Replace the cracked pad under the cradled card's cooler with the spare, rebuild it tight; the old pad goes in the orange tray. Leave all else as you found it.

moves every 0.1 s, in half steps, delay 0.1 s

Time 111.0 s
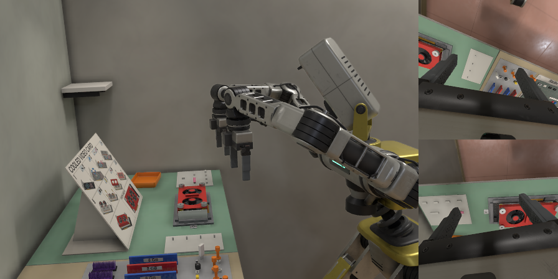C514 R504612652500600500522500403110e569567681 L513602552500600500522500403110e553559493

hold
R500496500 L500496500
R500488500e500488500 L500488500e500488500
R500474500e500474500 L500474500e500474500
R500462500e500462500 L500462500e500462500
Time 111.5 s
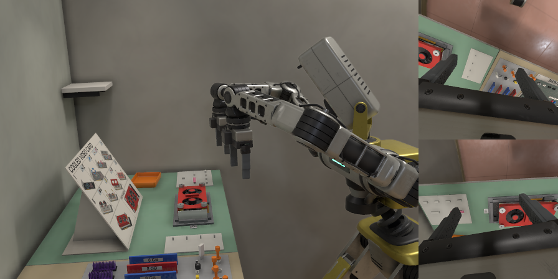C514 R504609652500600500522500403110e569564681 L513599552500600500522500403110e554556494

R500454500e500456500 L500454500e502458501
R500448500e501454498 L500448500e501454503
R500454500e501456498 L500454500e502456501
R500460500e500458500 L500460500e500460500
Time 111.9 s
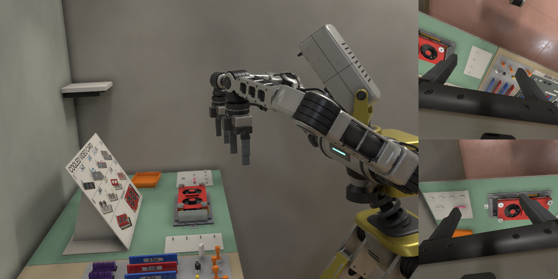C514 R504599652500600500522500402110e569554680 L513588552500600500522500403110e554546494

R500460500e500460500 L500460500e500460500
R500458500e500460500 L500458500e500460500
R500462500e500460500 L500462500e500460500
R500462500e500460500 L500462500e498460499
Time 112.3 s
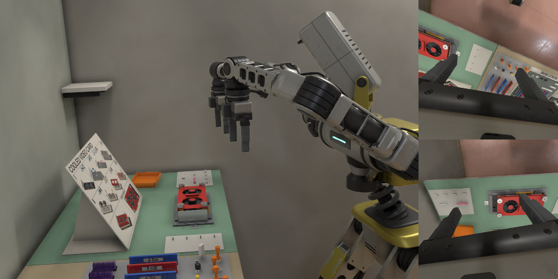C514 R504591652500600500522500403110e569548680 L514580552500600500522500403110e554540494

R500460500e500460500 L500460500e498460499
R500460500e500460500 L500460500e500460500
R500462500e500462500 L500462500e500460500
R500462500e500462500 L500462500e500460500
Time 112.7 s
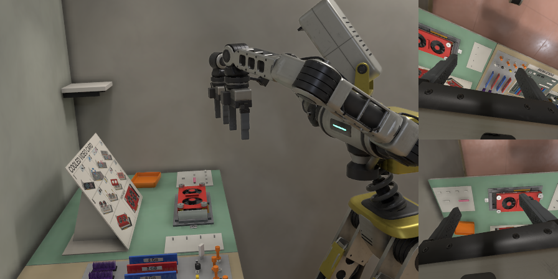C514 R504582652500600500522500403110e569539680 L514572552500600500522500403110e554531494

R500460500e500460500 L500460500e500460500
R500460500e500460500 L500460500e500460500
R500464500e499462502 L500464500e498462499
R500474500e500466504 L500474500e497464496
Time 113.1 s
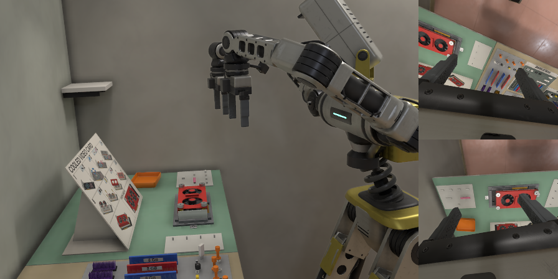C514 R504573652500600500522500403110e569528680 L514562552500600500522500403110e554520494

R500486500 L500486500
hold
hold
hold
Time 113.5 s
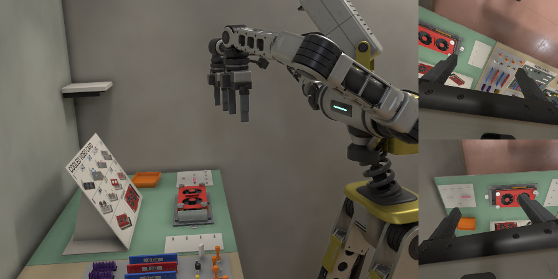C514 R504571652500600500522500403110e569526681 L513561552500600500522500403110e553518493

L500498500
hold
B501500496
B505500485
B511500469
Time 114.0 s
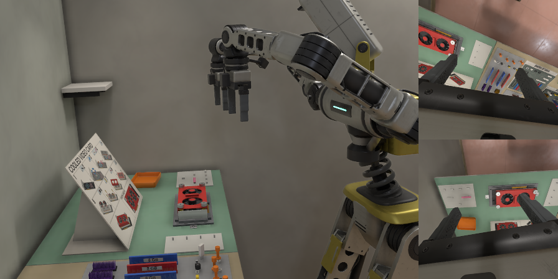C514 R505571653500600500520500402110e570526681 L513560554500600500521500402110e551518494

R499502502 B517499454
R500502504 L498500504 B522499442
B524499434
B525498431
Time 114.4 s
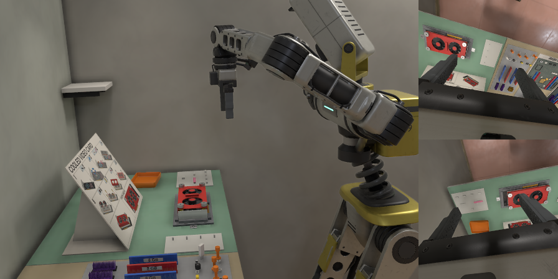C514 R511571667500600500507500400110e578526685 L505561567500600500507500400110e538518501

B525498432
B523499436
B520499445
R501498498 B515499458
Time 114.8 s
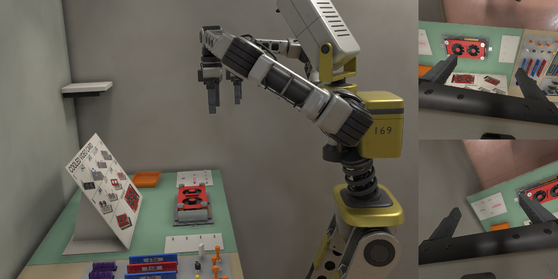C514 R523571684500600500487500401110e593526688 L497561588500600500487500401110e516517517

B509500473
L499500497 B505500489
R499498497 B510500499
B523500501
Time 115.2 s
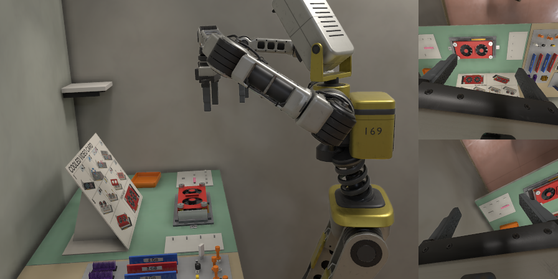C514 R527571690500600500480500402110e599526689 L495560595500600500480500402110e507518525

B539500500
B549500500
R496502500 B550500500
B542500500
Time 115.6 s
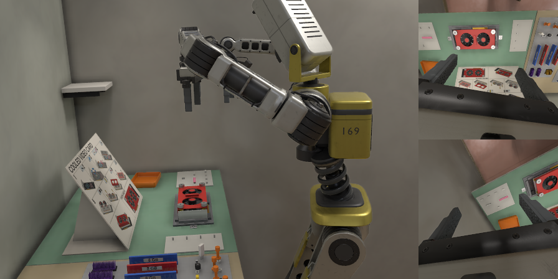C514 R507571693501600500480500402110e579526693 L475561599500600500480500402110e487518528

B529500500
hold
hold
hold
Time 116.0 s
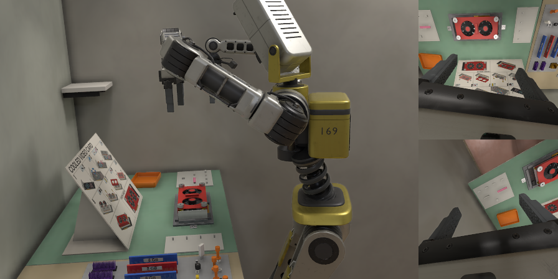C514 R500571695501600500480500402110e571526694 L467561600500600500480500402110e480518530

hold
hold
hold
hold
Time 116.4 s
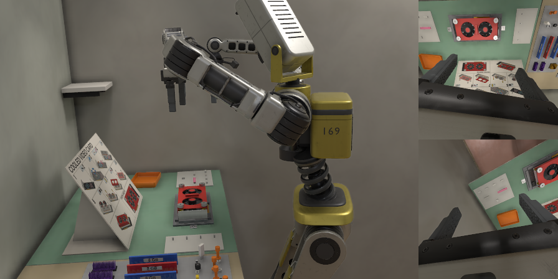C514 R500571695500600500480500402110e572526694 L468561600500600500480500402110e480518530

hold
R499502502500502500500
R503504504497506501500
R505510507496512503500
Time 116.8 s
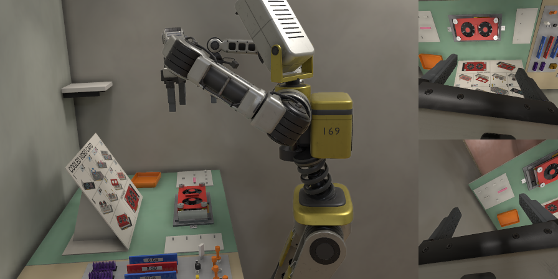C514 R500572695500600500478500402110e572526694 L468561600500600500480500402110e480518530

R506516510495518502500
R508522511493522501500
R509526513492528503500e516524508
R509534513489534504500e518530509
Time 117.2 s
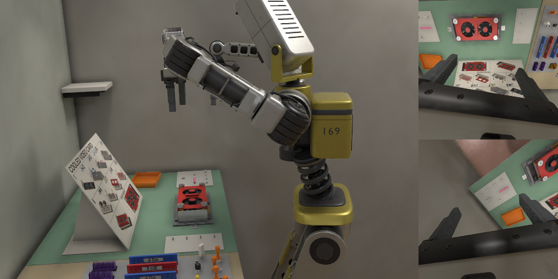C514 R502576697498600495462494408110e575531696 L468561600500600500480500402110e480518530

R509540509486538502500
R504548504484540501500
R498554499482542500500e509552513
R494558490480542499500e505558513
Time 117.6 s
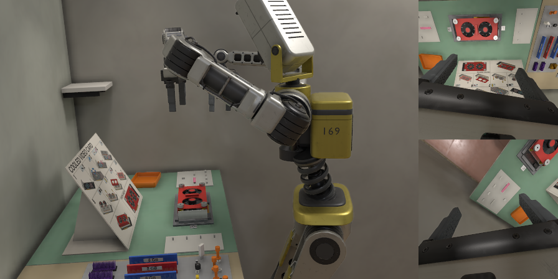C514 R503585699494599486440485422110e577538698 L468561600500600500480500402110e480518530

R486562482478542496500e498562513
R478564472477542493500e485564513
R471564459478542491500e479562512
R463562448478540489500e471562508
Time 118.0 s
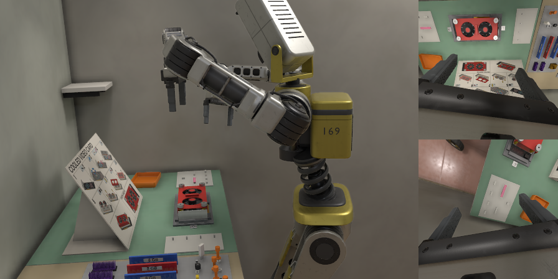C514 R499598694491595472418477448110e577551701 L468560600500600500480500402110e480518530

R457558439479536488500e461562507
R452554430481532484500e449554504
R449546419484530483500e442542500
R447538414489526481500e430532497
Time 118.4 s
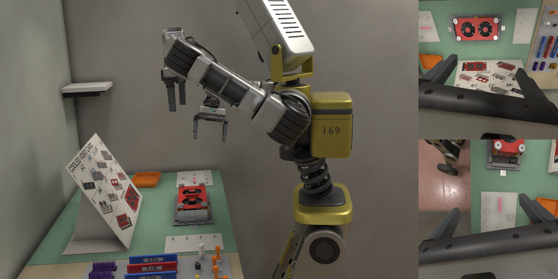C514 R490611680491591460405480475110e568564702 L468561600500600500480500402110e480517530

R448530412494524481500e429522494
R452524412498522481500e427512491
R457520414503520481500e424504487
R461514421507520481500e423488484
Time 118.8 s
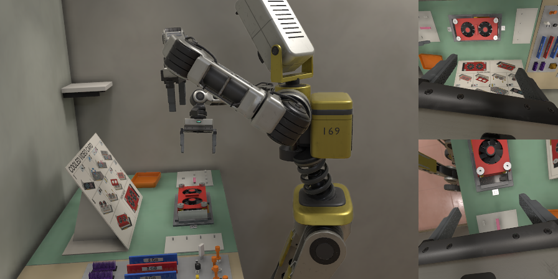C514 R479617660497591458400494493110e552569701 L468560600500600500480500402110e480518530

R465510427512520484500e427480482
R471506437515518487500e432472480
R475506447519518489500e439466479
R477504460520518492500e444462477
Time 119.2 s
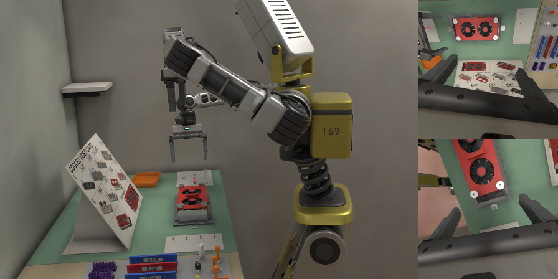C514 R471619645503594467400505507110e536566697 L468561600500600500480500402110e480518530

R482502469521518495500e450462475
R484500479522518495500e456460476 Le500496500
R485498486523518498500e461456474
R486496493521516502500e472462480
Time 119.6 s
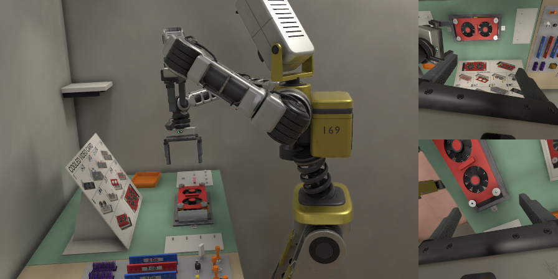C514 R467620639503599485403507523110e522555690 L468561600500600500480500402110e480518530

R489496499517514502500e477462480
R492496503515512501500e482466482
R492496503513510502500
R492496503510508503500e490480488
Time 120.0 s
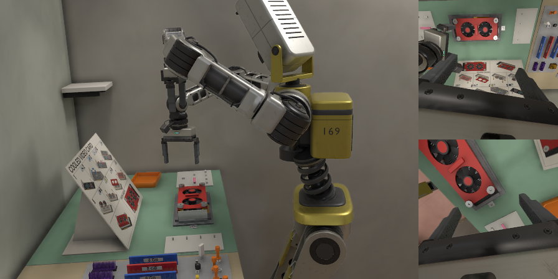C514 R465619639501600496405503532110e519549687 L468561600500600500480500402110e480517530

R496498503508506502500
hold
hold
R499500502
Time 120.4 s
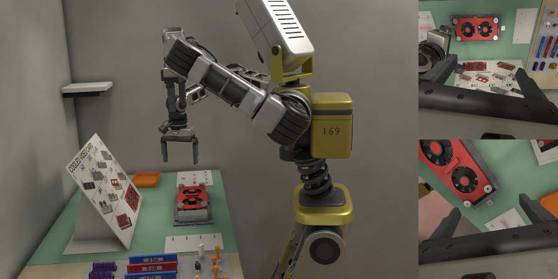C514 R464618640500600500407500536110e517546685 L468561600500600500480500402110e480517530

hold
hold
R500518500500500500460 L503520499500512500460
R500538500500500500460 L506542496500526500460
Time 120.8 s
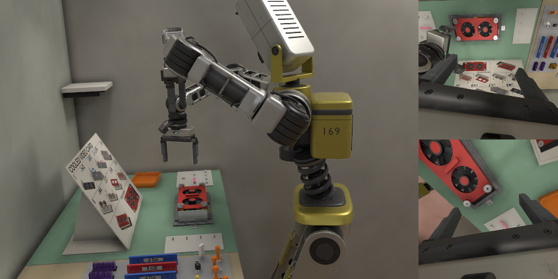C514 R464618640500600500406500535110e517546685 L468561600500600500479500402107e480517530

R500558500500500500460 L515566492500538500460
R501570498499500502460 L526584488500548500461
R501564498e491524496 L537594485500550500500
R500546500e490514493 L539596484500546500500
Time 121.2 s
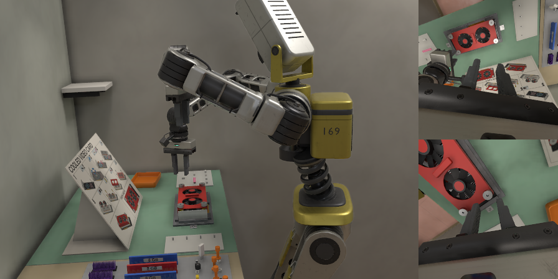C514 R464632640500600500406500535031e516552684 L472577598500600500451500413031e476524526

R500522500 L536598482500542500500
L532598485500538500500
R500500500 L529600487500534500500e485542499
L525602490500530500500e487542505
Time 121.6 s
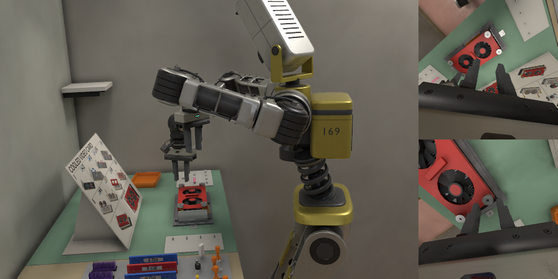C514 R464636640500600500406500535031e514554684 L480598594500600500426500432031e471533523

L520604492500528500500e487550509
L514604494500526500500e488556512
L509602495500524500500e490554511
L506596496500522500500e494550517
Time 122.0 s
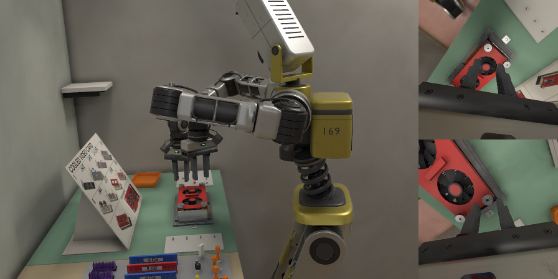C514 R464636640499600500406500535031e514554684 L484624593500600500413500451031e468547526

L504576497500516500500
L503552499500510500500
L500526500
L500508500500502500500
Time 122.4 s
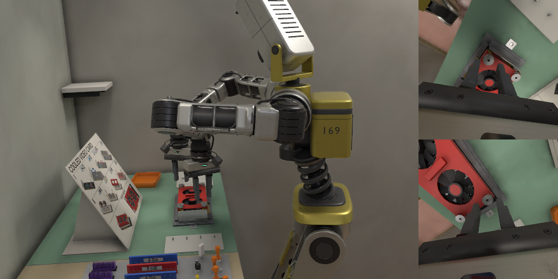C514 R464636640500600500406500535031e514553684 L485636592500600500409500459031e468554528

hold
L500498500
hold
hold
R498506495501498498500 L499506497500496500500
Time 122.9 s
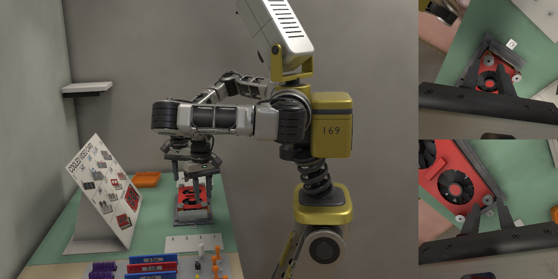C514 R464636640499600500406500535031e514553684 L485636592500600500409500459031e468554528

R497514492501496498500 L501514494502494501500
R498524495 L502524496
R498526499 L500526500
R500520500 L500518500
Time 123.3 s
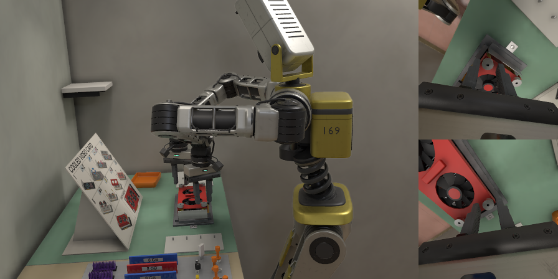C514 R464640638500600500406500534031e512556682 L485640592500600500410500457031e467556528

L500508500
hold
hold
R500500500500500500484 L500500500500500500484
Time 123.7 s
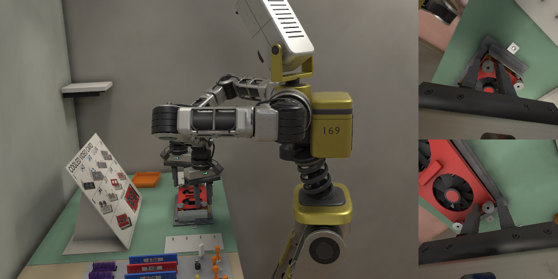C514 R464641638500600500406500534031e512556682 L485641592500600500410500457031e467557528

hold
hold
hold
hold
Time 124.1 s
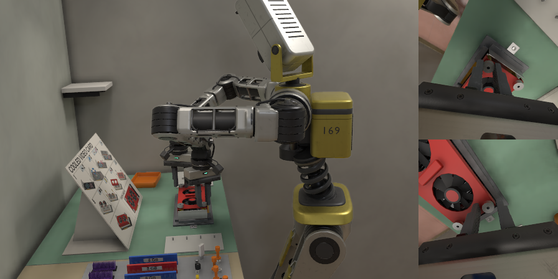C514 R464641638500600500406500534031e512556682 L485641592500600500410500457019e467557528

L500500500500500500494
hold
hold
R500500500500492500494 L500500500500494500500
R500500500500454500500 L500500500500458500500
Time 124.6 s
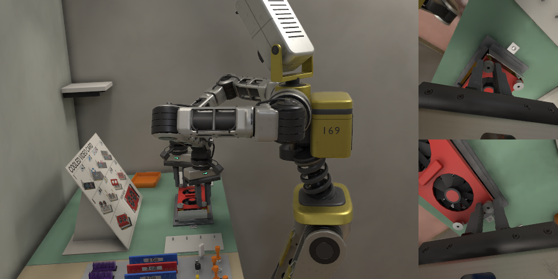C514 R464641638500600500406500534019e512556682 L485641592500600501410500457019e467557528

R500500500500412500500 L500500500501418498500
R500500500500394500500e500502500 L500500500501398498500
R500500500500390500500 L500500500501396498500
R500500500500388500500e502494501 L500500500501396498500
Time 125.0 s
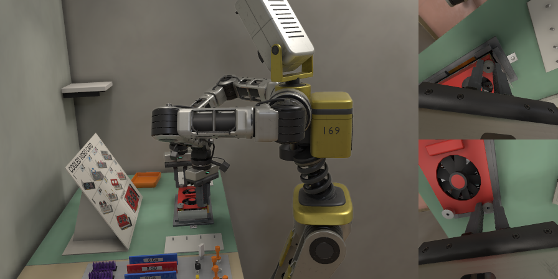C514 R464641638500600500402500481019e512557682 L485641592500600500442500419019e467558527

R500500500500388500500 L500500500501396498500e499502497
R500500500500390500500 L500500500501396498500
R500500500500390500500 L502500501500396500500
R500500500500390500500 L502500501500396500500
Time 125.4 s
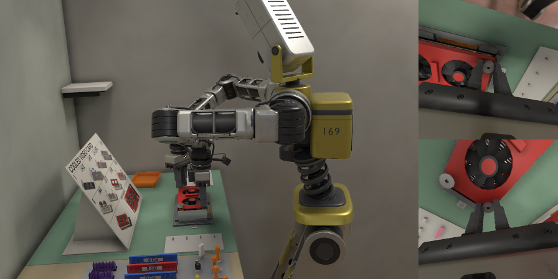C514 R464641638500600500448500415019e512556682 L485641591500600500515500401019e467559527

R500500500500388500500e500498500 L500500500500396500500
R500500500500388500500 L499500502500398500500
R498500499500390500500 L499500502500398500500
R498500499500390500500e498498499 L499500502500396500500e499506497
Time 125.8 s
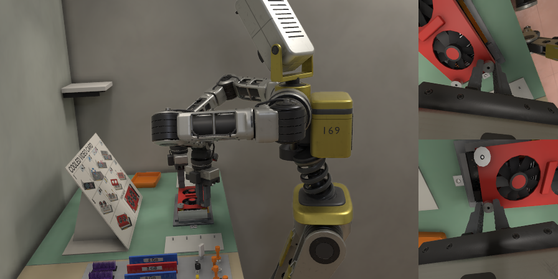C514 R464641639500600500537500407019e513557682 L485641591500600500585500448019e467561526

R500500500500388500500 L499500502500396500500
R500500500500388500500 L499500502502396501500
R501500498500390500500e500498500 L499500502502396501500
R501500498500390500500 L497500501502396501500
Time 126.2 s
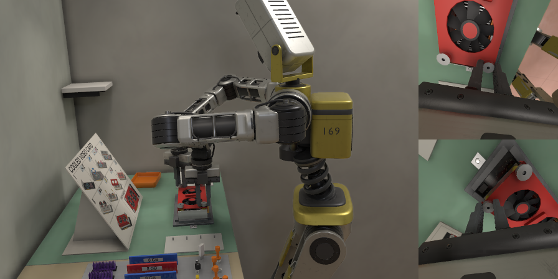C514 R464641639500600500590500456019e513557682 L485641591500600500599500513019e467563526

R501500498500388500500 L497500501500396500500
R501500498500388500500e498498499 L497500501500396500500e500508500
R501500498500390500500 L497500501502396501500
R501500498500390500500 L497500501502396501500
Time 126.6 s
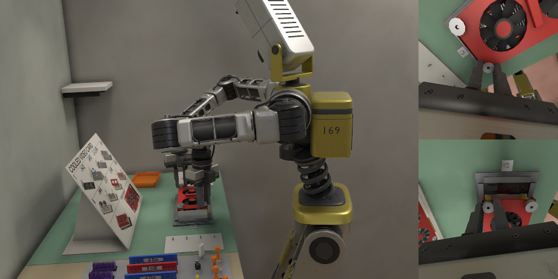C514 R463641639500600500593500536019e513557682 L485641591500600500562500579019e467565525

R501500498500388500500e500498500 L497500501500396500500
R501500498500388500500 L497500501500396500500
R503500499500390500500 L497500501500396500500
R503500499500390500500e500498500 L497500501500396500500e501510498
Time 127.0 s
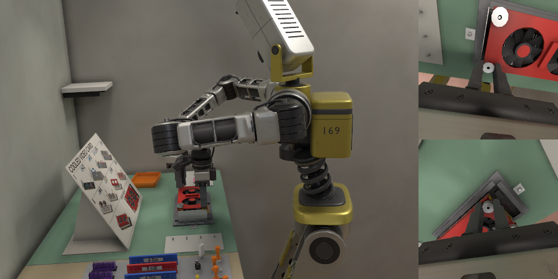C514 R463641639500600500537500593019e513557682 L485641592500600500489500599019e468567524

R501500498500394500500 L497500501500402500500
R500500500500426500500 L498500499500432500500
R500500500500462500511 L498500499500464500511
R500500500500486500500 L498500499500486500500
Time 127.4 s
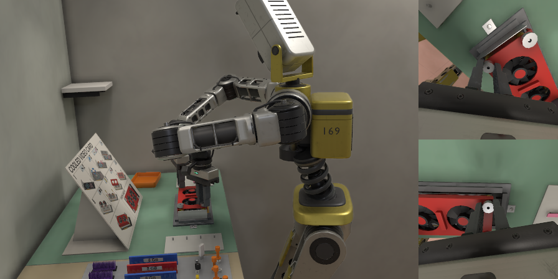C514 R464641638500600500467500594019e513557682 L485641592500600500430500571019e468569523

L500500500500496500500
R502500501500500500500
hold
R500500500
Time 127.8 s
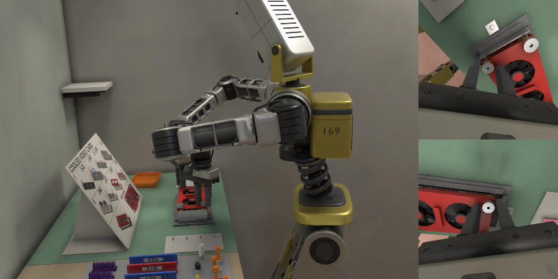C514 R464641638500600500461500592030e513557682 L485641592500600500425500566030e468570523

hold
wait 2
R500500500500546500500 L500500500500546500500
R500500500500592500500e500498500 L500500500500592500500
R500502500500610500500 L500500500500610500500
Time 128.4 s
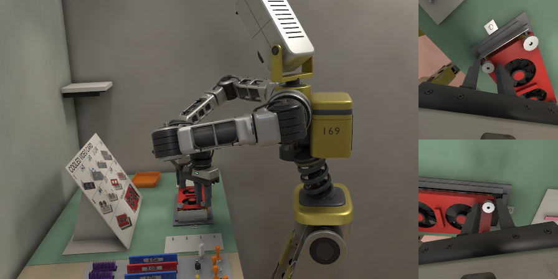C514 R464641638500600500483500599030e513557682 L485641592500600500443500582030e468568524

R500500500500612500500e500496500 L500500500500612500500
R500500500500612500500 L500500500500612500500
R500500500500612500500e497496496 L500500500500612500500
R500500500500612500500 L500500500500612500500
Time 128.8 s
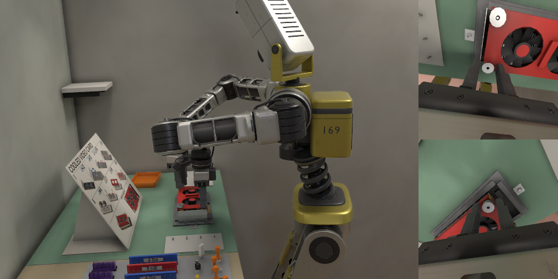C514 R464641638500600500561500579030e513556682 L485641592500600500522500598030e467566525

R500498500500612500500 L500498500500612500500e499484506
R499498502500612500500 L500498500502610501500
R500502500500612500500 L500502500500610500500
R500502500500610500500e500498500 L498502499500612500500
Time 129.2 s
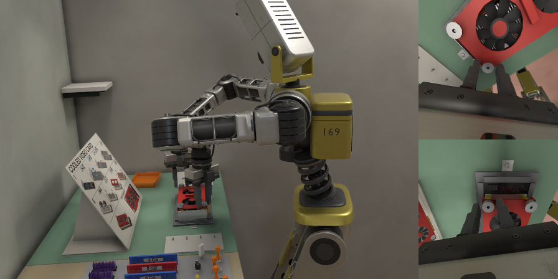C514 R464641639500600500600500507030e513557682 L485641592500600500587500550030e467563525

R500500500500610500500 L500500500500612500500
R500498500500612500500 L500500500500612500500
R500500500500612500500e500500500 L502500501500612500500
R500500500500612500500 L500500500500610500500
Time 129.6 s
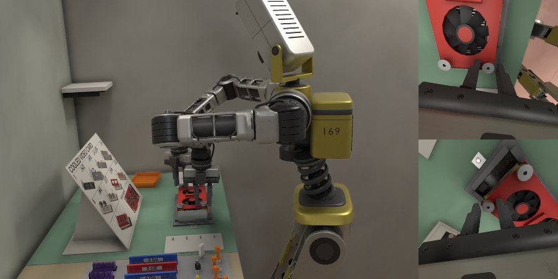C514 R464641639500600501579500439030e513557682 L485641592500600500598500479030e467562526

R500500500500612500500e500500500 L500500500500610500500
R500500500498612499500 L500500500500612500500
R500500500500612500500e500498500 L500500500500612500500
R500502500500612500500 L500500500500612500500
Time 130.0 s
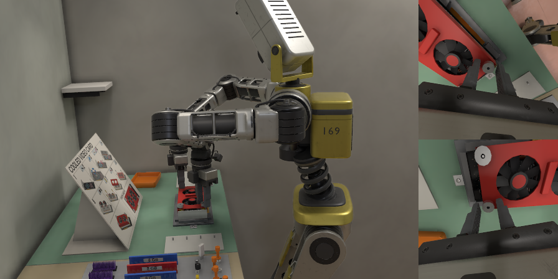C514 R464641639500600500497500400030e513557682 L485641592500600500541500409030e467560527

R501500498500610500500e498496499 L500500500500612500500e497496501
R500500500500610500500 L500500500500612500500e501492503
R500498500500612500500 L500498500500612500500
R500500500500612500500 L500498500500612500500
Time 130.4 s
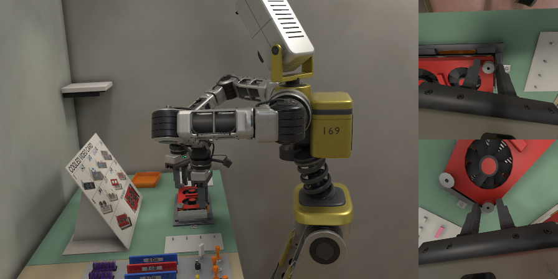C514 R464641638500600500425501434030e512556682 L485641592500600500460500409030e467558527

R500502500500612500500e502496501 L500500500500610500500
R500500500500612500500 L500502500500610500500e501492507
R500498500500604500500 L500500500500606500500
R500500500500574500500 L500500500501574503500
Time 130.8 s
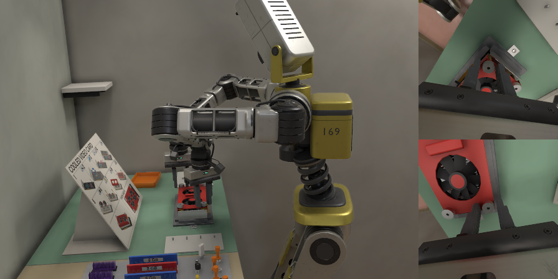C514 R464641638501600500400501502030e512556682 L485641592501600500409501458030e467557528

R500502500500538500500 L500502500500538500500
R499500502502514501500 L499500502500516500500
R500500500
R500500500500500500500
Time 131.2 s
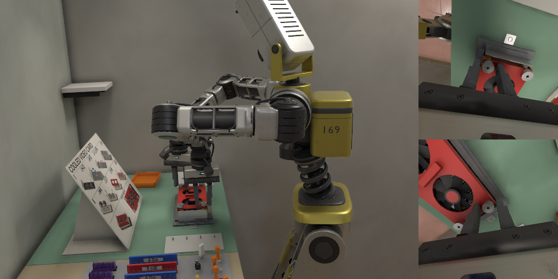C514 R464641639500600501407500537030e512556682 L485641592500600500400500494030e467556528

R500500500500500500485 L500500500500498500485
hold
hold
hold
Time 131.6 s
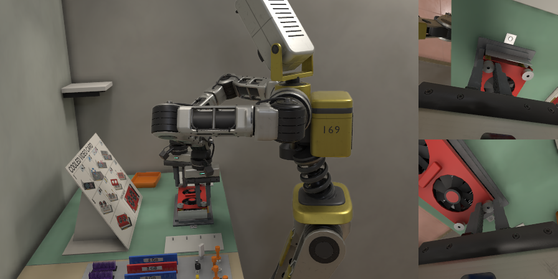C514 R464641639500600501407500537019e512556682 L485641592500600500400500494019e467556528

R500500500500492500494 L500498500500492500494
R500500500500454500500 L500498500500454500500
R500500500500412500500 L500498500500412500500
R500500500498392499500 L500498500500392500500
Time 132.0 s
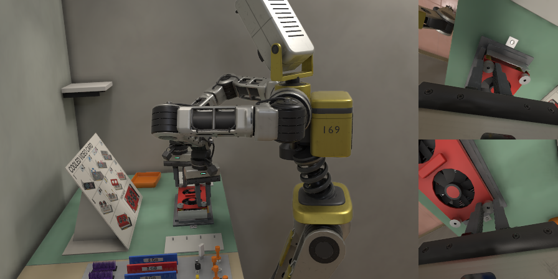C514 R464641639500600501400500505019e512556682 L485641592500600500408500461019e467557528

R500500500498388499500e502500501 L500498500500390500500
R500500500500388500500 L500498500500390500500e500502500
R500500500500388500500 L500498500501388498500
R500500500500388500500 L500498500501388498500
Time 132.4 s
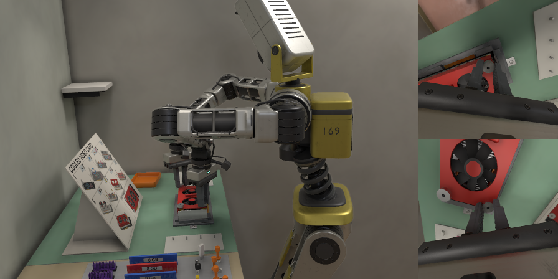C514 R464641639500600500423500437019e512556682 L485641592500600500456500410019e467558528

R500500500500390500500 L500498500500388500500
R500500500500390500500e500498500 L500498500500388500500e499504497
R500500500500388500500 L500498500500388500500
R500500500500388500500 L500498500500388500500
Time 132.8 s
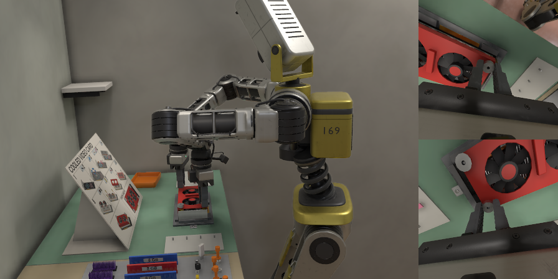C514 R464641639500600500494500400019e513557682 L485641592500600500538500407019e467559527

R501500498500388500500e500500500 L500498500500388500500
R501500498500388500500 L500498500500388500500
R500500500500388500500e500498500 L499498502500388500500
R500500500500388500500 L499498502500388500500
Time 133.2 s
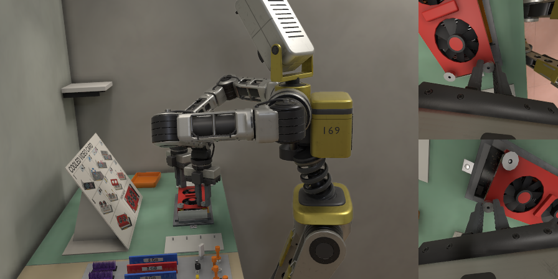C514 R464641639500600500577500436019e513557682 L485641591500600500597500476019e467562526

R501500498500388500500e498496499 L499498502500388500500e499504497
R501500498500388500500 L499498502502390501500
R501500498500388500500 L499498502502390501500
R501500498500388500500e500498500 L499498502500388500500
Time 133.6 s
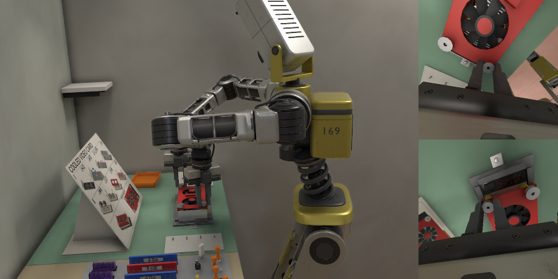C514 R464641639500600500600500504019e513556682 L485641592500600500589500546019e467563525

R501500498500388500500 L499498502500388500500
R501500498500388500500 L497498501502388501500
R501500498500388500500e498500499 L497498501502388501500e499508493
R501500498500388500500 L497498501500388500500
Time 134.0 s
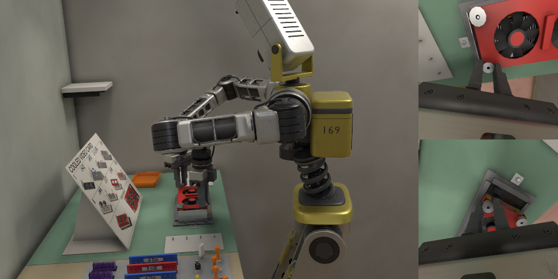C514 R464641639500600500555500583019e513557682 L485641592500600500515500599019e467566524

R501500498500390500500 L498498499500388500500
R501500498500390500500e500498500 L498498499500388500500
R501500498500394500500 L498498499500394500500
R500500500500426500500 L498498499500426500500
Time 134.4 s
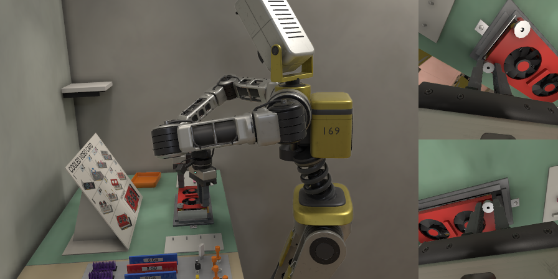C514 R464641639500600500478500597019e513557682 L485641592500600500438500578019e468569524

R500500500500462500511 L498500499500462500511
R500500500500484500500 L498500499500486500500
L500500500500496500500
hold
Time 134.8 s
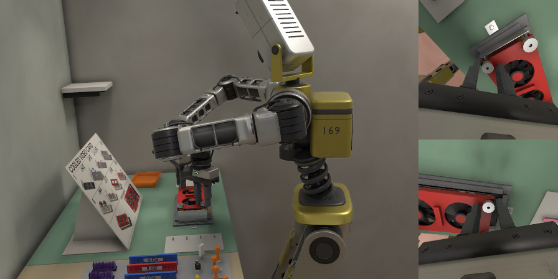C514 R464641638500600500460500592030e513557682 L485641592500600500425500566030e468570523

hold
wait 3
L503500499
hold
L500500500
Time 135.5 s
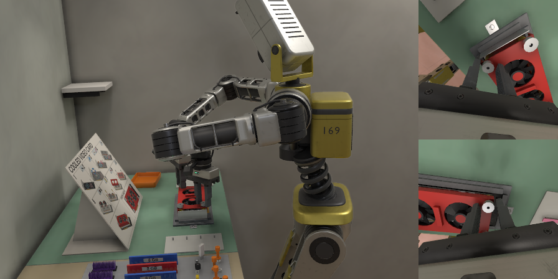C514 R464641639500600500461500592030e513557682 L485641592500600500425500566030e468570523

hold
hold
R500500500500546500500e496498496 L500500500500546500500
R500500500500592500500 L500500500500592500500
R500500500500610500500 L500500500500610500500
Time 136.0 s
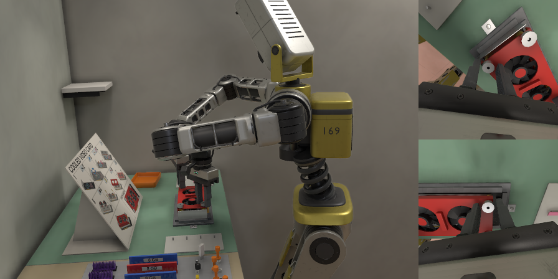C514 R464641639500600500493500600030e513557682 L485641592500600500451500587030e468569524

R500500500500612500500e498496499 L500500500500612500500e497478505
R500500500500612500500 L500500500500612500500
R500500500500612500500 L500498500502612501500
R500500500500612500500e500500500 L500500500500612500500
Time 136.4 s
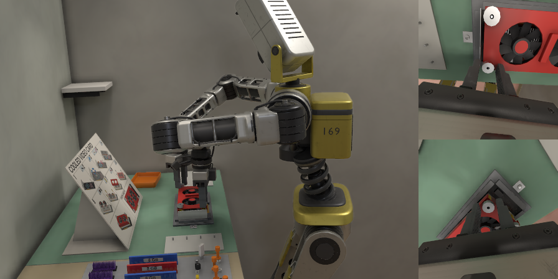C514 R464641639500600500561500579030e513556682 L485641592500600500522500598030e467566525

R500500500500612500500 L500500500500612500500
R500500500500612500500e500498500 L500500500500612500500
R500500500500612500500 L500500500500610500500
R500500500500610500500e500498500 L500500500500610500500
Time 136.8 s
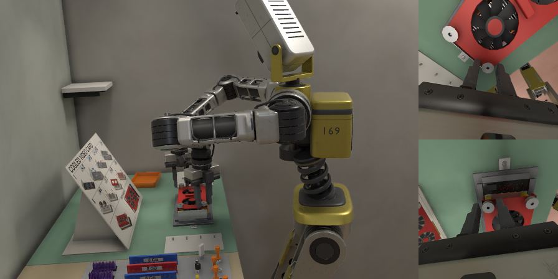C514 R464641639500600500600500507030e513557682 L485641592500600500587500549030e467563525

R500500500500610500500 L500500500500612500500
R500500500500612500500e500498500 L500500500502612501500
R500500500500612500500 L500500500502612501500
R500500500500612500500e498496499 L500500500500612500500e498496499
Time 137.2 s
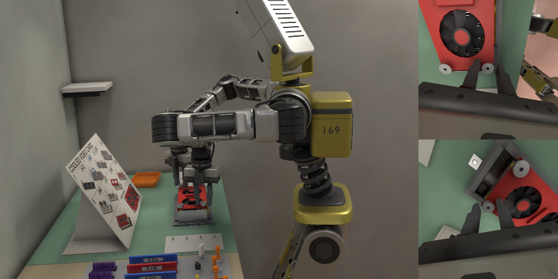C514 R464641639500600501565500424030e513557682 L485641592500600501591500459030e467561526

R500500500500612500500 L500500500500612500500
R501500498500612500500 L500498500500610500500e499484506
R500500500500612500500 L500498500499610502500
R500500500500610500500e500500500 L500500500499612502500
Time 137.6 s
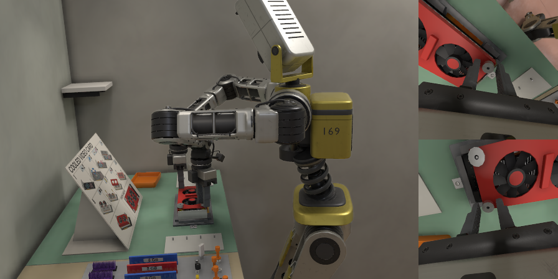C514 R464641638500600501498501400030e512556682 L485641592500600501541500409030e467559526

R500500500499612502500 L500502500500612500500
R500500500499612502500e500498500 L500500500500612500500
R500500500498612499500 L500500500500612500500
R500500500500612500500e498496499 L500500500500612500500e502498501
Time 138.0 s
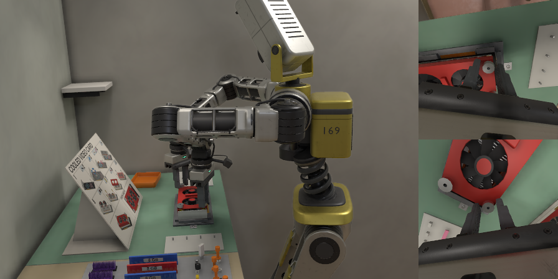C514 R464641639500600500424500435030e513557682 L485641592500600501460501409030e467557527

R502500501500612500500 L500502500500612500500
R500500500500610500500 L500500500500612500500
R500500500500604500500e498498499 L500500500499604502500e502498501
R500500500500574500500 L500500500499572502500
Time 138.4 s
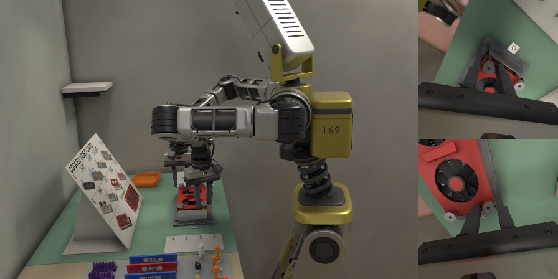C514 R464641639500600500401500511030e513557682 L485641592500600501405500468030e467557528

R500498500500538500500 L500500500500538500500
R500500500500514500500 L500498500500516500500
R500500500500504500500
hold
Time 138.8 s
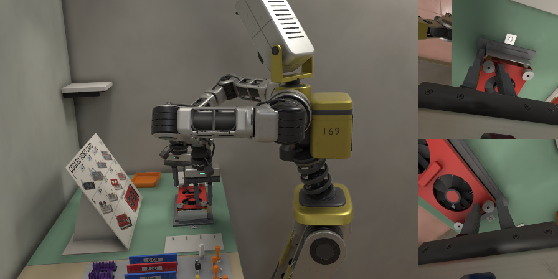C514 R464641639500600500407500537030e513556682 L485641592500600500400500495030e467557528

R500500500500500500485 L500500500500498500485
hold
L500500500500500500500
hold
R500500500500492500494 L500500500500492500494
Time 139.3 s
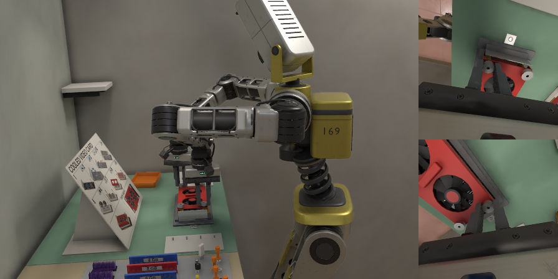C514 R464641638500600500407500538019e513556682 L485641592500600500400500494019e467557528

R500500500500454500500 L500500500500454500500e500496500
R500500500500412500500 L500500500500412500500
R500500500500392500500e500500500 L500500500500392500500
R500500500500388500500 L500500500500390500500
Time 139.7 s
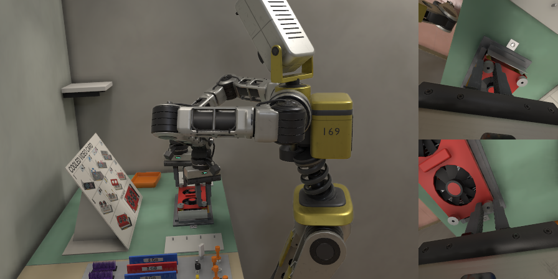C514 R464641638500600500400500495019e513557682 L485641592500600500412500452019e467557528

R500500500500388500500e500498500 L500500500501388498500
R500500500500388500500 L500500500501388498500
R500500500500388500500e500498500 L500500500500388500500
R500500500500388500500 L500500500500388500500
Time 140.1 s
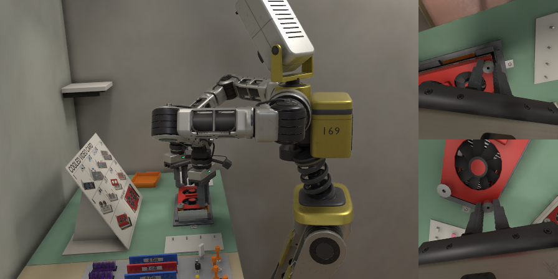C514 R464641638500600500429500429019e513557682 L485641592500600500466500406019e467558527

R500500500500390500500e500500500 L500500500500388500500
R500500500500390500500 L500500500500388500500
R500500500500388500500e498498499 L500500500500388500500e498504499
R500500500500388500500 L500500500500390500500
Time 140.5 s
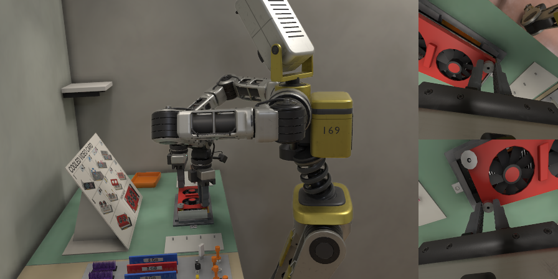C514 R464641639500600500515500401019e513556682 L485641592500600500556500417019e467560527

R500500500500388500500 L500500500500390500500
R500500500500388500500e500500500 L500500500500388500500
R500500500500388500500 L500500500500388500500
R500500500500388500500e496498496 L500500500500388500500
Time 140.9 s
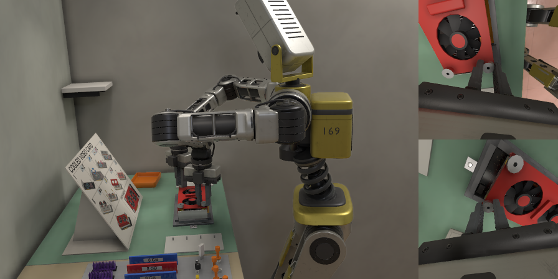C514 R464641639500600500577500436019e513557682 L485641592500600500597500476019e467561526

R500500500500388500500 L500500500502388501500
R500500500500388500500 L500500500502388501500
R500500500500388500500e498498499 L500500500500388500500e500506500
R500500500500388500500 L500500500501388498500
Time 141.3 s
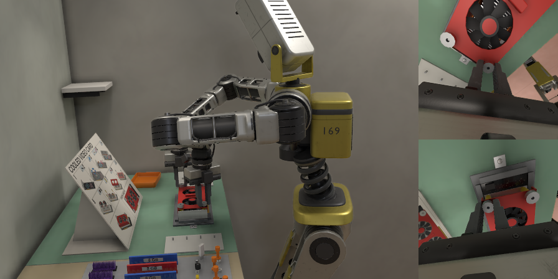C514 R464641639500600500597500525019e513556682 L485641592500600500577500564019e467564525

R500500500500388500500 L500500500501388498500
R500500500500390500500e500498500 L500500500500388500500
R500500500500390500500 L500500500500388500500
R500500500500388500500 L500500500500390500500
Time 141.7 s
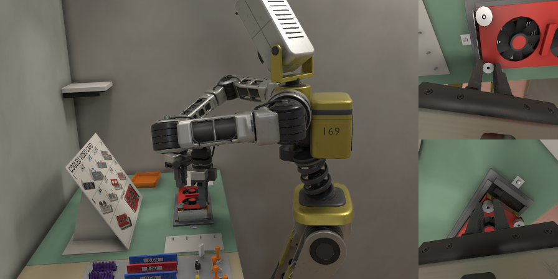C514 R464641639500600500556500583019e513557682 L485641592500600500514500599019e467566524

R500500500500388500500e498500499 L500500500500390500500e501512498
R500500500500394500500 L500500500500394500500
R500500500500426500500 L500500500500426500500
R500500500500462500511 L500500500500462500511
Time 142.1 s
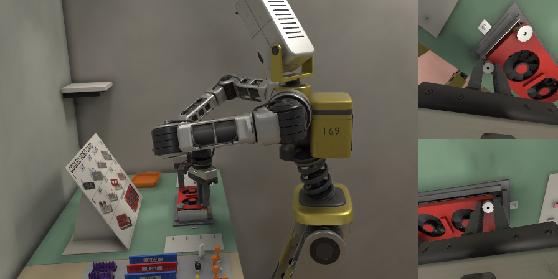C514 R464641638500600500471500596019e513557682 L485641592500600500433500574019e468569524

R500500500500486500500 L500500500500484500500
R500500500500496500500
hold
hold
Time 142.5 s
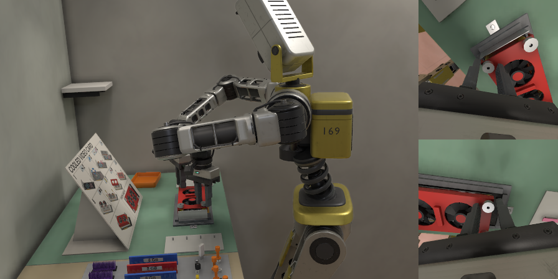C514 R464641639500600500461500592030e513557682 L485641592500600500425500566030e468569523

hold
R500500500500546500500e500498500 L500500500500548500500
R500500500500592500500 L500500500500594500500
R500500500500610500500e500498500 L500500500500610500500
R500500500500612500500 L500500500500610500500
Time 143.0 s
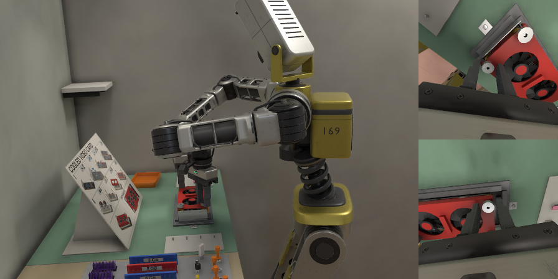C514 R464641638500600500493500600030e513557682 L485641592500600500451500587030e468568524

R498500499500612500500e500496500 L500500500500612500500
R500502500500612500500 L500500500500612500500
R500500500500612500500e498496499 L500500500500612500500e499496502
R500500500500612500500 L500500500500612500500e499486506
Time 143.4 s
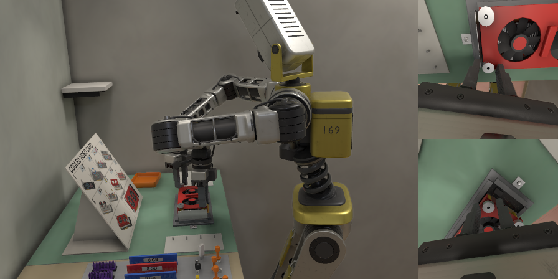C514 R464641638500600500569500572030e513557682 L485641592500600500532500595030e467565525

R500498500500612500500 L500500500500612500500
R500498500500612500500 L500500500500610500500
R500500500500612500500e500502500 L500500500500610500500
R500502500500610500500 L500500500500612500500
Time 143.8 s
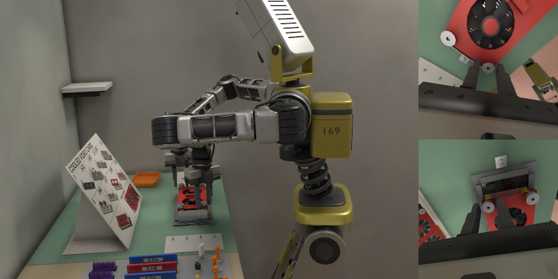C514 R464641639500600500600500497030e513557682 L485641592500600500592500540030e467562526

R500500500500610500500e500496500 L500500500500612500500
R500500500500612500500 L500500500500612500500
R500500500500612500500e498496499 L500500500500612500500e499498502
R500502500498612499500 L500500500500612500500e500492504
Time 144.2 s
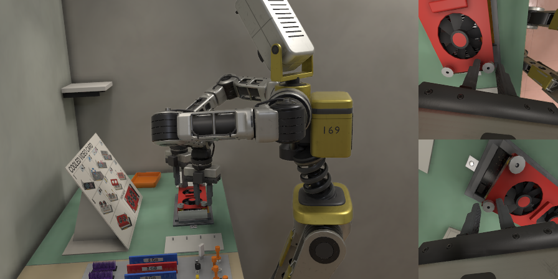C514 R464641638500600501557501418030e513556682 L485641591500600500586500450030e467560526

R500498500498612499500 L500498500500612500500
R500498500500612500500 L500498500500610500500
R500500500500610500500e500498500 L500500500500610500500
R500502500500610500500 L500500500500612500500
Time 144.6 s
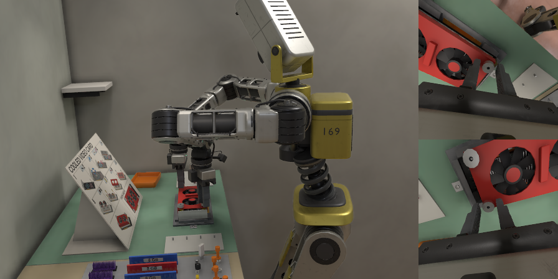C514 R464641639500600500487500401030e513557682 L485641592500600500531500405030e467559527

R500500500500612500500e500498500 L500500500500612500500
R500500500500612500500 L500502500500612500500
R500500500500612500500e500498500 L500500500500612500500
R500500500500612500500 L500500500500612500500
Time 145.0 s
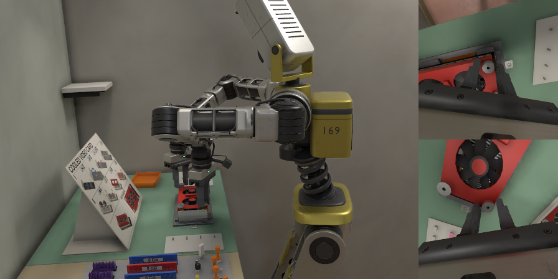C514 R464641638500600500418500443030e513557682 L485641592500600500450500413030e467557527

R500500500500612500500e497496496 L500500500500612500500
R500500500500606500500 L500500500500604500500e500494500
R500498500500574500500 L500500500500572500500
R500498500500538500500 L500500500499538502500
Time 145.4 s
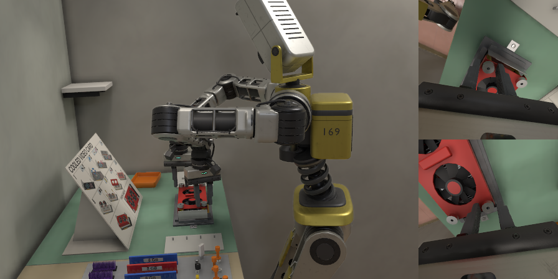C514 R464641639500600500402500521030e512556682 L485641591500600500403501477030e467557528

R502502501500514500500 L500502500500516500500
hold
hold
R500500500500500500484 L500500500500498500485
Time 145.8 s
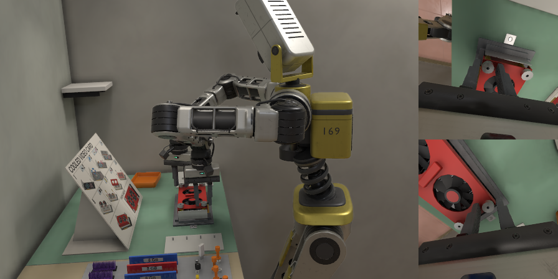C514 R464641639500600500407500538030e512556682 L485641591500600500400500495030e467556528

hold
L500500500
hold
R500500500500492500494 L500500500500492500494
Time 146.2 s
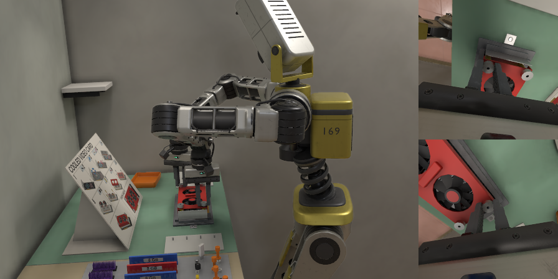C514 R464641639500600500407500538019e512556682 L485641592500600500400500494019e467556528

R500500500500454500500 L500500500500454500500
R500500500500412500500 L500500500500414500500
R500500500500392500500e500502500 L500500500500394500500
R500500500500388500500 L500500500500388500500
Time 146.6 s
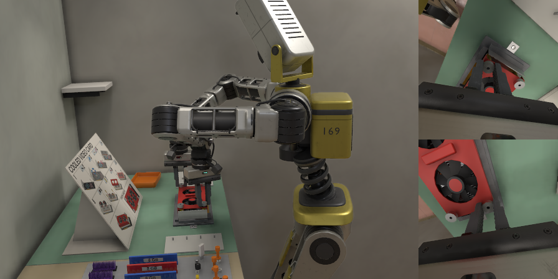C514 R464641639500600500401500484019e513556682 L485641592500600500417500444019e467557527

R500500500500388500500e498498499 L500500500500388500500e501500498
R500500500500388500500 L500500500500388500500
R500500500500388500500 L500500500500388500500
R500500500500388500500e500500500 L500500500500388500500
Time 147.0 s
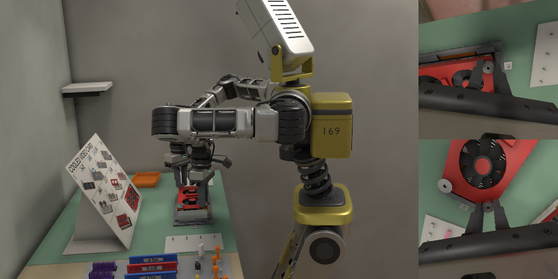C514 R464641639500600500437500422019e513556682 L485641592500600500477500403019e467557527

R500500500500388500500 L500500500500388500500
R500500500500390500500 L500500500500388500500
R500500500500390500500e500500500 L500500500500388500500
R500500500500388500500 L500500500500390500500
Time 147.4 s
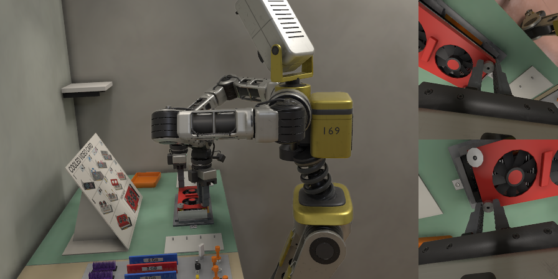C514 R464641639500600500515500401019e513557682 L485641591500600500556500417019e467559527

R500500500500388500500e497496496 L500500500501390498500
R500500500500388500500 L500500500501388498500e500504500
R500500500500388500500 L500500500500388500500
R500500500500388500500 L500500500500388500500
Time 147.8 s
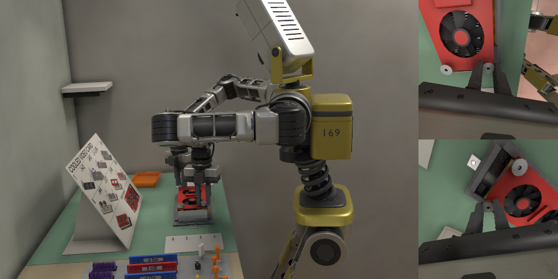C514 R464641638500600500589500454019e513556682 L485641591500600500600500496019e467561526

R500500500500388500500e498500499 L500500500500388500500
R500500500500388500500 L500500500500388500500
R500500500500388500500 L500500500500388500500
R500500500500388500500e497496496 L502500501500388500500
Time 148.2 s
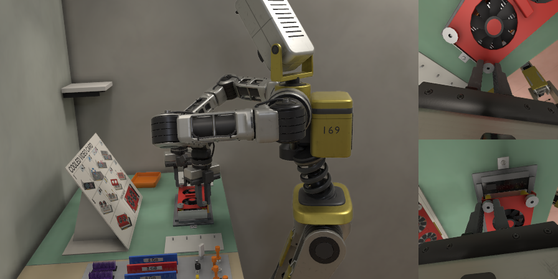C514 R464641639500600500597500525019e513557682 L485641592500600500577500564019e467562526

R500500500500388500500 L502500501500388500500
R500500500500388500500 L500500500501388498500
R500500500500390500500e500498500 L500500500501390498500
R500500500500390500500 L500500500500390500500
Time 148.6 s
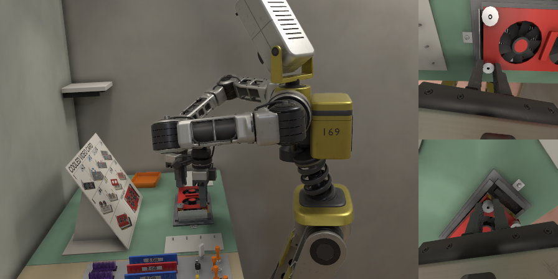C514 R464641638500600500537500593019e513556682 L485641592500600500494500600019e467566524

R500500500500388500500 L500500500500388500500
R500500500500394500500e500500500 L500500500500394500500
R500500500500426500500 L500500500500426500500
R500500500500462500511 L500500500500462500511
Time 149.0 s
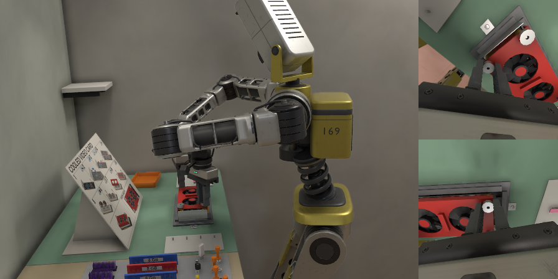C514 R464641639501600500467500594019e513556682 L485641592500600500430500571019e468569523

R500500500500486500500 L500500500500484500500
R500500500500496500500
hold
hold
hold
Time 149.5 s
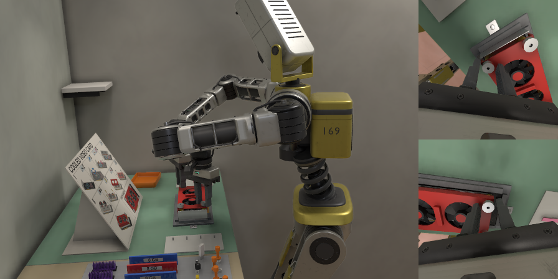C514 R464641639500600500461500592030e513557682 L485641592500600500425500566030e468569523

R500500500500546500500 L500500500500548500500
R500500500500592500500e500500500 L500500500500594500500
R500500500500610500500 L500500500500610500500
R500500500500612500500e500498500 L500500500500610500500
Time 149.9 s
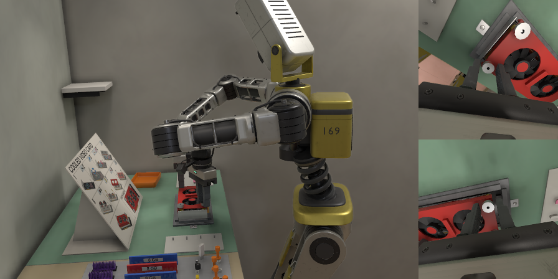C514 R464641638500600500514500599030e513557682 L485641591500600500470500595030e467567524

R500500500500612500500 L500498500500612500500
R498500499500612500500e500498500 L500500500500612500500
R500502500500612500500 L500500500500612500500
R500500500500612500500e500498500 L499500502500612500500
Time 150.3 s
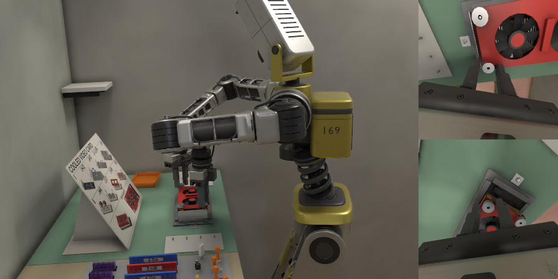C514 R464641638500600500576500564030e513557682 L485641591500600500541500591030e467565525

R502500501500612500500 L500500500500612500500
R500500500500612500500e497494496 L500500500502610501500
R500500500501610498500 L500500500502610501500e499484502
R498498499500610500500 L500498500500612500500
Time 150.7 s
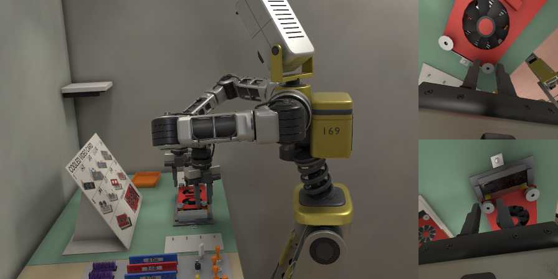C514 R464641639500600500599500487030e513556682 L485641592500600501595500531030e467563525

R500500500500612500500 L500498500500612500500
R502502501500612500500 L500502500500612500500
R500500500500612500500 L500500500500612500500
R500500500500612500500 L500500500500612500500
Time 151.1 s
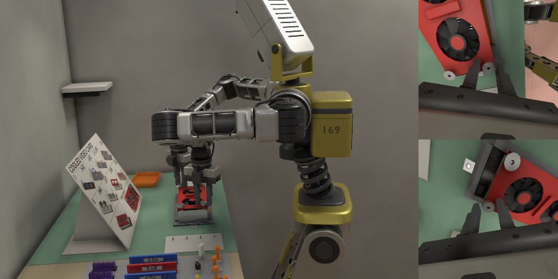C514 R464641639500600500557500418030e513556682 L485641592500600500587500450030e467560526

R500500500500612500500e497498496 L500500500500612500500
R500500500500612500500 L500500500500610500500e500490504
R500498500500610500500 L502500501500610500500
R500498500500610500500 L500498500499612502500
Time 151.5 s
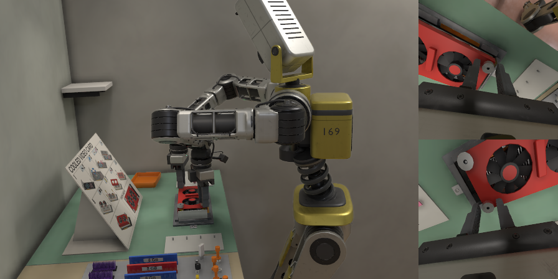C514 R464640638500600500467500405030e512556682 L485640592500600500511500401030e467558527

R500502500500612500500 L500502500500612500500
R500500500500612500500e500498500 L500500500500612500500
R500500500500612500500 L500500500500612500500
R500500500500612500500 L500500500500612500500
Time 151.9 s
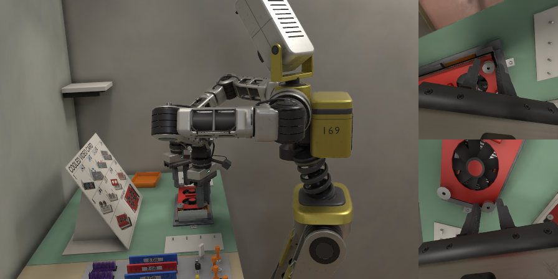C514 R464641639500600501413501451030e513556682 L485640592500600500442500419030e467557528

R500502500500612500500e502496501 L500502500500612500500
R500500500500606500500 L500500500500604500500
R501498498500574500500 L500498500500574500500
R500498500500538500500 L500498500500538500500
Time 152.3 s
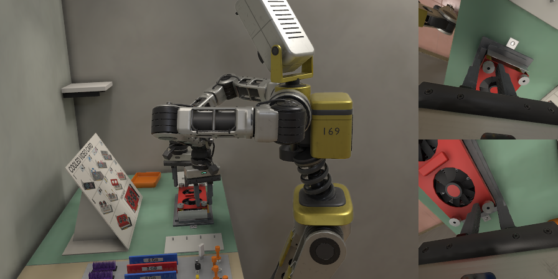C514 R464641638501600500404501528030e512556682 L485641592500600500401500483030e467557528

R499500502500514500500 L500500500500514500500
hold
hold
R500500500500500500484 L500500500500500500485
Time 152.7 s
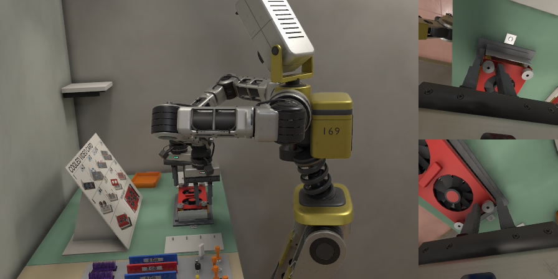C514 R464641639501600500407501538030e512556682 L485641592500600500400500494030e467556528

hold
hold
hold
R500500500500492500500 L500500500500492500494
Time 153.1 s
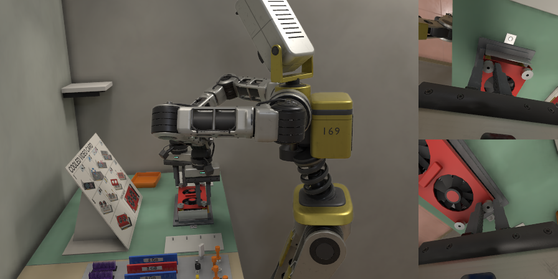C514 R464641639501600500407501538019e513556682 L485641592500600500400500494019e467556528

R500500500500454500494 L500500500500454500500e500494500
R500500500500412500500 L500500500500412500500
R500500500500392500500e500498500 L500500500500392500500
R500500500500388500500 L500500500500388500500
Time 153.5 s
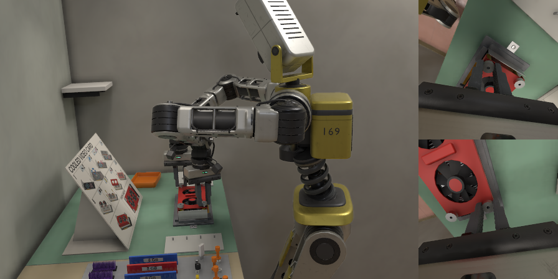C514 R464641639501600500400501495019e513557682 L485641592500600500412500452019e467556528

R500500500500388500500e500498500 L500500500500388500500
R500500500500388500500 L500500500500388500500
R500500500500388500500e500500500 L500500500500388500500
R500500500500388500500 L500500500500388500500
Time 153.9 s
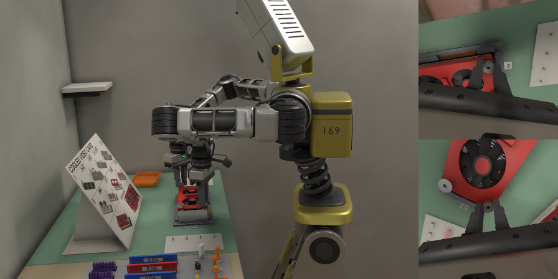C514 R463641639500600501437501422019e512556682 L485641592500600500477500403019e467557528

R500500500500388500500e502494501 L500500500500390500500
R500500500500390500500 L500500500500390500500
R502500501500390500500 L500500500500388500500e499502497
R502500501500388500500 L500500500500388500500
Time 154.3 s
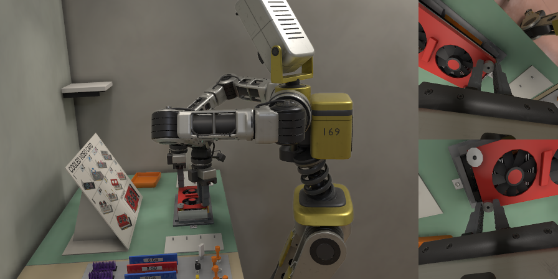C514 R463641638500600500515500401019e513556682 L485640592500600500556500417019e467559527

R500500500500388500500 L500500500500388500500
R500500500500388500500e500500500 L500500500502388501500
R500500500500388500500 L500500500500388500500
R500500500500388500500e496496496 L500500500500388500500
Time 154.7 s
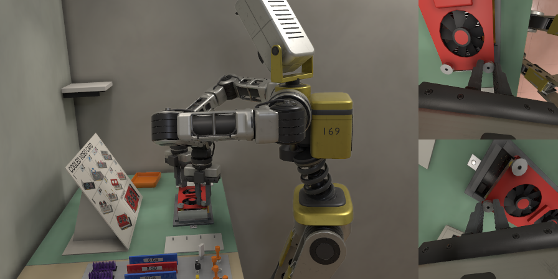C514 R464640639500600500583500445019e513557682 L485640591500600500599500486019e467560526

R500500500500388500500 L500500500500388500500
R500500500500388500500 L500500500500388500500
R500500500500388500500 L500500500500388500500
R500500500500388500500e498496499 L500500500500388500500e500506500
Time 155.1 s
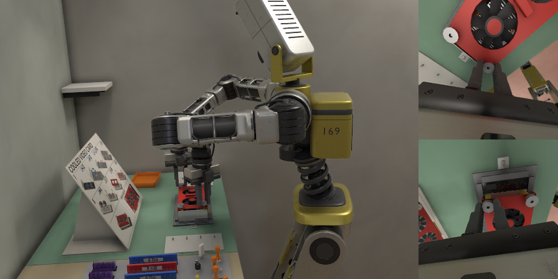C514 R464640639500600500597500525019e513557682 L485640592500600500577500564019e467563525

R500500500500390500500 L500500500500390500500
R500500500502390501500 L500500500500390500500
R500500500500388500500e500500500 L500500500500388500500
R500500500500388500500 L500500500500388500500
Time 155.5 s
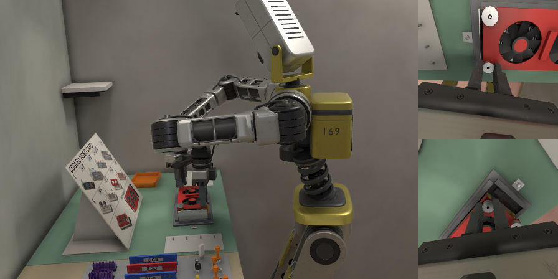C514 R464640639500600501547499588019e513557682 L485640592500600500504500600019e467565525

R498500499500388500500 L500500500500388500500
R500500500500394500500e500500500 L500500500500394500500
R500498500500426500500 L500498500500426500500
R500496500500462500500 L500496500500462500500
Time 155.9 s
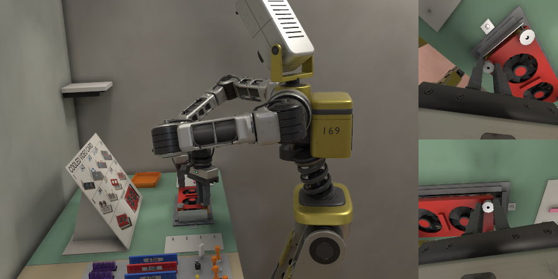C514 R464640639500600501467499594019e513556682 L485640592500600500429500571019e468568524

R500496500500486500500 L500496500500486500500
hold
hold
hold
R500492500 L500492500
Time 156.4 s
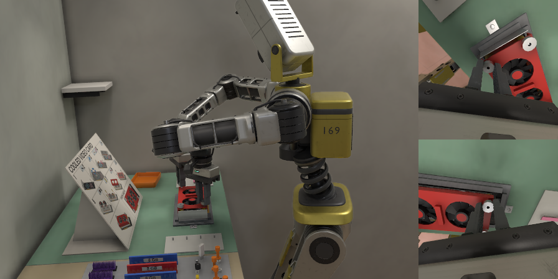C514 R464640639500600501461499592019e513556682 L485640592500600500425500566019e468568523

R500484500500506500500 L500486500500506500500
R497484505500534500500 L502486496500530500500
R495488515500568500500e508488506 L504488493500560500500
R489492532499594502500e511492510 L507492486500582500500e496478489
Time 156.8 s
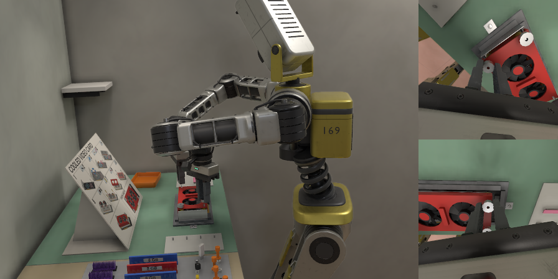C514 R463637639500600501478500597019e513555683 L485637591500600500437500577019e467566523

R484500546500606500500e513498511 L513496478500594500500
R481510557498610499500e511504510 L517500470500600500500
R478518563500610500500 L519506465500600500500
R482528560500610500500 L521510461500598500500
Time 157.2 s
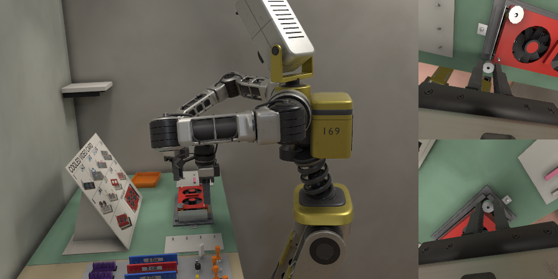C514 R460638650500600500554500584019e516555685 L488637586500600500502500600019e467563520

R482538554500608500500 L524516460500600500500
R485546539500602500500e495518497 L523522462500600500500
R490550524500588500500 L519526465500600500500
R496550512502556501500 L517530470500600500500e501494494
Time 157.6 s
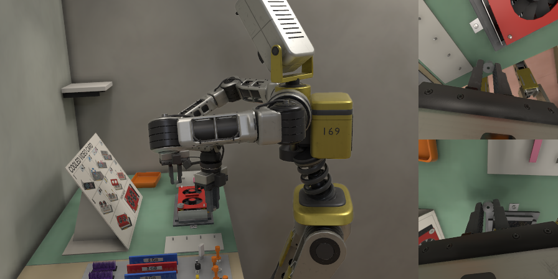C514 R456648660500600499599500515019e516560685 L494641576500600500576500565019e467562514

R500544504502522501500 L513532478500596500500
R500528500 L509536487500580500500
R501512498500500500500 L504540491500560500500
L502540496500534500500
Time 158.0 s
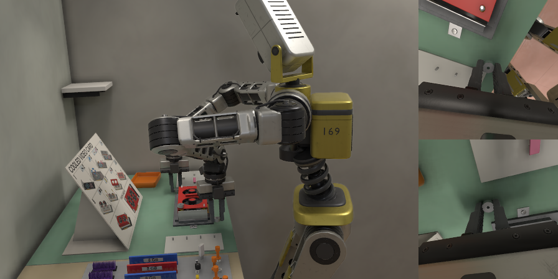C514 R456654661500600500600500505019e515563684 L496648573500600500599500516019e467562514

L502536501500514500500
R500502500 L500522500
L500510500
hold
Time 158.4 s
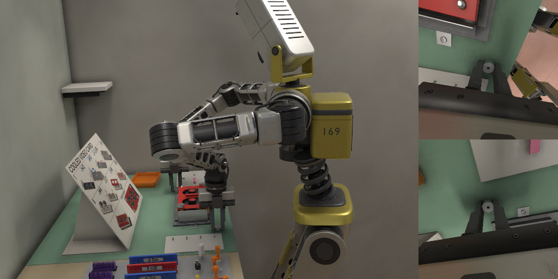C514 R456654661500600500600500505019e515563684 L496654573500600500600500505019e467566515

hold
R500502500500500500511 L498504499500500500511
hold
L499502502
hold
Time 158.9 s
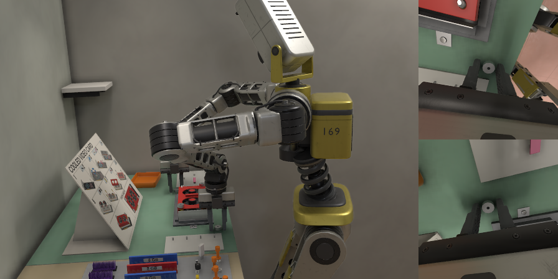C514 R456655661500600500600500505030e515564684 L496655573500600500600500504030e467566515

R500494500 L500492500
R500484500 L500482500
R500474500 L500476500
R500472500 L500474500
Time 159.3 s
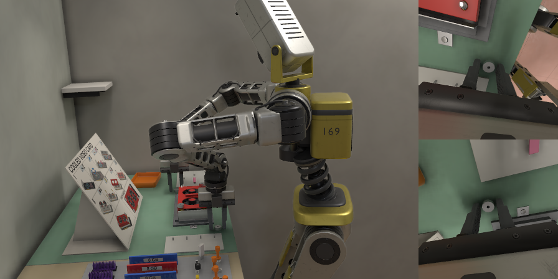C514 R456652661500600500600500505030e515562685 L496652573500600500600500505030e467564515

R501472498500516500500 L497472501500516500500e498472499
R504470496498546499500 L495468502500546500500e497462505
R512466493498572499500 L488466507500572500500
R519464485500588500500 L478464514500588500500
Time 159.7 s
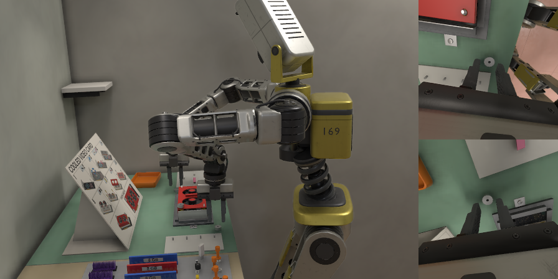C514 R457646660500600500598500482030e517559686 L495646573500600500598500482030e467557515

R528466476500596500500e515472510 L469464518500594500500e502478501
R536468471500598500500e515470510 L462468523500598500500e503464513
R541472467498598499500e517476511 L454472526500598500500
R545476464498598499500 L449476531500598500500
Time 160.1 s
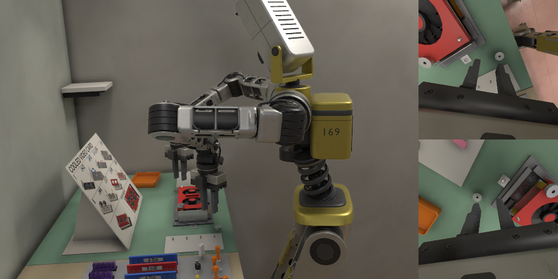C514 R463639656499600500570500429030e520554688 L489639577500600500570500429030e467552516

R547482463499598497500 L447482532500598500500
R547484463499598497500 L447484532500600500500
R547488463498600499500e511488505 L449490531499600502500
R544494466500600500500 L453494528501598503500
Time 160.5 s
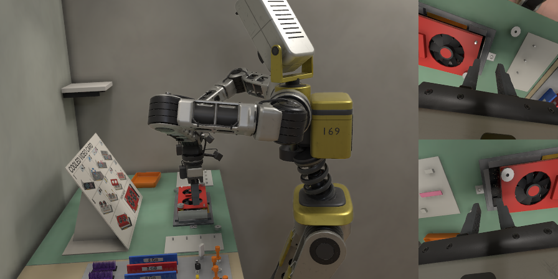C514 R474634647500600500496500400030e524550690 L476634585500600500495500400030e467549520

R537500469499598497500 L457498524502598501500
R531504473499598497500 L463504520500600500500
R523508480498594499500e498500499 L474508516500594500500
R514510489500584500500 L484510510500582500500
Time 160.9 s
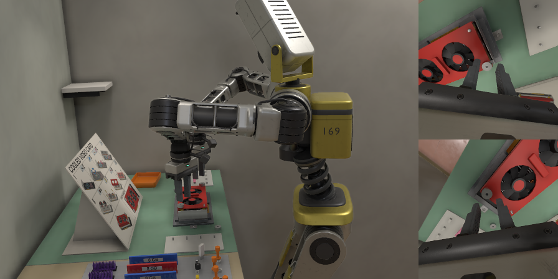C514 R481634640500600500430500429030e524551691 L468634590500600500430500429030e467553523

R507508495500560500500 L491508505499558502500
R504504497500528500500 L496504503499528502500
L499500502
hold
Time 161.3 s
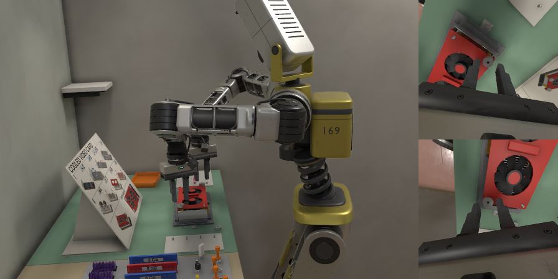C514 R483636639500600500409500458030e524551691 L466636591500600500410500457030e467554524

hold
R499510502 L500510500
R499522502 L503522499503498499500
R500526500 L503526499
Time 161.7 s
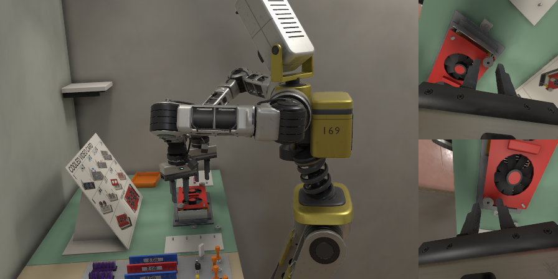C514 R483638640500600500409500458030e524552690 L466638591500600501410500457030e467555524

R500522500500498500500 L500524500500500500500
R500516500 L500516500
L500508500
hold
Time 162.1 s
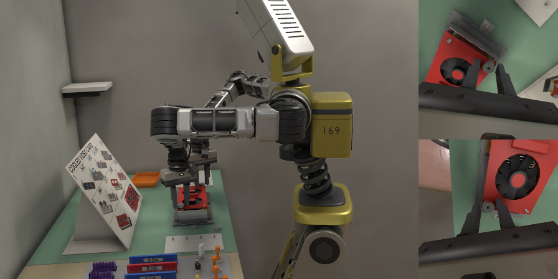C514 R483641640500600500410500457030e523554690 L466641591500600500410500457030e467557524

R500500500
R500500500500500500485 L500500500500500500484
hold
hold
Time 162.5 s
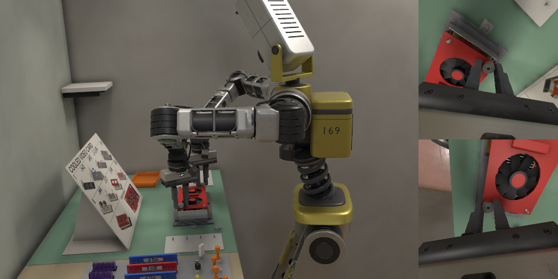C514 R483641640500600500410500457019e523554690 L466642591500600500410500457019e467557524

hold
R500500500500494500494 L499500502500492500500
R500500500500456500500 L499500502500454500494e501492503
R500500500500416500500e496492496 L499500502500414500500
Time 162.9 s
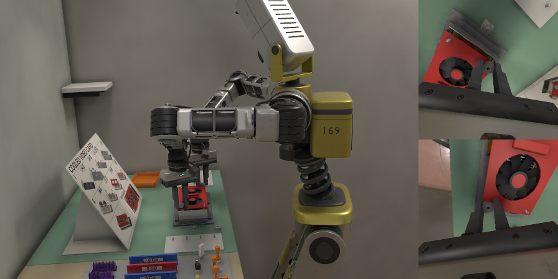C514 R483641640500600500412500452019e523554690 L466642591500600500413500451019e467557524

R500500500500398500500 L500500500501394498500
R500500500500394500500 L500500500501390498500
R500500500500392500500e496494496 L500500500500390500500
R500500500500392500500 L500500500500390500500
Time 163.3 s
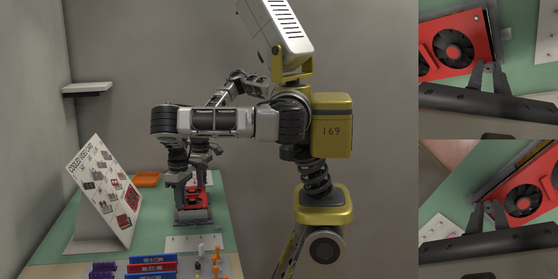C514 R483641640500600500479500402019e522552689 L466642591500600500482500402019e467556525

R500500500500394500500 L500500500501390498500
R500500500500394500500e504512504 L500500500501392498500
R500500500500394500500 L500500500500392500500
R500500500500394500500 L500500500500390500500e501490503
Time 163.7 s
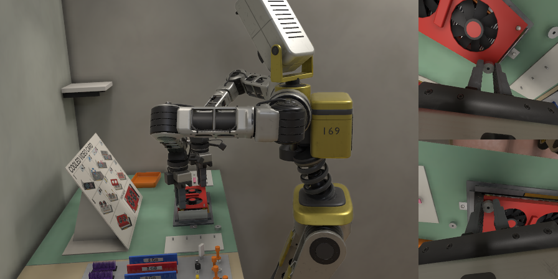C514 R483641640500600500555500417019e523554690 L466641591500600500559500419019e467556525

R500500500500394500500 L500500500500390500500
R500500500500394500500e498492499 L500500500500392500500
R500500500500392500500 L500500500501392498500
R500500500500392500500 L500500500501390498500
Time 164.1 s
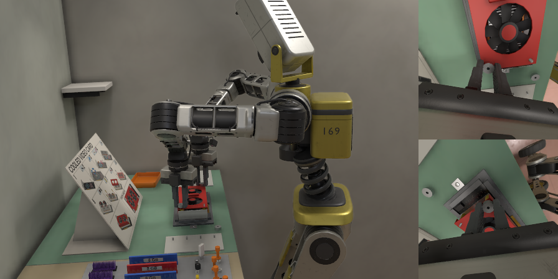C514 R483641640500600500596500471019e522553690 L466641591500600500597500477019e467555526

R500500500499394502500e497492496 L500500500500390500500
R500500500499394502500 L500500500500390500500
R500500500500394500500e504508504 L500500500501390498500
R500500500500394500500 L500500500501390498500
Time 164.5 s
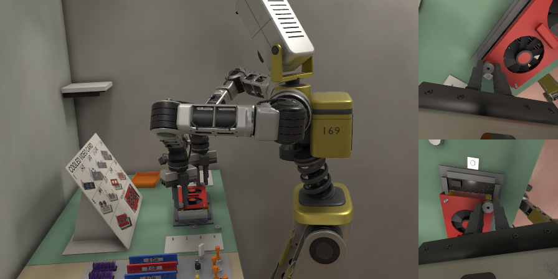C514 R483641640500600500582500557019e522552689 L466641591500600501577500564019e467554526

R500500500500394500500 L500500500501390498500e502488505
R500500500500394500500 L500500500501392498500
R500500500499394502500 L500500500501392498500
R500500500499392502500 L500500500501390498500
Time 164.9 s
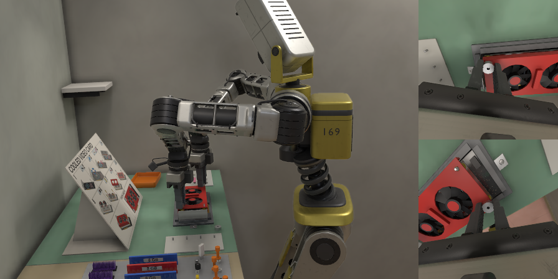C514 R483641640500600500527500596019e522553690 L466641591500600501516499599019e468552527

R500500500500392500500e498492499 L500500500501390498500
R500500500500400500500 L500500500501390498500
R500500500500430500500 L500500500501392498500
R500500500500464500500 L500500500500398500500
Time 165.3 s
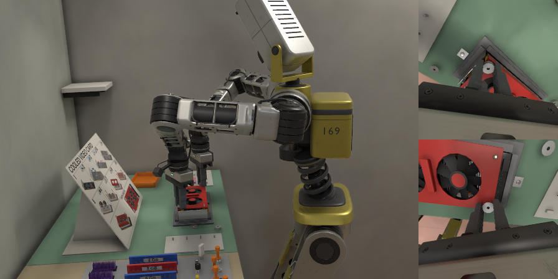C514 R483641640500600500451500587019e522552689 L466641591500600501431499573019e468551527

R500500500500486500500 L500500500500428500500
R500500500500496500511 L500500500500462500511
L500500500500484500500
hold
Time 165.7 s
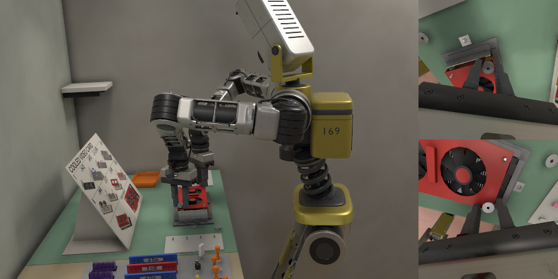C514 R483641640500600500445500584030e522552689 L466641591500600501410499543030e468550528

hold
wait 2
R500500500500546500500e500498500 L500500500500546500500
R500500500500592500500 L500500500500594500500
R498500499500610500500 L500500500500610500500
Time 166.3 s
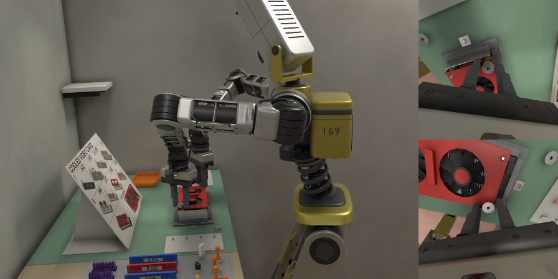C514 R483641640500600500457500590030e522552689 L466641591500600501416499555030e468550528

R500500500500612500500e500502500 L500500500500610500500
R500500500500612500500 L500500500499612502500
R501500498500610500500 L500500500499612502500
R500500500500612500500 L500500500500612500500
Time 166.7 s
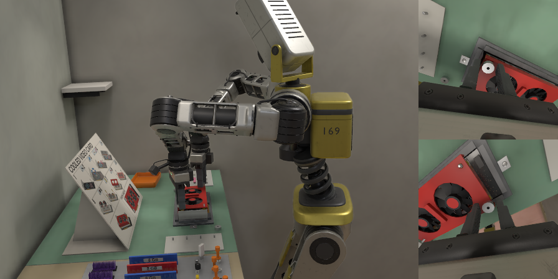C514 R483641639500600500546500589030e523554690 L466641591500600501494499600030e467553527

R500500500500612500500e502502501 L498500499500612500500e499502497
R500500500500612500500 L500500500500612500500
R500500500500612500500 L502500501500612500500
R500500500498612499500e502504501 L500500500502612501500
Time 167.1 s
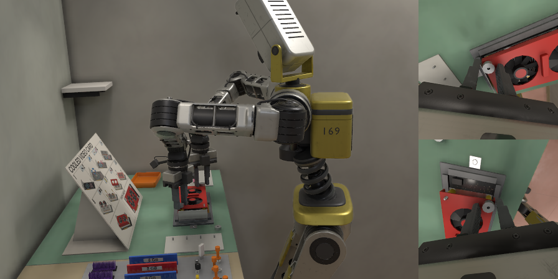C514 R483641639500600500594500535030e523555690 L466641591500600500562500578030e467553526

R500500500498610499500 L498500499502612501500
R500500500500610500500 L500500500499610502500
R500500500500612500500 L500500500499610502500e500500504
R500500500500612500500 L499500502500612500500
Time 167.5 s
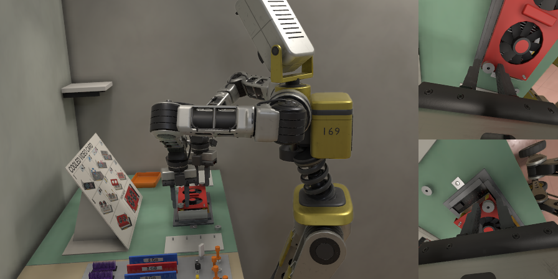C514 R483641639500600500589500455030e524556691 L466641591500600501600500507030e467555525

R500500500501612498500e500506500 L500500500500612500500
R500500500501612498500 L500500500500612500500
R500500500500612500500e502504501 L500500500500612500500
R500500500500610500500 L500500500500610500500
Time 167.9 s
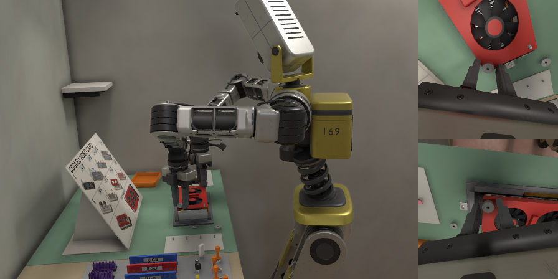C514 R483641639500600500526500403030e524558691 L466641591500600501572500430030e467556525

R500500500500610500500 L500500500500610500500e500498500
R500500500500612500500 L498500499500612500500
R500500500500612500500e503502504 L500500500501612503500
R500502500500612500500 L500502500501612503500
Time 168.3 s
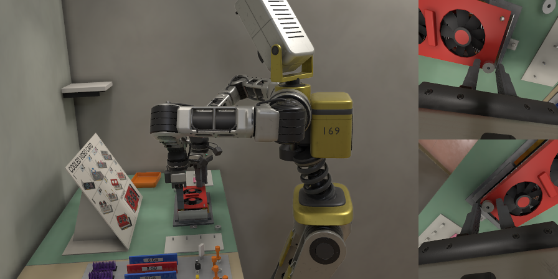C514 R483641639500600500437500422030e525559691 L466641591500600501486501401030e467556525

R500500500500612500500 L500500500500612500500
R500500500500612500500e502506501 L500500500498612499500
R500500500500604500500 L500500500500606500500
R500500500500574500500 L500500500500574500500
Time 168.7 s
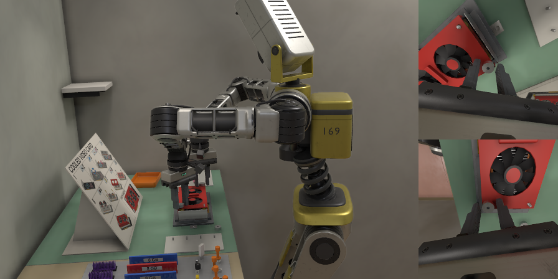C514 R483641640501600500401501484030e525560691 L466641591500600500424500435030e467557524

R500500500500538500500 L500500500500538500500
R500500500500514500500 L502500501500514500500
hold
L500500500
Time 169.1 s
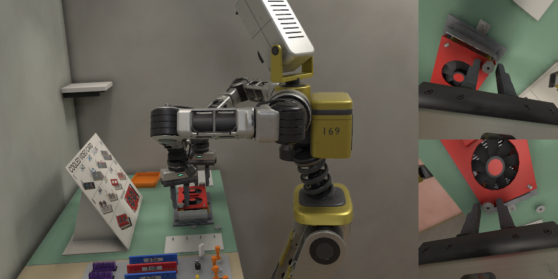C514 R483641639501600500402501520030e525561692 L466641591500600501406501467030e467557524

R500500500499500502485 L500500500500500500485
hold
R500500500500500500500
hold
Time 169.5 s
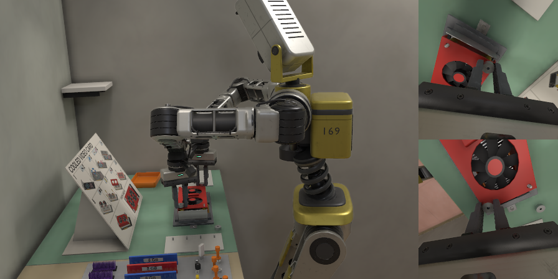C514 R483641639500600500402500520019e526561692 L466641591500600501406501467019e467557524

R500500500500492500494 L500500500500492500500
R500500500500454500500 L500500500500454500494
R500500500500412500500e496490498 L500500500500412500500e501492503
R500500500500392500500 L500500500500392500500
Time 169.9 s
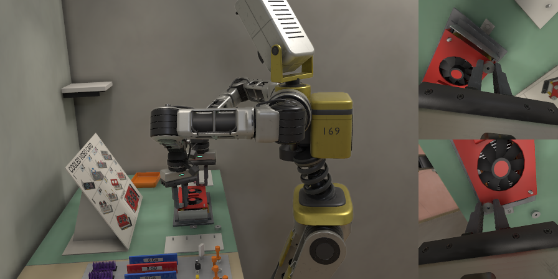C514 R483641639500600500400500497019e526561692 L466641591500600501416501446019e467557524

R500500500500388500500 L500500500500388500500
R500500500500388500500e496490500 L500500500500388500500
R500500500500388500500 L500500500500388500500
R500500500500388500500 L500500500501388498500
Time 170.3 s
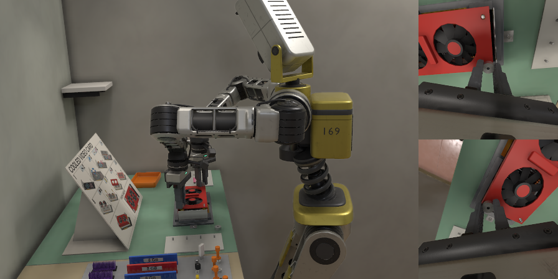C514 R483641640501600500435500424019e525559691 L466641591500600501483501401019e467556525

R500500500499388502500e496492498 L500500500501388498500e501494503
R500500500499390502500 L500500500501388498500
R500500500500390500500 L500500500500390500500
R498500499500388500500 L500500500500390500500
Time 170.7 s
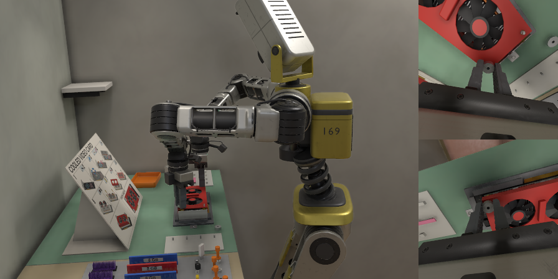C514 R483641640500600500522500403019e524557691 L466641591500600501569501428019e467555525

R498500499500388500500e496488498 L500500500501388498500
R498500499500388500500 L500500500501388498500
R500500500500388500500 L500500500501388498500
R501500498499388502500 L499500502501388498500e501492507
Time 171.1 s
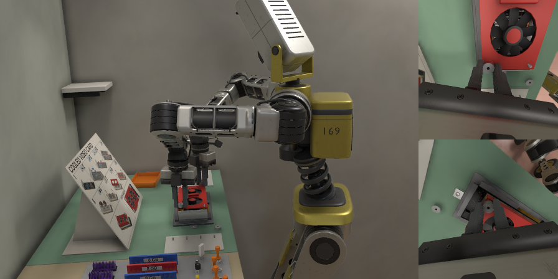C514 R483641640500600500582500443019e523556691 L466641591500600501600500493019e467555525

R501500498499388502500 L499500502501388498500
R501500498500388500500e498490499 L500500500501388498500
R500500500500388500500 L502500501501388498500
R500500500500388500500e498490499 L502500501501388498500
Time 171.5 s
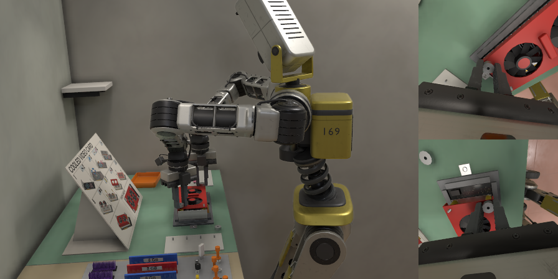C514 R483641640500600500597500522019e523555690 L466641591500600501572500569019e467554526

R500500500500390500500 L502500501501390498500
R500500500500390500500 L500500500501390498500
R500500500500388500500e500496500 L500500500501388498500
R500500500500388500500 L500500500501388498500e502488505
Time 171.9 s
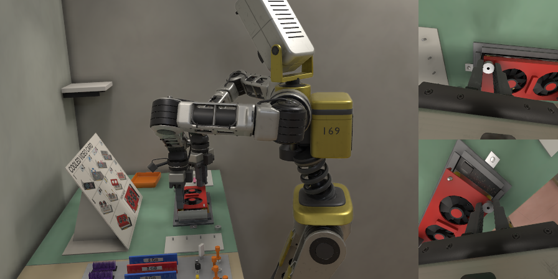C514 R483641640500600500540500592019e523554690 L466641591500600501487499599019e467552527

R500500500500388500500 L500500500501388498500
R500500500500388500500 L500500500501388498500
R500500500500394500500e500492500 L500500500501394498500
R500500500500426500500 L500500500500426500500
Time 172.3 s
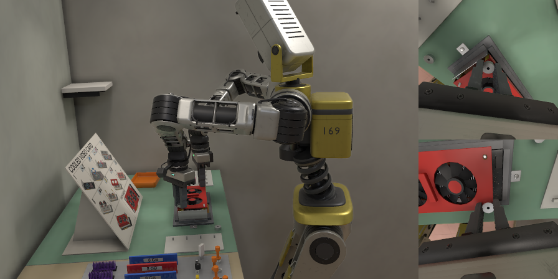C514 R483641639500600500460500592019e522552689 L466641591500600501419499558019e468550528

R500500500500462500511 L500500500500462500511
R500500500500486500500 L500500500500486500500
hold
L500500500500500500500
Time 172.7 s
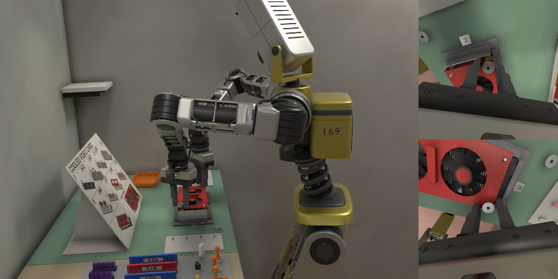C514 R483641639500600500445500584030e522552689 L466641591500600501410499543030e468550528

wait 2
R500500500500546500500 L500500500500546500500
R500500500500592500500e503500504 L500500500500592500500
R500500500500610500500 L500500500500610500500
R500500500500612500500 L500500500499612502500
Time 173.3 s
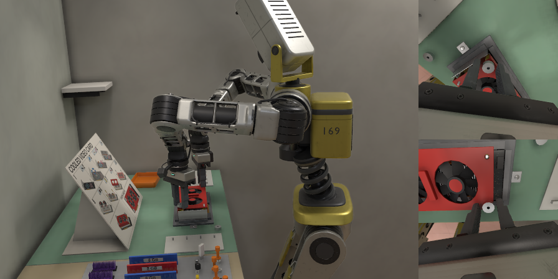C514 R483641639500600500485500599030e522552689 L466641591500600501437499577030e468551527

R502502501500612500500e502504501 L500500500499612502500
R500500500500612500500 L500498500500612500500
R498498499500612500500 L500500500500612500500
R500500500500612500500 L500500500502612501500
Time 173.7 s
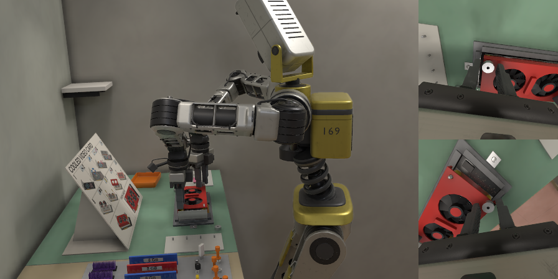C514 R483641639500600500564500577030e523553690 L466641591500600500515500599030e467553526

R502500501500610500500e502504501 L500500500502612501500e500500500
R500500500500610500500 L500500500499610502500
R500500500500612500500 L500500500499610502500
R500502500500612500500e500506500 L500500500500612500500
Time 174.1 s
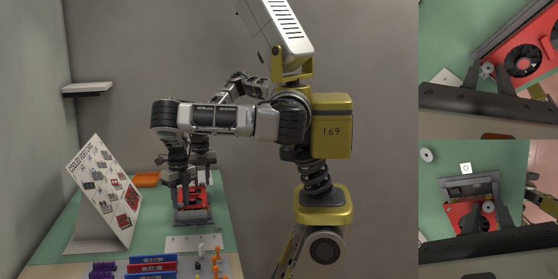C514 R483641639500600500600500505030e523555690 L466641591500600500583500556030e467553526

R500500500500612500500 L500500500500612500500
R498500499500612500500 L500500500500612500500
R500500500498612499500e502502501 L500500500500612500500
R500500500500612500500 L500500500500612500500
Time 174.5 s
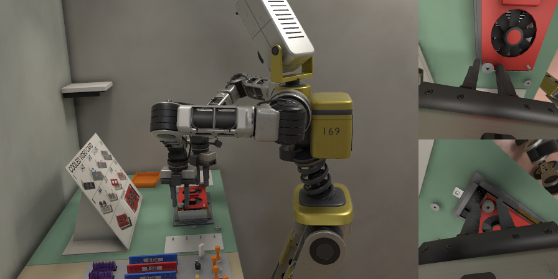C514 R483641639500600500563500422030e524556691 L466641591500600500594500465030e467555525

R500498500500610500500 L500500500502610501500
R502500501500610500500 L500500500502610501500e500498500
R500500500500612500500 L500500500499612502500
R500502500498612499500e499504497 L500500500499612502500
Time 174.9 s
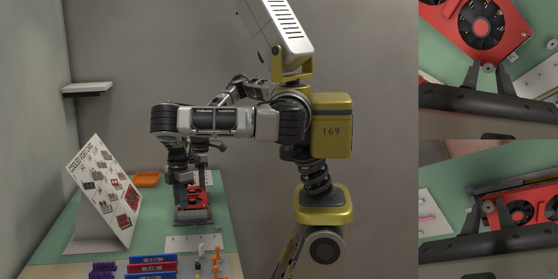C514 R483641639500600500485500401030e524558691 L466641591500600501538501407030e467555525

R500500500498612499500 L500500500500612500500
R500500500500612500500 L500502500500612500500
R500500500500612500500 L500502500500612500500
R500500500500612500500e500504500 L500500500499612502500
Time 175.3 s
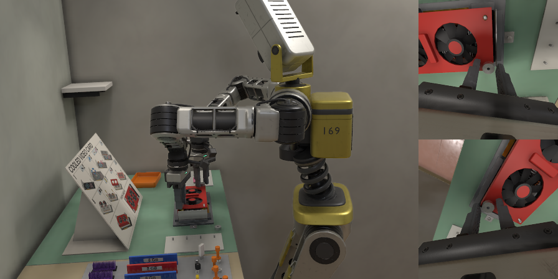C514 R483641639500600500416500445030e525560692 L466641591500600501456501410030e467557525

R500500500500612500500 L498498499499610502500
R500500500500604500500 L500498500500604500500
R500500500500572500500 L500500500500574500500
R500500500500538500500 L500502500500540500500
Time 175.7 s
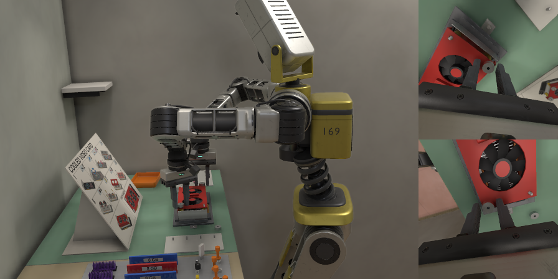C514 R483641639500600500401500513030e525561692 L466641591500600501408500461030e467557524

R500500500500516500500 L500500500
hold
L500500500500500500500
R500500500500498500485 L500500500500500500485
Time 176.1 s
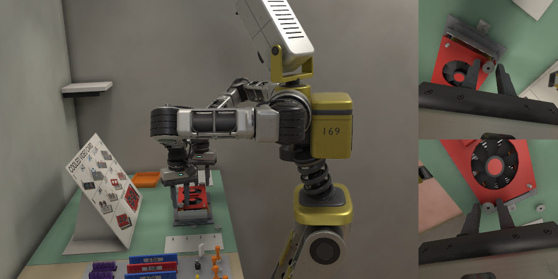C514 R483641639500600500402500521030e526561692 L466641591500600501406500467030e467557524

hold
hold
hold
R500500500500500500494
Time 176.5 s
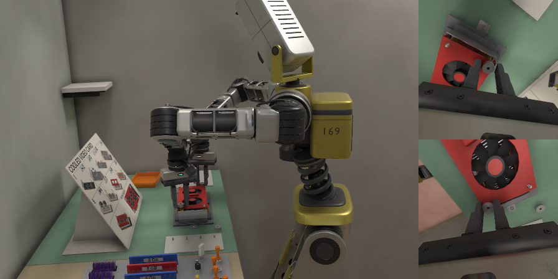C514 R483641639500600500402500520019e526561692 L466641591500600501406500467019e467557524

hold
R500500500500492500500e496492498 L500500500500492500500
R500500500500454500500e496492498 L500500500500454500494e500494504
R500500500500412500500 L500500500500412500500
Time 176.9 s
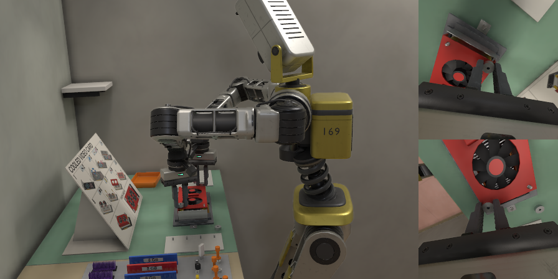C514 R483641639500600500401500514019e525561692 L466641591500600501408500461019e467557524

R500500500500394500500 L500500500500394500500
R500500500500390500500e495490497 L500500500500390500500
R500500500500388500500 L500500500501388498500
R500500500500388500500 L500500500501388498500e500496504
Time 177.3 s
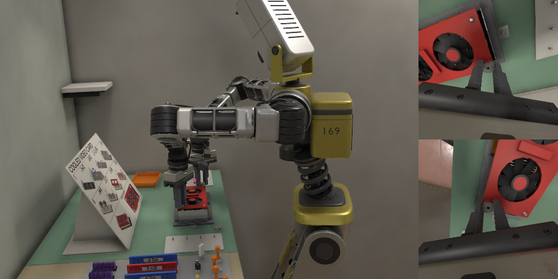C514 R483641639500600500420500439019e525559691 L466641591500600500463500407019e467557524

R500500500500388500500 L500500500500388500500
R500500500500388500500 L500500500500388500500
R500500500500388500500 L500500500501388498500
R500500500500388500500e496490498 L500500500501388498500e501496503
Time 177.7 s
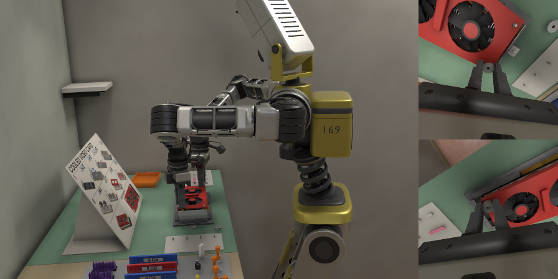C514 R483641639500600500502500400019e524558691 L466641591500600501553500415019e467556525

R500500500500388500500 L500500500500388500500
R500500500500388500500 L500500500500388500500
R500500500500388500500e498492499 L500500500500388500500
R500500500500390500500 L500500500501390498500
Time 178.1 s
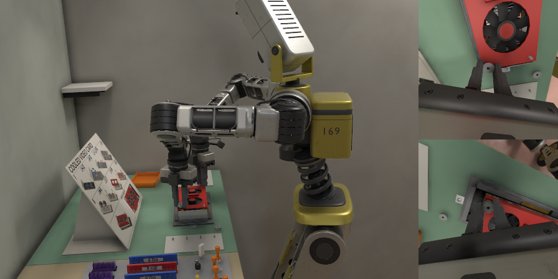C514 R483641639500600500576500435019e524556691 L466641591500600501598500483019e467555525

R500500500500390500500 L499500502501390498500e501492507
R500500500500388500500 L499500502501388498500
R500500500500388500500e498490499 L499500502500388500500
R500500500500388500500 L500500500500388500500
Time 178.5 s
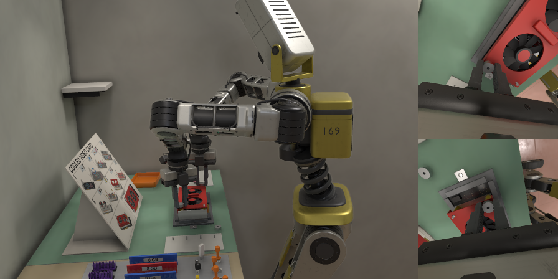C514 R483641639500600500600500501019e523555690 L466641591500600501585500552019e467554526

R500500500500388500500 L500500500501388498500
R500500500500388500500e500494500 L500500500501388498500
R500500500500388500500 L500500500501388498500
R500500500500388500500e498492499 L500500500501388498500e502490505
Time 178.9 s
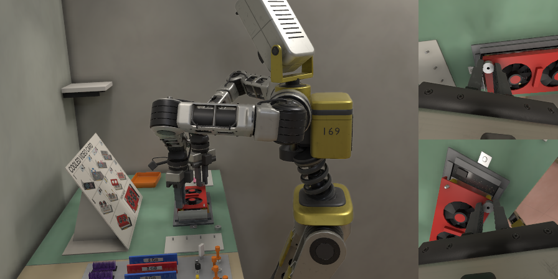C514 R483641640500600500566500575019e523554690 L466641591500600501518499598019e467553526

R500500500500388500500 L500500500501388498500
R500500500500388500500 L500500500500388500500
R500500500500388500500e500494500 L500500500500388500500
R500500500500396500500 L500500500501396498500
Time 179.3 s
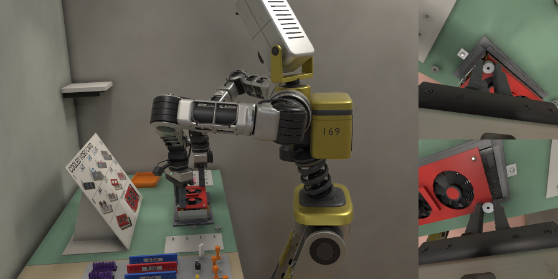C514 R483641640500600500489500599019e522553690 L466641591500600501439499579019e468551527

R500500500500428500500 L500500500501428498500
R500500500500462500511 L500500500500462500511
R500500500500484500500 L500500500500484500500
hold
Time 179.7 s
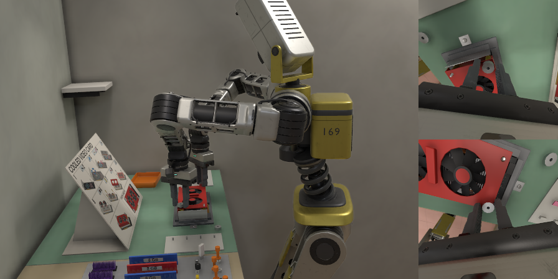C514 R483641639500600500445500584030e522552689 L466641591499600501410499544030e468550528

hold
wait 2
R500500500500546500500e498494499 L500500500500546500500
R500500500500592500500 L500500500500592500500
R498500499500610500500 L500500500500610500500
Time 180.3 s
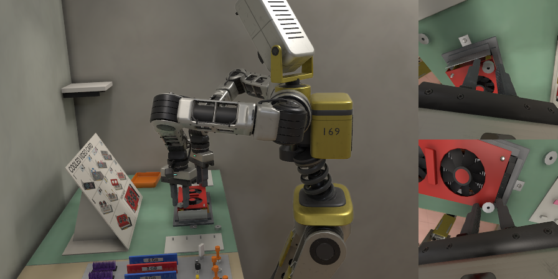C514 R483641639500600500465500594030e522552689 L466641591500600501422499563030e468551527

R500500500500612500500e504506504 L500502500499612502500
R500500500500612500500 L500500500499612502500
R500500500500612500500e500502500 L500500500500612500500
R500500500500612500500 L500500500500612500500
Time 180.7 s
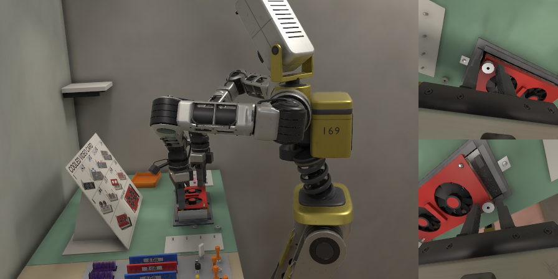C514 R483641639500600500537500593030e523553690 L466641591500600500484500599030e467552527

R500500500500612500500 L500500500502612501500
R500500500498612499500e502504501 L500500500502612501500
R500500500500612500500 L500500500499612502500
R500500500500612500500 L500500500499610502500e500502504
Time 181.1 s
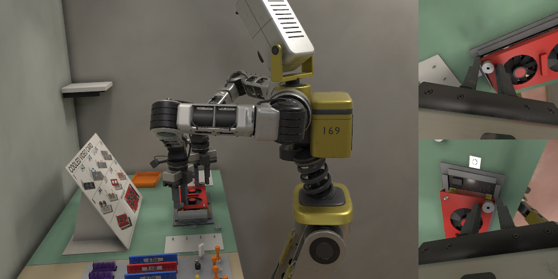C514 R483641639500600500594500535030e523554690 L466641591500600501562499578030e467554525

R500500500500610500500 L500500500500610500500
R500500500500610500500 L500500500500612500500
R500500500500612500500e502506501 L500500500500612500500
R502500501500612500500 L500500500500612500500
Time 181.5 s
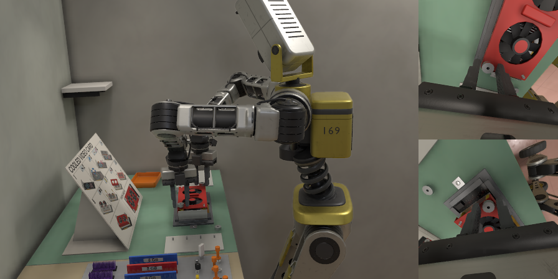C514 R483641639500600500584500445030e524556691 L466641591500600500600500496030e467555525

R500500500500612500500 L500500500502612501500e500498500
R500500500498612499500 L500500500502612501500
R498500499498612499500e502504501 L500500500499612502500
R500502500500612500500 L500500500499610502500
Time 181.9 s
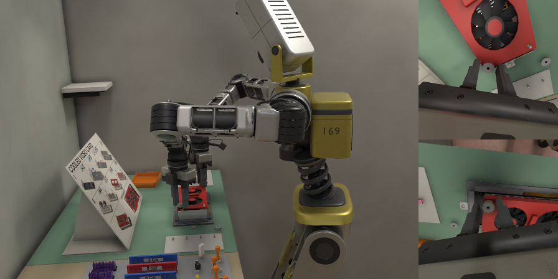C514 R483641639500600500526500403030e524557691 L466641591500600501572501430030e467555525

R500500500500610500500 L500500500500610500500
R502500501500610500500e504502502 L500500500500612500500
R500500500500612500500 L500500500500612500500
R498500499500612500500 L500500500500612500500
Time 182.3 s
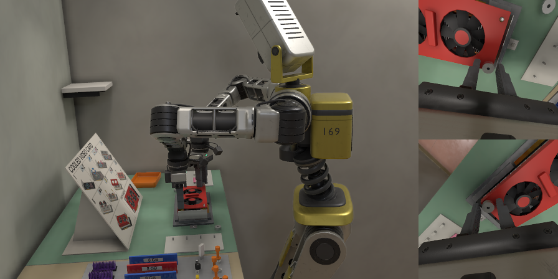C514 R483641640500600500446500416030e525558691 L466641591500600501497501400030e467556525

R500500500498612499500e502506501 L500500500499612502500
R500500500498612499500 L500500500499612502500
R500500500500606500500 L500500500500606500500e500498500
R500500500500574500500 L500500500500572500500
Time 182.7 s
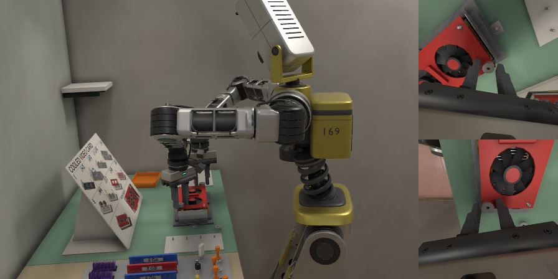C514 R483641639500600500400500494030e525560692 L466641591500600500418500443030e467557524

R500500500500538500500 L500500500500538500500
R502500501500514500500
R500500500 L500500500500504500500
hold
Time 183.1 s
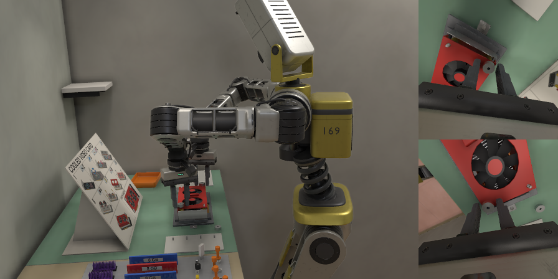C514 R483641640500600500402500520030e526560692 L466641591500600500406500467030e467557524

R500500500500500500484 L500500500500500500485
hold
R500500500
hold
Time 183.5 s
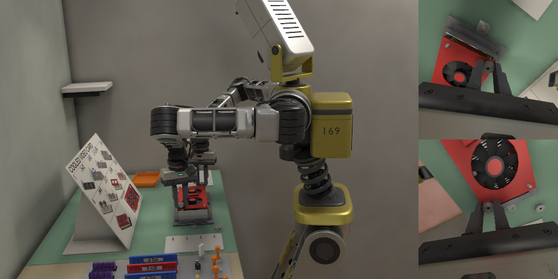C514 R483641639500600500402500521019e526560692 L466641591500600500405500467019e467557524

R500500500500492500494 L500500500500492500494
R500500500500452500500 L500500500500454500500
R500500500500412500500e495490497 L500500500500412500500
R500500500500394500500 L499500502500392500500
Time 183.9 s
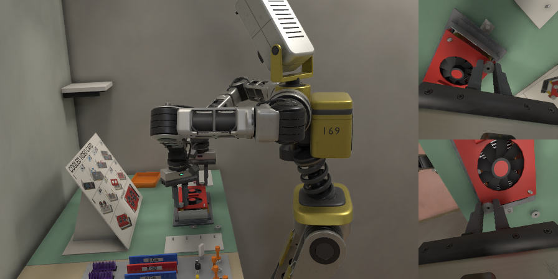C514 R483641639500600500401500487019e525560692 L466641591500600500422500438019e467557524

R500500500500390500500 L499500502500388500500e501492503
R500500500500388500500 L500500500500388500500
R500500500500388500500e498490499 L500500500501388498500
R500500500499388502500 L500500500501388498500
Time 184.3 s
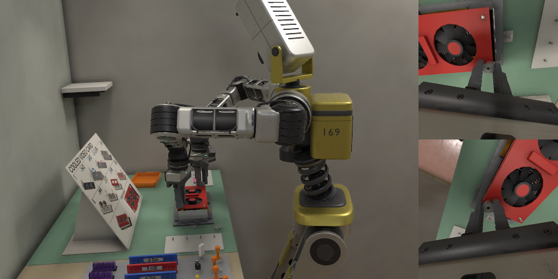C514 R483641640501600500443500418019e525558691 L466641591500600500493500400019e467556525

R500500500499388502500 L500500500500388500500
R500500500500388500500e498494499 L500500500500388500500
R500500500500388500500 L500500500500390500500
R500500500500388500500e494490495 L500500500500390500500
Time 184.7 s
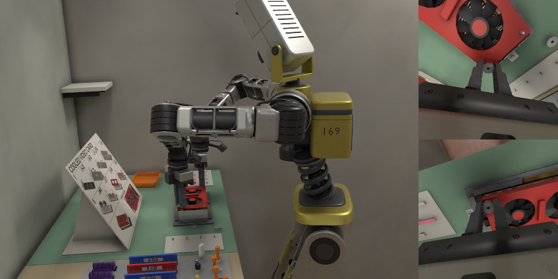C514 R483641640500600500512500401019e524558691 L466641591500600501562500421019e467555525

R500500500500388500500 L500500500500388500500
R500500500500388500500 L500500500500388500500
R500500500499388502500e496492498 L500500500501388498500e502492505
R501500498499388502500 L500500500501388498500
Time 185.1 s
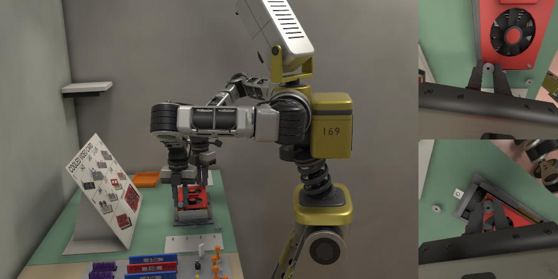C514 R483641640500600500587500452019e524555691 L466641591500600501600500503019e467554525

R501500498500388500500 L500500500501388498500
R501500498500390500500 L500500500500388500500
R498500499500390500500e498494499 L500500500501388498500
R500500500500388500500 L500500500501388498500
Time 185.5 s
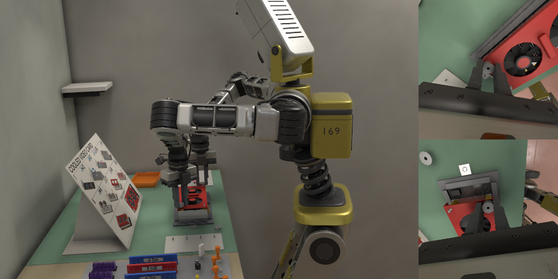C514 R483641640500600500595500532019e523555690 L466641591500600501565500576019e467554526

R500500500499388502500e497490496 L500500500501388498500e501490507
R500500500499388502500 L500500500500390500500
R500500500500388500500 L500500500500390500500
R500500500500388500500 L500500500501388498500
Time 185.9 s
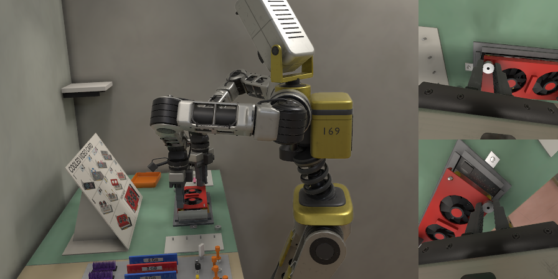C514 R483641640500600500549500587019e523553690 L466641591500600501498499600019e468552527

R500500500500388500500e496494496 L500500500501388498500
R500500500500388500500 L500500500501388498500
R500500500500394500500 L500500500500394500500
R500500500500426500500 L500500500500426500500
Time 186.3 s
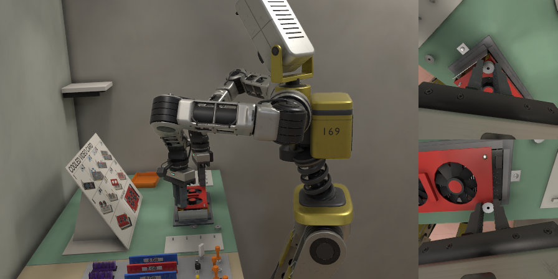C514 R483641639500600500469500595019e522552689 L466641591500600501425499566019e468551527

R500500500500462500511e498492499 L500500500501462498511
R500500500500486500500 L500500500501486498500
L500500500500496500500
hold
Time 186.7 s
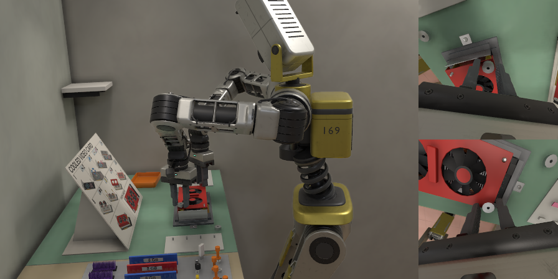C514 R483641639500600500445500583030e522551689 L466641591500600501410500543030e468550527

hold
hold
R500500500500546500500 L500500500500546500500
R500500500500592500500 L500500500500592500500
R500500500500610500500e502502501 L500500500499610502500
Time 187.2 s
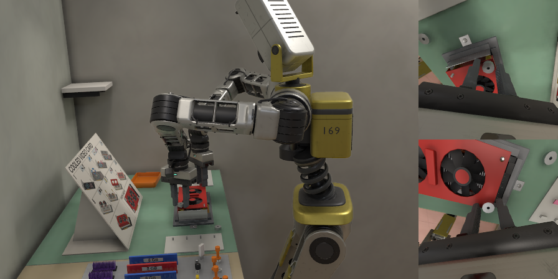C514 R483641639500600500466500594030e522552690 L466641591500600501422500563030e468551527

R500500500500612500500 L500500500499612502500
R500500500500612500500 L500500500500612500500e500502500
R500500500500612500500 L500500500500612500500
R500500500500612500500 L500500500500612500500
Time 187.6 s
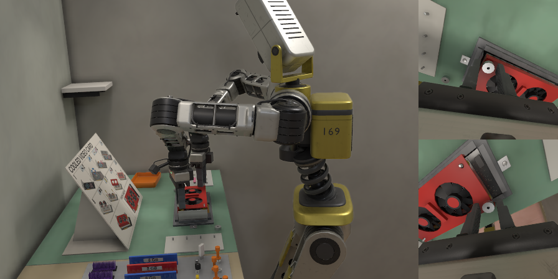C514 R483641640500600500537500593030e523553690 L466641591500600501484499599030e468552526

R500500500500612500500e500500500 L500500500500612500500
R500500500500612500500 L499500502502612501500
R500500500500610500500 L500500500502612501500
R500500500500610500500 L500500500499610502500
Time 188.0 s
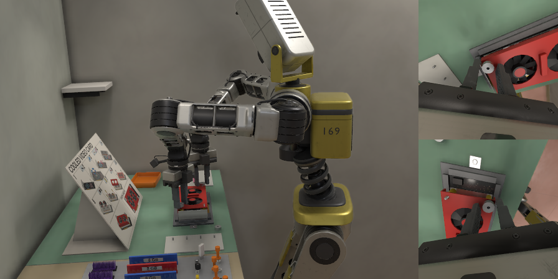C514 R483641639500600500594500535030e523554690 L466641591500600501562499578030e467553526

R500500500500612500500e500502500 L500500500499610502500
R500500500500612500500 L500500500500612500500
R498500499500612500500 L500500500500612500500
R500500500498612499500 L500500500502612501500e500500500
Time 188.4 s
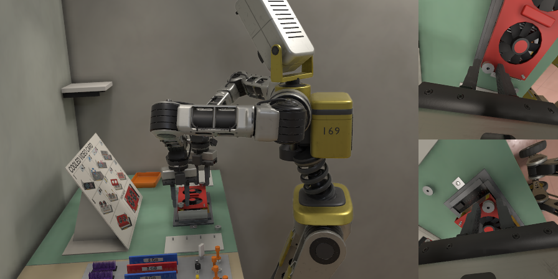C514 R483641639500600500589500454030e524555691 L466641591500600500600500506030e467555525

R502500501498612499500e504506502 L500500500500612500500
R500500500500612500500 L498500499500612500500
R498500499501610498500 L500500500500610500500
R500500500500610500500e500502500 L500500500499610502500
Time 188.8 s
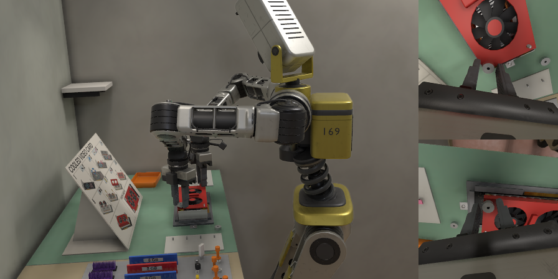C514 R483641640500600500526500403030e524557691 L466641591500600501572500430030e467555525

R502500501500612500500 L500500500499612502500
R500500500500612500500 L500500500500612500500
R500502500498612499500e501508503 L500502500500612500500
R500500500500612500500 L500500500500612500500
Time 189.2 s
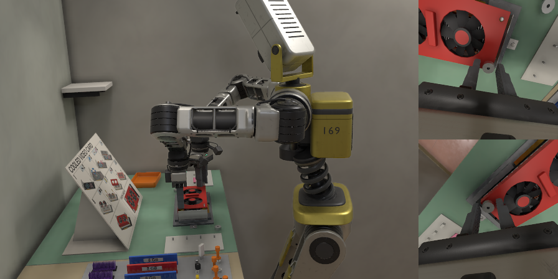C514 R483641639500600500437500422030e525559691 L466641591500600500486500401030e467556525

R500500500500612500500 L500500500500612500500
R500500500500612500500e500504500 L500500500500612500500
R500500500500604500500 L500500500500604500500
R500500500500572500500 L500500500500574500500e500496500
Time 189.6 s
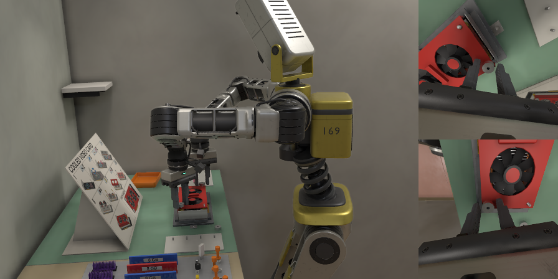C514 R483641640500600500401500484030e525560692 L466641591500600500424500436030e467557524

R500500500500538500500 L500500500500538500500
R500500500500516500500 L500500500500514500500
hold
R500500500
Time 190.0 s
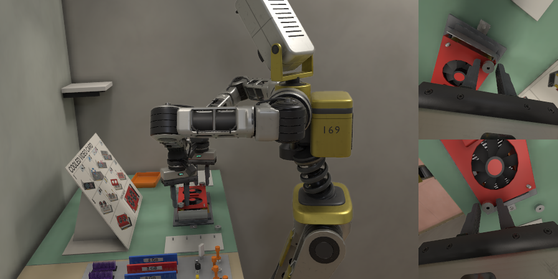C514 R483641639500600500402500521030e525560692 L466641591500600500406501467030e467557524

R500500500500498500485 L500500500500500500485
hold
hold
hold
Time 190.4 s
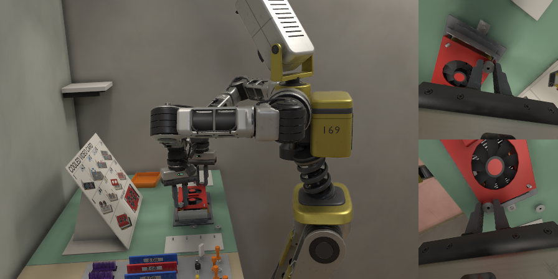C514 R483641639500600500402500520020e525560692 L466641591500600501406501467019e467557524

R500500500500492500494 L500500500500492500494
R500500500500454500500 L500500500500454500500
R500500500500412500500 L500500500500412500500
R500500500500394500500 L500500500500392500500
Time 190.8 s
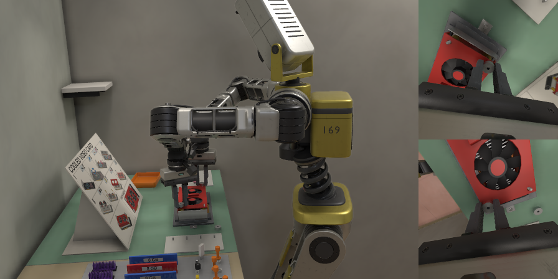C514 R483641639500600500400500506019e525560692 L466641591500600501411501454019e467557524

R500500500500390500500e496492498 L500500500500390500500e501492503
R500500500500388500500 L500500500500388500500
R500500500500388500500 L500500500500388500500
R500500500500388500500e497488496 L500500500501388498500
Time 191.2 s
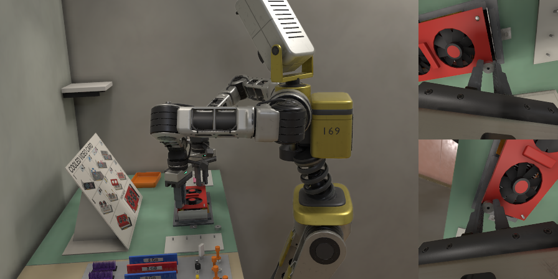C514 R483641639500600500427500431019e525559691 L466641591500600501473500404019e467556525

R500500500500388500500 L500500500501388498500
R500500500500388500500 L500500500500388500500
R500500500500388500500 L500500500500388500500
R500500500500388500500e498492499 L500500500501388498500e501490503
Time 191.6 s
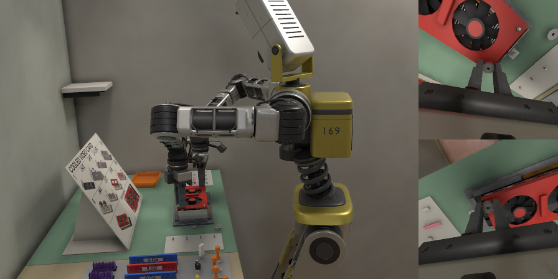C514 R483641640500600500502500400019e524557691 L466641591500600501553501415019e467556525

R500500500500388500500 L500500500501388498500
R500500500500390500500 L500500500500390500500
R500500500500390500500e498490499 L500500500500390500500
R500500500500388500500 L500500500501388498500
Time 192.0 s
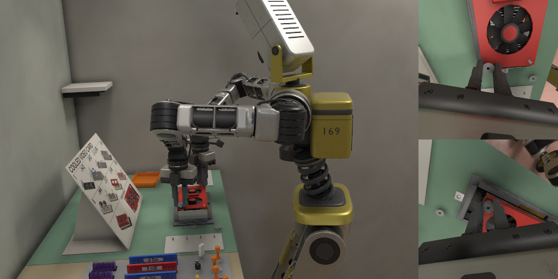C514 R483641640500600500575500434019e524556691 L466641591500600501598500482019e467554525

R500500500500388500500 L500500500501388498500
R500500500500388500500 L500500500498388499500
R500500500500388500500e496492496 L500500500498388499500
R500500500500388500500 L500500500500388500500
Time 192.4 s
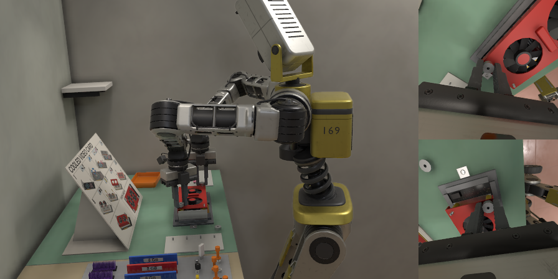C514 R483641640500600500599500512019e524555691 L466641591500600501579500561019e467554526

R501500498500388500500 L500500500500388500500e501492503
R500500500500388500500 L500500500501388498500
R500500500500388500500 L500500500501390498500
R500500500500390500500e497492496 L500500500500390500500e501490507
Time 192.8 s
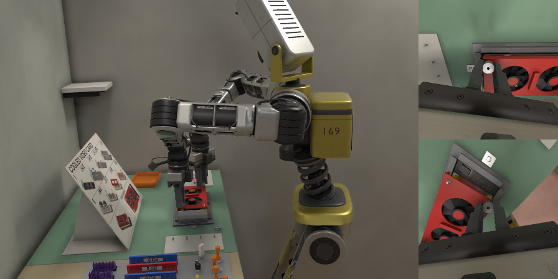C514 R483641640500600500549500587019e523554690 L466641591500600501497499600019e467553526

R500500500500390500500 L500500500500388500500
R500500500500388500500 L500500500500388500500
R500498500500394500500e500492500 L500500500501394498500
R500496500500426500500 L502496501501426498500
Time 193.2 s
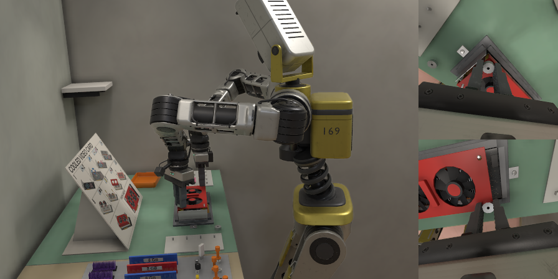C514 R483641640500600500479500598019e522553690 L466641591500600501431499573019e468551527

R500494500500462500500 L500494500500462500500
R500496500500486500500 L500496500498486499500
hold
L500500500500500500500
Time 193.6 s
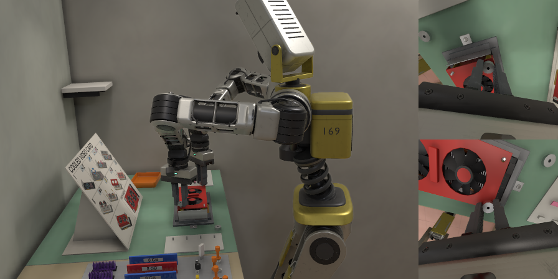C514 R483640639500600500445500584019e522551689 L466640591500600501410500543019e468550527

hold
hold
R500494500 L500492500
R500486500500504500500 L500484500500506500500
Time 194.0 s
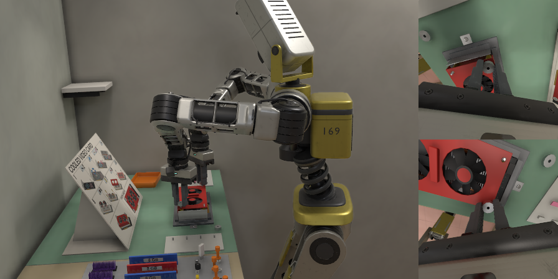C514 R483640639500600500445500584019e522551689 L466640591500600501410500543019e468550527

R502484505500532500500 L499484497500534500500
R505488512500564500500 L497488492500568500500
R508492524500586500500e526496515 L496494485500592500500e498498486
R513496537500596500500e535498519 L495496478500604500500
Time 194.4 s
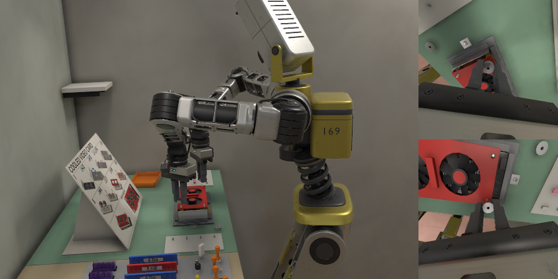C514 R484637641500600500475500597019e526550692 L466637589500600501430500572019e468549524

R516504548500602500500e550516529 L492500471499608502500
R520512554500604500500e557528530 L490504466499608502500
R521518557500604500500 L488512461500608500500
R519524556500602500500 L489516459500610500500
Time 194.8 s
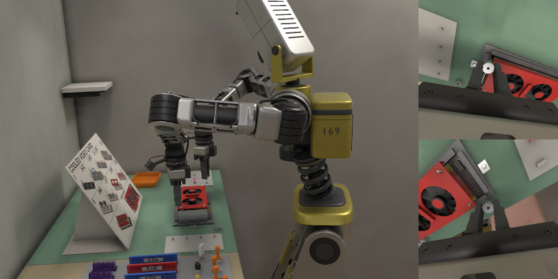C514 R487638652500600500549500587019e537555697 L464637583500600500503500600019e467550517

R516530548500602500500 L488520461500610500500
R515536541501600498500 L491524464500610500500
R509542527501588498500e508512502 L493530470500608500500e501514480
R504544515500568500500e496510498 L493532474499606502500e501512485
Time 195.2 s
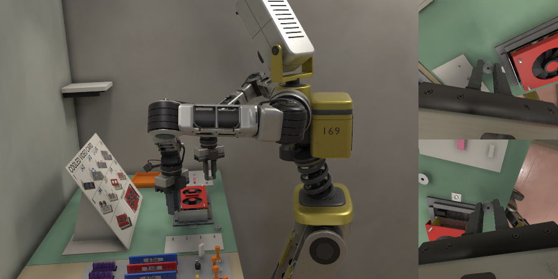C514 R491644661500600500592500538019e543558699 L462641575500600500568500573019e467552512

R502544505500540500500 L493534483499594502500e499518497
R502540501500516500500 L497538492500574500500e499518502
R500524500 L499542497500544500500
R500510500 L499540497500520500500
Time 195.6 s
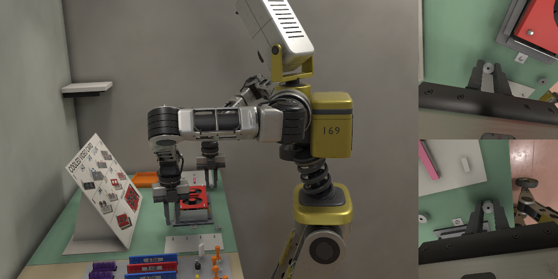C514 R491653663500600500600500505019e541561699 L461649572500600500599500514019e467556510

L500524500
R500502500500500500500 L500512500
R500502500
L500502500
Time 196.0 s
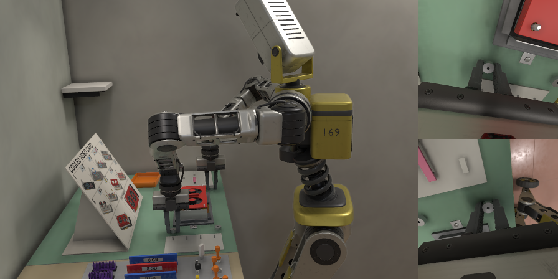C514 R491654663500600500600500505019e541562699 L461654571500600500600500505019e467559512

hold
hold
R500502500500500500511 L500502500500500500511
hold
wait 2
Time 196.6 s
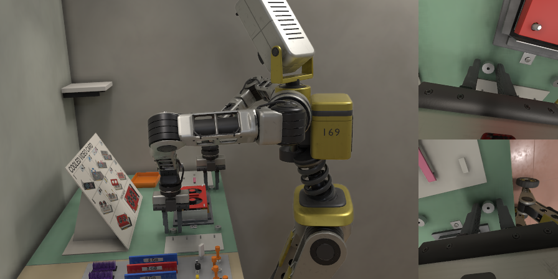C514 R491655663500600500600500505030e541562699 L460655571500600500600500505030e467560512

R500494500 L500492500
R500482500 L500482500
R500474500 L500476500
R500472500e507484504 L500474500
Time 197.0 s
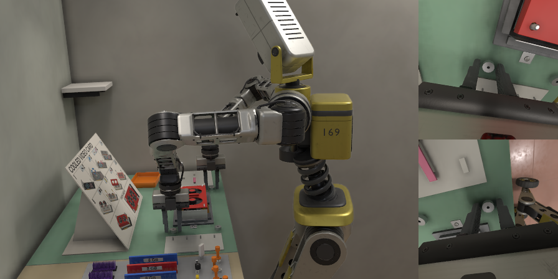C514 R491652663500600500600500505030e543561699 L461652571500600500600500505030e467558511

R498474499 L503470504500510500495
R494474499 L507464508500530500500
R481470502 L517460524500550500500
R463464502 L531454546500566500500
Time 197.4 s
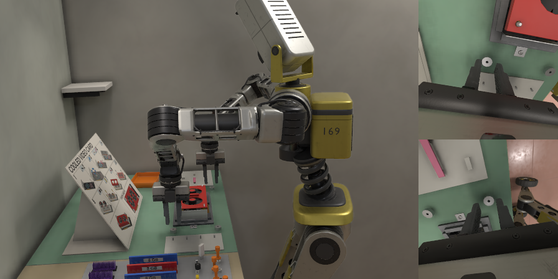C514 R490646663500600500600500505030e543558699 L462645573500600501599500490025e467553511

R447468503 L541456567500574500500
R437474505 L542462583498574499500
R443486503 L538470595498572499500
R457498501 L533480601500572500500
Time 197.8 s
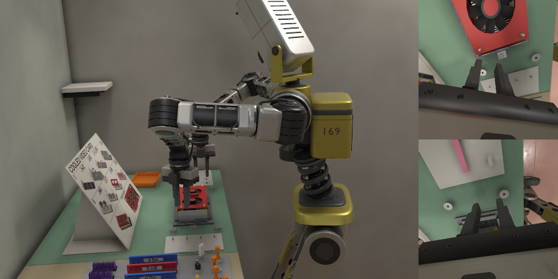C514 R479640664500600500600500505030e535556697 L470636588500600500580500440025e468551525

R475504501 L522490600502574501500
L512498597500578500500
L505504580500578500500
L500514554500572500500
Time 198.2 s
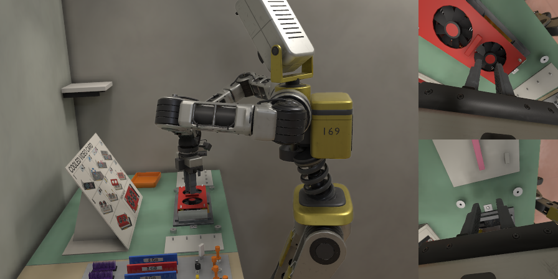C514 R474640664500600500600500505030e532557695 L474634609500600500535500406025e471555543

L497514528502552501500
L499508511502526501500
hold
L500500500
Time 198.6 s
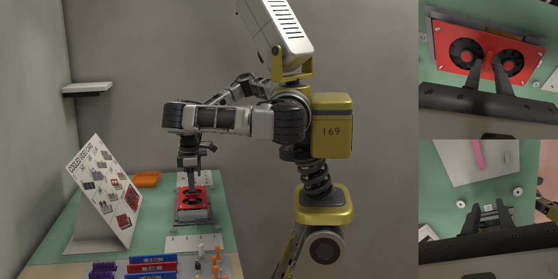C514 R474640664500600500600500505030e533557695 L474636615500600500505500400025e472558547

hold
hold
L498510499500498500500
L498520499
L500524500
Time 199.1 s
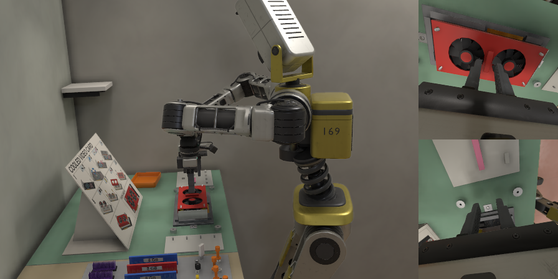C514 R474640664500600500600500505030e533557695 L474638615500600500505500400025e472558547

L499520502
L500514500
L500506500500500500483
L500502500
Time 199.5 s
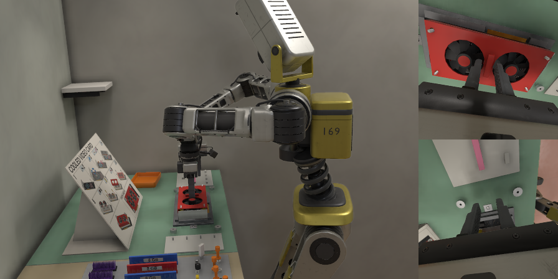C514 R474640664500600500600500505030e533557695 L474642615500600500505500400022e473561547

hold
hold
L500498500
L500486500500500500497
L500472500e497478496
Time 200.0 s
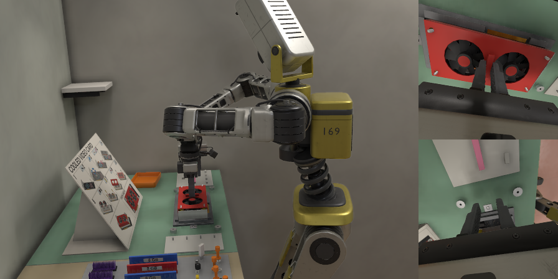C514 R474640664500600500600500505030e533557695 L474641615500600500505500400010e473561547

R500500500 L500464500500500500497e499474497
L501464498500494500497e498476495
L501468485500472500497e494478481
L502474463500450500497e489470463
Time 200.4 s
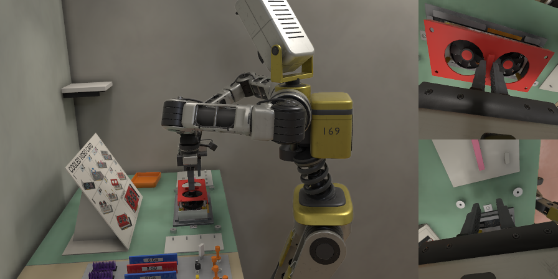C514 R474640664500600500600500505030e533557695 L474634615500600500510500400010e472556547

L504484433501436498497
L505490409501434498497
L505494395500436500497
L507500390498440499497
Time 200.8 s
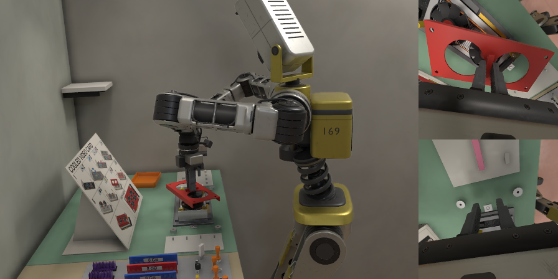C514 R474640664500600500600500505030e533557695 L475631596500600501558501419010e468549529

L507506390498444499497
L506512389498446499497
L507518390500446500497e511490401
L506522392500444500497e517496406
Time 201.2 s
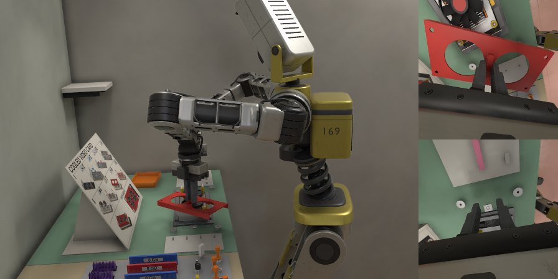C514 R474640664500600500600500505030e533557695 L476633575500600501583500445010e468547512

L507528401498438499497e520506414
L505536413498436499497e520514427
L503538439498442499497
L504534464500450500497
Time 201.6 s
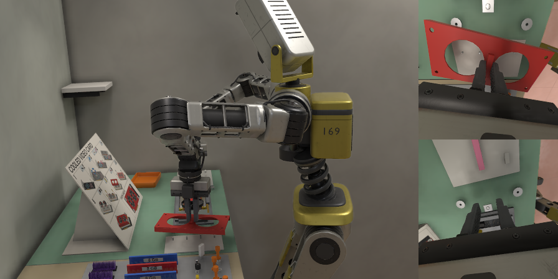C514 R474640664500600500600500505030e533557695 L477639554500600500599500487010e472547493

L501520485500470500497
L500506496498490499497
hold
hold
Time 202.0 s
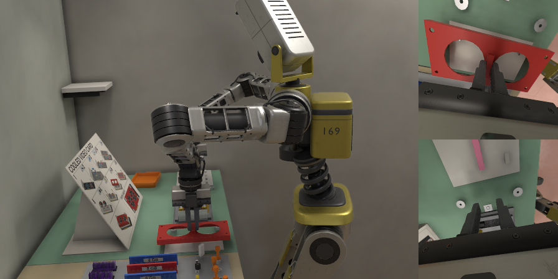C514 R474640664500600500600500505030e533557695 L478643551500600500600500506010e473551489

hold
L500500500
L500506500502500501500
L498518499e500518496
L498526499502502501497e500530496
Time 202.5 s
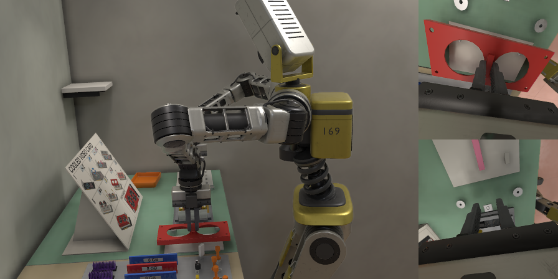C514 R474640664500600500600500505030e533557695 L478645551500600500600500506010e473552489

L498528499500502500497e499530497
L500520500500500500497e500526500
L500510500500500500497
L500502500500500500497
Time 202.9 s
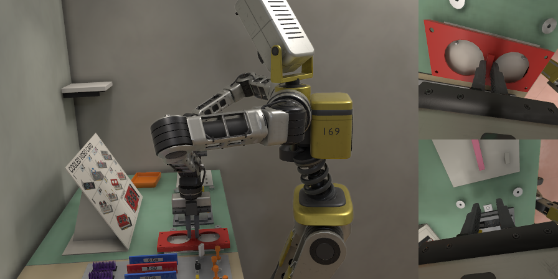C514 R474640664500600500600500505030e533557695 L477649551500600500600500505010e473557489

L500502500500500500497
hold
L500500500502500501497
L500500500502500501497
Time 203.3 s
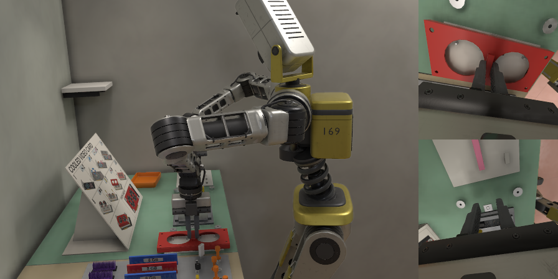C514 R474640664500600500600500505030e533557695 L477649551500600500600500505010e473558489

hold
R495498491500500500491 L500502500500500500515
R490492475
R480488450e466492483 L500494500
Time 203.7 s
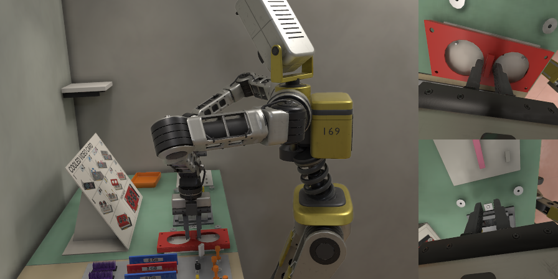C514 R474640663500600500600500505021e532557695 L477650551500600500600500505025e473558489

R471486428e444490468 L500480500
R466488414e435490459 L500472504500500500496
R465494413e437496456 L502468510
R470500430 L505464527
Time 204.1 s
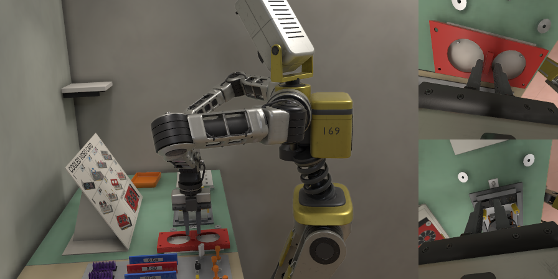C514 R467637647500600500600500505021e521555689 L477645552500600501600500505021e473556488

R484512456 L509464549
R492514480 L512466571
R496508494 L516472586
L518480594e478494590
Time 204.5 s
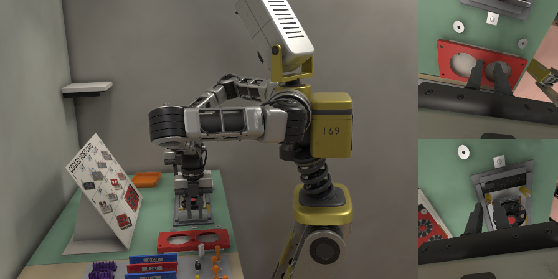C514 R464639638500600500600500505021e513556683 L480637566500600500600500505021e469552501

L518488596e485498599
L517494593
L516504586
L512512566
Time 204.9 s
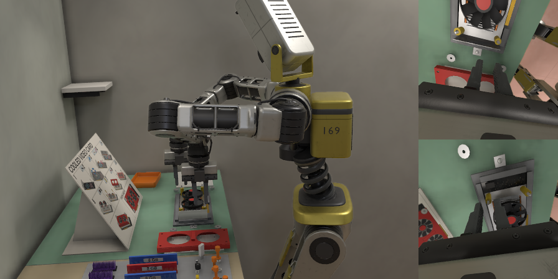C514 R464639638500600500600500505021e513556683 L484636586500600500600500505021e467553521

L507520541
L502518519
L502510505
hold
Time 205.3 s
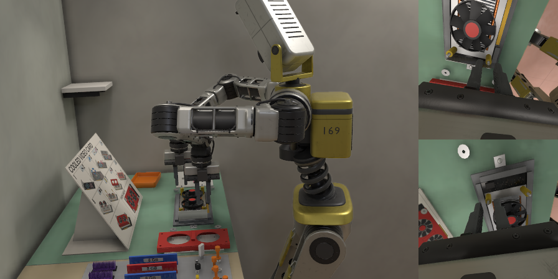C514 R464639638500600500600500505021e513556683 L485639592500600500600500505021e467556527

hold
R501512503 L498512499
R501524503 L500524500
R501530503 L501530498
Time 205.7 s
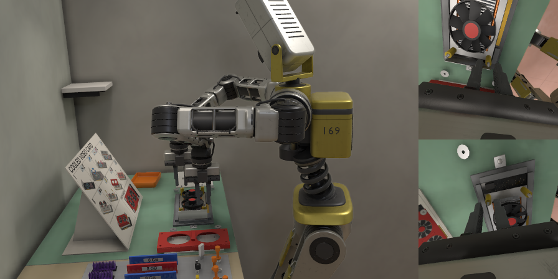C514 R464641639500600500600500505021e513557683 L485641592500600500600500505021e467557527

R500528500 L501530498
R500518500 L500520500
R500508500
hold
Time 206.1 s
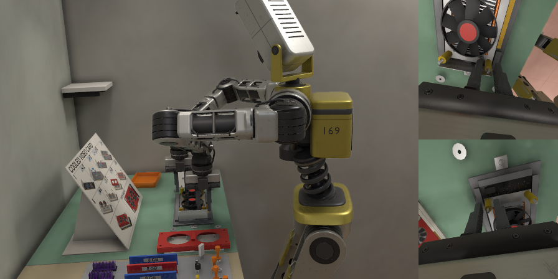C514 R464646639500600500600500505021e512560682 L485646592500600500600500505021e467560528

L500500500
R500500500500500500488 L500500500500500500488
hold
hold
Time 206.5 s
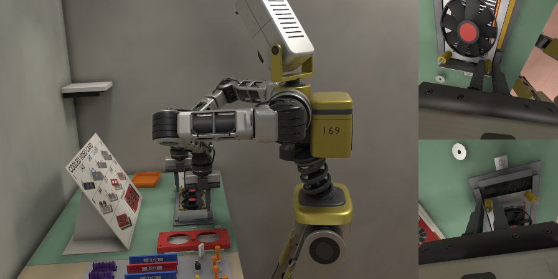C514 R464646639500600500600500505012e512560682 L485646592500600500600500505011e467560528

L500500500500500500497
R500498500 L500498500
R500486500500500500497 L500486500
R500474500 L500474500
R500464500 L500464500
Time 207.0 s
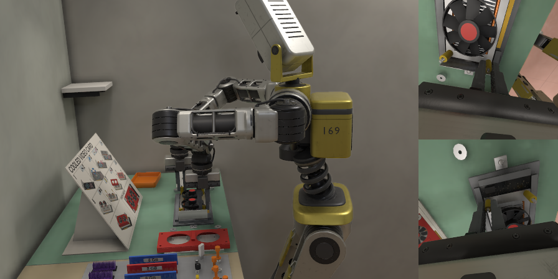C514 R464644639500600500600500505011e513559682 L485644592500600500600500505011e467560528

R500460500 L500460500
R500462500e504474502 L500462500
R499468502e504478502 L499468497
R502478514 L498480486
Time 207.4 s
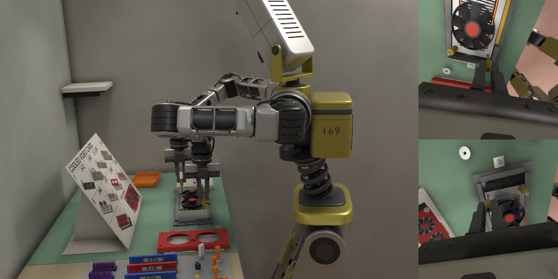C514 R464635639500600500600500505011e514554683 L485635591500600501600500505011e467554526

R507488530 L498490472
R510500556 L497504452
R515514579 L496518436e500496442
R517532584 L495534433e501506443
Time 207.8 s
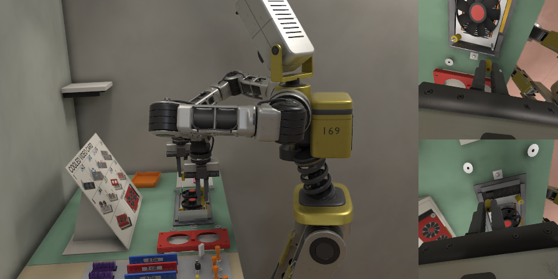C514 R466635650500600500600500505011e521554689 L484636581500600501600500505011e467553517

R515542574 L495542442e502514454
R509542549 L497540461
R505536527 L498532481
R502522510 L499520493
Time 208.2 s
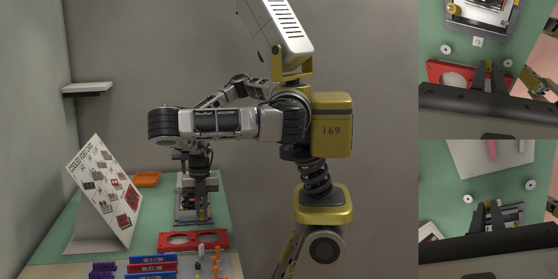C514 R468643662500600500600500505011e526558692 L484644573500600501600500505011e467556510

hold
R500500500502500501500
R500500500
hold
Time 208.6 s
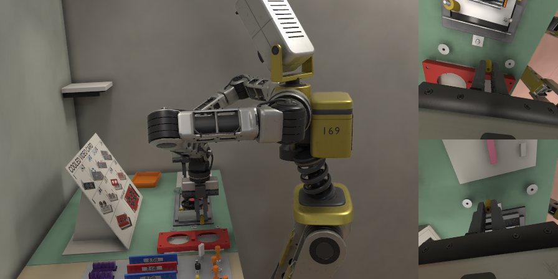C514 R469644662500600500600500505011e526558692 L484645572500600500600500505011e467557510

hold
hold
R501512498 L500512500
R499524497 L500524500
R500530500 L500528500
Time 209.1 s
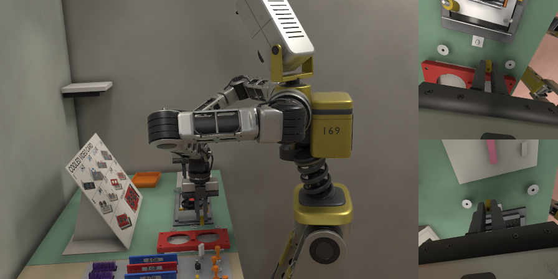C514 R469646662500600500600500505011e526559692 L484646572500600500600500505011e467557510

R500528500 L500526500
R500518500 L500518500
R500508500
L500502500
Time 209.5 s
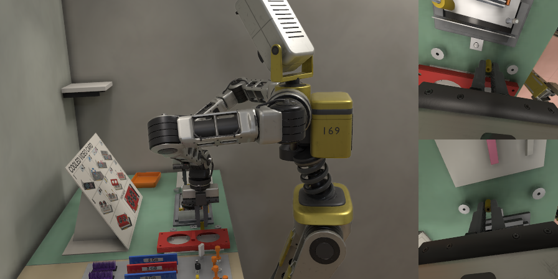C514 R468651662500600500600500505011e524561691 L484651572500600500600500505011e467561511

hold
hold
R500500500500502500511 L500500500500500500511
hold
hold
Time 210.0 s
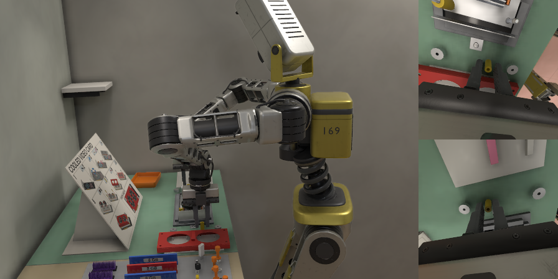C514 R468651662500600500600500504022e525562691 L484651572500600500600500505022e467561511

hold
R500496500 L499496502
R500486500 L500486500
R500478500 L500478500
R500476500 L500478500
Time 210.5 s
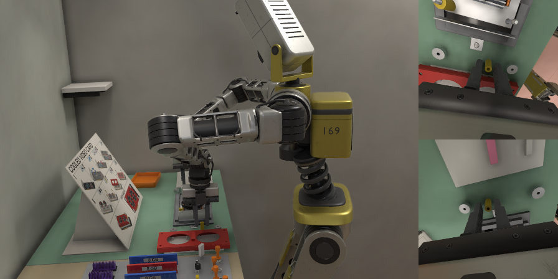C514 R468649662500600500600500504022e525560692 L483649573500600501600500505022e467559511

R501476498e504484504 L496474503
R504474493e504484504 L491468509
R513470482e507484504 L477464524e499488502
R524468465e507482504 L455462547e498480530
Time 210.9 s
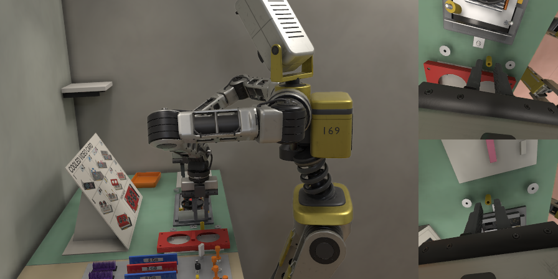C514 R469643661500600500600500504022e526557692 L482643574500600501600500505022e467556511

R533470447 L440468562
R541474435 L435478568
R543484430 L446496556
R541494435 L464510538
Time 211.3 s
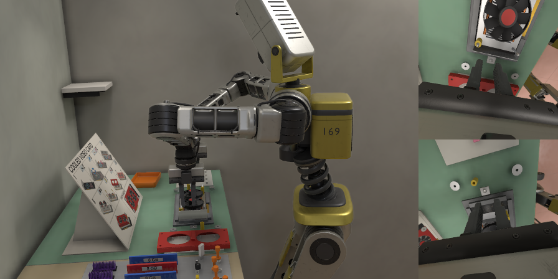C514 R476638651500600501600500504022e527555693 L471637586500600500600500505022e467554519

R531504451498498499500 L481514520
R519512469
R510514485 L497502501
hold
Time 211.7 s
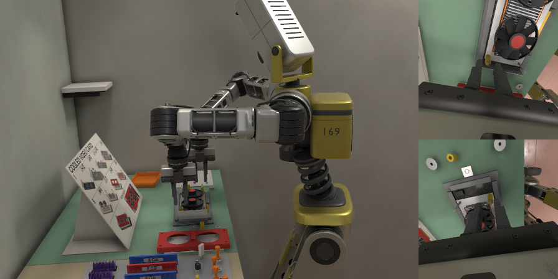C514 R482638639500600500600500505022e524556691 L466639591500600500600500505022e467557524

hold
hold
R501512503 L501514498
R501526503 L501526498
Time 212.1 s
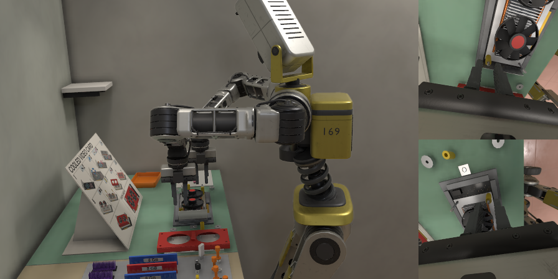C514 R483639639500600500600500505022e524556691 L466639591500600500600500505022e467557524

R501532503 L501532498
R499528502e493506496 L501530498
R500518500 L500520500
R500508500
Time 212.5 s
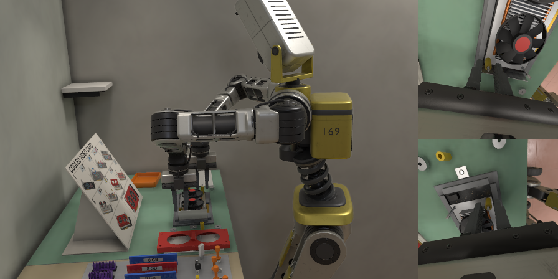C514 R483645640500600500600500505022e523558690 L466645590500600500600500505022e467560524

hold
L500500500
R500500500500502500487 L500500500500500500487
hold
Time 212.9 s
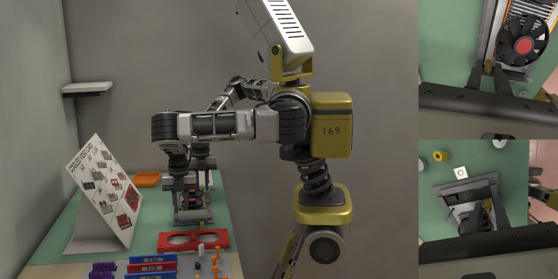C514 R483646640500600500600500505022e523558690 L466646591500600500600500505022e467561525

R500500500500500500500
hold
R500498500500500500497 L500498500
R500486500 L500486500500500500497
R500474500 L500474500
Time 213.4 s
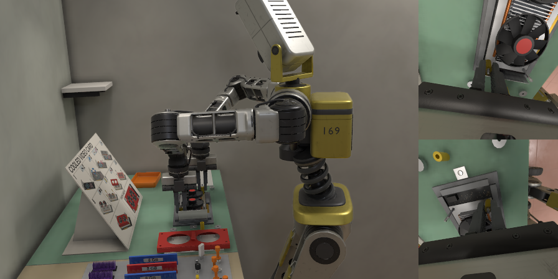C514 R483645640500600500600500504011e523558690 L466645591500600500600500505011e467560525

R500464500 L500464500
R500460500 L500460500
R500462500 L500462500
R501468503 L501468498
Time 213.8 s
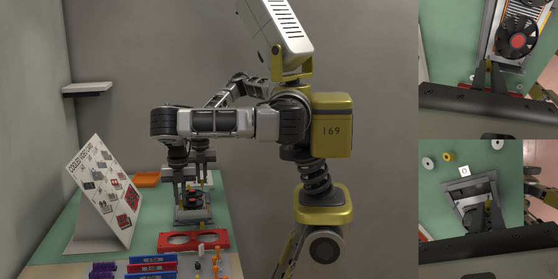C514 R483638640500600500600500504011e525555691 L466638591500600501600500505011e467557523

R497478514 L504478487
R495488529 L511490474
R490502556 L519504453
R489514577 L525518436
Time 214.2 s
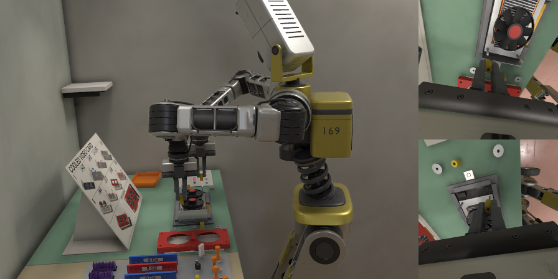C514 R482634646500600500600500504011e530554694 L468634585500600501600500505011e467553517

R488530583e534510517 L524532434
R488542574e522510511 L522542442498500499500
R491544549 L515542461
R497538525 L507534481
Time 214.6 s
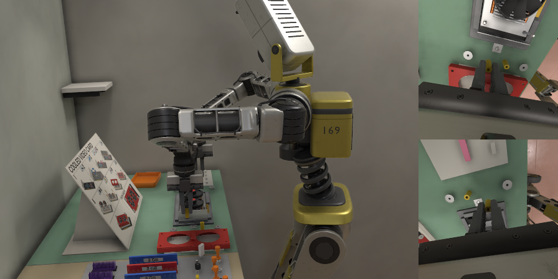C514 R480641661500600500600500504011e535556696 L472641573500600500600500505011e468555509

R500522509 L504518493
L501506498
hold
hold
R498512499 L498512504
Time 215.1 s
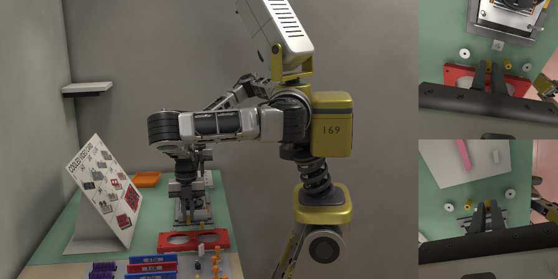C514 R480645663500600500600500504011e535558696 L473645572500600500600500505011e468557508

R498524499502500501500 L496522503502500501500
R499530502 L497528501
R499526502 L498526499
R500516500 L500518500
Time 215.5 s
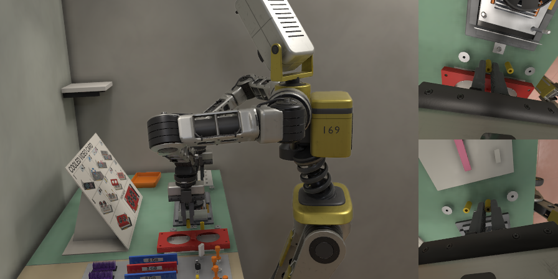C514 R479649663500600501600500505011e533559696 L473649572500600501600500505011e468560508

R498506499 L500508500
R500502500
hold
hold
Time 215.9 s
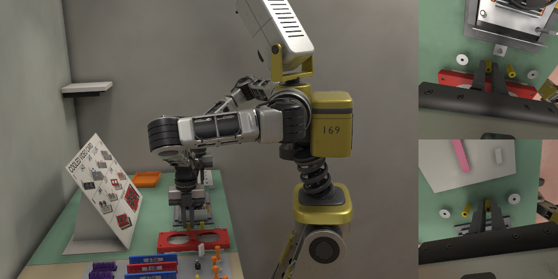C514 R479651663500600501600500504011e533560695 L473651572500600501600500505011e468561509

R500500500500500500511 L500500500500500500511
hold
hold
hold
R500494500 L500494500
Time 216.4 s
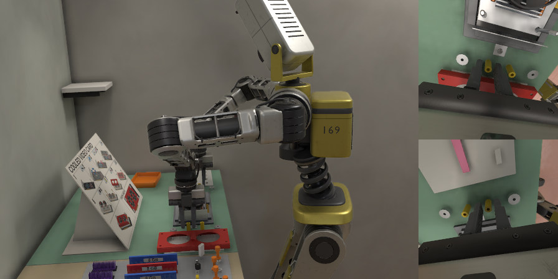C514 R479651663500600501600500504022e533560695 L473651572500600501600500505022e468561509

R500486500 L500486500
R500480500 L500478500
R500478500 L500476500e498480499
R497474501 L499472502500500500540
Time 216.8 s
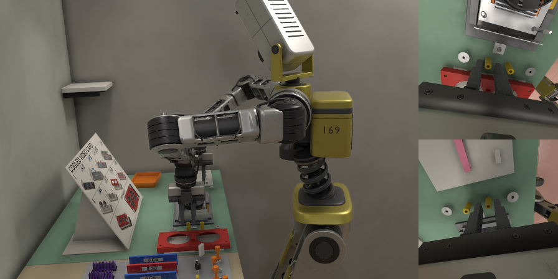C514 R479648663500600501600500505022e533559696 L473648572500600501600500505022e468560508

R493468501 L500464504500500500540
R485468504e495482497 L500448513500500500540e502488496
R474474507 L502430528500500500531e501462516
R476484508 L501424547
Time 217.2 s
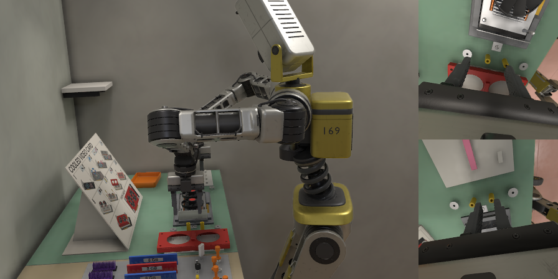C514 R476641663500600501600500504022e533556696 L473636575500600501600500505087e468553509

R488492505 L501430570
R497498501 L505446585
L504464596
L503486602
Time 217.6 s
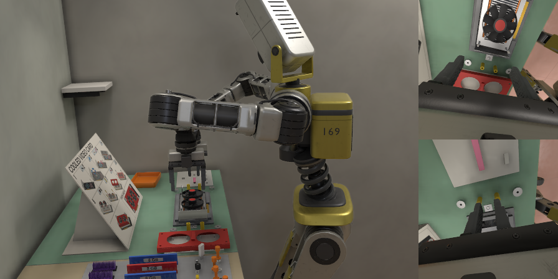C514 R474640664500600501600500504022e533556695 L473624593500600501600500505087e468548524

L503508602
L503530589
L502548568
L500556545
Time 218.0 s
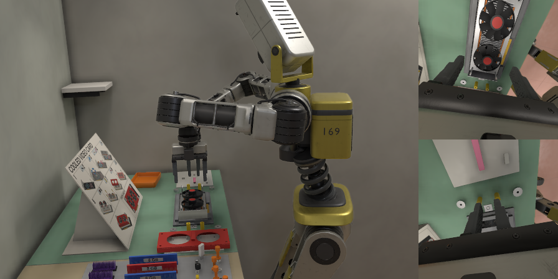C514 R474640664500600501600500504022e532556695 L474629612500600500600500505087e471554542

L499552524
L499538511
L499518502
hold
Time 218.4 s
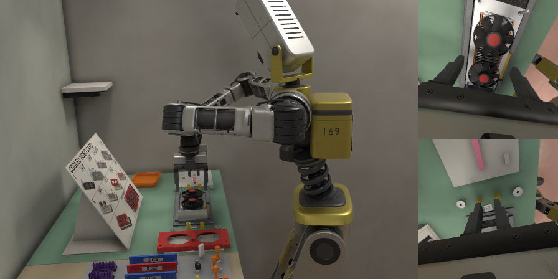C514 R474640664500600501600500504022e532556695 L474637615500600500600500505087e472559546

hold
hold
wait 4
L500514500498500499500
L500530500
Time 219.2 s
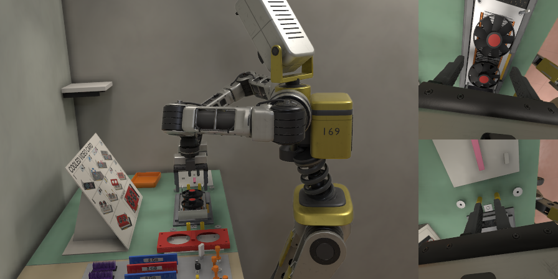C514 R474640664500600501600500504022e533556695 L474637615499600501600500505087e472559546

L500538500
L501540498
L500538500
L500534500
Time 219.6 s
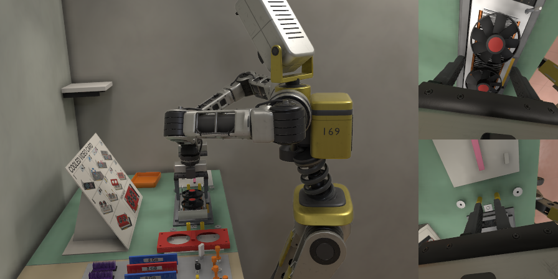C514 R474640664500600501600500504022e533556695 L474646615500600500600500505087e473565548

L500522500
L500510500501500498475
hold
hold
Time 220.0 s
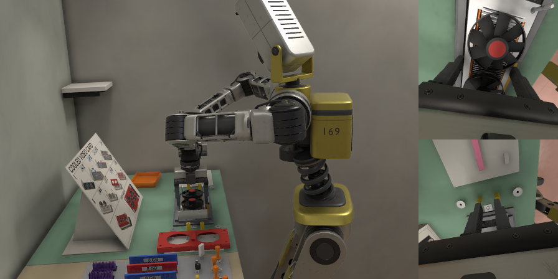C514 R474640664500600501600500504022e533556695 L474650615501600500600499505066e473567548

hold
L500496500
L500484500500500500495
L500470500
L500460500
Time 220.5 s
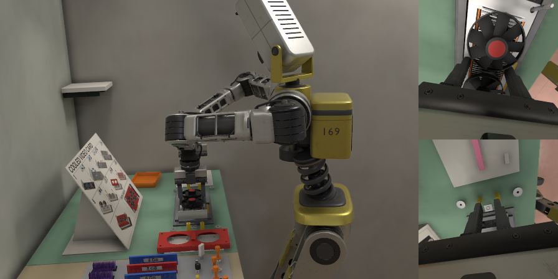C514 R474640664500600501600500504022e533556695 L474648615501600500600499505066e473565548

L500454500e496468498
L500456500e497468496
L501462498
L502468487
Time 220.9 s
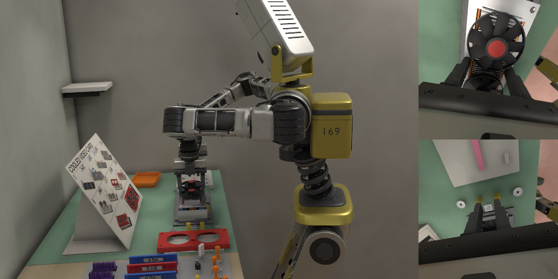C514 R474640664500600501600500504022e532556695 L474640615501600500600499505066e472560547

R501502498500506500494 L503472470
R501500489500528500500 L503476444
R499500475500554500500 L506480420
R499498448500576500500 L508484406
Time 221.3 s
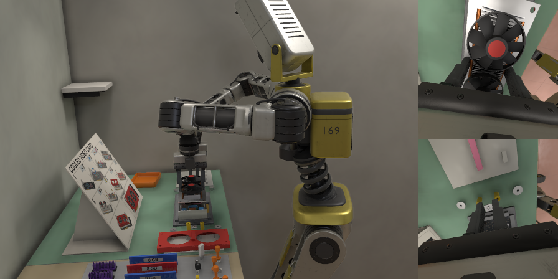C514 R474640663500600501599500490016e531556695 L475634606501600500600499505066e469554535

R500496424500588500500 L509488400
R498498405500594500500e448496470 L508492397
R498502396500594500500e439496461 L509496395
R498508399500596500500e441504457 L509500395e509482409
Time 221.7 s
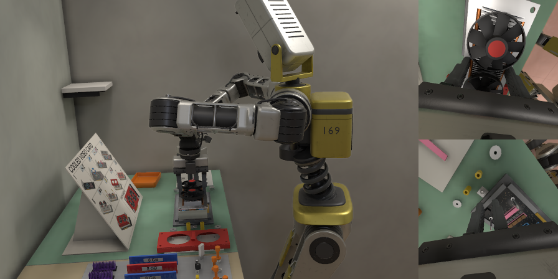C514 R474640645500600501573501432016e520556688 L477631584500600501600500505066e467550515

R499514411497594501500e447516458 L510502398
R500520437497586501500e464518469 L510506402
R500524464499572502500e478518478 L508510411
R501516485500542500500e489508490 L507516432
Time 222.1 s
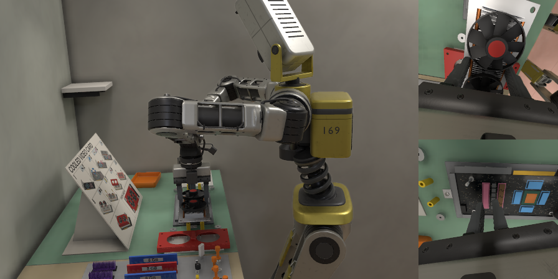C514 R474642629500600500523500403016e513558682 L478632565501600501600499505066e470548499

Re497502496 L503516457
L503510479
L501502494
hold
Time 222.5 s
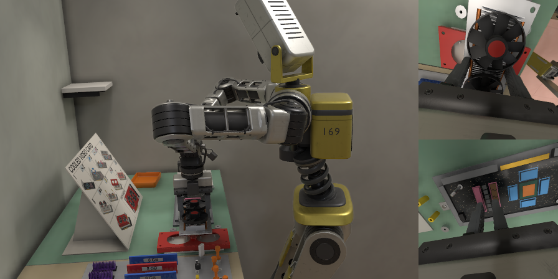C514 R474645627500600501504501400016e511560681 L479636554501600500600499505066e473549489

hold
R502504492504500500500
R503508486508500502500
R504508482511500501500
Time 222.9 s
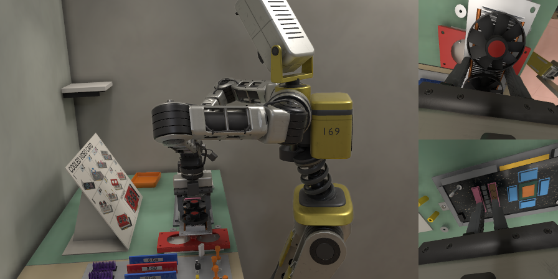C514 R474645626500600503504503400016e510560680 L479636554501600500600499505066e473549489

R504508482509498500500
R501514489
R499520497502500501500
R500522500
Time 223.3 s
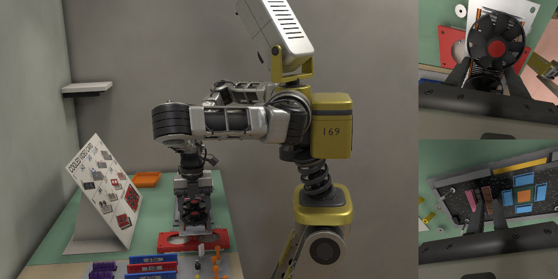C514 R474648624499600508505508400016e506561675 L479636554501600500600499505066e473549490

R503520499
R500512500
hold
R500502500
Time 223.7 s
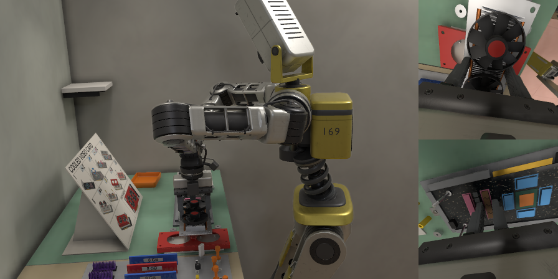C514 R474651624499600508505508400016e506563675 L479636554501600500600499505066e473549490

R500502500500500500497
hold
hold
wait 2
R502500501500500500497
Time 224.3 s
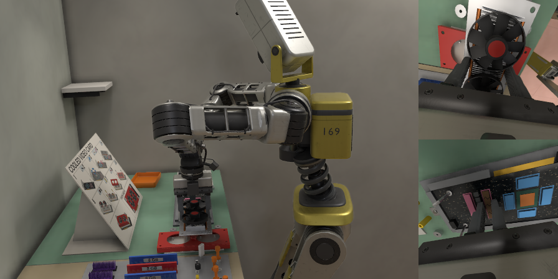C514 R474651624499600508505508400013e506563675 L479636554501600500600499505066e473549490

hold
R500502500500500500497
hold
hold
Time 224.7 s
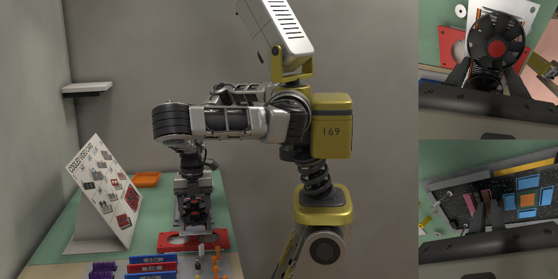C514 R474651624499600508505508400011e506563675 L479636554501600500600499505066e473549490

R500498500
R500488500
R500476500
R495466506499496502500
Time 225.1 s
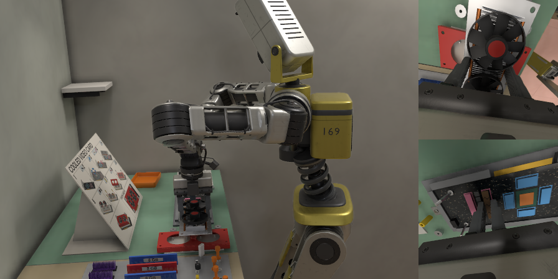C514 R474650624499600508505508400011e506563675 L479636554501600500600499505066e473549490

R486460515500492504500
R472456531502488505500e514468516
R458456549502486505500e521468521
R446462565502486505500e522474522
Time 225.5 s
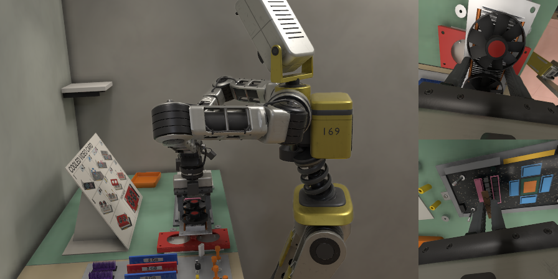C514 R469640630495600508513509401011e510556679 L479636554501600500600499505066e473550489

R438468576502488505500
R432474580502488505500
R432482580502488505500
R432488580502488505500
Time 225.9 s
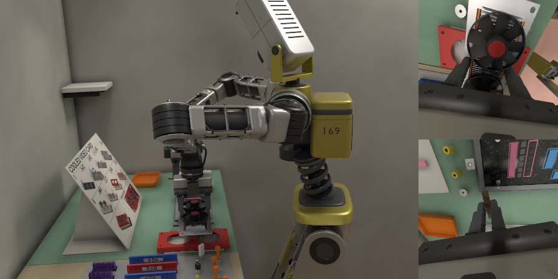C514 R455634647491599509521511403011e514554683 L479636554501600500600499505066e473549490

R433494583502488505500
R433498583502488505500
R433502583504488506500e486514488
R431508582504488506500e478518480
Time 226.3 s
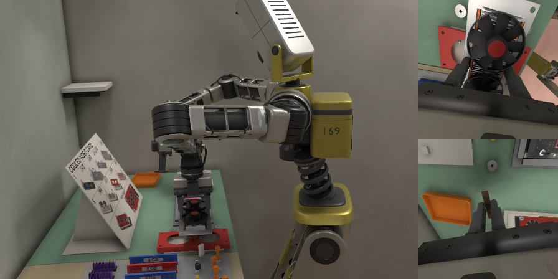C514 R440633665486599509529513405011e512557682 L479636554501600500600499505066e473549490

R432514580504488506500e476524472
R438522572504486506500e469534467
R446528560504486506500e472538462
R462534541504486506500e478536467
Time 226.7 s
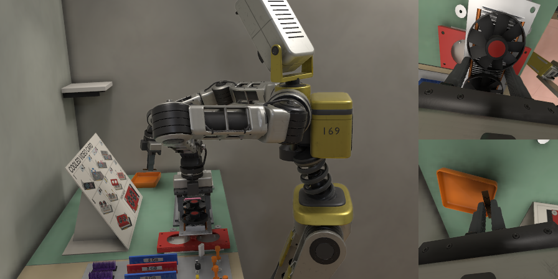C514 R428637680482598509537515408011e508561677 L479636554501600500600499505066e473549490

R477532524504488506500
R490522511
R496508503501498503500
hold
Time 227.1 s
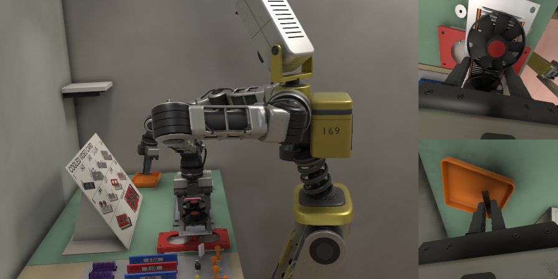C514 R424642685478597509542518411011e504568672 L479636554501600500600499505066e473549490

R501500498502500501500
hold
R500500500
hold
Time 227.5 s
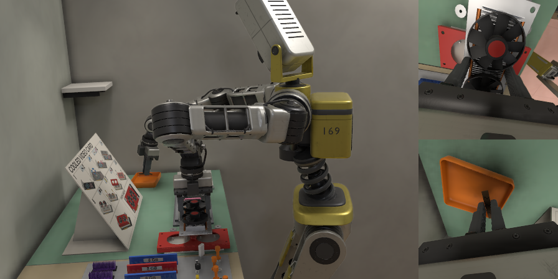C514 R424642685478597510542519411011e504568672 L479636554501600500600499505066e473549490

hold
R500506504
R499514511
R500526509498500499500
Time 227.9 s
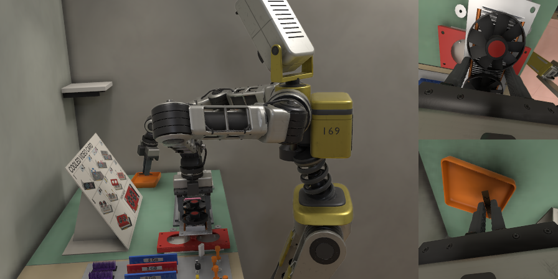C514 R424644686478597510542519411011e504569671 L479636554501600500600499505066e473549490

R501532503
R500536500
R500534500
R500522500
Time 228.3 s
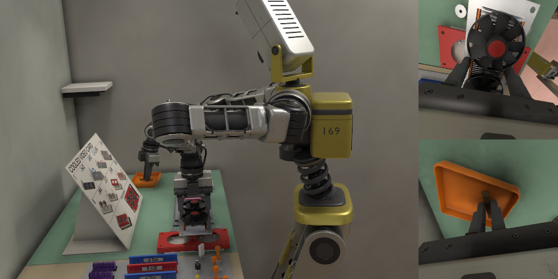C514 R424650686479597509543518411011e503573669 L479636554501600500600499505066e473549490

hold
R500502500
hold
hold
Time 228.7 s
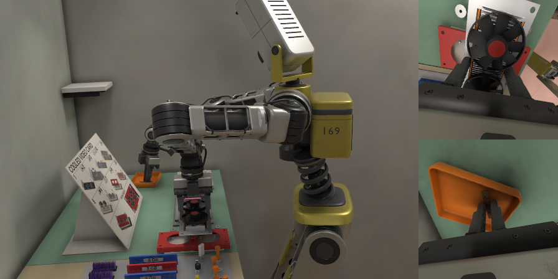C514 R424652686478597509542518411011e502575667 L479636554501600500600499505066e473549490

hold
R500500500500500500507
hold
hold
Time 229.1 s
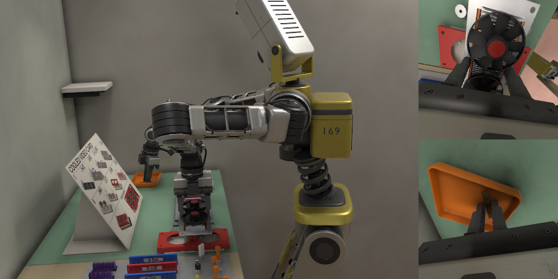C514 R423652686479597509543518411018e502575667 L479636554501600500600499505066e473549490

hold
R502492501
R502478501
R500468500
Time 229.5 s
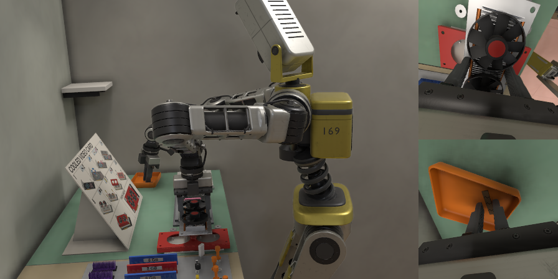C514 R424651686479597509543518411018e502575667 L479636554501600500600499505066e473549490

R498466499
R507468499501488498497
R522472500504470493500
R546478502506454492500e534470553
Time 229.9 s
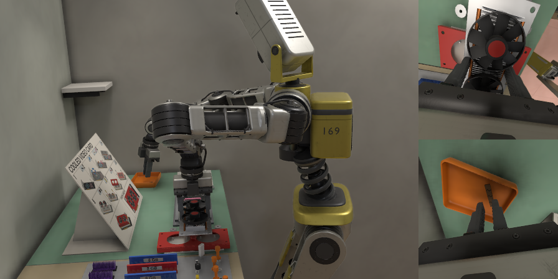C514 R426643686480598509552518416015e505569673 L479636554501600500600499505066e473549490

R572484500505448489500e556464568
R594490499505448489500e573466574
R604496498503448490500e580472568
R607502499503450490500
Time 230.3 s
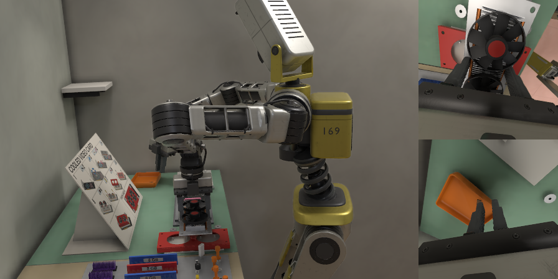C514 R444641686484599505581516444015e520562688 L479636554501600500600499505066e473549490

R607506499503450490500
R603512499502448492500
R597520499502446492500
R579524499502448492500
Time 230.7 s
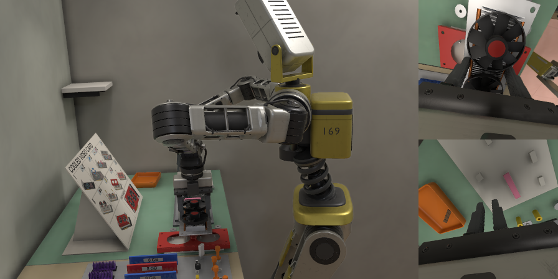C514 R466643685488599502597512479015e538561698 L479636554501600500600499505066e473549490

R552526499500452491500
R527522500498464495500
R511512501499484497500
hold
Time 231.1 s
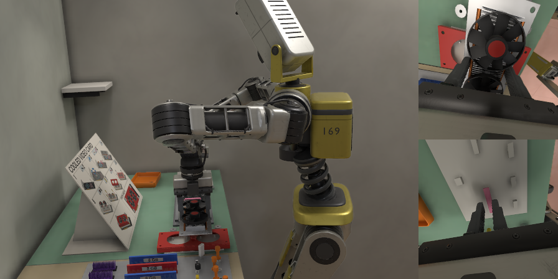C514 R474648685492600499600508505015e542562699 L479636554501600500600499505066e473549490

hold
hold
R498506499
R497514496502500501500
R499518497e488500496
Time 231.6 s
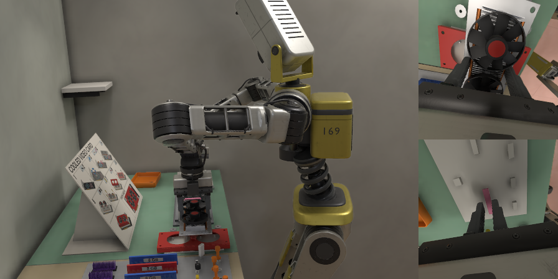C514 R473649685492600500600508504015e541562699 L479636554501600500600499505066e473549490

R500516500
R499508502
R500504500500500500497
R500502500500500500496
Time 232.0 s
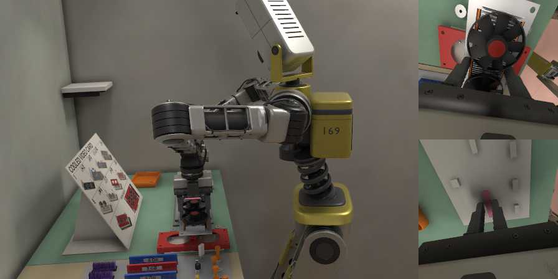C514 R473651685492600500600508505012e540562698 L479636554501600500600499505066e473549490

R500502500500500500497
hold
R502500501500500500497
hold
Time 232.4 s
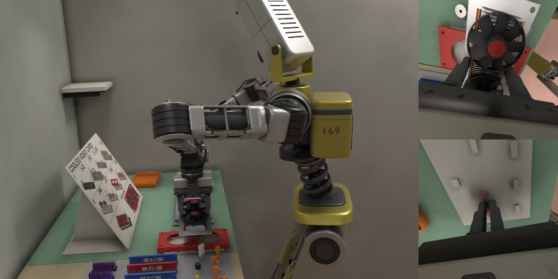C514 R472651685491600500599509505003e540563698 L479636554501600500600499505066e473549490

hold
R506496501
R506490501
R506484501
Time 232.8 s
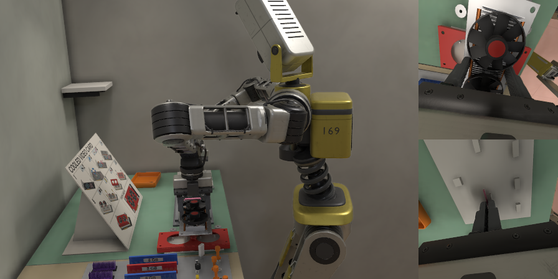C514 R473650685492600500600508505001e540562698 L479636554501600500600499505066e473549490

R503480499500502500497
R500474491498516499500
R500466482499534497500
R500472482499530497500
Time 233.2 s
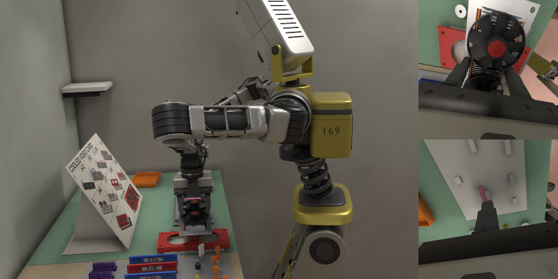C514 R473646684492600500600508496000e542561699 L479636554501600500600499505066e473549490

hold
R501500498500502500500
hold
hold
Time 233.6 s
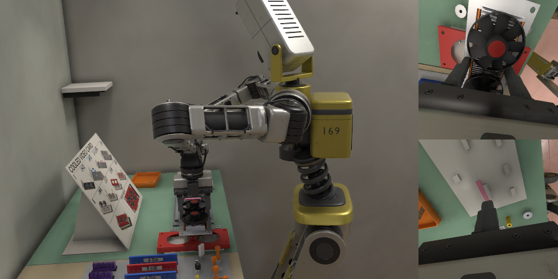C514 R473643682493600501599507486000e542560699 L479636554501600500600499505066e473549490

R497512492500490496516
R493526483500478491500
R490530479500474491500
R492528480500476491500
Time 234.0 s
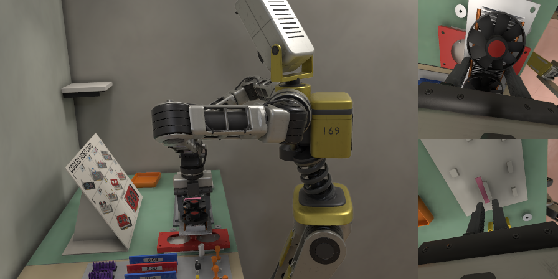C514 R472647679498600500600502499016e536562697 L479636554501600500600499505066e473549490

R496516489500484496500
R499506497
R500500500500500500500
hold
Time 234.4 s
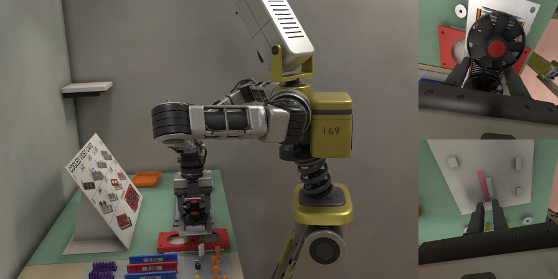C514 R472650678500600500600500506016e534563696 L479636554501600500600499505066e473549490

R500500500
R500508500
R500516500
R500518500
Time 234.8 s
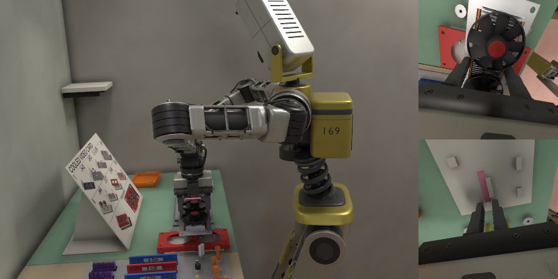C514 R472651678500600500600500506016e533563696 L479636554501600500600499505066e473549490

R499516502
R500510500
hold
R500502500
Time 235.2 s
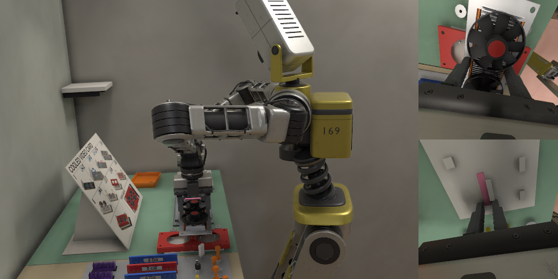C514 R471653678500600500600500506016e533564695 L479636554501600500600499505066e473549490

R500502500500500500497
hold
hold
R500500500500500500497
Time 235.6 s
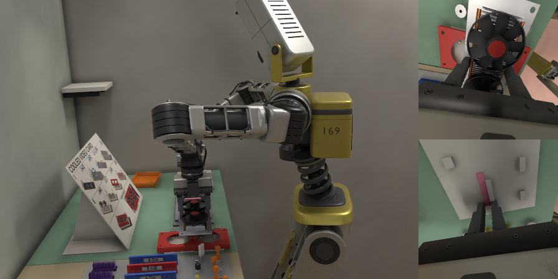C514 R471654678500600500600500506013e532565695 L479636554501600500600499505066e473549490

hold
R500500500500500500497
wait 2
R498498499
R494490499
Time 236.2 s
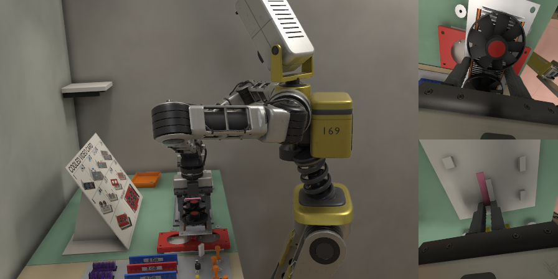C514 R471654678500600500600500506011e532565695 L479636554501600500600499505066e473549490

R488484501
R482482500
R480482499
R487488498
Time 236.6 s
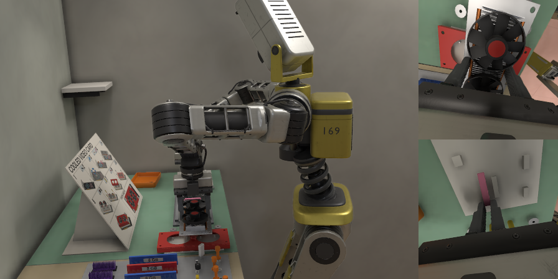C514 R468651678500600500600500506011e531564695 L479636554501600500600499505066e473549490

hold
R500500500
hold
R500502500
R500508500
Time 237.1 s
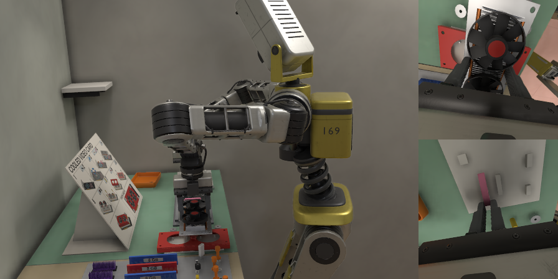C514 R467650677500600500600500506011e530564694 L479636554501600500600499505066e473549490

R498514499
R496518498
R499518497500500500506
hold
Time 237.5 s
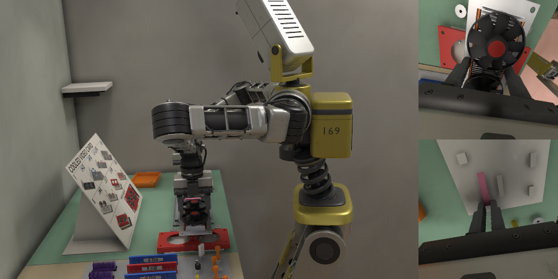C514 R467652677500600500600500506011e529565694 L479636554501600500600499505066e473549490

R500502500
hold
R499498502
R500492509
R499486520
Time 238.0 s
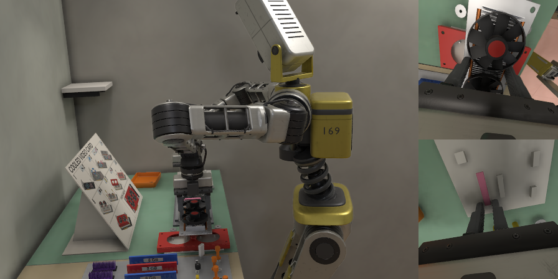C514 R467653677500600500600500506017e529565693 L479636554501600500600499505066e473549490

R498486532e503490504
R497488538
R498492526
hold
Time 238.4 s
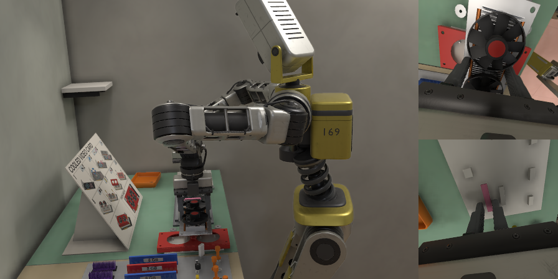C514 R466651683500600500600500506017e530564694 L479636554501600500600499505066e473550489

hold
hold
R500508500
R500514500
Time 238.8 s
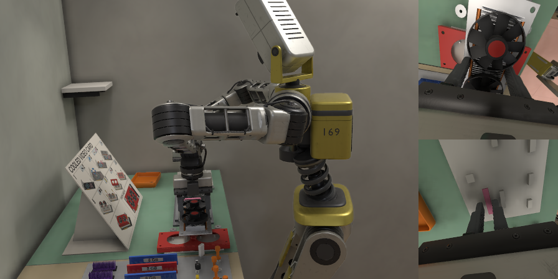C514 R466650684500600500600500506017e530564694 L479636554501600500600499505066e473550489

R500516500
R500512500
R500508500
R500504500500502500497
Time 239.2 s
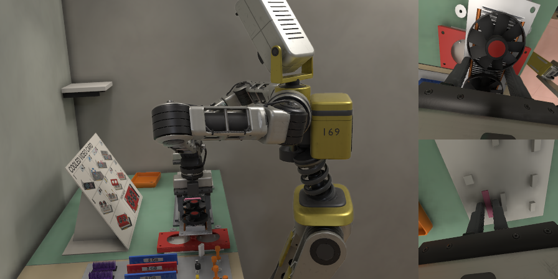C514 R466654684500600500600500506017e530565694 L479636554501600500600499505066e473550489

R502502501500502500496
R502500501500500500497
hold
R500500500500500500497
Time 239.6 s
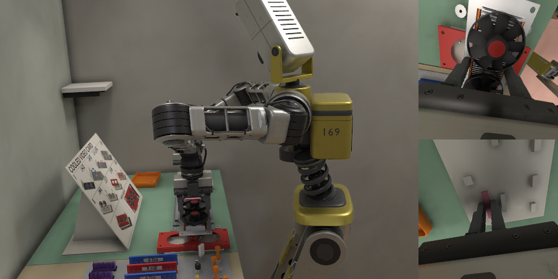C514 R467654684500600500600500505011e530565694 L479636554501600500600499505066e473550489

hold
R500498500
R500490500500500500508
R500480500
R500476500
R501474498500502500500
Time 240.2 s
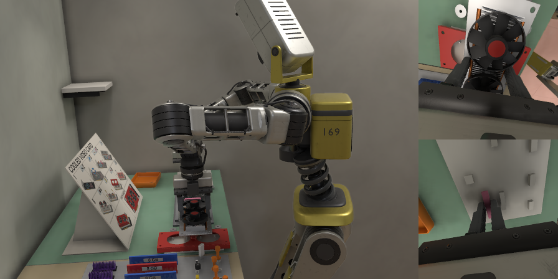C514 R467650685500600500600500505011e531564694 L479636554501600500600499505066e473550489

R502470492500516500500
R502464483500532500500
R503460466502546501500
R507460445503556499500e500478500
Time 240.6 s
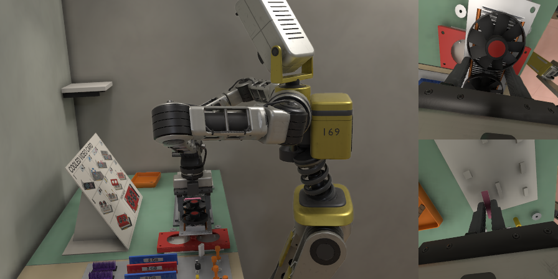C514 R467643680500600501599500483011e532561695 L479636554501600500600499505066e473550489

R510464425503558499500e488478496
R512472408502558501500e482484491
R513482402502556501500e475492488
R511488401499552502500e467494481
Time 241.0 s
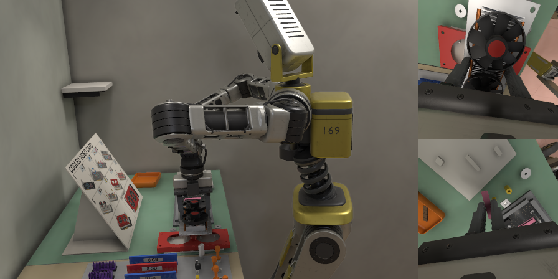C514 R469637662500600503583502444011e528558693 L479636554501600500600499505066e473549490

R513496402500552500500e459494475
R514502400502552501500
R514508400502554501500
R514516404501558503500
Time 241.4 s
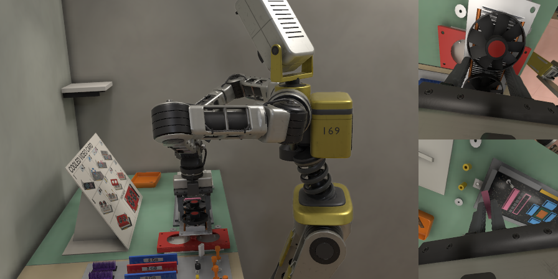C514 R472637640500600505556504417011e518558687 L479636554501600500600499505066e473549490

R512526417501560503500
R508532430501560503500e459518462
R506534452501554503500
R504532473501544503500
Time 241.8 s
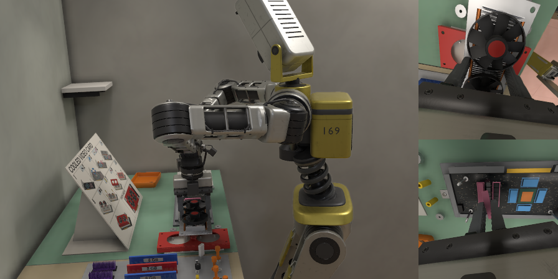C514 R474643625500600506516506401011e509562679 L479636554501600500600499505066e473549490

R501520489501526503500
hold
R500500500
hold
R502502501
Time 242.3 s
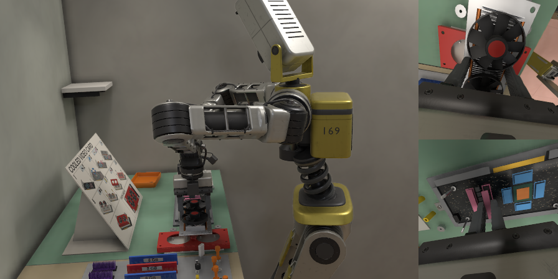C514 R474646624500600506505506400011e508564677 L479636554501600500600499505066e473549490

R502510501
R503520499
R503524499499500502500
R500522500
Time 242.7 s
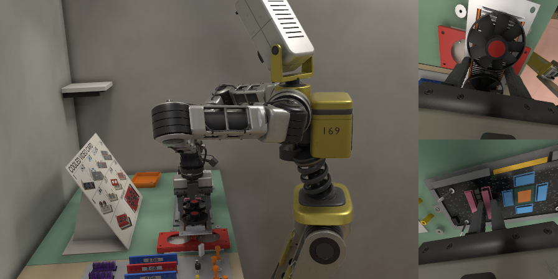C514 R474649623500600506505506400011e508566677 L479636554501600500600499505066e473549490

R499514502
R500506500
hold
hold
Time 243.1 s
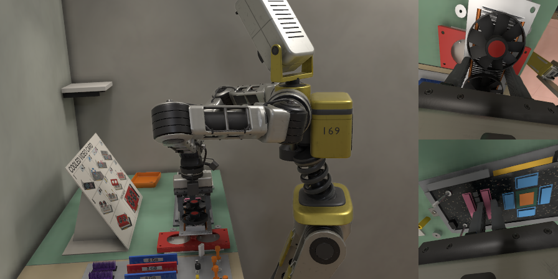C514 R474651623499600506505506400011e508567677 L479636554501600500600499505066e473549490

R500500500498500499510
R500500500498500499505
hold
hold
R502496501
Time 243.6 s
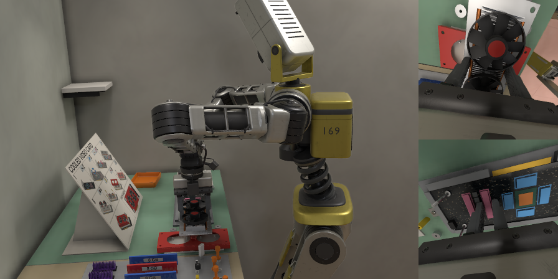C514 R474651623500600505505505400016e508567677 L479636554501600500600499505066e473549490

R502486501
R500474500
R499464497496500500500
R499462497491500500500
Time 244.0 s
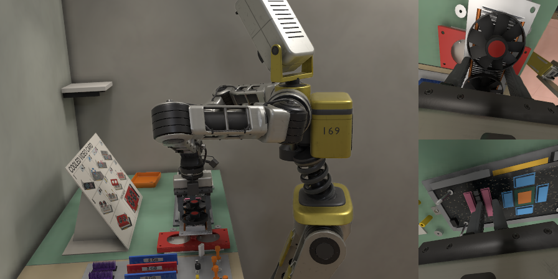C514 R474648624499600505505505400016e509565678 L479636554501600500600499505066e473549490

R500468500491500500500e510480512
R501480498
R501490498
hold
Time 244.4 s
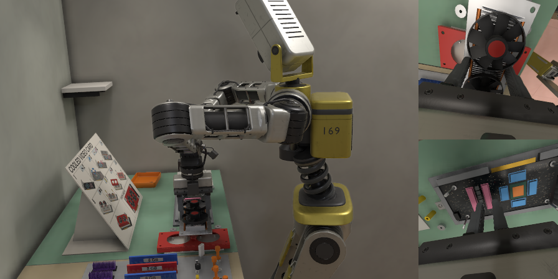C514 R474642623499600500505500400016e511562680 L479636554501600500600499505066e473549490

hold
hold
R501496521 L500488513
R503492544 L498480532
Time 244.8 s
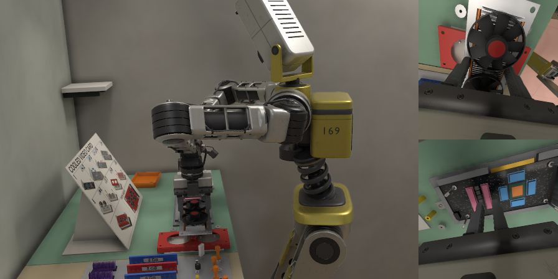C514 R474641625500600500505500400016e512561681 L479635555501600500600499505066e473549490

R506488570 L493476559
R507486590 L492480581
R507488604 L493486595
R508492606 L493490601
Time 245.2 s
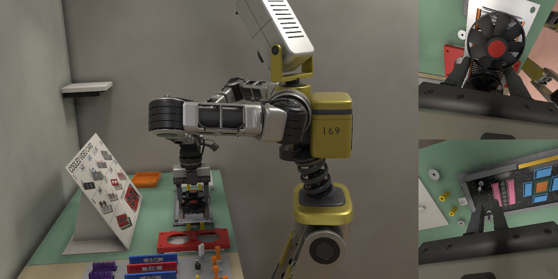C514 R476638640499600500505500400016e520560688 L478632569501600500600499505066e470548500

R508496602e562492533 L492494603e490504598
R506502592e550492525 L492496603e497506601
R505510567 L490498602
R504516542 L490502602
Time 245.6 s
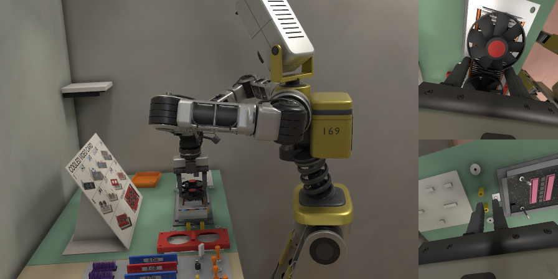C514 R477638661499600500505500400016e534559696 L476631591501600499600499505066e467550522

R502512519 L492508598
L492510589501500503500
R500500500500500500500 L494514566
L495516542
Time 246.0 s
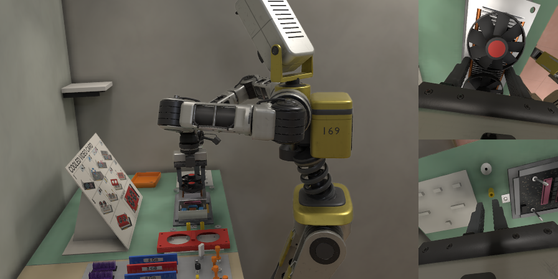C514 R478640665500600500505500400016e537559697 L475633611500600499600500505066e470555541

L495512520
hold
hold
hold
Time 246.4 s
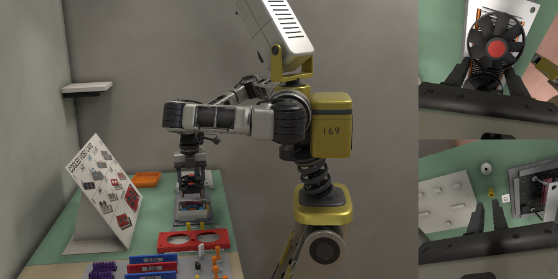C514 R478640665500600500505500400016e537559697 L474635615500600500600500505066e472557547

hold
L500508500
L498518499
L501522498
L501520498
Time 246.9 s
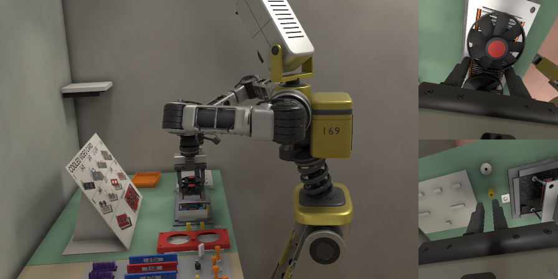C514 R478640665500600500505500400016e537559697 L474638615500600500600500505066e472559547

hold
L500502500
hold
hold
L500508500
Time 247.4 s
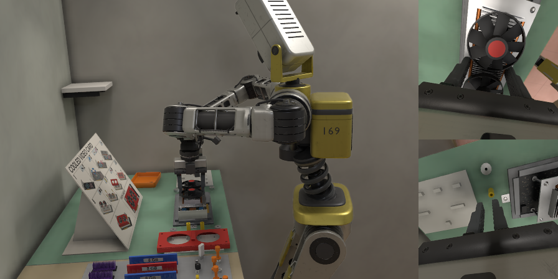C514 R478640665500600500505500400016e537559697 L474641615500600500600500505066e473560547

L500520500
L500526500
L500526500
L500524500
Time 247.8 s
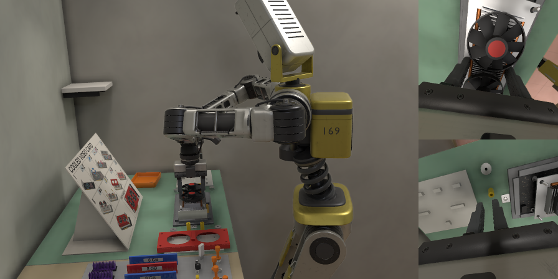C514 R478640665500600500505500400016e537559697 L474644615500600500600500505066e473563548

L500520500
L500514500
hold
hold
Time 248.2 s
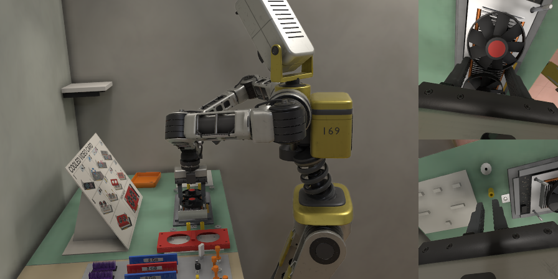C514 R478640665500600500505500400016e537559697 L474649615500600500600500505066e474566549

R496500498500472500506 L500500500502500501521
R493502496500440500500 L500498500
R487504496500420500500 L500488500
R482504496500412500500 L500478500
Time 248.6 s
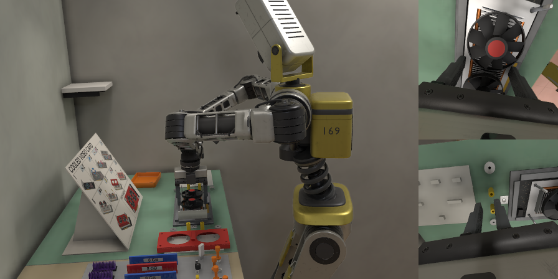C514 R477640664500600500526500403022e536560697 L474649615500600501600500505087e473566548

R478504496500408500500e476494490 L500468500
R475506492502406501500 L500464500
R475506492502406501500 L500466500
R478510494500408500500 L501470498498500499460
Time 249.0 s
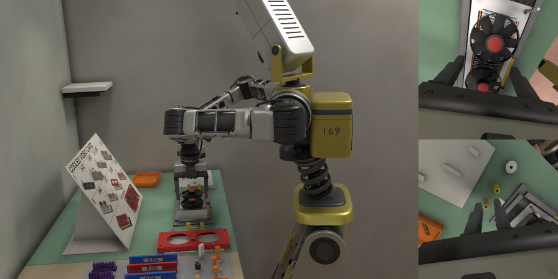C514 R472642663500600500581500441022e531559695 L474643615500600501600500505087e473562547

R484512497500416500500 L502466492498500499460
R492514498499430502500 L504462482500500500460
R496508498499460502500e495498497 L508460457500500500465
R500502500500486500500 L514464431
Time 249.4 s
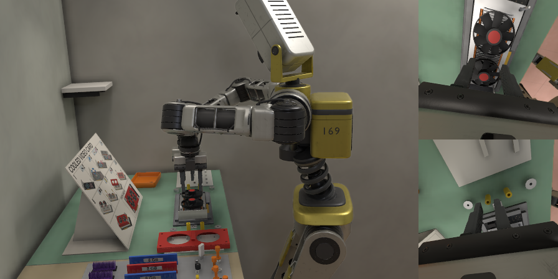C514 R469644662500600499600500503022e527561693 L475634612500600500600500505047e471555542

L520476410
L524492398e487470413
L524508393
L523524395
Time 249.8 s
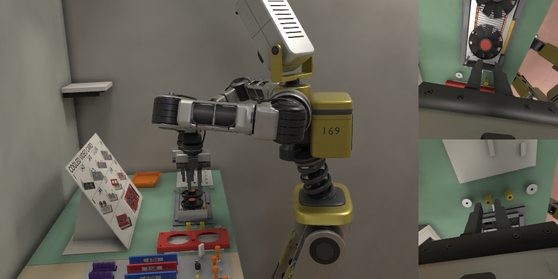C514 R469644662500600499600500505022e527561693 L478630595499600501600501505021e468550528

L520542410
L517554428
L511554454
L505544476
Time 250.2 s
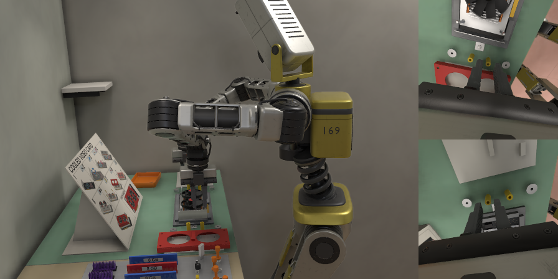C514 R469644662500600499600500505022e527561693 L483638576500600501600500505021e467552512

L503526490
hold
hold
hold
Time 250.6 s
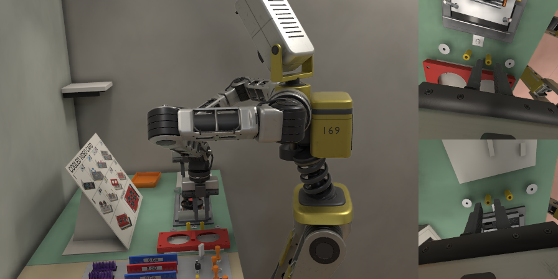C514 R469644662500600500600500505022e527560693 L484644572500600500600500505021e467555511

R498512499502500501500 L499512502
R498524499 L499524502
R498532499 L500530500
R500528500 L500528500
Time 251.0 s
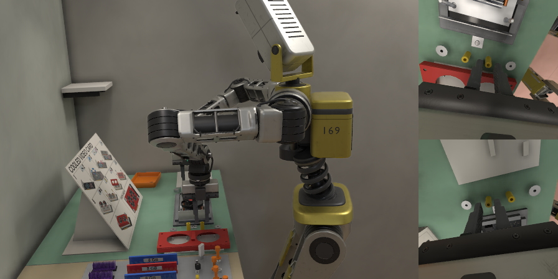C514 R468648662500600500600500505022e526562692 L483648572500600500600500505021e467557511

R500518500 L500518500
R500508500 L500508500
hold
L500500500
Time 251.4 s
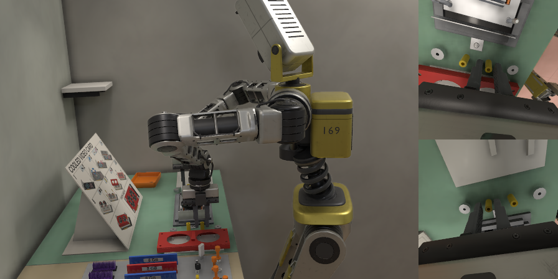C514 R468651662500600500600500505022e525564692 L483651572500600500600500505021e467560512

R500500500500500500487 L500498500500500500488
hold
L500500500
hold
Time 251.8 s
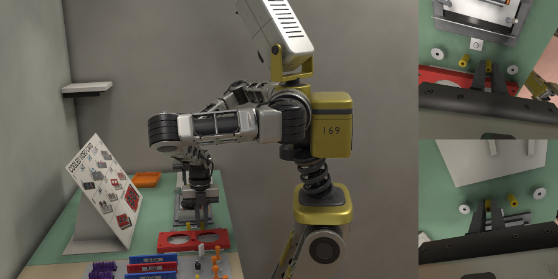C514 R468651662500600500600500505011e525564692 L483651572500600500600500505011e467560512

R500498500 L500498500500500500497
R500488500500500500497 L500488500
R500476500 L500476500
R501470498 L500472500e501476498
R501470498 L500470500
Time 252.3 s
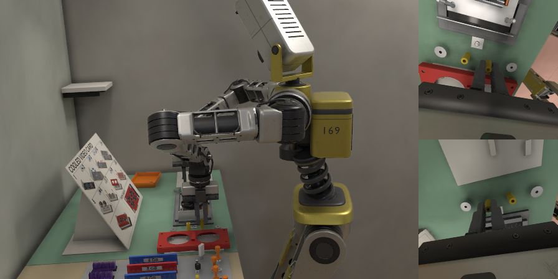C514 R468648662500600500600500505011e526563692 L483648572500600500600500505011e467558511

R498466495 L500468504
R498458486 L501464512
R494448463 L502454528
R488444438 L505446549
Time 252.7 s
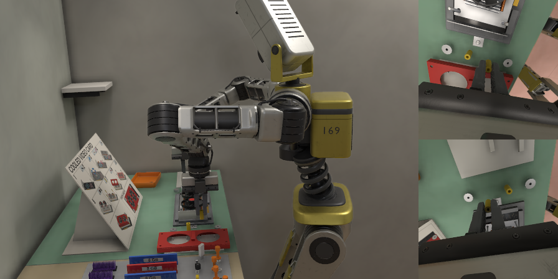C514 R468639659500600500600500505011e527560693 L484640574500600500600500505011e467553511

R484452419e458476473 L506452565
R484468414e449482464 L505464572
R486488433e458492468 L502482559
R491502455 L503498539
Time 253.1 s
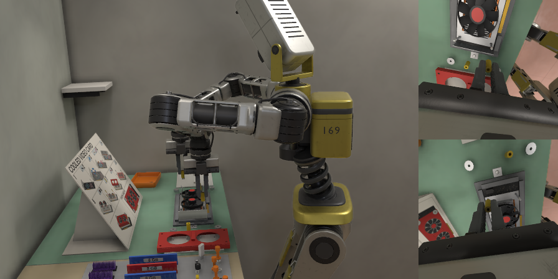C514 R464631641500600501600500505011e517555686 L485631589500600500600500505011e468549524

R495504478 L502502519
L501502507
hold
hold
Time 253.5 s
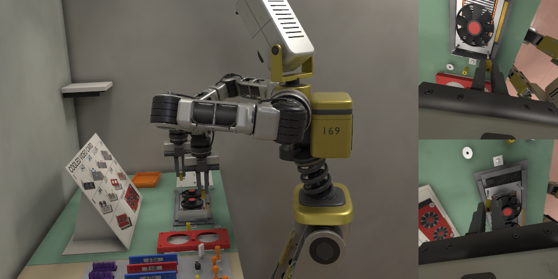C514 R464631638500600500600500505011e515555684 L485631592500600500600500505011e468550527

R499514502 L499514497
R498528504 L499528497
R499536502 L498536499
R500536500 L500536500
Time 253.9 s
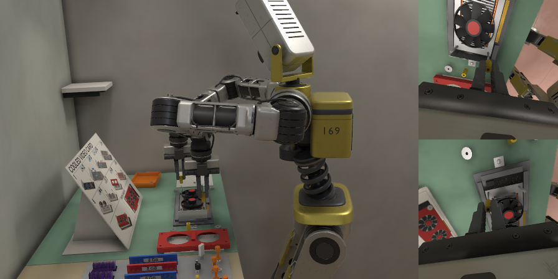C514 R464635639500600500600500505011e515557684 L485635591500600500600500505011e468552527

R502534501 L500534500
R500534500 L500534500500502500500
R500534500 L500534500
R500530500 L500530500
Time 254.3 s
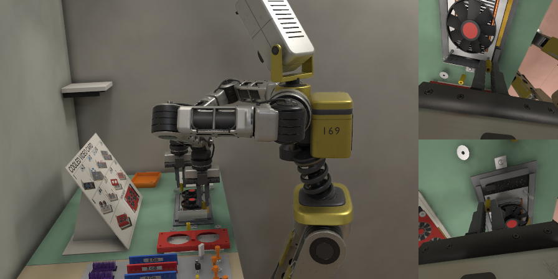C514 R464643639500600500600500505011e514561683 L485643592500600500600500504011e467556528

R499518502 L500518500
R499508502 L500508500e500500504
R500502500 Le501494503
hold
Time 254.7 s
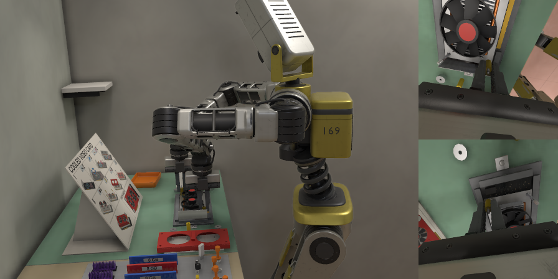C514 R464646639500600500600500505011e513563683 L485646592500600500600500504011e468559529

hold
hold
R500500500500500500511 L500502500500500500511
hold
hold
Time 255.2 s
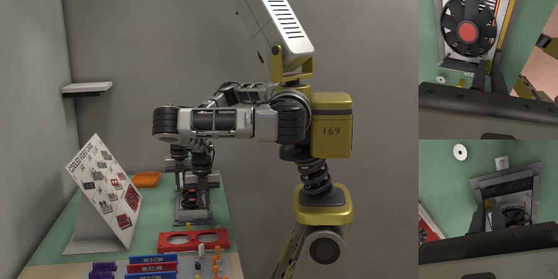C514 R464646639500600500600500505022e514563683 L485646592500600500600500504022e468558530

L500500500
R500492500 L500492500
R500478500e503484504 L500478500
R500468500e503480504 L500466500
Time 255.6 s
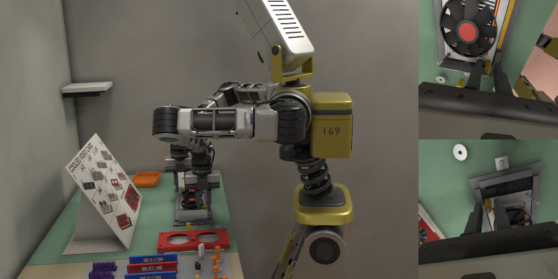C514 R464645639500600500600500505022e514562683 L485645592500600500600500504022e468557529

R500466500e503480504 L500464500
R503470504 L496470494
R510478512 L490480484
R518486527 L479488465
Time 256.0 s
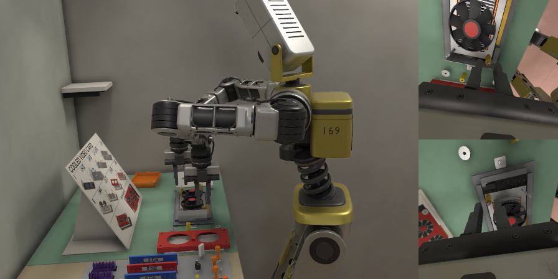C514 R464639639500600500600500505022e515559684 L485639591500600500600500504022e467554527

R529492545 L465498445
R540500560 L458512432
R546508569 L458524430
R544518569 L467528444
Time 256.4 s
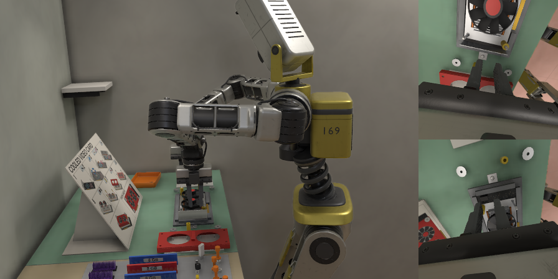C514 R471637650500600500600500505022e527558693 L477639578500600501600500504022e467553512

R540526560 L479530465
R530530544 L489524486
R518528527
R507520512e504500502 L498502499
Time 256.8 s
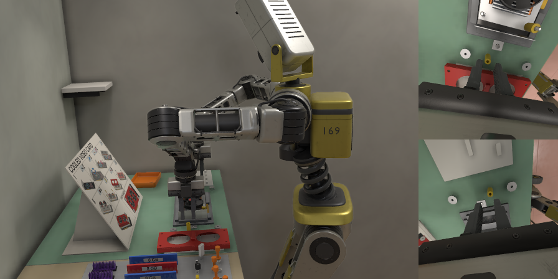C514 R478642661500600500600500505022e535560697 L473644572500600500600500504022e468555508

hold
R500502500 L500500500
R500500500
hold
R500506500 L502506501
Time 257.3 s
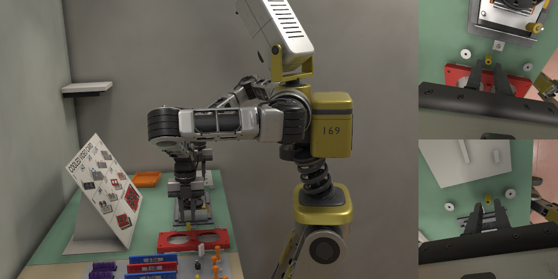C514 R479644663500600500600500505022e536560697 L473644572500600500600500504022e468555508

R500518500 L501518503
R499528502 L501528503
R499530502 L499530502
R500524500 L500522500
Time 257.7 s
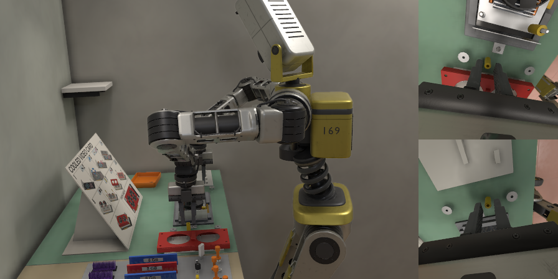C514 R479649663500600500600500505022e534562696 L473649572500600500600500504022e467559510

L500512500
R498504499 L500504500
hold
R500500500
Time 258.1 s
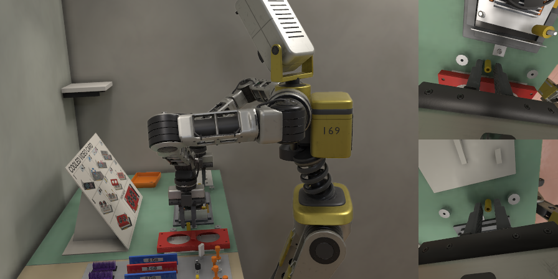C514 R479651663500600500600500505022e534563696 L473651572500600500600500504022e467560510

R500500500500502500487 L500500500500500500487
hold
R500500500
hold
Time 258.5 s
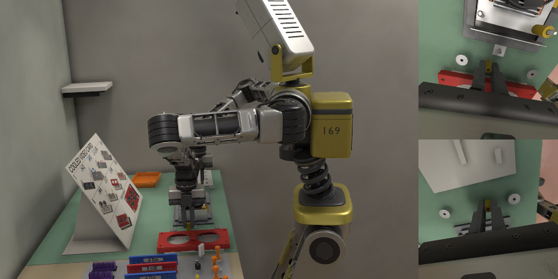C514 R479651663500600500600500504011e534563696 L473651572500600500600500504011e467560510

R502498501 L500498500500500500497
R500488500500500500497 L500488500
R500476500 L500476500
R500470500 L500470500e501476498
R500470500 L500470500
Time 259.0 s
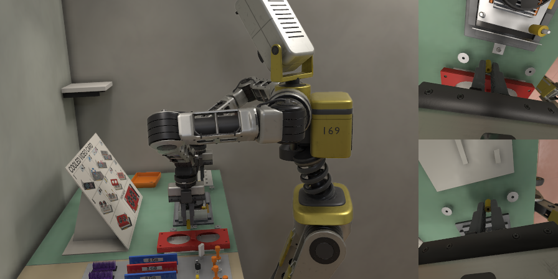C514 R479648663500600500600500504011e535562696 L473648572500600500600500504011e467558509

R500466496 L498468504
R503458486 L496464509
R506450461 L489452528500498500500
R509444437 L483446548
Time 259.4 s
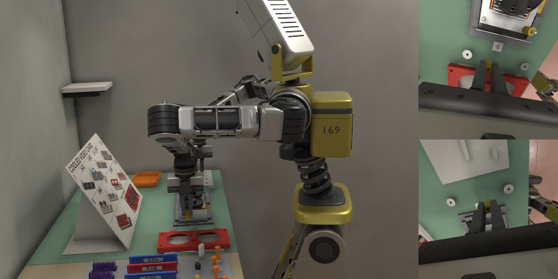C514 R480638659500600500600500504011e536558697 L472638575500600500600500504011e468552510

R512452421e468478484 L477452565
R514468418 L475466568
R511488432 L480484555
R507500454 L486498538
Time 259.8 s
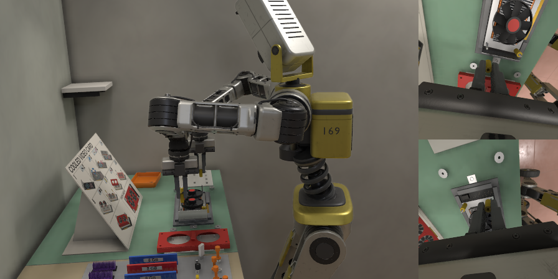C514 R482630642500600501600500504011e529555693 L467631588500600500600500505011e467550521

R504506478498500499500 L493502519
hold
R500500500 L500500500
hold
R499502502 L500504500
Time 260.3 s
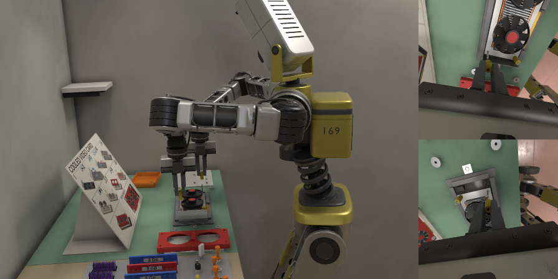C514 R483631639500600500600500504011e527555693 L466631591500600500600500505011e467551523

R499514502 L500516500
R499528502 L498528499
R499534502 L498534499
R499534502500498500500 L499534502
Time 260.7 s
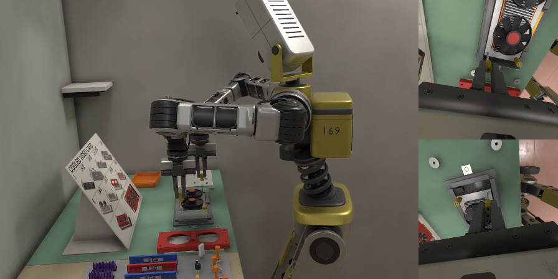C514 R483635640500600500600500504011e526558692 L466635591500600500600500505011e467554524

R500534500 L499534502
R498534499 L500536500e500516509
R500534500 L501536498e500514509
R500530500 L500530500
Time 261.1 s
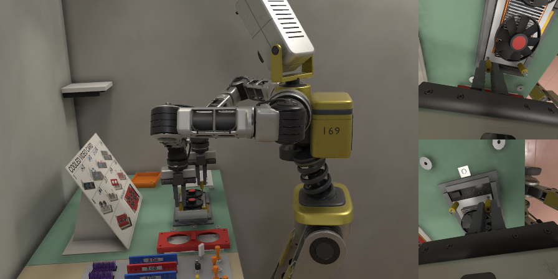C514 R482642640500600500600500505011e525561691 L466643591500600500600500505011e467558526

R500520500 L500518500
R500508500 L500508500
hold
hold
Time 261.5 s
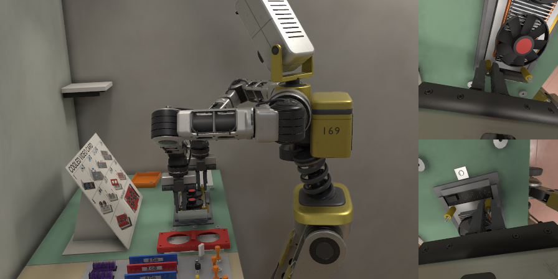C514 R483646640500600500600500505011e524562691 L466646591500600500600500505011e467559526

R500500500500500500511 L500502500500500500511
hold
hold
hold
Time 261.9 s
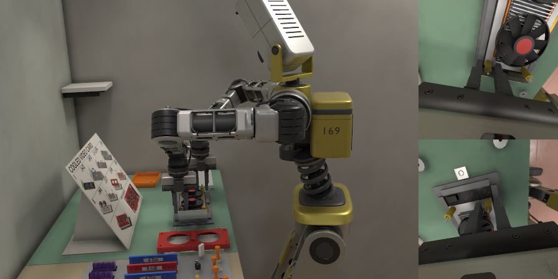C514 R483646640500600500600500505022e524562691 L466646591500600500600500505022e467559526

R500492500 L500492500
R500478500 L500478500
R500468500 L500466500
R500464500e503478504 L500464500
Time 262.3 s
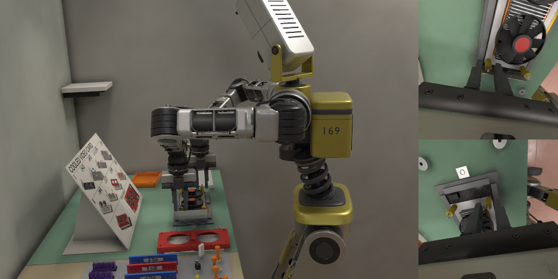C514 R483643640500600500600500505022e525561691 L466643591500600500600500505022e467558526

R497468505 L501468494500500500503
R493476519 L503474484
R487486540 L510482467
R476490566 L516486445
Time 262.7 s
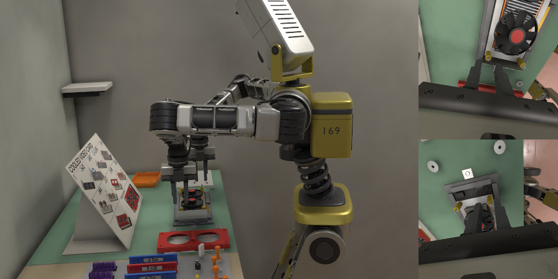C514 R481637644500600500600500505022e528557693 L467636587500600500600500505025e467553521

R472498580 L523492427
R470508583 L526500415
R476516571 L527508409
R483520548 L527514409e518492418
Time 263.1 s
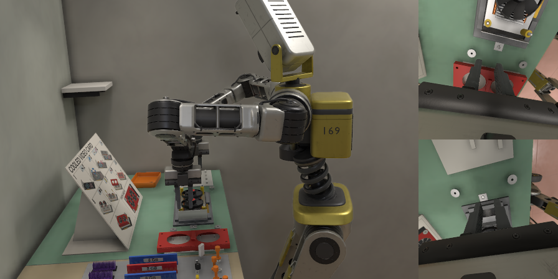C514 R476637660500600500600500505022e533558696 L471636572500600501600500505025e468550508

R490516524 L526520415e520498427
R497508510 L523528427e519506438
L517532444
R500502500 L511532465
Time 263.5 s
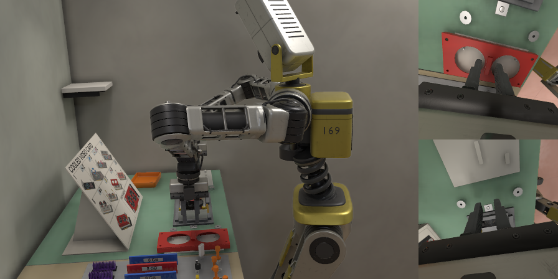C514 R474640664500600500600500505022e534559696 L477642553500600501600500505025e473551490

L506522483
L503510495
L500502500
hold
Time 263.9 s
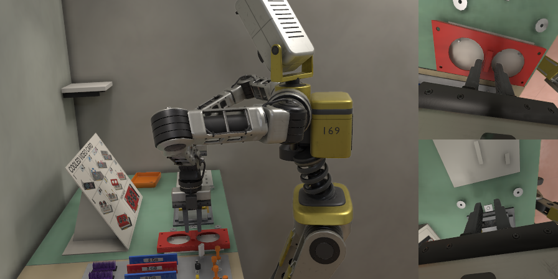C514 R474640664500600500600500505022e533559696 L478644551500600500600500505025e473553489

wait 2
L498510499
L498520499
L500524500
L500520500
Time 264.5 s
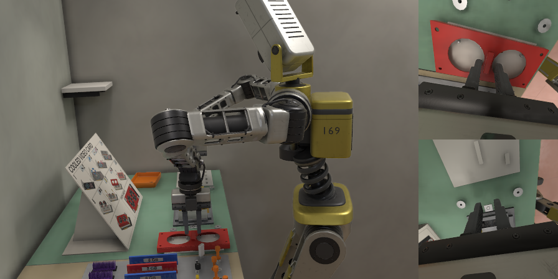C514 R474640664500600500600500505022e533559696 L477647551500600500600500505025e473555490

L500512500
L500506500500498500483e501512498
Le502510496
hold
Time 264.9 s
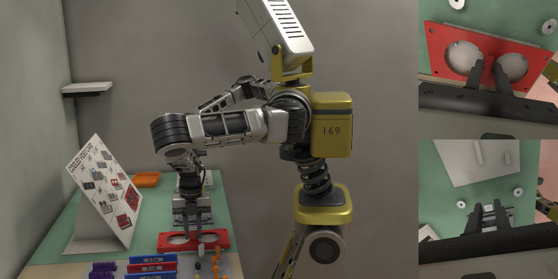C514 R474640664500600500600500505022e533559696 L477650551500600500600500505010e473557490

hold
L498498499500500500497
L500490500
L500480500500500500497
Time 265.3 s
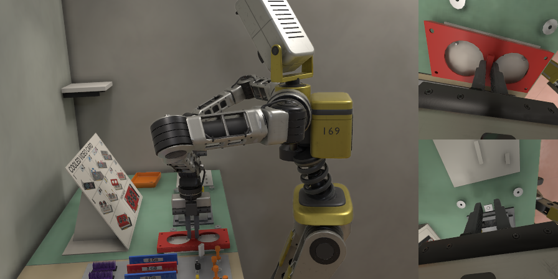C514 R474640664500600500600500505022e533559696 L477649551500600500600500505010e473557489

L500476500500500500497
L499472502500504500497
L499466511500520500497
L499462524500540500497
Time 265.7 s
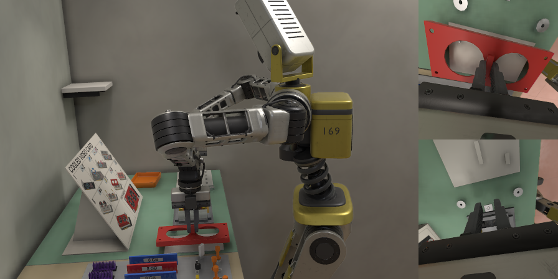C514 R474640664500600500600500505022e533559696 L477644551500600500600500502010e473554488

L498458550500554500497
L494458575500562500497
L493462595498562499497
L495470605500558500497e479488601
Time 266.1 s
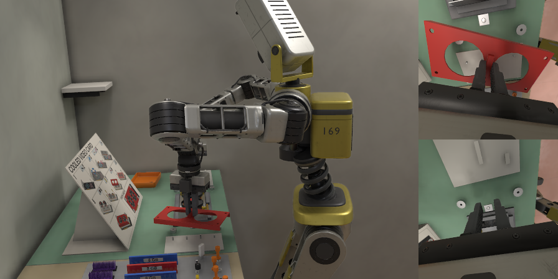C514 R474640664500600500600500505022e533559696 L476634567500600500590500457010e469549502

L495476609500556500497e485492602
L493482610500554500497e493500601
L494486613500554500497
L494490613502556501497
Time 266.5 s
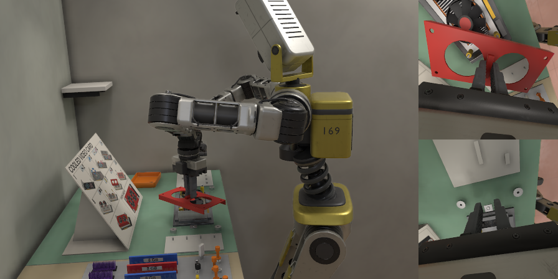C514 R474640664500600500600500505022e533559696 L475630588500600499569499428010e468548519

L494496608502562501497
L493504599502566501497
L495512578502566501497
L496514549502562501497
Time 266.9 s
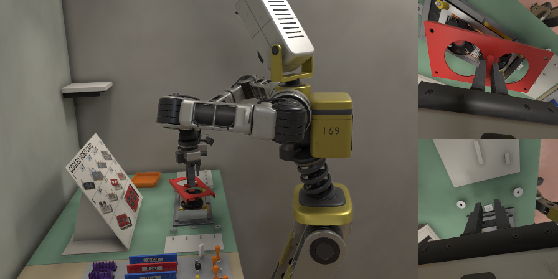C514 R474640664500600500600500505022e533559696 L474630611500600500529500404010e470553540

L496510522502540501497
L499504506500514500497
L500500500500502500497
L500500500502498501497
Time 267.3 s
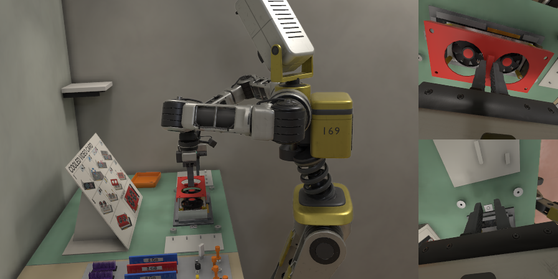C514 R474640664500600500600500505022e533559696 L474632615500600500505500400010e472556546

L498500499502498501497
L498498499500500500497
L498498499500500500497
L500500500500500500497
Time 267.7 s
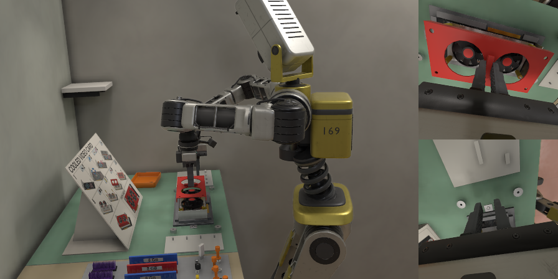C514 R474640664500600500600500505022e533559696 L474632615500600500505500400010e472556546

L500500500500500500497
L502506501500500500497
L504518500499500502497
L503528499497500501497
L503530499498502499497
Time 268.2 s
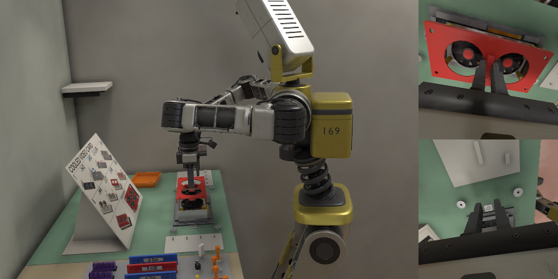C514 R474640664500600500600500505022e533559696 L474634615500600500506500400010e472557546

L500528500500502500497
L500528500502500501497
L500522500500500500497
L500512500
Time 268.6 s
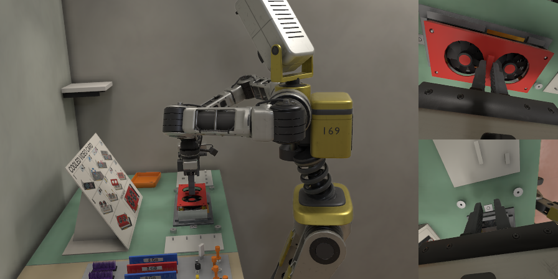C514 R474640664500600500600500505022e533559696 L474640615500600500505500400010e473561547

L500504500500500500497
hold
hold
R487504498500500500508 L500502500500500500515
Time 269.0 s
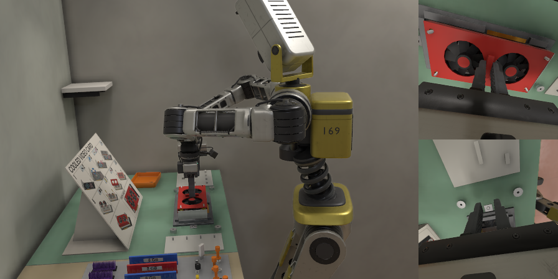C514 R474640664500600500600500505022e533559696 L474642615500600500505500400010e473562548

R473508496500502500500 L500500500
R453510490e455498478 L500488500
R438512490 L501474498500494500505
R435518488500502500500 L506470487500472500500
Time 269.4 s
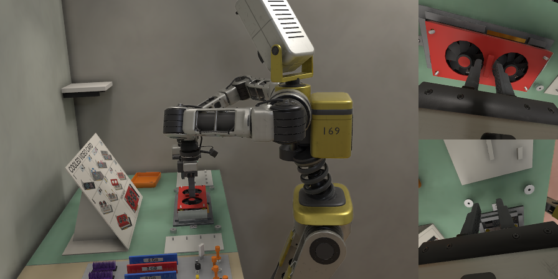C514 R467642663500600500600500504030e528559693 L474640615500600500505500400030e473561547

R444526490 L512474475500448500500
R465528494 L525482450500432500500e486468460
R484526497 L536488426500424500500
R494514499 L546498411500424500500
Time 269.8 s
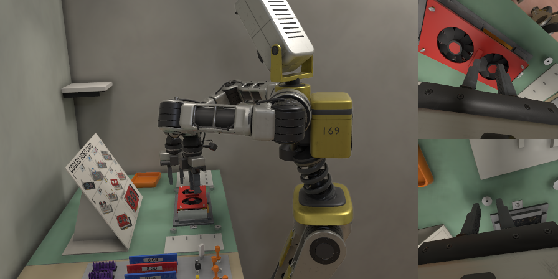C514 R457647661501600500600499503030e518563687 L478635607500600500544500410030e470556542

L549508406500428500500
R500500500 L550518404500428500500
L549526406498428499500
L543536417498426499500
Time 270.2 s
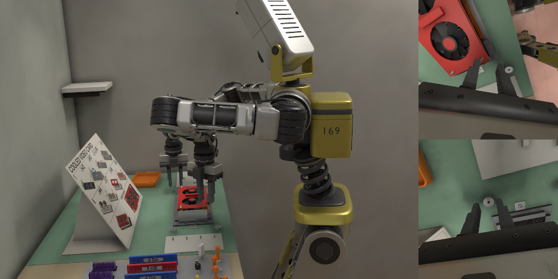C514 R456648661500600500600500503030e517564686 L490638584500600500588500452030e467552523

L536546431500426500500
L525546454500436500500
L515540474498450499500e497530487
L505524489498470499500e498514499
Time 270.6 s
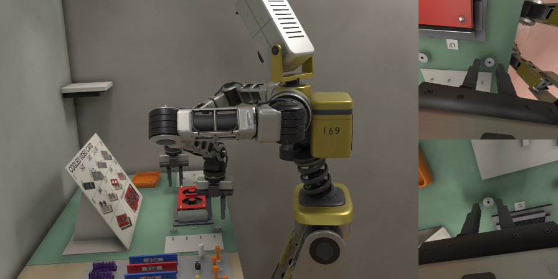C514 R456648661500600500600500503030e517564686 L495647574500600500600500493030e467557517

hold
hold
hold
R500512500502502501500 L500510500
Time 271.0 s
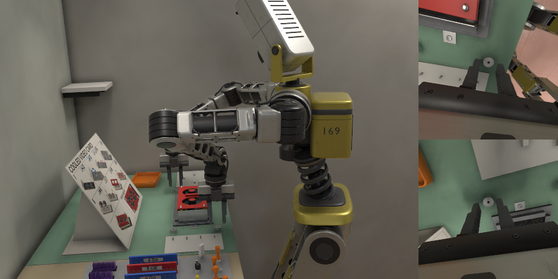C514 R456648661500600500600500503030e517564686 L496649573500600500600500502030e467559517

R501522498 L502520501502502501500
R501526498 L502526501
R498522499 L500522500
R500516500 L500516500
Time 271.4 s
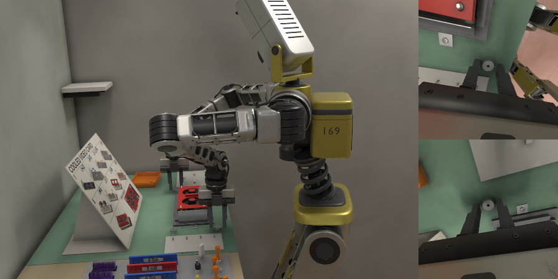C514 R456653661500600501600500502030e517566685 L496653573500600500600500501030e467561517

R500508500500500500485 L500506500500500500484
L500502500
hold
hold
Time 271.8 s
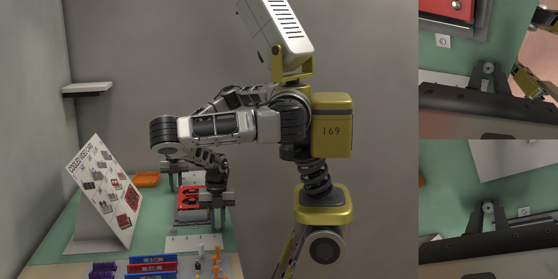C514 R456654661500600501600500502019e516567685 L496654573500600500600500501019e467563518

R500498500 L500498500500500500494
R500488500500500500494 L500488500
R500476500 L500476500
R500470500 L500472500
R500470500500496500500 L500470500500494500500
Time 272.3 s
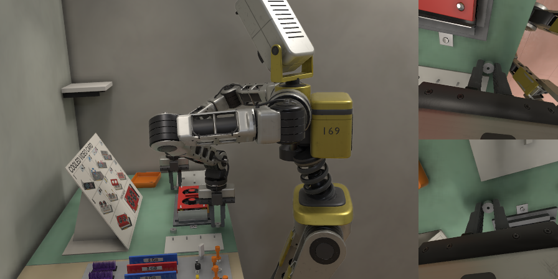C514 R456651661500600501600500502019e517566685 L496651573500600500600500501019e467561517

R502468496500474500500 L498468504500470500500
R503462490500450500500e504476506 L497464505500442500500e498488490
R506456478500428500500e501472503 L491460513500420500500e500486496
R510452467500412500500 L488458521501408498500e501488498
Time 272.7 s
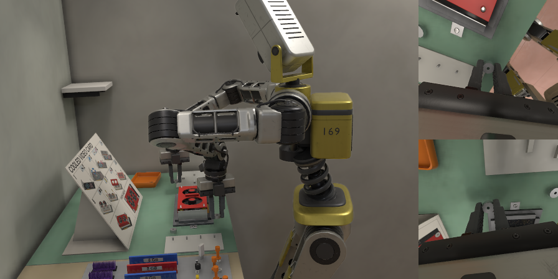C514 R457643660499600501596500528019e518562687 L495644574499600500595500531019e467558515

R515456456501404498500e501486503 L483462530501402498500e499494506
R518462449501402498500e497484496 L479468534500402500500e500496513
R518470444500402500500e494482495 L477472538500402500500
R518478446500404500500e487484489 L479474539500402500500
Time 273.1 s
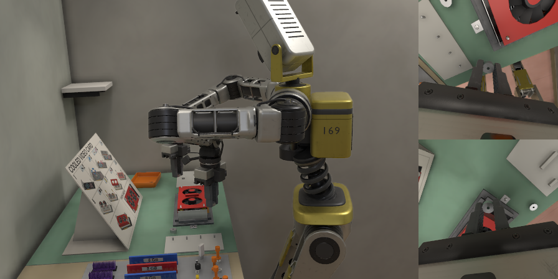C514 R461633648500600501546500589019e518556686 L491635581500600500542500591019e467556517

R515486452501404498500 L479480539500402500500
R514494458501406498500 L481488535500402500500
R508502470498414499500 L482494531500402500500
R505506485498428499500 L485498526500404500500
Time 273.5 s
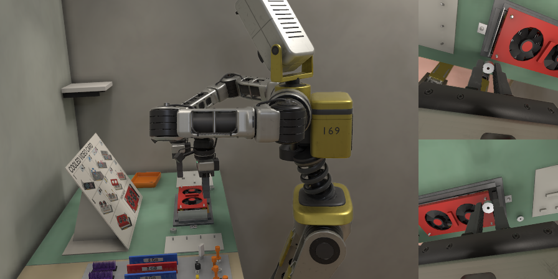C514 R463632640500600501486499599019e515555685 L487632588500600500479500598019e467556522

R504506493500458500500 L491502518502412501500
R501502498500486500500 L496504509502426501500e501504507
R500500500 L498504504500458500500e500498504
L499502502501486498500
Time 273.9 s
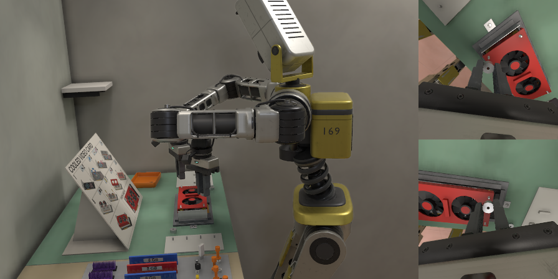C514 R464633638500600501460500592019e515557684 L485632592499600500428499569019e467558524

L500500500
L498500499500500500500
R500502500 L500502500
R497510501500498500500 L500510500500498500500
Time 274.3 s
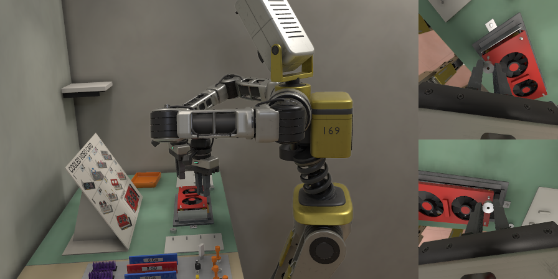C514 R464633638500600500461500592019e515556684 L485632592500600501426500568019e467558524

R497520501 L499520497
R497526501 L497526496497498501500
R500526500 L498528499
R500526500e494506495 L502526501500500500500
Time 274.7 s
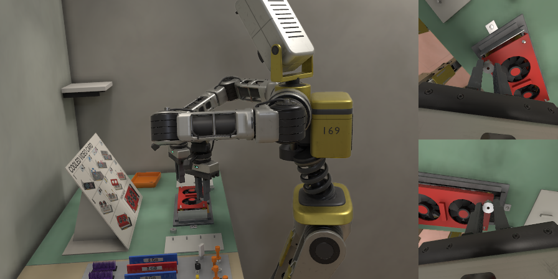C514 R463638639500600500460500592019e514559684 L485637592500600499425500566019e467561525

R500522500 L500522500
R500514500 L500514500
R500510500499506502500 L500506500500508500500
R499504502499546502500 L500502500500546500500
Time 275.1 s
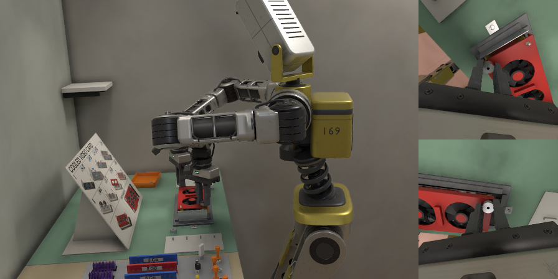C514 R463641638500600500460500592019e513559683 L485641592500600500426500567019e467563526

R497502501500588500500 L500502500500588500500
R497502501500608500500e500502500 L500502500500608500500
R497502501499612502500 L500502500500612500500
R497502501500612500500 L500502500500612500500
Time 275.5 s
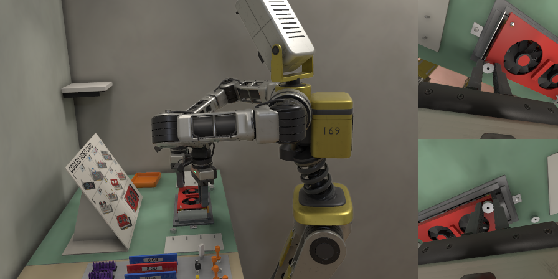C514 R463641639500600500533500594019e514560683 L485641592500600500491500600019e467561526

R497502501500612500500e500500500 L500502500500612500500e500484509
R497502501499612502500 L500502500500612500500
R497502501499612502500 L500502500498612499500
R497502501499612502500e500500500 L500502500498610499500
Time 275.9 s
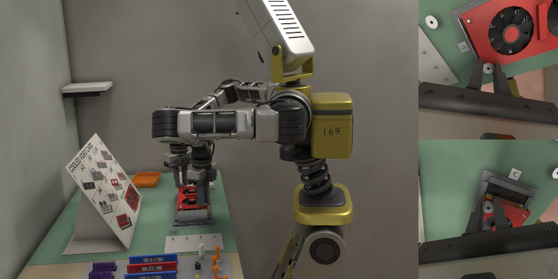C514 R463641639500600500588500548019e514561683 L485641592500600500560500580019e467559527

R497502501499612502500 L498502499500610500500
R497502501499612502500 L498502499500612500500
R497502501499612502500 L498502499500612500500
R497502501499612502500e500502500 L498502499500612500500
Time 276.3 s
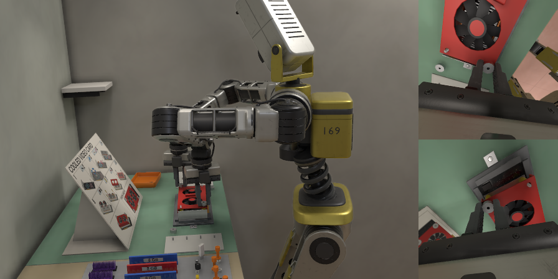C514 R464641639500600500595500468019e514561683 L485641592500600500600500510019e467558527

R497502501499612502500 L498502499500612500500
R497502501500612500500 L498502499500612500500
R497502501500612500500e500500500 L498502499499612502500
R497500501499612502500 L498502499500610500500
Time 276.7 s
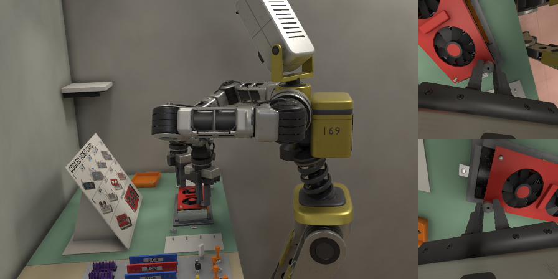C514 R464641639500600500539500408019e514562684 L485641592500600500574500433019e467557528

R497500501499612502500 L498502499500610500500
R497500501500612500500e502504501 L498502499500612500500e501490503
R497500501500612500500 L498502499499612502500
R497500501499612502500e500500500 L498502499499612502500
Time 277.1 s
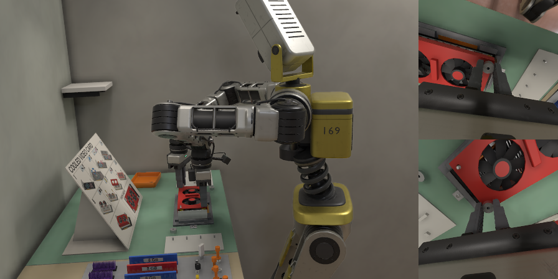C514 R464641638500600500458500409019e514563684 L485641592500600500500500400019e467556528

R497500501499612502500 L500502500498612499500
R497500501500610500500 L500502500498612499500
R497500501500610500500e500502500 L500502500500612500500
R497500501499612502500 L500502500500612500500
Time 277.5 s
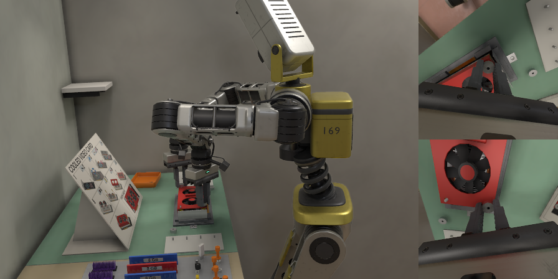C514 R464641638500600500402500479019e515564684 L485641591500600500419500441019e468555529

R497500501499606502500 L500502500500606500500
R497500501500574500500 L500500500500574500500
R497500501500538500511 L500502500500538500511
R497500501500516500500 L500502500500514500500
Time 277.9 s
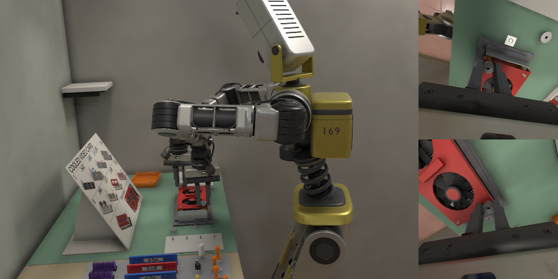C514 R463641638500600500405500533019e515565684 L485641591500600500400500490025e468555529

L499500502
hold
hold
hold
R500500500500452500500e498492499 L500500500500454500500e501494503
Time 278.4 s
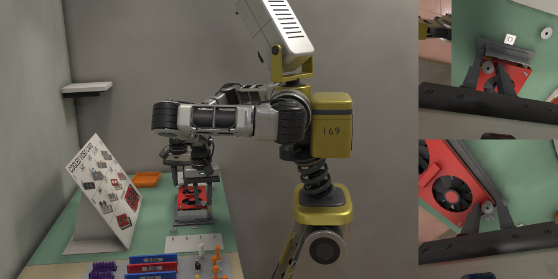C514 R463641639500600500407500537030e515565684 L485641592500600500400500494030e468555529

R500500500500406500500 L500500500500408500500
R500500500500390500500 L500500500500390500500
R500500500500390500500e498492499 L500500500500388500500
R502500501500388500500 L500500500500388500500
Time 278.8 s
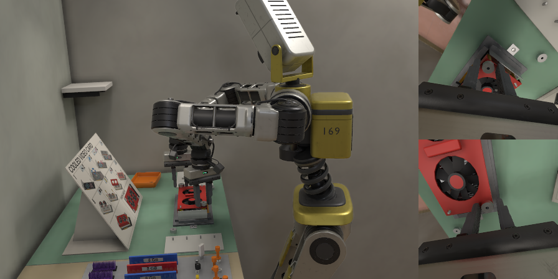C514 R463641639500600500401500483030e515564684 L485641592500600500418500443030e468554529

R501500498500388500500 L500500500500390500500
R500502500500388500500 L500500500500388500500
R500500500500388500500e498494499 L500500500500388500500
R500500500502390501500 L500500500500388500500
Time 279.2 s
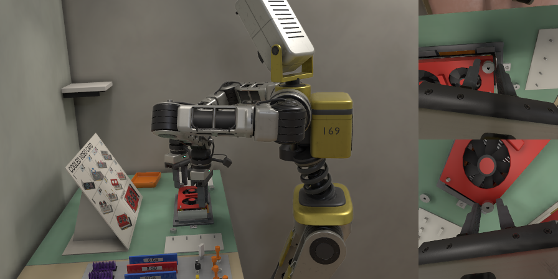C514 R463641639500600500447500415030e515563684 L485641592500600500487500401030e467556528

R500500500502388501500 L500500500500388500500e500500500
R500500500500388500500 L500500500500388500500
R500500500500388500500e500496500 L500500500500390500500
R500500500500388500500 L500500500500390500500
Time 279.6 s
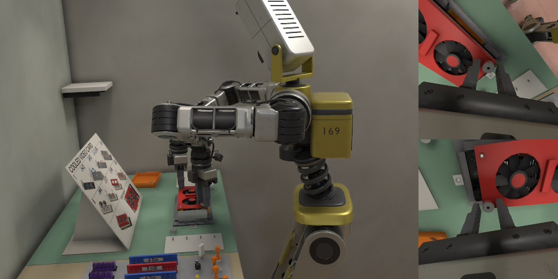C514 R463641639500600500537500407030e514562684 L485641592500600500572500431030e467557528

R500500500500388500500 L500500500499388502500
R500500500503390499500e498492499 L500500500499388502500
R499500502502390501500 L500500500502388501500
R500500500500388500500 L501500498502388501500e499506497
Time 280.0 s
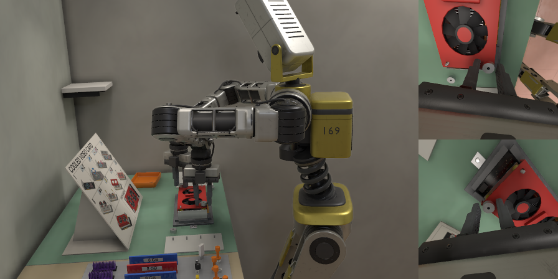C514 R463641639500600500589500455030e514562683 L485641592500600499600500496030e467558528

R500500500500388500500 L500500500500388500500
R500500500500388500500 L500500500500390500500
R500500500500388500500e496494498 L500502500500388500500e501504498
R500500500502390501500 L500500500500388500500
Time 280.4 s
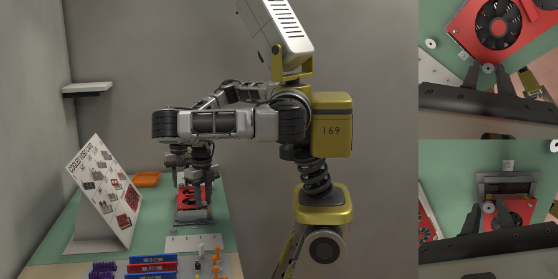C514 R463641639500600500593500536030e514561684 L485641592500600500570500571030e467559527

R500500500502388501500 L500500500500388500500
R500500500501388498500 L500500500500388500500
R500500500501388498500e498492499 L500500500500390500500
R500500500500388500500 L500500500500390500500
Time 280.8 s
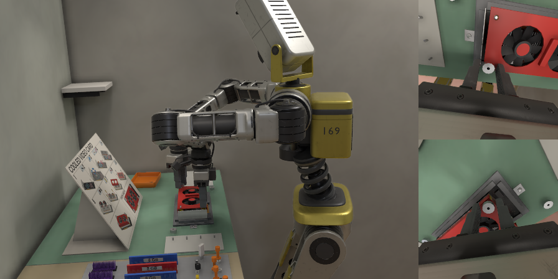C514 R463641639500600500526500597030e513560683 L485641591500600500484500599030e467561526

R500500500500396500500 L500500500500394500500e501504503
R500500500500428500500 L500500500500426500500
R500500500500462500500 L500500500500462500500
R500500500500484500500 L500502500500486500500
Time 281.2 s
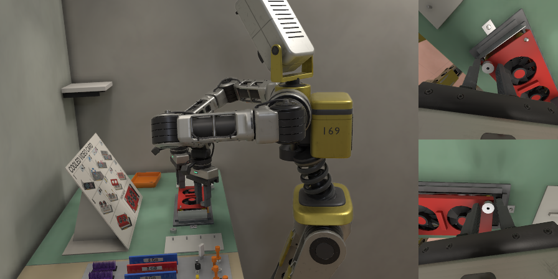C514 R463641639500600500466500594030e513560683 L485641592500600500430500571030e467562526

L500500500500496500500
hold
R500500500500502500486 L500500500500500500486
L500500500
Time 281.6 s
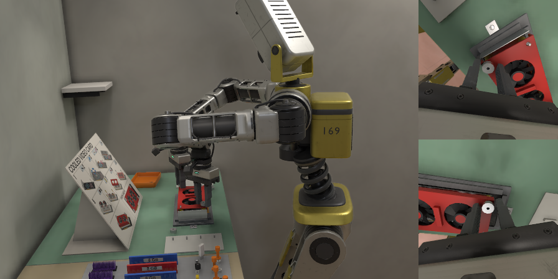C514 R463641639500600500459500591030e513560683 L485641592500600500425500566030e467562526

hold
hold
R500500500500508500500 L500500500500508500500
R500500500500546500495 L500500500500546500495
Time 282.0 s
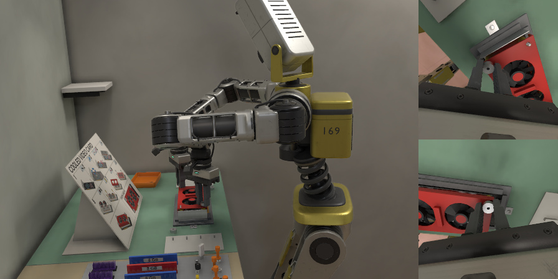C514 R463641639500600500460500592020e513560683 L485641592500600500425500566019e467562526

R500500500499588502500 L500500500500588500500
R500500500499606502500e500502500 L500500500500608500500
R500500500500610500500 L500500500500612500500
R500500500500612500500e500500500 L500500500500612500500
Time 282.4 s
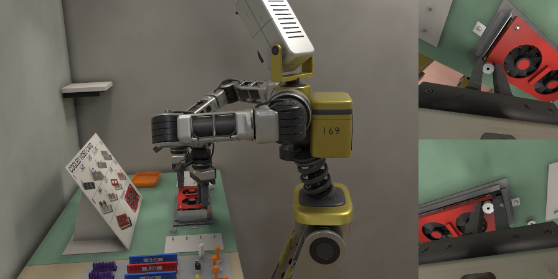C514 R463641639500600500523500597019e514561683 L485641592500600500480500598019e467561526

R500500500500612500500 L500500500500612500500
R500500500500612500500e500502500 L501500498500612500500
R498500499500612500500 L501500498500612500500
R498500499499612502500e500502500 L501500498500612500500
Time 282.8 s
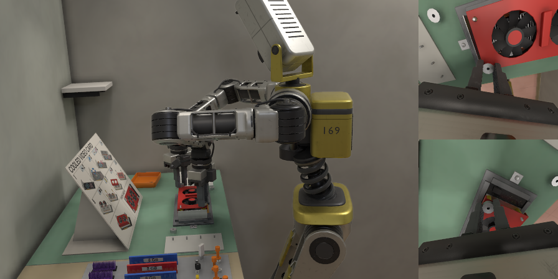C514 R463641639500600501588500548019e514561683 L485641592500600500560500580019e467559527

R498500499499612502500 L501500498500612500500
R498500499499612502500e500500500 L501500498500610500500e502486510
R498500499499612502500 L500500500500610500500
R498500499499610502500 L500500500500612500500
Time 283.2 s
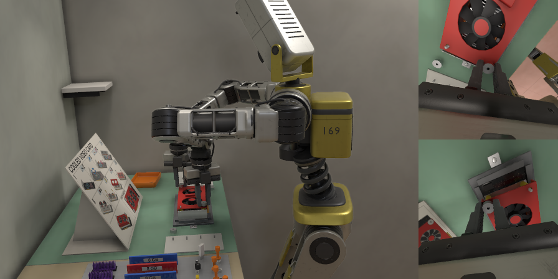C514 R464641639500600501597500477019e514561683 L485641592500600500598500520019e467558527

R496500498499610502500e500500500 L500500500500612500500
R496500498499612502500 L500500500500612500500
R496500500499612502500 L500500500500612500500
R496500500499612502500e500504500 L498500499500612500500
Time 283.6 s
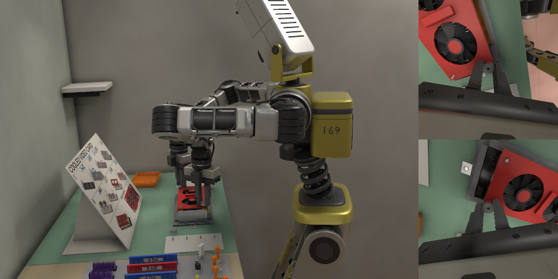C514 R464641639501600501549500413019e514562683 L485641592500600500581500441019e467556528

R496500500499612502500 L498500499499612502500
R496500500499612502500 L498500499499612502500
R496500500501612503500e500500500 L498500499500612500500
R496500503501612503500 L498500499500610500500
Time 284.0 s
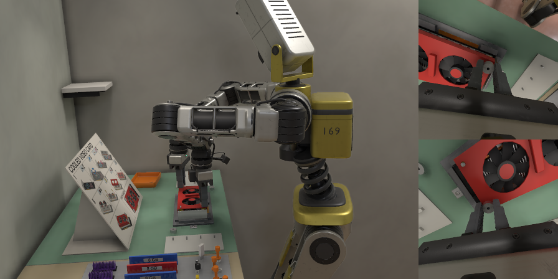C514 R464641638501600500468500405019e514563684 L485641592500600500510500401019e467556528

R496500503499612502500 L500500500500610500500
R496500503499612502500e502502501 L499500502498612499500e501490503
R496500503499612502500 L499500502498612499500
R497500501502612501500 L500500500500612500500
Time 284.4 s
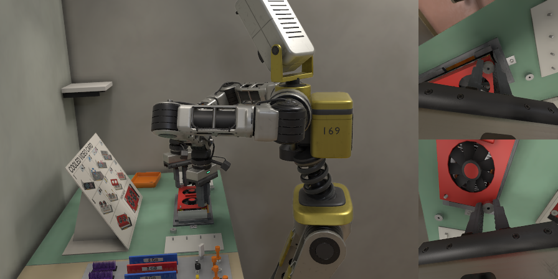C514 R464641638500600500405500470019e515564684 L485641591500600500426500433019e468555529

R497500501502604501500 L500500500500606500500
R497500501499574502500e500500500 L500500500500574500500
R497500501499538502511 L500500500500538500511
R499500502500514500500 L500500500500514500500
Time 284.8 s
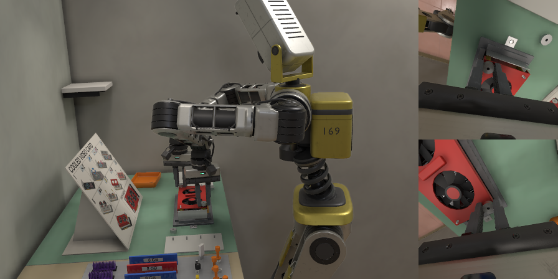C514 R463641638500600500405500530019e515564684 L485641592500600500401500488019e468554529

R499500502500504500500 L500500500500504500500
hold
hold
hold
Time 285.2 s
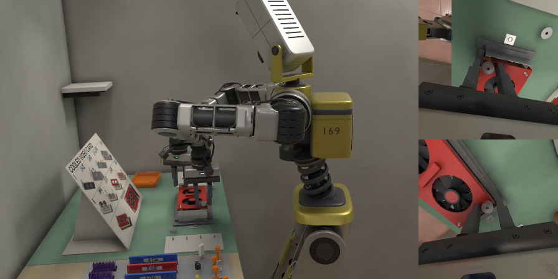C514 R463641639500600500407500537030e515564684 L485641591500600500400500494030e468554529

R501500498500454500500 L500500500500454500500
R501500498502406501500 L500500500500408500500e500498500
R500500500502390501500 L500500500500390500500
R500500500500390500500e498492499 L500500500500388500500
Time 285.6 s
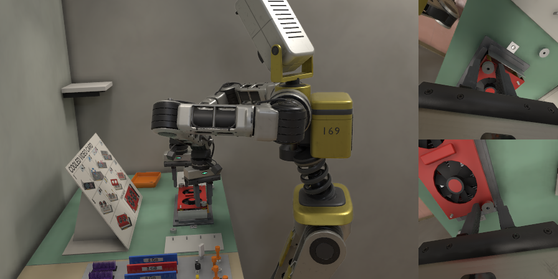C514 R463641639500600501401500483030e515564684 L485641591500600500417500444030e468554529

R500500500500388500500 L500500500500388500500
R498500499500388500500 L500500500499388502500
R500502500501388498500 L500500500500388500500
R500500500501388498500e498492499 L500500500502388501500
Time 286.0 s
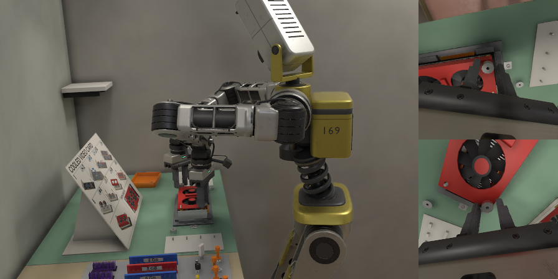C514 R463641639500600500438500422030e515563684 L485641592500600499476499403030e468555529

R500500500500388500500 L500502500500388500500
R500500500500388500500 L500500500500388500500e500500500
R500500500500388500500 L500500500500388500500
R500500500502388501500e498490499 L500500500500390500500
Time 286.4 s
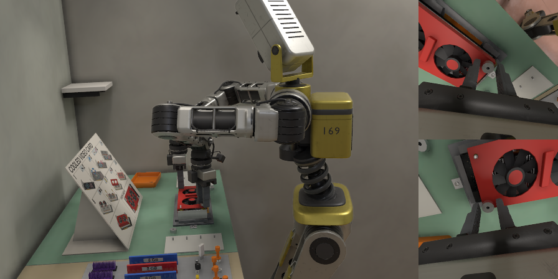C514 R463641639500600500517500401030e514563684 L485641591500600500556500417030e467556528

R500500500502390501500 L500500500500390500500
R500500500500390500500 L500500500500388500500
R500500500501388498500 L500500500500388500500
R500500500500388500500e498494499 L500500500499388502500e499502502
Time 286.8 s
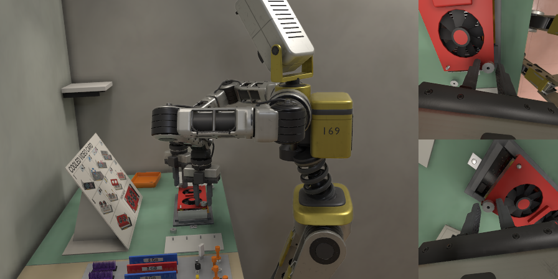C514 R463641639500600500584500446030e514562683 L485641591500600500599500486030e467557528

R500500500500388500500 L500500500501388503500
R500500500500388500500 L500500500502388501500
R500500500502388501500 L500500500500390500500
R500500500502390501500e498492499 L500500500500390500500e501504503
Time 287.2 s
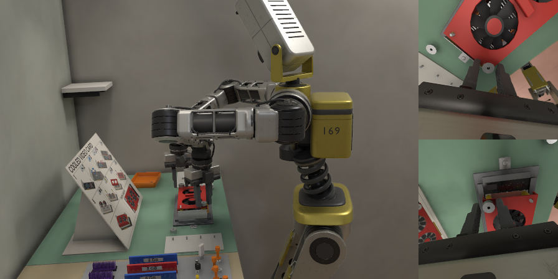C514 R463641638500600500593500536030e514561683 L485641591500600500570500571030e467559527

R500500500500390500500 L500500500500388500500
R500498500500388500500 L500500500500388500500
R500500500500388500500 L500500500500388500500
R502500501500388500500e498492499 L500500500500388500500
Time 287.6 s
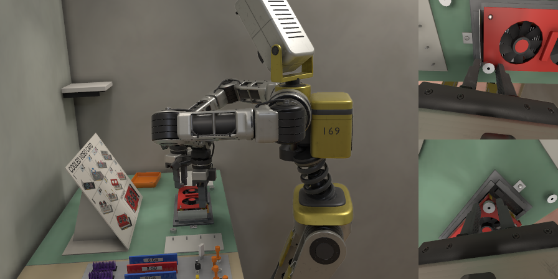C514 R463641638500600500536500593030e514561683 L485641592500600500494500600030e467561526

R499500502502388501500 L500500500500388500500
R498500499502394501500 L500500500500394500500e500502500
R500500500501426498500 L500500500500426500500
R500500500500462500500 L500500500500462500500
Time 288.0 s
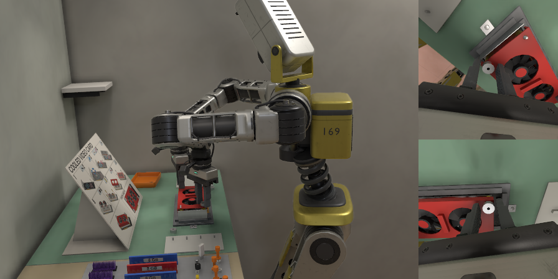C514 R463641638500600500469499595030e514560683 L485641591500600500432500574030e467562526

R500500500500486500500
hold
L500500500500500500500
R500500500500500500486 L500500500500500500486
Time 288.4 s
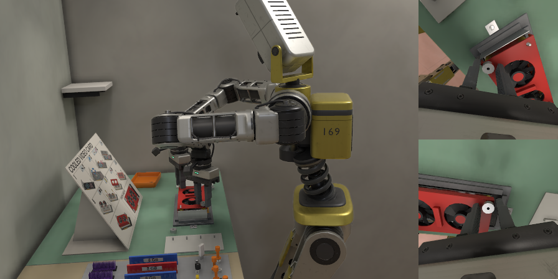C514 R463641639500600501460499591030e513560683 L485641591500600500425500567030e467562526

hold
hold
hold
R500500500500508500495 L500500500500508500500
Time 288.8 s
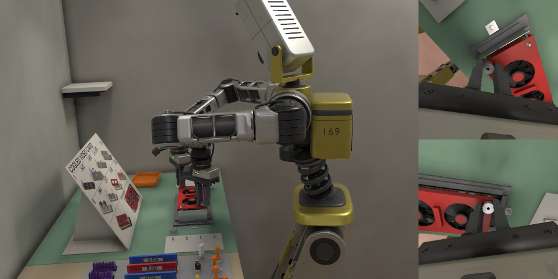C514 R463641639500600500459500591020e513560683 L485641592500600500425500567019e467562526

R500500500500546500500 L500500500500546500495
R500500500500588500500e500498500 L500500500500588500500
R500500500499608502500 L500500500500608500500
R500500500499612502500 L500500500500610500500
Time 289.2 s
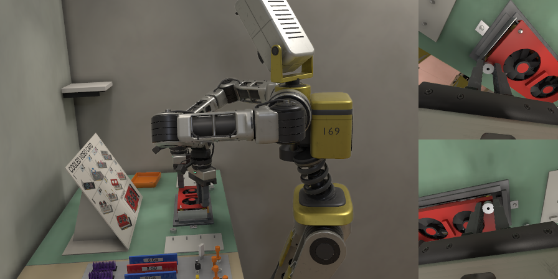C514 R463641639500600501513500599019e514560683 L485641592500600500471500596019e467561526

R500500500500612500500e500502500 L501500498500610500500
R500500500498612499500 L501500498500612500500
R500500500500612500500 L501500498500612500500
R500500500500612500500e500500500 L501500498500612500500
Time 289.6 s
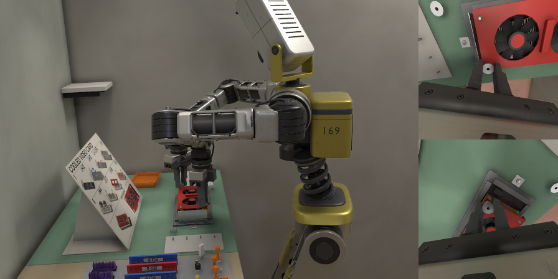C514 R463641639500600501582500557019e514561683 L485641592500600500551500586019e467560527

R498500499499612502500 L501500498500612500500
R498500499499612502500 L501500498500612500500
R498500499499612502500e500502500 L501500498498612499500
R498500499499610502500 L501500498498612499500
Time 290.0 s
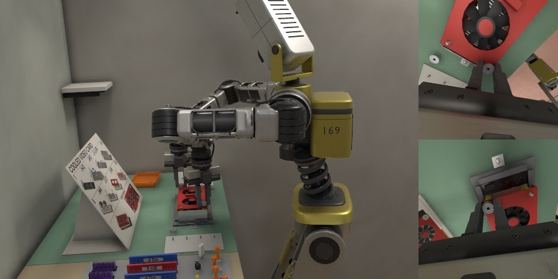C514 R464641639500600501599500487019e514562683 L485641592500600500595500530019e467559527

R498500499499610502500 L501500498500612500500e501490503
R497500501499612502500e500502500 L499500497500612500500
R496500500499612502500 L498500499500610500500
R496500500500612500500 L498500499500610500500
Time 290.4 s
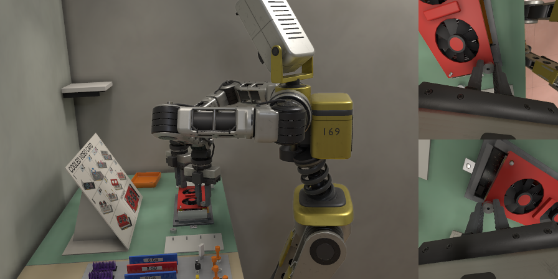C514 R464641639500600500549500413019e514562683 L485641592500600500581500441019e467556528

R496500500499612502500e500500500 L498500499499612502500
R496500500499612502500 L498500499500612500500
R495500502499612502500 L498500499500612500500
R496500503499612502500 L497500501500612500500
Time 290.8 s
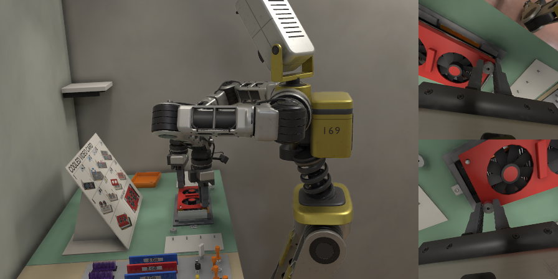C514 R464641638500600500468500405019e514563684 L485641591500600500511500401019e467556528

R496500503499612502500e500502500 L497500501499612502500
R496500503500612500500 L497500501499612502500
R496500503500612500500 L497500501500612500500
R496500503501612503500e500500500 L497500501500612500500
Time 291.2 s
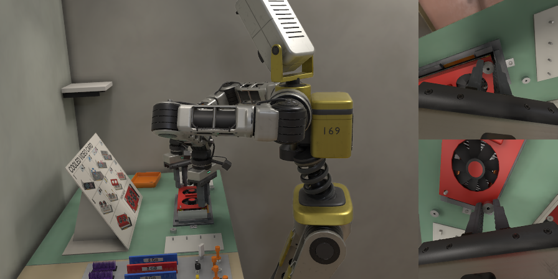C514 R464641638500600500408500460019e515564684 L485641591500600500433500425019e468555529

R496500503501612503500 L497500501500612500500
R497500501500604500500 L499500502500604500500e501492503
R497500501500574500500 L499500502500572500500
R499500502500538500511 L499500502500538500511
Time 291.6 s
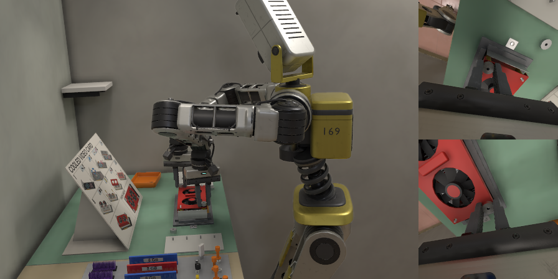C514 R463641638500600500403500526019e515565684 L485641591500600500401500483019e468554529

R499500502500514500500 L499500502500516500500
R499500502500504500500
hold
hold
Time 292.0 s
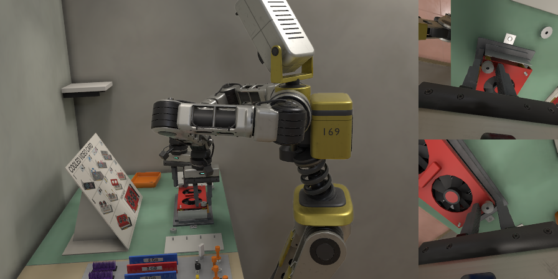C514 R463641639500600500407500537030e515565684 L485641592500600500400500494030e468554529

hold
R500500500500454500500e500494500 L500500500500454500500
R500500500500408500500 L500500500500408500500
R498500499500390500500e498490499 L500500500500390500500
R500502500500388500500 L500500500500388500500
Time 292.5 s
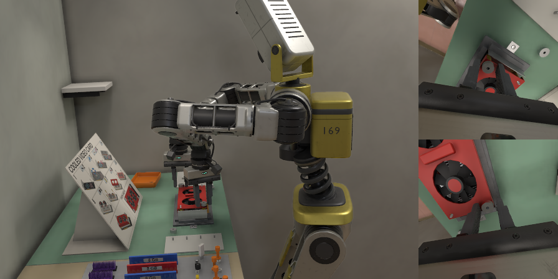C514 R463641639500600500400500494030e515564684 L485641592500600500412500453030e468554529

R500498500500388500500 L500500500500388500500
R501500498500388500500e498494499 L500500500500388500500
R500500500500388500500 L500500500499388502500
R500500500502388501500 L501500498500388500500
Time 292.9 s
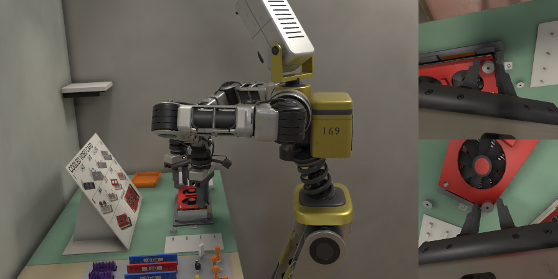C514 R463641639500600500438500422030e514563684 L485641592500600500476500403030e468555529

R500500500502388501500 L500500500500390500500e500500500
R500500500500388500500 L500500500500388500500
R500500500501388498500e498490499 L500500500500388500500
R500500500501390498500 L500502500500388500500
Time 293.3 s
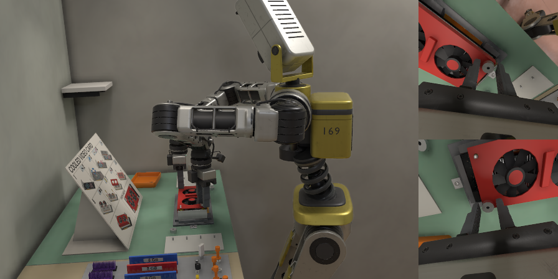C514 R463641639500600500517500401030e514563684 L485641592500600500556500417030e467556529

R498498499500390500500 L500500500502388501500
R500500500500388500500 L500500500501388503500
R502500501500388500500e498494499 L500500500500390500500e499504502
R500500500500388500500 L500500500500390500500
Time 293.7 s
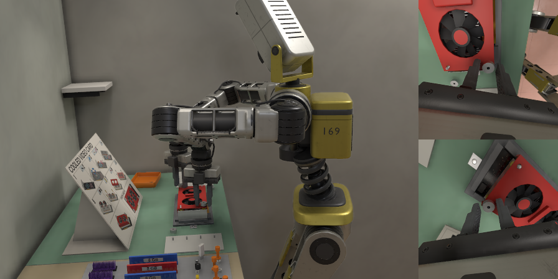C514 R463641639500600500589500455030e514562683 L485641592500600500600500496030e467558528

R500500500502388501500 L500500500500388500500
R500502500502388501500e500498500 L500500500500388500500
R500500500500390500500 L500500500500388500500
R500500500500390500500 L500500500500388500500
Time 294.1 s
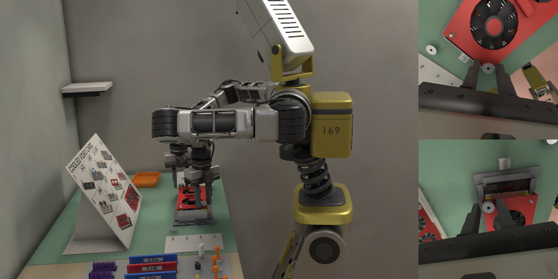C514 R463641639500600500593500536030e514561683 L485641592500600500570500571030e467559527

R500500500500388500500e498494499 L500500500500388500500e500500500
R500500500500388500500 L500500500500388500500
R500498500502388501500 L500500500500390500500
R500500500502388501500e500498500 L500500500500390500500
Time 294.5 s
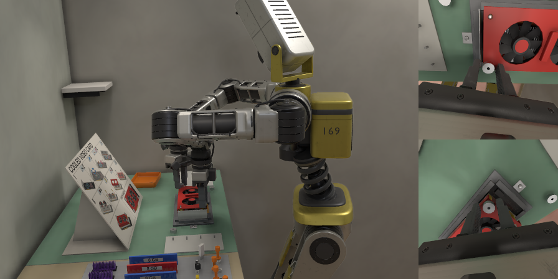C514 R463641639500600500546500589030e514561683 L485641592500600500504500600030e467560527

R500500500501388498500 L500500500499388502500
R500500500501396498500 L500500500499394502500
R500500500500426500500e498494499 L500500500500426500500
R500500500500462500500 L500500500500462500500
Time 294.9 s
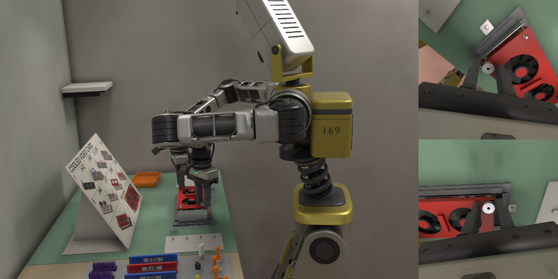C514 R463641639500600501470499595030e513561683 L485641592500600500433500574030e467562526

R500500500500486500500 L500500500500486500500
R500500500500496500500
hold
R500500500500500500486 L500500500500500500486
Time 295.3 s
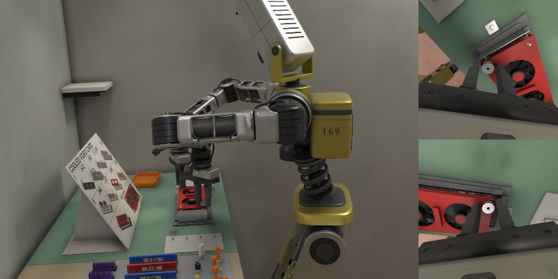C514 R463641639500600501460499591030e513560683 L485641592500600500425500566030e467563526

hold
hold
hold
R500500500500508500500 L500500500500508500495
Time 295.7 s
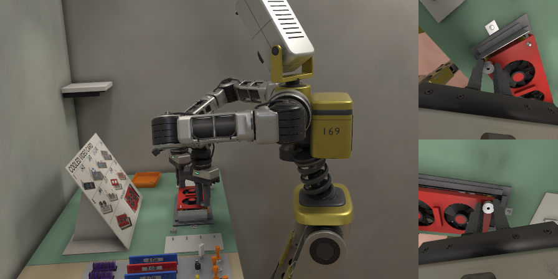C514 R463641639500600501460499591020e513560683 L485641592500600500425500566019e467563526

R500500500500546500495 L500500500500546500500
R500500500500588500500 L500500500500588500500
R500500500499608502500e502500501 L500500500500608500500e499486502
R500500500499612502500 L500500500500612500500
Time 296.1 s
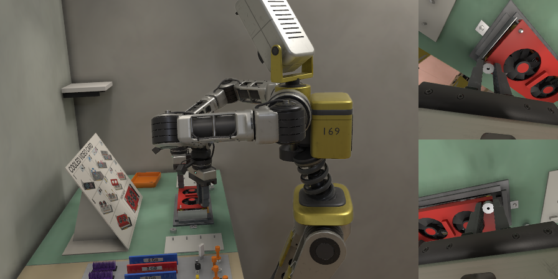C514 R463641639500600501502499600019e513560683 L485641592500600500461500592019e467562526

R500500500500612500500 L501500498500612500500
R500500500498612499500e500504500 L501500498500612500500
R500500500499612502500 L500500500500612500500
R498500499499612502500 L500500500498610499500
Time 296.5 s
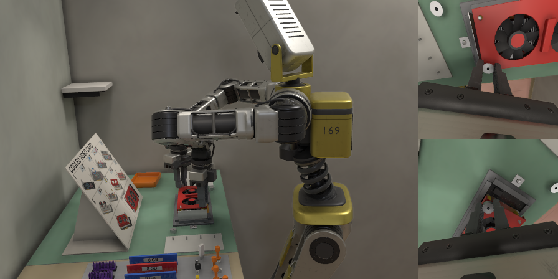C514 R463641639500600500576500565019e514561683 L485641592500600500542500591019e467560527

R498500499500612500500e500502500 L500500500498610499500
R498500499499612502500 L500500500500612500500
R498500499499610502500e500498500 L500500500500612500500e502488505
R498500499499610502500 L501500498500612500500
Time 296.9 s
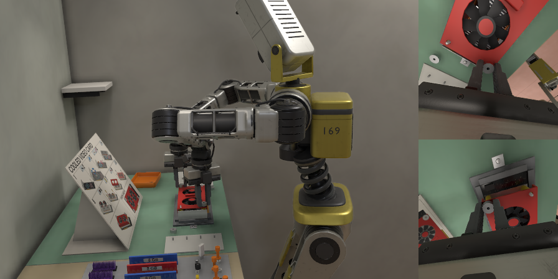C514 R464641639500600501599500488019e514562683 L485641592500600500595500530019e467559527

R498500499499612502500 L500500500500612500500
R496500498499612502500e500500500 L500500500500612500500
R496500498499612502500 L498500499500612500500
R496500500499612502500 L498500499500612500500
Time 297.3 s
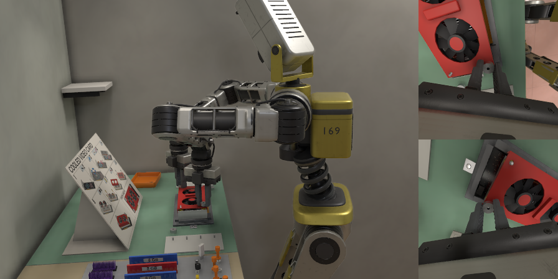C514 R464641639500600501558500418019e514562683 L485641592500600500586500450019e467557528

R496500500499612502500 L498500499500612500500
R496500500499612502500e500502500 L500500500500610500500
R496500500499612502500 L498500499498610499500
R496500500499612502500 L498500499498612499500e502490510
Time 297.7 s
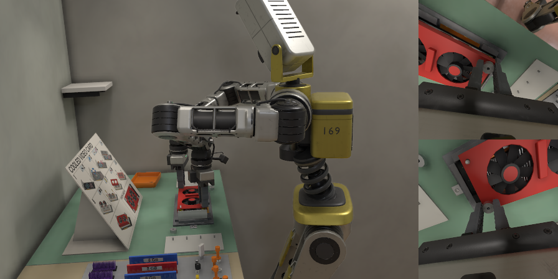C514 R464641638501600500468501405019e514563683 L485641592500600500511500401019e467556528

R496500500501612503500 L498500499500612500500
R496500503501612503500 L498500499499612502500
R496500503499610502500e500502500 L500500500499612502500
R496500503499610502500 L500500500500612500500
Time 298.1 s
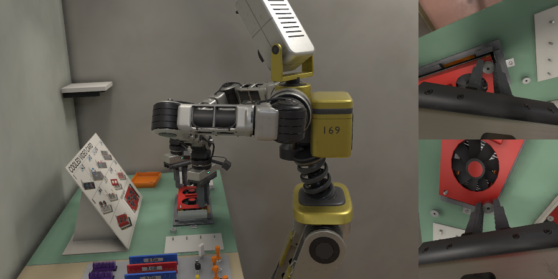C514 R464641638501600500413501451019e514564684 L485641591500600500442500419019e468555529

R496500503501612503500 L500500500500612500500
R496500503501606503500e500504500 L500500500500606500500
R496500503501574503500 L500500500500574500500
R499500502500538500511 L500500500500538500511
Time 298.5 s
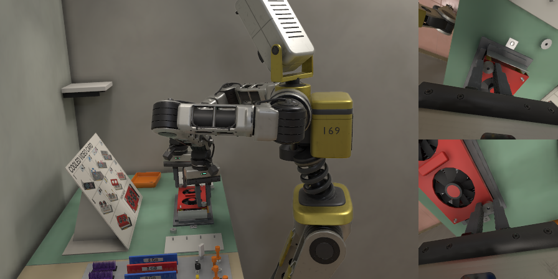C514 R463641638500600500405500530019e515565684 L485641591500600500401500488019e468554529

R499500502500516500500 L500500500500514500500
hold
hold
hold
hold
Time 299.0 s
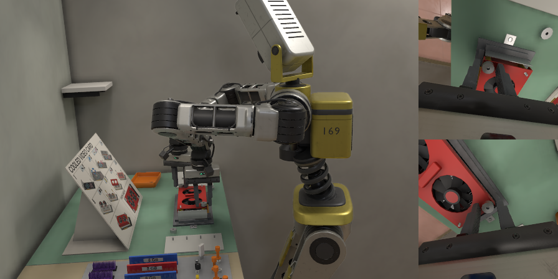C514 R463641639500600500407500537030e515565684 L485641591500600500400500494030e468554529

R500500500502456501500 L499500502500458500500
R500500500502414501500e498492499 L500500500500414500500e501498503
R500500500500398500500 L500500500500398500500
R498500499500396500500 L500500500500398500500
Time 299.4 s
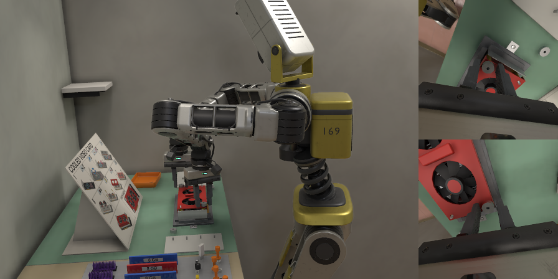C514 R463642639500600501400500497030e515564684 L485641591500600500411500455030e468554529

R500500500500396500500e500498500 L500500500500396500500
R500500500500398500500 L500500500500396500500
R500500500500398500500e498492499 L500500500500396500500
R500502500501396498500 L500500500500398500500
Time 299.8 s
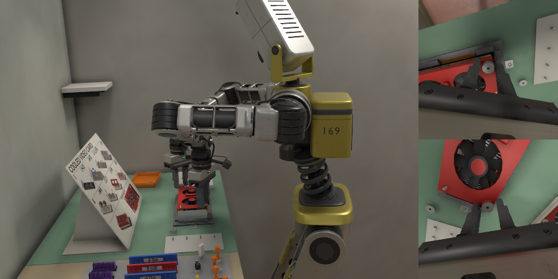C514 R463641639499600500431500428030e515564684 L485641592500600500467500405030e468555529

R500500500501396498500 L500500500500398500500
R500500500500398500500 L500502500500396500500e500500500
R499500502500398500500e498492499 L500500500500396500500
R500500500500396500500 L500500500500396500500
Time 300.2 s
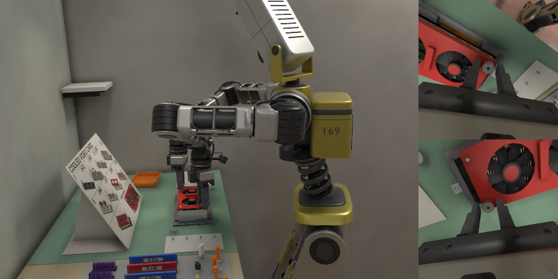C514 R463642639500600500510500401030e514562684 L485641592500600500551500414030e468556529

R498498499502396501500 L500500500500396500500
R500500500502396501500 L500500500502398501500
R500500500500396500500e498492499 L500500500502398501500
R502500501500398500500 L500500500500396500500
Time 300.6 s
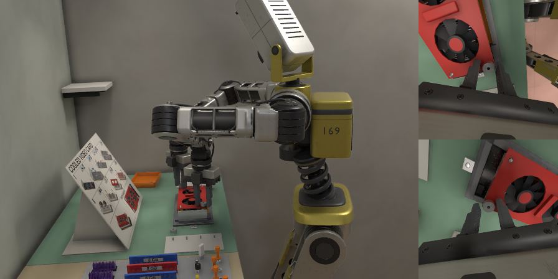C514 R463642639500600500577500436030e514562683 L485641592500600500597500474030e467557528

R500500500500398500500 L500500500500396500500
R500500500501396498500 L500500500500398500500
R500500500501396498500e498494499 L500500500500398500500e497502501
R500500500500396500500 L500500500500396500500
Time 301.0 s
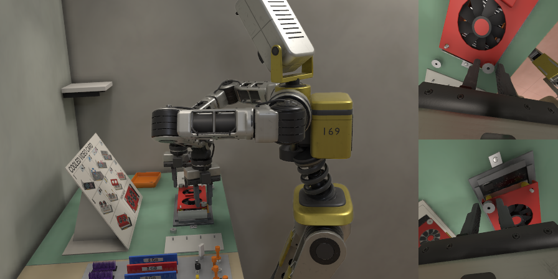C514 R463642639500600500600500499030e514562683 L485641592500600500592500540030e467559527

R500500500502398501500 L500500500500396500500
R500500500502398501500 L500500500500396500500
R500500500500396500500e500496500 L500500500500396500500
R500500500500402500500 L500500500500402500500
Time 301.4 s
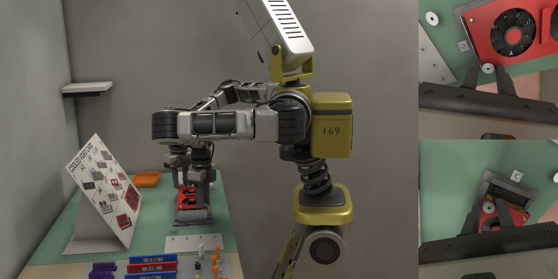C514 R463641638500600501573500569030e514561683 L485641592500600500537500593030e467560527

R500500500500432500500 L500500500500432500500
R500500500500464500500 L500500500500464500500
R499500502500486500500 L500500500500486500500
R500500500
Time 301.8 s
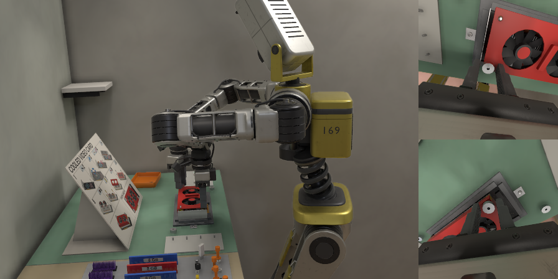C514 R463641639500600500537500593030e514561683 L485641592500600500494500600030e467561526

hold
R500500500500500500486 L500500500500500500486
hold
hold
hold
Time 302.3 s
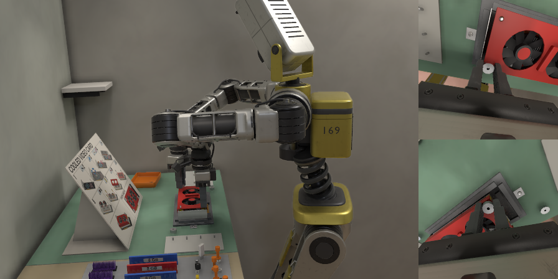C514 R463641639500600501536500593020e514561683 L485641591500600500494500600019e467561526

R500500500500508500500 L500500500500508500500
R500500500500546500495e498494499 L500500500500546500495
R500500500500588500500 L500500500500586500500e500488504
R500500500500606500500 L500500500500606500500
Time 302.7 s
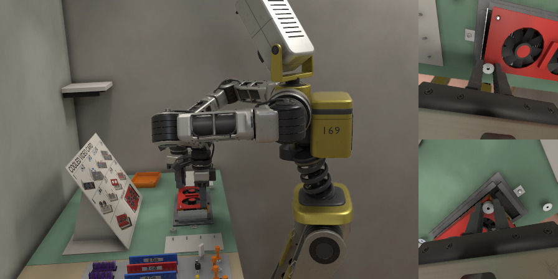C514 R463641639500600501549500587019e514560683 L485641592500600500508500600019e467561526

R500500500500610500500 L500500500500610500500
R498500499499612502500 L500500500500610500500
R498500499499612502500e500504500 L500500500500608500500
R498500499499610502500 L500500500500608500500
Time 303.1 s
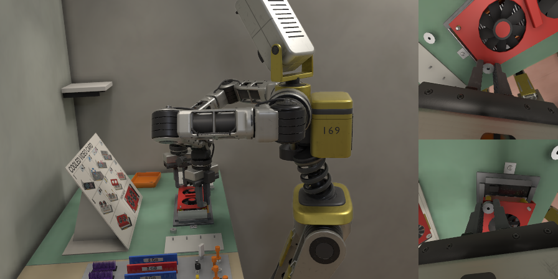C514 R463642639500600501597500524019e514561683 L485641592500600500577500563019e467559527

R498500499499610502500 L500500500500610500500e502488510
R498500499499612502500 L500500500500610500500
R496500498499612502500e500500500 L500500500500610500500
R496500498499610502500 L500500500500610500500
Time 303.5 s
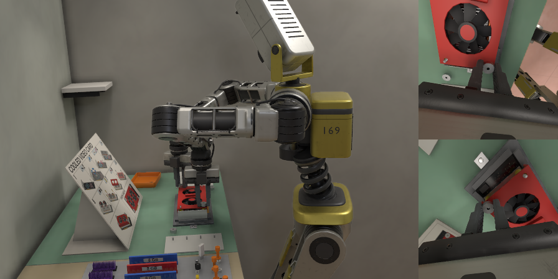C514 R464642639500600501583500445019e514562683 L485641592500600500599500487019e467557528

R496500500499610502500 L500500500500608500500
R496500500499612502500e500502500 L500500500500608500500
R496500500499612502500 L500500500500610500500
R496500500499612502500 L500500500500610500500
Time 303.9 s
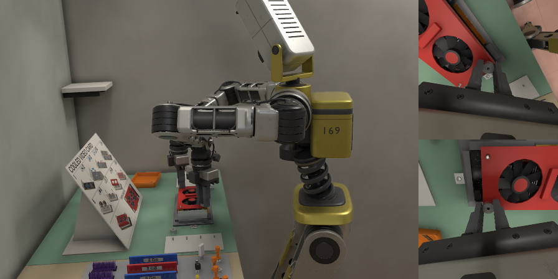C514 R464642639501600500506500400019e514563683 L485641592500600500551500414019e467556528

R495500502501612503500e500502500 L500500500500610500500
R495500502501612503500 L500500500500612500500
R495500502499608502500 L500500500500612500500e501490503
R496500503499578502500 L500500500500612500500
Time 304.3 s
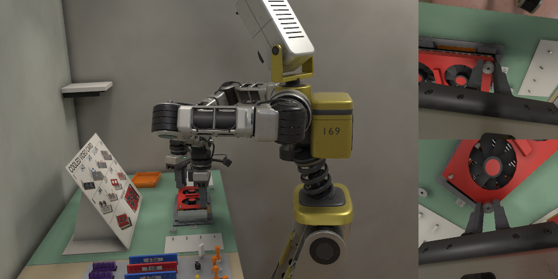C514 R464642638500600501439501421020e514563684 L485641591500600500482500402019e468556528

R498500499500542500500e500496500 L500500500499606502500
L499500502500576500500
R499500497499506502493 L499500502500540500500
R499500497499502502504 L500500500500516500500
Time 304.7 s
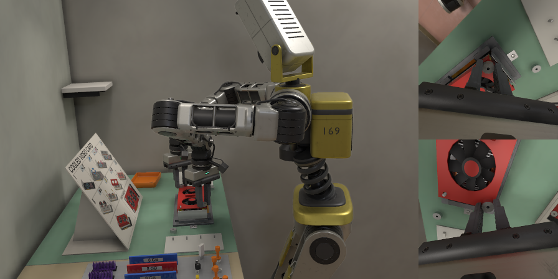C514 R463642639500600501414501449021e514563684 L485641591500600500420500439020e468554529

hold
L500500500
hold
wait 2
R499500497500534500500 L500500500500526500500
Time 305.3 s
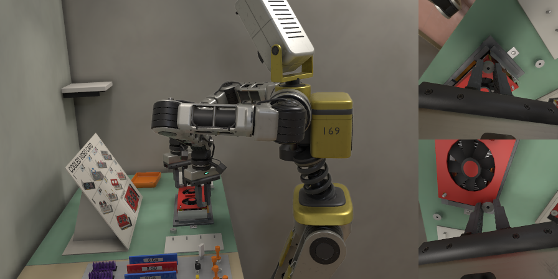C514 R463642639500600501414500450021e514563684 L485641591500600500418500443020e468554529

R499500497500562500500 L500500500500552500500
R498500499499554502500 L500500500500562500500
R498500499499532502500 L500500500500562500500
R498500499500514500500 L500500500500548500500
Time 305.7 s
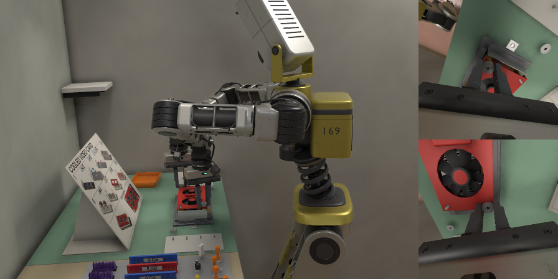C514 R463642639500600501402500481020e515564684 L485641591500600500403500474020e468554529

L500500500500532500500
L500500500500516500500
hold
hold
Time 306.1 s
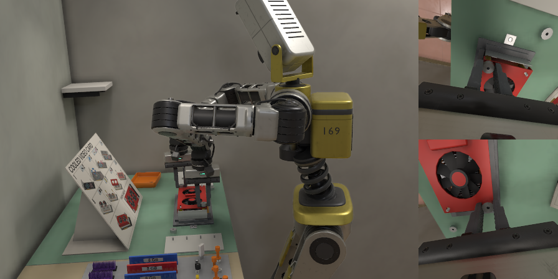C514 R463642639500600501401500485019e515564684 L485641592500600500400500493020e468554529

R498500499499500502511 L500500500500502500510
hold
hold
hold
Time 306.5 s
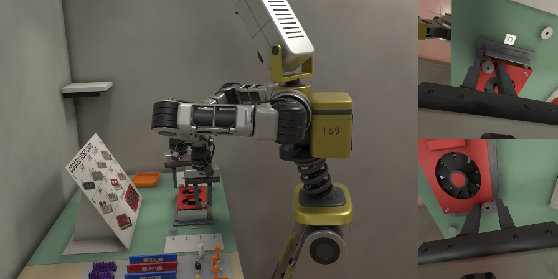C514 R463641638499600500401499485030e515564684 L485641592500600500400500494030e468554529

R499496502 L500496500
R500490500 L500490500
R500484500 L500484500
R502482501 L500482500
R503482504500482500500e503484504 L498482499500480500500
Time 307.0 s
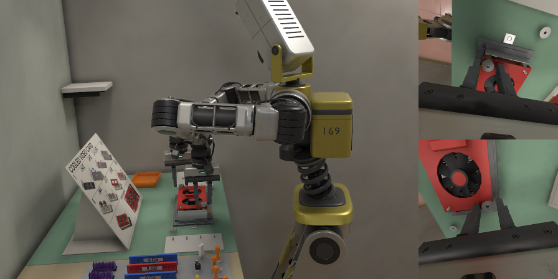C514 R463640638499600500401499485030e515564684 L485639592500600500400500494030e468553529

R504484504501450498500e503482504 L496486496500448500500
R511488510501422498500e511486510 L489490490500418500500
R522492518500404500500 L483492485500400500500
R530494526500396500500 L475496479500392500500e499488475
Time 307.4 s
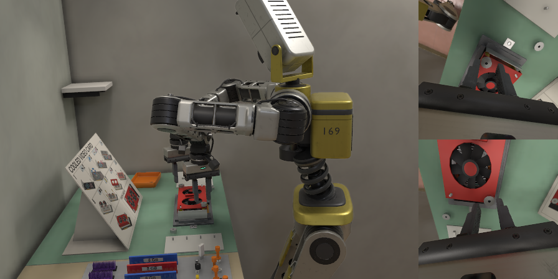C514 R464636640500600501412500453030e516561685 L484636591500600500408500460030e468551527

R537496534500394500500 L469500473500390500500
R543502539501392498500 L462504468500390500500
R546508543501392498500e549492531 L460506464500390500500
R549512542500394500500 L458510464500390500500
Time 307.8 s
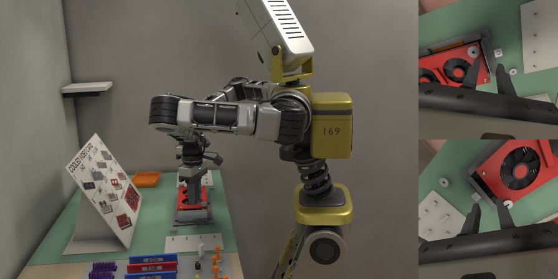C514 R474636648500600500481500402030e528560693 L476636584500600500476500403030e467550519

R549514542502394501500 L458516464500392500500
R548520544503394499500 L459520466500392500500e501508471
R545524540501394498500 L460522467500390500500e502504474
R539528535500394500500 L466526470500390500500
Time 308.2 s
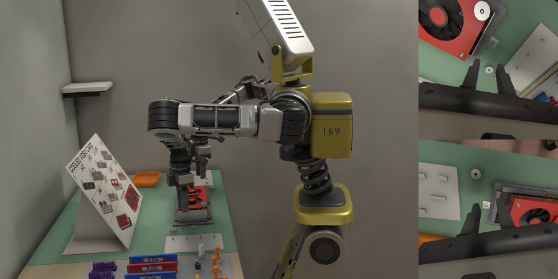C514 R484639657500600501556501417030e539560698 L467640577500600500555500416030e467552512

R532532529500392500500 L472530475499390502500
R524534523501398498500e517500506 L478532482499396502500
R515532514503408499500 L486530488502406501500
R505522507502434501500 L494522495502432501500
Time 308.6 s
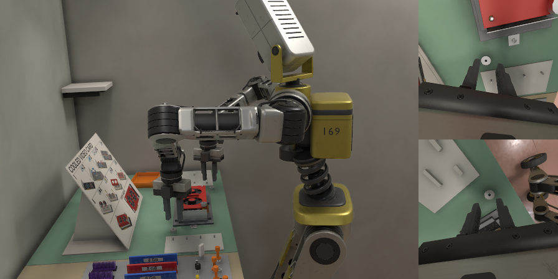C514 R490646662500600500596500472030e544561700 L461645572500600499596500472030e467555510

R504510502500470500500 L496510498500468500500
R502504501
R500502500500500500500 L502500501
hold
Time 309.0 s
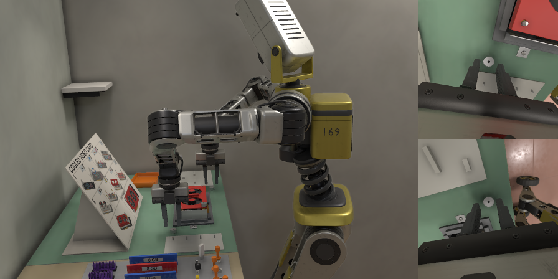C514 R491649663500600500600500501030e544562700 L460648571500600500600500503030e467557509

R500504500 L502504501
R502514501 L501516503
R502524501 L501524503
R500526500 L500526500
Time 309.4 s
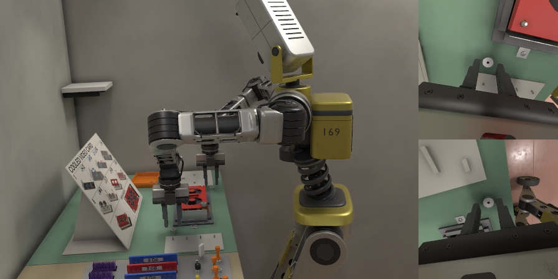C514 R491651663500600501600500501030e544563699 L461651571500600500600500502030e467559510

R499520497 L500520500
R500510500 L500512500
R499502502500500500484 L500504500501500503484
hold
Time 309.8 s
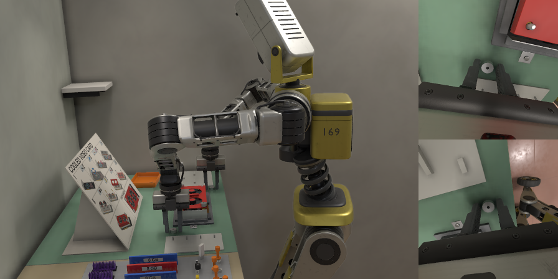C514 R491654663500600501600500501029e543563699 L461654572500600500600500502029e467561511

R500500500 L500500500500500500500
hold
R500494500500500500494 L500492500500500500494
R500482500 L500480500
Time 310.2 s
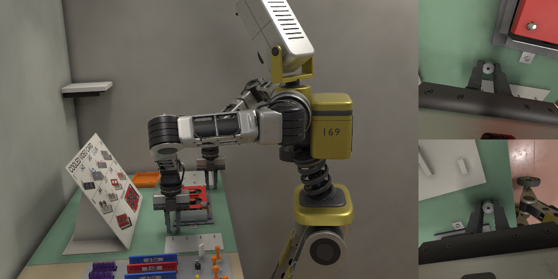C514 R491654663500600501600500501019e543563699 L461654572500600500600500502019e467560511

R500472500 L500472500
R501470498 L500472500e501474498
R500468496498484499500 L499470502500482500500e501474498
R498464495500456500500 L502466505500450500500
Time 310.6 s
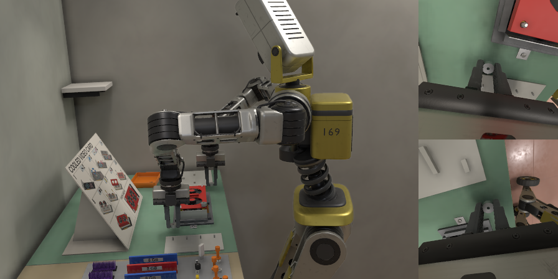C514 R491649663500600500600500501019e544562700 L461649571499600500600501502019e467557510

R495458484500428500500 L504462511501420498500
R490452471500408500500 L505460518501402498500
R485452459500400500500e473478491 L507460526500394500500
R480460450500398500500e458476486 L510464534500392500500
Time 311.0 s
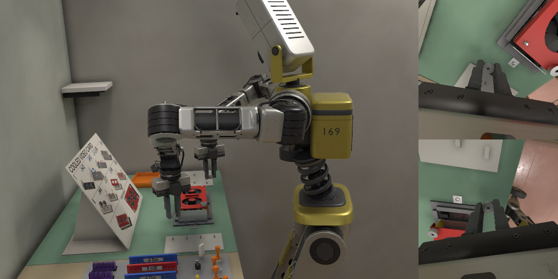C514 R490640659500600500588500548019e544559700 L461641574500600500585500553019e468553510

R481468444500396500500 L511470537500390500500
R480476441500396500500 L510474538500390500500
R480482446500396500500 L510478538500390500500e501480538
R483490454500396500500 L510484538500392500500
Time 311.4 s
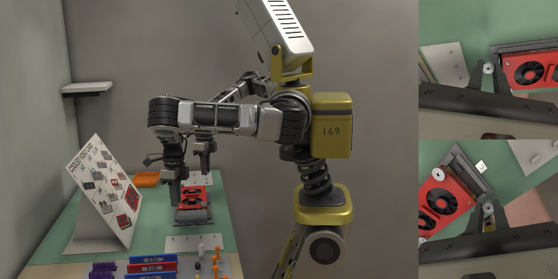C514 R486633648500600500529500596019e534555696 L464634581499600500520500598019e467549516

R486498464500402500500 L509490536500392500500
R493506479500412500500e476494486 L508494529502390501500
R496506489499436502500 L507498521503396499500
R498502495499470502500 L503504513501406498500
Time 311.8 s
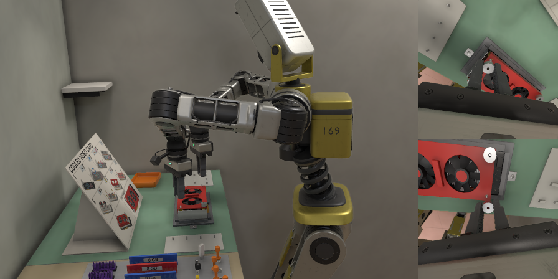C514 R483632640500600500452500588019e526554692 L466632589499600500434499576019e468546524

L501506507500432500500
L501502503500468500500
hold
L500500500
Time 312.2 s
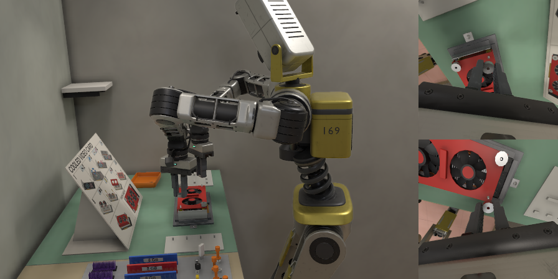C514 R483632639500600500446500584019e526554692 L466632591500600500410500544019e468546526

L500500500500500500500
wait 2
R499512502501500498500 L499512497500498500500
R497522501 L497522496
R498528499 L497528496
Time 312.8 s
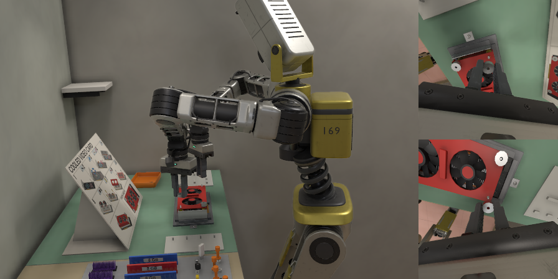C514 R483633639500600500446500584019e526554692 L466633591500600500410500543019e468546526

R500526500 L498526499
R502526501 L500526500
R500522500 L500524500
R498514499 L500514500
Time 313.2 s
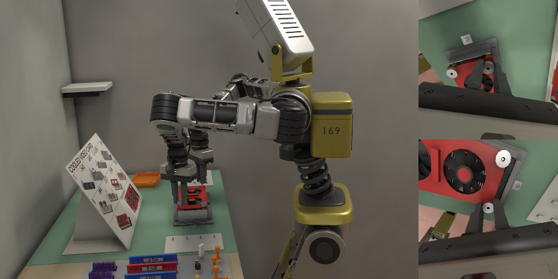C514 R483640639500600500446500584019e524557691 L466640590500600500410500543019e468551527

R500508500500508500500 L500506500500506500500
R500502500500546500500 L500502500500546500500
R500502500500588500500 L500502500500588500500
R500502500500608500500e500506500 L500502500500608500500
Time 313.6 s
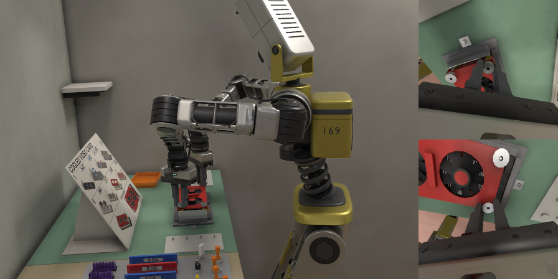C514 R482641639501600500459500591019e524558691 L466641590500600500417500555019e468551527

R500502500500612500500 L500502500499612502500e500502500
R500502500500614500500 L500502500500612500500
R500502500500614500500 L500502500500612500500
R500502500500614500500e500502500 L500502500500612500500
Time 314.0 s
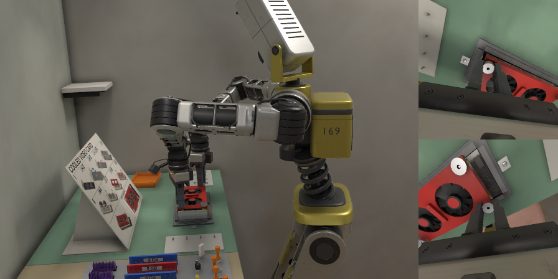C514 R482641639500600500548500588019e525560692 L466641590500600500493500600019e467553526

R500502500500612500500 L500502500500612500500
R500502500500612500500 L500502500500612500500
R498502499500614500500 L498502499500612500500e500500500
R498502499500614500500 L499502497500612500500
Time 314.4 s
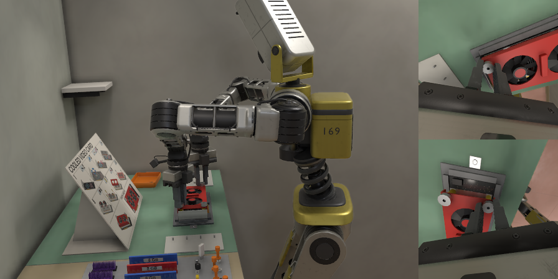C514 R483641640500600500594500534019e525561692 L466641591500600500562500579019e467554525

R498502499500612500500 L499502497499612502500
R498502499500612500500e500502500 L499502497499610502500
R498502499500614500500 L498502499500610500500
R498502499500614500500 L498502499500612500500
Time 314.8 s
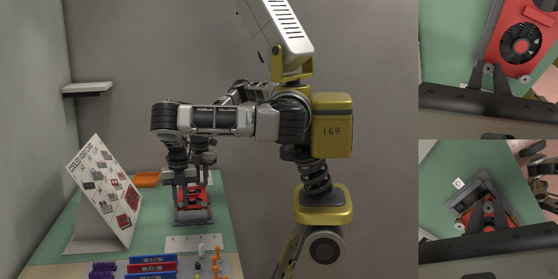C514 R483641640500600500588500453019e526562692 L466641591500600500600500507019e467555525

R498502499500612500500 L498502499499612502500
R498502499500612500500 L498502499499612502500
R498502499500612500500e500504500 L498502499500612500500
R498502499500614500500 L498502499500612500500e500500500
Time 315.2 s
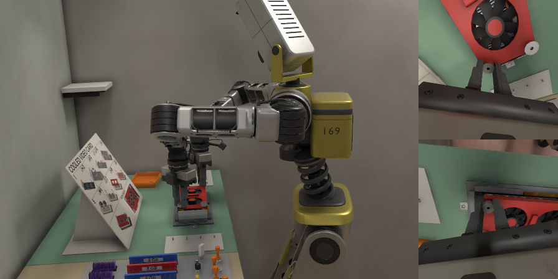C514 R483641639500600500515500401019e527564692 L466641591500600500565500424019e467556524

R497502501500614500500 L498502499499610502500
R497502501500612500500 L498502499499610502500
R497502501500612500500 L498502499499612502500
R497502501500614500500e502504501 L498502499500612500500
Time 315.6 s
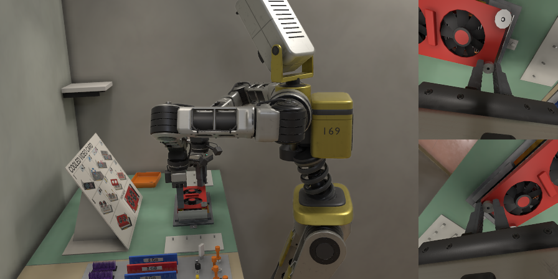C514 R483641639500600500437500422019e527566692 L466641590500600500488500401019e467557524

R497502501500614500500 L498502499500612500500
R497502501500614500500 L498500499499612502500
R497502501500608500500 L498500499499606502500
R499502502500574500500 L498500499499574502500e500498504
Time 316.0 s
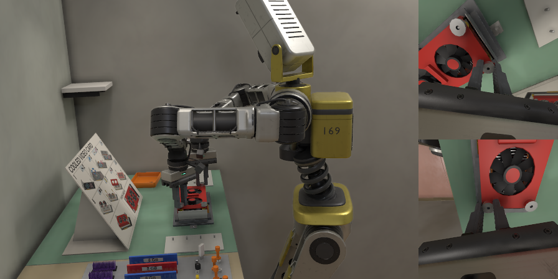C514 R483641639500600500401500485019e527567692 L466641590500600500424500435019e467557524

R499502502500540500511 L498500499500538500511
L498500499500514500500
hold
hold
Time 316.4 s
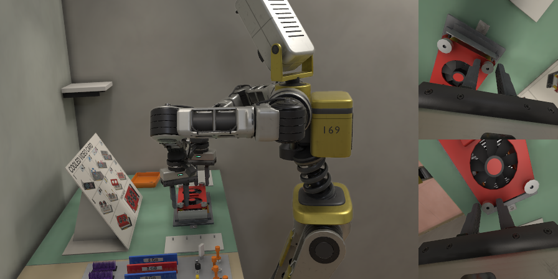C514 R482641639500600500402500522030e528568692 L466641590500600501406500466030e467557524

hold
hold
R500500500500454500500 L500502500500454500500
R500500500500408500500e496490500 L500500500500408500500
R500500500500390500500 L502500501500390500500e501492503
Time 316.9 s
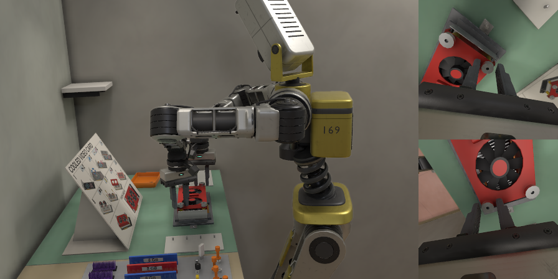C514 R482641640500600500401500488030e527567692 L466641590500600500422500437030e467557524

R500498500500390500500 L500500500500390500500
R500498500500390500500e496490498 L499500502500388500500
R500500500500388500500 L500500500500388500500
R500502500500388500500 L500500500500388500500
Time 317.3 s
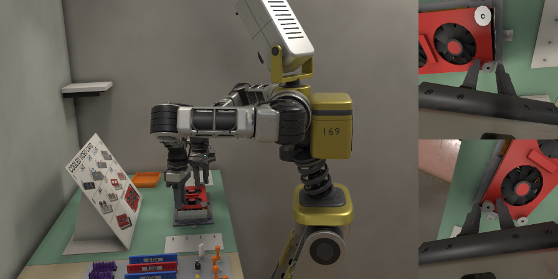C514 R482641639500600500433500426030e527566692 L466641590499600500484500401030e467556525

R500502500500388500500e496492498 L500502500501388498500
R500500500500388500500 L500500500501388498500
R500500500501388498500 L501500498500388500500
R500500500501388498500 L500500500500388500500
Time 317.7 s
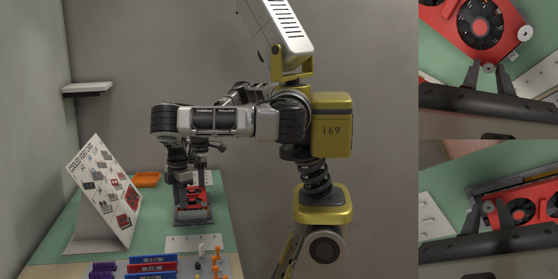C514 R483641640500600500521500402030e526564692 L466641590500600500570500429030e467556525

R500500500500388500500e495488497 L500500500500390500500
R500500500500388500500 L500500500500390500500
R498500499500390500500 L500500500500388500500e501490503
R500500500498390499500 L500500500500388500500
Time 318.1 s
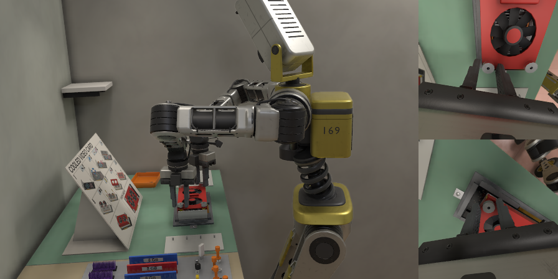C514 R482641639500600501581500441030e526563692 L466641590500600500600500493030e467555525

R500500500500388500500 L500500500500388500500
R500500500500388500500e495488497 L500500500500388500500
R500500500500388500500 L500500500500388500500
R500500500500388500500 L500500500500390500500
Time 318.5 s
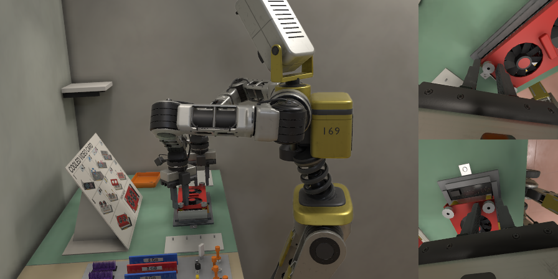C514 R482641639500600500595499530030e525561691 L466641590500600500564500577030e467554526

R500500500500388500500 L500500500500390500500
R500500500500390500500e495488497 L500500500500388500500
R500500500500390500500 L500500500500388500500
R500500500500388500500 L500500500500388500500e502486505
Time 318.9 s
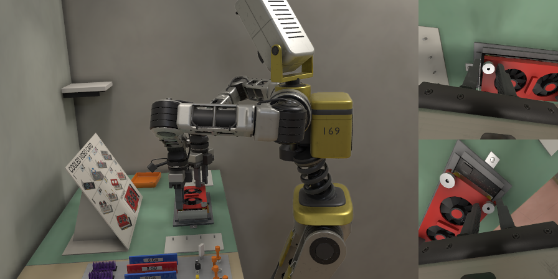C514 R482641639500600501551499586030e524560691 L466641590500600500497500600030e467554526

R500500500500388500500 L500500500500388500500
R500500500500388500500 L500500500500388500500
R500500500498394499500 L500500500500396500500
R500500500498426499500e500492500 L500500500500428500500
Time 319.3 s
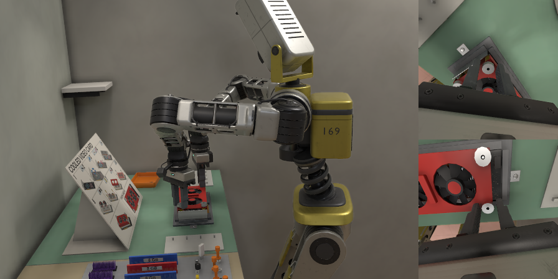C514 R482641639500600500462500592030e524559691 L466641590500600500418500558030e468551527

R500500500500462500500 L500500500500462500500
L500500500500484500500
R500500500500496500500
hold
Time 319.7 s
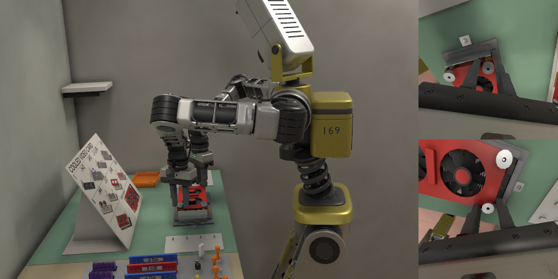C514 R482641639500600500447500585030e524558691 L466641590500600500409500542030e468551527

R500500500500500500486 L500500500500500500486
hold
hold
hold
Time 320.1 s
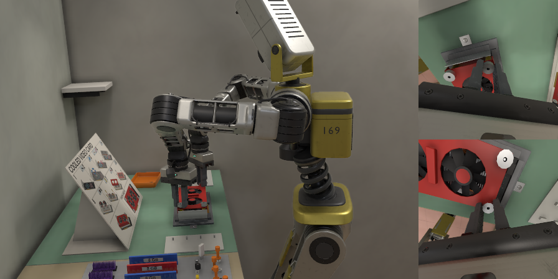C514 R483641639501600500446500584020e524558691 L466641590500600500409500542019e468551527

R499500502500508500500 L500500500500508500495
R499500502500548500495 L500500500500548500500
R500500500500588500500 L500500500500588500500
R500500500500608500500e499504502 L500500500500606500500
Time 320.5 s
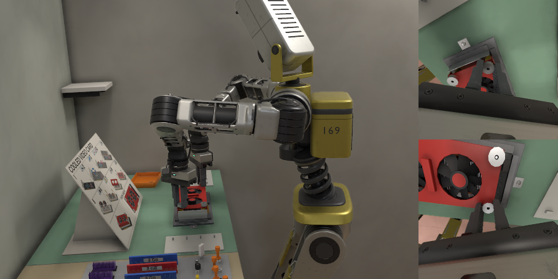C514 R482641639501600500477500597019e524559691 L466641590500600500429500570019e468552527

R500500500502612501500 L500500500500612500500
R500500500502612501500 L500500500500612500500
R500500500500612500500 L500500500500612500500
R500500500500612500500e500502500 L500500500499612502500
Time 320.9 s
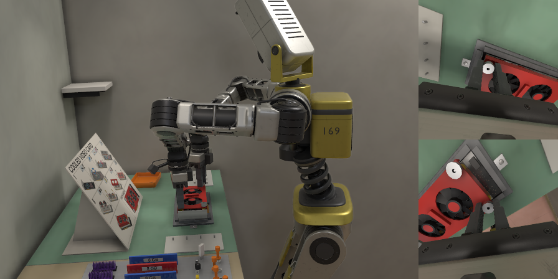C514 R483641639500600500548500588019e525560691 L466641590500600500493500600019e467553526

R500500500500612500500 L500500500499612502500
R500500500500610500500 L501500498500612500500
R498500499500610500500 L501500498500612500500e500498500
R498500499500612500500 L501500498500612500500
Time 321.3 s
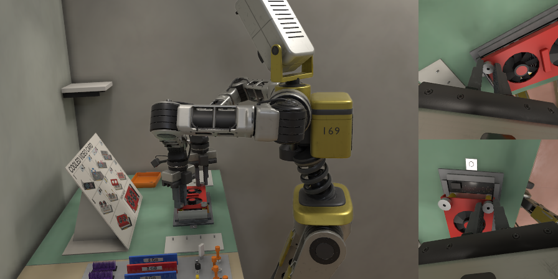C514 R483641639500600500597500524019e525561692 L466641591500600501570500572019e467555525

R498500499500612500500 L500500500499610502500
R498500499500612500500e500502500 L498500499499610502500
R498500499500612500500 L498500499500612500500
R498500499500612500500 L498500499500612500500
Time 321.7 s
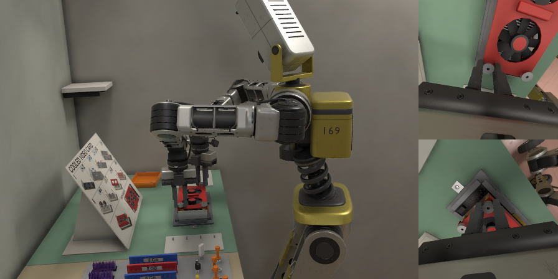C514 R483641639500600500583500444019e526563692 L466641591500600501600500497019e467555525

R498500499500612500500 L498500499499612502500
R497500501500612500500e502504501 L498500499499612502500
R497500501500612500500 L498500499499612502500
R497500501500612500500 L498500499500612500500
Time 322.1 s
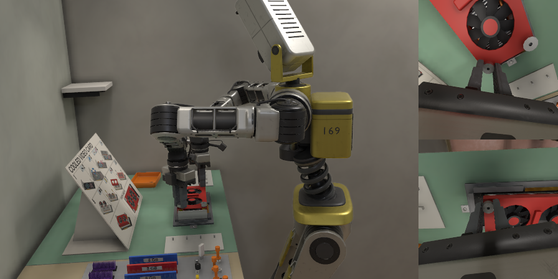C514 R483641639501600500514500401019e526564692 L466641590500600500565500424019e467556525

R497500501502612501500 L498500499500612500500e500498500
R497500501502612501500 L498500499499610502500
R497500501500610500500e502504501 L498500499499610502500
R497500501500610500500 L498500499500612500500
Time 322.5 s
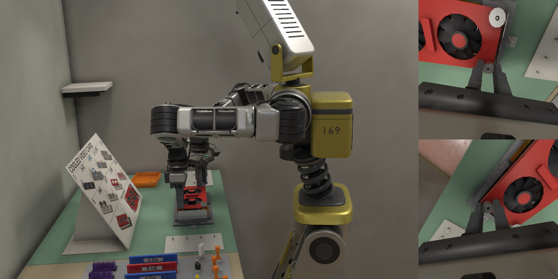C514 R483641639501600500436500423019e527566692 L466641590500600500488500401019e467556524

R499500502502612501500 L498500499500612500500
R499500502502612501500 L500500500499612502500
R499500502500606500500e504502502 L500500500499606502500
R499500502500574500500 L500500500500574500500
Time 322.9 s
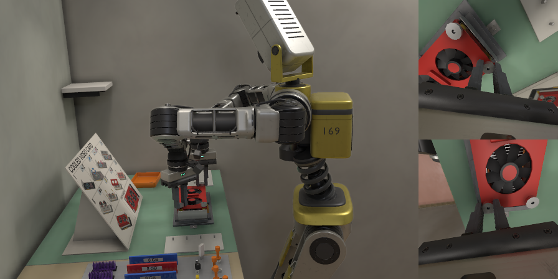C514 R483641639500600500400500495019e528568692 L466641590500600500418500442019e467557524

R499500502500538500511 L500500500500538500511
R499500502500516500500 L500500500500516500500
hold
hold
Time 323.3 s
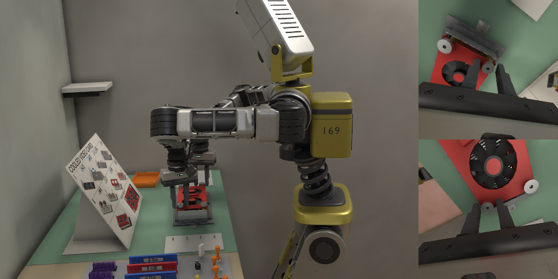C514 R482641640500600500403500522030e528568692 L466641590500600501406500467030e467557524

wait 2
R500500500500452500500 L500500500500452500500e500496504
R500500500500406500500 L500500500500406500500
R498500499500390500500 L499500502500390500500
R500500500500390500500 L500502500500390500500e501494503
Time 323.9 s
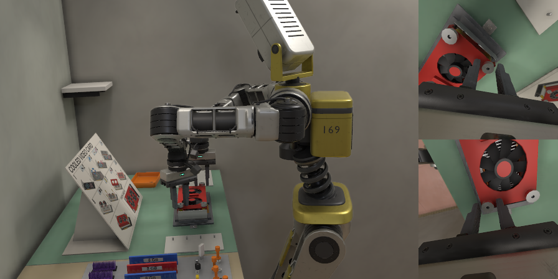C514 R482641640500600500402500478030e527567692 L466641590500600500429500429030e467557524

R500500500500388500500e497492501 L500500500500388500500
R500500500500388500500 L500498500500388500500
R500498500500388500500 L500498500500388500500
R500500500500388500500e495490497 L500502500500388500500
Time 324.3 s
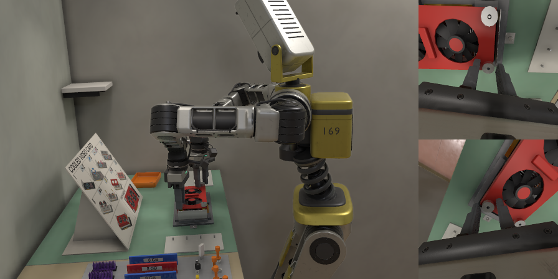C514 R482641639500600500442500419030e527566692 L466641590500600500494500400030e467556525

R500500500500388500500 L500500500500388500500
R501500498500388500500 L500500500500388500500
R501500498500390500500e495490497 L500500500502390501500
R500500500500390500500 L500500500502390501500
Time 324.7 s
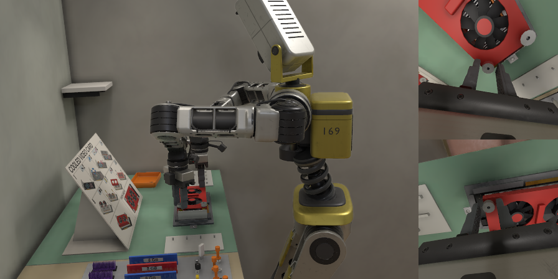C514 R482641639500600500521500402030e526564692 L466641590500600500570500429030e467556525

R499500502500388500500 L498500499500388500500
R500500500500388500500 L500500500501388498500e501490503
R500500500500388500500 L502500501500388500500
R500500500500388500500e496490498 L500498500500388500500
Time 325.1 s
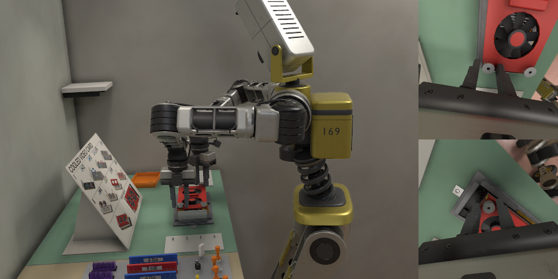C514 R482641639500600500586500450030e526563692 L466641590500600500600500504030e467555525

R500500500500388500500 L500500500500388500500
R500500500500390500500 L500500500502388501500
R500500500500390500500e496492498 L500502500500390500500
R500500500500388500500 L500500500500390500500
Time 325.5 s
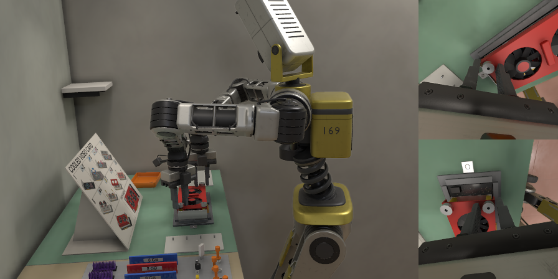C514 R482641639500600500592500540030e525561691 L466641590500600500556500583030e467553526

R500500500500388500500 L500500500500388500500
R500500500500388500500e496492498 L500498500500388500500
R500500500500388500500 L500500500500388500500
R500500500500388500500 L500500500500388500500
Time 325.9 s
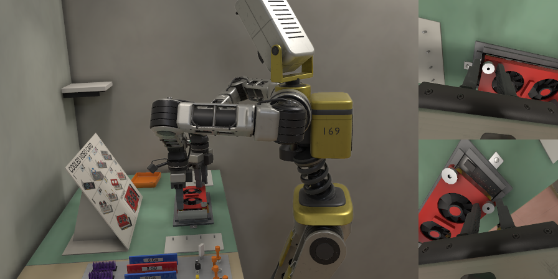C514 R482641639500600500532500595030e524559691 L466641590500600500476500597030e467553526

R500500500500388500500e496492500 L500500500500388500500
R500500500500396500500 L500500500500396500500
R500500500500426500500 L500500500500426500500
R500500500500462500500 L500500500500462500500
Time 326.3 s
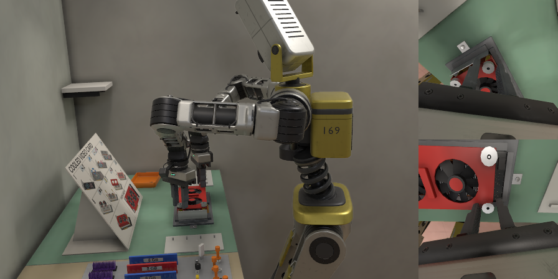C514 R482641639500600501456500590030e524558691 L466641590500600500415500552030e468552527

R500498500500486500500 L500500500500486500500
L500500500
R500500500
R500500500500500500486 L500500500500500500486
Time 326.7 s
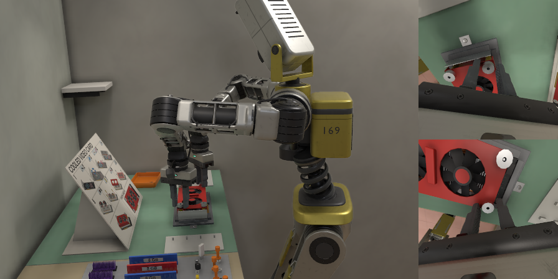C514 R482641639500600501446500584030e524558691 L466641590500600500410500543030e468552527

hold
hold
hold
R499500502500508500495 L500500500500508500495
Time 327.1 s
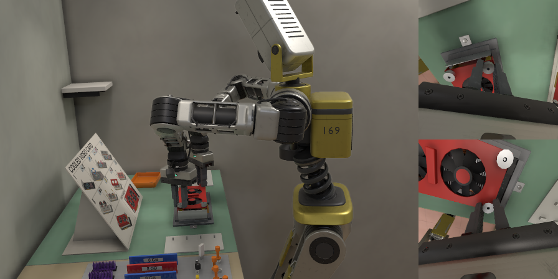C514 R482641639500600500446500584020e524558691 L466641590500600500409500543019e468552527

R499500502500546500500 L500500500500546500500
R500500500500588500500e499502502 L500500500500588500500
R500500500500608500500 L500500500500608500500
R500500500500612500500 L500500500500610500500
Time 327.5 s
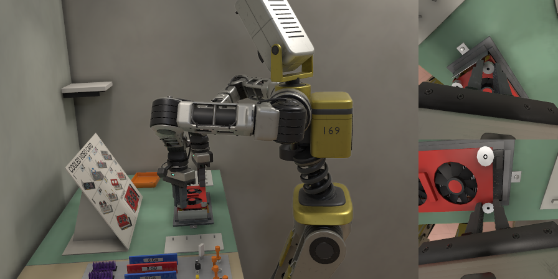C514 R482641639500600500498500600019e524559691 L466641590500600500445500583019e467553526

R500500500500612500500e502504501 L500500500500612500500e500500496
R500500500500612500500 L500500500500612500500
R500500500500612500500 L501500498500612500500
R500500500500610500500 L501500498500612500500
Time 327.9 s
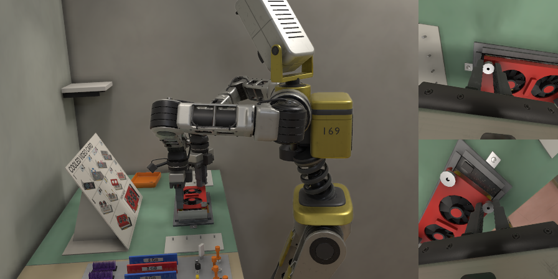C514 R482641639500600500565500576019e525560691 L466641590500600500514500599019e467553526

R500500500500610500500e502504501 L501500498500612500500
R500500500500612500500 L501500498500612500500
R498500499500612500500 L500500500500612500500
R498500499500612500500 L500500500499610502500e500500500
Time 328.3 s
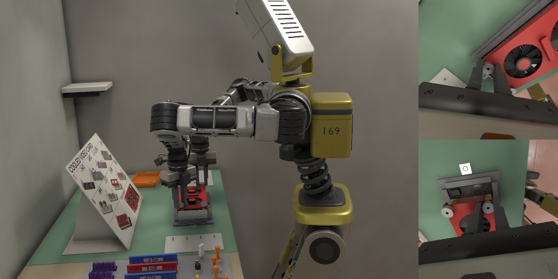C514 R483641639500600500600500503019e525561692 L466641591500600500583500556019e467555525

R498500499500612500500 L498500499499610502500
R498500499500612500500e500502500 L498500499500612500500
R498500499500612500500 L498500499500612500500
R498500499500612500500 L498500499500612500500
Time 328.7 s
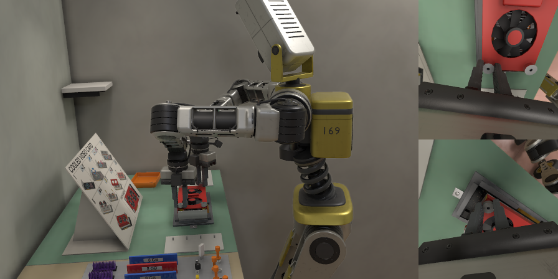C514 R483641639500600500569500428019e526563692 L466641591500600500597500476019e467556525

R497500501500612500500 L498500499500612500500e500500500
R497500501500610500500 L498500499499612502500
R497500501500610500500e502504501 L498500499499612502500
R497500501500612500500 L498500499500612500500
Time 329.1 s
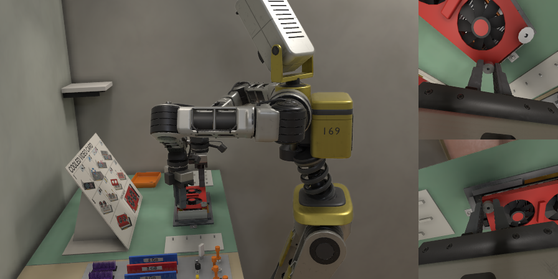C514 R483641639500600500494500400019e527565692 L466641590500600500547500412019e467556525

R497500501500612500500 L498500499500610500500
R497500501500612500500e502504501 L498500499499610502500
R497500501500612500500 L498500499499612502500
R499500502500612500500 L500500500500612500500
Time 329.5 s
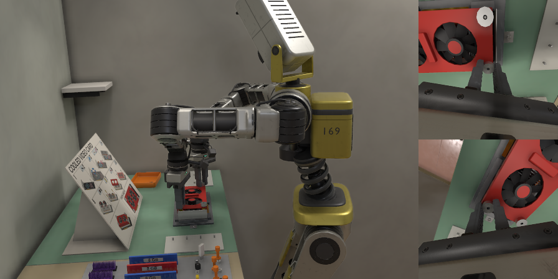C514 R483641639500600500422500438019e527566692 L466641590500600500467500406019e467557524

R499500502501612498500 L500500500500612500500e500498504
R499500502501606498500 L500500500499606502500
R499500502502574501500 L500500500499574502500
R499500502502538501511 L500500500500538500511
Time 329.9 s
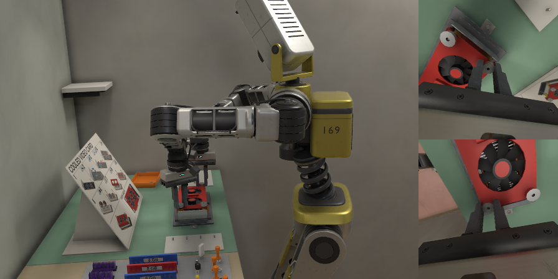C514 R483641639501600500401501511019e528568692 L466641590500600500410500456019e467557524

R499500502500516500500 L500500500500514500500
hold
hold
hold
hold
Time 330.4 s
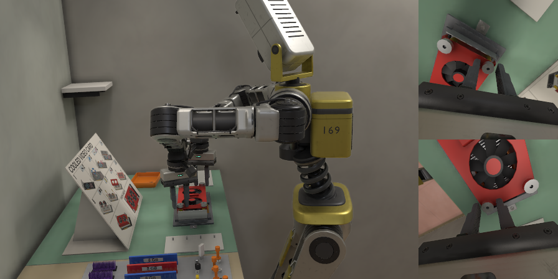C514 R482641639500600500403500523030e528569692 L466641590500600500406500466030e467557524

R500500500500452500500 L500500500500454500500
R500500500500406500500e494486499 L500500500500408500500
R500500500500390500500 L500500500500390500500e500498504
R500500500500390500500 L500500500500390500500
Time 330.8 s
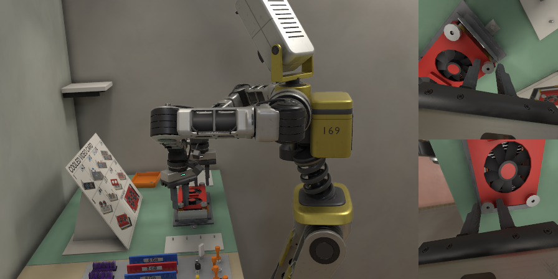C514 R482641639500600500405500468030e527566692 L466641590500600500437500422030e467557524

R500500500500388500500 L499500502500388500500
R500502500500388500500 L500502500501388498500e501494503
R498500499500388500500 L500500500501388498500
R500498500500388500500e495490497 L500498500500388500500
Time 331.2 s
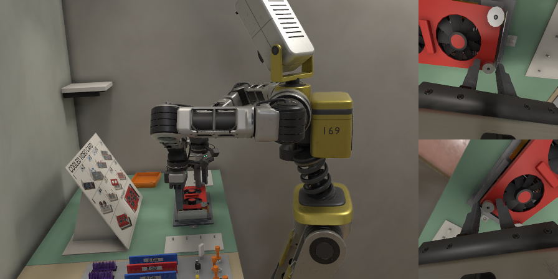C514 R482642639500600500450500413030e527566692 L466642590500600500505500400030e467556525

R500498500500388500500 L500498500500388500500
R500500500500388500500 L500500500500388500500
R500502500500388500500 L500502500500390500500
R500500500500390500500e496492498 L500500500500390500500
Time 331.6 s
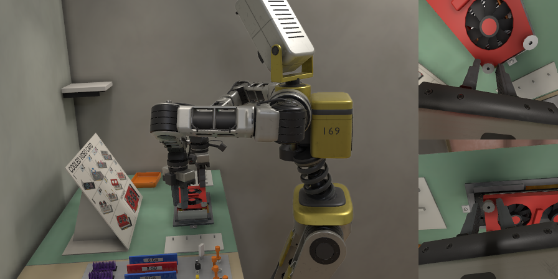C514 R482641639500600500541500409030e526564692 L466641590500600500583500445030e467555525

R500500500500390500500 L500500500500388500500
R500500500500388500500e495488497 L500500500500388500500
R500500500500388500500 L500500500500388500500
R500500500500388500500 L500500500500388500500
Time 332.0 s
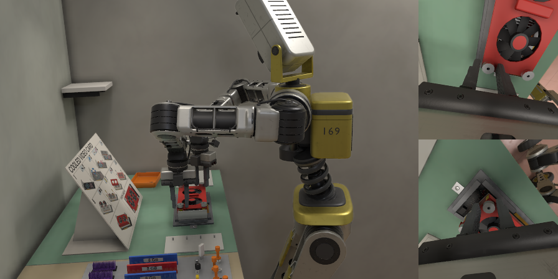C514 R482641639500600500595500469030e525562692 L466641590500600500597500525030e467555525

R503500499500388500500 L500500500500388500500
R500500500500388500500e496490498 L500500500500388500500
R500500500500390500500 L500500500500390500500
R500500500500390500500 L500500500500390500500
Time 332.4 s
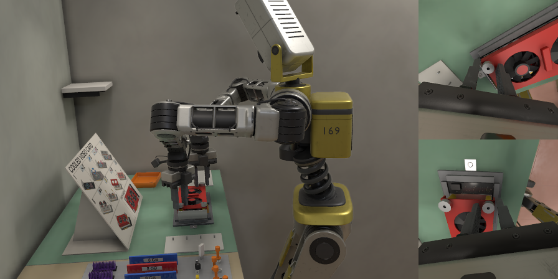C514 R482641639500600500587500549030e525560691 L466641590500600500547500588030e467554526

R500500500500388500500 L500500500500388500500
R500500500500388500500e494488499 L500500500500388500500e501492507
R500500500500388500500 L501500498500388500500
R500500500500388500500 L500498500500388500500
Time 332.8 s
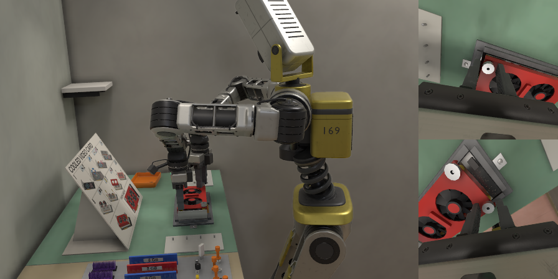C514 R482641639500600500522500598030e524559691 L466641590500600500466500594030e467553526

R500500500500388500500 L500500500500388500500
R500500500500394500500e496494498 L500500500500396500500
R500500500500426500500 L500500500500428500500
R500500500500462500500 L500500500500462500500
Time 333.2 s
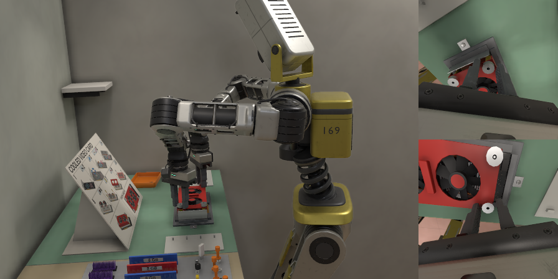C514 R482641639500600500452500588030e524558691 L466641590500600500413500549030e467552527

R500500500500486500500 L500500500500484500500
L500500500
hold
R500500500500500500486 L500500500500500500486
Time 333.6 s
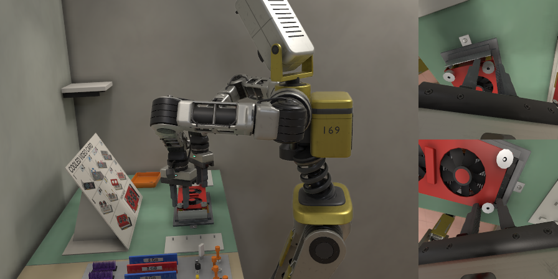C514 R483641639500600500446500584030e524558691 L466641590500600500409500542030e467552527

hold
hold
hold
R499500502500508500500 L500500500500508500495
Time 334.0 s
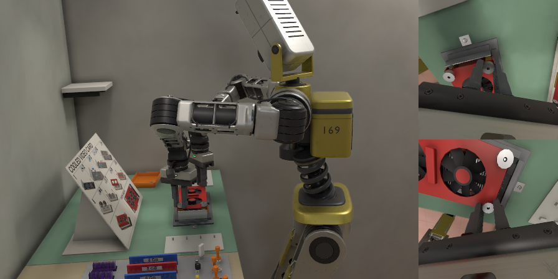C514 R483641639500600500446500584020e524558691 L466641590500600500409500542019e467552527

R499500502500548500495 L500500500500548500500
R499500502500588500500e501502503 L500500500500588500500
R499500502500608500500 L500500500500606500500
R500500500500612500500 L500500500500612500500
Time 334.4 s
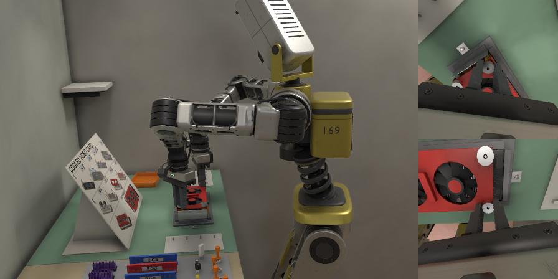C514 R483641639500600500498500600019e524559691 L466641590500600500444500583019e467553526

R500500500500612500500e502504501 L500500500499612502500e500502500
R500500500500612500500 L500500500499612502500
R500500500500612500500 L500500500500612500500
R500500500500610500500 L500500500500612500500
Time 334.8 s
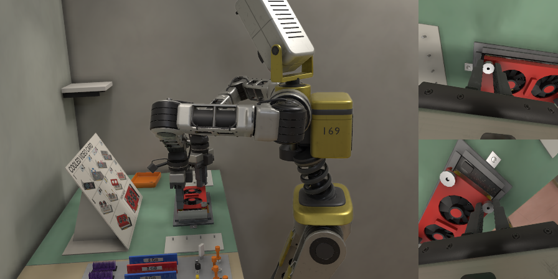C514 R483641639500600500565500576019e525560691 L466641590500600500514500599019e467554526

R500500500500610500500e502504501 L500500500500612500500
R500500500500612500500 L500500500500612500500
R500500500500612500500 L500500500499612502500
R498500499500612500500e500506500 L500500500499610502500
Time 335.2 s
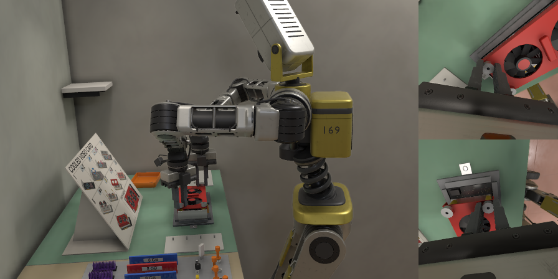C514 R483641639500600500600500503019e525561692 L466641590500600500583500556019e467555525

R498500499500612500500 L500500500500610500500e500500500
R498500499500612500500 L500500500500612500500
R498500499500612500500 L500500500500612500500
R498500499500612500500 L500500500500612500500
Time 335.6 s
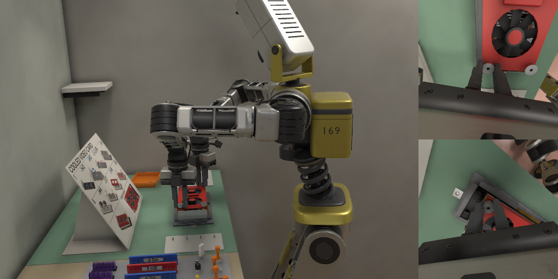C514 R483641639500600500561500421019e526563692 L466641590500600500594500466019e467556525

R497500501500612500500e502506501 L500500500499612502500
R497500501500610500500 L500500500499612502500
R497500501500610500500 L500500500500612500500e500498500
R497500501500612500500 L500500500500612500500
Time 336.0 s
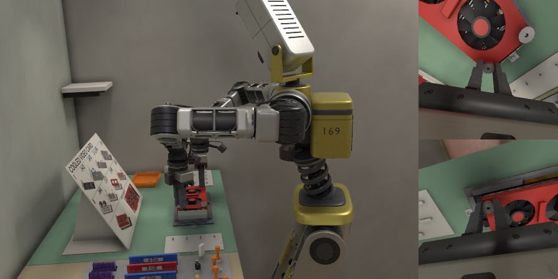C514 R483641639501600500483500401019e526565692 L466641590500600500538501408019e467556525

R497500501500612500500 L500500500500612500500
R497500501500612500500e502506501 L500500500500612500500
R497500501502612501500 L500500500499612502500
R497500501502612501500 L500500500499610502500
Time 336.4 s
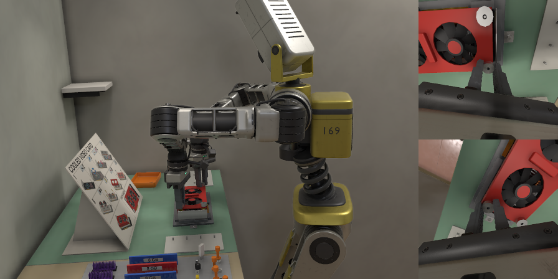C514 R483641639500600500416500446019e527567692 L466642590500600501457500410019e467557524

R499500502500612500500 L500500500498610499500e501494503
R499500502500606500500e504504502 L500500500498606499500
R499500502500574500500 L500500500499574502500
R497500501500538500511 L498500499499538502511
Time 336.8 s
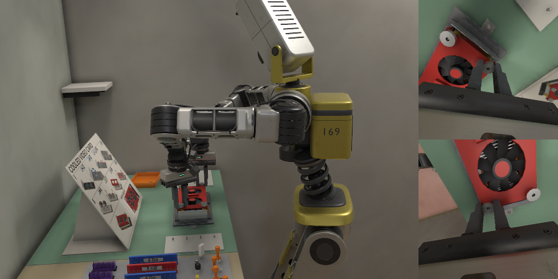C514 R483641639500600500401500511019e528568692 L466642590500600500410500456019e467556525

R498500499500514500500 L498500499500516500500
R501500498500504500500 L500500500500504500500
hold
hold
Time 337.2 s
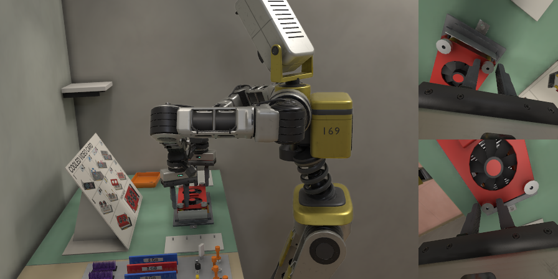C514 R482641639500600500402500522030e528568692 L466642590500600500406500466030e467556525

hold
R500502500500456500500 L500500500500456500500
R500500500500414500500 L500500500500414500500
R500500500500398500500e497488501 L500500500500398500500
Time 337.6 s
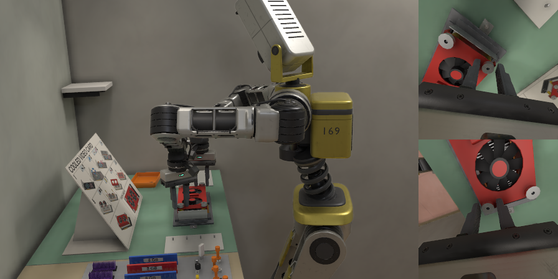C514 R482642639500600500400500491030e528568692 L466642590500600500421500439030e467556525

R500500500500398500500 L500500500500398500500
R500500500500396500500 L498500499500396500500
R500500500500396500500 L500500500500396500500
R500500500500396500500e495490497 L500500500500396500500
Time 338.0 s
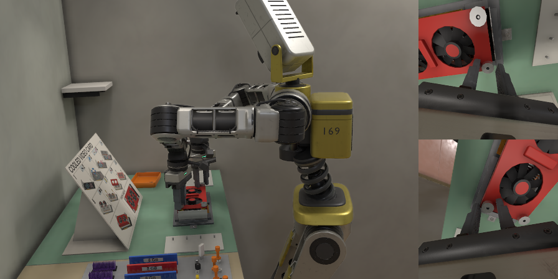C514 R482642639500600500435500424030e527567692 L466642590500600500486500401030e467557525

R500500500500398500500 L500500500502398501500
R500500500500398500500 L500500500502398501500
R500500500500396500500 L500500500501396498500
R500500500500396500500e495488497 L500500500501396498500e501494503
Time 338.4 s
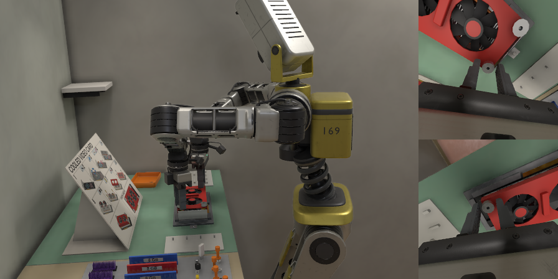C514 R482642639500600500497500400030e527565692 L466642590500600500551500414030e467556525

R500500500500396500500 L500500500500396500500
R500500500500396500500 L500500500500398500500
R500500500500398500500 L500500500500398500500
R500500500500398500500e495488497 L500500500500396500500
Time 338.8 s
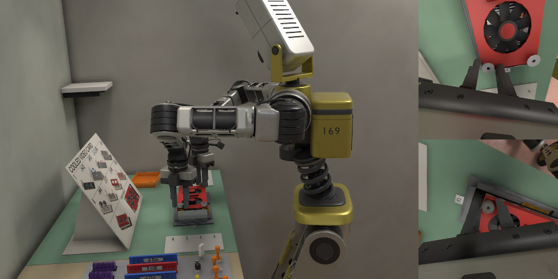C514 R482642639500600500574500433030e526563692 L466642590500600500599500483030e467556525

R500500500500396500500 L500500500500396500500
R500498500500396500500 L500500500500396500500
R500500500500398500500 L500500500500398500500
R500500500500398500500 L500500500500398500500e501490503
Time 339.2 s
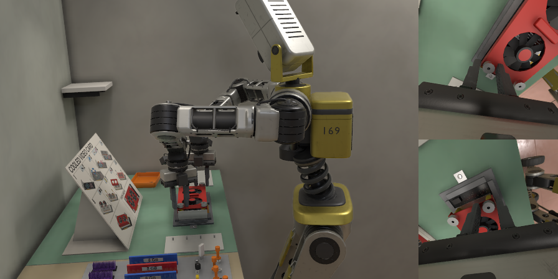C514 R482641639500600500600500504030e525562692 L466642590500600500582500557030e467556525

R500500500500396500500 L500500500500396500500
R500500500500396500500e495488497 L500500500500396500500
R500500500500396500500 L500500500500396500500
R500500500500398500500 L500500500500398500500
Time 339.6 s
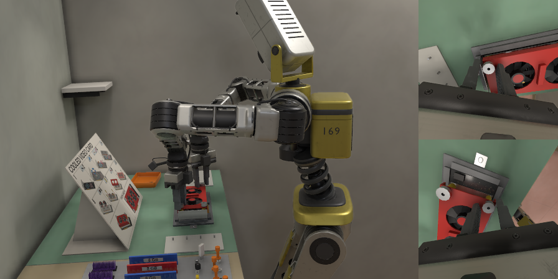C514 R482642639500600500575499566030e525560691 L466642590500600500528500596030e467554526

R500500500500404500500 L500500500500404500500
R500500500500430500500 L500500500500432500500
R500500500500462500500 L500500500500464500500
R500500500500486500500 L502500501500486500500
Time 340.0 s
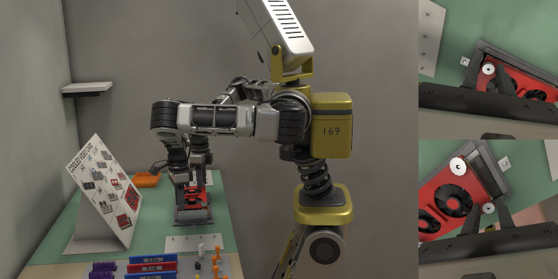C514 R483642639501600500523499597030e524560691 L466642590500600500468500595030e467554526

L500500500500496500500
L500500500
R500500500500500500486 L500500500500500500486
hold
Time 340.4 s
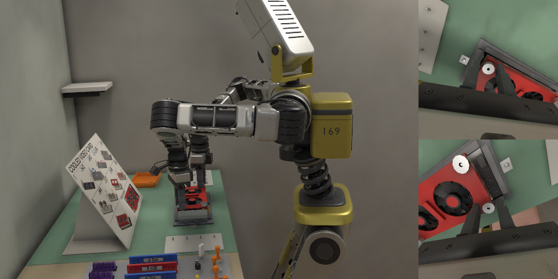C514 R482642639501600501522499598020e524560691 L466642590500600500466500594027e467554526

hold
hold
R500500500500508500495 L500500500500508500500
R500500500500546500500e498496499 L500500500500546500495
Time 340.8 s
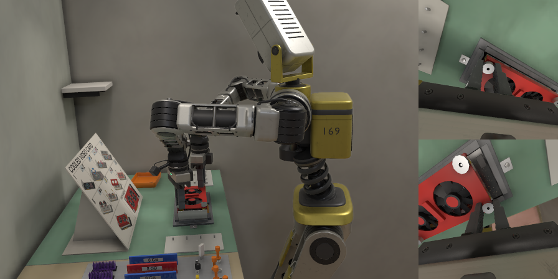C514 R482642639501600500524499597019e524560691 L466642590500600500468500595019e467554526

R500500500500586500500 L500500500500586500500
R500500500500604500500 L500500500500604500500
R500500500500608500500 L500500500500608500500
R500500500500608500500e502504501 L500500500500610500500e500500500
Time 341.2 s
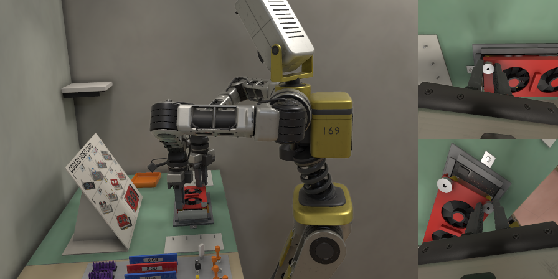C514 R483642639501600500575499566019e525560691 L466642590500600500528500596019e467555526

R500500500500610500500 L500500500499610502500
R500500500500610500500 L500500500499608502500
R498500499500608500500 L500500500500608500500
R498500499502608501500e500506500 L499500497500610500500
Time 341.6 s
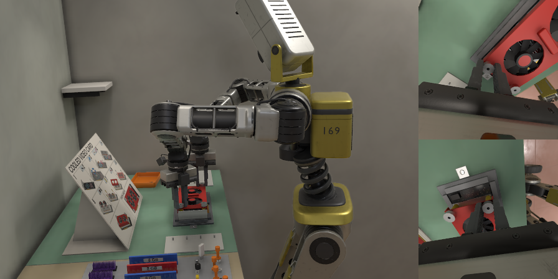C514 R483642639501600500598499481019e526562692 L466642591500600500593500536019e467555525

R498500499502610501500 L499500497500610500500
R498500499500610500500e500502500 L498500499500608500500
R498500499500608500500 L498500499499608502500
R498500499500608500500 L498500499499610502500e500498500
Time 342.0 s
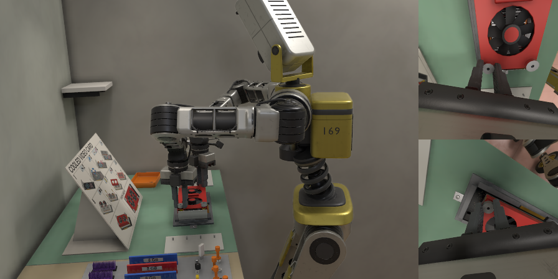C514 R483642639501600500561500421019e526563692 L466642591500600500594500466019e467556525

R497500501500610500500 L498500499500610500500
R497500501500610500500 L498500499500608500500
R497500501502608501500 L498500499499608502500
R497500501502610501500e500504500 L498500499499610502500
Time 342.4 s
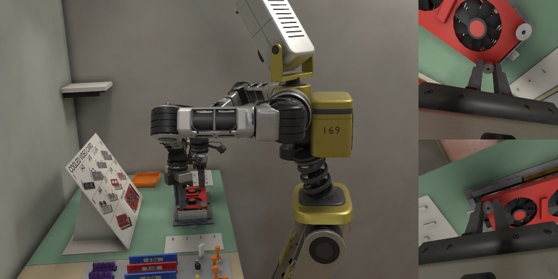C514 R483642639501600500485500401019e526565692 L466642590500600500540500408019e467557525

R497500501502604501500 L498500499500606500500
R497500501499574502500 L500500500500576500500
R499500502499542502500 L500500500500540500500e500496504
R500500500500518500500 L503500499500518500500
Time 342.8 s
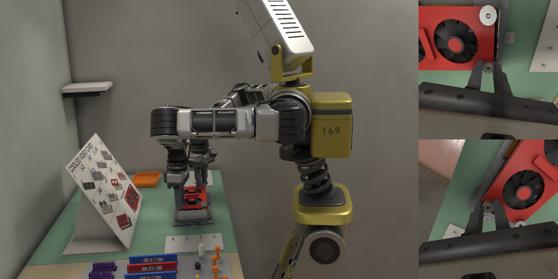C514 R482642639500600500431500428020e527566692 L466642590500600501479500402020e467557524

L501500498
hold
R498500499500502500500
R498500499500502500510 L501500498498502499510
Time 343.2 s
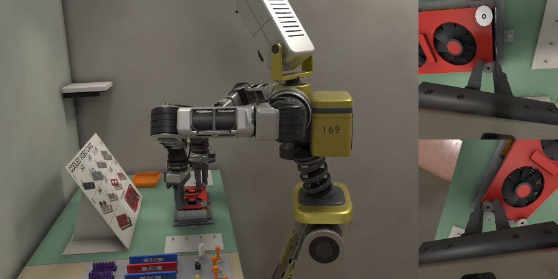C514 R483642640500600500428500431020e527566692 L466642591500600501475501403020e467557524

hold
L500498500500500500500
R502492501 L500492500
R502484501 L500486500
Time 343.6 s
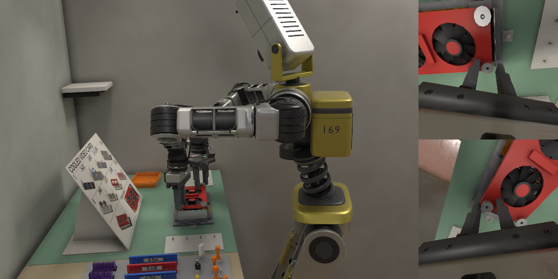C514 R482641639500600500427500431030e527566692 L466641590500600500474500403030e467556524

R500482500 L500482500
R500480500500500500540 L502480501500500500540
R503468504500500500540 L504474500500500500540
R505456512500500500531 L511466496500500500540
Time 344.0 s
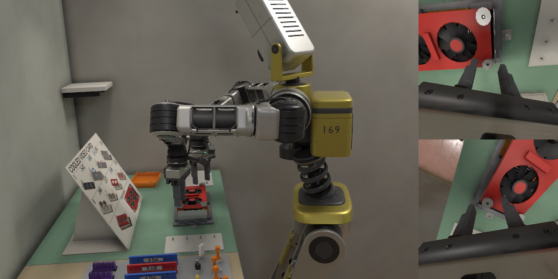C514 R483636640500600500427500432070e528564693 L466636590500600500474500403069e467554523

R511440532 L523456489
R517434551 L539448484
R519452552 L559450475
R515476543 L572458471
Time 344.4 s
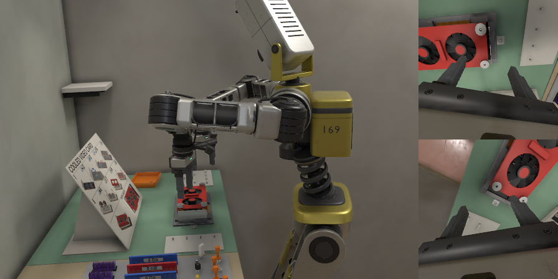C514 R486624649500600500427500432080e538559698 L474626587499600500474500403079e468547519

R508492524 L575470470e508468484
Re505496503 L568484471e507474490
L551498478
L530506488
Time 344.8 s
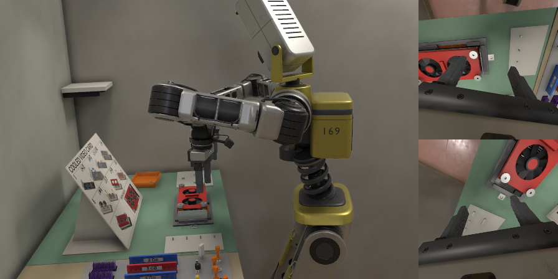C514 R487623652500600500427500431080e541559699 L488622581499600500474500403079e469542516

L516506495
L505502498
hold
hold
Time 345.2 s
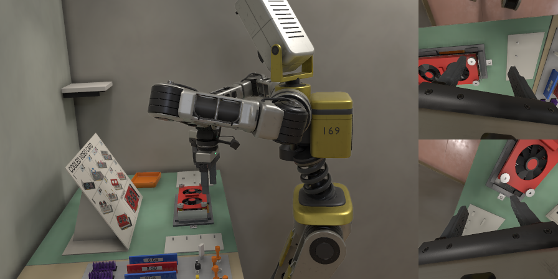C514 R487623652500600500427500432080e541558699 L490623580500600500474500403079e469542516

hold
hold
hold
hold
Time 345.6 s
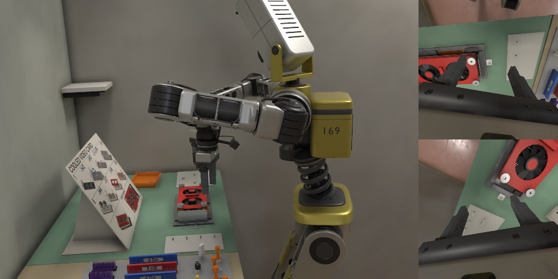C514 R487623652500600500427500432080e540558699 L490623580500600500474500403079e469542516

hold
hold
hold
hold
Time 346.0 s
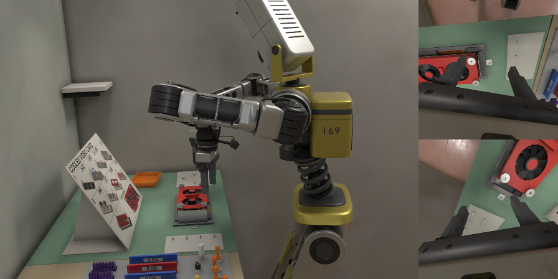C514 R487623652500600500427500432080e540558699 L490623580500600500474500403079e469542516

done
